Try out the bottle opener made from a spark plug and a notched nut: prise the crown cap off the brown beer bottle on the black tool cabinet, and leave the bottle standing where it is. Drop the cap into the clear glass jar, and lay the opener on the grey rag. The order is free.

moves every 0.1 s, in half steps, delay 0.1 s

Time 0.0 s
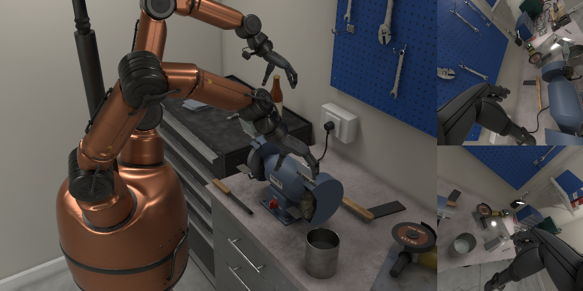C531 R540682517500600500596500473081t513490603i518589604m503590605r489590602e452604493 L543669626501600499404501527081t513510603i518411604m503411605r489410602e450598620

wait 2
Li501500500r500509501
Lm501500500r500536496
Li502500500m502500500r502554473
Lr502545457
Lr502522461
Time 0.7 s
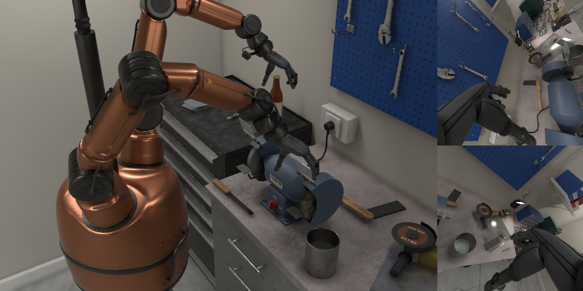C531 R540682517500600500596500473081t513490603i518589604m503590605r489590602e452604493 L543669626501600499404501527081t513510603i519411604m505411605r490456589e450598620

hold
hold
Lr500500496
L501500502
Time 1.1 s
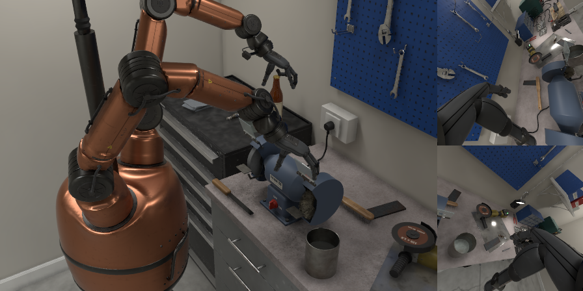C531 R540682517500600500596500473081t513490603i518589604m503590605r489590602e452604493 L543669626501600499404501527081t513511603i520411604m505411605r491467558e450598620

L505506506500494500500
L513514514497486499500
L522524525497478497500
L532534536494470496500
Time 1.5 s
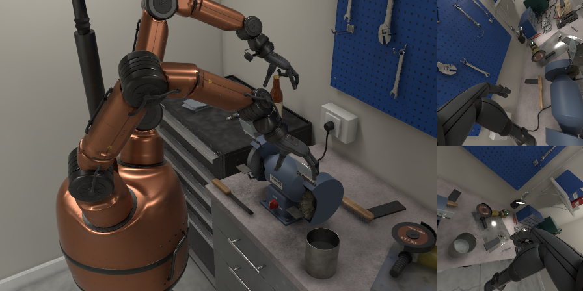C531 R540682517500600500596500474081t513490603i518589604m503590605r489590602e452604493 L546672629502600498402502517081t513511603i520411604m505411605r491467556e452599620

L537542549492464493500e537518519
L540552561490456492500e538526527
L541560572486448489500e540532535
R498498501 L540564580484444483500e539538542
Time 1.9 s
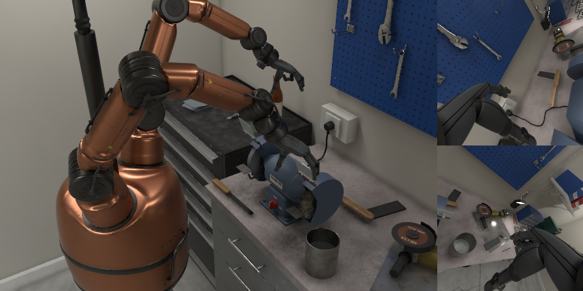C531 R540682517500600500596500474081t513490603i518589604m503590605r489590602e452604493 L555683641509599491401508485081t513511603i520411604m505411605r491467556e461604626

L534566595479440479500e534544551
L523570606477436473500
L512566615475432468500
L498562623473430464500e505562570
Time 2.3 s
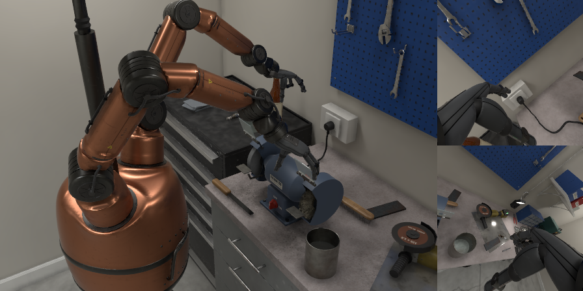C531 R540682517500600500596500474081t513490603i518589604m503590605r489590602e452604493 L561697663533593484422518440081t513511603i520411604m505411605r491467556e466615638

L485554632470430458500e494564569
L469544632472432453500e481566570
L450536634474432452500e465566568
L435526630478434451500e455562562
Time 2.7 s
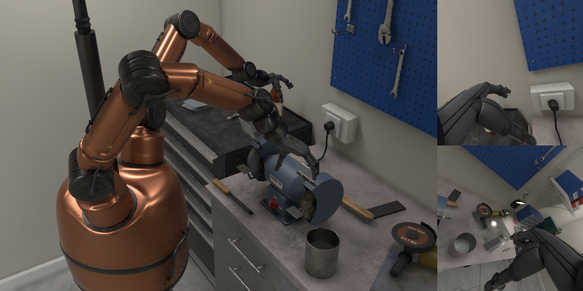C531 R540682517500600500596500474081t513490603i518589604m503590605r489590602e452604493 L556707692567573493469519407081t513511603i520411604m505411605r491467556e462629653

L424516624482440451500e451558553
L418508611486446454500e448552545
L416504597489450457500e449546538
L420500582492458462500e456538529
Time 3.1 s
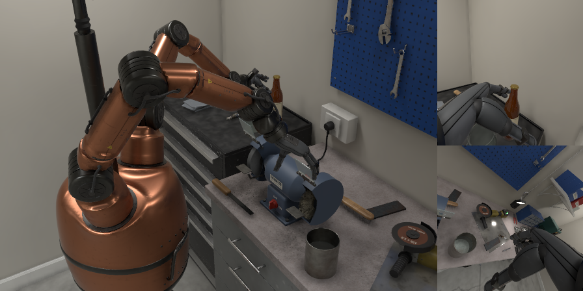C531 R540682517500600500596500474081t513490603i518589604m503590605r489590602e452604493 L539708718587547518515510402081t513511603i520411604m505411605r491467556e451640663

L430500564495468469500e461530520
L446498546498476477500e471522513
L466498526501484487500e482514508
L487498510
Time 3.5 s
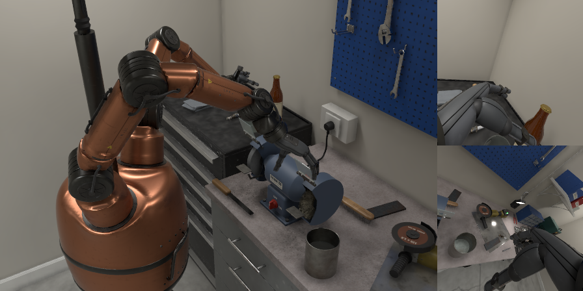C531 R540682517500600500596500474081t513490603i518589604m503590605r489590602e452604493 L527707729589531534535504406081t513511603i520411604m505411605r491467556e445645666

L496500502499498498500
hold
hold
L540516515t500498501i500502501m500502500
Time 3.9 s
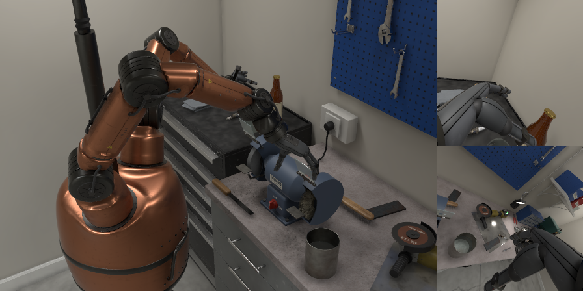C531 R540682517500600500596500474081t513490603i518589604m503590605r489590602e452604493 L527707730589531535536503407081t513511603i520411604m505411605r491467556e444645667

L580534532t500488501i500515501m500512500
L599540539t500489501i500514501
L593536537t500487500i500511500m500512500
L579530530t500496501i500498500m500502500r500499499
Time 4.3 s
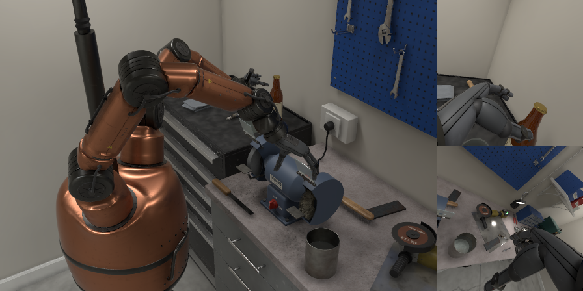C531 R541682518500600500596500474081t513490603i518589604m503590605r489590602e452604493 L545715737589531535535503407063t513499605i520425606m505422605r491467556e458661667

L563522524t500482499i500506500m500509499r500500498
L550516519501500502500t500493500i500502500m500503500r500500499
L540512515t501480497i499510499m500509499r500500498
L521508508t500502500i500500499m500501500r500500501
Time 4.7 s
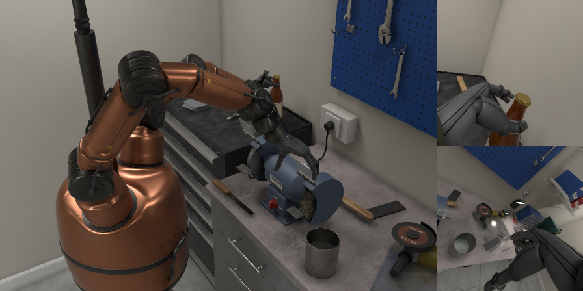C531 R540682517500600500596500474081t513490603i518589604m503590605r489590602e452604493 L557719742589531534535503406045t513486604i520429606m505429605r491466554e470672663

L507502501t500508500i500498500m500499500
Lt499514500
Lt500508500
Lt500503500m500499500
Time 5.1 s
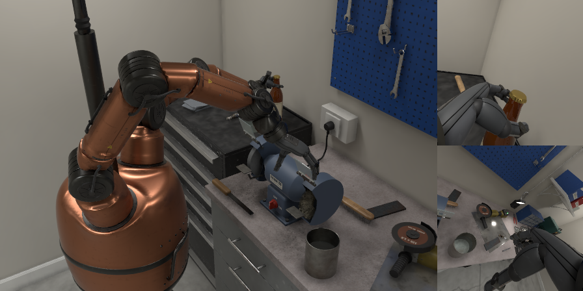C531 R540682517500600500596500474081t513490603i518589604m503590605r489590602e452604493 L558719742588531535535503407054t513494604i520427606m505428605r491467555e471673663

hold
Lt500494500i500504500m500505500
hold
hold
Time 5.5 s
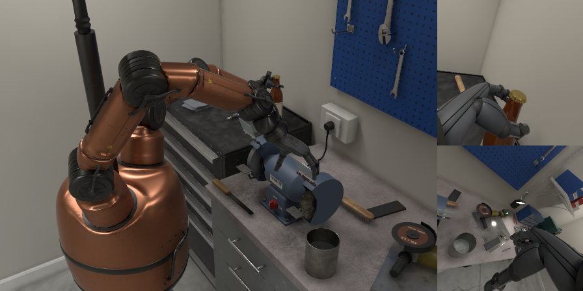C531 R540682517500600500596500474081t513490603i518589604m503590605r489590602e452604493 L558719742588531535535504407048t513491604i520430606m505431605r491466556e471673663

Lt500495500i500504500m500505500
Lt500496500i500504500m500505500
Lt500496500i500505500
Lt500496500i500505500m500505500
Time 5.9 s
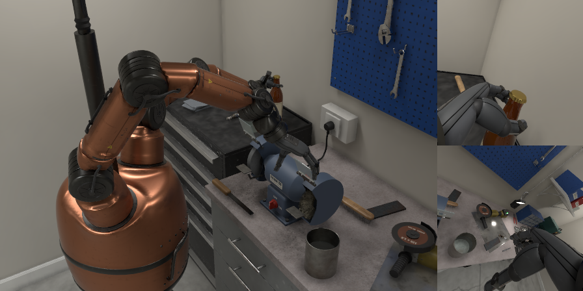C531 R540682517500600500596500474081t513490603i518589604m503590605r489590602e452604493 L558719742588531535535504407039t513486604i520434606m505436605r491466556e471673663

Lt500496500i500506500m500505500
Lt500496500i500506500
Lt500496500i500506500m500504500
Lt500496500i500506500m500504500
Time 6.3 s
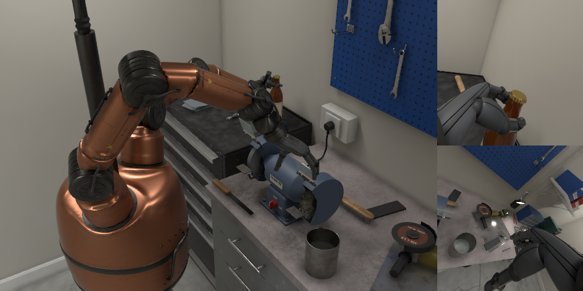C531 R540682517500600500596500474081t513490603i518589604m503590605r489590602e452604493 L558719742588531535535504407029t513482604i520441606m505441605r491466556e471673663

Lt500496500i500506500m500504500
Lt500501500i500506500m500505500
Li500506500m500505500
Li500506500m500499500
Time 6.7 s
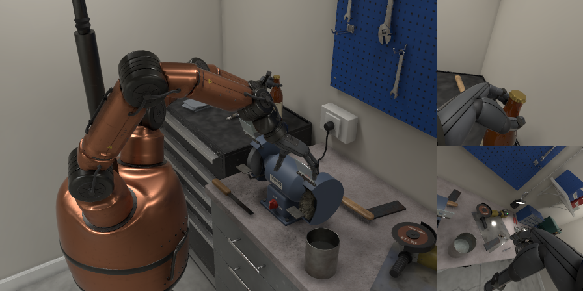C531 R540682517500600500596500474081t513490603i518589604m503590605r489590602e452604493 L558719742588531535535504407023t513482605i520448606m505446606r491466556e471673663

Li500506500
Lt500498500i500504500m500501500
Lt501487497i499506497m500507498r500500499
Lt502476493i498510495m500512495r500500497
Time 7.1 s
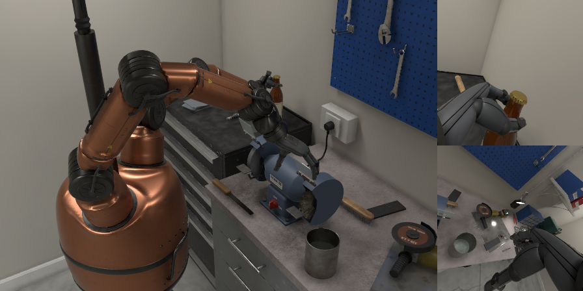C531 R540682517500600500596500474081t513490603i518589604m503590605r489590602e452604493 L558719742588531535535504407021t513482605i520451606m505446605r491466555e471673663

Lt502470490i497513494m499513494
Li498513494m499512494
Li498513494m499513494r500500498
Lt502474490i498514494m499514494r500500498
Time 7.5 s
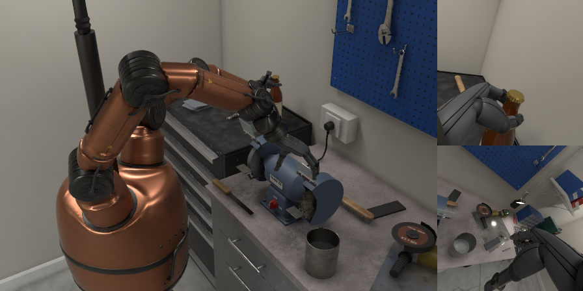C531 R540682517500600500596500474081t513490603i518589604m503590605r489590602e452604493 L558719742588531535535503407013t513477604i521454604m505449604r491466552e471673663

Lt502472489m499515494r500500498
Lt503469486i496514494m499516493r500500498
Lt503467485i495514494m500516492r500499498
Lr500499498
L498498501i494513494m499513493r500499498
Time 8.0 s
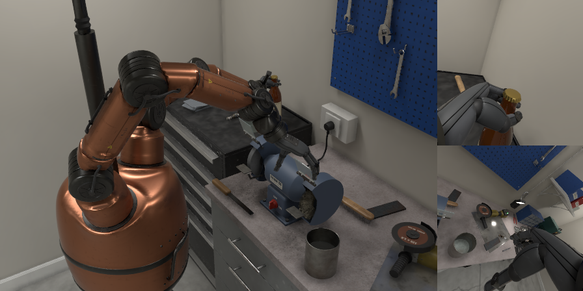C531 R540682517500600500596500474081t513490603i518589604m503590605r489590602e452604493 L558719742588531535535503407002t515471602i521458603m506455603r491465549e471673663

L498498501
Li497516493m497510494r500499499
L500500500
hold
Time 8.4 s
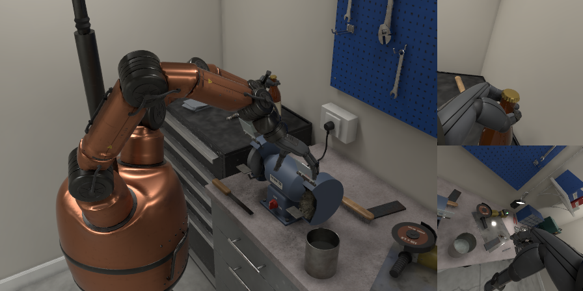C531 R540682517500600500596500474081t513490603i518589604m503590605r489590602e452604493 L557719742588532535535504407002t514471602i518457604m507456603r491463547e471673663

hold
Rt500499500i500501500
Rt500494498i500507497m500504498r500502499
Rt498487493i500513493m500511494r500508496
Rt499483489i500518488m500517489r500515491
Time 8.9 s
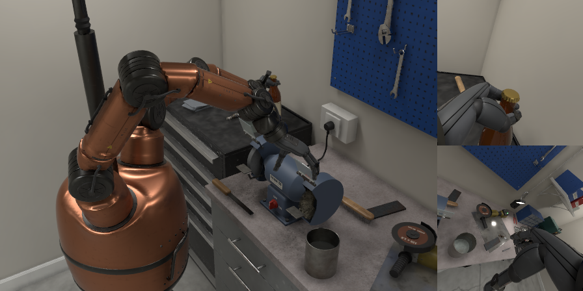C531 R540682517500600500596500474081t512484601i518594602m503594603r489592601e452604493 L557719742588532535535504407002t514471602i518457604m507457602r491463547e471673663

Rt500485488i500516488m500517488r500516489
Rt501491491i500511490
Ri500505494m500506495r500507494
Rt501498498i500503495m500502498r500505496
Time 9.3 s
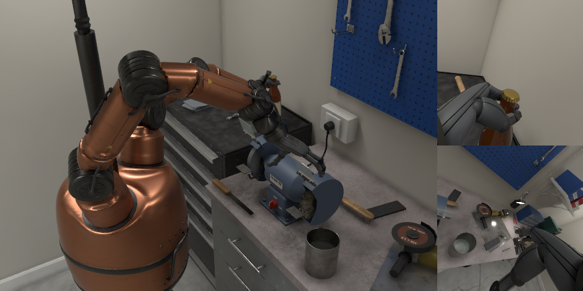C531 R540682517500600500596500474081t512470590i518608592m503610592r489608590e452604493 L557719742588532535535504407002t514471602i518457604m507457602r491463547e471673663

Ri500502497r500503497 Lt501473487i497517491m497509495
R498498496504500498500t500506506i500487509m500488509r500488509 L500494500
R496494491512502492500t500511509i500488509r500488509 L500482500
R495490485518504487500i500488509m500488509r500488509 L498462501i497514493
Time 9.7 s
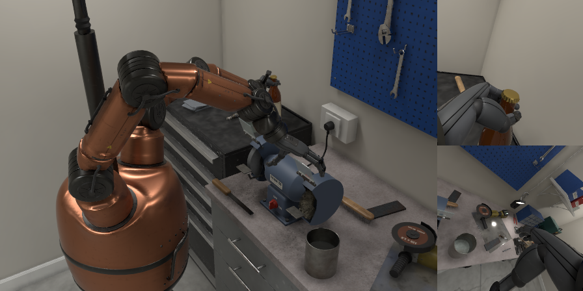C531 R540681517503600504596499473081t513474594i518601597m503603598r489602595e451603492 L558719742588532534535503406002t512471602i519458603m502456604r491463547e470672663

R493488479524506485500t500508505i500494504m500492505 L498438501
R491488475526506484500i500495503m500495503r500495503 L498416496
R491488475526504484500t500504502i500495503m500495503r500495503 L501404488m503511493
R492488477528504483500t500505503r500496502 L508400474500504500500e482422495
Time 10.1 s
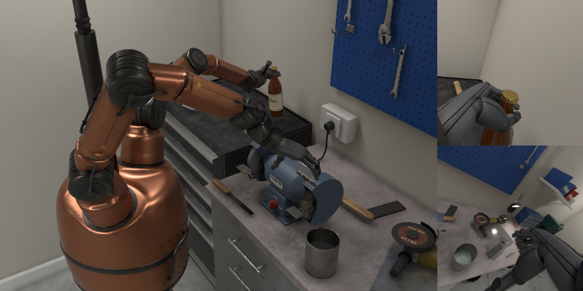C531 R539679513514597522595493469081t513482599i518594601m503595603r489595600e444601487 L558703741589531535535503407002t512471602i519458603m501456604r491463547e469660663

R492488477526506484500m500498500 L519408454500510500500
R492490477524506485500t500509503i500490503m500494501e477492493 L525422443500512500500
R492492482522504486500t500501500i500499500m500499500 L526438440500512500500
R493496484521502488500m500501500 L526450440500510500500
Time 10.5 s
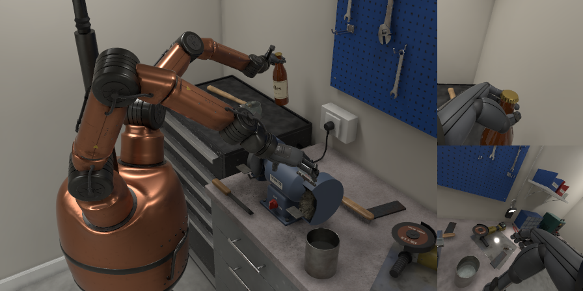C531 R538677509526589538592489464081t513489602i518587604m503590604r489593601e439599484 L563687730591531528528504404002t512471602i519458603m501456604r491463547e466646660

R493496485519504489500 L527452438500510500500
R494492481521504488500t500499500i500503499 L528450435500512500500
R494488481522504486500i500501500 L528448430498514501500t502472487m503512492
R494490481524504485500 L530446425498514501500
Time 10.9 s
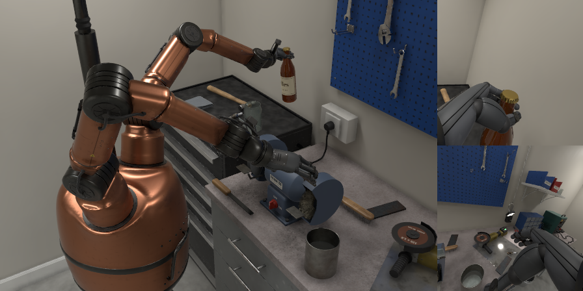C531 R537675507534580550591487460081t513487602i518592603m503592604r489593601e436604470 L570677716593531520520503402002t512471602i519458603m502456604r491463547e466636656

R494490481526504484500 L531444418500516500500
R493490479528506483500 L531444412500516500500
R493490479528506483500 L528446411500518500500
R493490479528504483500e482576416 L526450407500518500500e496466476
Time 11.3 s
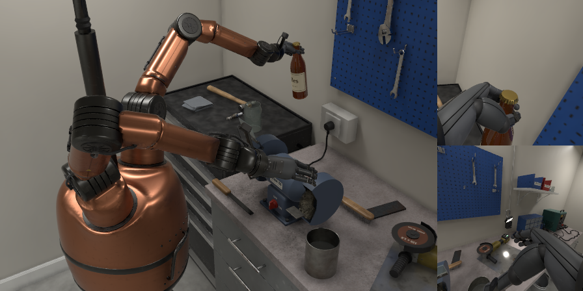C531 R537673503544565562587485453081t513487602i518592603m503592604r489593601e432615454 L577666698595531508508503400001t511471602i519458603m504456604r491463547e466627650

R493490479528504483500e481590414 L524454406500518500500
R493490479527506481500e481596423 L521458405500518500500
R492490482525506482500e481606429 L520460403500520500500
R492492482526504484500e486618439 L519464401500520500500
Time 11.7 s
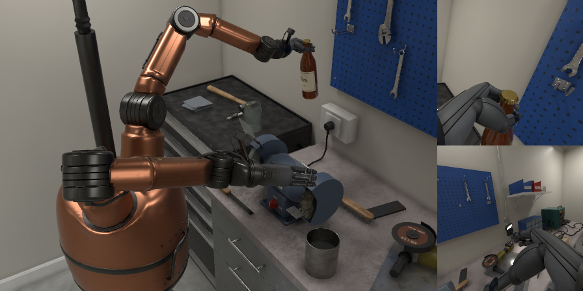C531 R536670499554545571583484447081t513487602i518592603m503592604r489593601e428635437 L582658677595531495494504400001t511471602i519458603m504456604r491463547e465620645

R494492481528504483500e487628447 L517464400500520500500
R493492484528504483500e490638458 L517466400500520500500
R493490484526504484500e489642470 L517466400500520500500
R494492483526504484500e494644487 L515468401500520500500
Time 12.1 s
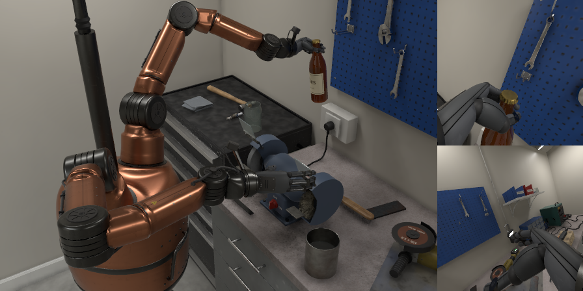C531 R535667495560524576580485441081t513487602i518592603m503592603r489593601e426663428 L586651655593531481479504402001t511471602i519459603m504456604r491463548e465615640

R495492485528506483500e501646502 L512468400500520500500
R493492485528506483500e499640513 L510472399498520501500
R492492488521504484500e502622523 L505472395500522500500
R496496491511502491500e501572517 L502480396500522500500
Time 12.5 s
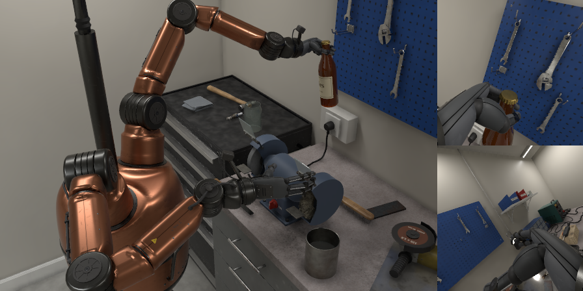C531 R534665492565502576576488436081t513487602i518592603m503592603r489593601e425692430 L589645632589531467465503407001t511471602i519459603m504456604r491463547e466612635

L498482398500522500500
R498498501502500499500 L495482397500522500500
L493486396500522500500
L490486395500522500500
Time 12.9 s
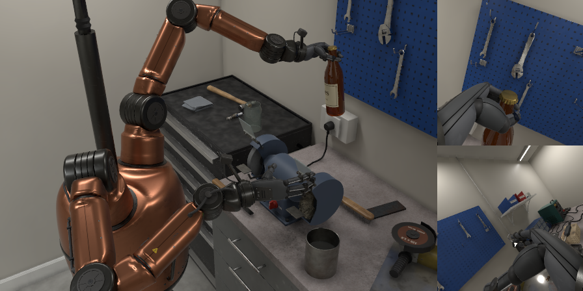C531 R534665491565500576575488435081t513487602i518592603m503592603r489593601e425695431 L588643609583531453450503413001t511471602i519459603m504456604r491463547e467610631

L486488396500524500500
L486490396500524500500e512500492
L486492396500522500500e518504492
L485492397501522502500e519504489
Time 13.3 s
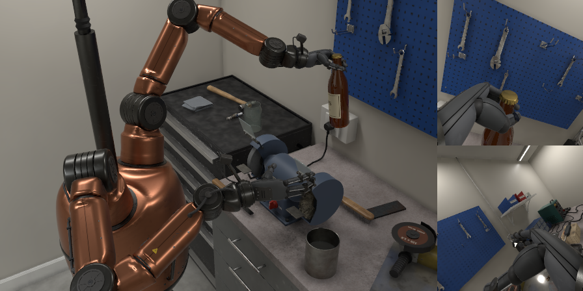C531 R534665491565500576575488435081t513487602i518592603m503592603r489593601e425695431 L586641586574531440436504423001t511471602i519459603m504456604r491463547e470610629

L480494397501524502500e518504486
L473496396500524500500
L468496398502524499500
L465498402502524499500
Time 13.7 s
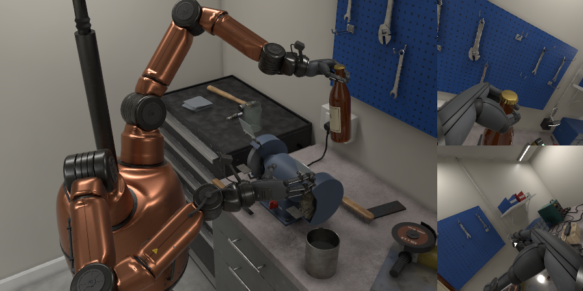C531 R534665491565500576575488435081t513487602i518592603m503592603r489593601e425695431 L580641563562531428424504435001t511471602i519459603m504456604r491463547e474611626

L461502403501526502500
L456504406501526502500t503473487i497512494m500512491
L450504408503524501500e518506487
L447506407504524498500e521508488
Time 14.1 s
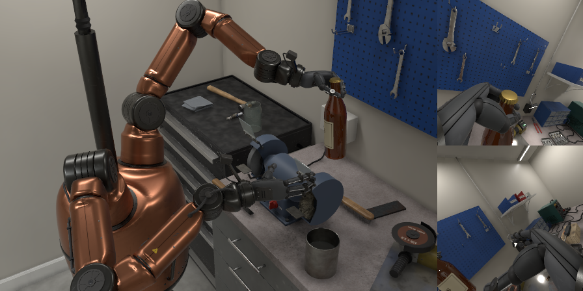C531 R534665491565500576575488435081t513487602i518592603m503592603r489593601e425695431 L571642542548533419413504451000t511471602i520460603m505456603r491463547e478612623

L446508408502524499500i496510495e523508483
L446510410503524501500e523508479
L448508414503524501500
L451506419503524501500t504472487i495509496
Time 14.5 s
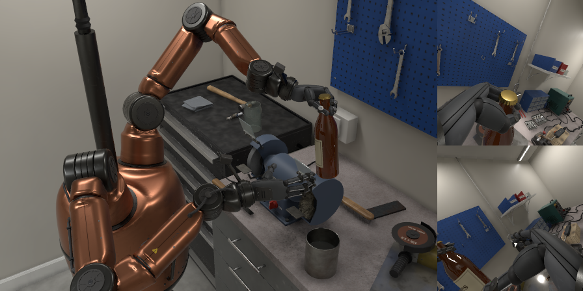C531 R534665491565500576575488435081t513487602i518592603m503592603r489593601e425695431 L560645522533534412406505467000t511471602i521461602m505456603r491463547e483614619

L457506429503520501500
L466504443502516499500
L474502461502512499500t504473487i496512494
L486500482
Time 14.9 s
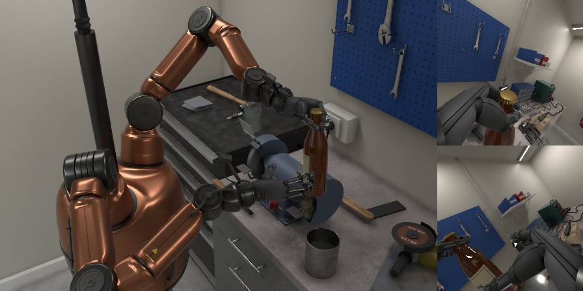C531 R534665491565500576575488435081t513487602i518592603m503592603r489593601e425695431 L552646509522536409402505479000t512470602i519459603m505456603r491463547e487615614

hold
L498496501
hold
L498496501
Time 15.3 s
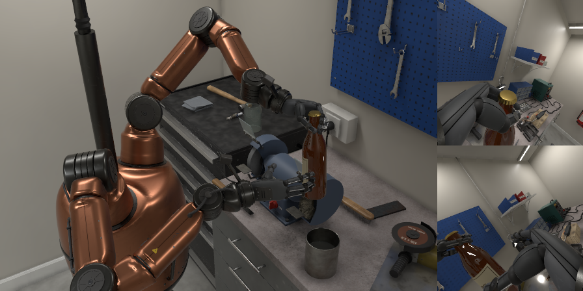C531 R534665491565500576575488435081t513487602i518592603m503592603r489593601e425695431 L552646509521536409402505479000t512470602i520459603m505456603r491463547e487615613

hold
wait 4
R498498501
R496498502
hold
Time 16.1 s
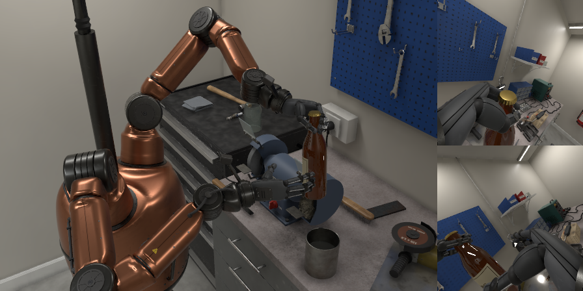C531 R534665491565500576575488435081t513487602i518592603m503592603r489593601e425695431 L552646509521536409402505479000t512470602i520459603m505456603r491463547e487615614

hold
R525498532e544520515 L502498499505500502500
R552498562e591546542 L504498498511500504500
R564500574e605564563 L506498499513498505500
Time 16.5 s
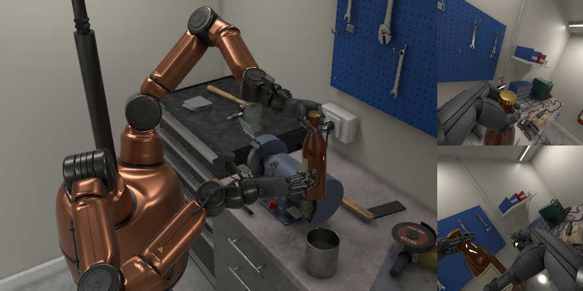C531 R539664498565500576575488435081t513487602i518592603m503592603r489593601e435700435 L552647508521539410402505479000t512470602i520459603m505456603r491463547e486614612

R561500571e599568578 L506500499513498505500
R549498561e580564580 L504498498512500503500t505473487m499513490
R538498551e565558581 L501496497512500503500
R531498541e550552576
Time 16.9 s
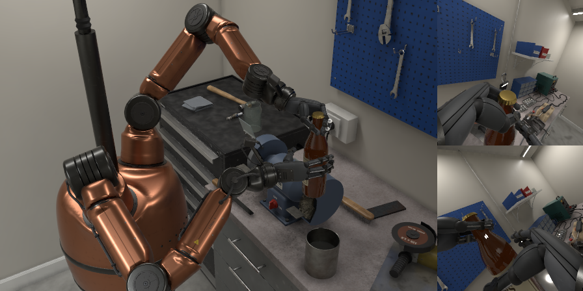C531 R550665511565500576575488435081t513487602i518592603m503592603r489593601e452713452 L553647508520548414402503479000t512470602i520460603m505456603r491463547e484610608

R525500532500500500500e537542569
R513500518e519524542 L499496503503500501500
R503500507e507510515
Re501502502
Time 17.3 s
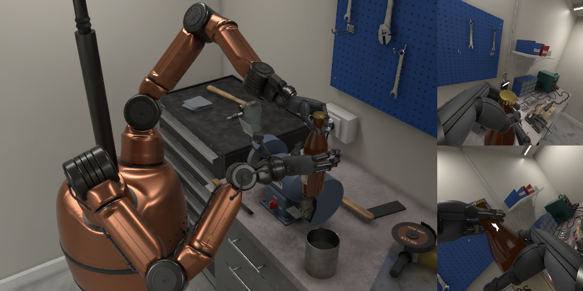C531 R554665515565500576575488435081t513487602i518592603m503592603r489593601e457719461 L554647508520549415402503479000t512470602i520460603m505456603r491463547e483610607

hold
L498498501
R498498501
Rt500504502i500495502m500496502r500495502
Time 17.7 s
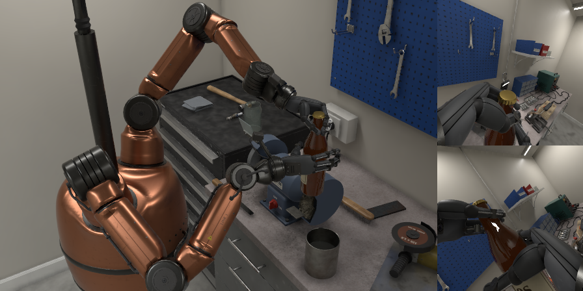C531 R554665515565500576575488435081t513487602i518592603m503592603r489593601e457719461 L553647508520549415402503479000t512470602i520460603m505456603r491463547e483610607

hold
Rt500504502m500496502
Rt500504501i500498501m500496500r500495500
Rt500503501i500493501m500495500
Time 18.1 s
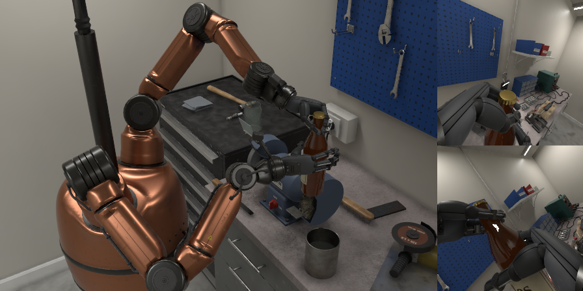C531 R554665515565500576575488435081t513491604i518587605m503588605r489587602e457719461 L553647508520549415402503479000t512470602i520460603m505456603r491463547e483610607

Rt500503501r500496500
Rt500507500i500495500m500495500r500495500
Rt500505500i500497499m500495500r500495500
Rt500504500i500497500m500495500r500495500
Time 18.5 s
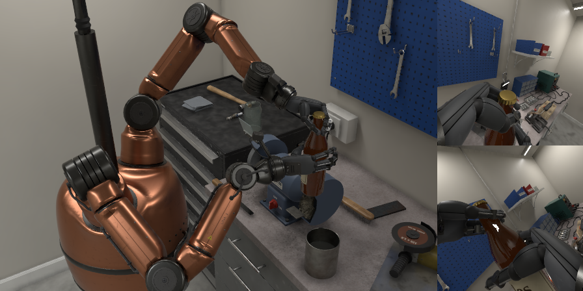C531 R554665515565500576575488435070t513498605i517580605m503582605r490581602e457719461 L553647508520549415402503479000t512470602i520460603m505456603r491463547e483610607

Rt500504500i500496500m500495500r500495500
Rt500505500i500495500m500495500r500495500
Rm500495500r500495500
Rt500504500i500496500m500495500r500495500
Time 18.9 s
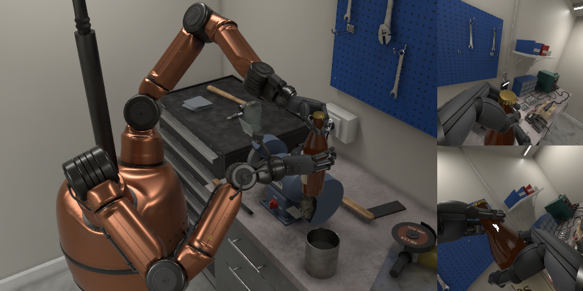C531 R554665515565500576575488435060t513503605i517574605m503576605r490575602e457719461 L553647508520549415402503479000t512470602i520460603m505456603r491463547e483610607

Rt500504500i500495500m500495500r500495500
Rt500504500i500495500m500495500r500495500
Rt500504500i501500500m500495500r500495500
Rt500504500i500501500m500495500r500495500
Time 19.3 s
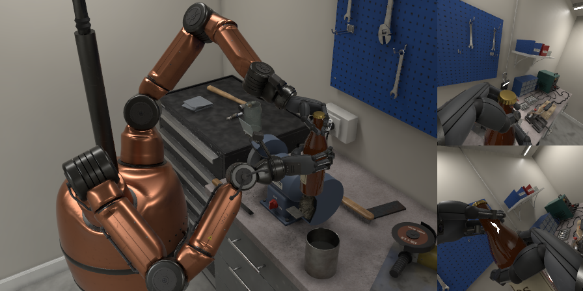C531 R554665515565500576575488435052t513506605i518571605m504570605r490569602e457719461 L553647508520549415402503479000t513470602i520460603m505456603r491463547e483610607

Rt500499500m500495500r500495500
Rm500495500r500495500 Lm499514489
Rt500507500i500496500m500499500r500499500
Rt501525497i500487499m500496499r500498500
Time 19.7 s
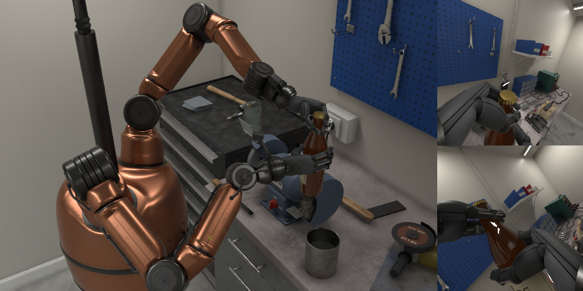C531 R554665515565500576575488435051t513506605i517571605m503566606r490566602e457719461 L553647508520549415402503479000t513470602i520460603m505457603r491463547e483610607

Rt502538490i500480497m500492497r500496499
Rt503537489i500479497m500489497r500494499
Rt503536488i499476495m500486496r500493499
Rt502534490r501492499
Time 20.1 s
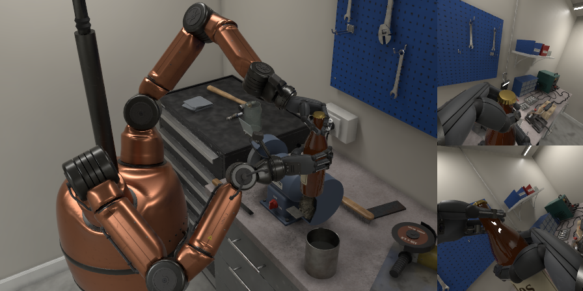C531 R554665515565500576575488435041t514514604i518569605m503565605r489566602e457719461 L553647507520549415402503479000t513470602i520460603m505457603r491463547e483610607

hold
Rt502534489m501488497
L498498501t502486495i498506497m499507495
Lt501500500i500501500m500501500
Lt500502500i500498500m500498500
Lt500503500i501496500m500496500
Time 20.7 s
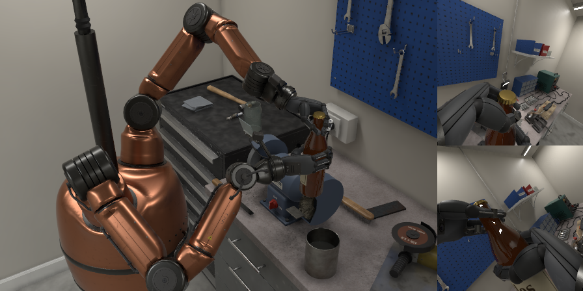C531 R554665515565500576575488435040t513514603i517568604m503564605r490565602e457719461 L554647507520549415402503479003t513472602i520459603m505455604r491463547e483610607

Lt500510501i501485501m500486500r500500502
L496500502500500500500t499523501i502473501m500477500r500502505
Lt499522501i500478502m500478501r500501505
Lt499510501i499485501m500487501r500501504
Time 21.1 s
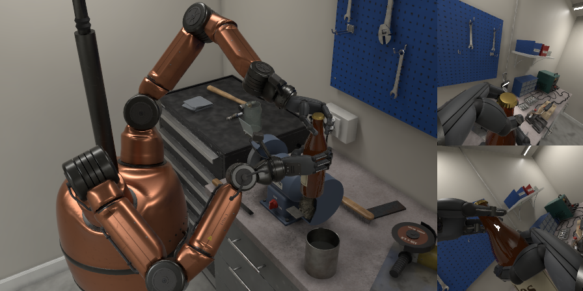C531 R554665515565500576575488435040t512514603i517567604m503564605r490565602e457719461 L553647508520549415402503479035t513487604i522440605m505438604r491464550e483610607

Lt500500501i498495501r500501504
hold
Li499499500r500501503
Lt500499500
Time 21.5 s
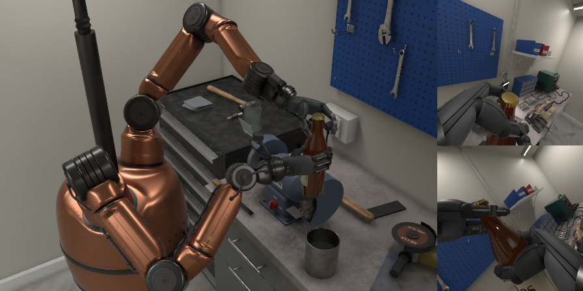C531 R554665515565500576575488435040t512514603i517567604m503564605r490565602e457719461 L553647508520549415402503479049t513492605i520431606m505430605r491466554e483610607

Lr501501502
hold
hold
Lr500500501
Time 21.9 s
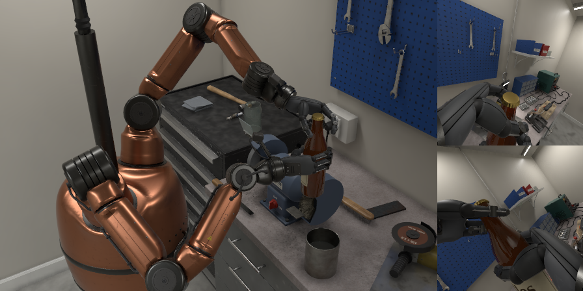C531 R554665515565499576575488435039t512514603i517568604m503564605r490565602e457719461 L553647508520549415402503479049t513491605i520430605m505430605r492467556e483610607

Rt504534490i500478497r500492498 L499496503
L494488520
L490476542
L484464562r500500499
L485460575
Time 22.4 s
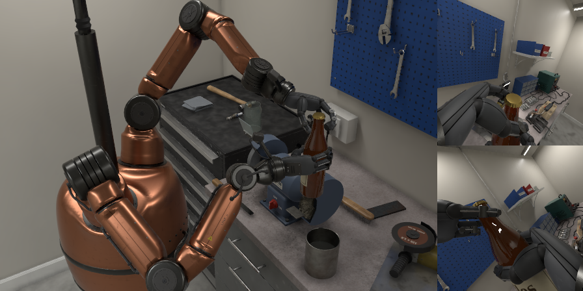C531 R554665515565500576575488435040t513514603i517568605m503564605r489565602e457719461 L552644513520549415402503479049t513491605i520430605m505430605r492466557e475605611

L495472588504498498500
L513490597506494495500
L528512597510492493500
L539528592512492492500
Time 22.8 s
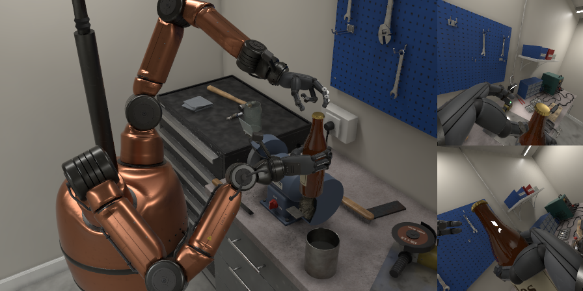C531 R554665515565500576575488435040t513514603i517568605m503564605r489565602e457719461 L553639533523552418403507477049t513491605i520430605m505430605r492466556e462600616

L544534592512490492500
L543536590512490492500
L543534590512490492500
L541532591512490492500e514524540
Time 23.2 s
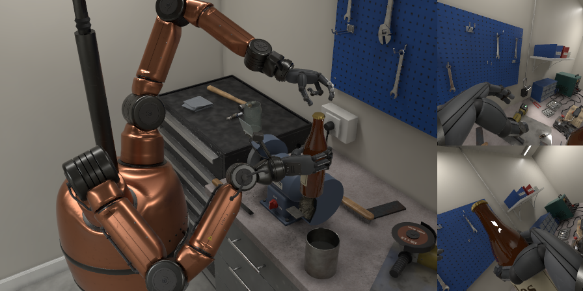C531 R554665515565500576575488435040t513514603i517568605m503564605r489565602e457719461 L563647553532558425405514471049t513491605i520430605m505430605r492466556e464603622

L536532591515490493500e512526541
L534534595515490493500e507526541
L528534597513490494500e504524538
L522534598513490494500
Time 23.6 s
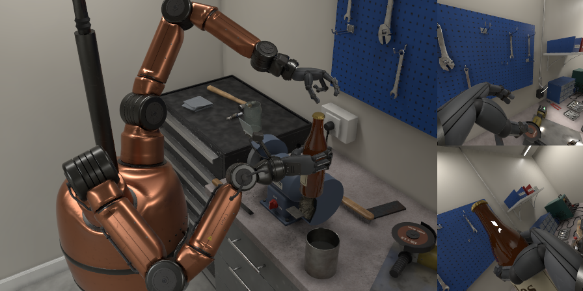C531 R554665515565500576575488435040t513514603i517568605m503564605r489565602e457719461 L571655573540563434409522466049t513491605i520430605m505430605r492466556e465609631

L517534597514490496500
L514532599514490496500
L509532599514490496500
L506532601514490498500
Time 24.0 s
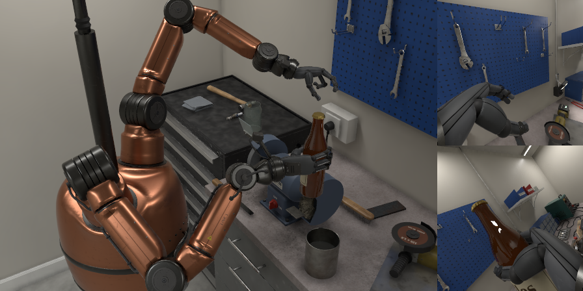C531 R554665515565500576575488435040t513514603i517568605m503564605r489565602e457719461 L575663595547568444412528462049t513491605i520430605m505430605r492466556e464613638

L504532601514490498500
L501532600514490498500
L498530602514490498500
L493526602514492498500
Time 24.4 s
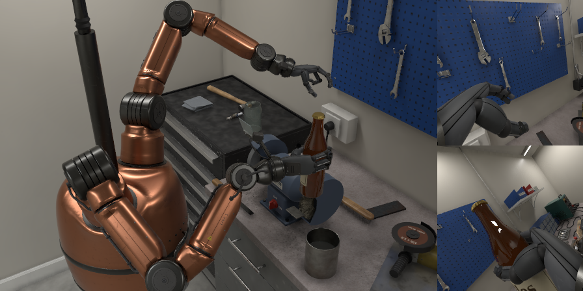C531 R554665515565500576575488435040t513514603i517568605m503564605r489565602e457719461 L576670617551573455415534459049t513491605i520430605m505430605r492466556e461618645

L489522602513492501500
L484520601513490501500
L478516602513490501500
L474514604514490502500
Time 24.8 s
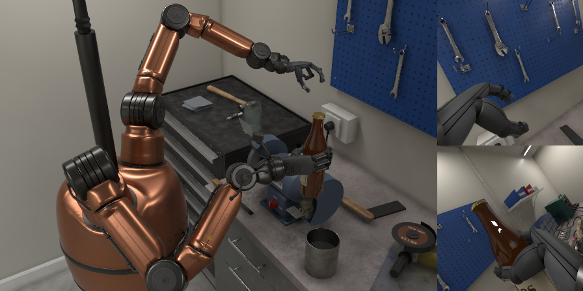C531 R554665515565500576575488435040t513514603i517568605m503564605r489565602e457719461 L574675640554577466418538457049t513491605i520430605m505430605r492466556e456622651

L469510602514490502500
L464508600514490502500
L462506600514490502500
L462506600515490504500
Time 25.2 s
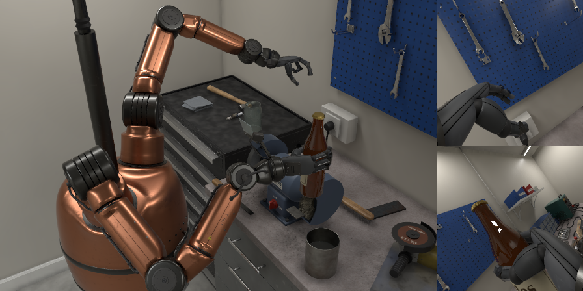C531 R554665515565500576575488435040t513514603i517568605m503564605r489565602e457719461 L567678662554581479421541455049t513491605i520430605m505430605r492466556e450624654

L458510598513490505500
L455514595513490505500
L452518594512490503500
L450524588513492505500
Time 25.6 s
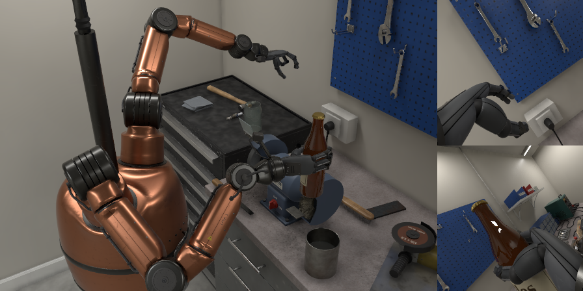C531 R554665515565500576575488435040t513514603i517568605m503564605r489565602e457719461 L558680683553585491423543454049t513491605i520430605m505430605r492466556e444627658

L444530586511492506500
L442536581511492506500
L438542576510492507500
L436544573510492507500
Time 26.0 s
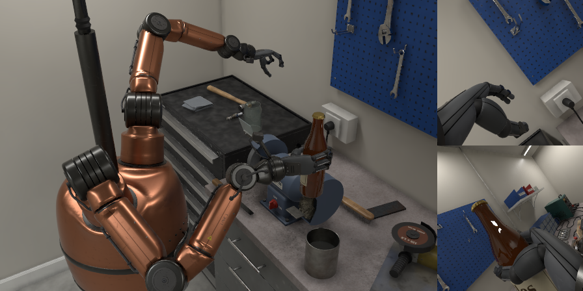C531 R554665515565500576575488435040t513514603i517568605m503564605r489565602e457719461 L546688702549587502423544453049t513491605i520430605m505430605r492466556e437634662

L434546569510492507500
L434550569510490507500
L434550567510492507500
L435550566510492508500
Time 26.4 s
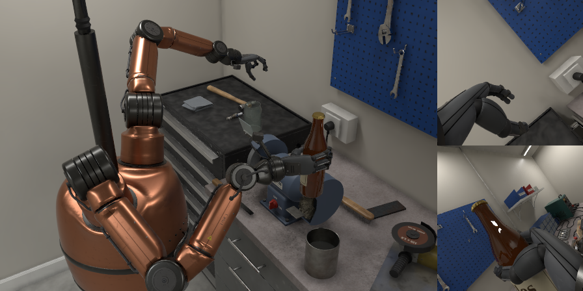C531 R554665515565500576575488435040t513514603i517568605m503564605r489565602e457719461 L532698718544589511424543451049t513491605i520430605m505430605r492466556e430642666

L434550567510492508500
L435550566510492507500
L443556567508492507500
L454566564508494507500
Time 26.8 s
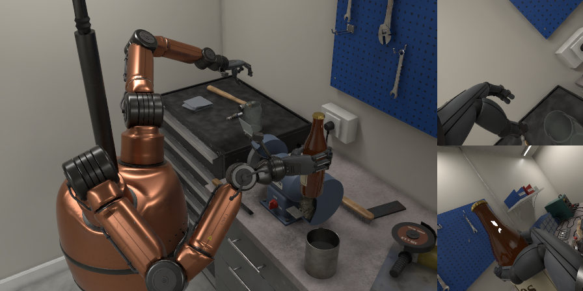C531 R554665515565500576575488435040t513514603i517568605m503564605r489565602e457719461 L517710732538590519425543450049t513491605i520430605m505430605r492466556e424652669

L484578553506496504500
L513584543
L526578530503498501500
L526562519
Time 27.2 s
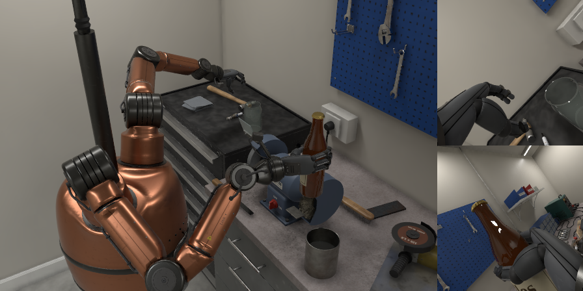C531 R554665515565500576575488435040t513514603i517568605m503564605r489565602e457719461 L515727744535591523425542449049t513491605i520430605m505430605r492466556e430670672

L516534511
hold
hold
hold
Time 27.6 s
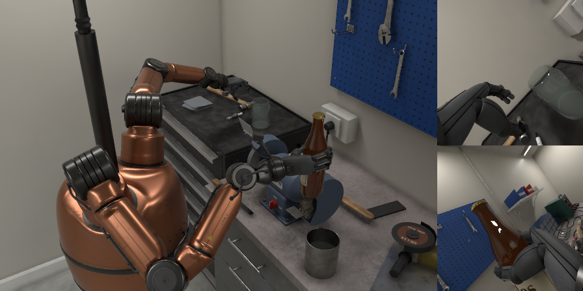C531 R554665515565500576575488435040t513514603i517568605m503564605r489565602e457719461 L518733746535591524425542449049t513491605i520430605m505430605r492466556e433675672

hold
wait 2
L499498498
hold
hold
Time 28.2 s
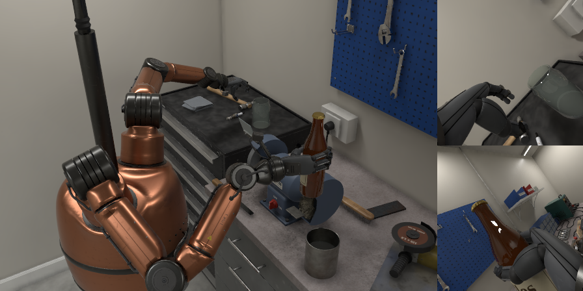C531 R554665515565500576575488435040t513514603i517568605m503564605r489565602e457719461 L518733745535591524425542449049t513491605i520430605m505430605r492466556e433675672

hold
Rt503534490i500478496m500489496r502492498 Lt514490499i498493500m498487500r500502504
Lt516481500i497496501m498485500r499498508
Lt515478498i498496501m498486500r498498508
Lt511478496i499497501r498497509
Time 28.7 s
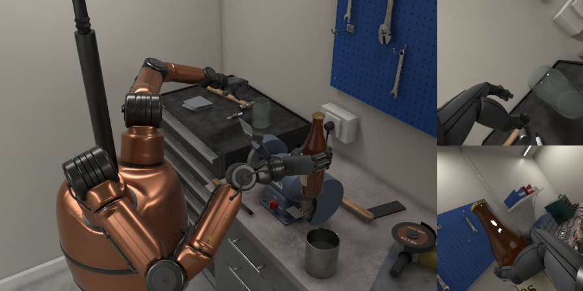C531 R554665515565500576575488435039t513514603i517567605m503563605r490565602e457719461 L518733745535591524425542449043t527476605i517425606m503416605r491466562e433675672

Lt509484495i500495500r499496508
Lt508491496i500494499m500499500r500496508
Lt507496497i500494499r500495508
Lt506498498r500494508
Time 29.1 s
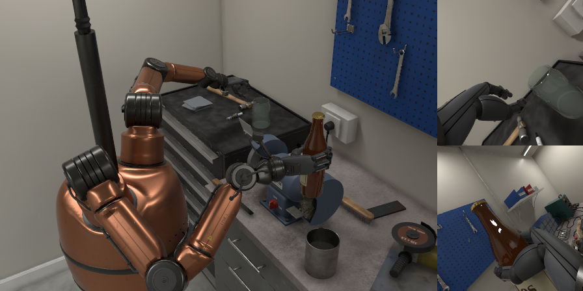C531 R554665515565500576575488435039t513514603i517567605m503563605r490565602e457719461 L518733745535591524425542449033t537461600i518419606m503414605r490462572e433675672

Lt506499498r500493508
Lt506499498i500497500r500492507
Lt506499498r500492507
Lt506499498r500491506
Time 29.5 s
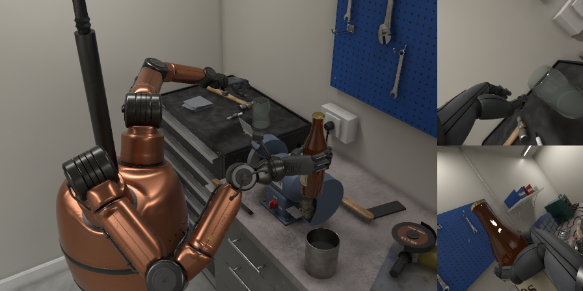C531 R554665515565500576575488435039t513514603i517567605m503563605r490565602e457719461 L518733745535591524425542449034t545460597i518414605m503414605r490453582e433675672

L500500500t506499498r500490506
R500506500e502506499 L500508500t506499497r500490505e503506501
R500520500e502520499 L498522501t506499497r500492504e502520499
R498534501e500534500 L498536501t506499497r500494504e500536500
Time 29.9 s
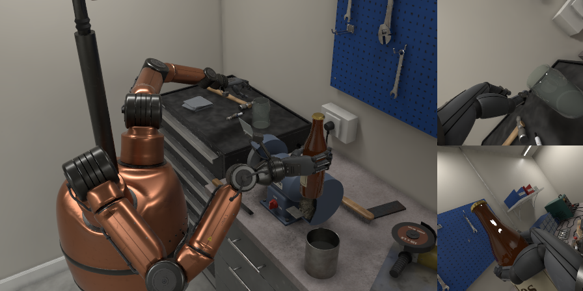C531 R554667515565500576575488435039t513514603i517567605m503563605r490565602e457721461 L518735745535591524425542449033t552459594i518414605m503414605r490441589e433677672

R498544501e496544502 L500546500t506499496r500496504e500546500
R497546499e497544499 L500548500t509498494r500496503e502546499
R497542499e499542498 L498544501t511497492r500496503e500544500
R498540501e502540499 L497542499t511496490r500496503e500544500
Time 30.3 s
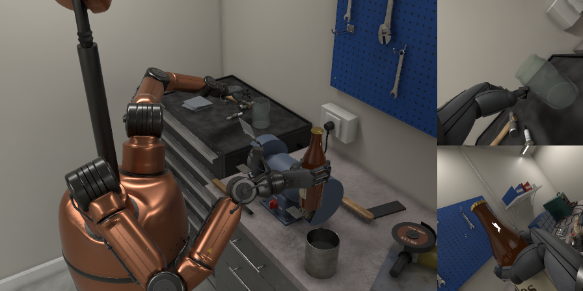C531 R554677515565500576575488435039t512514603i517567605m503563605r490565602e456731462 L519745746535591524425542449031t562457588i518414605m503414605r490436593e434687672

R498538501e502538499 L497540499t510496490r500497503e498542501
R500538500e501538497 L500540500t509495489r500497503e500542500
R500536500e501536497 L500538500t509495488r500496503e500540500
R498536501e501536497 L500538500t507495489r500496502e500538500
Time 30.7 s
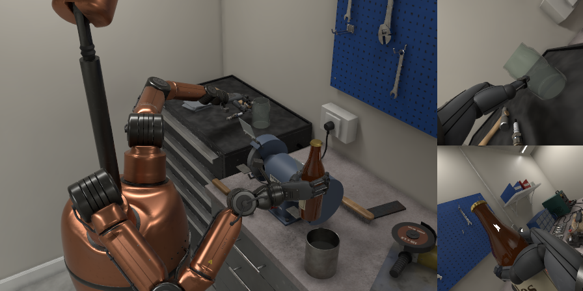C531 R554686515565500576575488435039t512514603i517567605m503563605r490565602e456740462 L519754746535591524425542449025t574451575i518414605m503414605r490431597e434696672

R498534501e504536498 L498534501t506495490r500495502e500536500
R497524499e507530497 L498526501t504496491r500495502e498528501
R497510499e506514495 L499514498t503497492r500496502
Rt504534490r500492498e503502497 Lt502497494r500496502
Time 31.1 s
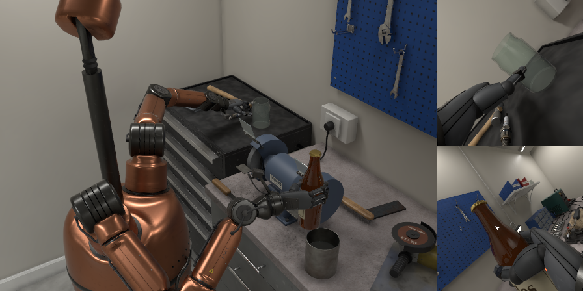C531 R554692515565500576575488435039t512514603i517567605m503563605r490565602e457746461 L519760745535591524425542449020t581446563i518414605m503414605r490425600e433702672

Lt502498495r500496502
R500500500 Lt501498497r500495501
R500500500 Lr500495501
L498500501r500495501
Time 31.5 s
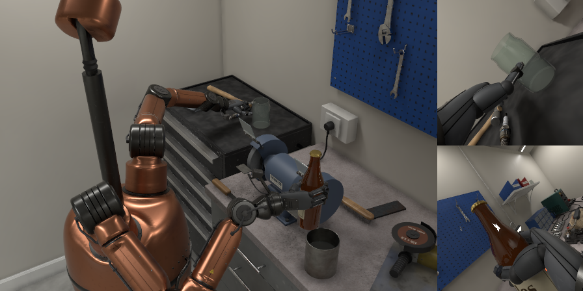C531 R554692515565500576575488435039t513514603i517567605m503563605r489564602e457746461 L519760745535591524425542449017t582444558i518414605m503414605r490419601e433702672

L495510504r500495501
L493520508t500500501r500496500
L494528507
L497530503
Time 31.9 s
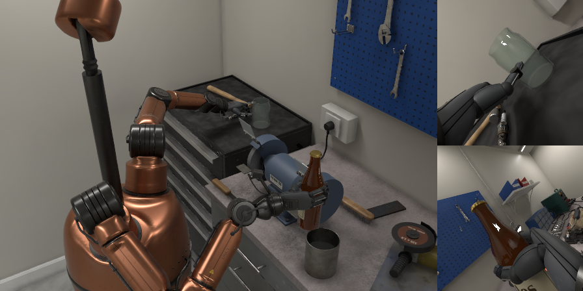C531 R554692515565500576575488435039t513514603i517567605m503563605r489564602e457746461 L517764747535591524425542449017t582444559i518414605m503414605r490414602e434706671

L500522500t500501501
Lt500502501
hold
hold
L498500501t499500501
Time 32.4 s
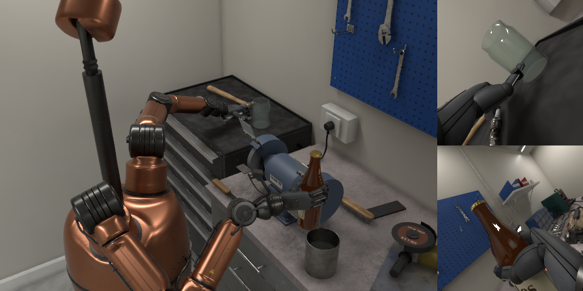C531 R554692515565500576575488435039t513514603i517567605m503563605r489564602e457746461 L518767747535591524425542449019t582445560i518414605m503414605r490414602e434709671

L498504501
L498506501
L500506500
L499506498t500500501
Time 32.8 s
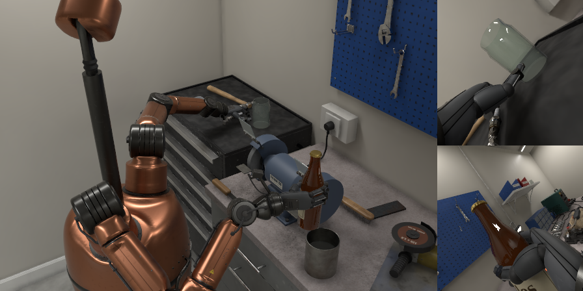C531 R554692515565500576575488435039t513514603i517567605m503563605r489564602e457746461 L518768747535591524425542449019t581445561i518414605m503414605r490414602e435710671

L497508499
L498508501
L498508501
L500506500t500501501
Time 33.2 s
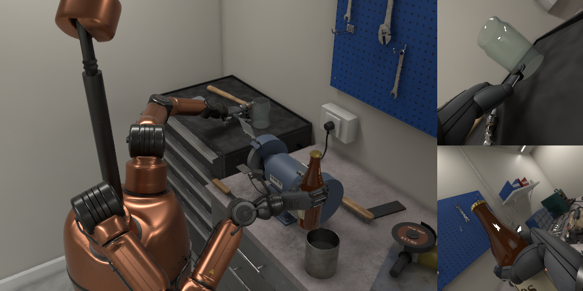C531 R554692515565500576575488435039t513514603i517567605m503563605r489564602e457746461 L517770747535591524425542449019t582445562i518414605m503414605r490414602e435711671

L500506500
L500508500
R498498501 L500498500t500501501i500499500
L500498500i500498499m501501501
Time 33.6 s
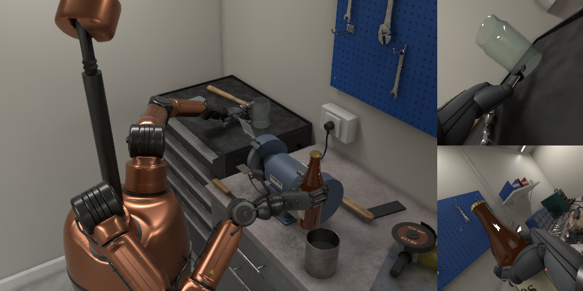C531 R554692515565500576575488435039t513514603i517567605m503563605r489564602e457746461 L517770747535590524425543449020t581446563i518413605m503413605r490414602e435712671

Li500497499
Lt500501501i500499500
Li500496498m500501500
R500498500 Li500501500m499501499
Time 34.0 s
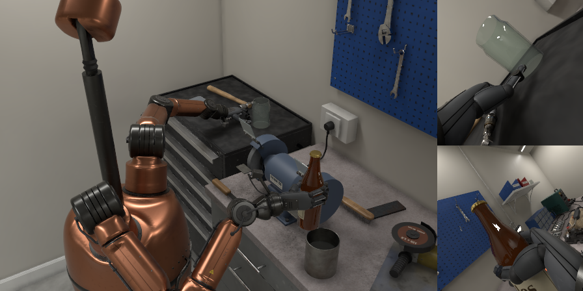C531 R554692515565500576575488435039t513514603i517567605m503563605r489564602e457747462 L518770747535591524425542449022t581447564i518412605m504413606r490414602e435712671

Lm499502499
Li500502501m499502499
Lm499502500e505492502
Lt499500501m500501501
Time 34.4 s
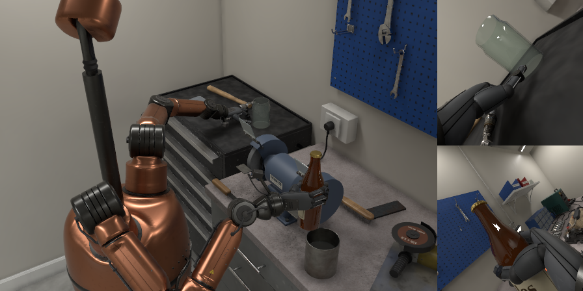C531 R554692515565500576575488435039t513514603i517567605m503563605r489564602e457747462 L518770747535591524425542449021t581447564i518413605m503414604r490414602e435711671

L498500501m500500502e507486501
L497502499m501499501e504486500
Lt499500501m501499501e507486501
L498502501498500501500m502500500
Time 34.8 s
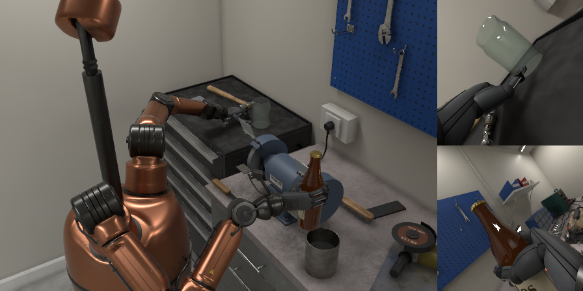C531 R554692515565500576575488435039t513514603i517567605m503563605r489564602e457747462 L517770747535590525425543449022t580447565i518413605m503413606r490414602e436709671

Li500501500
Lm502502499e510492502
Rt503533491m501489496 Li500502500m501503499
Li500502501m500504500e512488501
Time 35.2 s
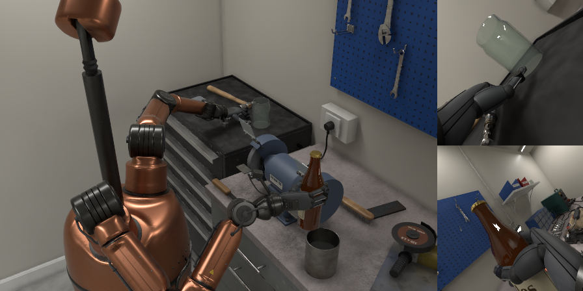C531 R554692515565500576575488435039t513514603i517567605m503563605r489564602e457747462 L518770747535590524425543449021t580447566i518413605m505413605r490414602e438707671

Li500503501m498504500
L497502499i500506502m497504501e514486502
Li500504501m497504501e513484501
Lm497503502
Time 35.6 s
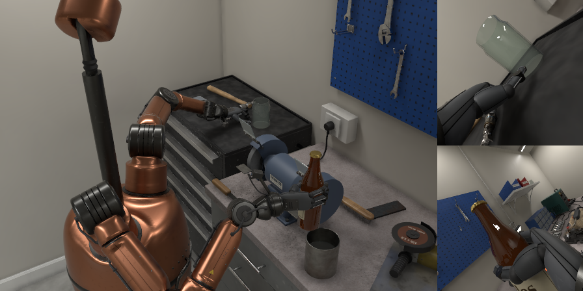C531 R554692515565500576575488435040t513513604i517567604m503563605r489564602e457747462 L518770747536590524425543449020t580447566i517415605m503414605r490414602e440704671

Li500502501e514484498
Li501501500m500501502
L498506501i501500500m502501501e525482497
Li501498500m504500500e531480497
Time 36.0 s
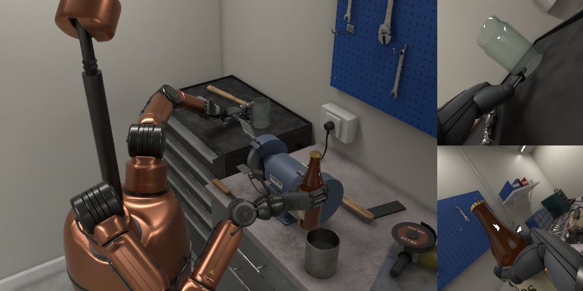C531 R554692515565500576575488435040t513513604i517567604m503563605r489564602e457747462 L518769747536590525425544449020t580447566i518416606m502414606r490414602e443701671

L498506501497500503500t500500499i500495498m505501499e531480495
Li499493498m505501498e529484496
Re502496499 Lt501499498i498494497m503502498e532484494
L499504498t501499498i498498499m500505499e536486493
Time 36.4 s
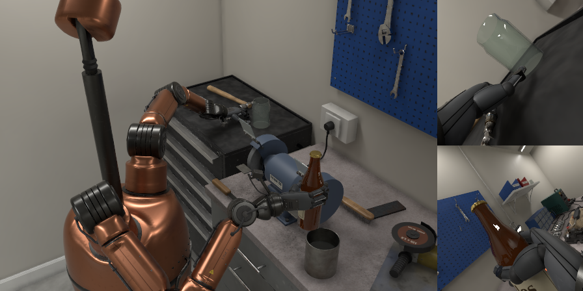C531 R554692515565500576575488435040t513513604i517567604m503563605r489564602e457746462 L517770747535590524425543449024t580447565i518409603m507412604r490414602e449698670

Lt501498497i500503501m497506500e534486489
L498500501t501498496i500505502m494508502e533490490
L493498508t501498496m493508504e519498494
L486496517498498501500t501498497m493507504
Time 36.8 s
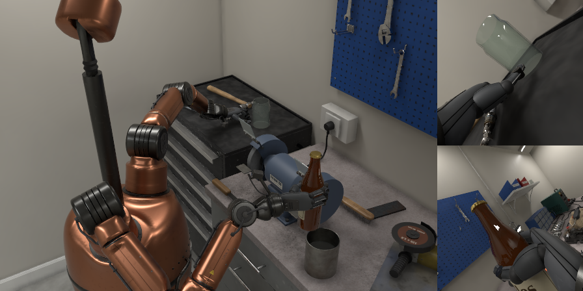C531 R554692515565500576575488435040t513513604i517567604m503563605r489564602e457747462 L517769747535590524425543450019t581445560i517413605m502415605r490414602e455696669

L481500522t500498498m496506504
L481504522498496501500t500499499m500503502
L478504519t500501500m504501500
L474504516t500501500m507499497
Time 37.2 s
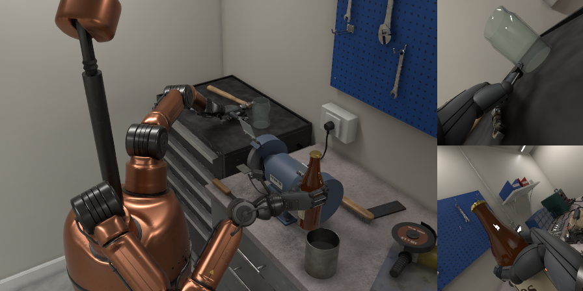C531 R554692515565500576575488435040t513513604i517567604m503563605r489564602e457747462 L514769751535590524426543448017t582443559i517414605m501415608r489414602e455699669

L470504511498498501500t500501501m508494496r500499500
L469502505498496501500m507494495
L471500498500496500500m503496496
L472500491t500500501i500501501m498501500
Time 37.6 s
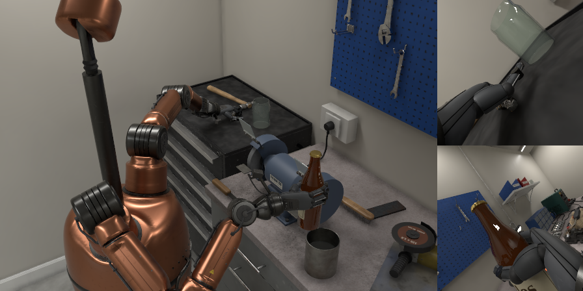C531 R554692515565500576575488435040t513513604i517567604m503563605r489564602e457747462 L508770753534591524427542447021t582444559i518413605m509409602r490413602e451698670

L472498482500498500500m495504503
L471498474
L471498469500498500500i500502501
L469498470
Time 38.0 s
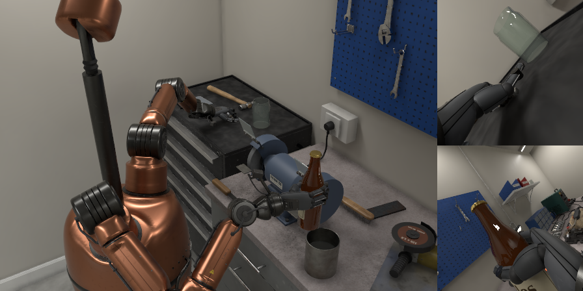C531 R554692515565500576575488435040t513513604i517567604m503563605r489564602e457747462 L502769748534590525428543446019t582444560i518413605m504413605r489413602e446690670

L470500472498498501500
L470500472498498501500t500501501
L470500472i500498499
L471500474500498500500i500495498m500501500
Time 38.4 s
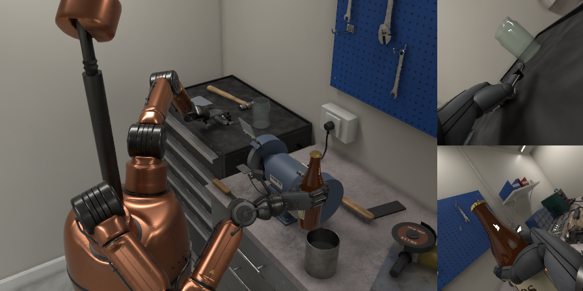C531 R554692515565500576575488435040t513513604i517567604m503563605r489564602e457747462 L496769742533591526428542445019t582445561i518414605m504413605r489413602e443683670

L474500477i500493497
L482494484t499500501
L496472495i500497499
L505452506498498501500i500501500
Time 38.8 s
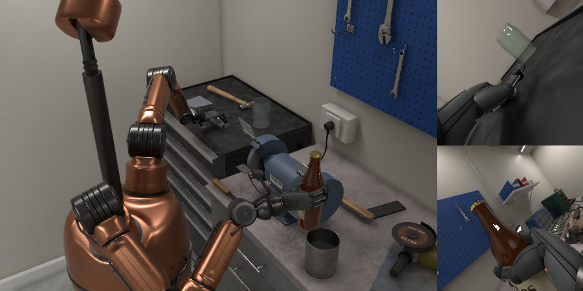C531 R554692515565500576575488435040t513513604i517567604m503563605r489564602e457747462 L492767739533591526429542444021t581445562i518411604m504414605r489413602e441678669

L510452508493496508500i500503501
L511462510485492515500t500501501
L510472513480488520500
L508480514479486522500
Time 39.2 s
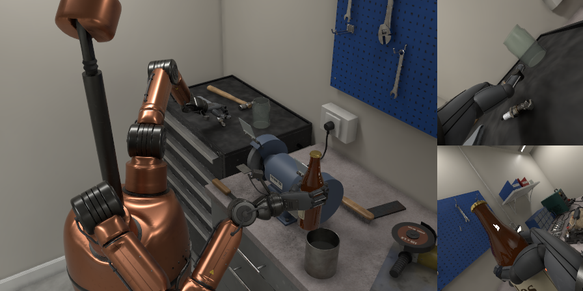C531 R554692515565500576575488435040t513513604i517567604m503563605r489564602e457747462 L494759740523596518429529436020t581446563i517414605m504414605r489413602e445671666

L507486515481486522500
L509484516481486522500t500500501
L508484514479486522500
L508484512480486520500
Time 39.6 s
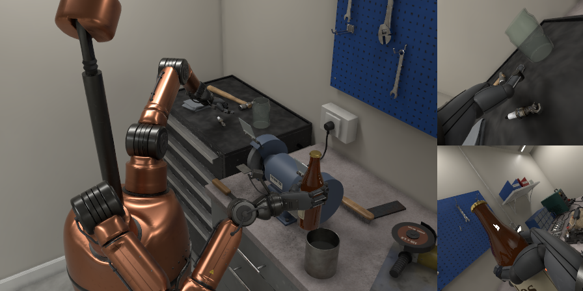C531 R554692515565500576575488435040t513513604i517567604m503563605r489564602e457747462 L495756743506600505432508427020t581446563i517414605m504414605r489413602e458671663

L503490507488490512500
Lt499501501
Lt500501501
L500500500500500500500t499501501
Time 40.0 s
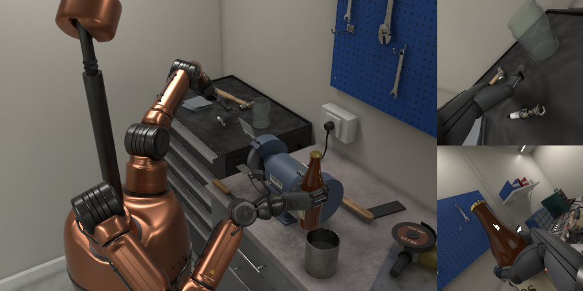C531 R554692515565500576575488435040t513513604i517567604m503563605r489564602e457747462 L496755743500600500435500424020t580446564i517414605m504414605r489413602e463672661

L500500500
Lt496510511i502512501m502515500r500525498
Lt484528527i502503500m502503500r501551475
Lt463546537i502494499m501494500r502549457
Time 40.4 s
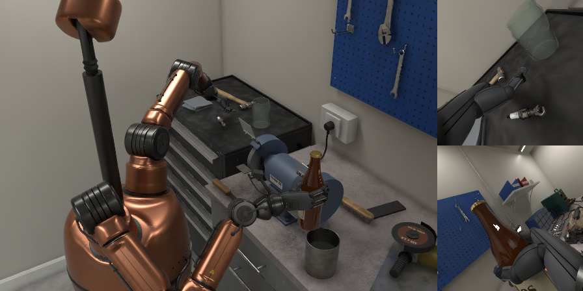C531 R554692515565500576575488435039t513513604i517567604m503563605r489564602e457747462 L496755743500600500435500424022t576456576i519422606m505422605r490439599e463673661

Lt442548530i501491499r502528460
Lt451536514r501506478
Lt470522502i500498500r501501493
Lt489512498r500500496
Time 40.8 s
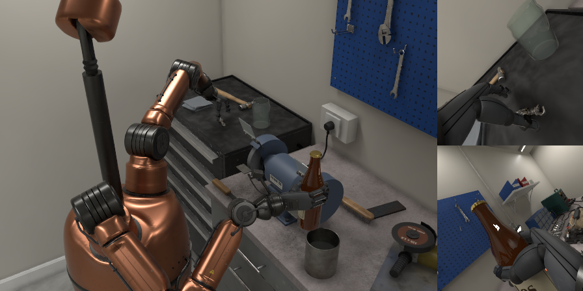C531 R554692515565500576575488435039t513513604i517567604m503563605r489564602e457747462 L496755743500600500435500424081t521505605i520412605m505411605r492467559e463673661

Lt492506498r500500496
hold
L500500500500502500500t495492501i500507501m500507500
L500502500500514500500t498484501i500512501m500512500
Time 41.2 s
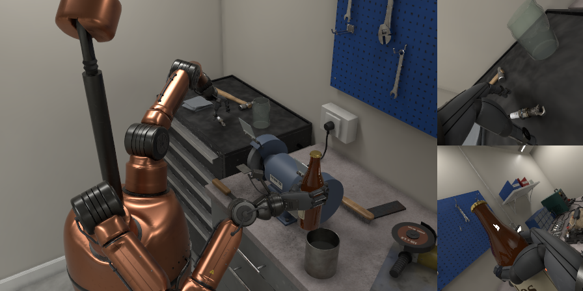C531 R554692515565500576575488435039t513513604i517567604m503563605r489564602e457747462 L496755743500600500435500424081t513509604i520414605m505412605r492467555e463673662

L499504503502524499500t499484501m500512500
L497504503502528499500t500488500m500511500
L499506503502528499500t500490500i500505499m500512500
L499506503502530499500i500508499m500511500
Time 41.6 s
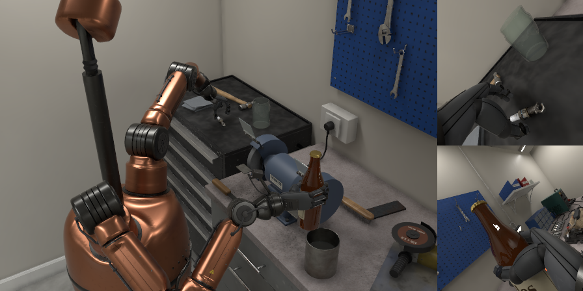C531 R554692515565500576575488435039t513513604i517567604m503563605r489564602e457747462 L496756744500600501421501438053t513492605i520425606m505427605r492467555e459677664

Rt503534491r501492497 L499504503502530499500i500509500m500505500
L499504503502528499500i500498500
L499508503502526499500t501488498i500502500m500505499r500499499
L502512504502524499500t500501500i500501500m500501500r500499500
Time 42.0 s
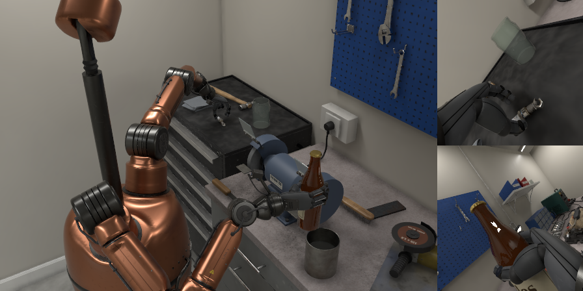C531 R554692515565500576575488435040t512513604i517567604m503563604r489564601e457747462 L496758745501600503410502456042t513486605i520430606m505433605r492467555e456683667

L501518502500518500500t501490498i500509499m500507498r500500499
L498524501500510500500t500505500i500503499m500499500r500500501
L498526501t500504500i500501500
L500516500
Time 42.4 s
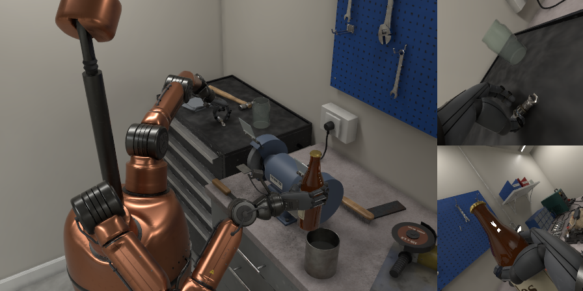C531 R554692515565500576575488435039t512513604i517567604m503563604r489564601e457747462 L496763745501600503406502465036t513484604i520436605m505436605r492466555e455691668

hold
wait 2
L498500501
L498504501
L497506499
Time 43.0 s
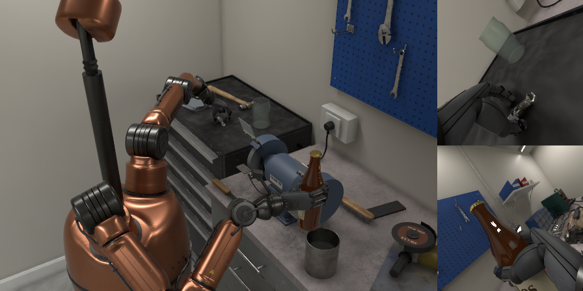C531 R554692515565500576575488435039t512513604i517567604m503563604r489564601e457747462 L496763745501600503406502465040t513487604i520435606m505435605r492466555e455692668

L499506498
L500506500
L500506500
R498498501500500500500 L498500501
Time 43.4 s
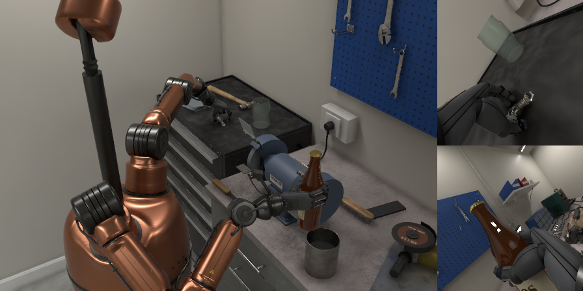C531 R554692515565500576575488435039t512513604i517567604m503563604r489564601e457747462 L496764745501600503407502465040t513487604i520435605m505435605r492466555e455692669

hold
hold
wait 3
R500498500 L498496501i501499499
L498494501
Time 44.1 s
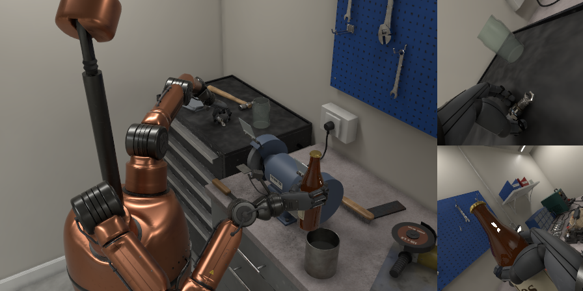C531 R554693515565499576575488435039t512513604i517567604m503563604r489564601e457747462 L496764745501600503407502465040t513487604i520435605m505435605r492466555e455692669

Li500499500
hold
Li500501500
Li500501500
Rt505534490m501489496r501493498
hold
Lt500495500i500505500m500505500
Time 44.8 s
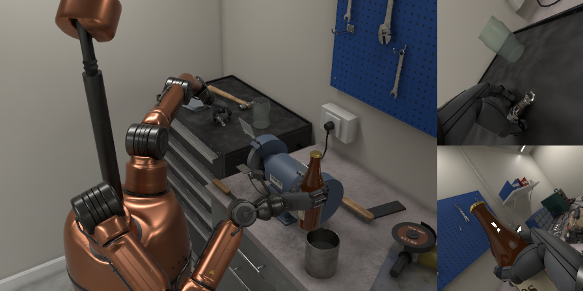C531 R554693515565499576575488435039t513513603i517567604m503563604r489564601e457747462 L496764745501600503407502465040t513487604i520435605m505435605r492466555e455692668

hold
Li500505500
Lt500496500i500504500m500505500
Li500504500
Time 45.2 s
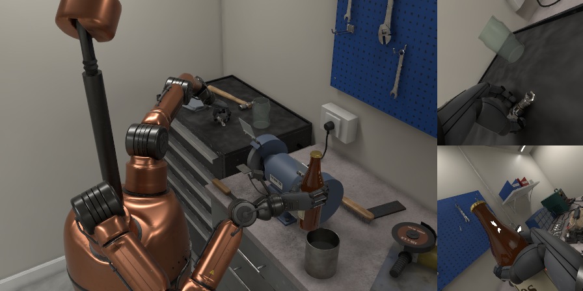C531 R554693515565499576575488435039t513513603i517567604m503563604r490564601e457747462 L496764745501600503407502465031t513483604i520440605m505439605r492466555e455692668

Lt500497500i500504500m500505500
Lt500496500i500504500m500505500
Li500504500m500505500
Lt500496500i500504500m500505500
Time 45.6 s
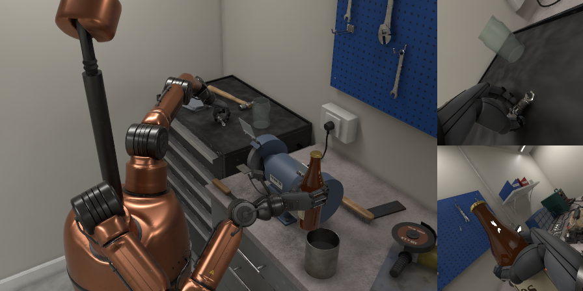C531 R554693515565499576575488435039t513513603i517567604m503563604r490564601e457747462 L496764745501600503407502465023t513480604i520444605m505445605r492466555e455692668

Lt500501500i500505500m500499500
Li500505500
Li500503500
Lt501488498i499503499m500506498r500500499
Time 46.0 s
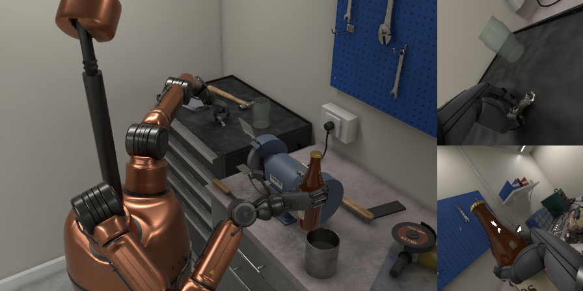C531 R554693515565499576575488435039t513513603i517567604m503563604r490564601e457747462 L496764745501600503407502465021t513481605i520449605m505445605r492466555e455692668

Lt501481495i498506497m500511496r500500497
Lt502477493i498509496m500512496
Rt503534491 Lt501483495i499508497m499509497
Li499508497m499509497r500500498
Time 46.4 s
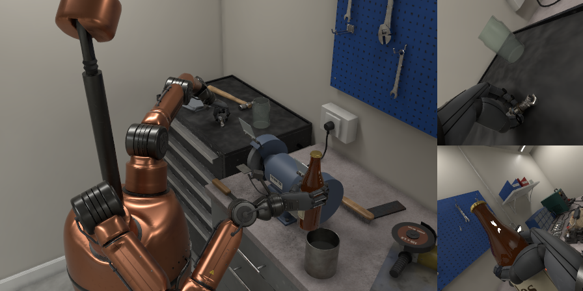C531 R554693515565499576575488435039t513513603i517567604m503563604r490564601e457747462 L496764745501600503407502465016t513477604i520450605m506447605r492466553e455692668

Lr500500498
Lr500500498
L499494498
L499474498t501482494m500509496r500500498
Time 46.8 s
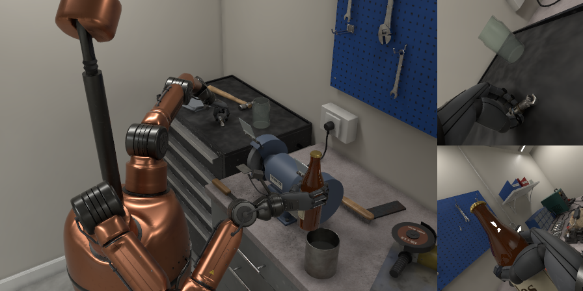C531 R554693515565499576575488435039t513513604i517567604m503563604r490564601e457747462 L496764745501600503407502465016t513477604i520450605m505448605r492466551e455691668

L500452500
L498440501t501481494i498509497r500499498
L498444501t501480493m500510495r500499498
L498464501t502477492i498511496m500512495
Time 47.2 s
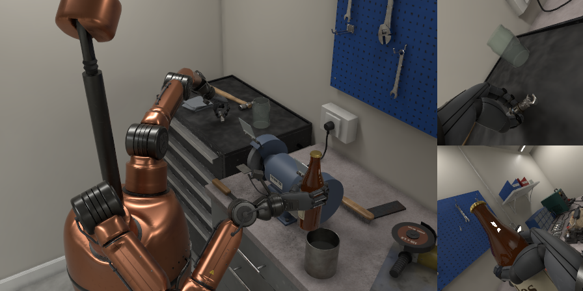C531 R554693515565499576575488435039t513513604i517567604m503563604r490564601e457747462 L496754745501600503407502465016t513477604i520450605m505448605r492465549e455684667

Lt502476491r500499499
L500498500499500498500r500499499
Lm498512494
hold
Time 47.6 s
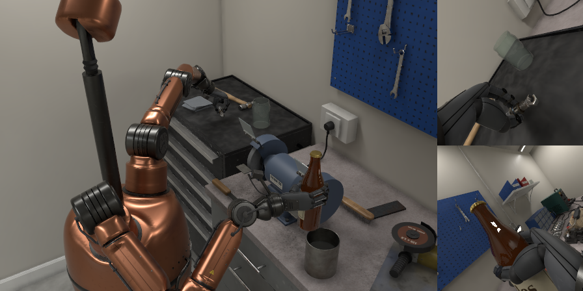C531 R554693515565499576575488435039t513513604i517567604m503563604r490564601e457747462 L496751745502600503407502465015t513476604i520450605m506448605r492464547e455683667

hold
R498496501502488499500e493476470 L497454493
R498498501504474498500e483454442 L497410484
R498498495504468498500 L498388477
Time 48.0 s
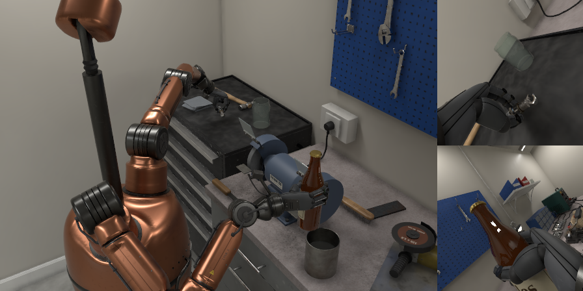C531 R554692516560498580579488440039t513513604i517567604m503563604r490564601e456743456 L496745744502600503407503465015t513476604i519450605m504448605r492464547e455675665

R497498493504468498500 L500392476
R497498499504468498500 L508398474496498500500
R498498501504472498500 L518406468493498499500
R500496496502484499500e493450470 L532412455490500498500
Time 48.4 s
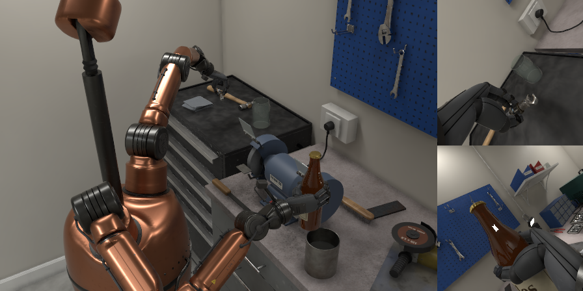C531 R553692516540495592591488460039t513513604i517567604m503563604r490564601e453730445 L497723738502600501407502464015t513476604i519450605m504448605r492464547e456660658

R499496494500494500500 L543422445485500496500
L554432441482500495500
L560442438480500496500
L562444437480500496500
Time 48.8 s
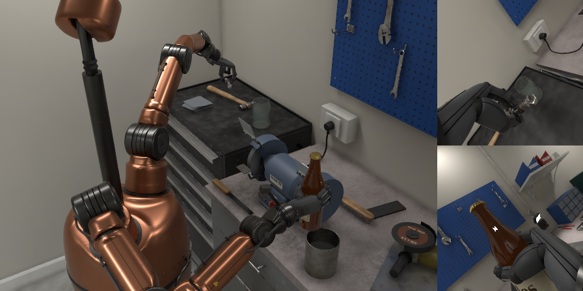C531 R553692515535494593593489464039t513513604i517567604m503563604r490564601e452727444 L508707726505599491407501464015t513476604i519450605m504448605r492464547e458652652

L562444437480500496500
L561444435480500496500
L562444437482500495500
L562446437482500495500t501477492
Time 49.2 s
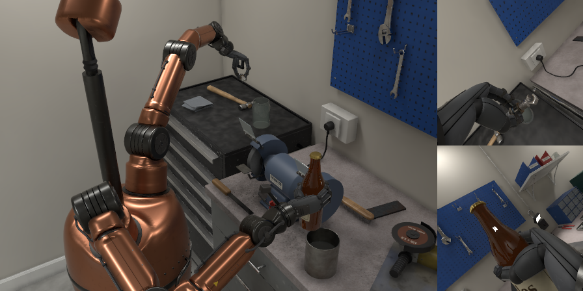C531 R553692515535494593593489464039t513513604i517567604m503563604r490564601e452727444 L521695712508597477407499464015t513476604i519450605m504448605r492464547e462648647

L560446434480500494500
R498498501 L558450430479500496500
L557452426479500496500
L555456423479500496500
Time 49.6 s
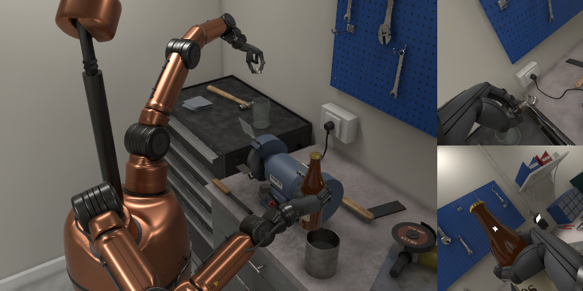C531 R553692516535494593593489464039t513513604i517567604m503563604r490564601e452727444 L535684697511592463407496464015t512476604i519450605m504448605r492464547e465646643

L551460418478500499500
L547464413477500502500
L545470410477500502500
L540474408477500502500
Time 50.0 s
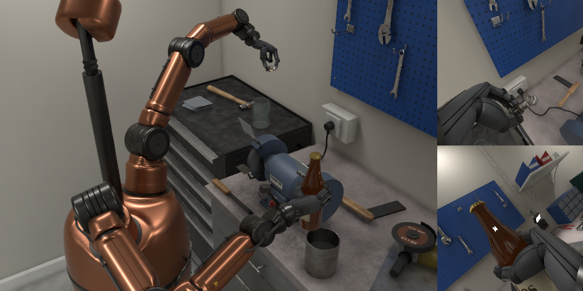C531 R553692516535494593593489464039t513513604i517567604m503563604r490564601e452727444 L546676678511585448407490465015t512476604i519450605m504448605r492464547e468642638

L536478405475500503500
L536480405476500504500
L534480406476500504500
L531482403476500506500t501476491
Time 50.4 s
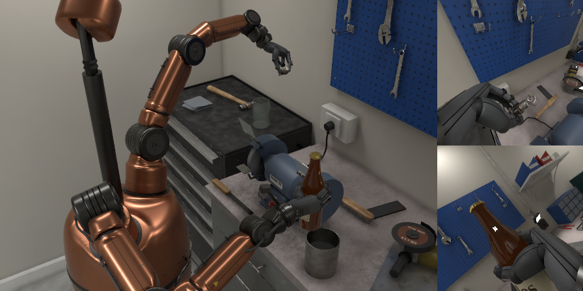C531 R553692516535494593593489464039t513513604i517567604m503563604r490564601e452727444 L554671657509574433407482467015t512476604i519450605m504448605r492464547e468639632

L527484398476500506500
L520484397476500506500
L513486398475498509500
L507488398476498511500
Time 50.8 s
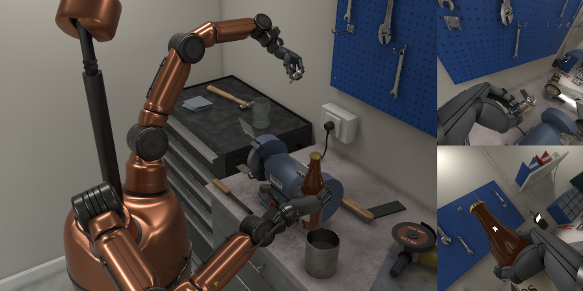C531 R553692516535494593593489464039t513513604i517567604m503563604r490564601e452727444 L560667635506561421408472471015t512476604i519450605m504448605r492464547e467635627

L500490397477500512500
L494490398477500512500
Rt505534491r500493499 L488492396478500514500
L485492397478500514500
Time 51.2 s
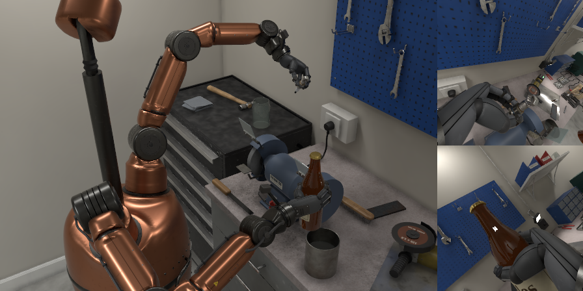C531 R553692516535494593593489464039t513513604i517567604m503563604r490564601e452727444 L560665612501547412412459477015t512476604i519450605m504448605r492464547e464631622

L482494396478500514500
L477496399479500516500
L472496399480500518500
L469498398480500520500
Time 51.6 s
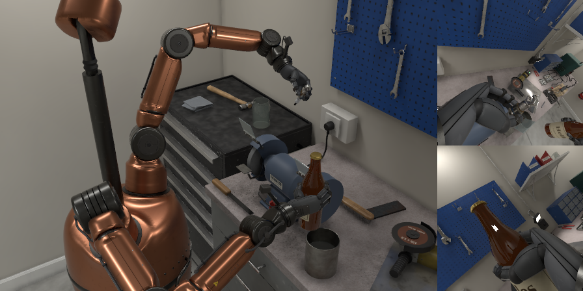C531 R553692516535494593593489464039t513513604i517567604m503563604r489564601e452727444 L556664589496532405418445485015t512476604i519450605m504448605r492464547e460628619

L466500399480500520500
L460502402481498522500
L455502404484500523500
L451502406485500524500
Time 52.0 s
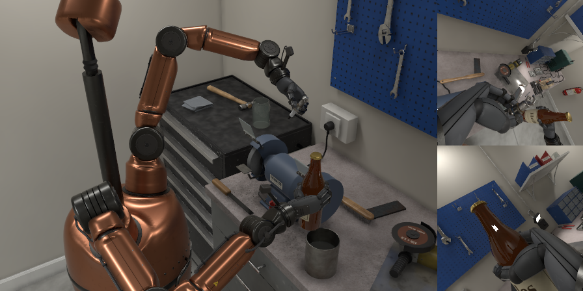C531 R553692516535494593593489464039t513513604i517567604m503563604r489564601e452727444 L548664567493517402428431493015t512476604i519450605m504448605r492464547e456626617

L447506407485500524500
L446508410485500524500
L448506409485500524500
L453508405486500524500
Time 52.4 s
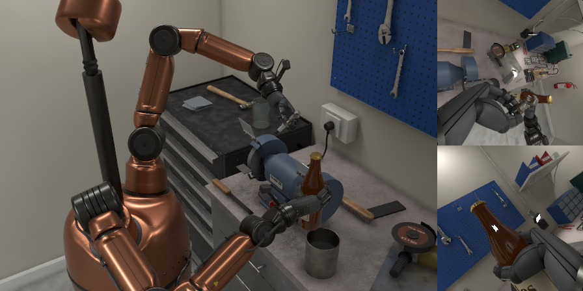C531 R553692515535494593593489464039t513513604i517567604m503563604r489564601e452727444 L537665547491504400441419502015t512476604i519450605m504448605r492464547e454624615

L463512403488500523500
L486514405493500514500
Rt503534491r501493498 L506516412496500506500
L516516427
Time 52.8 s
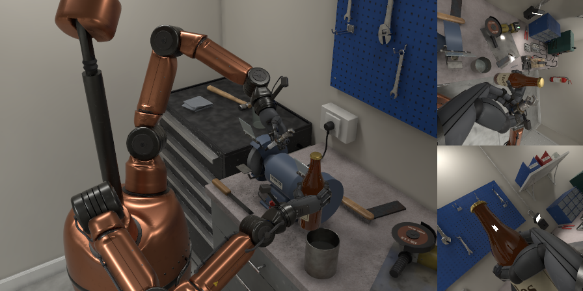C531 R553692515535494593593489464039t513513604i517567604m503563604r489564601e452727444 L532667526491495401453412509015t512476604i519450605m504448605r492464547e461625611

L516512447
L508506470
hold
hold
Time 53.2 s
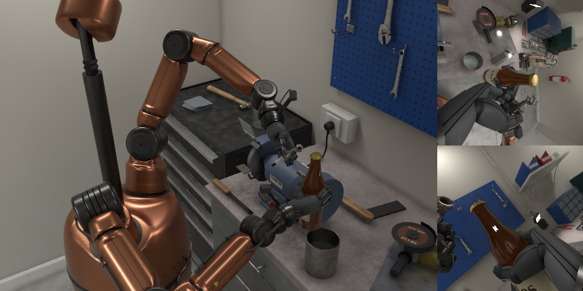C531 R553692515535494593593489464039t513513604i517567604m503563604r489564601e452727444 L535670516491494401453412509015t512476604i519450605m504448605r492464547e467627608

hold
hold
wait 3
R498494501 L496498502
hold
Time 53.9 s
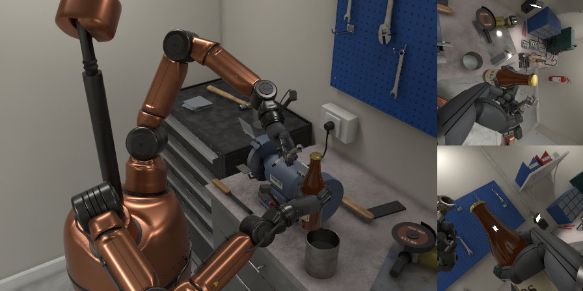C531 R553692515535494593593489464039t513513604i517567604m503563604r489564601e452727444 L535670517491495401453412509015t512476604i519450605m504448605r492464547e467627608

hold
hold
L510498493
L522498486
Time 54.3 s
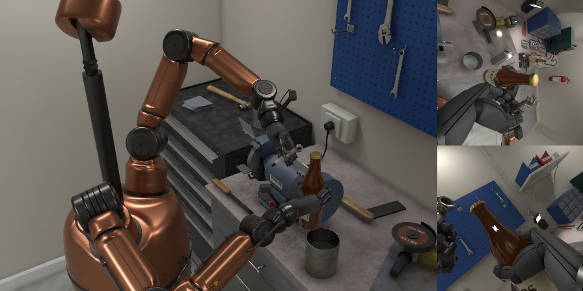C531 R553692515535494593593489464039t513513604i517567604m503563604r489564601e452727444 L535669517491495401453412509015t512476604i519450605m504448605r492464547e467627608

L521504488
L514510496
L504508500
L500504500
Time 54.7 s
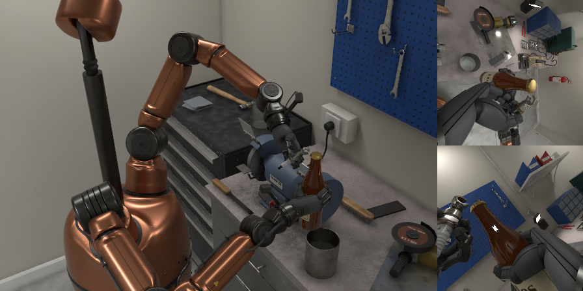C531 R553692515535494593593489464039t513513604i517567604m503563604r489564601e452727444 L539671515491495401453412509015t512476604i519450605m504448605r492464547e471629606

L498506501
L498508501
L498508501
L498508501
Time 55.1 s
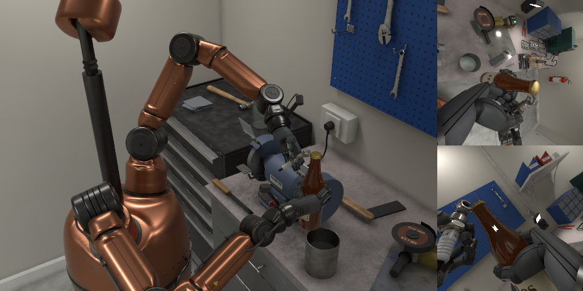C531 R553692515535494593593489464039t513513604i517567604m503563604r489564601e452727444 L539673515491494401453412509015t512476604i519450605m504448605r492464547e472629606

L502504499
L508502499
L512500497
L510498498501500502500m501514494
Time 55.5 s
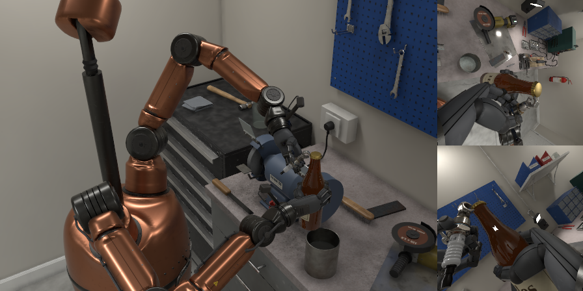C531 R553692515535494593593489464039t513513604i517567604m503563604r489564601e452727444 L541674514491494401453412509015t510476604i519451605m504447605r492464547e473630606

L504494500503500512500
Rt501534491 L496492502505498522500
L492492501505500526500t506477491i498509496
L494492501504500529500
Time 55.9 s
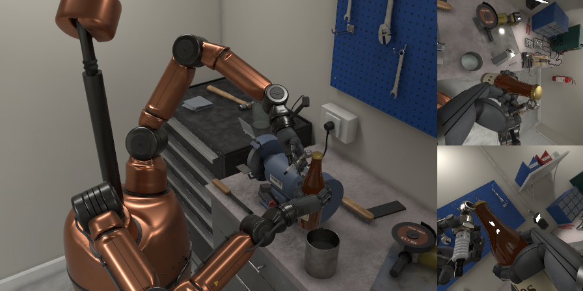C531 R553692515535494593593489464039t513513604i517567604m503563604r489564601e452727444 L541673514492496400463407507015t508476604i519451605m506447605r492464547e474630604

L496492502506500528500t507477491
L496490502504500524500
L496494502503500516500
Lt508477492i499509497m498515493
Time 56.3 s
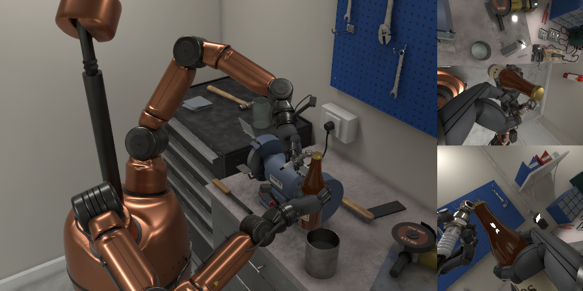C531 R553692515535494593593489464039t513513604i517567604m503563604r489564601e452727444 L540671514492498400481402504015t509476604i519451604m506447605r492464547e475630602

hold
Lt509476491
hold
hold
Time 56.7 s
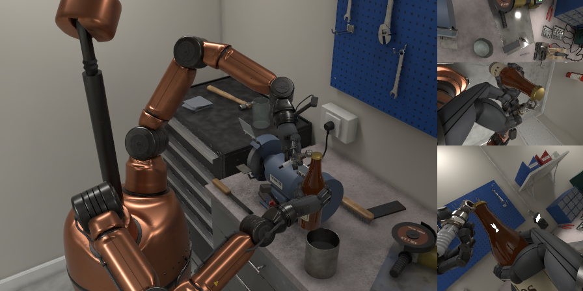C531 R553692515535494593593489464039t513513604i517567604m503563604r489564601e452727444 L540671514492498400482402503015t509476604i519451605m506447605r492464547e475630601

L498496501502500504500
L496492502501500506500
L496490502501500506500t509476491
L496488502501500508500
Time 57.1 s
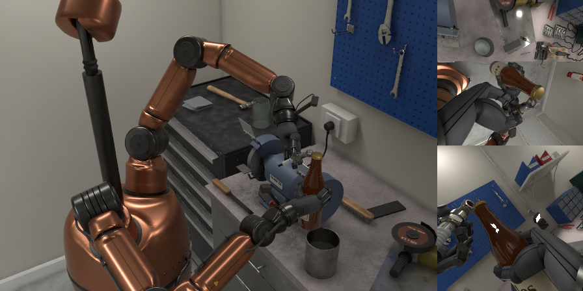C531 R553692515535494593593489464039t513513604i517567604m503563604r489564601e452727444 L540670515492498400485401503015t511476604i519451605m505448605r492464547e475630601

L496488500501500508500
L496490500501500506500
L496488500501500506500
L494488501501500508500
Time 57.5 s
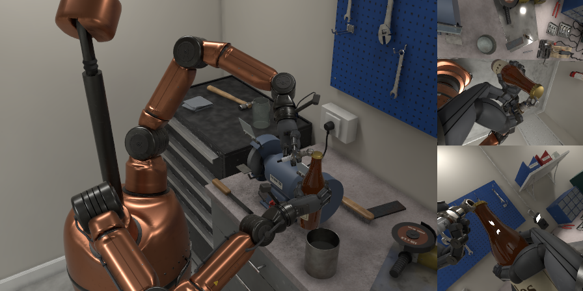C531 R553692516535494593593489464039t514513604i517567604m503563604r489564601e452727444 L539668515493499400490400502015t512476604i519450605m505447605r492464547e475630601

L496490500
Li498512496m499516492
Rt499534490
hold
L496494500t506479492i498513495
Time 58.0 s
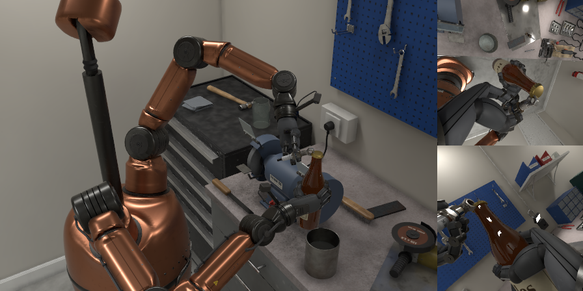C531 R553692515535494593593489464039t515513604i517567604m503563604r489563601e452726444 L539668515493499400492400501015t513474604i520449606m506446606r492464547e475630600

L496492500499500503500
L493488499501500506500
L493486499501500508500
L494484501501500506500
Rt497534490 L494482501501500506500i497514494m498518490
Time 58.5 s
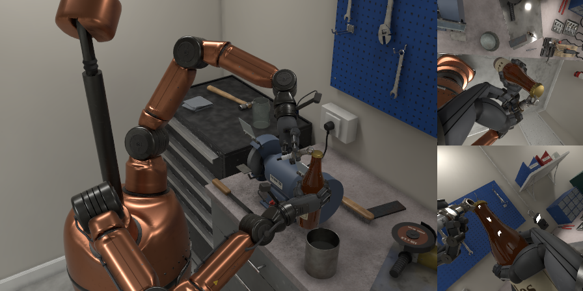C531 R553691515535494593593489464039t515513604i517567604m504563604r489563601e452726444 L539667515493500400496400500015t514473604i521448606m506445606r492464547e475630600

L493480499499500507500
L493480499500500509500t504483493i496517493
L493480499500502509500
L493478499501502506500t504484494i497516495m499518492
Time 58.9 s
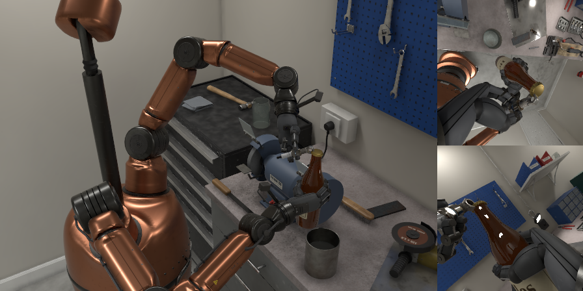C531 R552691516535494593593489464039t515513604i517567604m504562604r490563601e452726444 L539665515493501400502400499014t514471603i521445606m506444606r492464547e475630599

L490478498501500506500i497515495
L490480498t501482493m499517494
hold
Rt495534490i500479496
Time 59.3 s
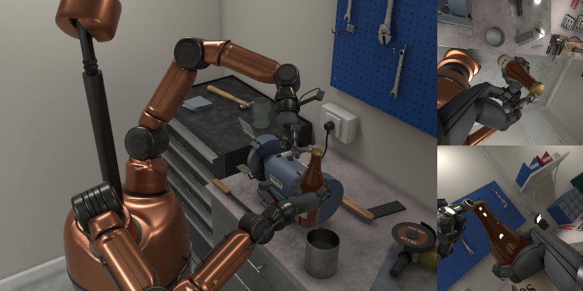C531 R552690516535494593593489464039t516513604i518567604m504562604r490563601e452726443 L538664515493502400505400498014t514468602i522443606m506441607r492464547e475630599

hold
L492484497496502502500
L492482497497502503500
L490478498498502505500
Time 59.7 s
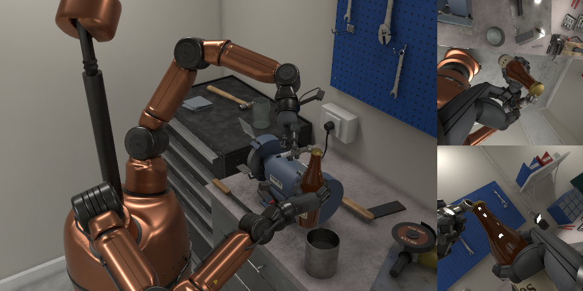C531 R552690516535494593593489465039t516513604i518567604m504562604r490563601e452726443 L538664515493502400506400498013t513467602i522442606m506441607r492464547e476630599

L490476498499500507500
Rt494534490 L490474498499500507500
hold
Rt501536488m500491498r500496501 Lt502488494m498521491
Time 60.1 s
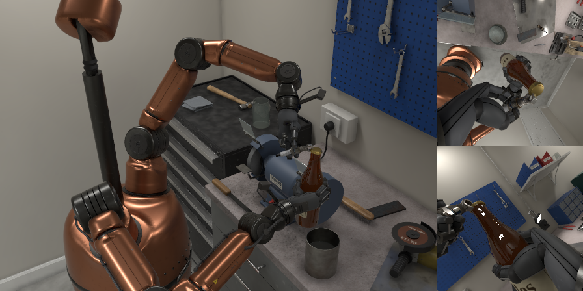C531 R552690516535494594593488465039t516513604i519567604m504562604r490563601e452726443 L538663516493503400510401497013t513465601i522441607m506439608r492464547e476630598

hold
hold
Rt499535489r500495499 L488478497497502503500
L488476497499502507500
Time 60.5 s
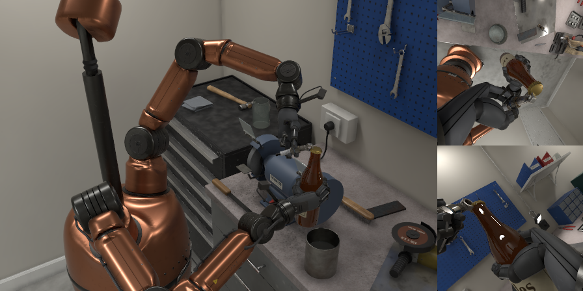C531 R552690516535494593593488464038t518513603i519567604m504561605r490561602e452726444 L538662515493502400510401497012t513464601i522440607m505440608r492464547e476630598

L488474497500502509500
L487474499499502507500
R507516497 L486476498498502505500t502491496
Rt504534489r501494499 L496496502t501494498i499509497m500506498
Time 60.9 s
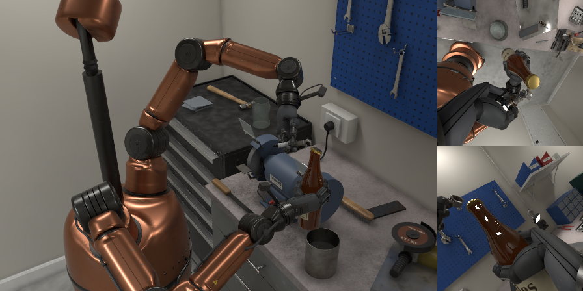C531 R553692515536495593593489464038t513514603i519567604m503562605r489563602e452727444 L536658515492502400514401497000t514459598i519454603m504456601r492464547e476630598

Lt501494498
Lt501493497i499509497m500504499
Rt505534489 Lt501492497i498509497m500505499
Lt501491496i498509496m500506498
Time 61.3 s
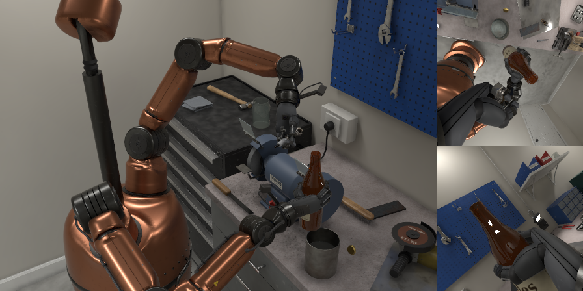C531 R553692516535494593593489464038t514514603i519567604m503562605r489563602e452727444 L536658515492502400516401497000t514459599i520455604m504458602r492464547e476630598

R498498501 Lt502491496i498510496m500506498
Rt505534489m500491497r500493499 Lt502492497i498509497
Lt501499501i498505499m501501500r500499498
Lt499507503i499501500m501497502
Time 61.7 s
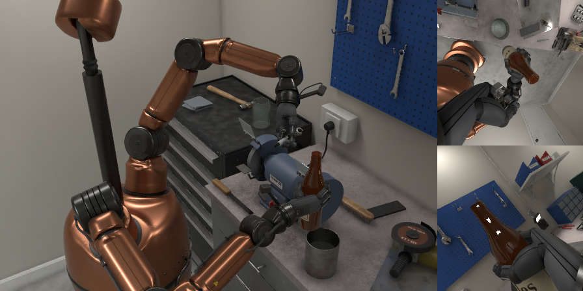C531 R553692516535494593593489464038t516514603i518567604m503562605r489562602e452727444 L536658515492502400516401497000t514458600i520456604m504460602r492464547e476630598

Lt499509503i500501500m501497502r500499500
Rt504534489r501495499 Lt499507502r500501503
Li500502500r500501504
Lr500502504
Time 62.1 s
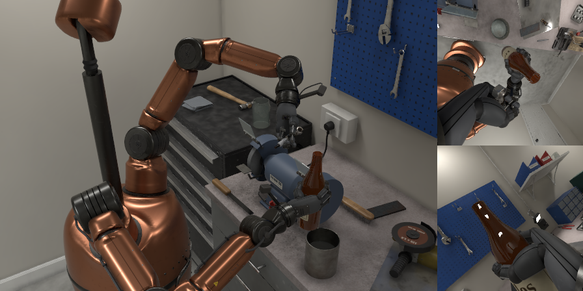C531 R553692516535494593593489464038t517514603i518567604m503562605r489561602e452727444 L536658515492502400516401497000t513465602i520455605m505457604r492464547e476630598

Lt500493497i499505498m500504498
Lt502483493i498510496m500508496r500500501
Lt502482492i497510495m499509495r500499499
L499496518500496500500t501492497i498505498m499504498r500499498
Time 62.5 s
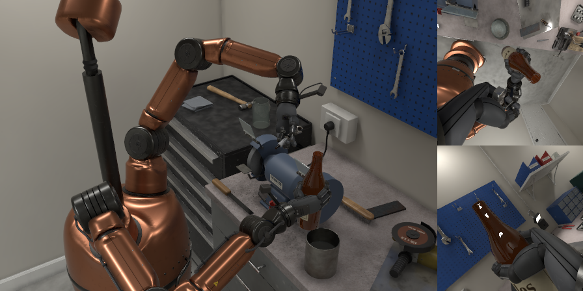C531 R553692516535494593593489464038t517514603i518568604m503562605r489561602e452727444 L536658515492502400516401497000t513462601i520458604m506459603r492465550e476630598

L501496541500490500500t500497500i498503499m500502500
L502494569500482500500t501495498i499505498m502502499r500499498
L507494589500476500500t502492497i498507497m501503498
L507494569500480500500t502489495i498509496m500505497
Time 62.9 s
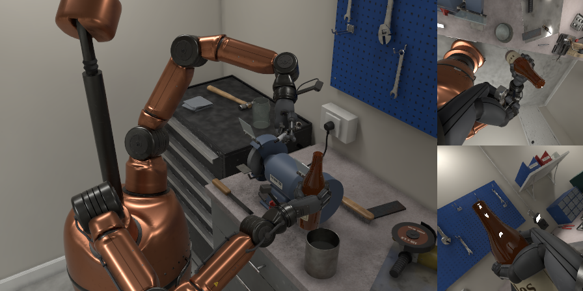C531 R553692515535494593593489464038t518514603i518568604m503562605r489561602e452727444 L537658526502502400516401499000t513462602i520457605m505460603r492464548e469627605

L503496531t502487493i497510495m499506496
L502498504t502485492i497511495m499507496
Lt501491496i498507497m499504498
Lt502491496i498508497m500505498
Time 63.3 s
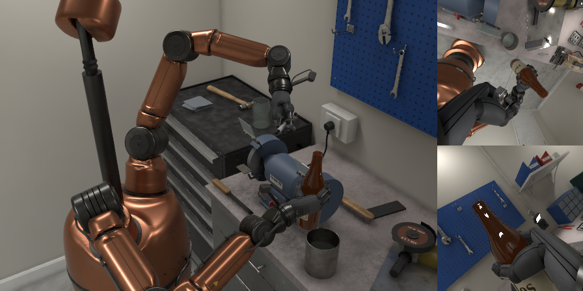C531 R553692515535494593593489464038t518514603i518568604m503562605r489561602e452727444 L539657532509502400516401500000t513460601i519457605m505460603r492463547e467627606

Lt502488495i498509496m500506497
R498498501 Lt502486493i497511495m500507496
hold
L502498510500494500500t501490496i497509497m499506497
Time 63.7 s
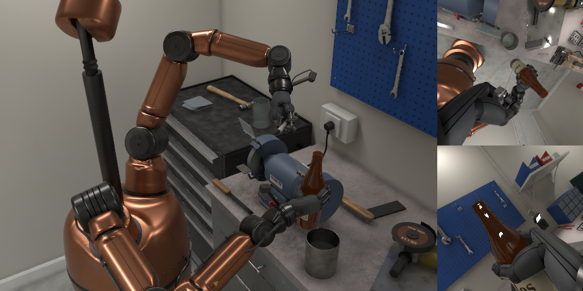C531 R553693516535494593593489464038t518514603i518568604m503562605r489561602e452727444 L539657532508502400516401500000t514460602i520458605m506460604r492463547e467627606

L512498532500484500500t500497499i498505498m499503499
L521496552500472500500i498506498
L528494562499466498500t500495498i498507497
L532496562501464497500t500495498
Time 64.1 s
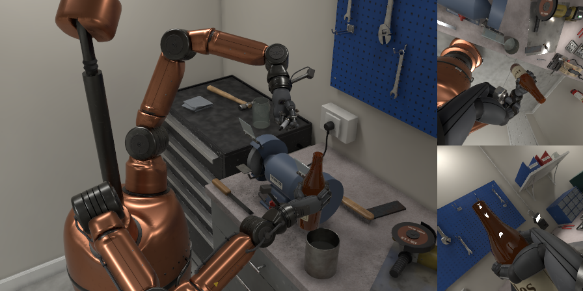C531 R553693515535494593593489464038t518514603i518568604m503562605r489561602e452727444 L543657540523501403516401502000t514461602i520457605m506460604r492463547e462625610

L540496559502462499500
L545496552500462500500t500494497i498507497m499503498
L550496548500462500500t500491497i498508497m499505498
L552496542500462500500t501489495i497510496m499506497
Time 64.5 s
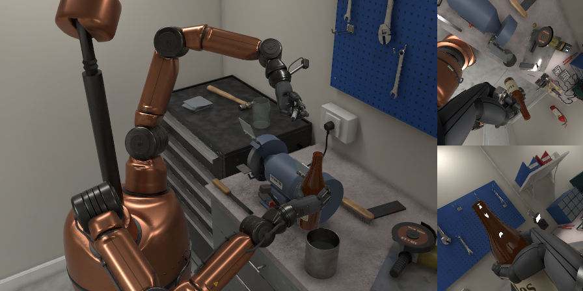C531 R553693515535494593593489464038t518514603i518568604m503562605r489561602e452727444 L553656552549501413514401507000t514461602i520457605m505461604r492463547e459625612

L555496539502462499500t501487494i497510496m499507496
L557496538502462499500t502485492i496511495m499507495
L557496538500460500500t502483491i496512494m499508494
L555496539500462500500
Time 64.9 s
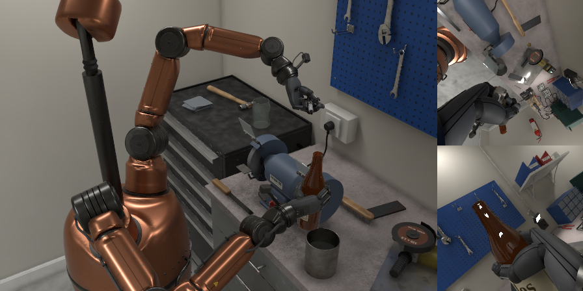C531 R553693515535494593593489464038t518514603i518568604m503562605r489561602e452727444 L566656561571502430512401510000t513460602i519458605m505461604r492463547e461625611

L555496539500462500500i497513494
L554496537500464500500
L550498533502466499500
L536496526501474497500i495507497m500506497
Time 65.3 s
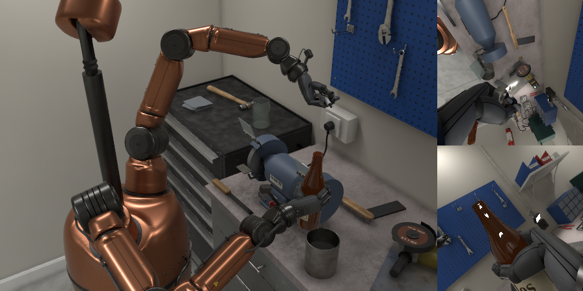C531 R553693515535494593593489464038t518514603i518568604m503562605r489561602e452727444 L579655570588502452509401513000t513455600i521462604m504464601r492463547e466626607

L516496511499488498500t502489494
L502498504i495509495m500503499
Lt503490495i498512494
Lt503489494m500501500
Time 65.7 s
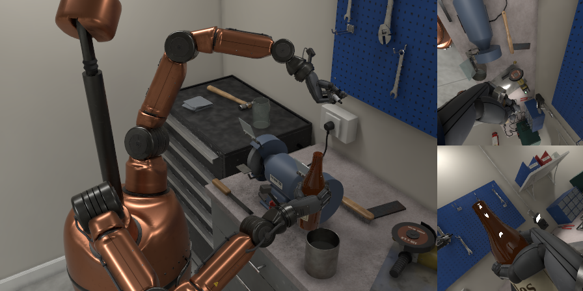C531 R553693515535494593593489464038t518514603i518568604m503562605r489561602e452727444 L582655573591501460507401514000t513455600i520462604m504467599r492463547e467627607

Li496508496
hold
hold
L497502528500494500500
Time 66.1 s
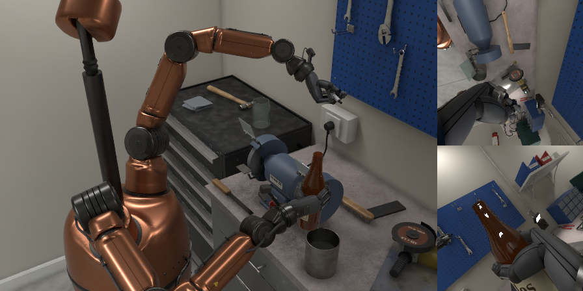C531 R553693515535494593593489464038t518514603i518568604m503562605r489561602e452727444 L582655573591501460507401514000t513455600i520463604m504467600r492463547e467627607

L497506561500486500500i496507497
L496508585500482500500t502489495m500503499
L496508598500480500500
L496510603501478502500i495509496
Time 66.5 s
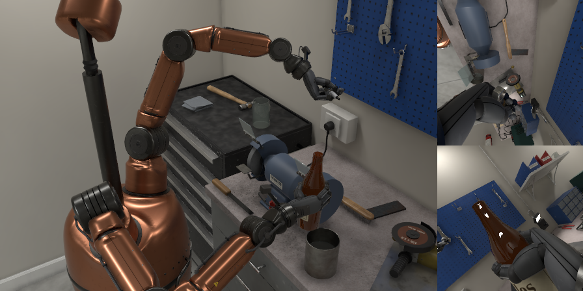C531 R553693515535494593593489464038t518514603i518568604m503562605r489561602e452727444 L582657587595501469506401514000t513455600i521462604m504467600r492463547e463626610

L498508604500476500500i495510495
L498510604500476500500i494511495m500504498
L496512605500478500500i495513494
L496510605502478499500t503488494
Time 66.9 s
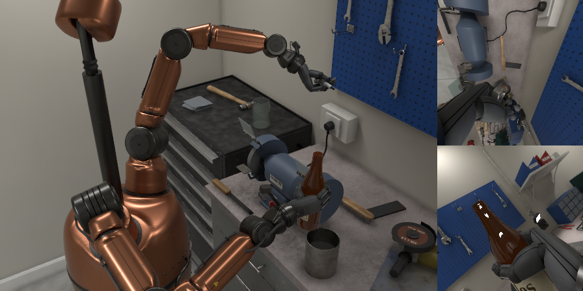C531 R553693515535494593593489464038t518514603i518568604m503562605r489561602e452727444 L582659610599502486504401515000t512455600i520461605m504468600r492463546e462626614

L496510605502478499500i495511495
L496510603500478500500
L492512604501476502500
L487516602501476502500i496512494
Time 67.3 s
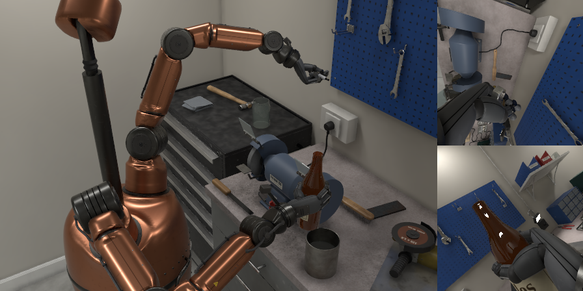C531 R553693515535494593593489464038t518514603i518568604m503562605r489561602e452727444 L581662633600502502501401515000t512455601i519461605m504468600r492463546e463628616

L482520602500478500500
Rt505534489r500495498 L476522598500478500500
L469524597500478500500t503487493
L463528593502478499500
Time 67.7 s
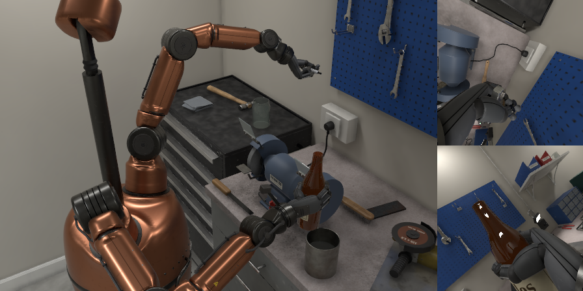C531 R553693515535494593593489464038t518514603i518568604m503561605r488561602e452727444 L577666655598502519499401515000t512455601i519462604m504468600r492463546e463629619

L458532591500478500500
Rt502534490r501494498 L452534589500478500500
L450536588500480500500
L448534585500480500500
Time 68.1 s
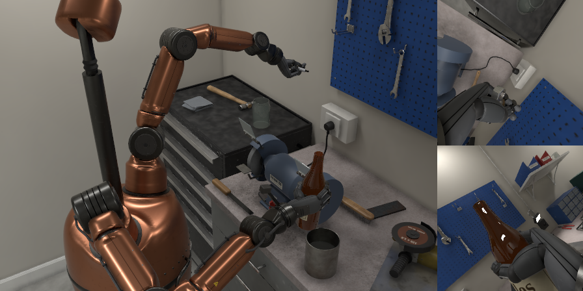C531 R553693515535494593593489464038t519514603i518568604m503561605r488561602e452727444 L568674675594502534497401515000t512455601i519462604m504468600r492463546e462630622

L448536585500480500500
L448536585501480502500
L448536585501480502500i497510495
L448536585500480500500
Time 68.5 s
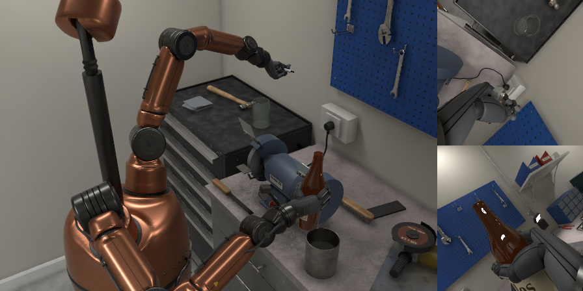C531 R553693515535494593593489464038t519514603i518568604m503561605r488561602e452727444 L557681694588502548495401514000t512455601i519462604m504468600r492463546e462632626

L448536585500480500500
L445536584500480500500
L442536581500480500500i497511494
L436534577500478500500
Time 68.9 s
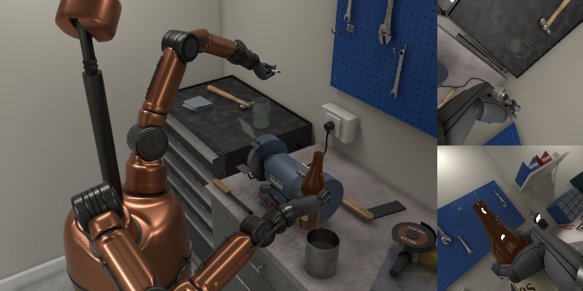C531 R553693515535494593593489464038t519514603i518568604m503561605r488561602e452727444 L546690712580502560493401513000t512455601i518461604m504468600r492463546e464636632

L432532572500478500500i497510495
L427532568500480500500i497508496
L422532566501480502500i497507497
L420532560500480500500t502488494i497507497
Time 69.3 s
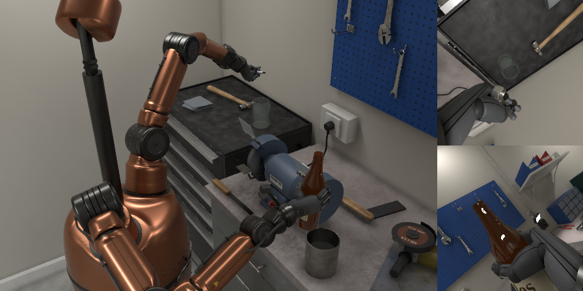C531 R553693515535494593593489464038t519514603i518568604m503561605r488561602e452727444 L531697728570502572491401511000t513454600i520463604m504468601r492463546e463639637

L415528556500480500500m499504498
L411528551500480500500i495509496
Rt501534490 L410528549501482502500
L410528549500482500500m499505497
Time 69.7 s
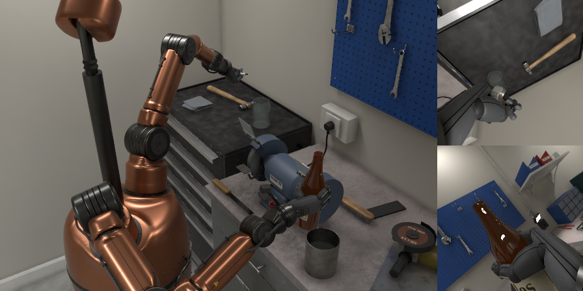C531 R553693515535494593593489464038t519514603i518568604m503561605r488561602e452727444 L512703740558502581489401510000t513455601i521461605m504468601r492463546e459642642

L411526551500480500500i495511495
L410526549500480500500t502487493
L410526549500480500500i495512494
L410526549500480500500i496513494
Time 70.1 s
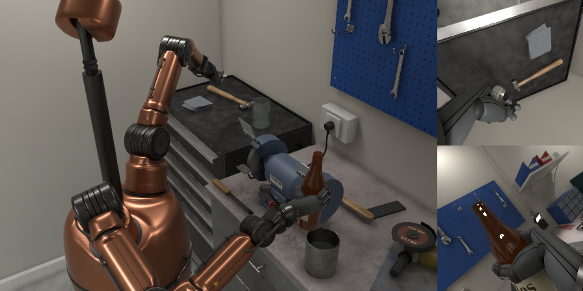C531 R553693515535494593593489464038t517514603i518567604m503561605r488561602e452727444 L493709751546502589488401508000t512455601i519460605m504469601r492463546e457646648

L411528551500480500500
L414530552501482502500i496510495
L416532553501482502500
L426544555501484502500
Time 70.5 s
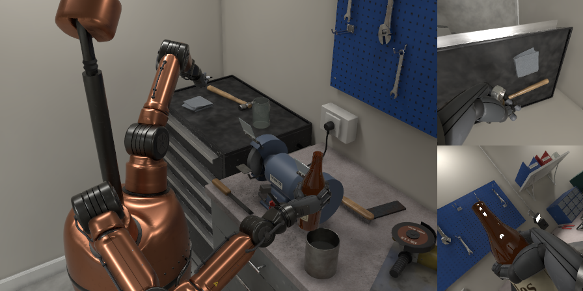C531 R553693515535494593593489464038t517514603i518567604m503561605r488561602e452727444 L474716763534502594488401506000t513455601i520461604m504469601r492463546e455654655

L439558560501486502500
L463574560499490503500
L484584558500494504500i496509496
L500586555500496504500
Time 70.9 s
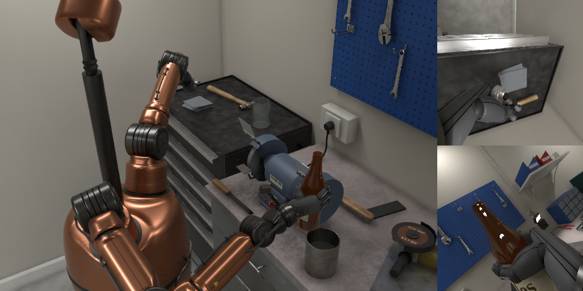C531 R553693516535494593593489464038t517514603i518567604m503561605r488561602e452727444 L463730775525503597489401506000t513455601i520462604m504469601r492463546e454672665

L508582551502498504500
L510568542502500504500t501487493i495508496
L508554532
L507530516i495509496
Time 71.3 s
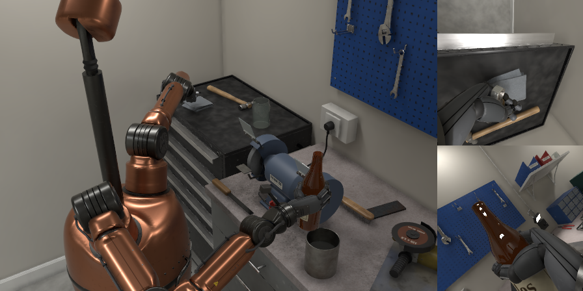C531 R553693516535494593593489464038t517514603i518567604m503561605r488561602e452727444 L464746786524503597492400505000t513455601i521460605m504469601r492463546e452698670

Li495512494
Rt504534489m501491496
hold
L500500500i496507497
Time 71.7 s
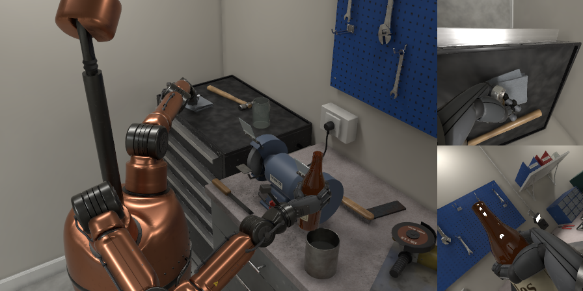C531 R553693515535494593593489464038t518514603i518567604m503561605r488561602e452727444 L464748787524503597492400505000t513455601i520463604m504469601r492463546e451700670

Li497506498
Li497509496
L499506498i497514493m500503499
L501516497i496513494
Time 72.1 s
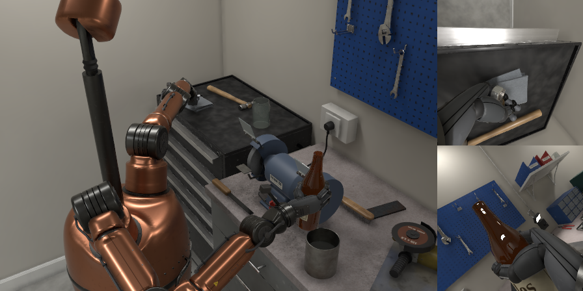C531 R553693516535494593593489464038t518514603i518567604m503561604r488561601e452727444 L465749787524503597492400505000t512455601i518460605m504469600r492463546e451701670

L501520497t504486493i497514493
L501518497i497510495
Lt503485492i496511494m499503497
L499502498
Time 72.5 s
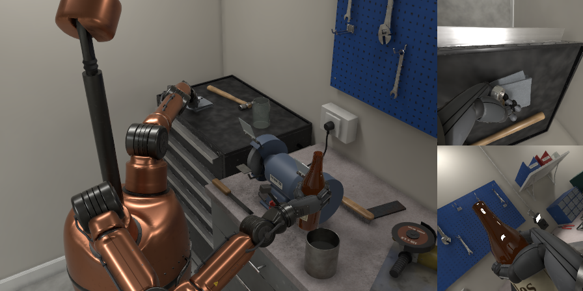C531 R553693516535494593593489464038t518514603i518567604m503561604r488561601e452727444 L465753786524503597492400505000t512455601i519462604m504469601r492463546e451703670

hold
hold
Lm500503499
hold
hold
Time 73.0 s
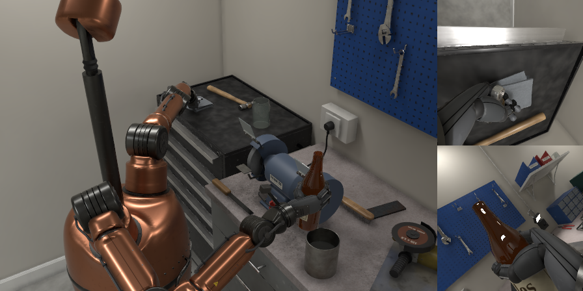C531 R553693516535494593593489464038t518514603i518567604m503561604r488561601e452727444 L465753786524503597492400505000t512454601i519462604m504469601r492463547e451703670

L499500498
hold
hold
hold
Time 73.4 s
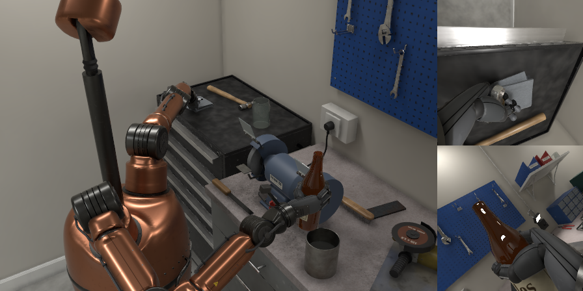C531 R553693516535494593593489464038t518514603i518567604m503561604r488561601e452727444 L465753786524503597492400505000t512454601i519463604m504469601r492463547e451702670

L498494501t503492496i499505498m500499500r500501501
L498490501t500516505i504483504m502476507r500502503
L500488500t500544506i504460504m502456508r500502505
L499490498t498554503i501455501m501446505
L499490498t499550500i498459496m500459501r500501505
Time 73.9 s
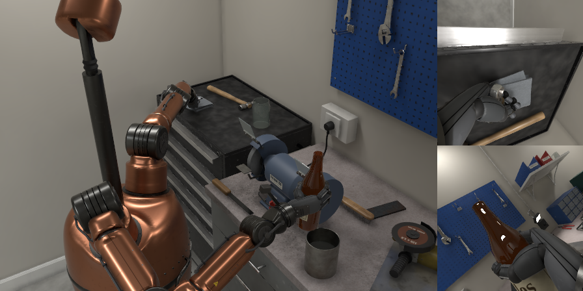C531 R553693516535494593593489464038t518514603i518567604m503561604r488561601e452727444 L465751786524503597492400505022t513474607i524438609m506442608r492465550e452701670

Rt502533490r501495499 L498488501i496471492m499477496r500501504
L500486500i495481492m500487496r500501504
L500486500t500503499i495488494m500490497
L500486500
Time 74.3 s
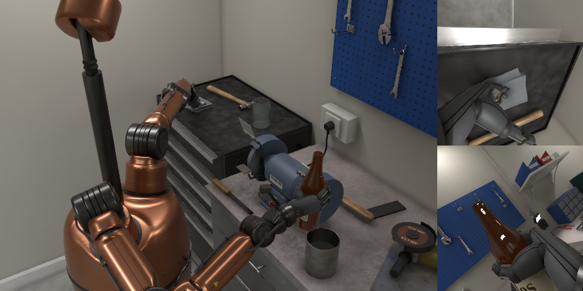C531 R553693515535494593593489464038t517514603i518567604m503561604r489561602e452727444 L465748786524503597492400505081t513510603i519403601m505410605r492466555e452698670

L497486499i498499499
L497484499i498502501
L500480500i499504502m500503501
L500478500i502507503m500504501
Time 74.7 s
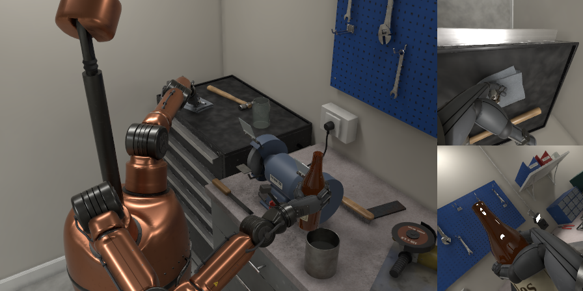C531 R553693516535494593593489464038t517514603i518567604m503561604r489561602e452727444 L465745786524503597492400505081t513510603i516401600m505406604r492466556e453695669

L500478500i503508504m500505501
L498478501i503507503
L498478501i502504502m500502501
L497480499
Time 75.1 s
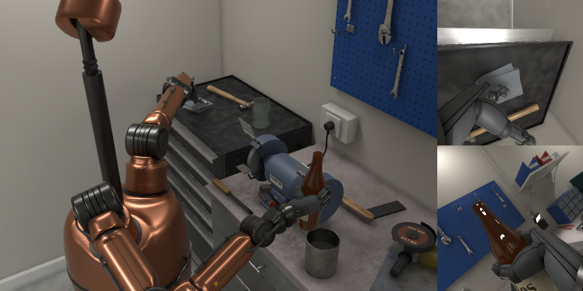C531 R553693515535494593593489464038t517514603i518567604m503561604r489561602e452727444 L465741786524503597492400505081t513510603i519410604m505410605r492466556e453692669

L498482501
L498488501
hold
hold
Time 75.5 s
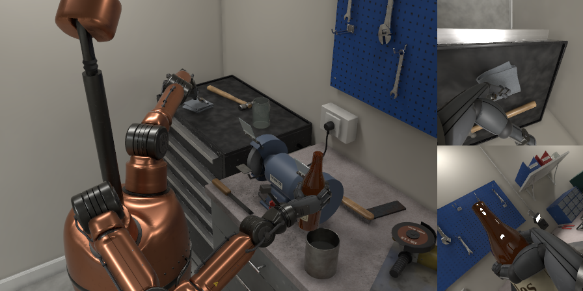C531 R553693515535494593593489464038t517514603i518567604m503561604r489561602e452727444 L465738786524503597492400505081t513510603i520411604m505411606r492466556e454691669

hold
hold
Lm500499500
Li498496498m498497499
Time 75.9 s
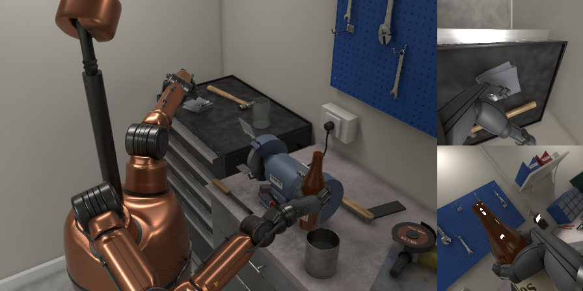C531 R553693515535494593593489464038t517514603i518567604m503561604r489561602e452727444 L465738786524503597492400505081t513510603i520411604m505411606r492466556e454691669

Li499495498m498489497
Lm499489497
Li501496498m500489496
Li501496498m500489496
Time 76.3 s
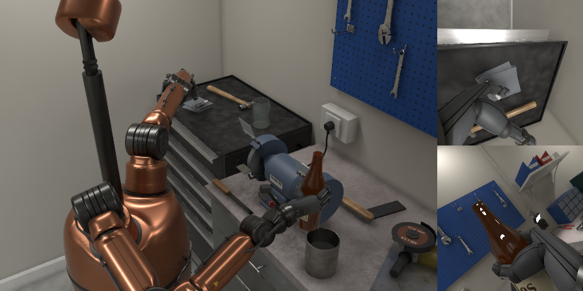C531 R553693515535494593593489464038t517514603i518567604m503561604r489561602e452727444 L465738786524503597492400505081t513510603i519407603m503401603r492466556e454691669

Li501496498m500490495
Lm500492496
Li500496498m500494497
Li500496498
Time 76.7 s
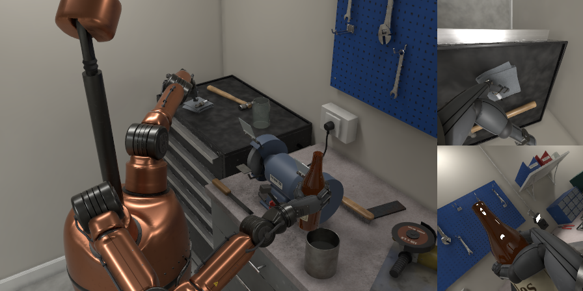C531 R553693515535494593593489464038t517514603i518567604m503561604r489561602e452727444 L465738786524503597492400505081t513510603i519405602m503390598r492466556e454691669

Li500496498m500497499
Rt504534490 Li501496498m500497499
Li501496498m500497499
Li500496498m500497499
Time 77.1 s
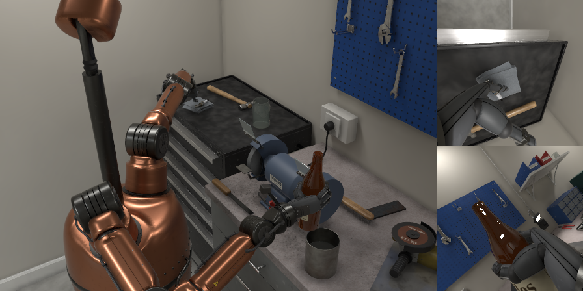C531 R553693515535494593593489464038t518514603i518567604m503561604r489561602e452727444 L465738786524503597492400505081t513510603i520401600m503385596r492466556e454691669

Li500496497m500497498
L499486498499500503500i500496497m500497498
L498466495501500506500i500496497
L499452492503500507500
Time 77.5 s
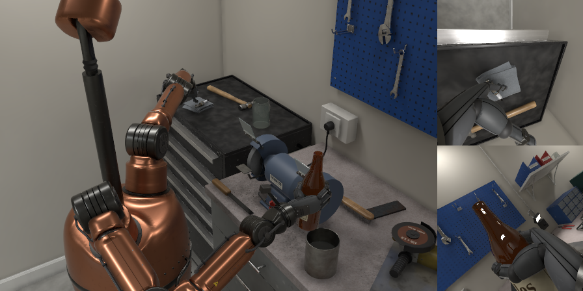C531 R553693516535494593593489464038t518514603i518568604m503561604r489561602e452727444 L465736786524504597494400505081t513510603i520399598m503381594r492466556e455688668

L499450492503500507500
L497452493501500508500i501496497
L497454493501500506500
L496466495500500504500
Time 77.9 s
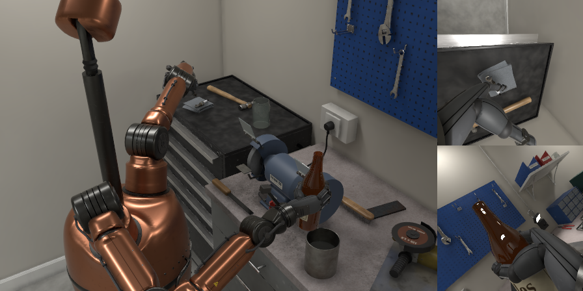C531 R553693515535494593593489464038t518514603i518568604m503561604r489561602e452727444 L465726784524503597500400504081t513510603i520398598m503381594r492466556e457679666

Li500496497
hold
Li500496497
hold
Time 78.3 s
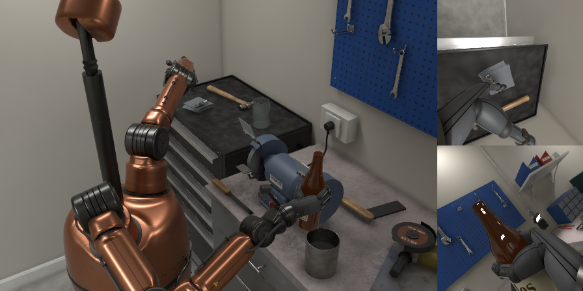C531 R553693516535494593593489464038t518514603i518568604m503561604r489561602e452727444 L465723784524504597501400504081t513510603i520397597m503381594r492466556e458678665

hold
Li500496497
Lt500504499i500495497r500500502
Lt500511495i499493495m500503500r499497517
Lt499516490i498495494m500505498r498471539
Lt499516488i498495494m500504497r497439536
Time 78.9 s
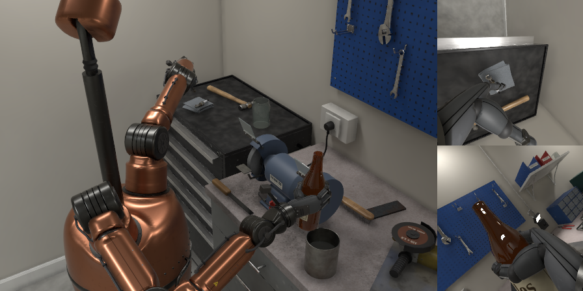C531 R553693516535494593593489464038t518514603i518568604m503561604r489561602e452727444 L465723784524504597501400504081t513517601i520391593m503383594r491466565e458678665

Lt499511491m500505497r499426514
Lt501505495i499499498
Lt501503497m500503499
Lr500493495
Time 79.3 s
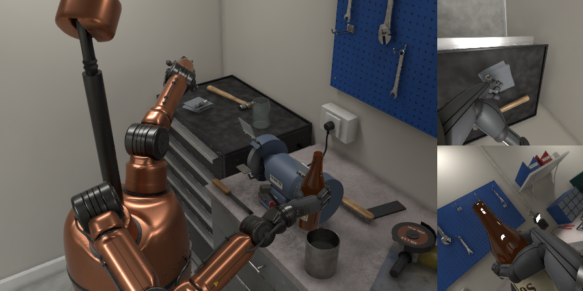C531 R553693515535494593593489464038t518514603i518568604m503561604r489561602e452727444 L465723784524504597501400504081t512530591i518389589m503389591r490393591e458678665

hold
Lr500499499e490494502
Le481488502
Le479488503
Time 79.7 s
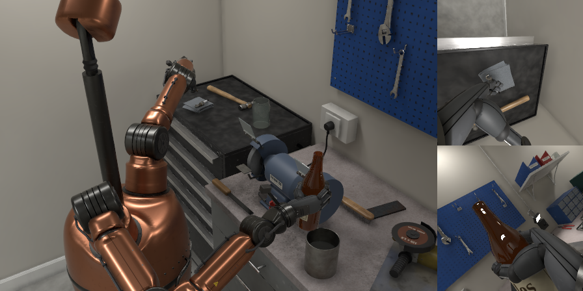C531 R553693516535494593593489464038t518514603i518568604m503561604r489561602e452727444 L465723784524504597501400504081t513531589i517390590m503390591r489389588e456677666

L500500500e481492502
L500500500e479492503
Le481494502
hold
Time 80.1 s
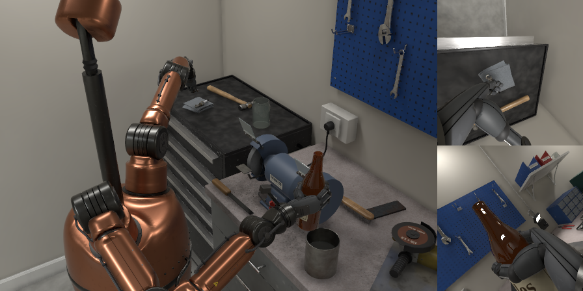C531 R553693515535494593593489464038t518514603i518568604m503561604r489561602e452727444 L465723784523504597501400504081t513531589i517390590m503390591r490389588e451675666

L500500496501502502500t500497503i500506504m500505504r500505504e483490501
L504498480508508512500t500495504
L510494463514516522500t500496504i500505504m500505504r500505504
L513494450516520526500i500503503m500503503r500503503
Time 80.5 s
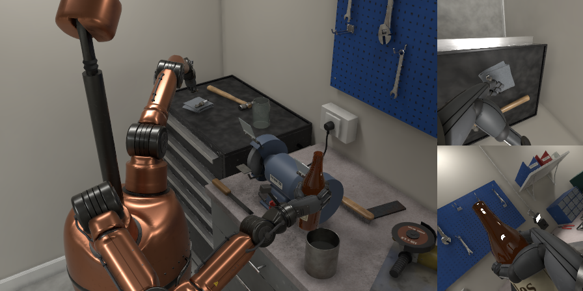C531 R553693516535494593593488464038t518514603i518568604m503561604r489561602e452727444 L465723781527501596507400499081t513528592i517395593m503394594r490393591e448668664

Rt502533490 L515496450516520526500t500498502
L515496450517520528500i500499500m500499500r500501501
L514494452517520528500t500497501i500503502m500502501
L514494452517520528500t500499500i501500500m500501500
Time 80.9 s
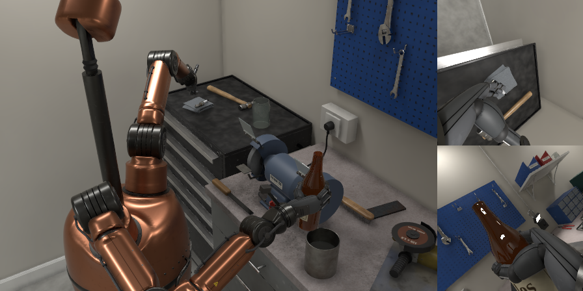C531 R553693516535494593593489464038t518514603i518568604m503561604r489561602e452727444 L469722770541497591526405485081t513526594i517396595m503395596r490395593e442658660

L514494452517520528500m500501500
L514494452517520528500i500499499
L514494452516520526500
L514494452516520526500
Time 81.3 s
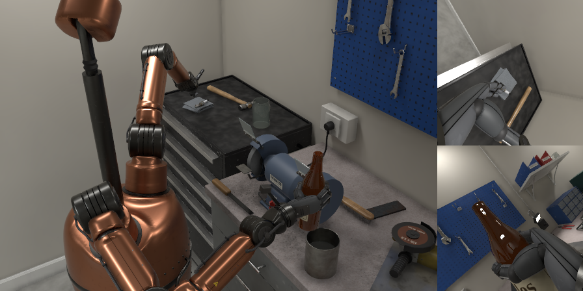C531 R553693515535494593593489464038t518514603i518568604m503561604r489561602e452727444 L473720759555496583542415468081t513525595i518396595m503396596r490396593e440652657

L514494452517518528500
L514496454517518528500
L518498457517520528500
L523502459517520528500
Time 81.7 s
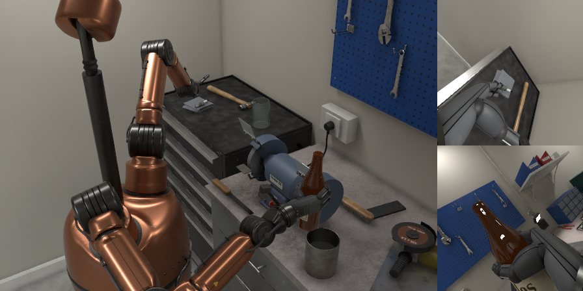C531 R553693515535494593593489464038t518514603i518568604m503561604r489561602e452727444 L477720749567499575552430452081t513525594i517396595m503396596r490396593e442648653

L529508461517520528500
L535514465516520526500
L540520467516520526500
L543524470517518528500
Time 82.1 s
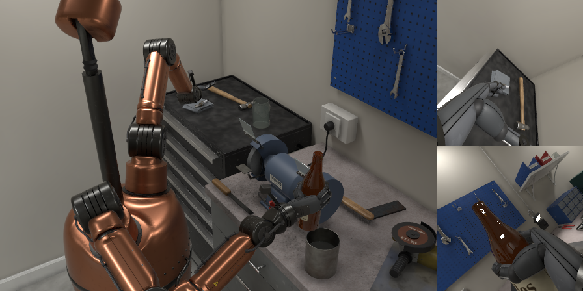C531 R553693515535494593593489464038t518514603i518568604m503561604r489561602e452727444 L484722740577505564557448436081t513525594i517396595m503396596r490396593e445649653

L549526472517518528500
L549528473517520528500
L549526473517520528500
L549526472517520528500
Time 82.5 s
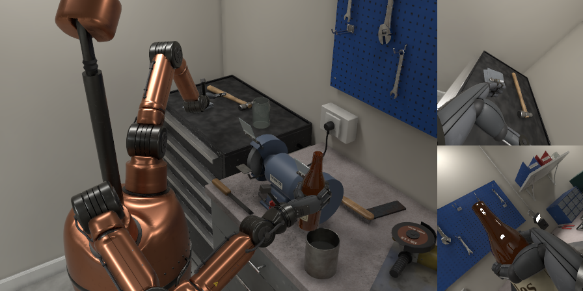C531 R553693515535494593593489464038t518514603i518568604m503561604r489561602e452727444 L495728734583514554555469423081t513525594i517396595m503396596r490396593e450653655

L550526471516520526500
L549528473516520526500
L549526473517520528500
L549526472517518528500
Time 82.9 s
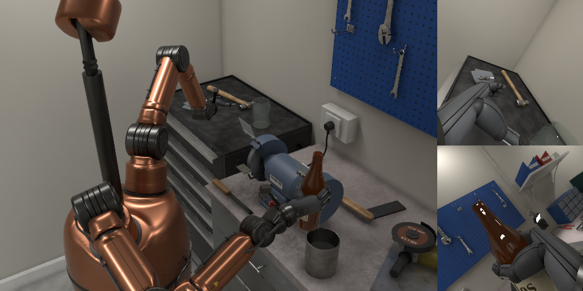C531 R553693515535494593593489464038t518514603i518568604m503561604r489561602e452727444 L506735728586526544547490413081t513525594i517396595m503396596r490396593e456657656

L544522476515516524500
L527514486508510514500
hold
hold
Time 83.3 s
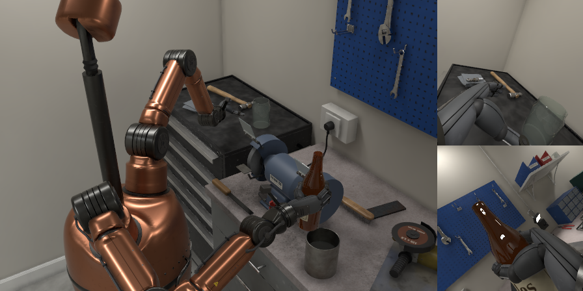C531 R553693515535494593593489464038t518514603i518568604m503561604r489561602e452727444 L514739723586534538539504408081t513525594i517396595m503396596r490396593e460660657

hold
hold
L536516517
L570534534
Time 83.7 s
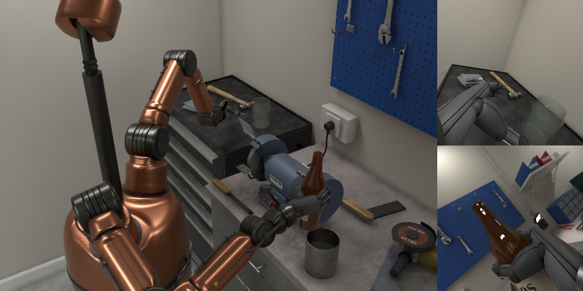C531 R553692515535494593593488464038t518514603i518568604m503561604r489561602e452727444 L516740725586534538539504408081t513525594i517396595m503396596r490396593e461662657

L585544538
L581540538
L567532531
L553524525
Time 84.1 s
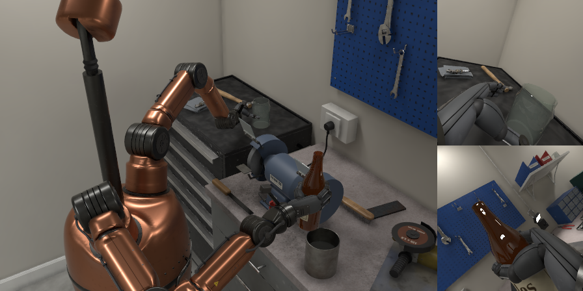C531 R553693516535494593593489464038t518514603i518568604m503561604r489561602e452727444 L533748733586534538539503408081t513525594i517396595m503396596r490396593e470676659

L542520521
L533516516
L517508510
hold
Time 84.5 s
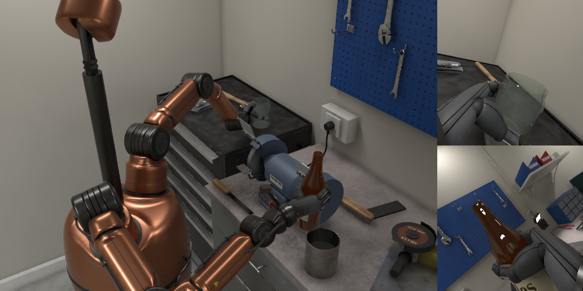C531 R553693516535494593593489464038t518514603i518568604m503561604r489561602e452727444 L541752736586534538539503408081t513525594i517396595m503396596r490396593e474684659

hold
hold
Lt500498501i500505503m500504503r500505504
L500500500t500498502
Lt500498502i500504503m500504503r500506504
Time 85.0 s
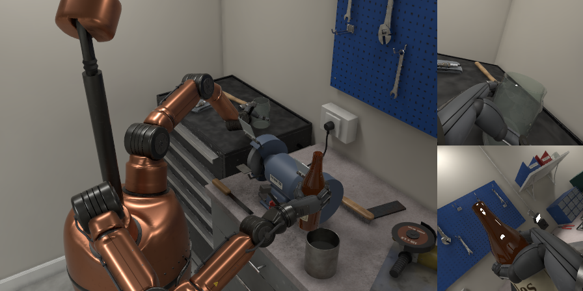C531 R553693515535494593593489464038t518514603i518568604m503561604r489561602e452727444 L541752736586534538539503408081t513524595i517398596m504398597r490398595e474684659

Rt504534490i500479497m500491497 Li500503502m500505503r500506504
Lt500498501i500503502m500505503r500506503
Lt500497502i500504503m500505503r500506503
Lt500496503m500504503r500506503
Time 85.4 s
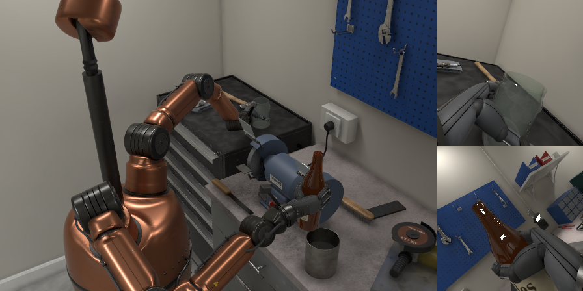C531 R553693515535494593593489464038t518514603i519568604m503561605r489561602e452727444 L541752736586534538539503408081t513521597i517403599m504404601r490405600e474684659

Lt500496503i500504503m500504503r500505502
Lt500496502i500506503m500505503r500505501
Lt500496502i500506503m500505502r500505501
Lt500493503i500506503m500506501r500506500
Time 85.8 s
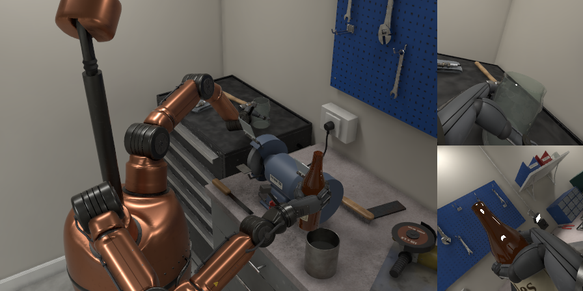C531 R553693515535494593593489464038t518514603i519568605m503561605r489561602e452727444 L541752736586534538539503408081t513517600i517408603m504409605r490411602e474684659

Lm500505500r500506500
Lt500495502i500499499m500505500r500505500
Lt500500499m500505500r500505500
Lt500501499m500505500r500505500
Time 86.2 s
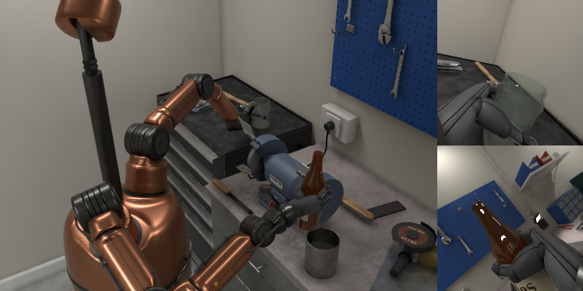C531 R553693515535494593593489464038t518514603i519568605m503561605r489561602e452727444 L541752736586534538539503408081t513512602i517410604m504415605r490418602e474684659

Lm500505500r500501500
Li500498499m500505500r500499500
Lm500505500
Lt500501500m500505500
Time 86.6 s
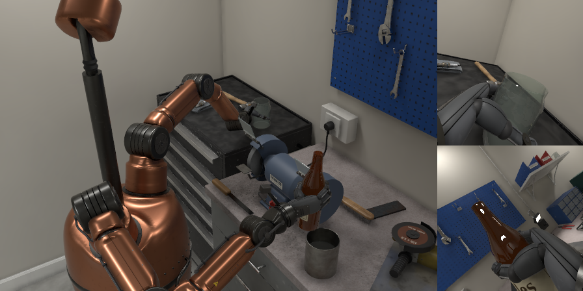C531 R553693515535494593593489464038t518514603i519568605m503561605r489561602e452727444 L541752736586534538540503408081t513514601i517408602m504421605r490419602e474684659

Lt500498501i500501500m500501500
Lt500493502i500503501m500501500r500501500
Lt500488503i500505502m500502500
Lt500491502m500504500
Li500504502m500506500r500502500
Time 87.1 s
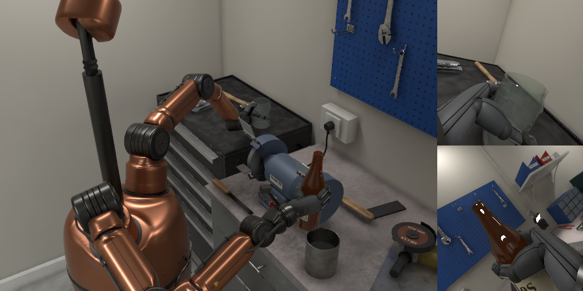C531 R553693515535494593593489464038t518514603i519568605m503561605r489561602e452727444 L541752736586534538539504408080t513508603i517411603m504421605r490419602e474684659

Lt500490503i500508503m500513499r500503501
Lt499488503i500510503m500515499
Li500508502m500515499r500504501
Lt500485503i500505501m500513499r500502500
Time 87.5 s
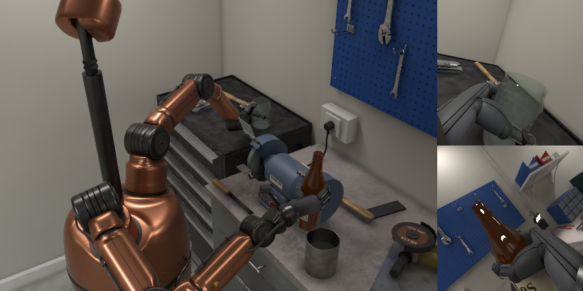C531 R553693516535494593593489464038t518514603i519568605m503561605r489561602e452727444 L541752736586534538540504408079t512510603i517416606m504422606r490420603e474684659

L496498495m500511499r500501500
L490496492
L484494488
L477494484
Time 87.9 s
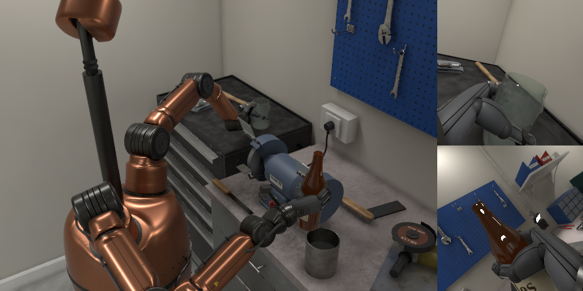C531 R553693516535494593593489464038t518514603i519568605m503561605r489561602e452727444 L539752734586534538540503408078t513509603i517417605m503422606r490420602e473682659

L477496482
L477498482
L482500484
L487500490
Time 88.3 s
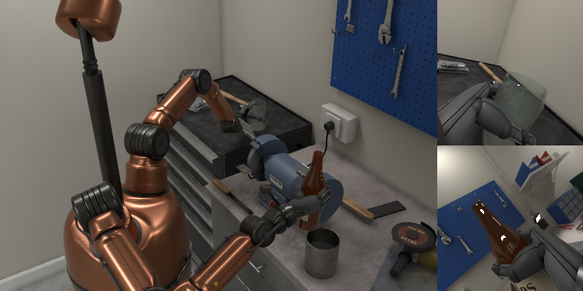C531 R553693516535494593593489464038t518514603i519568605m503561605r489561602e452727444 L535752731586534538540504408077t512509603i517417606m503422606r490420602e471679659

hold
L496500500
L497500499
hold
Lt500490503i500503501m500509500
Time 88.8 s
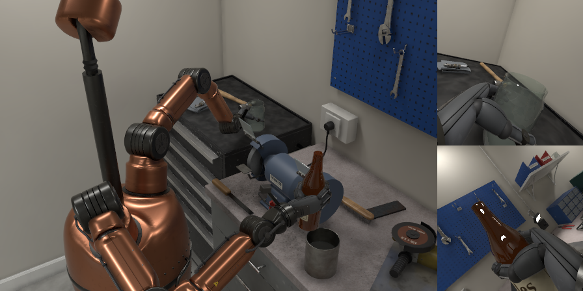C531 R553693515535494593593489464038t518514603i519568605m503561605r489561602e452727444 L534752730586534538539504408080t513511603i517416605m504421606r490420602e471678659

Lt500497501i500501500m500503500r500501500
Lt500501500i500499500m500499500r500499500
Lt500501500i500498500m500497500r500497500
Lt500502499i500496499m500495500r500496500
Lt501508496i500485492m500482495r500482494
Lt503516489i500481487m500477490r500479491
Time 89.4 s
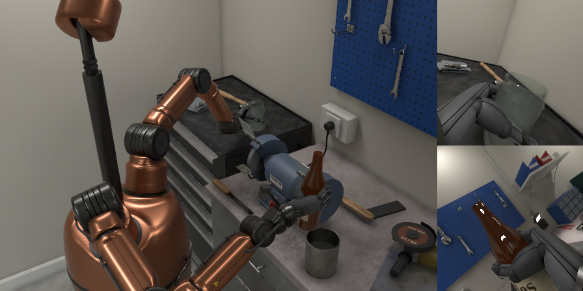C531 R553693516535494593593489464038t518514603i519568605m503561605r489561602e452727444 L534752730586534538540504408081t513516601i517410604m503414605r490413602e471678659

Lt501516488i501480485m500482491
Lt499506495i501490492m500491494r500491495
Lt498500499i500500499
Li500504503
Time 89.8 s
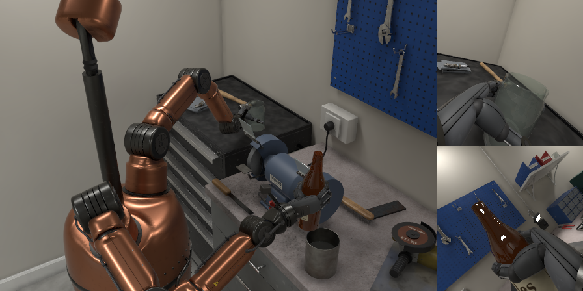C531 R553693515535494593593489464038t518514603i519568605m503561605r489561602e452727444 L534752730586534538540503408081t513528593i518392592m503396596r489396593e471678659

Li500504503
Lt500499501
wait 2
R498496501 L498498501
R498490501e500492500 L498490501e502492499
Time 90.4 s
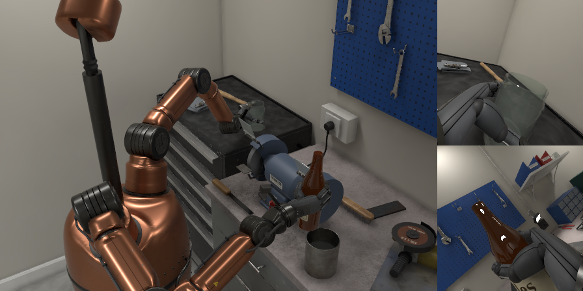C531 R553693515535494593593489464038t518514603i519568605m503561605r489561602e452727444 L534752730586534538539503408081t513525595i518396595m503396596r489396593e471678659

R498476501e500478500 L498476501e502478499
R498460501e500462500 L500462500e502464499
R498448501e501450497 L497452499e500454500
R498444501e503448497 L497446499e497448499
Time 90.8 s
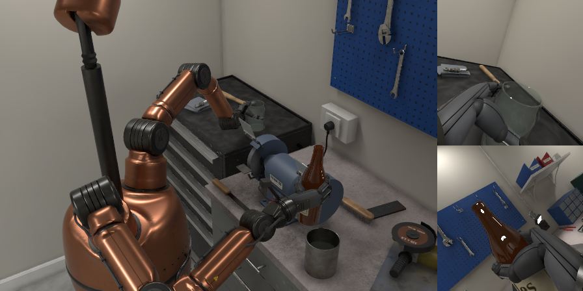C531 R553685516535494593593489464038t518514603i519568605m503561605r489561602e452720444 L534744730586534538539504408081t513525595i518396595m503396596r489396593e471671659

R497450499e501454497 L498452501e499454498
R497456499e499458498 L500460500e500460500
R500456500e500456500 L500460500e500460500
R498456501e500454500 L498456501e500458500
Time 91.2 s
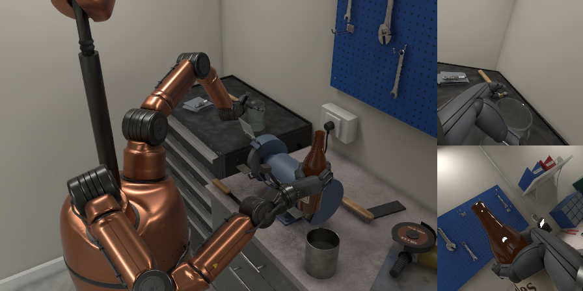C531 R553675515535494593593489464038t518514603i519568605m503561605r489561602e453711444 L534735730586534538539503408081t513525595i518396595m503396596r489396593e471661659

R498456501e499456498 L498456501e500458500
R497456499e499458498 L497458499e500460500
R498460501e500460500 L497464499e501464502
R498472501e497466499 L500476500e502474504
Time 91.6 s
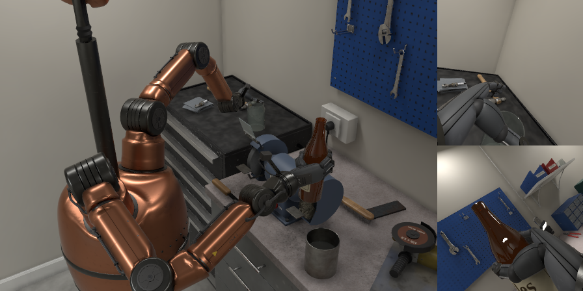C531 R553667515535494593593489464038t518514603i519568605m503561605r489561602e453702444 L534726730586534538539504408081t513525595i518396595m503396596r489396593e471652659

Re497482499 Le501488502
L498498501
hold
hold
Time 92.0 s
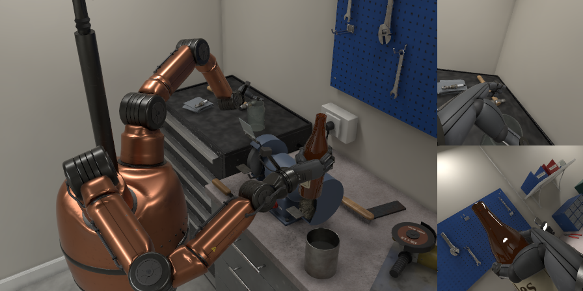C531 R553666516535494593593489464038t518514603i519568605m503561605r489561602e452701444 L534725730586534538540503408081t513525595i518396595m503396596r489396593e471651659

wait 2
Lt500498501i500502502m500501501r500502501
Lt501494504i501507505m501505503r499518504
Lt501490507i502512508m501510507r500557495
Lt501488507i502514508m502512507r502566472
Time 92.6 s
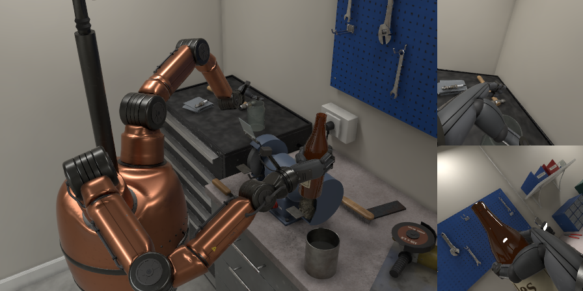C531 R553665516535494593593489464038t518514603i519568605m503561605r489561602e452700444 L534725730586534538539503408081t513522597i518400598m504399598r489406597e471651659

Lt500490505i501509505m501510506r503548458
hold
Lt499497501r501503484
hold
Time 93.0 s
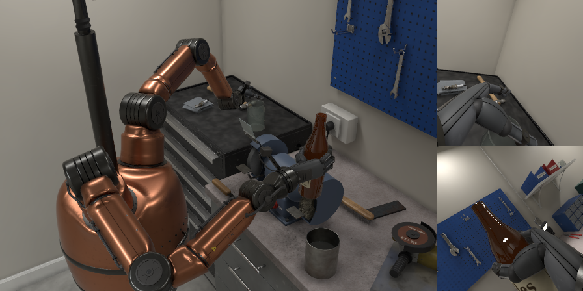C531 R553665516535494593593489464038t518514603i519568605m503561605r489561602e452700444 L534725730586534538540503408081t513511603i520411604m505410605r491466558e471651659

L495490498t500489501i500506501m500508500
L479454492t500485501i500512501m500512500
L464418483t500492501i500513501m500512500
L462400473500502500500t500495500i500504500m500505500
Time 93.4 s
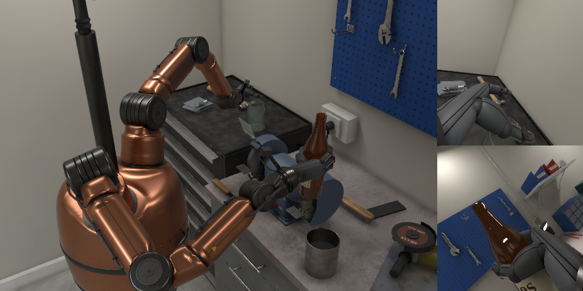C531 R553665516535494593593489464038t518514603i519568605m503561605r489561602e452700444 L531719729586534538540504408068t513500604i520420606m505419605r492466556e468642658

L474402461500506500500t500497500i500504500m500505500
L500416447500510500500t500492500i500501500m500502500r500500499
L523432435499512503500t501480499i500508500m500508499r500500498
Rt503533490i498478496m501491496 L542442427499514503500t500494500i500502500m500503500r500500499
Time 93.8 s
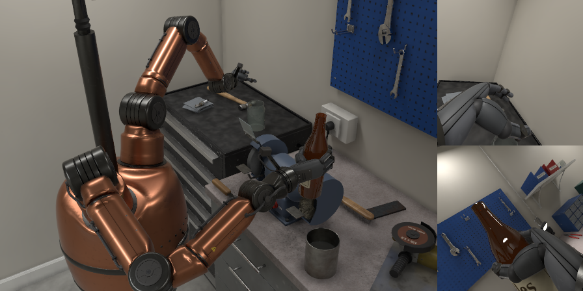C531 R553665515535494593593488464038t518514603i519568605m503561605r489561602e452700444 L528699719588534534535504406057t513494605i520425606m505424605r492466555e463624649

L549448423501516502500t500505500m500501500r500500501
L552452420501518502500m500498500r500500501
L552454420498518501500i500498500m500498500
L551454422498518501500
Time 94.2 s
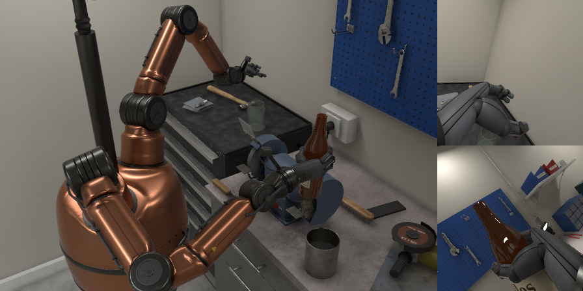C531 R553665516535494593593489464038t518514603i517568604m503561605r489561602e452700444 L539689702590536523523504403055t513494605i520427606m505427605r492466555e463615641

L551454422499516503500
L553452422499516503500
L553452422501516502500
L548454421501518502500
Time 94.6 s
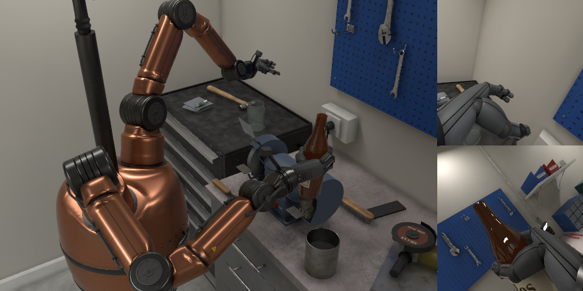C531 R553665516535494593593489464038t518514603i517568604m503561605r489561602e452700444 L551678684592538512511504401058t513496605i520426606m505426605r492466555e462609634

L547454420499518503500
L544452417498518501500
L540452414500518500500
L534454410501518502500
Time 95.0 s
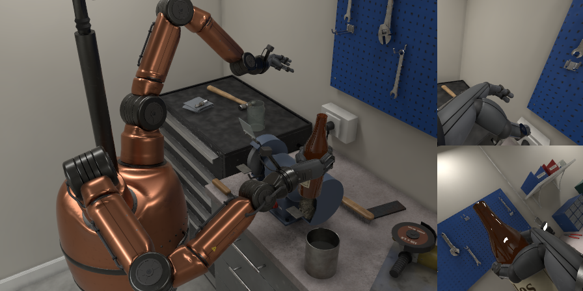C531 R553665516535494593593489464038t518514603i517568604m503561605r489561602e452700444 L561669666592539499498504400058t513496605i520426606m505426605r492466555e460605628

Rt501533490r501494499 L527456409501518502500
L522456407499518503500
L517456405499520503500
L512460405501520502500
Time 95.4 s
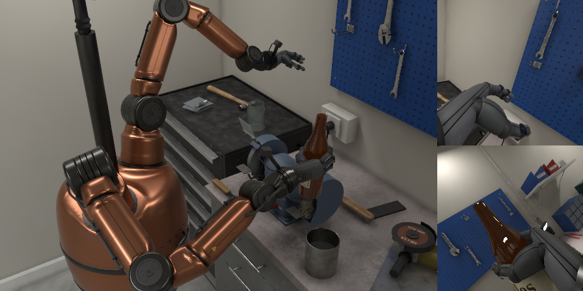C531 R553665516535494593593489464038t517514603i517568604m503561605r489561602e452700444 L567659645591540487484503401058t513496605i520426606m505426605r492466555e457601623

L508462405501518502500
L505460404501518502500
L504460402501520502500
L505460404501520502500
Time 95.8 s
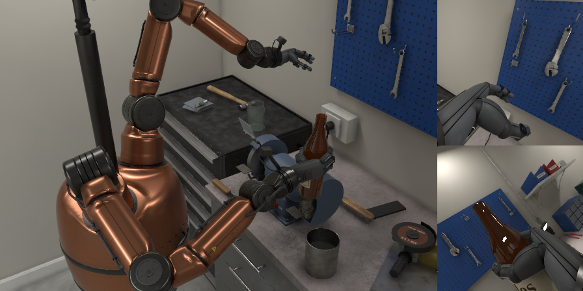C531 R553665516535494593593489464038t517514603i517568604m503561605r489561602e452700444 L569651624587542475471504404058t513496605i520426606m505426605r492466555e454599619

L504460402501520502500
L502464403501518502500
L498466402501518502500
L493470400502520504500
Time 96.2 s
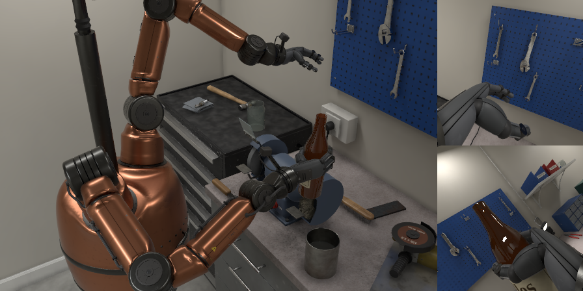C531 R553665516535494593593489464038t517514603i517568604m503561605r489561602e452700444 L570643602582543463457504410058t513496605i520426606m505426605r492466555e453597616

L485472399502522504500
L477476401501522502500
L471480401501522502500
L464486404501522502500
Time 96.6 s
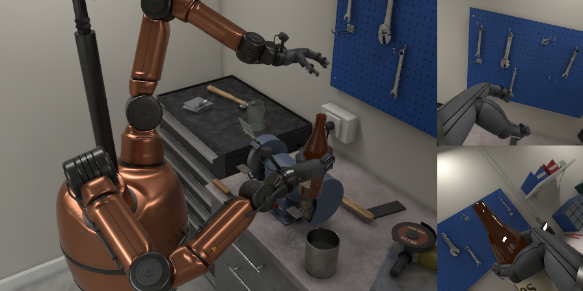C531 R553665516535494593593489464038t517514603i517568604m503561605r489561602e452700444 L566638580575545451444504418058t513496605i520426606m505426605r492466555e452597614

L459490404501522502500
L456494406501522502500
L453496405501522502500
L451496406503522501500
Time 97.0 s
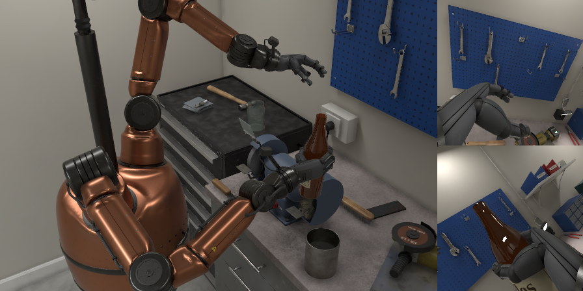C531 R553665516535494593593489464038t517514603i517568604m503561605r489561602e452700444 L557636558565547440431504428058t513496605i520426606m505426605r492466555e451596613

L452496408503522501500
L455496409501522502500
L455496410501522502500e524504494
L461496423501520502500
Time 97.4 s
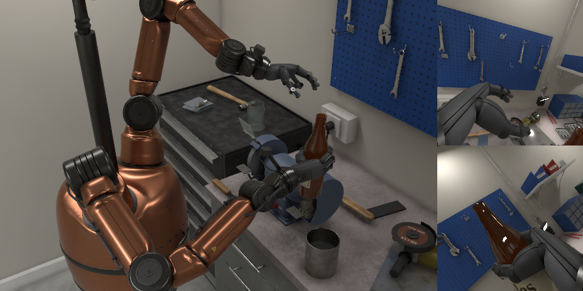C531 R553665515535494593593489464038t517514603i517568604m503561605r489561602e452700444 L547636538554548431420504440058t513496605i520426606m505426605r492466555e455596611

L470498443501514502500
L483498466
L493498490500502500500
hold
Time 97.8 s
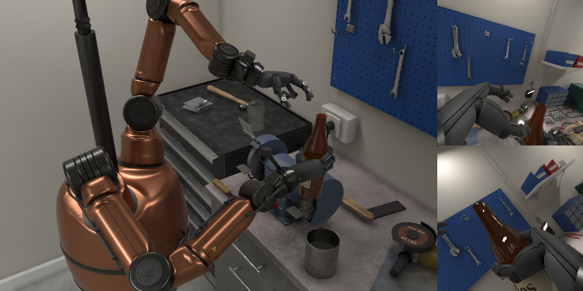C531 R553665515535494593593489464038t517514603i517568604m503561605r489561602e452700444 L542636527548549427415504447058t513496605i520426606m505426605r492466555e458597610

hold
hold
hold
L520518471498500501500t500495500i500503500m500505500
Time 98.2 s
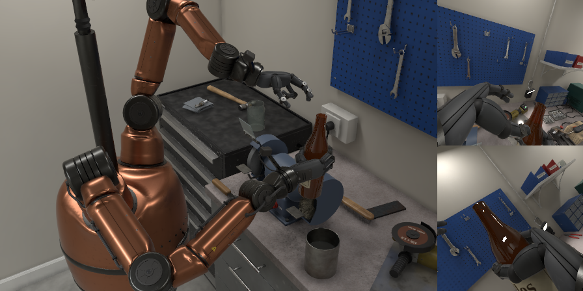C531 R553665515535494593593489464038t517514603i517568604m503561605r489561602e452700444 L541635527548549427415503447058t513496605i520426606m505426605r492466555e457597610

L541534444499502503500
L548542435498502505500i500503500m500505500
L543536444t500496500i500503500m500503500
L531528456498500501500i500504500
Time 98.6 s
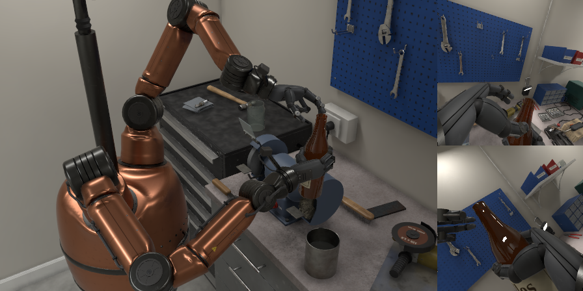C531 R553666515535494593593489464038t517514603i517568604m503561605r489561602e452700444 L551643515546550426415500448048t513491605i520429606m505431605r492466555e476604603

L519520465498500501500t500497500i500501500m500502500
R496496502 L516516473t500486498i500506499m500507499r500500498
Rt503533490i501478497m500491496 L516514477t500496500i500502500m500502500r499500500
L510508487t500503500i500501500m500499500r500500501
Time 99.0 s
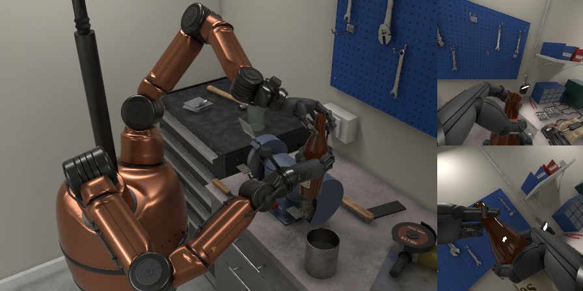C531 R553665515535494593593489464038t517514603i518568604m503561605r489561602e452700444 L555647509545549426415499448034t513482604i519434605m505436605r492466554e484609598

Lr500500501
hold
Lr500500501
hold
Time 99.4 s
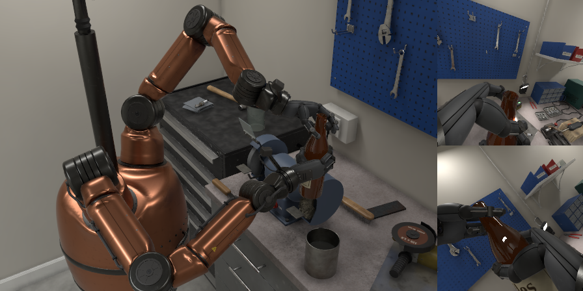C531 R553665515535494593593489464038t518515603i519568605m502561604r489561602e452700444 L556648508545549426415499448044t513489604i520433606m505433605r492466555e484609598

hold
Lt500494500i500505500m500505500
hold
Li500505500
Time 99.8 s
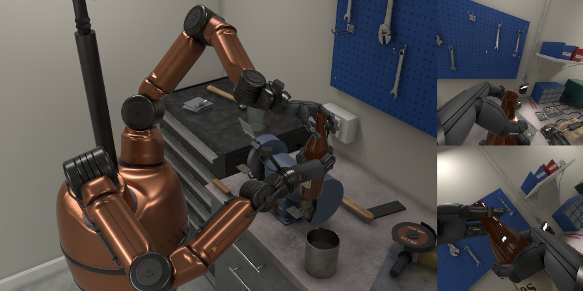C531 R553665515535494593593489464038t518515603i519568605m502561604r489561602e452700444 L556648508545549426415499448037t513486605i520436606m505436605r492466555e484609598

Lt500496500i500506500m500504500
Lt500496500i500506500m500504500
Lt500496500i500506500m500504500
Lt500496500i500506500m500504500
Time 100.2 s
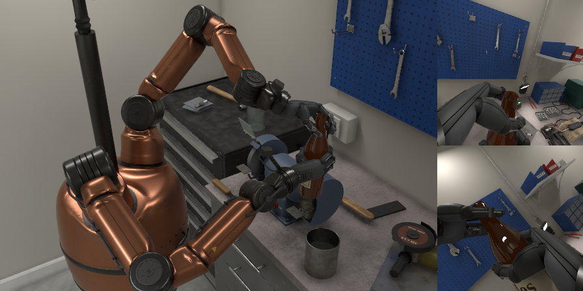C531 R553665515535494593593489464038t518515603i519568605m502561604r489561602e452700444 L556648508545549426415499448027t513481605i520443606m505441605r492466555e484609598

Lt500496500i500506500m500504500
Lt499496500i500506500m500504500
Lt499495500i500506500m500504500
Lt500501500i500506500m500504501
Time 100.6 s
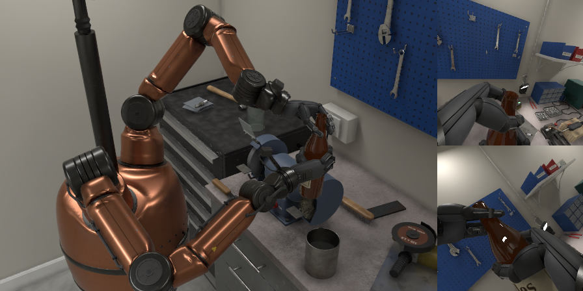C531 R553665515535494593593489464038t518515603i519568605m502561604r489561602e452700444 L556648508545549426415499448018t513478605i520450606m505445605r492466555e484609598

Lt500501500i500506500m500504501
Li500507500m500505500
Li500502499m500506499
Lm500506500
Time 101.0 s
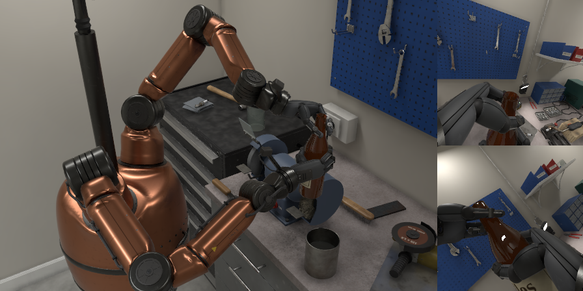C531 R553665515535494593593489464038t517514603i519568605m502561604r489561602e452700444 L556648508545549426415499448015t513480605i520455606m505451605r492466555e484609598

Lm500505500
Lm500505500
Lt500489498i499503499m500503498
Lt502475492i498510496m499509494r500500498
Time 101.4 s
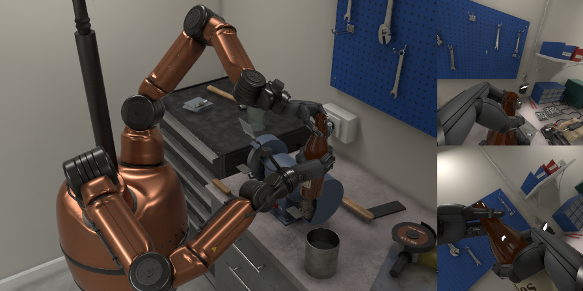C531 R553665515535494593593489464038t517515603i519568605m502561604r489561602e452700444 L556648508545549426415499448012t513479605i520455605m505455606r492466556e484609598

Lt504464484i496516493m499515490
Lt504465483i496516492m499517489r500500498
Lt502471487i496513493m500516490r500500498
Lt500480493i497509496m500511493r500499498
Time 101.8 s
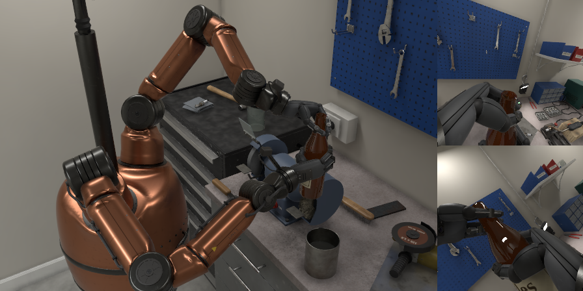C531 R553665515535494593593489464038t517514603i519568605m502561604r489561602e452700444 L556648508545549426415499448002t515472603i520459603m505456605r491465552e484609598

Rt504533490
Li497507497r500499498
Rt502518497i499489499m500495498r500497499 Lt501478491i496509496m503513492r500499498
Rt499500500i500500501m500500501r500501500 Lt502475489i496511495m503515491
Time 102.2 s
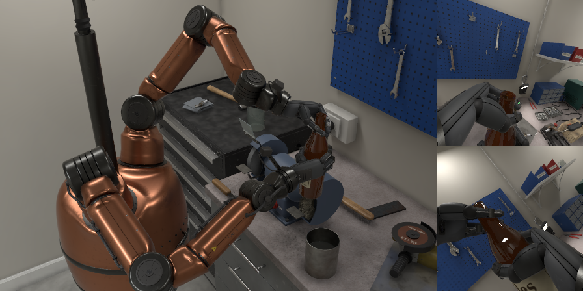C531 R553665516535494593593489464038t518514603i519568605m502561604r489561602e452701444 L556648508545549426415500448002t513472603i518459604m502456604r491463549e484609598

Rt500498500i500502500m500502500r500502500 Lt503472487i497514493m502516490
Rt501497500i501504500m500504500r500504500 Lt502475489m500513492r500501499
Rt500491501i500509500m500513500r500512500 Lt501480493i496509496m499509494
Rt498481500i500521498m501523500r500527499 L498496501500500500500t502477490i497509495m499511493
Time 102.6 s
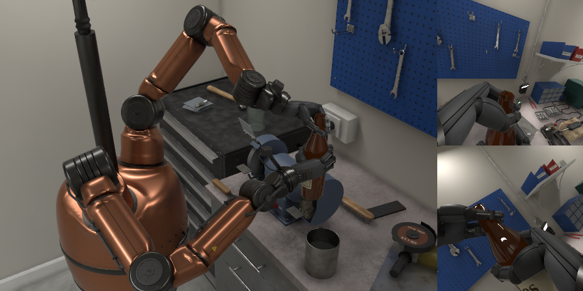C531 R553665516535494593593488464049t517509604i519573605m502567605r488566602e452700444 L556648508545549426415499448000t512471602i519460603m505458604r491463548e484609598

Rt497479499i499518498m501527499r501526499 L498494501t502481493i498508496m499508495r500501499
Rt497485499i499510499m501517500r501516499 Lt503479492i501510495
Rt498494499i499501500m501506500 Lt503476490i501512494m499509494
Lt502477491i500511495
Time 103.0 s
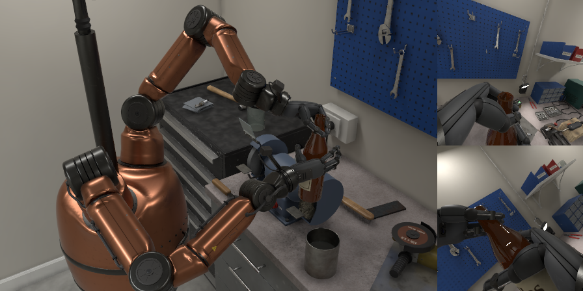C531 R553665515535494593593488464081t514489603i518591604m503591605r489591602e452700444 L556648508545549426415499448000t512471603i517460603m504459604r491463546e484609598

Lt502476490m500510493
Lt503473487i499511494m500512491
Lt503472486i498513493
Lm498511492
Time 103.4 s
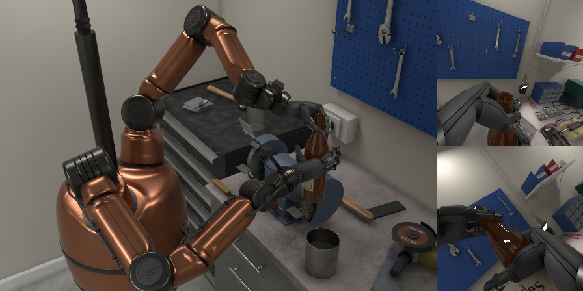C531 R553665515535494593593489464081t513489603i518590604m503590605r489591602e452700444 L556648508545549426415499448000t513470602i518461602m505459603r491463546e484609598

Li498511494
Li497510495
Ri499499500
Lt502475489i498508496m498510493
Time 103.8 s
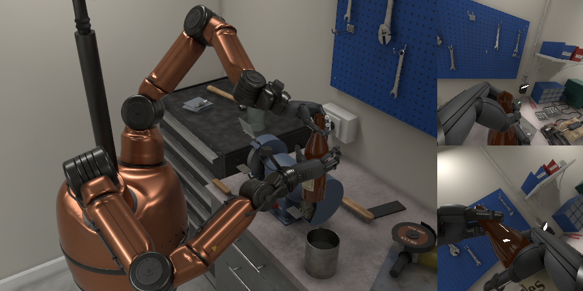C531 R553665515535494593593489464081t513489603i518590604m503590605r489591602e452700444 L556648508545549426415499448000t513470602i519461602m506459603r491463547e484609598

Lt502474488i497509495
R498500501 Lt502473487i497510495m498511493
Li498512494m498511492
R498500501 Lt501479491i498506497m499509494
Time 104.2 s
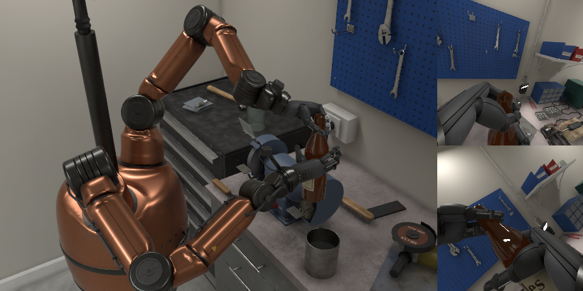C531 R553665515535494593593489464081t513489603i517589604m503590605r489591602e452700444 L556648508545549426415499448000t513470602i519462602m505459603r491463547e484609598

hold
Lt501476489i498508496m499510493
R497498499 L499496503t502472487i497510495m500513491
R493498490 L506496513501498502500
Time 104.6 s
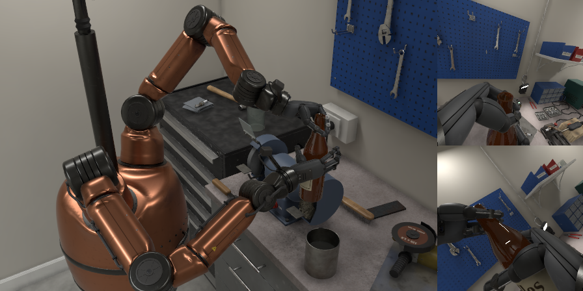C531 R553665515535494593593489464081t513489603i517589604m503590605r489591602e452700444 L556648508545549426415499448000t513470602i520462602m505459603r491463546e484609598

R489500481 L517494528503496501500t501476489i497507497m499511492
R486502469 L528490542503492501500t501477490m499510493e497500519
R484502459 L536488556503490501500t500482494i498505498m499507495
R479502448 L547488571504488500500t500479491i498507496m499508494
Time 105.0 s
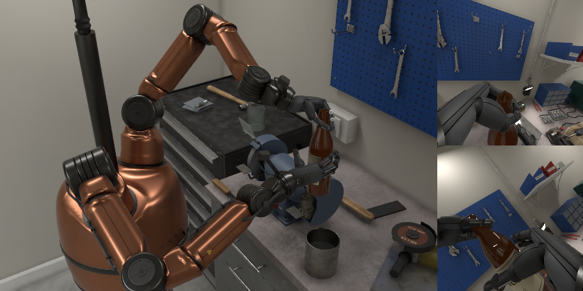C531 R551666509535494593593488464081t513489603i517589604m503590605r489591602e447696439 L562647516549551429418500443000t513471602i519460603m505459603r491463547e484609601

R474502437 L555484583506486499500t501475489i497510495m499510493
R470502428 L556482587506484499500t502472486i497511494m499512491
R468502424e442398464 L556484587507484501500i497509496m500513491
R468502420e447404474 L557486588507484501500i497509495
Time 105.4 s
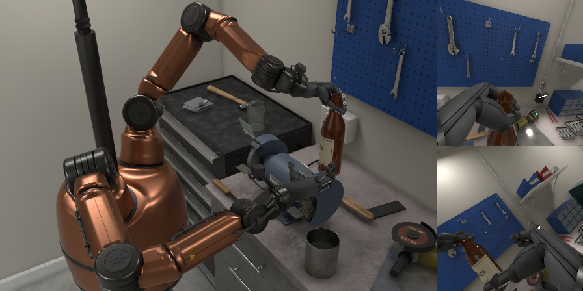C531 R545667494535494593593488464081t513489603i517589604m503590605r489591602e435678430 L575644535556554437424503435000t513470602i518461603m505459603r491463546e482608606

R468504424e450414485 L555486589506484499500t501473487i498511494m499512492
R470502428500500500500e462428493 L551488593504482500500
R473502429 L545490596504482500500
R476500441 L537490597504484500500
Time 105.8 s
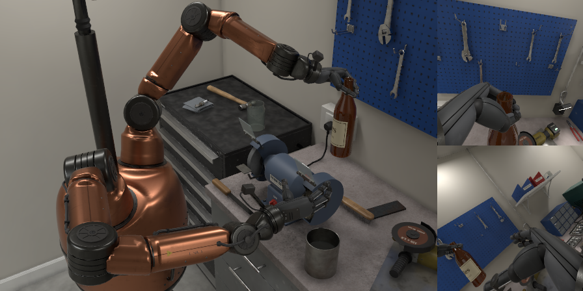C531 R539667479535494593593488464081t513489603i517589604m503590605r489591602e426662428 L586642555564556447433506426000t513470602i518461602m505459603r491463546e482609610

R478504451 L532498600503482501500e495508524
R483500462 L524496603503482501500
R488500468 L519498606503482501500
R493498484 L511498607502482499500
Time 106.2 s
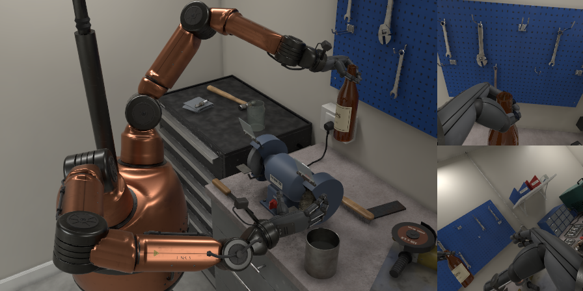C531 R536668469535494593593489464081t513489603i517589604m503590605r489591602e423657428 L593642577570557456443507418000t513470602i518461602m505459603r491463546e480609615

R496500495 L505502605500482500500
L504502606501482502500
L504502606501480502500
L504504606500480500500
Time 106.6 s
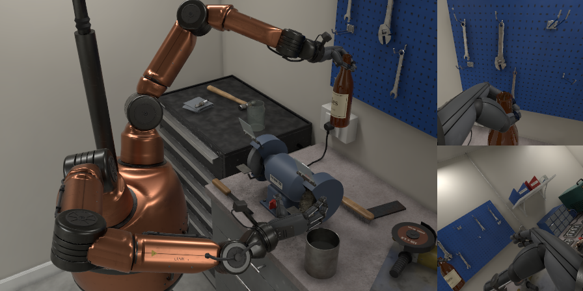C531 R535668469535494593593489464081t513489603i517589604m503590605r489591602e422657428 L595644601575557467455507411000t513470602i518461602m505459603r491463546e477609619

L503504604500482500500
L499506606500482500500t500474488i498510495m499512491
L497508606500482500500
L495512605501482502500
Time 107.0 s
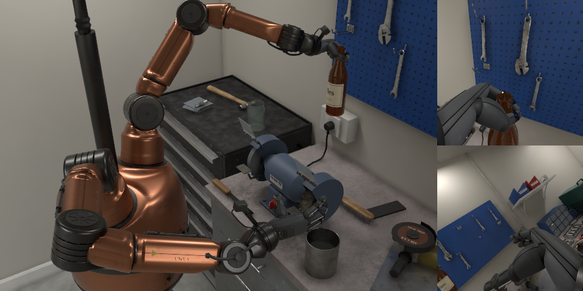C531 R535668469535494593593489464081t513489603i517589604m503590605r489591602e422657428 L595645624579557477467507406000t513470602i518461602m505459603r491463546e475610623

L492516604501482502500e498514525
L489518603500482500500
L485522603500482500500
L481522600500484500500
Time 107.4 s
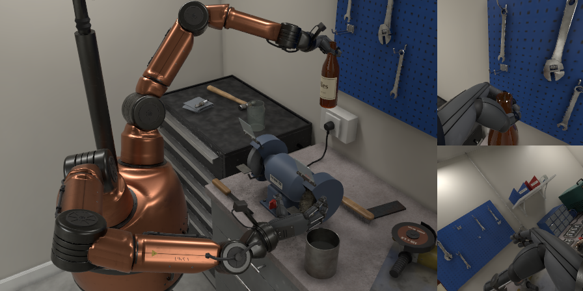C531 R535668469535494593593489464081t513489603i517589604m503590605r489591602e422657428 L594650647581557488480507402000t513470602i519461602m505459603r491463546e475613627

L481526599500484500500i498509496
L481526600500484500500
L481528599500484500500i498510495
L479528599501482502500t499474488i499514492
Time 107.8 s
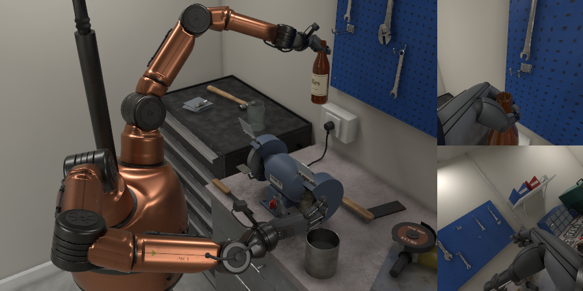C531 R535668469535494593593489464081t513489603i517589604m503590605r489591602e422657428 L590657669582557497492507401000t513470602i516460603m505460603r491463546e476616632

L479528599501482502500
L476528598500484500500i498511494
L475532595500484500500t500473487i498508496
L470534595500484500500
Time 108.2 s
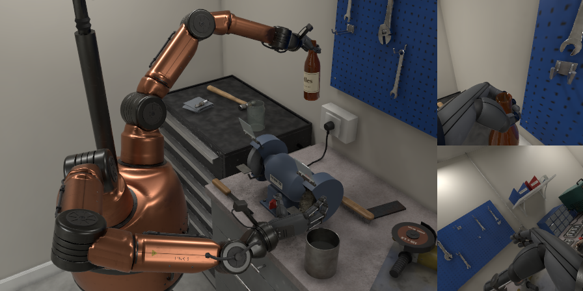C531 R535668469535494593593489464081t513489603i517589604m503590605r489591602e422657428 L586664690582557507504507400000t512471602i519462602m505460603r491463546e478622637

L469536593500484500500i498506497
L465540593500486500500i498504498
L462542587500486500500
L459544584500486500500i498508496
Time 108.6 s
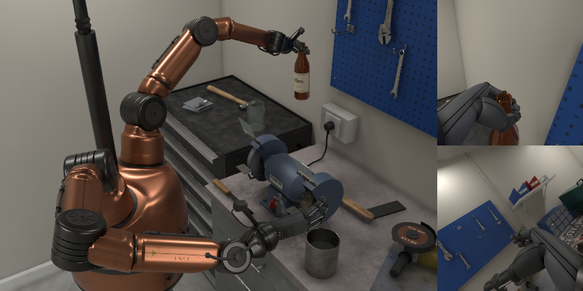C531 R535668469535494593593489464081t513489603i517589604m503590605r489591602e422657428 L579673711581557516515507401000t513470602i519461602m505460603r491463546e480630643

L458544582500486500500e498544534
L454548584501486502500
L454548582501486502500i499513493
L455550581500486500500i499515492
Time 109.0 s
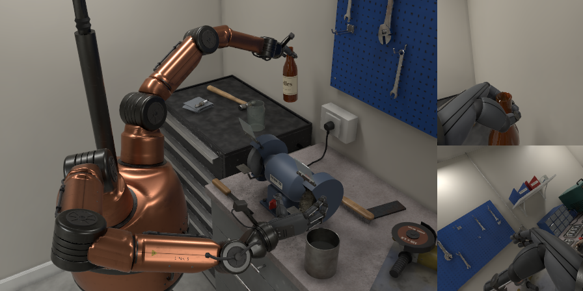C531 R535668469535494593593489464081t513489603i517589604m503590605r489591602e422657428 L570684729578557524525507403000t513470602i516460603m505460603r491463546e480641650

L457552576500488500500i499514492
L465564564500490500500t499474487i498509495
L471576548500492500500t499473487i499506497
L483580525
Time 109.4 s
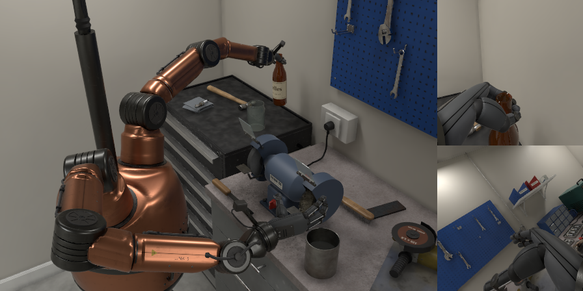C531 R535668469535494593593489464081t513489603i517589604m503590605r489591602e422657428 L562699744576557530532507406000t512470602i519463602m505460603r491463546e481656655

L493574508500498500500i498502500
L499560498t500473487i498499501m498513490
L499542498i498501499
L497520499t500474488i497509495m498513491
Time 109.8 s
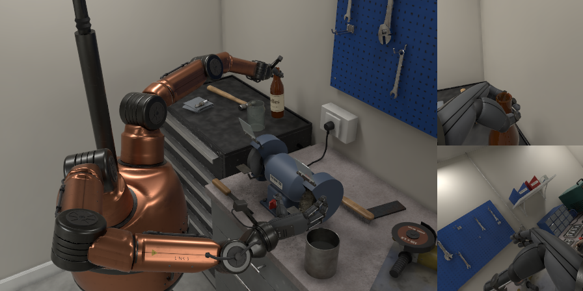C531 R535668469535494593593489464081t513489603i517589604m503590605r489591602e422657428 L562713745576557531533507406000t513470602i519459604m505459603r491463547e482667655

Li497512494
hold
hold
hold
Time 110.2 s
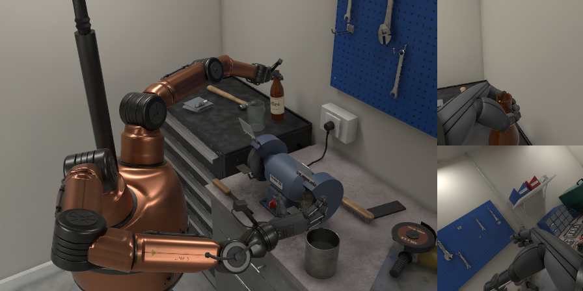C531 R535668469535494593593489464081t513489603i517589604m503590605r489591602e422657428 L562714745576557531533507406000t513470602i518461603m505460603r491463546e483668655

hold
hold
R498498496 L497494497
hold
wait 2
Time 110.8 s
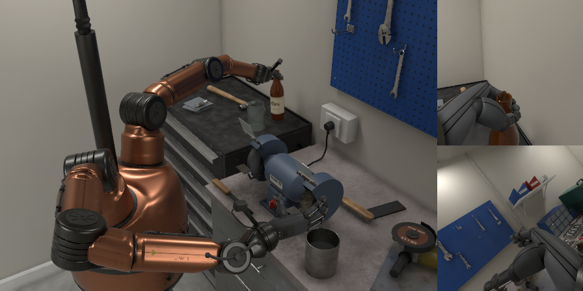C531 R535668469535494593593489464081t513489603i517589604m503590605r489591602e422657429 L562714745576557531533507406000t513470602i518461603m505460603r491463546e483667655

L492510497
L487522495
L489518494
hold
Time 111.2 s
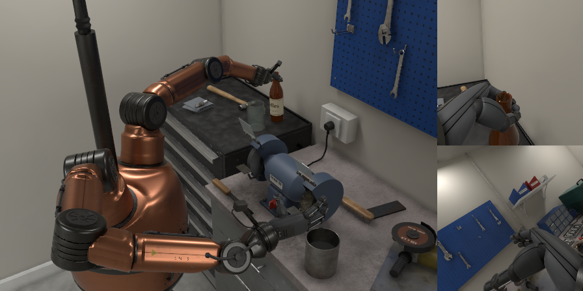C531 R535668469535494593593489464081t513489603i517589604m503590605r489591602e422657429 L560718745576557531533507406000t513470602i518461603m505460603r491463546e482668656

hold
hold
L497498499
L497502499
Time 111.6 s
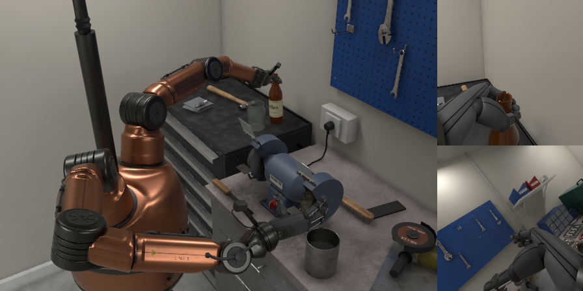C531 R535668469535494593593489464081t513489603i517589604m503590605r489591602e422657429 L560718745576557531533507406000t513470602i518461603m505460603r491463546e482668656

L497506499
L497504499
R499500498 L498504496
L499508498
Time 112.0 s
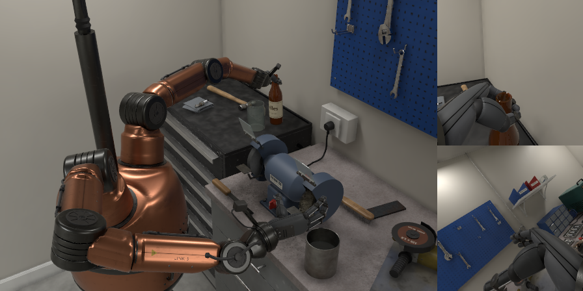C531 R535668469535494593593489464081t513489603i517589604m503590605r489591602e423657429 L560719745576557531533507406000t513470602i518461603m505460603r491463546e482669656

L500496500
hold
hold
R497498499 L497496499
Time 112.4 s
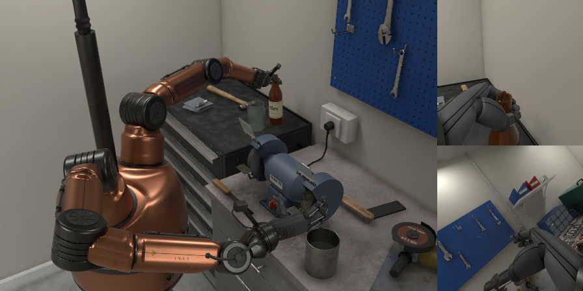C531 R536668469535494593593489464081t513489603i517589604m503590605r489591602e423657429 L560719745576557531533507406000t513470602i518461603m505460603r491463546e482669655

hold
hold
L500498500t498485494i499505498m499507495
Lt500499500i500501500m500501500
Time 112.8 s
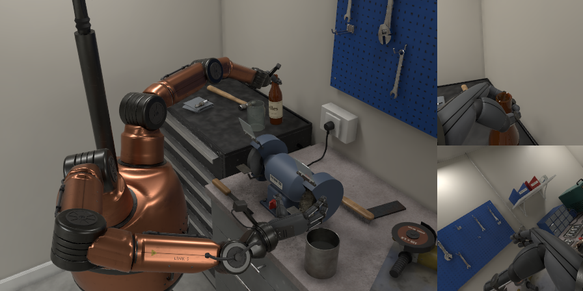C531 R535668469535494593593489464081t513489603i517589604m503590605r489591602e422657429 L560719745576557531533507406000t513470602i518461603m505460603r491463546e482669655

Lt500502500i500498500m500498500
Lt500503500i500496500m501496500
Lt500508500i501487501m501485500r500500502
Lt500523501i501474502m501473500r501503504
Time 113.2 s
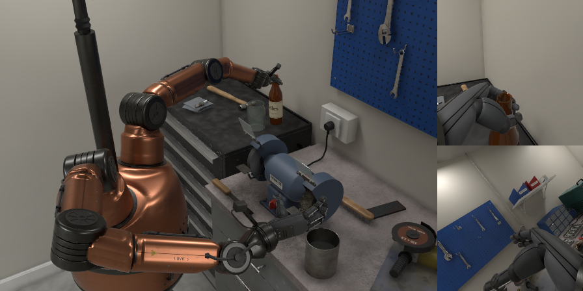C531 R535668469535494593593489464081t513489603i517589604m503590605r489591602e422657429 L560719745576557531533507406009t513476603i518456603m506454604r491464547e482669655

L497500499500500500500t500529500i501473502m500470500r500501506
Lt500527499m499482501r500501505
Lt500509499r500501505
Lt500494501m499500501
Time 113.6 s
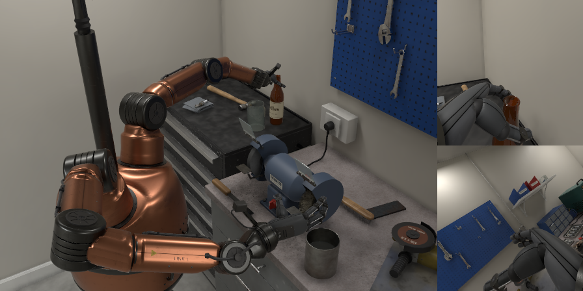C531 R535668469535494593593488464081t513489603i517589604m503590605r489591602e422657429 L560719744576557531533507406064t513505603i519430605m505427605r491465553e482668656

Lt500489501i500498500
Lm500501500r500500501
L500500500
hold
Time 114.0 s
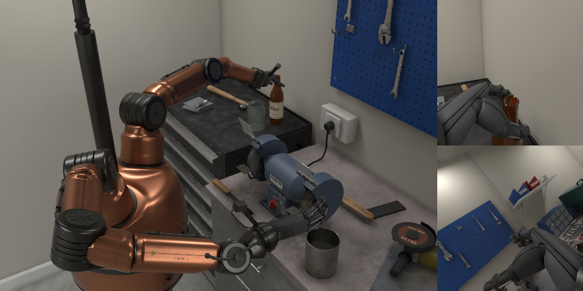C531 R535668469535494593593489464081t513489603i517589604m503590605r489591602e422657429 L560719744576557531533507406054t513494604i519428605m505428605r491466555e482668656

hold
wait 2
L497498499
hold
L496500500
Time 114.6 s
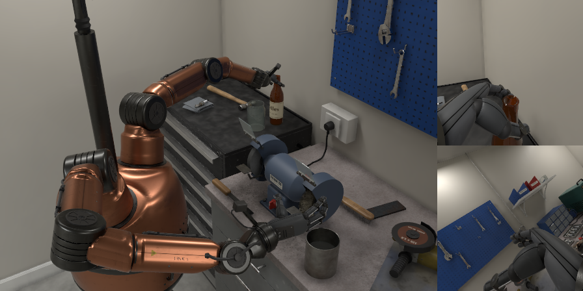C531 R535668469535494593593489464081t513489603i517589604m503590605r489591602e422657429 L560719744576557531533507406054t513494604i519428605m505428605r491466555e482668656

L495502498
hold
L497498497
hold
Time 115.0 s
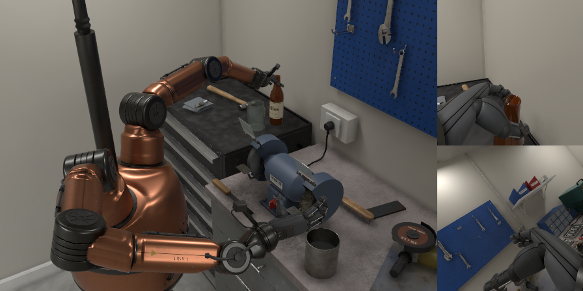C531 R535668469535494593593489464081t513489603i517589604m503590605r489591602e422657429 L559719744576557531533507406054t513494604i519428605m505428605r491466555e481667656

L497498499
L496498500
L496498500
L495500498
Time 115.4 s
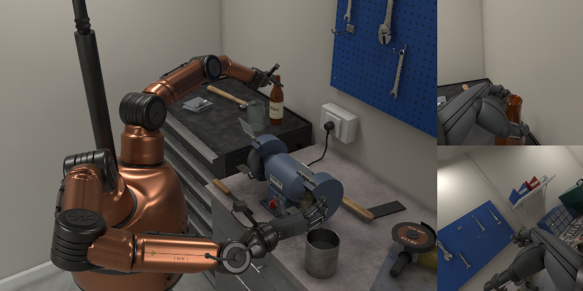C531 R535668469535494593593489464081t513489603i517589604m503590605r489591602e422657429 L558719744576557531533507406054t513494604i519428605m505428605r491466555e481666656

hold
hold
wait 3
L500500500
L501502502
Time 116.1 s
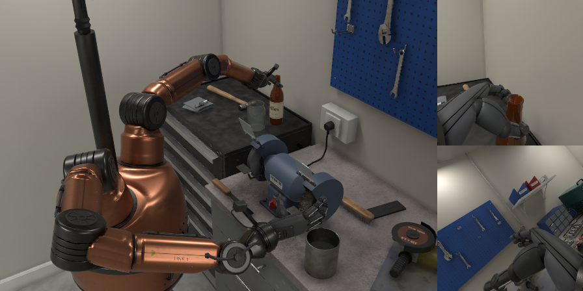C531 R535668469535494593593489464081t513489603i517589604m503590605r489591602e422657429 L558719744576557531533507406054t513494604i519428605m505428605r491466555e481665656

hold
hold
hold
L481486493t500496500i500502500m500502500
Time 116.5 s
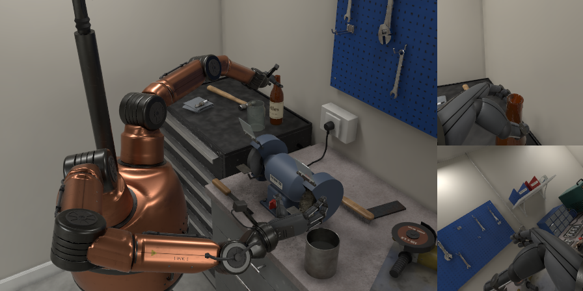C531 R535668469535494593593489464081t513489603i517589604m503590605r489591602e422657429 L558719744576557531533507406054t513494604i519428605m505428605r491466555e481666656

L463472486t501483499i500508500m500508499r500500499
L445458481t500492500i500504500m500503500r501500500
L436456474499502498500t501481497i500509499m500508498r500500498
L424462462499508498500t499506500i500498500m500498500r500500501
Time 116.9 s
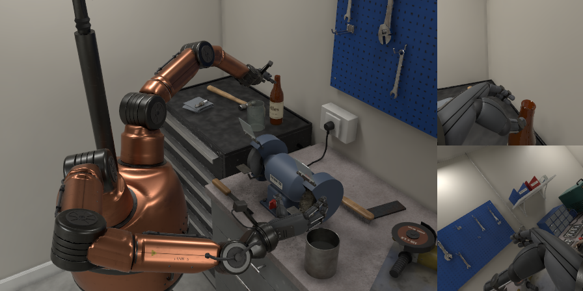C531 R535668469535494593593488464081t513489603i517589604m503590605r489591602e422657429 L548712740576557531533507406036t513482604i519434605m505433605r492466555e472649658

L417474452499516498500
L415490442497524499500m500496501
L416506435497530497500
L417514432496534495500e393476515
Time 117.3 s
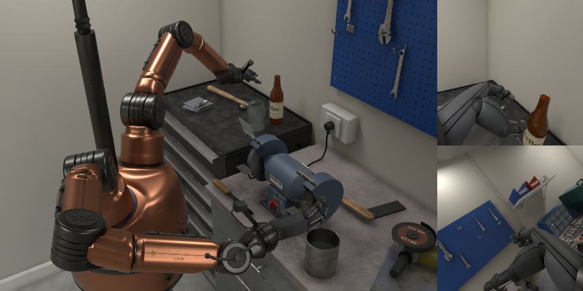C531 R535668468535494593593488464081t513489603i517589604m503590605r489591602e422657429 L530709727581556518518506402045t512489604i519431605m505431605r492466556e453635660

L420516433496534495500e392488513
L420516433497534497500e398492508
L420516433497534497500e419490499
L420520433497534497500e439488492
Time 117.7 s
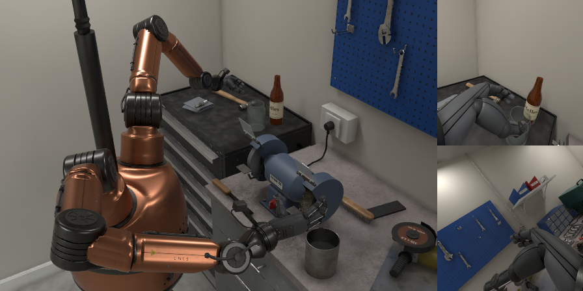C531 R535668469535494593593488465081t513489603i517589604m503590605r489591602e422657429 L513713712583555497494504400046t512489604i519431605m505431605r492466556e433632661

L424524433496536495500e461490491
L426532432496536495500e479496496
L432542432495536498500e494506505
L440550430495536498500e506520513
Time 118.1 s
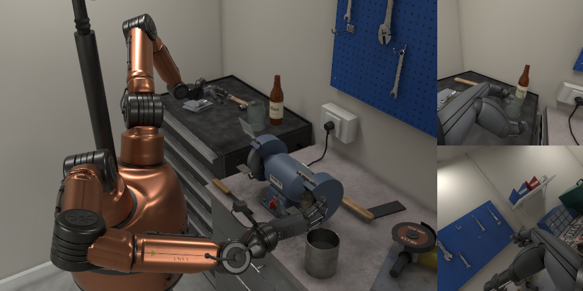C531 R535668469535494593593488464081t513489603i517589604m503590605r489591602e422657429 L497720696581553474469502405046t512489604i519431605m505431605r492466556e428631660

L447556432497538497500e513534520
L454564431497538497500e522548525
L459570433497538497500e526560528
L466574434497536497500e515568528
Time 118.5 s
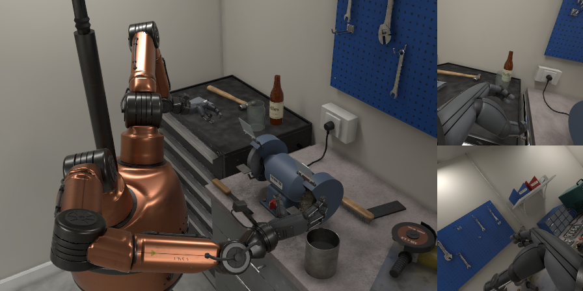C531 R535668469535494593593489464081t513489603i517589604m503590605r489591602e422657429 L487733681572550452444500417046t512489604i519431605m505431605r492466556e432640665

L469574435497536497500
L471574434497536497500
L472576433497534497500
L484580435499530498500
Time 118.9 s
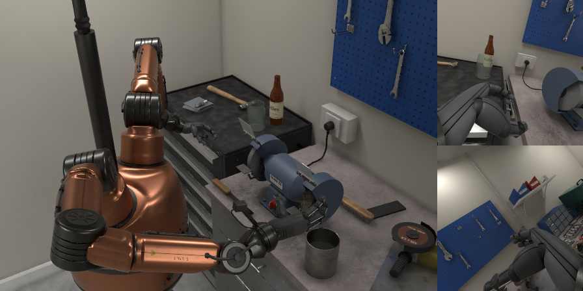C531 R535668469535494593593488464081t513489603i517589604m503590605r489591602e422657428 L480750666557548433424500435046t512489604i519431605m505431605r492466556e432656670

L498580437499524498500
L510572445497518499500
L516562453500512500500
L517552464500506500500
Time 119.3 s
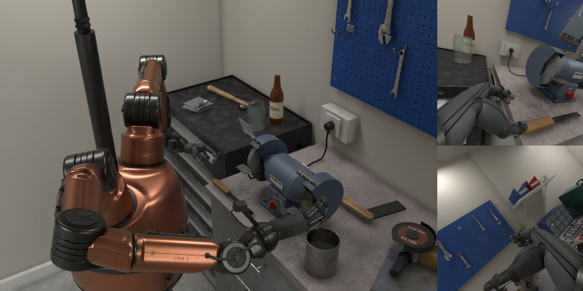C531 R535668469535494593593489464081t513489603i517589604m503590605r489591602e422657428 L481766654548546425416500446046t512489604i519431605m505431605r492466556e435672672

L513538475500504500500e504538498
L507520486e497518499
hold
hold
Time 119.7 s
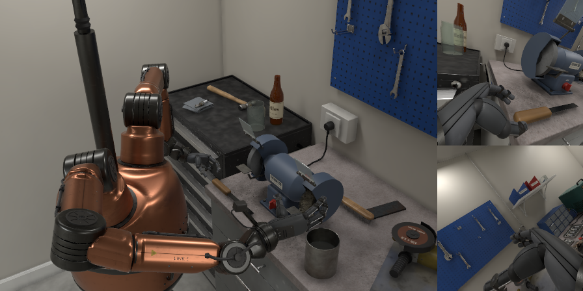C531 R535668469535494593593488464081t513489603i517589604m503590605r489591602e422657428 L483771650546546424415500448046t512489604i519431605m505431605r492466556e435678672

hold
hold
L510508487
L521516473
L525520467
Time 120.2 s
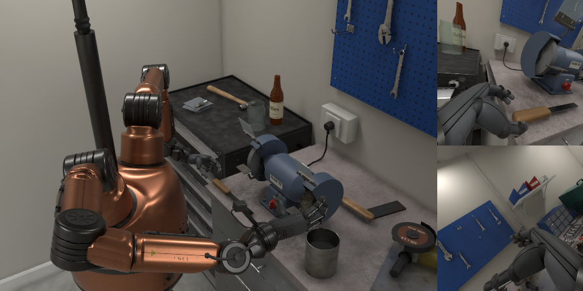C531 R535668469535494593593488464081t513489603i517589604m503590605r489591602e422657429 L485773647546546425415500448046t512489604i519431605m505431605r492466556e436679671

L523518468
L515510480
hold
L498500501
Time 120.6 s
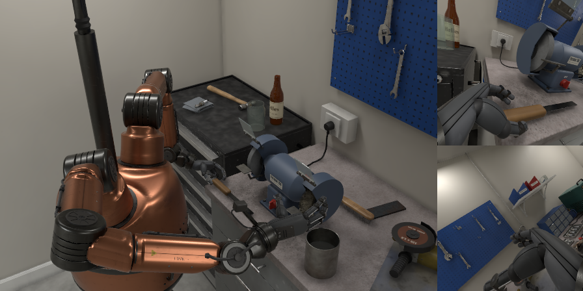C531 R535668469535494593593488464081t513489603i517589604m503590605r489591602e423657429 L488775643546546425415500448046t512489604i519431605m505431605r492466556e438682671

L498500501
hold
L500502500
L500506500
L500506500
L500506500
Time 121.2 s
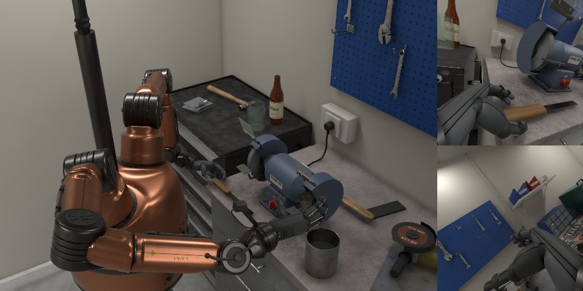C531 R535668469535494593593488464081t513489603i517589604m503590605r489591602e422657429 L488776643546546425415500448046t512489604i519431605m505431605r492466556e438683671

L500506500
L500506500
L500506500
L500506500
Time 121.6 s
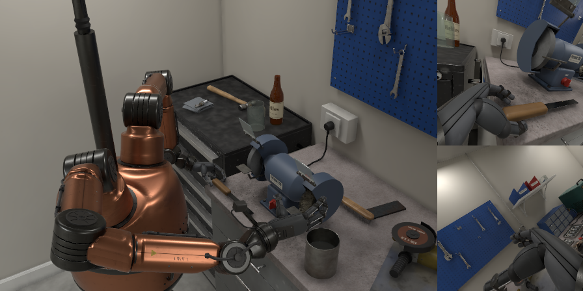C531 R535668469535494593593489464081t513489603i517589604m503590605r489591602e422657429 L488778643546546425415500448046t512489604i519431605m505431605r492466556e438685671

L500506500
L500506500
L500498500
Lm499500501
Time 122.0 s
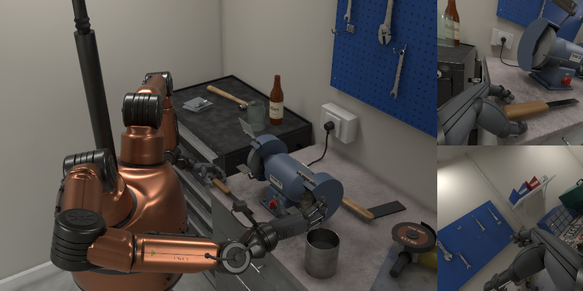C531 R535668468535494593593488464081t513489603i517589604m503590605r489591602e422657429 L488778643547546425415501448046t512489604i519431605m506431605r492466556e438685671

hold
hold
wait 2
L501500497t500494500i500505500m500505499
L504500494501502502500
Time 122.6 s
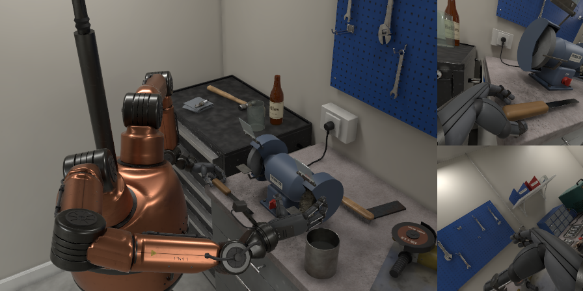C531 R535668469535494593593488464081t513489603i517589604m503590605r489591602e422657429 L488778643546546425415500448046t512490604i519431605m505431606r492466556e438685671

Lm500505500
L501498497t500496500i500505500m500504500
Lt500497500i500505500m500504500
Lt500497500i500505500m500505500
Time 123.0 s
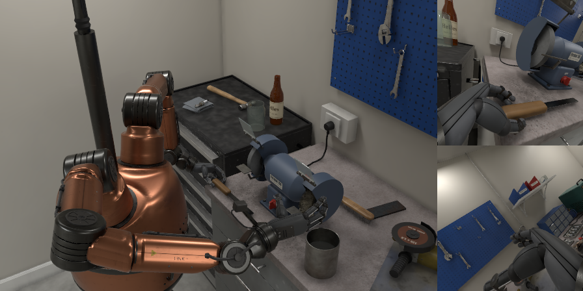C531 R535668469535494593593489464081t513489603i517589604m503590605r489591602e422657429 L489778642545547424414500448034t512483604i519438605m505437605r492466556e439684671

Lt500497500i500505500m500505500
Lt500497500i501505500m500504500
Lt500497500i500505500m500505500
Lt500496500i500505500m500505500
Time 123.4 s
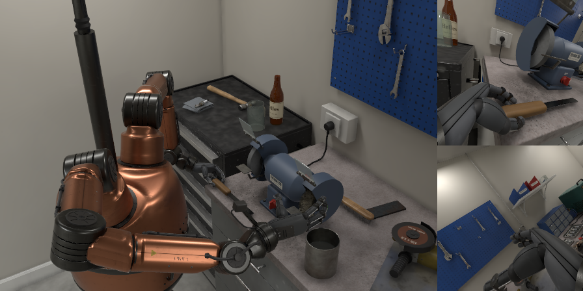C531 R535668469535494593593489464081t513489603i517589604m503590605r489591602e422657429 L489778642545547424414500448025t512481604i520443605m505443605r492466556e439684671

Lt500501500i500500499
Lt501494499i500503499m500502499
Lt502481495i499509497m500506497r500500498
Lt503470489i498514495m499511494
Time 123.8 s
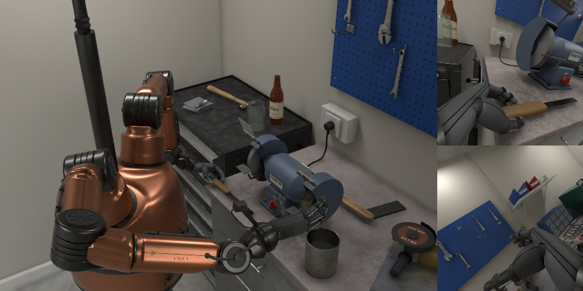C531 R535668469535494593593489464081t513489603i517589604m503590605r489591602e422657429 L489778642545547424414500448022t513480604i520445605m505445605r492466555e439684671

Lt503470488i498515495m499513494r500500497
Lt503470488i498516495m499514494
Lr500500498
Lr500500498
L499490503503500501500r500500498
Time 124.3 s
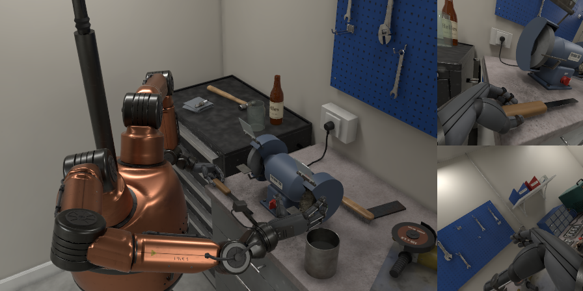C531 R535668469535494593593488464081t513489603i517589604m503590605r489591602e422657429 L489778642545547424414500448020t512478604i521446605m505445605r492466552e439685671

L497478503506500504500
L493462510515500509500i497516494r500500498
L490448513521500513500
L489440514524500515500
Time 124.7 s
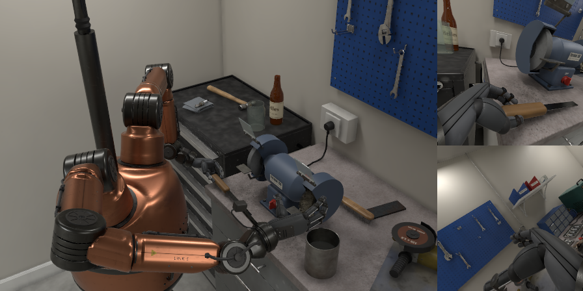C531 R535668469535494593593488464081t513489603i517589604m503590605r489591602e422657429 L488771644543557430415500448020t512478604i520446605m505445605r492466550e439673672

L487436515526500515500r500499498
L488434516527500516500
L488436516527500516500
L488440518527500516500
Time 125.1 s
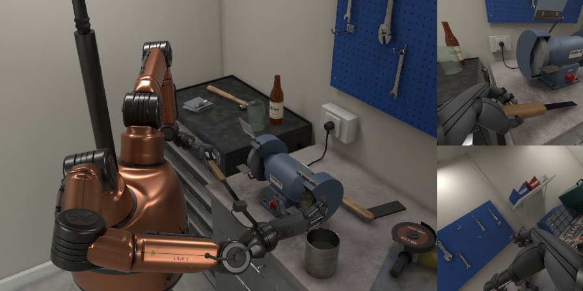C531 R535668469535494593593488464081t513489603i517589604m503590605r489591602e422657429 L485758648535574443415500448020t512478604i520446605m505445605r492465548e440651669

L487442521527500516500r500499499
L488444523527502516500
L488446523526502515500
L489446525526500515500
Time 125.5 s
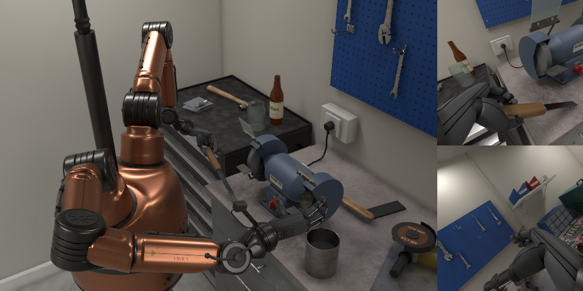C531 R535668469535494593593489464081t513489603i517589604m503590605r489591602e422657428 L482746653525588460414500448020t512478604i520446605m505445605r492464547e443632661

L489446525527500516500
L490444522527502516500
L494440520527502516500
L500436520527504516500
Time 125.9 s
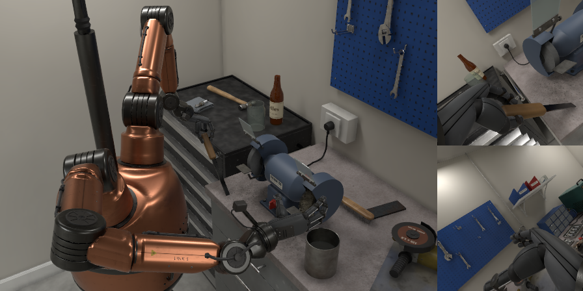C531 R535668469535494593593488464081t513489603i517589604m503590605r489591602e422657428 L479734659513597479414500449020t512478604i520446605m505445605r492464547e445616648

L506432519526506515500
L513426518526508515500
L515424515525510513500
L515430513523510512500
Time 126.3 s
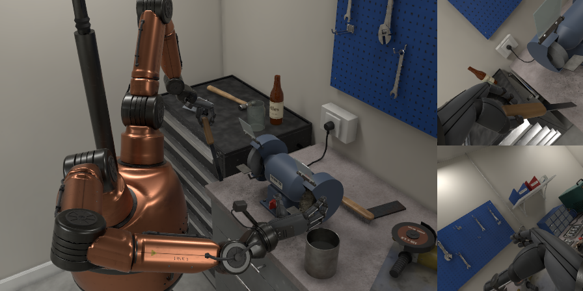C531 R535668469535494593593489464081t513489603i517589604m503590605r489591602e422657429 L481719663502600498411500454020t512478604i520446605m505445605r492464547e445602631

L512444512517508510500
L508468507510504507500
L503488503503502503500
hold
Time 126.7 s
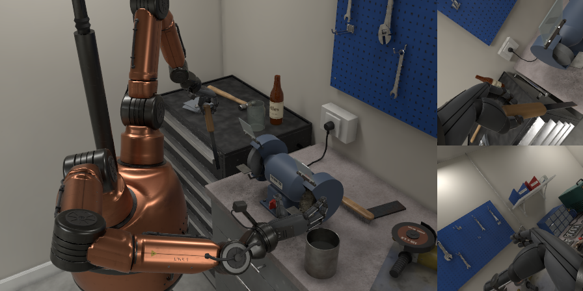C531 R535668468535494593593489464081t513489603i517589604m503590605r489591602e422657428 L483711665496600506410499457020t512478604i520446605m505445605r492464547e444598622

hold
hold
hold
L500500500
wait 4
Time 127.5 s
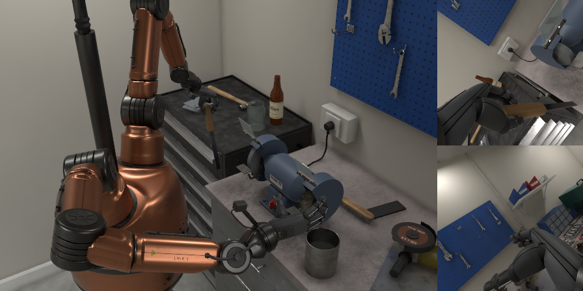C531 R535668469535494593593489464081t513489603i517589604m503590605r489591602e422657429 L483711665497600506410500457020t512478604i520446605m505445605r492464547e444598623

hold
Le491500504
hold
hold
hold
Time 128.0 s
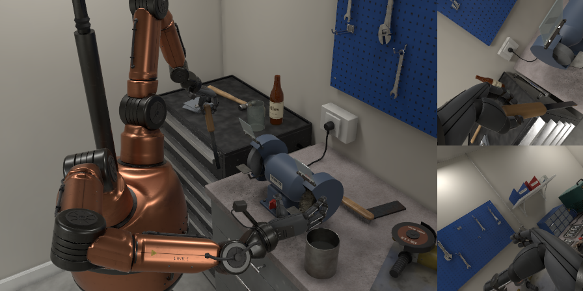C531 R535668469535494593593488464081t513489603i517589604m503590605r489591602e422657428 L483711665497600506410500457020t512478604i520446605m505445605r492464547e443598623

hold
Le491500504
L500498500t505470488
hold
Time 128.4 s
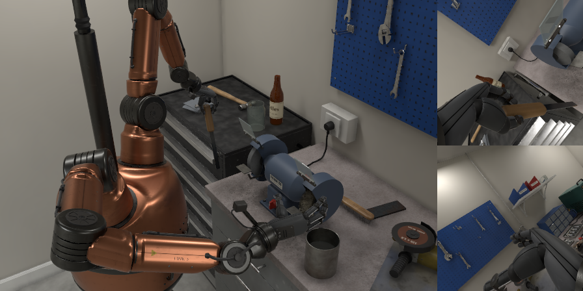C531 R535668469535494593593489464081t513489603i517589604m503590605r489591602e422656428 L483711665497600506410500457020t512478604i520446605m505445605r492464547e442598624

Le488502503
hold
Le486502504
L498498501503500501500
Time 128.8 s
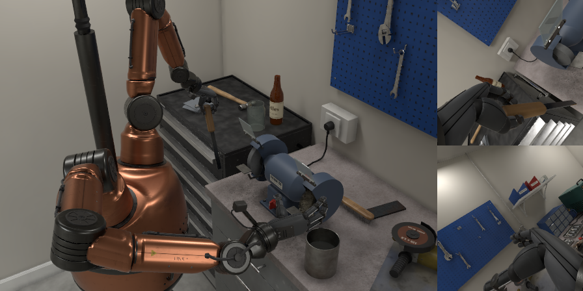C531 R535668469535494593593489464081t513489603i517589604m503590605r489591602e422657429 L483711665497600506410500457020t513478604i520446605m505446605r492464547e440598624

L507494501e481500506
L524482505503504503500e476500504
L547468507507510501500
L562456512511512504500
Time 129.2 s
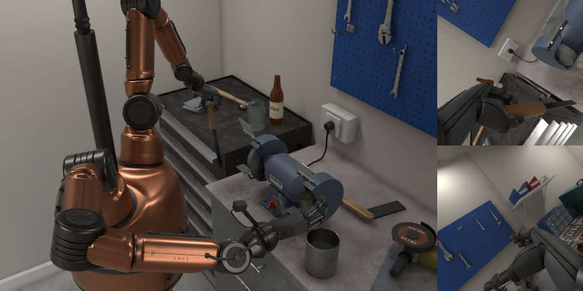C531 R535668469535494593593488464081t513489603i517589604m503590605r489591602e422657429 L488708666496599509408500460020t513478604i520446605m505446605r492464547e436598625

L576450512513512505500
L583446513513514505500
L586448512512516503500
L589452508514518502500
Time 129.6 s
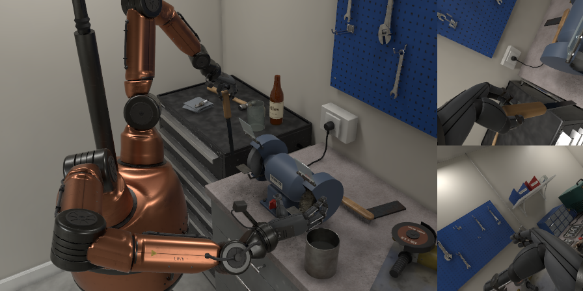C531 R535668468535494593593489464081t513489603i517589604m503590605r489591602e422657428 L505697669494598519405500470020t513478604i520446605m505446605r492464547e438598624

L588458505514520502500
L581468501514518502500
L577474496512518501500
L579476495513520501500e559506485
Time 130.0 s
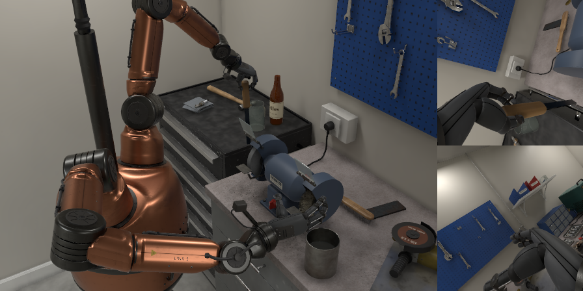C531 R535668469535494593593489464081t513489603i517589604m503590605r489591602e422657429 L523689669495595530401500483020t513478604i520446605m505446605r492464547e448598622

L589478493513524501500e563510485
L596478483513528501500e559514491
L593482478513528501500
L589482464513528499500
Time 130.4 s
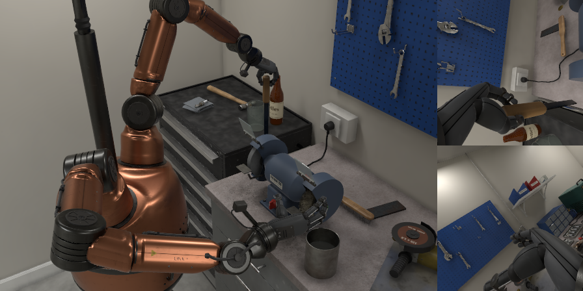C531 R535668469535494593593489464081t513489603i517589604m503590605r489591602e422657429 L543685666501592539400500503020t513478604i520446605m505446605r492464547e461601620

L582482452512528497500
L573484439512528497500
L567486428510530498500t503470488
L560488418507530497500
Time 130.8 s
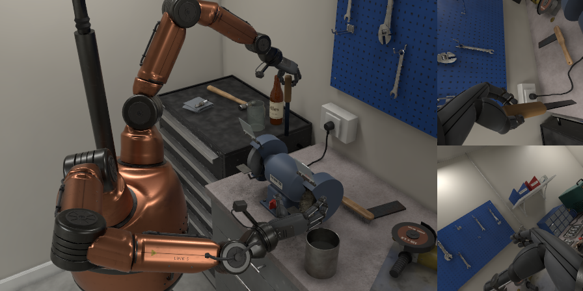C531 R535668469535494593593489464081t513489603i517589604m503590605r489591602e422657429 L560682654512588545403500524020t513478604i520446605m505446605r492464547e468603618

L552490415506528495500
L548492413506526495500
L547492413507526497500
L546492412507528497500
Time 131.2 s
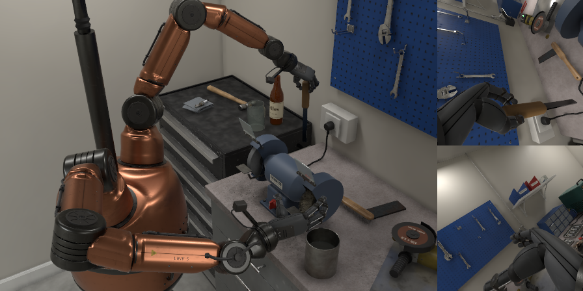C531 R535668469535494593593489464081t513489603i517589604m503590605r489591602e422657428 L572680635523585546410501543020t513478604i520446605m505446605r492464547e473605614

L546494412507528497500
L547496415506528495500
L549498414505530496500
L546502418504530494500
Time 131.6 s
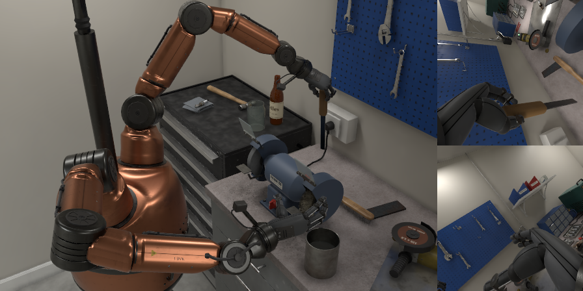C531 R535668468535494593593489464081t513489603i517589604m503590605r489591602e422657428 L583679616535582544421501561020t513478604i520446605m505446605r492464547e479608611

L545508420503532492500
L543516426500534491500
L539522436498534490500
L535526445497532488500
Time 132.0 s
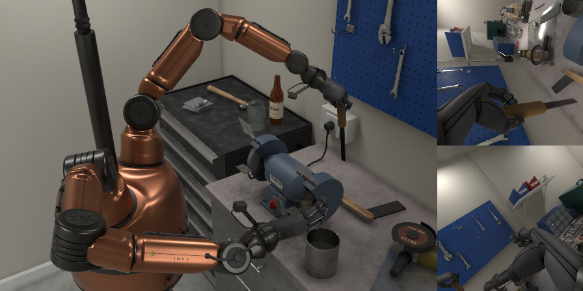C531 R535668468535494593593489464081t513489603i517589604m503590605r489591602e422657428 L593682600550579535438504579020t513478604i520446605m505446605r492464547e487616615

L533528450497532488500t502470488
L533530450497534488500
L533530452494534487500
L533530452494532487500
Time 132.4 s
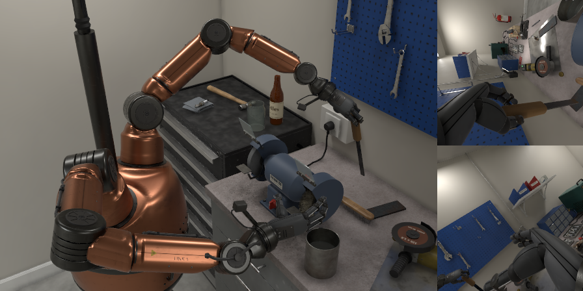C531 R535668468535494593593489464081t513489603i517589604m503590605r489591602e422656429 L601689589563575519460511591020t512478604i520446605m505445605r492464547e494630625

L533530452494532487500
L533530450497532488500e539588504
L533530452497532488500e540590491
L534530448495534489500e540592476
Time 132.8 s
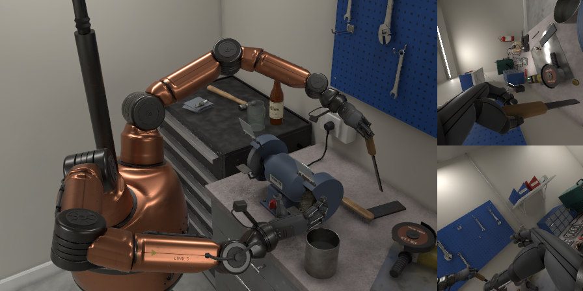C531 R535668469535494593593489464081t513489603i517589604m503590605r489591602e422657429 L609695578572570501484516597020t512478604i520446605m505445605r492464547e503650627

L533532452495532489500
L531528456497530488500
L526524464498524490500
L515516476497516493500
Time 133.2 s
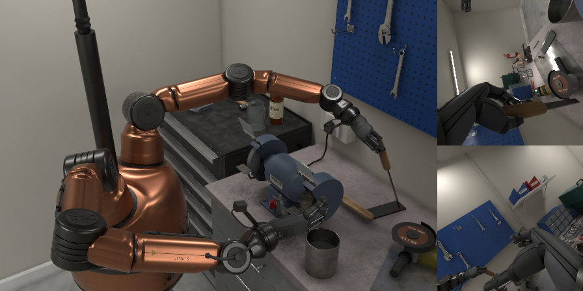C531 R535668469535494593593489464081t513489603i517589604m503590605r489591602e422657429 L615702569575564483506519598020t512478604i520446605m505445605r492464547e510667616

hold
L500498500
hold
hold
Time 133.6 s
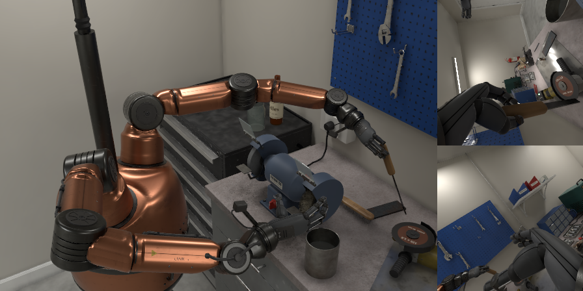C531 R535668469535494593593488464081t513489603i517589604m503590605r489591602e422657429 L616702567575563480509520598020t512478604i520446605m505445605r492464547e511669613

R500504500 L500504500
R500518500e500518500 L500516500e501518497
R498536501e500536500 L500534500e501536497
R498548501e500548500 L498548501e500546500
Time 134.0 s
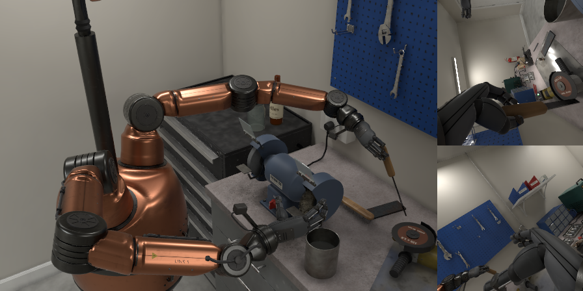C531 R535672469535494593593489464081t513489603i517589604m503590605r489591602e423661428 L616707567575563480509519598020t512478604i520446605m505445605r492464547e512674613

R500550500e500548500 L499548498e500548500
R500548500e500548500 L498548501e500548500
R498540501e500544500 L498540501e500544500
R498526501e498532501 L498524501e500532500
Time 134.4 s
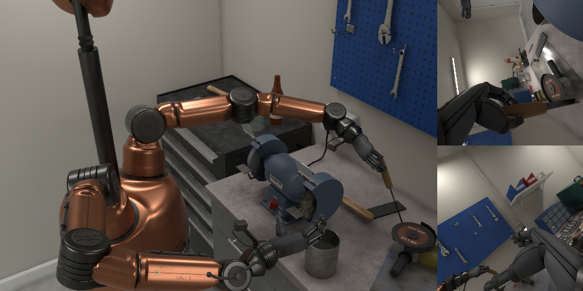C531 R535683469535494593593489464081t513489603i517589604m503590605r489591602e423671428 L616717567575563480509519598020t512478604i520446605m505445605r492464547e512684613

Le500514500
Re500502500 Le500502500
hold
hold
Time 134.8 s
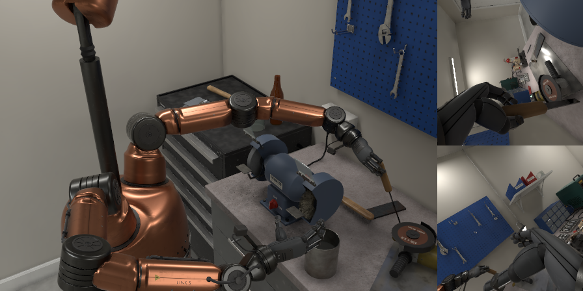C531 R535683469535494593593488465081t513489603i517589604m503590605r489591602e422672429 L616718567575563480509520598020t512478604i520446605m505445605r492464547e511685613

hold
L502510499499500498500
L503520501498500495500
L503526501498500495500t504470488i497516494
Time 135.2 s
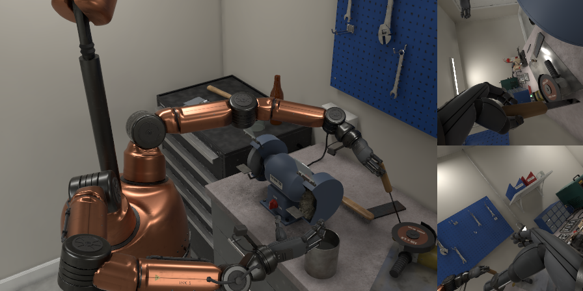C531 R535684469535494593593489464081t513489603i517589604m503590605r489591602e422673429 L617721567576561480510520597020t512478604i520446605m505445605r492464547e512688613

L501526502498500495500
L502524499498500495500
L503524501497500493500
L502524499497500493500
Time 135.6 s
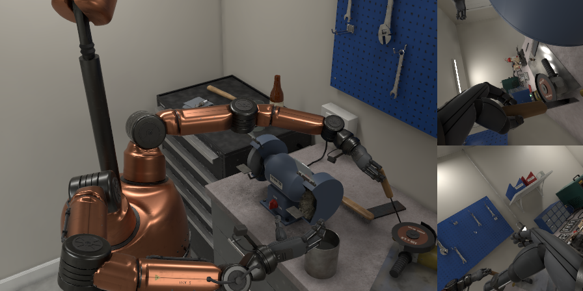C531 R535684469535494593593489464081t513489603i517589604m503590605r489591602e422673429 L617726567579558479511521597020t512478604i518446605m504445605r492464547e511693613

L503524501498500495500
hold
L504514500
hold
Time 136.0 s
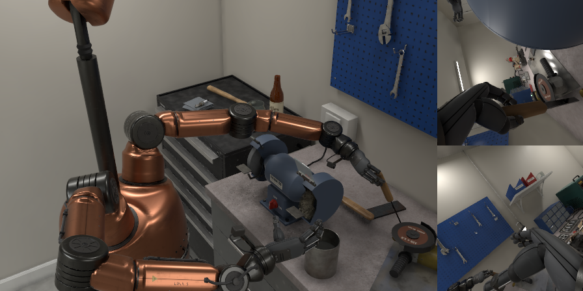C531 R535684468535494593593489464081t513489603i517589604m503590605r489591602e422673429 L618729567580555478511522597020t512478604i518446605m504446605r492464547e511696612

R502498504
hold
hold
R500500500 L498500501
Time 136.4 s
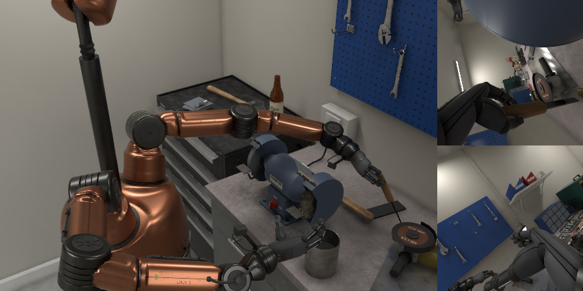C531 R535684468535494593593488464081t513489603i517589604m503590605r489591602e422673429 L618729567580555478511522597020t512478604i518446605m504446605r492464547e511696612

L500502504
L499502507501502497500
R497498499 L496502506
L495504504502502499500
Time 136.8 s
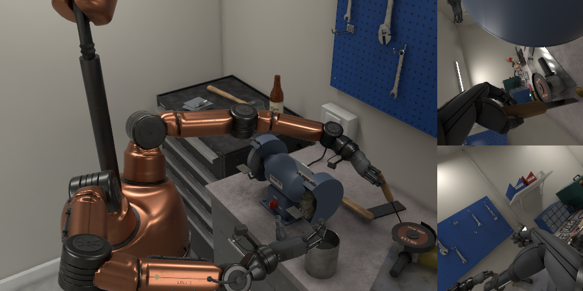C531 R535684469535494593593489464081t513489603i517589604m503590605r489591602e423673429 L618730568581555478512522597020t512478604i518446605m504446605r492464547e511696613

L498504505
L498504505
L498506501
L498506501
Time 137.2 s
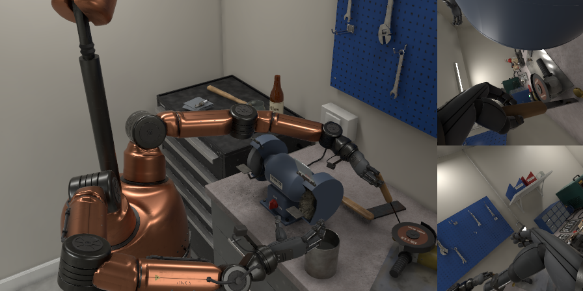C531 R535684468535494593593489464081t513489603i517589604m503590605r489591602e423673429 L617732569580555478513521597020t512478604i518446605m504446605r492464547e511697613

L500506500
L501506502
L500506500
L498506501
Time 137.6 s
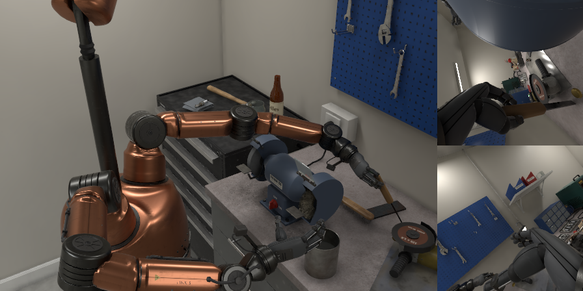C531 R535684468535494593593489464081t513489603i517589604m503590605r489591602e423673429 L617733569580555477513521597020t512478604i518446605m504446605r492464547e511698612

L498506501
hold
L500500500
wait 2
L494496501501502502500
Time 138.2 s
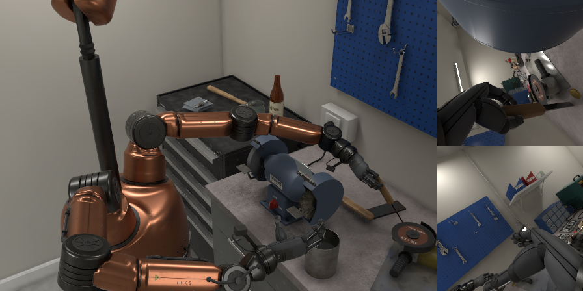C531 R535684468535494593593489464081t513489603i517589604m503590605r489591602e423673429 L617734569581555477513521597020t512478604i518446605m504446605r492464547e511698612

L486494504
R498500501 L483492506502502504500t502470487i500516494
L482490504502502505500
L484488498505502506500
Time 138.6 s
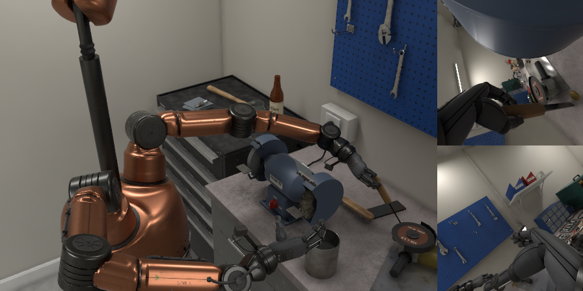C531 R535684469535494593593488464081t513489603i517589604m503590605r489591602e422673429 L615733570579557477514520597020t511478604i520446605m505446605r492464547e510696617

L487486495506502508500
L489486494507502510500
L489486494507502510500
L488486492509502509500t505471488
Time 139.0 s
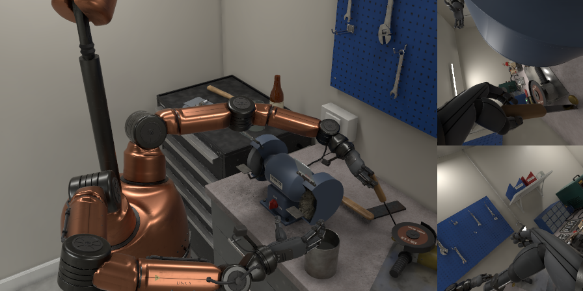C531 R535684468535494593593489464081t513489603i517589604m503590605r489591602e422673429 L612731569575563479514517598020t510478604i521446605m505445605r492464547e510690618

L486490489508502507500
L486490489509502505500
L489492490508500503500
L493494494
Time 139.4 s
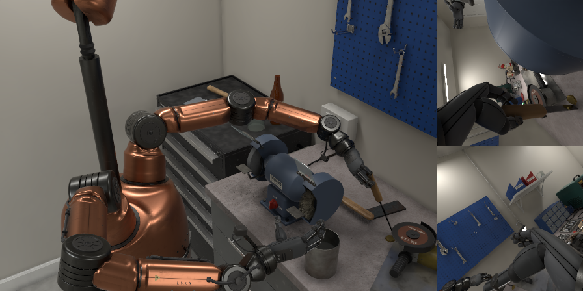C531 R535684468535494593593489464081t513489603i517589604m503590605r489591602e422673429 L609729567572567482514511598020t510478604i521446605m505445605r492464547e510684618

Lt506470488
hold
hold
L502494495503500501500
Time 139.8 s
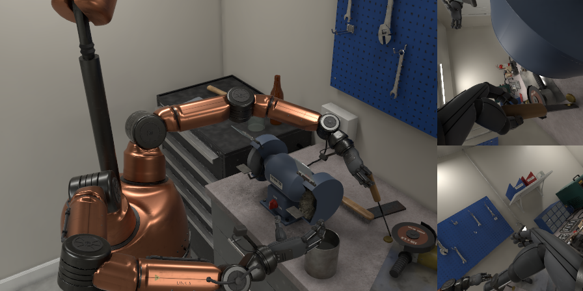C531 R535684469535494593593489464081t513489603i517589604m503590605r489591602e422673429 L609728566571568483514511598020t511478604i521446605m505445605r492464547e509684619

L507490490
L508490488504498498500
L508494488
L506494484502498499500
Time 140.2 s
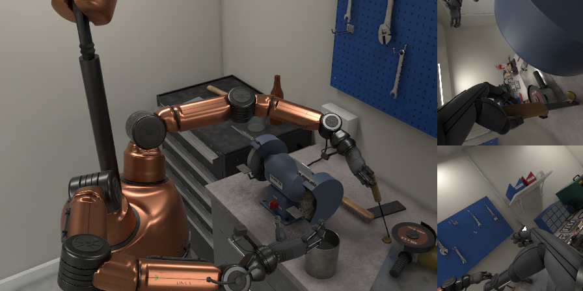C531 R535684468535494593593489464081t513489603i517589604m503590605r489591602e422673429 L610727564572568485513508599020t512478604i521446605m505445605r492464547e511683615

L506496484502498499500
L503496483504498498500
L499498483
L497500484502498499500
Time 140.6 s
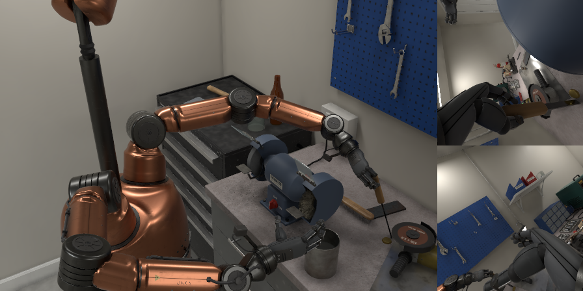C531 R535684468535494593593489464081t513489603i517589604m503590605r489591602e422673429 L611726561572568487512506599020t512478604i521446605m505445605r492464547e511682613

L497502484502498499500
L496500482502498499500
L494500483502498499500
L496498491502498499500t506470488i496516494
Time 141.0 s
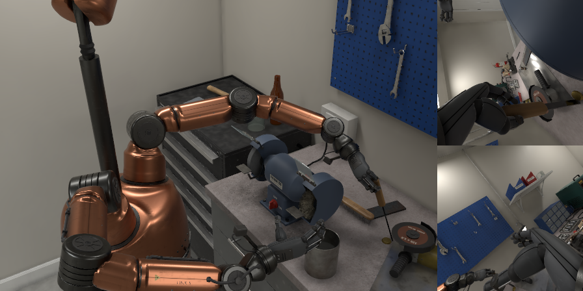C531 R535684469535494593593489464081t513489603i517589604m503590605r489591602e422673429 L611727557573568489510505599020t512478604i521446605m505445605r492464547e512680611

hold
hold
L500500500
hold
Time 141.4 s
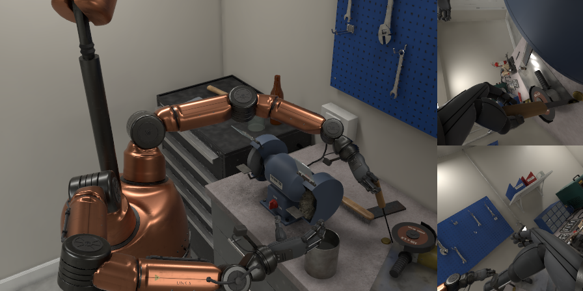C531 R535684469535494593593489464081t513489603i517589604m503590605r489591602e422673429 L610727556573568490510504599020t513478604i518446605m505446605r492464547e511680611

L504496498500494504500
L507492497497488508500
L509490496495486509500
L509492496496486511500
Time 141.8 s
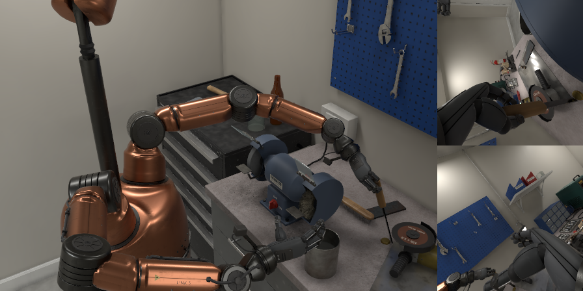C531 R535684468535494593593489464081t513489603i517589604m503590605r489591602e422673429 L611726556571571493504506600020t513478604i518446605m504446605r492464547e512678609

L507492497498486510500
L506492495497484508500t502470487
L506492495498484505500
L507492497499484507500
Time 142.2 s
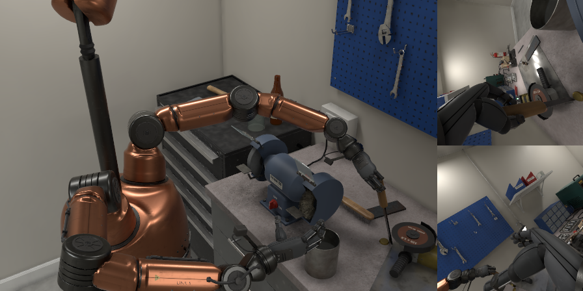C531 R535684468535494593593489464081t513489603i517589604m503590605r489591602e422673429 L613725555566575499492508599020t514479604i518446605m504446605r492464547e512676605

L505494496499484507500
L505494496498484505500
L505494496498484505500
L505494496499484507500
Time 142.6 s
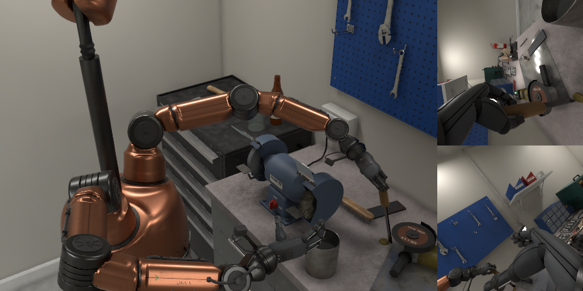C531 R535684468535494593593489464081t513489603i517589604m503590605r489591602e422673429 L614724554562578506480509598020t514478604i518446605m504446605r492464547e513673600

L505496496498484505500t501470487i500516494
L502496495498484505500
L500496496500484504500
L500496496499482503500
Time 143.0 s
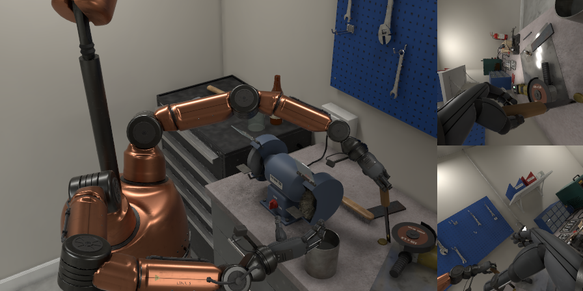C531 R535684468535494593593489464081t513489603i517589604m503590605r489591602e422673429 L615724553557581512468509594020t512478604i520446605m505446605r492464547e512670596

L500496496499482503500
L500496496499482503500
L500496496499482503500
L498496495499484503500
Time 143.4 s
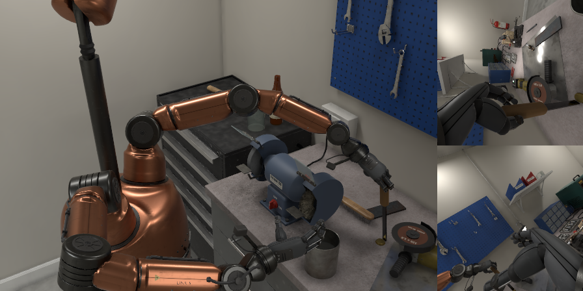C531 R535684468535494593593489464081t513489603i517589604m503590605r489591602e422673429 L615723553553583518456509589020t511478604i520446605m505445605r492464547e512666590

L498498495499484503500
L498498495501482502500
L495498494501482502500
L495496494500482500500
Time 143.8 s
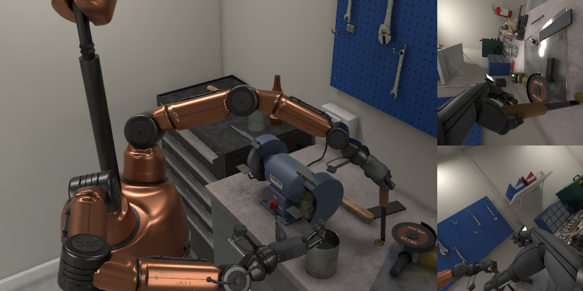C531 R535684469535494593593489464081t513489603i517589604m503590605r489591602e422673429 L615723552549584525444508583020t511478604i520446605m505445605r492464547e510663583

L495498494500482500500
L494498492502482499500
L493498490503484501500
L493496490503484501500
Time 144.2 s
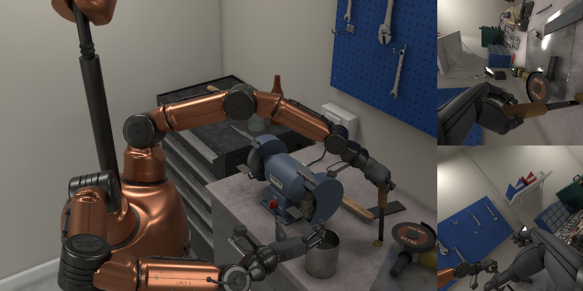C531 R535684469535494593593489464081t513489603i517589604m503590605r489591602e422673429 L614723550545584531434508575020t511478604i520446605m505445605r492464547e508661574

L493498490502484499500
L495498489502486499500
L495498489502490499500
L495498489503492501500
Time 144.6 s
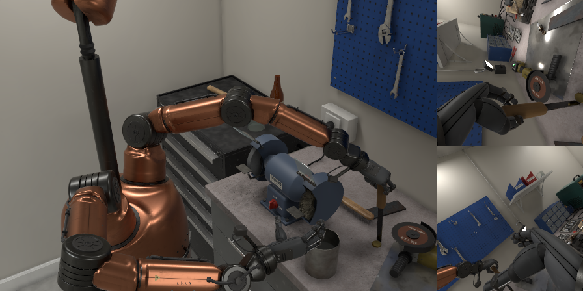C531 R535684468535494593593489464081t513489603i517589604m503590605r489591602e422673429 L612723548541584536426507567020t511478604i520446605m505445605r492464547e506661566

L493498490503494501500
L494498492502494499500
hold
hold
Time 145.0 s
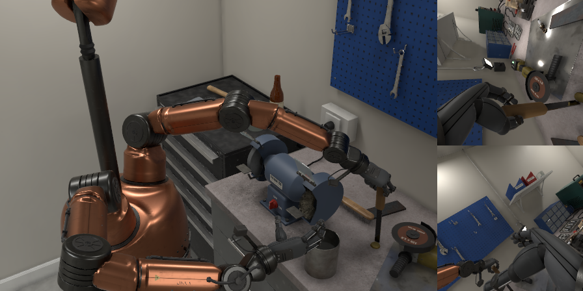C531 R535684468535494593593489464081t513489603i517589604m503590605r489591602e422673429 L611723546539583539423506564020t511478604i520446605m505445605r492464547e505661562

L500498500
Lt504470488
L497498497
L492498486503500501500
L488496477505500502500
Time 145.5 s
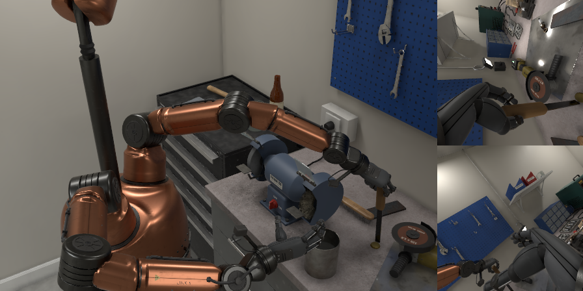C531 R535684468535494593593489464081t513489603i517589604m503590605r489591602e422673429 L611723545539583540423506564020t511478604i520446605m505445605r492464547e504661561

L484498474505500502500
L483498472503500503500
L482498475
L482498475503500501500
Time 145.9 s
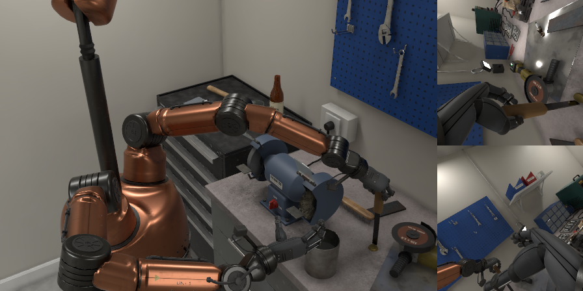C531 R535684468535494593593489464081t513489603i517589604m503590605r489591602e422673429 L608723539538582542423503564020t511478604i520446605m505445605r492464547e502661557

L481498478
L479498479
L479498477
L480498476t505470487i497516494
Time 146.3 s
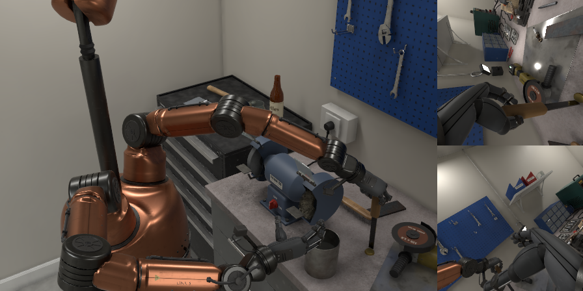C531 R535684468535494593593489464081t513489603i517589604m503590605r489591602e422673429 L604723534537582543423502564020t511478604i520446605m505445605r492464547e499659552

L481498478
L479500479
L479498477
L479498477
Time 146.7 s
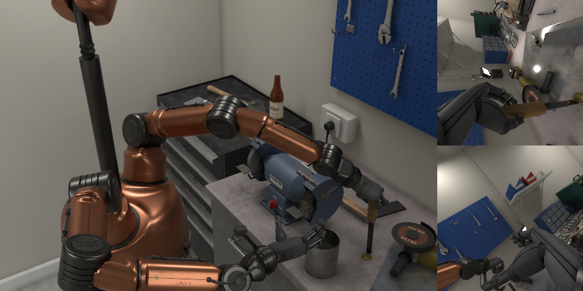C531 R535684468535494593593489464081t513489603i517589604m503590605r489591602e422673429 L600723529537582543423502564020t512478604i519446605m505446605r492464547e495658548

L481498478
L483498481
L489498490
hold
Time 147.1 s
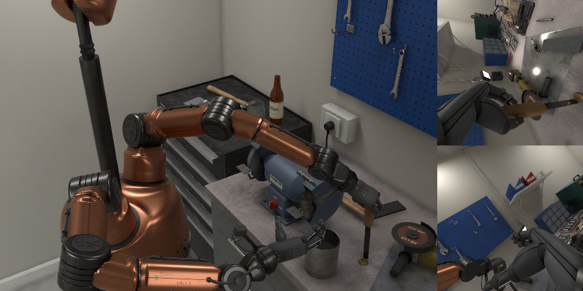C531 R535684468535494593593489464081t513489603i517589604m503590605r489591602e422673429 L596723525537582543423502564020t512478604i519446605m505446605r492464547e493657545

hold
L491500489500502500500
L479500479
L474498472503502501500
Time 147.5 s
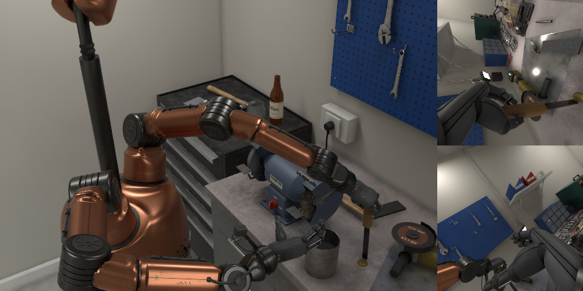C531 R535684469535494593593489464081t513489603i517589604m503590605r489591602e422673429 L595723523538582543424502565020t512478604i519446605m505446605r492464547e491656543

L474496470503502501500
L474496472501502502500
L475498474
L474498472
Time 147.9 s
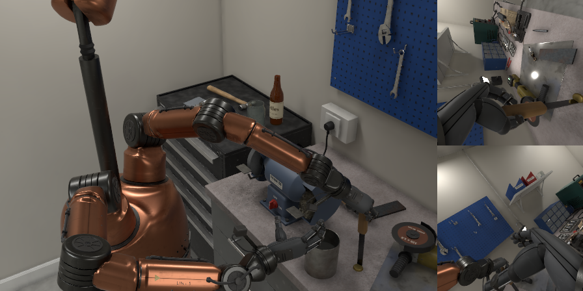C531 R535684468535494593593489464081t513489603i517589604m503590605r489591602e422673429 L589723517537582543424500566020t512478604i519446605m505446605r492464547e487655540

L472498473t503471488
L472498473
L475500474
L474500472
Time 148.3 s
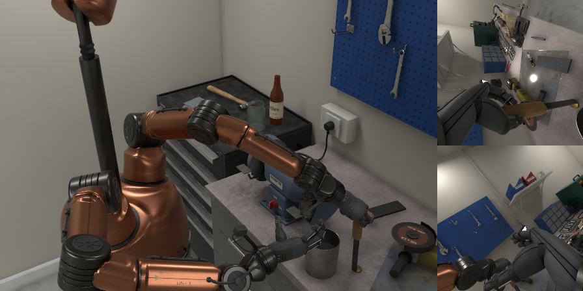C531 R535684468535494593593489464081t513489603i517589604m503590605r489591602e422673429 L584723511537582543425500566020t512478604i519446605m505446605r492464547e483655535

L474498472
L474496472
L474498472
L475500474
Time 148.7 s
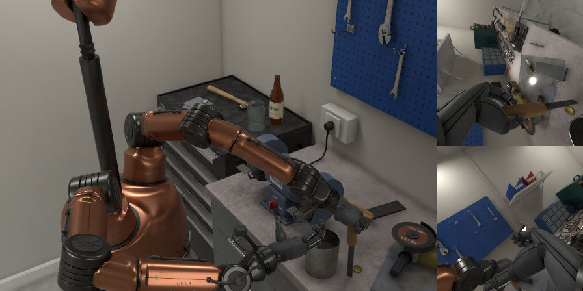C531 R535684468535494593593489464081t513489603i517589604m503590605r489591602e422673429 L578723505537582543424500566020t512478604i519446605m505446605r492464547e478655531

L475498474
L474498472
L472498473
L474498472
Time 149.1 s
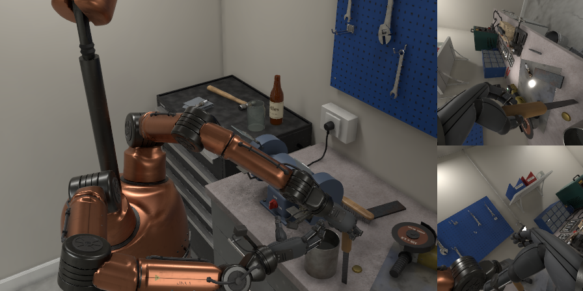C531 R535684468535494593593489464081t513489603i517589604m503590605r489591602e422673429 L573723499537582543424500566020t512478604i519446605m505446605r492464547e474656528

L474498472
L474498472
L476498476
L486498484
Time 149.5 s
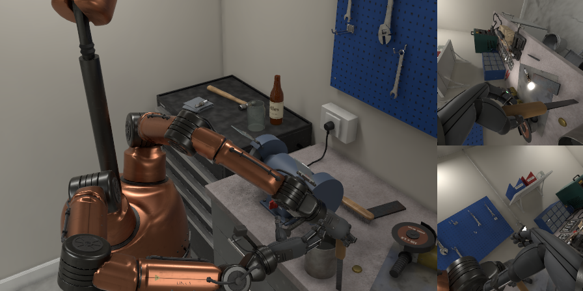C531 R535684468535494593593489464081t513489603i517589604m503590605r489591602e422673429 L567723493537582543424500566020t512478604i519446605m505446605r492464547e470657525

hold
hold
hold
L514486516503500497500
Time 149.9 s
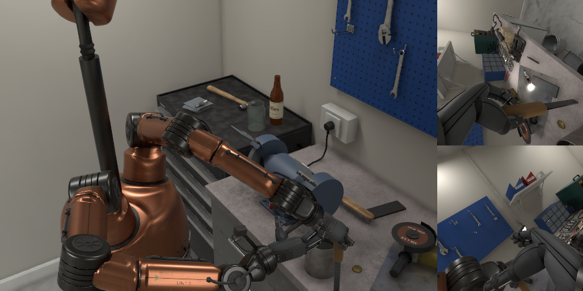C531 R535684468535494593593489464081t513489603i517589604m503590605r489591602e422673429 L566723491537582543425500566020t512478604i519446605m505446605r492464547e469657525

L530474533505500496500
L539480544
L542492549
L543498551
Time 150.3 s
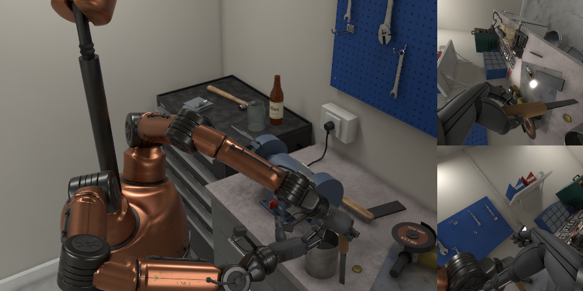C531 R535684468535494593593489464081t513489603i517589604m503590605r489591602e422673429 L573720498538581545424500565020t512478604i519446605m505446605r492464547e474655529

L542498549t502471488m500514493
L542498549
L542498549
L544498548
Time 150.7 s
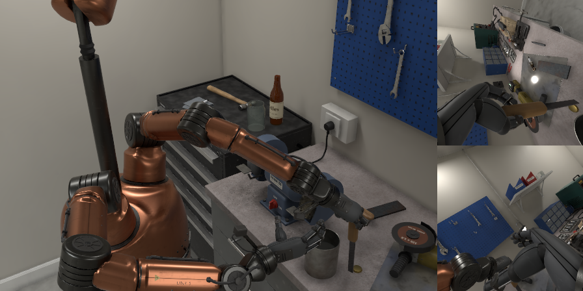C531 R535684468535494593593489464081t513489603i517589604m503590605r489591602e422673429 L582720509539581545424500566020t512478604i519446605m505445605r492464547e482654535

L544502548
L542510549
L535516544
L520514526
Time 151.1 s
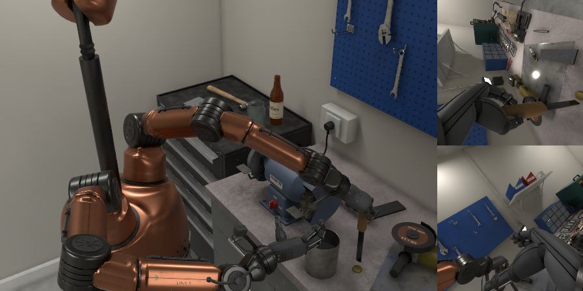C531 R535684468535494593593489464081t513489603i517589604m503590605r489591602e422673429 L592721520539581545424500565020t511478604i519446605m505445605r492464547e490656542

L504510505
L495506494
L490504493
L486504489
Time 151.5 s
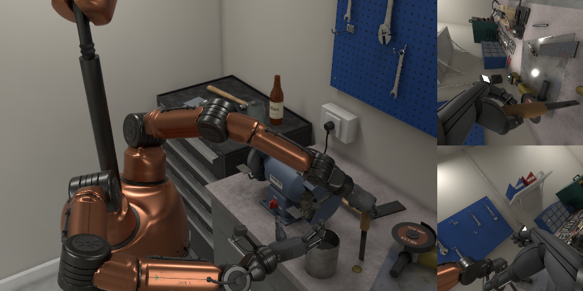C531 R535684468535494593593489464081t513489603i517589604m503590605r489591602e422673429 L593724521539581545424500566020t511478604i519446605m505445605r492464547e490657542

L483506481
L479504477
L476500476
L476498476
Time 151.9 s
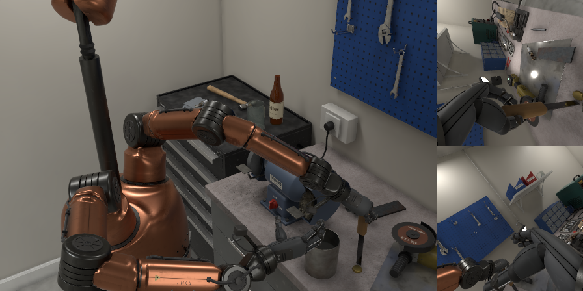C531 R535684468535494593593489464081t513489603i517589604m503590605r489591602e422673429 L589725517539581545425500566020t511478604i519446605m505445605r492464547e487657538

L478498475
L478498475
L478498475
L485498485
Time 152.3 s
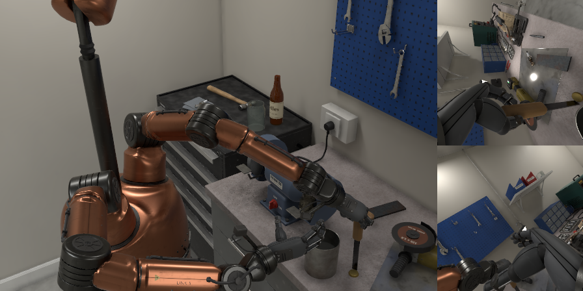C531 R535684468535494593593489464081t513489603i517589604m503590605r489591602e422673429 L584725511539581545424500566020t511478604i519446605m505445605r492464547e483657534

hold
hold
hold
hold
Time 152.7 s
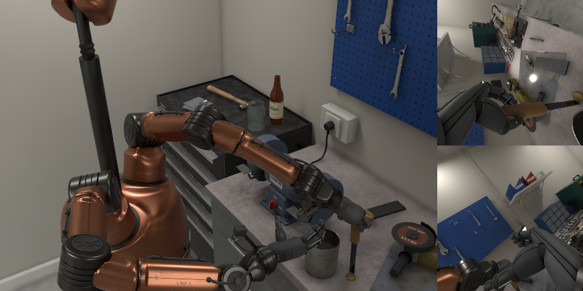C531 R535684468535494593593489464081t513489603i517589604m503590605r489591602e422673429 L583725510539581545424500565020t511478604i519446605m505445605r492464547e482657534

L490498492t504471489i498515495m499515493
L480500480
L476500476497498499500
L475500474
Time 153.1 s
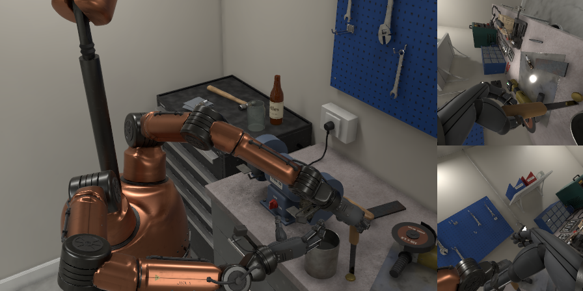C531 R535684468535494593593489464081t513489603i517589604m503590605r489591602e422673429 L580725507539581544424500565020t512478604i519446605m505445605r492464547e479657531

L476498476
L478498475
L478498475
L477498473
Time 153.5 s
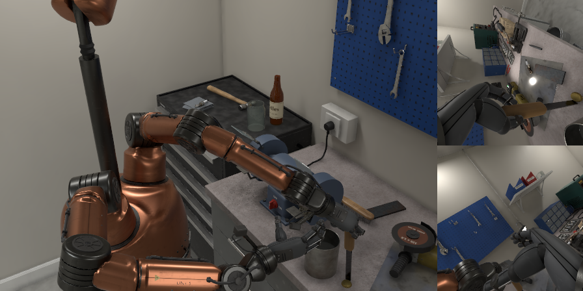C531 R535684468535494593593489464081t513489603i517589604m503590605r489591602e422673429 L576725501539581544424501565020t512478604i519446605m505445605r492464547e475658528

L477498473
L477500473
L476500476
L478498475
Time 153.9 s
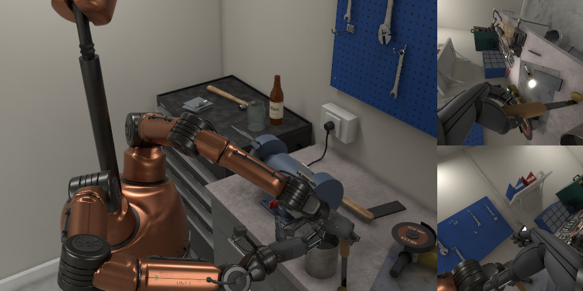C531 R535684468535494593593489464081t513489603i517589604m503590605r489591602e422673429 L571725496538581544424501565020t512478604i519446605m505446605r492464547e471659525

L478498475
L479498477499500498500
L487498486
hold
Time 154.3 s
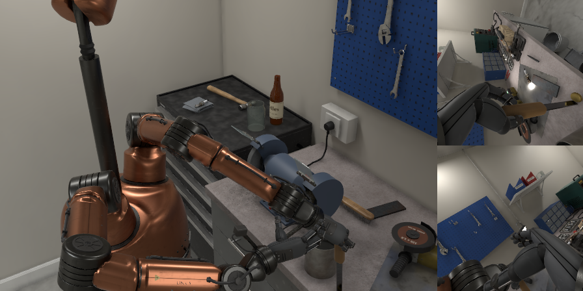C531 R535684468535494593593489464081t513489603i517589604m503590605r489591602e422673429 L566725491539581544424502565020t512478604i519446605m505445605r492464547e468660523

hold
L498498501
hold
L500498500
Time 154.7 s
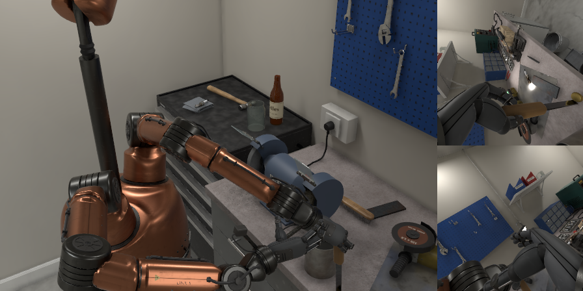C531 R535684468535494593593489464081t513489603i517589604m503590605r489591602e422673429 L566725490539581544424502565020t512478604i519446605m505445605r492464547e468660523

L510488507499500503500
L520476515499500507500
L526448523497500508500
L530422533494500507500
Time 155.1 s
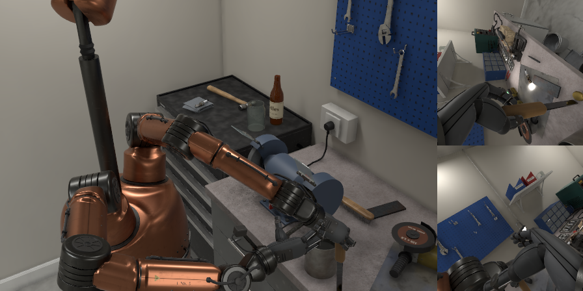C531 R535684468535494593593489464081t513489603i517589604m503590605r489591602e422673429 L569722492536583543424500565020t512478604i519446605m505445605r492464547e472656527

L534412542494502505500
L538420551495502504500
L545432561495500504500
L549442566497500503500
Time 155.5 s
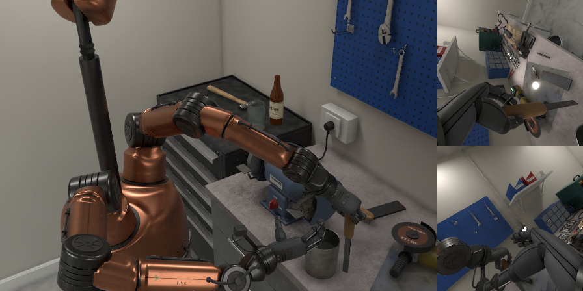C531 R535684468535494593593488464081t513489603i517589604m503590605r489591602e422673429 L576704502534586539425500566020t512478604i519446605m505446605r492464547e480646539

L553448568497502503500
L553448570496502502500
L552448571496502502500
L550448572496502502500
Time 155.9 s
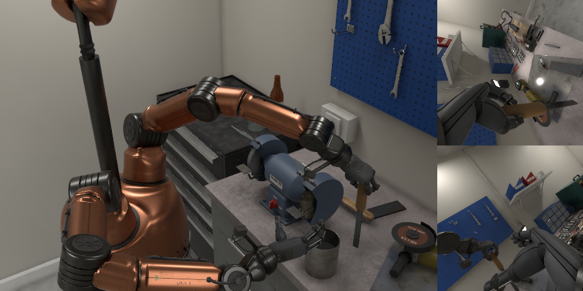C531 R535684468535494593593489464081t513489603i517589604m503590605r489591602e422673429 L588693517532587537425500566020t512478604i519446605m505446605r492464547e488643552

L549452575497502503500
L546456578499502503500
L542460584498502501500
L535466587498502501500
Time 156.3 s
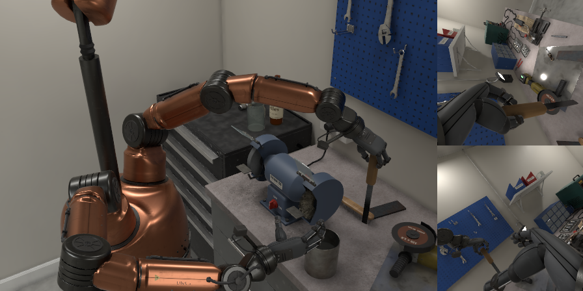C531 R535684468535494593593489464081t513489603i517589604m503590605r489591602e422673429 L598683533532588535426499568020t512478604i519446605m505446605r492464547e496644564

L528474593498502501500
L524478597500502500500
L519484597500502500500
L517484597500502500500
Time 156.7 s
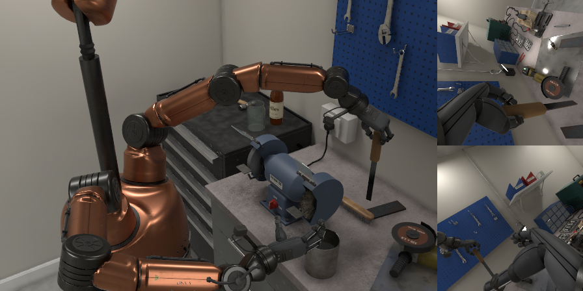C531 R535684468535494593593489464081t513489603i517589604m503590605r489591602e422673429 L604678553532589534427500569020t512478604i519446605m505446605r492464547e500644576

L514484599
L507486600
L497488600
L483492600498498501500
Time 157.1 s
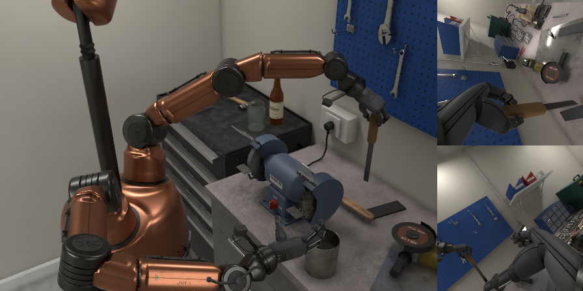C531 R535684468535494593593489464081t513489603i517589604m503590605r489591602e422673429 L607675575532589534428500569020t512478604i519446605m505446605r492464547e500642588

L471494596
L463496593499496503500e462454548
L459498591499494503500
L456500592498492501500
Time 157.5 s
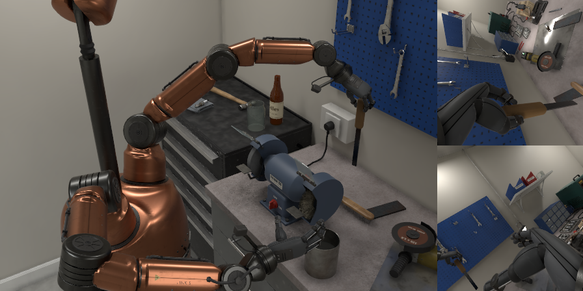C531 R535684469535494593593488464081t513489603i517589604m503590605r489591602e423672429 L600674596530589534426500568020t512478604i519446605m505445605r492464547e493633599

L455502590498490501500
L452502589499488503500
L452504587499486503500
L451504586498482501500
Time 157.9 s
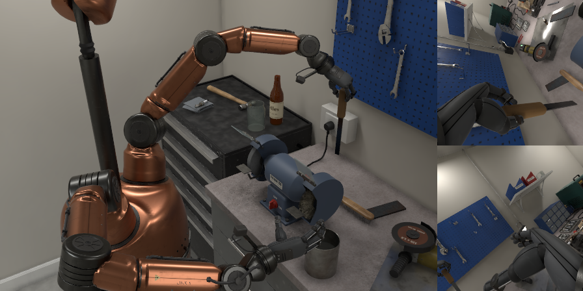C531 R535684469535494593593488464081t513489603i517589604m503590605r489591602e423673429 L590675615527590535421500562020t512478604i519446605m505446605r492464547e484626608

L449506586496478502500
L447506587496476502500
L449506586496476502500
L449506586496478502500
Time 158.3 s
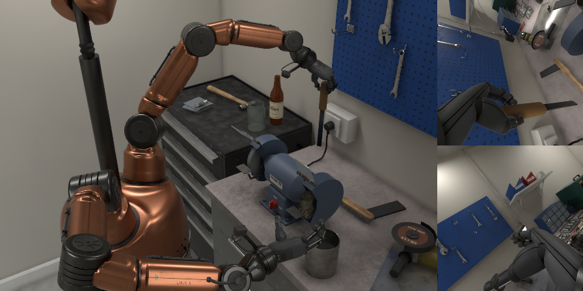C531 R535684469535494593593488464081t513489603i517589604m503590605r489591602e423672429 L579677634521591536412501548020t512478604i519446605m505446605r492464547e475622614

L449506586497478503500
L447506587497476503500
L448506585496476502500
L446508585496476502500
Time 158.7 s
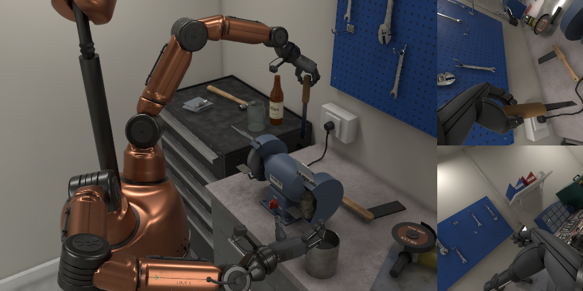C531 R535684469535494593593489464081t513489603i517589604m503590605r489591602e423672429 L568679652513592537405500532020t512478604i519446605m505446605r492464547e470621618

L445508584496476502500
L440510577495476502500
L427514566492474501500t502471488i499515495
L416518548491474500500
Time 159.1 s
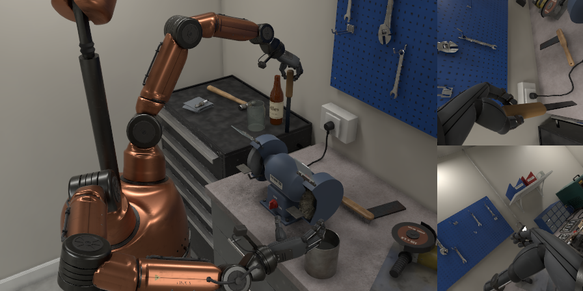C531 R535684469535494593593489464081t513489603i517589604m503590605r489591602e423672429 L555681670505594535401500515020t512478604i519446605m505446605r492464547e464619622

L409520528491474500500
L404524515489474500500
L404524506487476499500
L404526501487476499500
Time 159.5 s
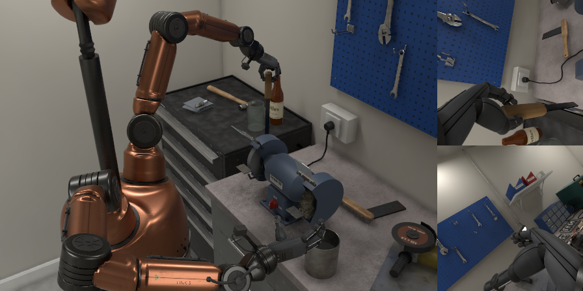C531 R535684468535494593593488464081t513489603i517589604m503590605r489591602e423672429 L535687675499596528400501495020t511478604i519446605m505445605r492464547e450615623

L405528499489476500500
L405532494489476500500
L409540488488478499500
L415548481488478497500
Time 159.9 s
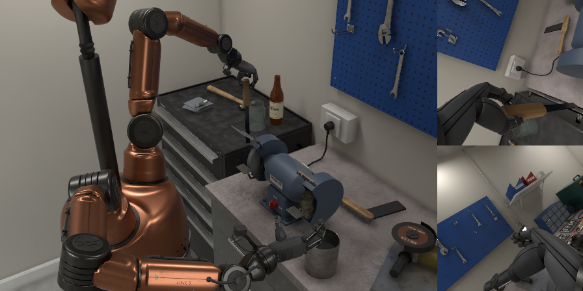C531 R535684469535494593593488464081t513489603i517589604m503590605r489591602e423672429 L515694674496598519403500477020t511478604i519446605m505445605r492464547e436613622

L422554473488478497500
L428558467490480498500
L433562462490482498500t504471489i499515495
L435564459489482496500
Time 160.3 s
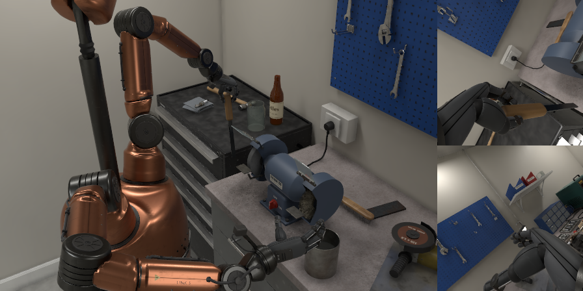C531 R535684469535494593593488464081t513489603i517589604m503590605r489591602e423672429 L498706667496599510407500463020t511478604i519446605m505445605r492464547e428612620

L437564458489482496500
L440560463490484498500
L463538477t505470488i497513495
L488512492498496501500
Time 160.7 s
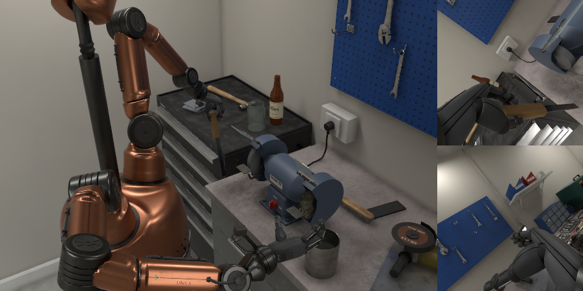C531 R535684469535494593593488464081t513489603i517589604m503590605r489591602e423672429 L486720659498600502413500452020t511479604i521447605m505445605r492464547e423614622

hold
L500498500500500500500
hold
hold
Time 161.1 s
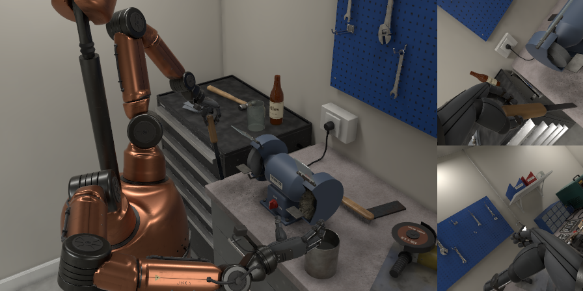C531 R535684468535494593593489464081t513489603i517589604m503590605r489591602e423672429 L485720659498600502413500451020t511478604i519446605m505446605r492464547e423614622

L494514505497498497500
L488528508493496494500
L486536508490496493500
L483538512489496494500
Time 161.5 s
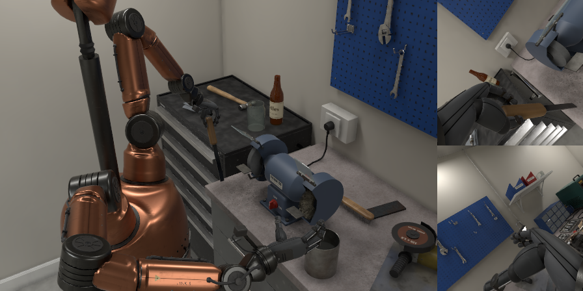C531 R535684468535494593593489464081t513489603i517589604m503590605r489591602e423672429 L484724659501600499414500449020t511478604i519446605m505446605r492464547e420617629

L480534524485496491500
L473528538480498489500
L469528544476500486500
L471530544476500485500
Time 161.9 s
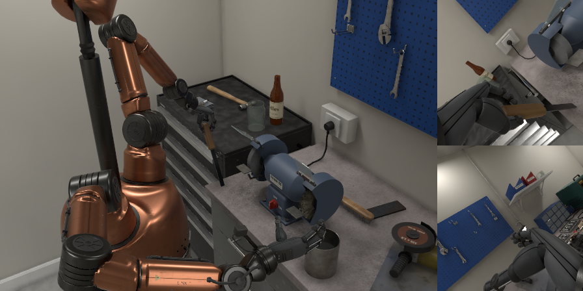C531 R535684468535494593593489464081t513489603i517589604m503590605r489591602e423672429 L479732665508599486415500448020t511478604i519446605m505446605r492464547e406630641

L475530537476500486500t506470488i499514495
L478532530476500486500
L482536523478500486500
L484538518478500486500
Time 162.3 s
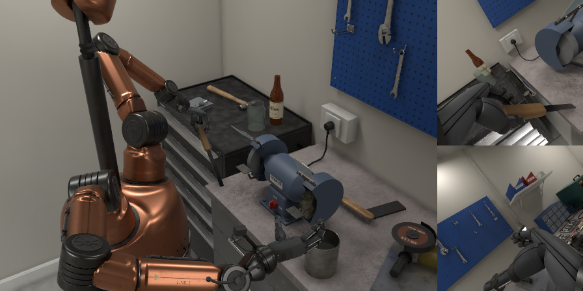C531 R535684468535494593593489464081t513489603i517589604m503590605r489591602e423672429 L474739672519593469415500448020t512479604i521446605m505446605r492464547e391649648

L490540507476500486500
L499542492476500486500
L510544474478500486500
L516546462479498487500
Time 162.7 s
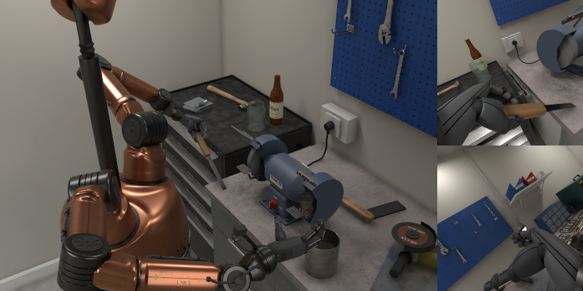C531 R535684469535494593593488464081t513489603i517589604m503590605r489591602e423672429 L473748672528584454414500448020t512479604i521446605m505446605r492464547e384667652

L520546456479498487500
L522544455479500487500
L523542454482500488500
L525540454483500490500
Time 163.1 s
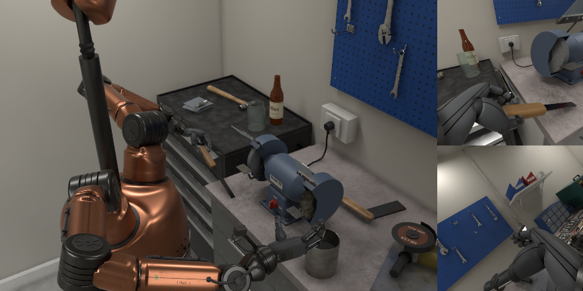C531 R535684469535494593593488464081t513489603i517589604m503590605r489591602e423672429 L478758662536573441415500448020t512479604i521446605m505446605r492464547e383682654

L526540451485500491500
L526538451485500491500
L526538451485500491500
L526540451485500491500e516552506
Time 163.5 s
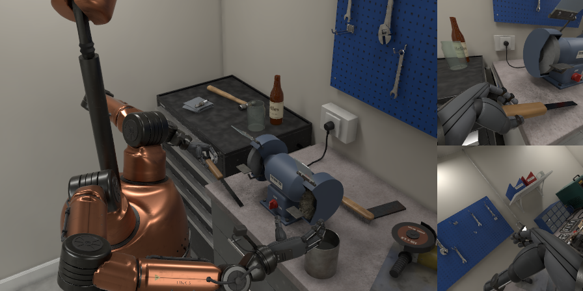C531 R535684469535494593593488464081t513489603i517589604m503590605r489591602e423672429 L484766651540563433415500448020t512479604i521446605m505446605r492464547e383696654

L525544454483500490500e532536518
L521546460483500490500e545526526
L513534475485500491500e538516522
L506520489490500493500e529510516
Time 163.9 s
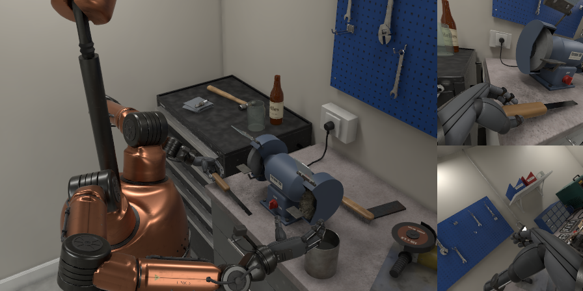C531 R535684469535494593593488464081t513489603i517589604m503590605r489591602e423672429 L489775641545551426415499448020t512479604i521446605m505446605r492464547e391703658

L503510497e517504510
L503506497
hold
hold
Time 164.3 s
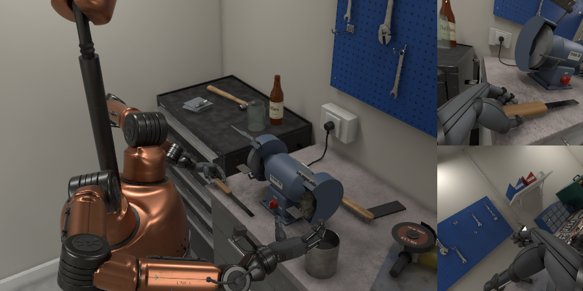C531 R535684469535494593593488464081t513489603i517589604m503590605r489591602e422673429 L490777640546547425415500448020t513479604i521446605m505446605r492464547e393704659

hold
L500502500
hold
L500502500
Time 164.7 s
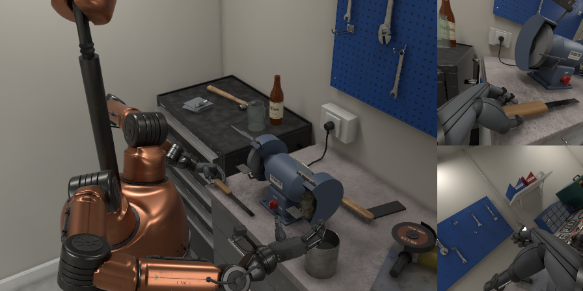C531 R535684469535494593593488464081t513489603i517589604m503590605r489591602e422673429 L490778640546548425415500448020t513479604i521446605m505446605r492464547e393704659

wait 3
Lt502484495i498507498m500507497
Lt499500500i500501500m500501500
Lt500502500i500498500m500498500
Lt500504500i501496500m500496500
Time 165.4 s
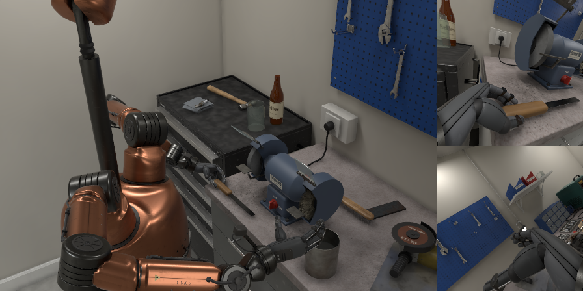C531 R535684469535494593593488464081t513489603i517589604m503590605r489591602e423673429 L490778640546548425415500448023t513481605i521446606m505445605r492464547e393704659

Lt500508500i500489500m500489500r500501502
Lt500511500i499487500m500488500r500501504
Lt500507500i499491500m500491500r500502506
Lt500502500r500501505
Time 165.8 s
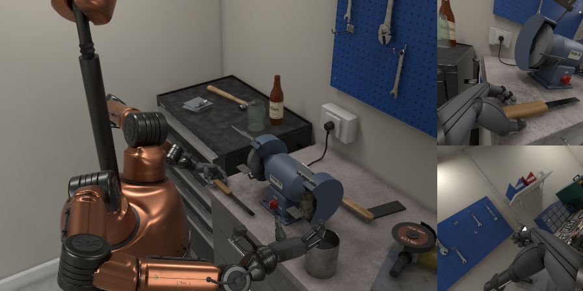C531 R535684469535494593593488464081t513489603i517589604m503590605r489591602e423673429 L490778640546548425415500448043t512489605i521434606m505434605r492465549e393704659

Lm500499500r500501504
Lr500500503
hold
hold
Le510492507
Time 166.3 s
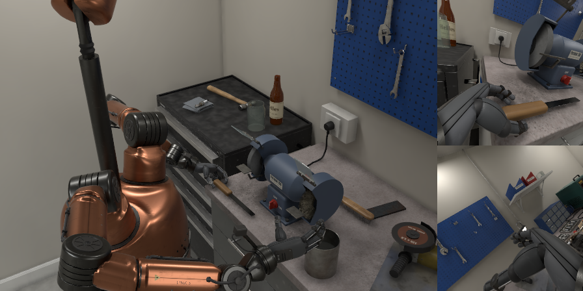C531 R535684469535494593593488464081t513489603i517589604m503590605r489591602e423673429 L490778640546548425415500448045t512489605i520432606m505432605r492466555e393704659

L499500498e520480515
Le529474520
Le531472521
L500500500497500499500e536474521
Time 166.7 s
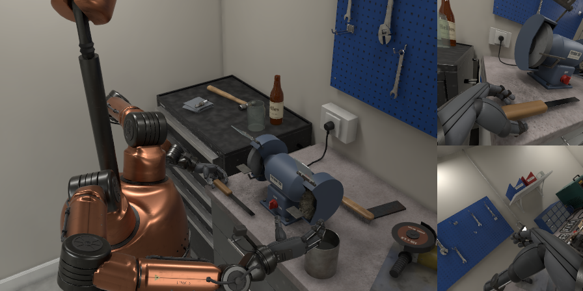C531 R535684469535494593593488464081t513489603i517589604m503590605r489591602e423672429 L490778640546548425415500448045t512489605i520432606m505432605r492466555e399699663

Le540472521
Le545468522
L499496503501500502500e546468519
L494480507505500502500e517462508
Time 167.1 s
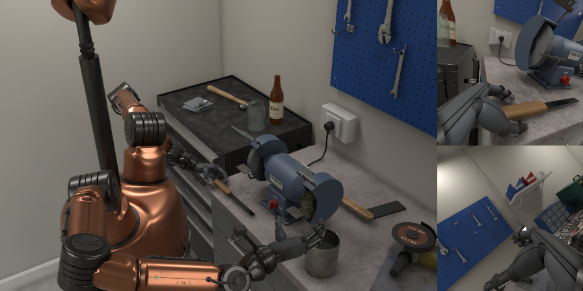C531 R535684469535494593593488464081t513489603i517589604m503590605r489591602e422673429 L490778640546547425415500448045t512489605i520432606m505432605r492466555e408693668

Re500498500 L489458514509502505500e485448496
L483438525515500509500
L482426532521500513500e469410481
L481420537527500516500e475394474
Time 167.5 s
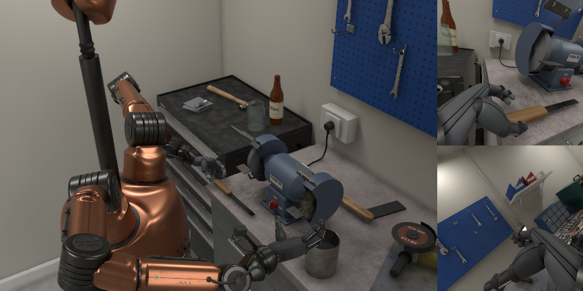C531 R535684469535494593593488464081t513489603i517589604m503590605r489591602e423672429 L487768644543556429415500448045t512489605i520432606m505432605r492466555e403678665

L483422536530500517500
L483424536531500519500
L485430535531500519500
L489430534532502518500
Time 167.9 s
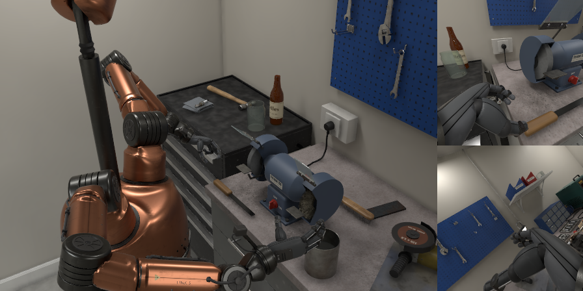C531 R535684469535494593593488464081t513489603i517589604m503590605r489591602e423672429 L483752653534575444415500448045t512489605i520432606m505432605r492466555e402654657

L493432527532502518500e523402448
L496434520531500519500
L499438512531502519500
L503442503532502518500
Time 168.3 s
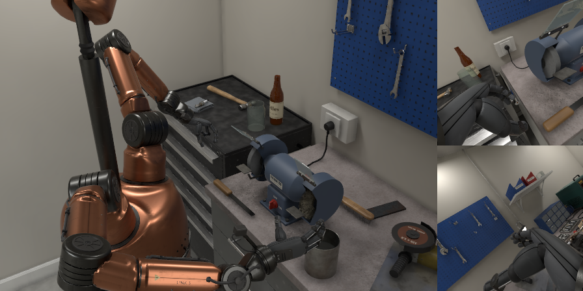C531 R535684469535494593593489464081t513489603i517589604m503590605r489591602e423672429 L482738659522591463414500448045t512489605i520432606m505432605r492466555e407634645

L508444499532504518500
L511442495532504517500
L516438493532502517500e505458447
L516434491525502513500e521448434
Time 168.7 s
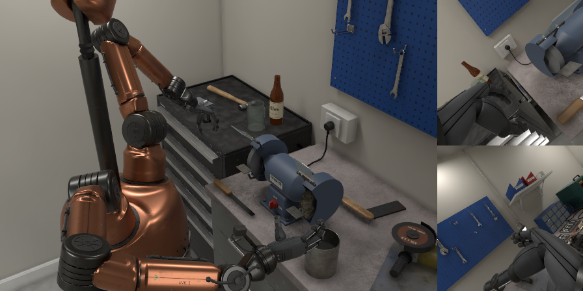C531 R535684469535494593593488464081t513489603i517589604m503590605r489591602e423672429 L483726659508599486413500450045t512489605i520432606m505432605r492466555e407624634

L517432490518502512500e514458439
L521428488515502509500
L525416487509502505500
L525404482506502504500
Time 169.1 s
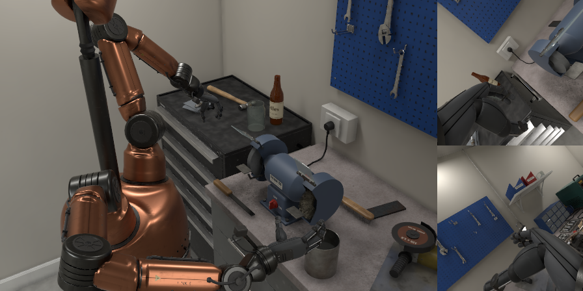C531 R535684468535494593593489464081t513489603i517589604m503590605r489591602e423672429 L487710657500600500413500451045t512489605i520432606m505432605r492466555e403621625

L532400473
L537408461501502502500
L545424445500504500500
L550438431500504500500
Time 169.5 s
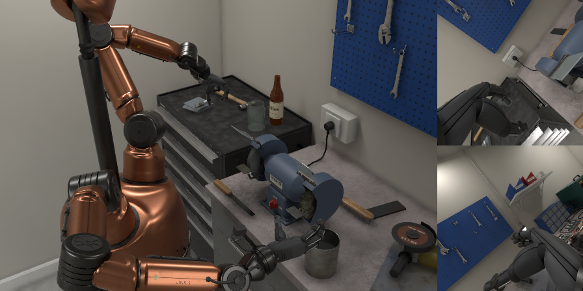C531 R535684468535494593593488464081t513489603i517589604m503590605r489591602e423672429 L494690650498600502412500452045t512489605i520432606m505432605r492466555e399623626

L553456422499506498500
L556466416497506499500
L557474413497508499500
L559480412497508497500
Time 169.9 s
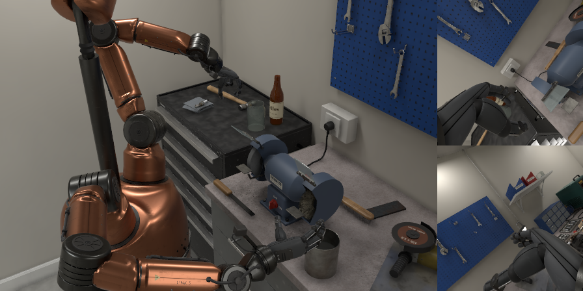C531 R535684469535494593593488464081t513489603i517589604m503590605r489591602e423672429 L505680633499600501410499456045t512489605i520432606m505432605r492466555e409619626

L559486412498510496500
L560492414499512498500
L562496413500514496500
L562502413500514496500
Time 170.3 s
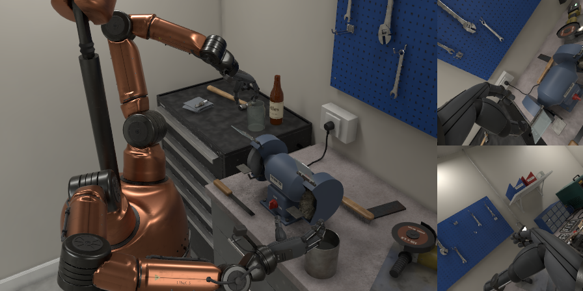C531 R535684469535494593593488464081t513489603i517589604m503590605r489591602e423672429 L519678613500600501407501463045t512489605i520432606m505432605r492466555e424614624

L562504413500514496500
L564504412500516496500
L562506413500516496500
L563506415500514496500
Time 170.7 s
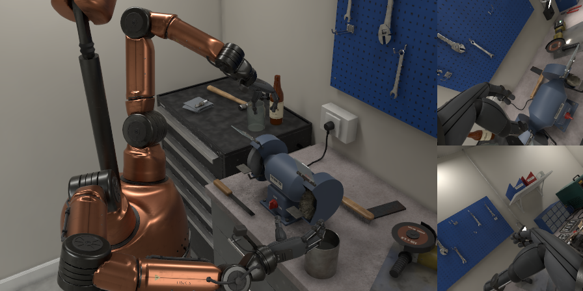C531 R535684469535494593593489464081t513489603i517589604m503590605r489591602e423672429 L533679594503600501404503474045t512489605i520432606m505432605r492466555e441612618

L563504415500514496500
L564506412500516496500
L563508410500514496500
L559512412500512496500
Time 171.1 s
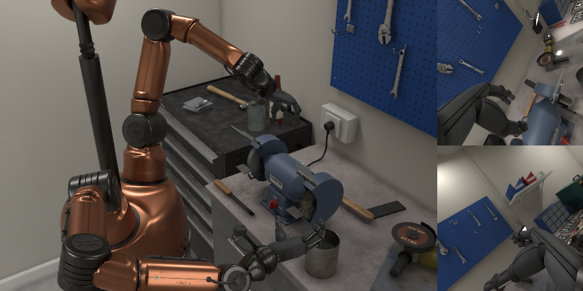C531 R535684469535494593593489464081t513489603i517589604m503590605r489591602e423672429 L546680575506600501401506485045t512489605i520432606m505432605r492466555e458613609

L555516412500512496500
L551524409501510497500
L548532411
L543538411499502498500
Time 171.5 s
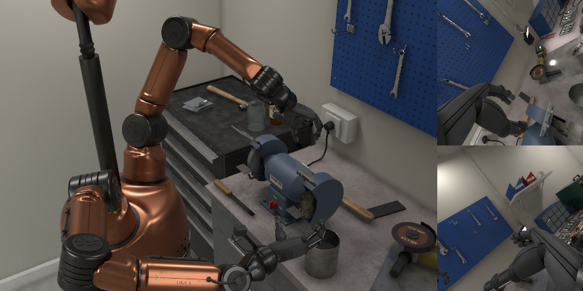C531 R535684469535494593593489464081t513489603i517589604m503590605r489591602e423672429 L558684556507600501401508492045t512489605i520432606m505432605r492466555e473617597

L539540410
L538542408
L538544408
L537546411
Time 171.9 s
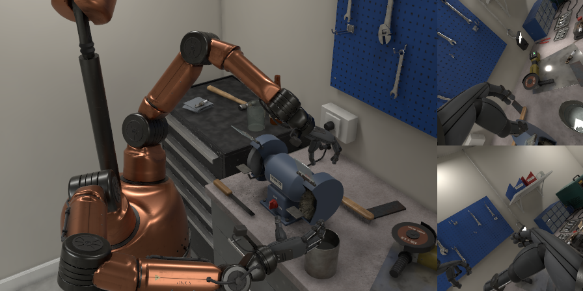C531 R535684468535494593593489464081t513489603i517589604m503590605r489591602e423672429 L567693536508600501401508492045t512489605i520432606m505432605r492466555e486626582

L534550410
L530554414
L519566419500498500500
L507576429501496502500
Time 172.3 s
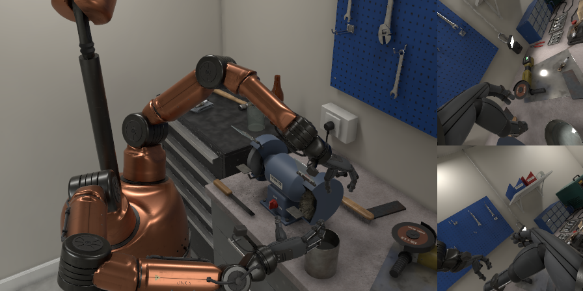C531 R535684468535494593593489464081t513489603i517589604m503590605r489591602e423672429 L574705517507600501401507492045t512489605i520432606m505432605r492466555e494640566

L499586439500496504500
L491590447498496505500
L488594453498496505500
L486596454500496504500
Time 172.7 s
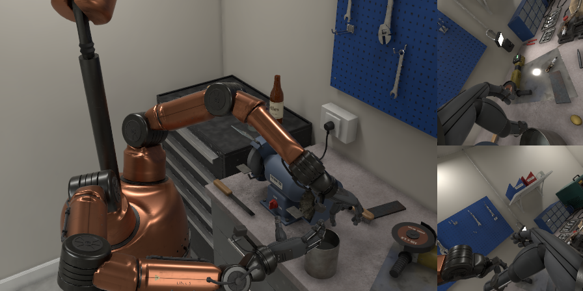C531 R535684468535494593593489464081t513489603i517589604m503590605r489591602e423672429 L574724504503600501401503489045t512489605i520432606m505432605r492466555e498655555

L486596454500496504500
L485586456500496504500
L490552474
hold
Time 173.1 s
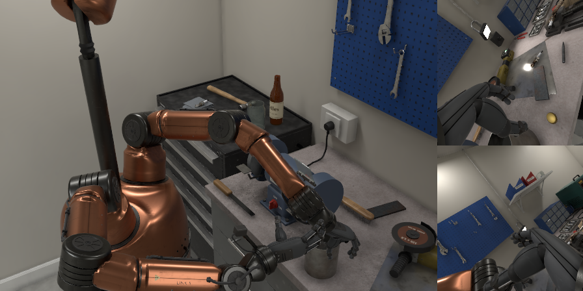C531 R535684468535494593593489464081t513489603i517589604m503590605r489591602e423672429 L571743495499600501401500486045t512489605i520432606m505432605r492466555e499669546

hold
hold
hold
hold
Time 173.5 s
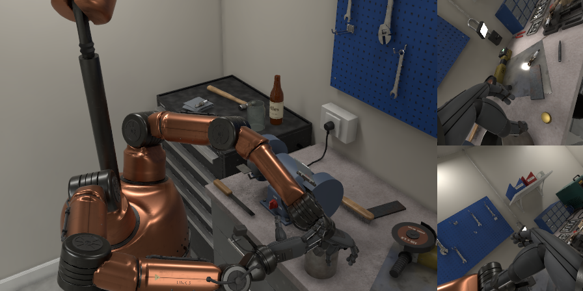C531 R535684469535494593593488464081t513489603i517589604m503590605r489591602e423672429 L571744495500600501401500486045t512489605i520432606m505432605r492466555e499669546

L500498500
hold
L500498500
hold
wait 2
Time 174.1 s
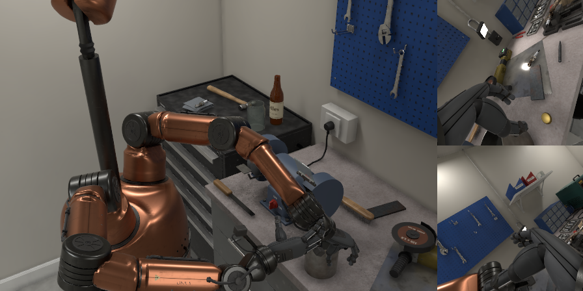C531 R535684468535494593593489464081t513489603i517589604m503590605r489591602e423672429 L571743494500600501401500486045t512489605i520432606m505432605r492466555e499670546

Lt500501500i499499500m500501500
Lt500505501i498493501m499510496
Lt500513500i495485500m499522483
Lt500518499i495482498m499527467
Lt500516498i494486497m500521466
Lm501510475
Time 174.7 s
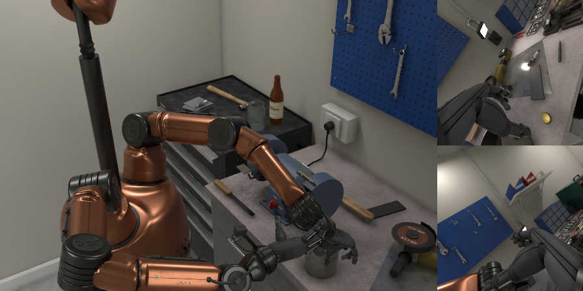C531 R535684468535494593593489464081t513489603i517589604m503590605r489591602e423672429 L571743494500600501401500486054t512504605i516416605m504458581r492466555e499670546

Lm501503491
Li500499500m501501495
Lm500500497
hold
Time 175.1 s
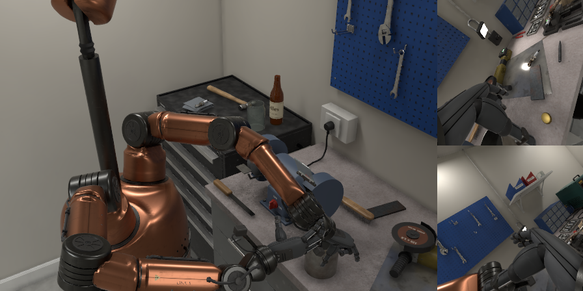C531 R535684468535494593593489464081t513489603i517589604m503590605r489591602e423672429 L571743494500600501401500486060t512510603i513411604m505464564r492466555e499670546

Lt500499500i500502501
L500514500t500492500i499511498
L501540502t500488496i499512496
L502556504t500486490i500512491
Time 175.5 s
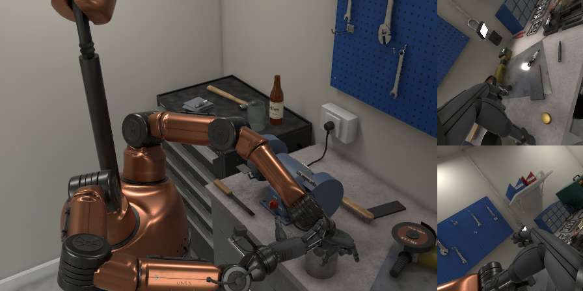C531 R535684468535494593593488464081t513489603i517589604m503590605r489591602e423672429 L571746494500600501401500486052t513506604i512419605m505464562r492466555e499672546

L503558503t500487487i501511488
L503558503t500492493i500506495
L503560503t500494499i500506498m500500499r500500499
L503560501t500499499i500501498m501500500r500500501
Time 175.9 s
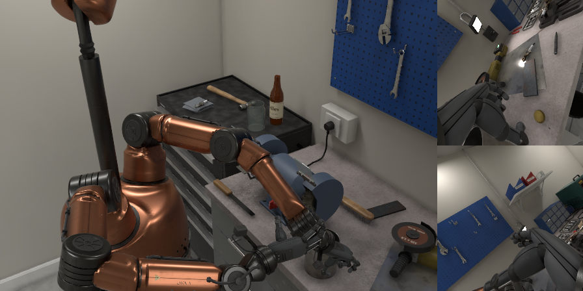C531 R535684468535494593593489464081t513489603i517589604m503590605r489591602e423672429 L572759495500600501401500486031t513491593i513431594m505464562r492466555e500682544

L503560501t500496498i500504498m500500499r500500499
L501556502t501489497i502510497m500500498r500500498
L501554502t500500498i500499499m500500501r500500501
L501538502m500500501r500500501
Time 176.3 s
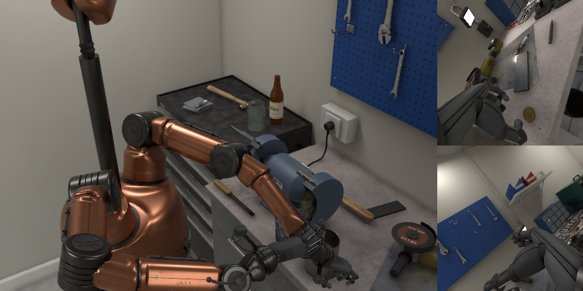C531 R535684468535494593593489464081t513489603i517589604m503590605r489591602e423672429 L572771495500600501401500486021t513484591i514438592m505463561r492466554e499694543

hold
L500502500
hold
hold
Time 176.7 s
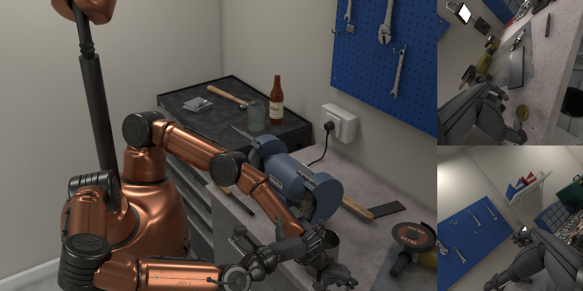C531 R535684468535494593593489464081t513489603i517589604m503590605r489591602e423672429 L573775495500600501401500486028t513489591i513432591m505464562r492466555e498697543

hold
L500500500
R500510500e500514500 L500510500e497508497
R500524500e500528500 L500524500e497520497
R500532500e500534500 L500530500e500528500
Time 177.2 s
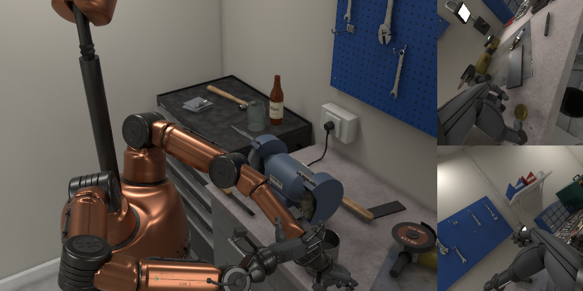C531 R535687468535494593593489464081t513489603i517589604m503590605r489591602e423675429 L573778495500600501401500486029t513489591i513432591m505464562r492466555e498699542

R498524501e500526500 L500524500e499524503
R499512503 L499512503
hold
hold
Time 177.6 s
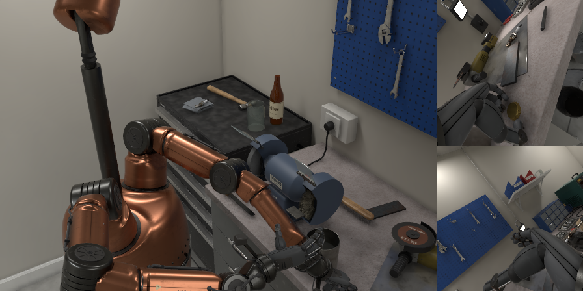C531 R535690469535494593593488464081t513489603i517589604m503590605r489591602e423679429 L573781495500600501401500486029t513489591i513432591m505464562r492466555e498702542

hold
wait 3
L500502500
hold
L500502500498500501500
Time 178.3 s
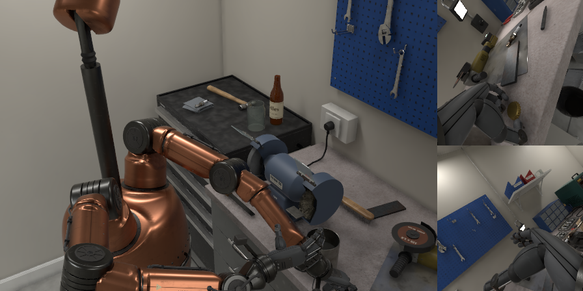C531 R535690469535494593593488464081t513489603i517589604m503590605r489591602e423679429 L573781495500600501401500486028t513489591i513433591m505464562r492466555e498703542

R500498500
hold
hold
L498500501
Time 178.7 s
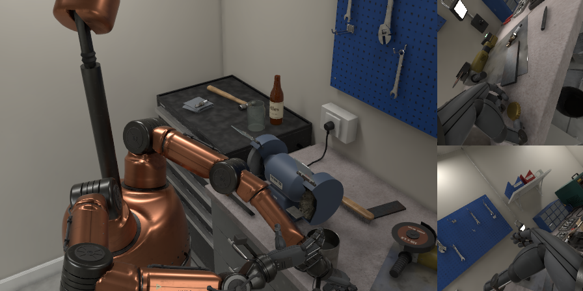C531 R535690469535494593593488464081t513489603i517589604m503590605r489591602e423679429 L573781495500600500401500486028t513489591i513433591m505464562r492466555e498703542

hold
hold
hold
L500502500t501495500i501505501
hold
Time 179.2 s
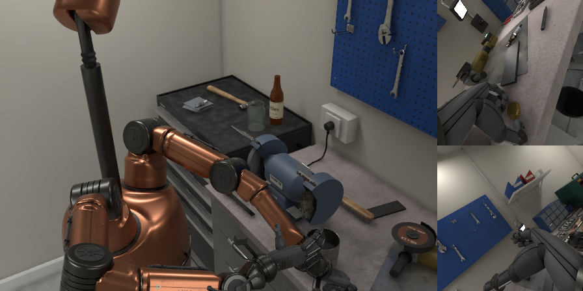C531 R535690468535494593593488464081t513489603i517589604m503590605r489591602e423679429 L573781495500600500401500486028t513489591i513432591m505464562r492466555e498702542

hold
Lt500497500i500505500
Li500505500
L497500499i500505500
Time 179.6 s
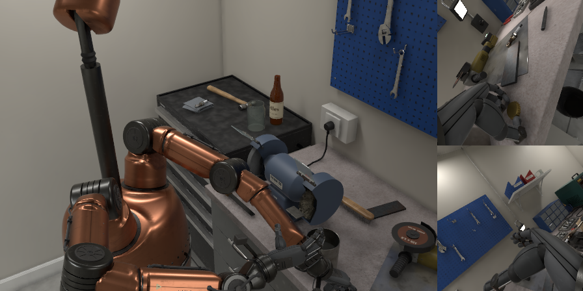C531 R535690469535494593593488464081t513489603i517589604m503590605r489591602e423679429 L573781495500600500401500486020t514483591i514438591m505464562r492466555e498703542

Lt500504500i501505500
L498500501t500502500i500501500
Lt500498499i500501499m500500499r500500499
Lt500494499i500503499m500500497r500500497
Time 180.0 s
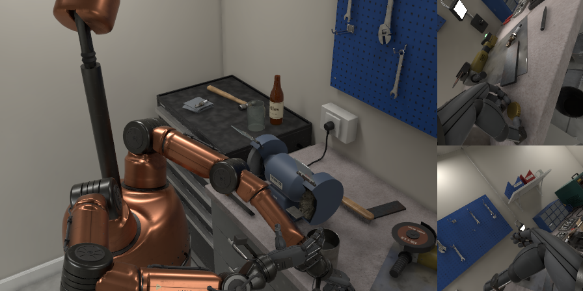C531 R535690468535494593593489464081t513489603i517589604m503590605r489591602e423679429 L573781495500600500401500486020t513485591i514442591m505464562r492466555e498702542

L500500500
Li501504499m500500497
L500502500i501504499m500500497r500500498
Lr500500498
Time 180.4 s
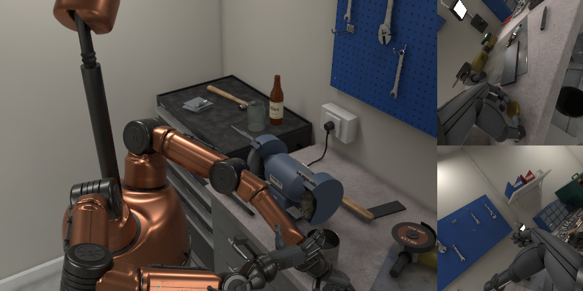C531 R535690469535494593593488464081t513489603i517589604m503590605r489591602e423679429 L573781495500600500401500486017t513482591i514442591m505463559r492466553e498703542

Lm500500497r500500498
hold
Lm500500498r500499498
L500500500
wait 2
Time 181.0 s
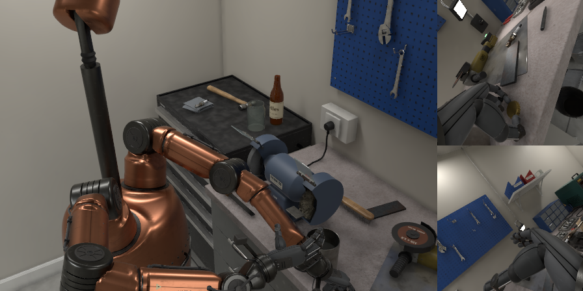C531 R535690468535494593593488464081t513489603i517589604m503590605r489591602e423679429 L573781495500600500401500486016t513481591i515442591m505463555r492465549e498703542

L501496502
L501488502
L500482500
L500480500
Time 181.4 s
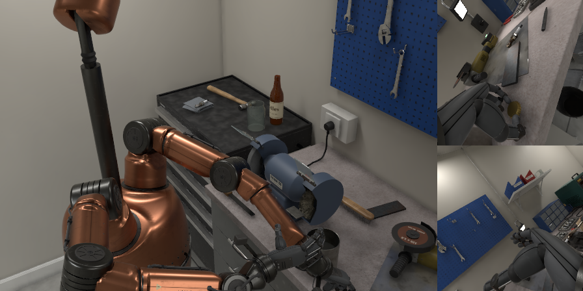C531 R535690468535494593593489464081t513489603i517589604m503590605r489591602e423679429 L573779495500600500401500486016t513481591i515442591m505463555r492465549e499700543

L498478501
L498476501
L500474500
L501474502
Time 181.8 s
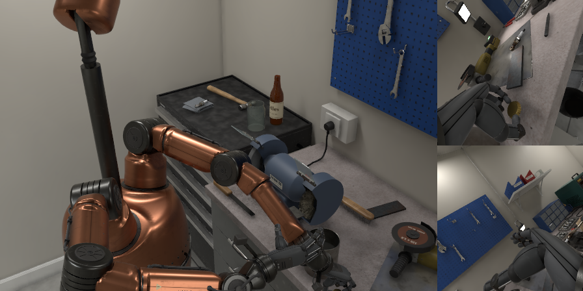C531 R535690468535494593593489464081t513489603i517589604m503590605r489591602e423679429 L573775495500600500401500486016t513481591i515442591m505463555r492465549e499695543

L501482502
hold
hold
L500472500
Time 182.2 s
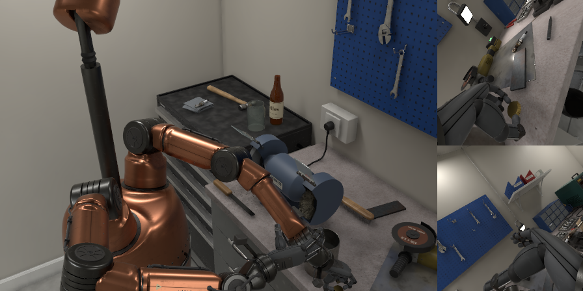C531 R535690468535494593593489464081t513489603i517589604m503590605r489591602e423679429 L573772495500600500401500486016t513481591i515442591m505463555r492465549e500693544

L499444498
L499420498
L497408499
L498398501
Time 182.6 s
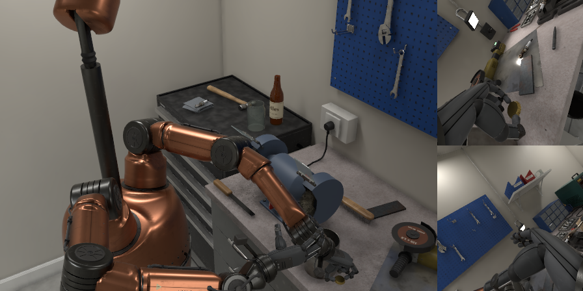C531 R535690468535494593593489464081t513489603i517589604m503590605r489591602e423679429 L573757495500600500401500486016t513481591i515442591m505463555r492465549e500681546

L497396503
L497394508502500499500
L494394511501500497500e486430517
L494396516501500497500e480430520
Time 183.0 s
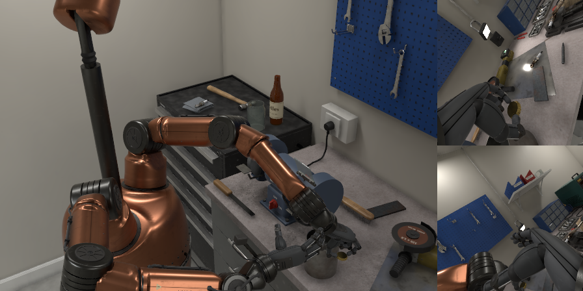C531 R535690468535494593593489464081t513489603i517589604m503590605r489591602e423679429 L572734496501600500401501486016t513481591i515442591m505463555r492465549e498666550

L492398521501502497500
L491398528500502496500
L491398533500502496500
L490404542500502496500
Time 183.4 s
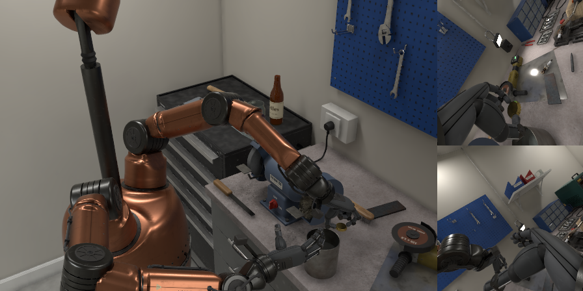C531 R535690468535494593593489464081t513489603i517589604m503590605r489591602e423679429 L570712502504600500401504487016t514481591i515442591m505463555r492465549e494651557

L489412553
L491424568501500497500
L493438582501498497500
L495452592501496497500
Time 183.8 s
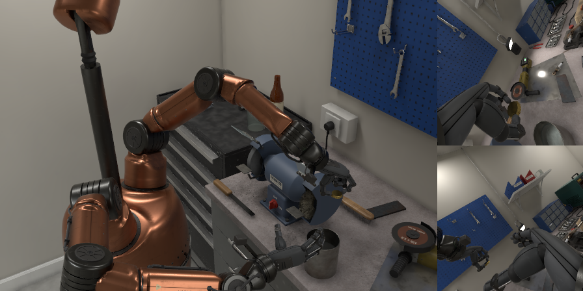C531 R535690468535494593593489464081t513489603i517589604m503590605r489591602e423679429 L568696516507600501401507487016t514481591i515442591m505463555r492465549e489638571

L495462596501496497500
L497468600502496499500
L498470602500494500500
L498470602500494500500
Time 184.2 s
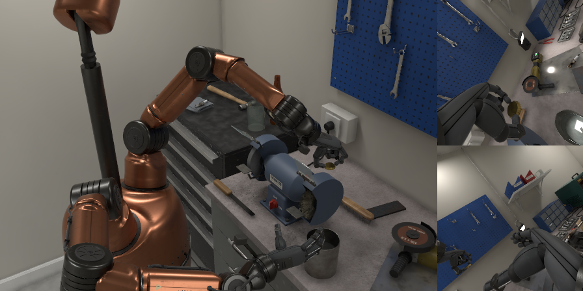C531 R535690468535494593593489464081t513489603i517589604m503590605r489591602e423679429 L567689537508600501402509484016t514481591i515442591m505463555r492465549e483630586

L498470602500496500500
L498472602500496500500e460474553
L495474601502494499500
L494476599502494499500
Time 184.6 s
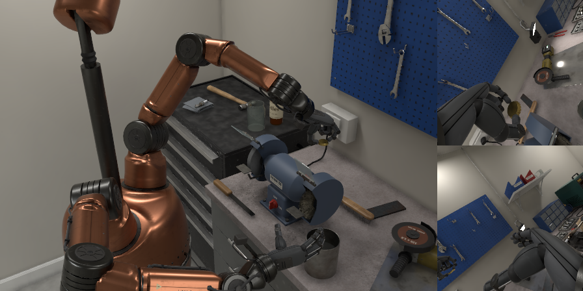C531 R535690469535494593593488464081t513489603i517589604m503590605r489591602e423679429 L566683559509600502402509481016t514481591i515442591m505463555r492465549e475625597

L494480604501492497500t501498499i500505498m500499499r500499499
L492486604499492498500
L489492603500490500500
L488498604502490499500
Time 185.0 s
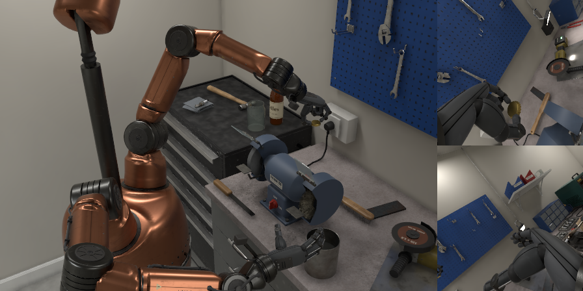C531 R535690469535494593593488465081t513489603i517589604m503590605r489591602e423679429 L565680582510599503404511475017t514481591i514442591m505462554r492464548e467622607

L485502603501488497500
L485504603501488497500
L485506603501488497500
L485506603501488497500
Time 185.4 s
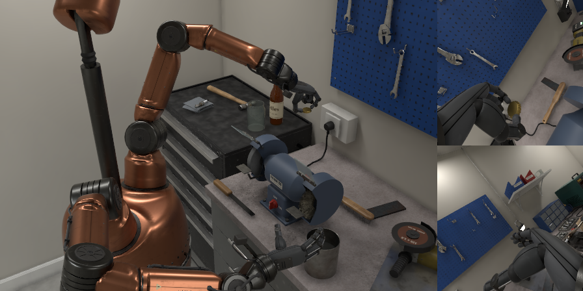C531 R535690469535494593593488464081t513489603i517589604m503590605r489591602e423679429 L562681604512599505407513467017t514481591i514442591m505462554r492464548e460621613

L485506603502488499500
L484506601502486499500
L485506603501486497500
L485508603501488497500
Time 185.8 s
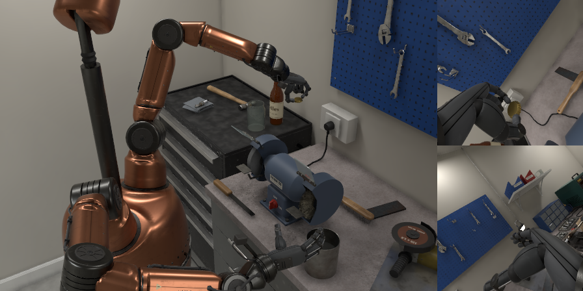C531 R535690468535494593593489464081t513489603i517589604m503590605r489591602e423679429 L558682626513599507410514458017t514481591i514442591m505462554r492464548e455620617

L485506603501488497500
L485506603501488497500
L485508603501488497500
L484512601501488497500
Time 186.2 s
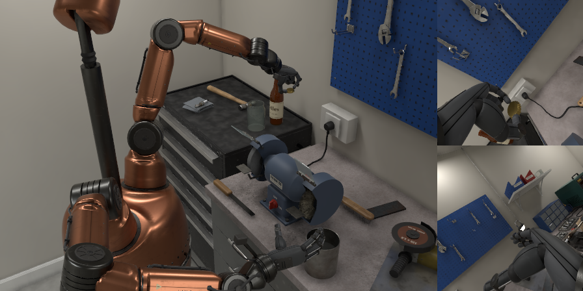C531 R535690469535494593593488464081t513489603i517589604m503590605r489591602e423679429 L555684649514599509415516450017t514481591i514442591m505462554r492464548e455621619

L481514600501488497500
L476520598500488500500
L474526597500488500500
L468532595501488497500
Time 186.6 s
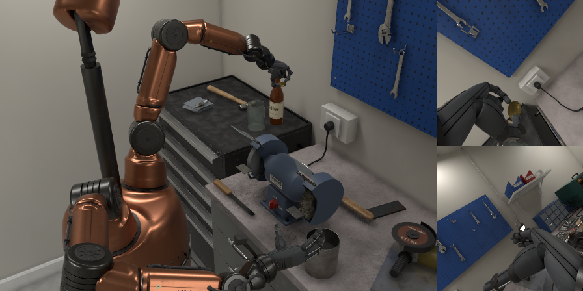C531 R535690468535494593593489464081t513489603i517589604m503590605r489591602e423679429 L550688670514599510420517443017t514481591i514442591m505462554r492464548e457623623

L467538592501488497500
L466540590502490499500
L466542590502490499500e507526541
L465542588501490497500e500530548
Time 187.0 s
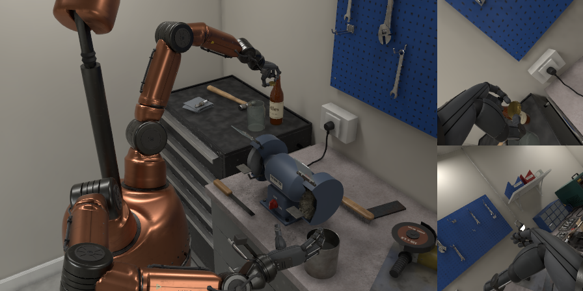C531 R535690468535494593593489464081t513489603i517589604m503590605r489591602e423679429 L544697690514598512425518437017t514481591i514442591m505462554r492464548e460627629

L462542592501488497500e497532552
L463542589502488499500t499498499e496536554
L463542589502490499500e491540559
L466544590501490497500e489546560
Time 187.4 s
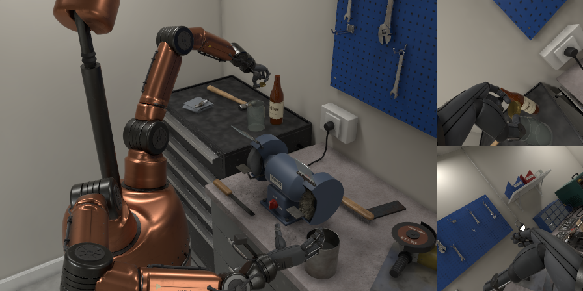C531 R535690469535494593593489464081t513489603i517589604m503590605r489591602e423679429 L536706709513598514430520431017t514481591i514442591m505462554r492464548e458635641

L469548586501490497500e489552560
L483564574502492499500e499560555
L496576559e509568553
L507580541500498500500e515566544
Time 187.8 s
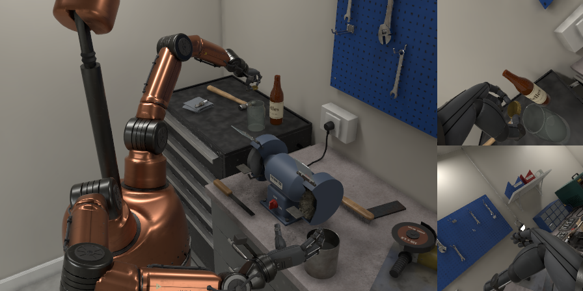C531 R535690469535494593593488464081t513489603i517589604m503590605r489591602e423679429 L532719725513598515434521428017t514481591i514442591m505462554r492464548e458648653

L512572527e519556529
L510542513e515534515
L503514503
hold
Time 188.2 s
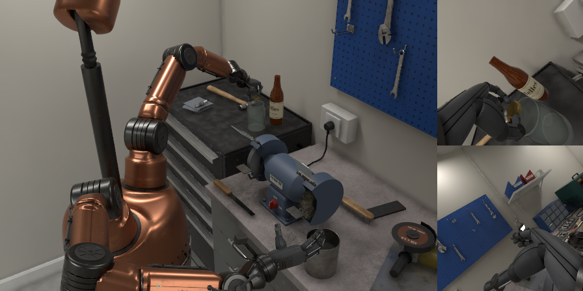C531 R535690469535494593593489464081t513489603i517589604m503590605r489591602e423679429 L534729729513598515435520427017t514481591i514442591m505462554r492464548e460656657

hold
Li501504499
Lt500499500i500501500
Lt500501500i500499500
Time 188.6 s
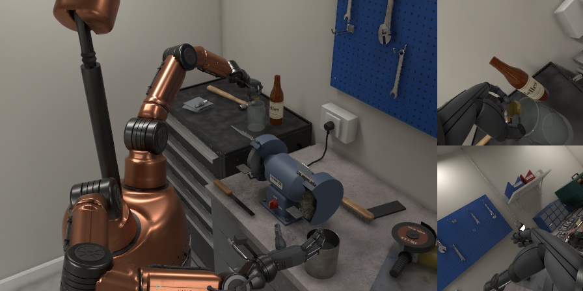C531 R535690469535494593593489464081t513489603i517589604m503590605r489591602e423679429 L534729729513598515435520427016t514481591i514442592m505462554r492464548e460656657

Lt500504500i500497500
Lt499506501i499495500
Lt499507500i499491500m500501504r500501503
Lm500500505r500502505
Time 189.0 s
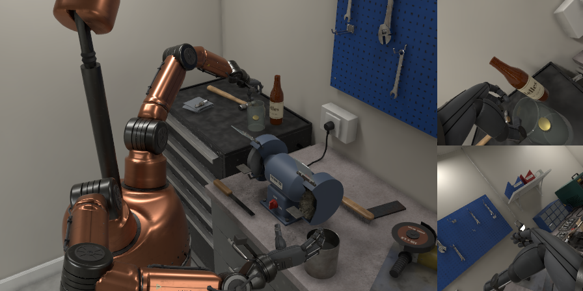C531 R535690469535494593593489464081t513489603i517589604m503590605r489591602e423679429 L534729729513598515435520427024t513487592i513437592m505463555r492464549e460656657

Lm500500505r500502505
Lm500500505r500501504
Lr500500503
hold
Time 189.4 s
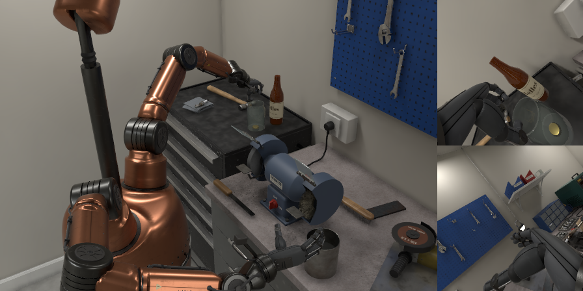C531 R535690469535494593593488464081t513489603i517589604m503590605r489591602e423679429 L534729729513598515435520427029t513489591i513432591m505463562r492466555e460656657

hold
hold
Le488506508
Le480512513
Le476514515
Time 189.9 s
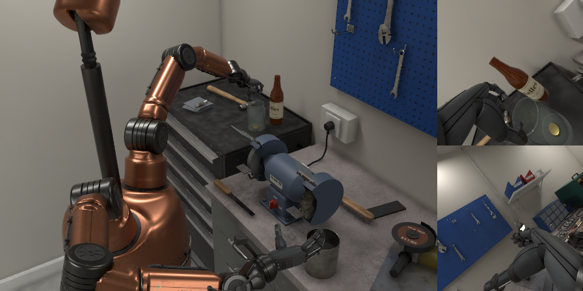C531 R535690468535494593593489464081t513489603i517589604m503590605r489591602e423679429 L533729729513598515435520427029t513489591i513432591m505463562r492466555e458657658

Le475516518
Le473518519
Le471524519
L502498499e470528520
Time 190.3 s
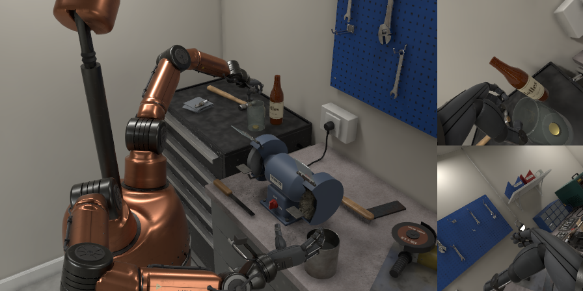C531 R535690469535494593593489464081t513489603i517589604m503590605r489591602e423679429 L533729729513598515435520427029t513489591i513432591m505463562r492466555e452661662

Le472532521
Le470536520
Le470542520
L500500500e471548519
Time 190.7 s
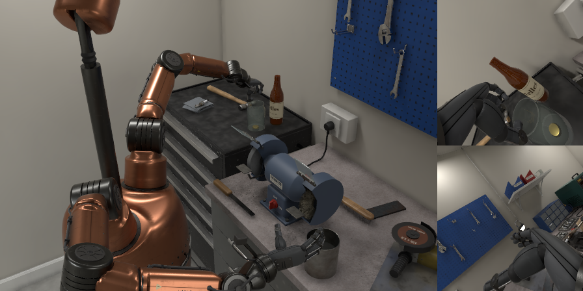C531 R535690469535494593593488464081t513489603i517589604m503590605r489591602e423679429 L534729729513598515435520427029t513489591i513432591m505463562r492466555e446669667

Le475552518
L500498500e479554516
L502498499e484556514
L502498499502500499500e485562511
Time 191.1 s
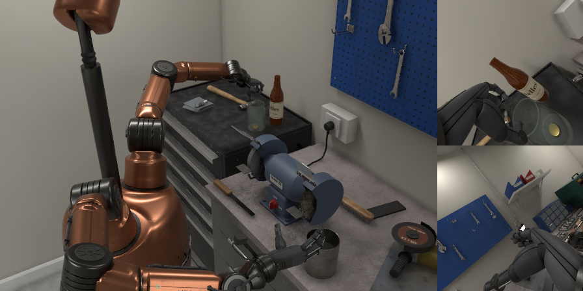C531 R535690469535494593593488464081t513489603i517589604m503590605r489591602e423679429 L533729729513598515435520427029t513489591i513432591m505463562r492466555e442680670

Le491564509
Le494568505
Re500500500 Le501566502
Le508566499
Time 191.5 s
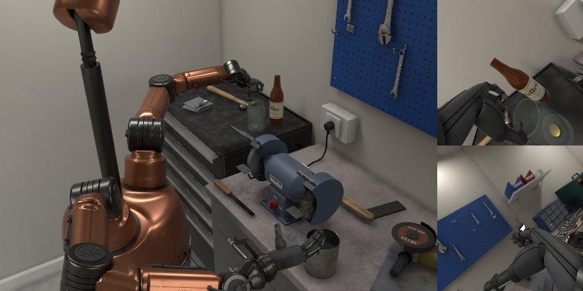C531 R535690469535494593593488464081t513489603i517589604m503590605r489591602e423678428 L533729729513598516435521427029t513489591i513432591m505463562r492466555e440694671

L500498500t500502500i500497501e511564495
L494466492t500507507i499489511e501526497
L485432481t501513512i500479512e488482503
L475414468t500518511i500483509e471464504
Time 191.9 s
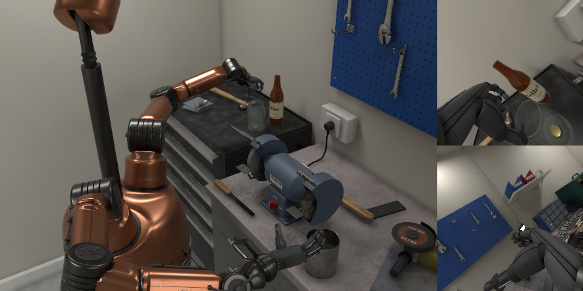C531 R535690469535494593593489464081t513489603i517589604m503590605r489591602e423679429 L532722727513598516435520427042t513496598i512420602m505463562r492466555e440700671

L467418456t501514506
L459432444t500509501
L452442438t499503500
L451446434e451490498
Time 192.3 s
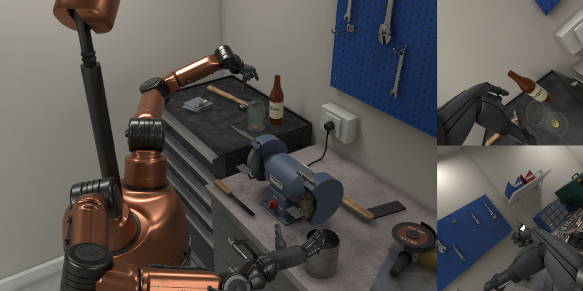C531 R535690469535494593593489464081t513489603i517589604m503590605r489591602e423679428 L524707716513598516435521427061t513510603i513411604m505463562r492466555e430693672

L450446433e454494496
L450450433e454482494
L451448434e456476494
L466466454e472486495
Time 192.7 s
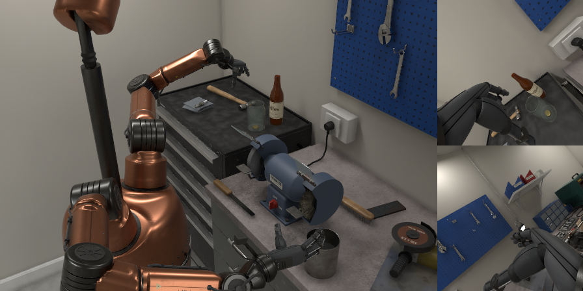C531 R535690469535494593593489464081t513489603i517589604m503590605r489591602e423679429 L513696701513598516435521427061t513510603i513411604m505463562r492466555e420690671

Le490490498
hold
L501500502
Ri500498501
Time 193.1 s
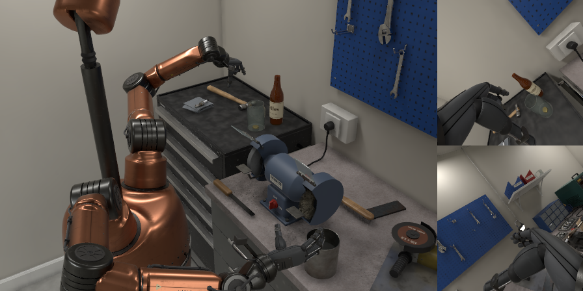C531 R535690469535494593593489464081t513489603i517589604m503590605r489591602e423679429 L512694699513598516435520427061t513510603i513411604m505463562r492466555e419689670

Rt509506502i501502500m500501500
Rt536528499i502510496m500510498r500504499
Rt550554486i503523486m500522493r499512495
Rt539573469i504528479m500531486r497523488
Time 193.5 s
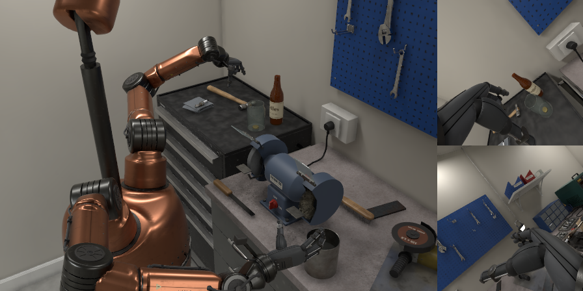C531 R535690469535494593593489464075t546512603i519599600m503600604r489595600e423679429 L511694699513598515435520427061t513510603i513411604m505463562r492466555e419688670

Rt502575460i503520484m500524486r496525484
Rm500514490r497515489
Rt486522488i501505495m500507493r499507494
Rt492505499i501502498m500501500r500503496
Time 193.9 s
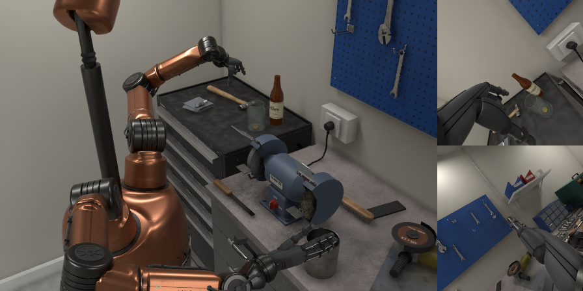C531 R535690469535494593593489464026t553584564i522618584m503625589r486618586e423679429 L511694699513598515435520427061t513510603i513411604m505463562r492466555e419688670

Rt495496507i502493507m500468516r501487509
Rt490490512i502481514m501423507r503442514
Rt483485513i501476516m501413469r506415486
Rt482487509i501482511m501441452r505429458
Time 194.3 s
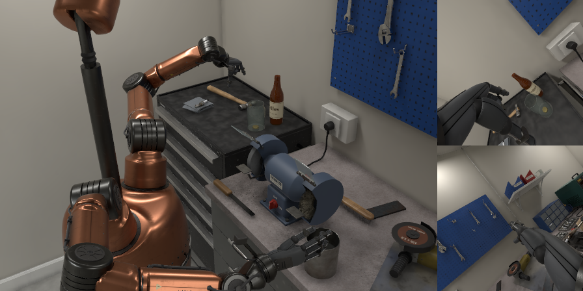C531 R535690469535494593593488464000t542575576i524602597m504553597r488564599e423679429 L511694699513598515435520427061t513510603i513411604m505463562r492466555e419688670

Rt485491503i500490505r503467450
Rt493496500
Rt497498499m500500494
Rt500498500m500501495r500501497
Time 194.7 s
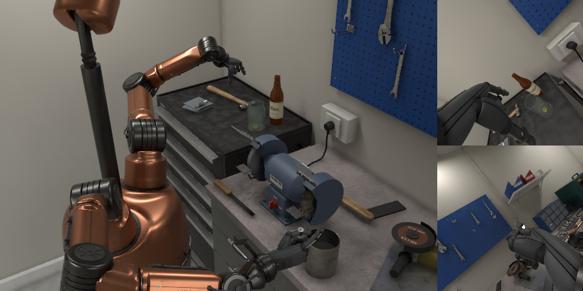C531 R535690469535494593593489464000t528567579i524593602m504533557r491531550e423679429 L511694699513598515435520427061t513510603i513411604m505463562r492466555e419688670

Re502484504
Re510468508
Re517454514
Rt499500500e519450518
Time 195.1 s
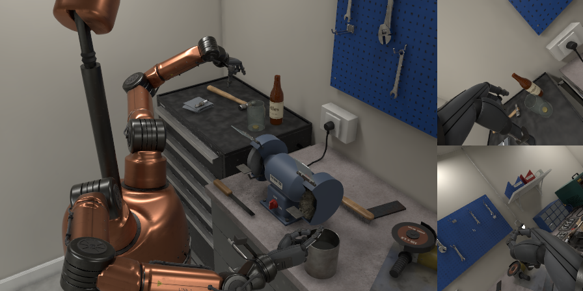C531 R535690469535494594593489465000t528566579i524592602m504534553r491532549e425673430 L511694699513598515435520427061t513510603i513411604m505463562r492466555e419688670

Re520452520
R497502508496504495500e513466514
R494506527488510488500
R492512541481514482500
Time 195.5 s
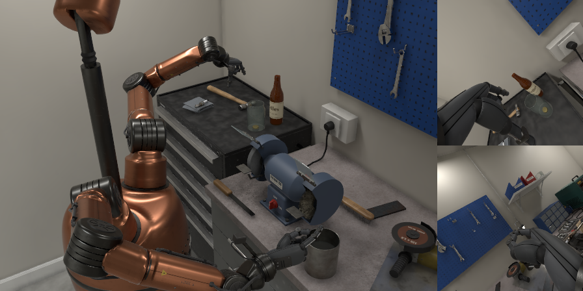C531 R535691471538496592591483462000t527566579i524592602m504534553r491532549e427666433 L512694699513598515435520427061t513510603i513411604m505463562r492466555e419688670

R493514547478516481500
R493514549477516482500
R493514547477516482500
R491512548478514479500
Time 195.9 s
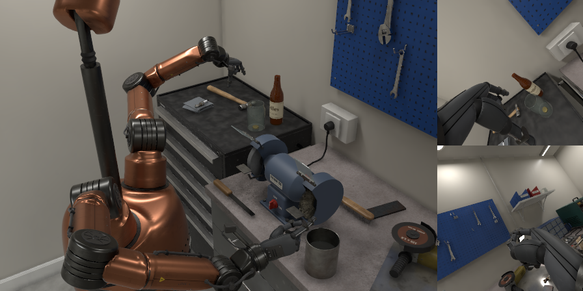C531 R534694481549505587582464456000t527566579i524592602m504534553r491532549e425673430 L511694699513598515435520427061t513510603i513411604m505463562r492466555e419688670

R491512548478514479500
R493514549478516479500
R493514549476516480500
R493514549477516482500
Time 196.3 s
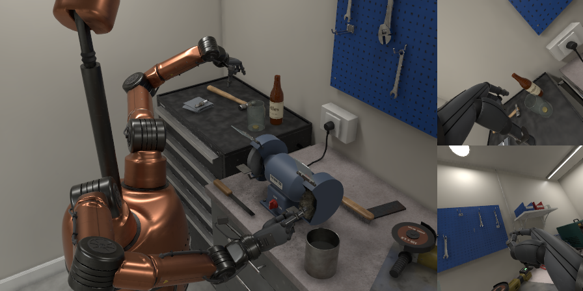C531 R532697491560510580570445454000t527566579i524592602m504534553r491532549e429676430 L511694699513598515435520427061t513510603i513411604m505463562r492466555e419688670

R492514550478516481500
R491516548478516479500
R493516547476516480500
R493514549477516482500
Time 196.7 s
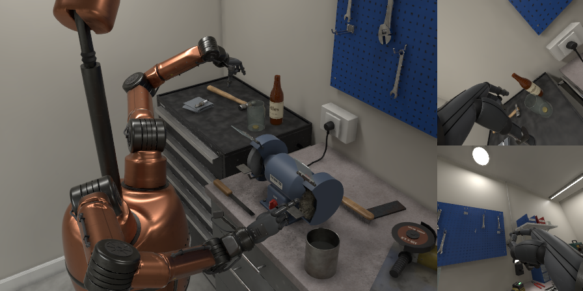C531 R531701501571513570556429457000t527566579i524592602m504534553r491532549e437681432 L511694699513598515435520427061t513510603i513411604m505463562r492466555e419688670

R493514549478516481500
R492516550478516479500
R493516547478516479500
R493514547478514481500
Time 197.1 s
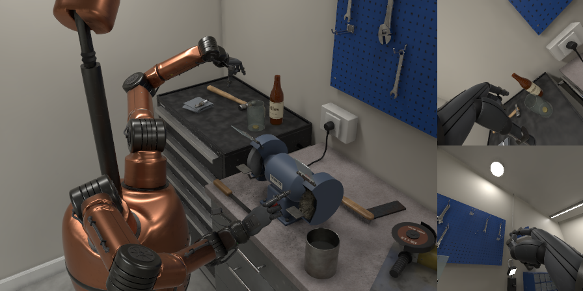C531 R530704511580512558539415464000t527566579i524592602m504534553r491532549e447688435 L511694699513598515435520427061t513510603i513411604m505463562r492466555e419688670

R492514550478514481500
R492516550478516479500
R493516549476516480500
R493516549477516482500
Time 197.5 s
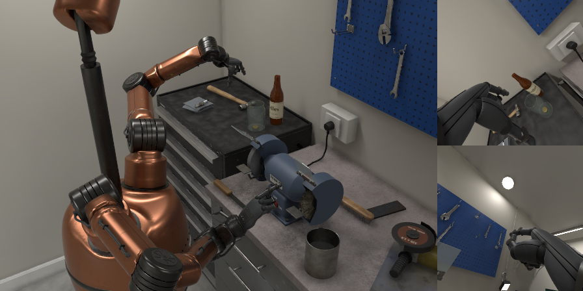C531 R528708522588509547522406475000t527566579i524592602m504534553r491532549e457696441 L511694699513598515435520427061t513510603i513411604m505463562r492466555e419688670

R493516549478516481500
R492518552478514479500
R490518561478512479500
R485522575480510480500
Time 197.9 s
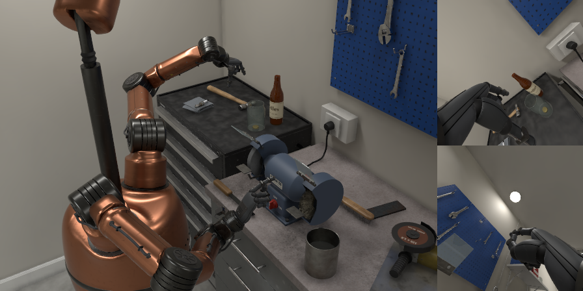C531 R527711533593502536506401490000t527566579i524592602m504534553r491532549e467704450 L511694699513598515435520427061t513510603i513411604m505463562r492466555e419688670

R479524586486504482500
R476524594490496487500
R473524596495488494500
R472522594498484496500
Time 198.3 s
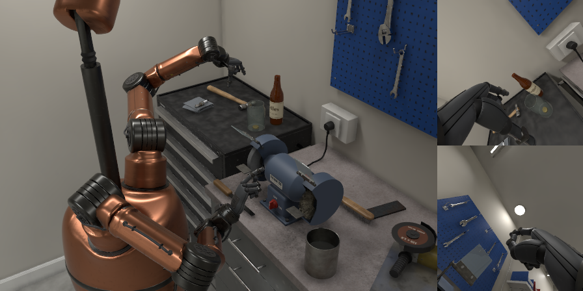C531 R522716552593495537496400497000t527566579i524592602m504534553r491532549e476713465 L511694699513598515435520427061t513510603i513411604m505463562r492466555e419688670

R471522592501484497500
R469522593501484497500
R469522593501482497500e525522576
R471522592501482497500
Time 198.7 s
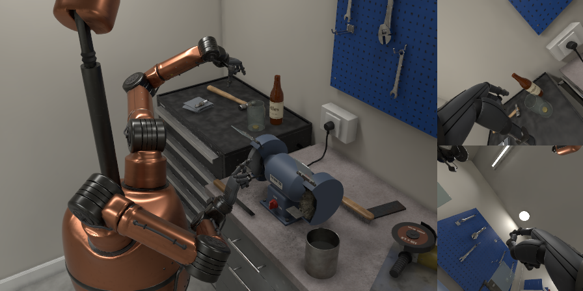C531 R515721573587493548494400496000t527566579i524592602m504534553r491532549e482720481 L511694699513598515435520427061t513510603i513411604m505463562r492466555e419688670

R472524594501482497500
R472522594501482497500
R471522592501482497500
R474520593501484497500e510502590
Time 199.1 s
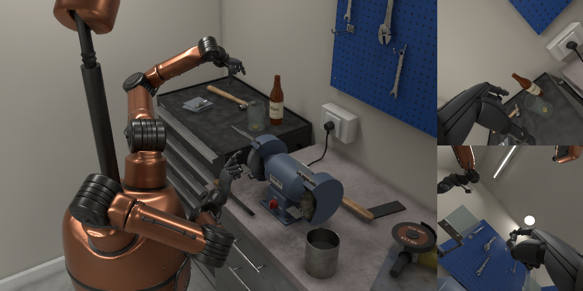C531 R509726593580490559492400494000t527566579i524592602m504534553r491532549e484725498 L511694699513598515435520427061t513510603i513411604m505463562r492466555e419688670

R479518595500486500500e511484603
R486512592500490500500e506482601
R495506581e496492585
R500502559e494494564
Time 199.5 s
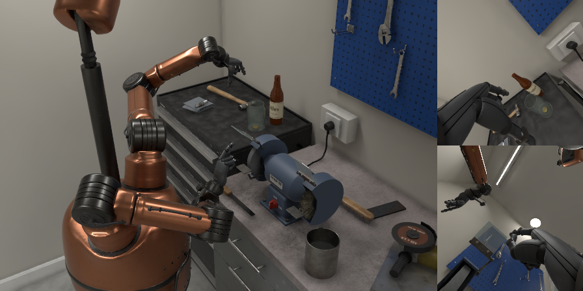C531 R506729613576489565492401493000t527566579i524592602m504534553r491532549e485722518 L511694699513598515435520427061t513510603i513411604m505463562r492466555e419689670

R500500529
hold
hold
hold
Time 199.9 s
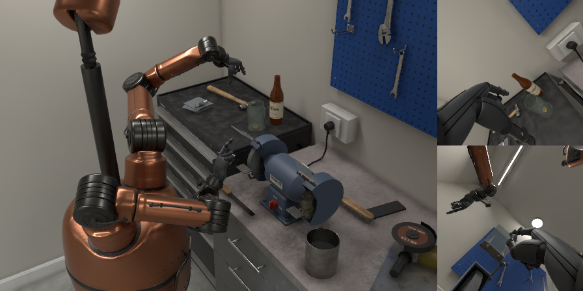C531 R505729617576490565493401493000t527566579i524592602m504534553r491532549e485722523 L511694699513598515435520427061t513510603i513411604m505463562r492466555e419688670

hold
R500498500
R503498501
hold
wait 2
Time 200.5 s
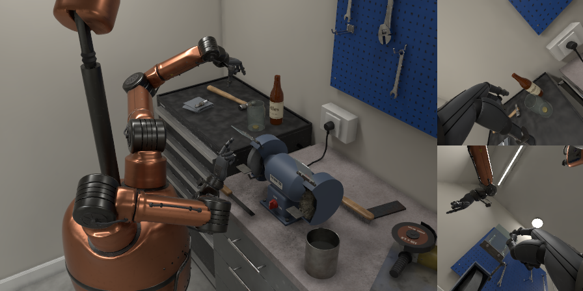C531 R506729617576490565492401493000t527566579i524592602m504534553r491532549e485722523 L511694699513598515435520427061t513510603i513411604m505463562r492466555e419688670

R500500500
R505498502
R509496505
R509496505
R509498505
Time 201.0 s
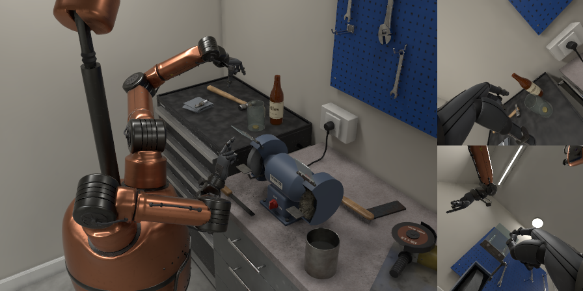C531 R507729618576490565492401493000t527566579i524592602m504534553r491532549e485721523 L511694699513598515435520427061t513510603i513411604m505463562r492466555e419688670

R511498504e501490508
R511498504e502486510
R509496505e502488510
R509498505e501490508
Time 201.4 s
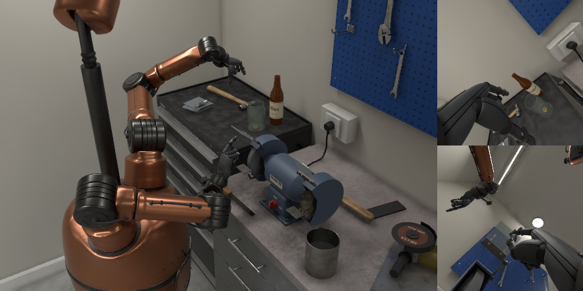C531 R510728619576490565492401493000t527566579i524592602m504534553r491532549e485719525 L511694699513598515435520427061t513510603i513411604m505463562r492466555e419689670

R511498504e500490511
R509496505
R509496505
R511496504
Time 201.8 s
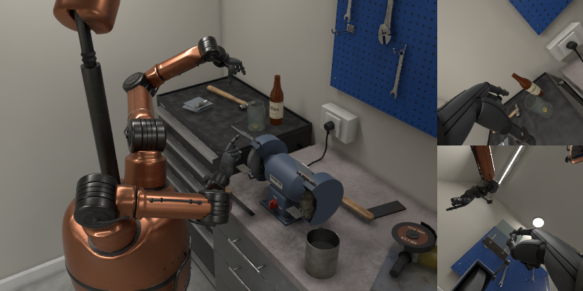C531 R512728620576490565492401493000t527566579i524592602m504534553r491532549e485718527 L511694699513598515435520427061t513510603i513411604m505463562r492466555e419688670

R509494505
R506492504
R505490502
R506490504
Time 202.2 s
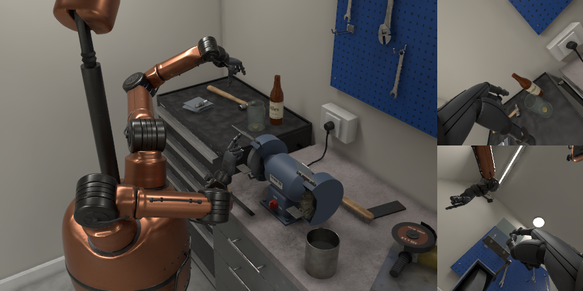C531 R513726621576490565492401493000t527566579i524592602m504534553r491532549e485717527 L511694699513598515435520427061t513510603i513411604m505463562r492466555e419688670

R506490504
R506490504
R506490504i501501500
R506490504
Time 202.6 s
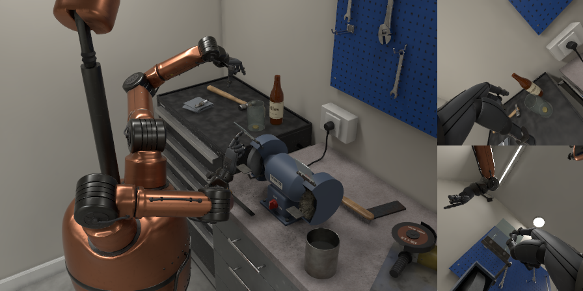C531 R515724622576490565492401493000t527566579i524592602m504534553r491532549e485716527 L511694699513598515435520427061t513510603i513411604m505463562r492466555e419688670

R508490503
R508492503
R509492505i500501499
hold
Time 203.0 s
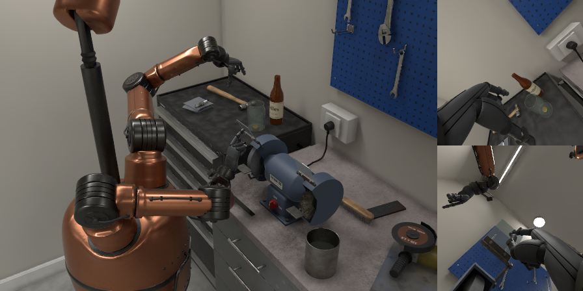C531 R516723623576490565492401493000t527566579i525592602m504534553r491532549e486715528 L511694699513598515435520427061t513510603i513411604m505463562r492466555e419688670

R503498501
Ri499501500
hold
Ri499500500
R502498499
R503498501
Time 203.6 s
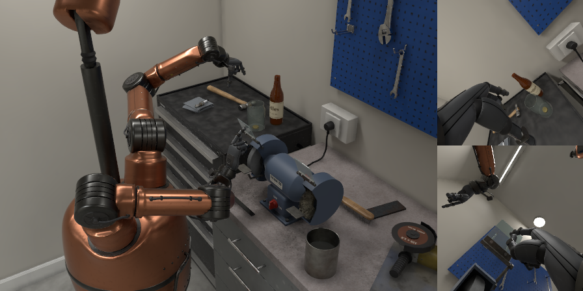C531 R517722623576490565492401493000t527566579i524593602m504534553r491532549e486715528 L511694699513598515435520427061t513510603i513411604m505463562r492466555e419688670

R504496500i500499500
R503496503
hold
Ri499499501
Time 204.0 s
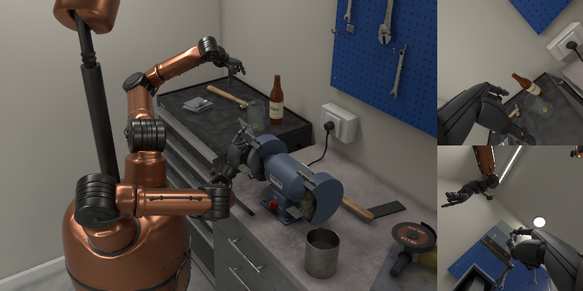C531 R517722623576490565492401493000t527566579i524593601m504534553r491532549e486714528 L511694699513598515435520427061t513510603i513411604m505463562r492466555e419688670

Ri499498501
Ri500499501
hold
R487502490
R465504481
R454506455
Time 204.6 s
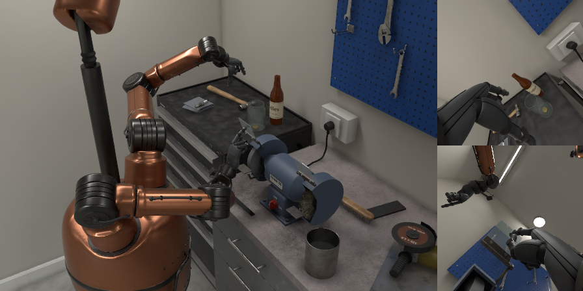C531 R515722622576490565492401493000t527566579i524592602m504534553r491532549e486714527 L512694699513598515435520427061t513510603i513411604m505463562r492466555e419688670

R453506429
R463504407i500501499
R476500397
R492498394
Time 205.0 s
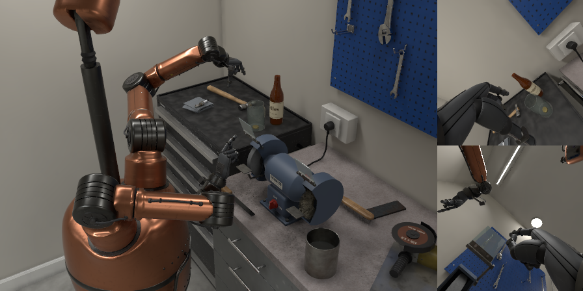C531 R506723606576490565493400493000t527566579i524592602m504534553r491532549e489712512 L511694699513598515435520427061t513510603i513411604m505463562r492466555e419688670

R505496395e501486405
R507496422e497494425
R502498466e497500469
Re499500494
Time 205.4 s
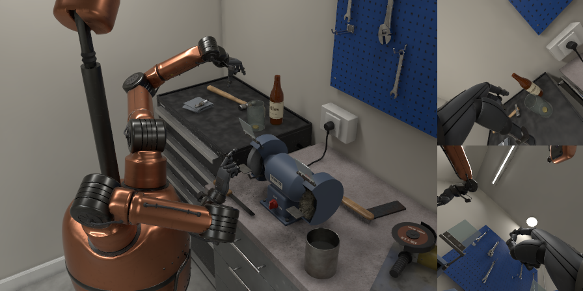C531 R507723588576490565492400493000t527566579i524593601m504534553r491532549e489710498 L511694698513598515435520427061t513510603i513411604m505463562r492466555e419688670

hold
hold
hold
hold
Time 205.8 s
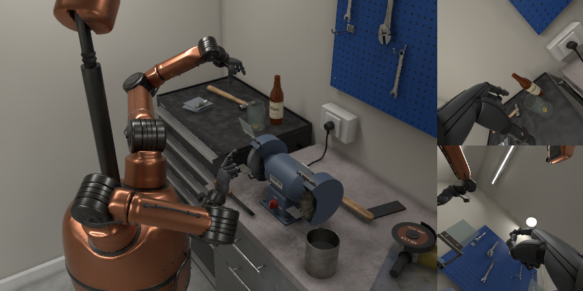C531 R507723588576490565492401493000t527566579i524593601m504534553r491532549e489710498 L511694699513598515435520427061t513510603i513411604m505463562r492466555e419688670

hold
hold
hold
hold
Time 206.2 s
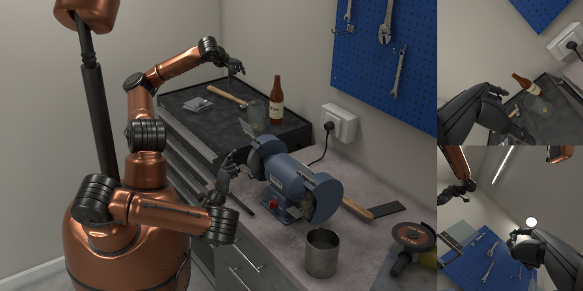C531 R507723588576490565492401493000t527566579i524593601m504534553r491532549e489710498 L511694699513598515435520427061t513510603i513411604m505463562r492466555e419688670

hold
hold
hold
hold
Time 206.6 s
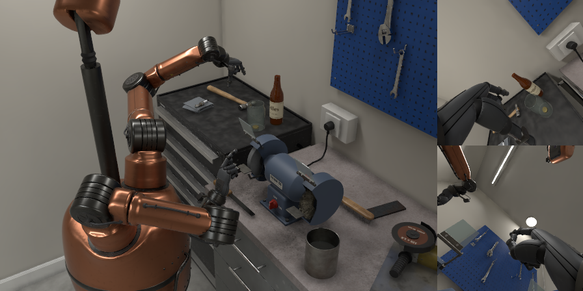C531 R507723588576490565492401493000t527566579i524593601m504534553r491532549e489710498 L511694699513598515435520427061t513510603i513411604m505463562r492466555e419688670

hold
hold
hold
hold
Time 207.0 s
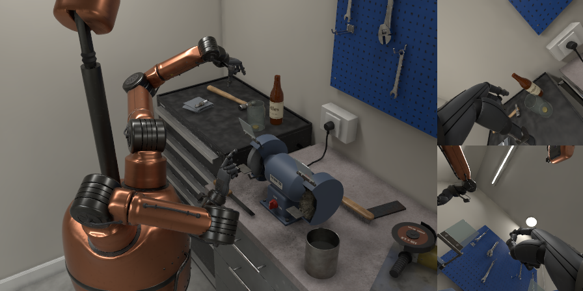C531 R507723588576490565492401493000t527566579i524593601m504534553r491532549e489710498 L511694699513598515435520427061t513510603i513411604m505463562r492466555e419688670

done
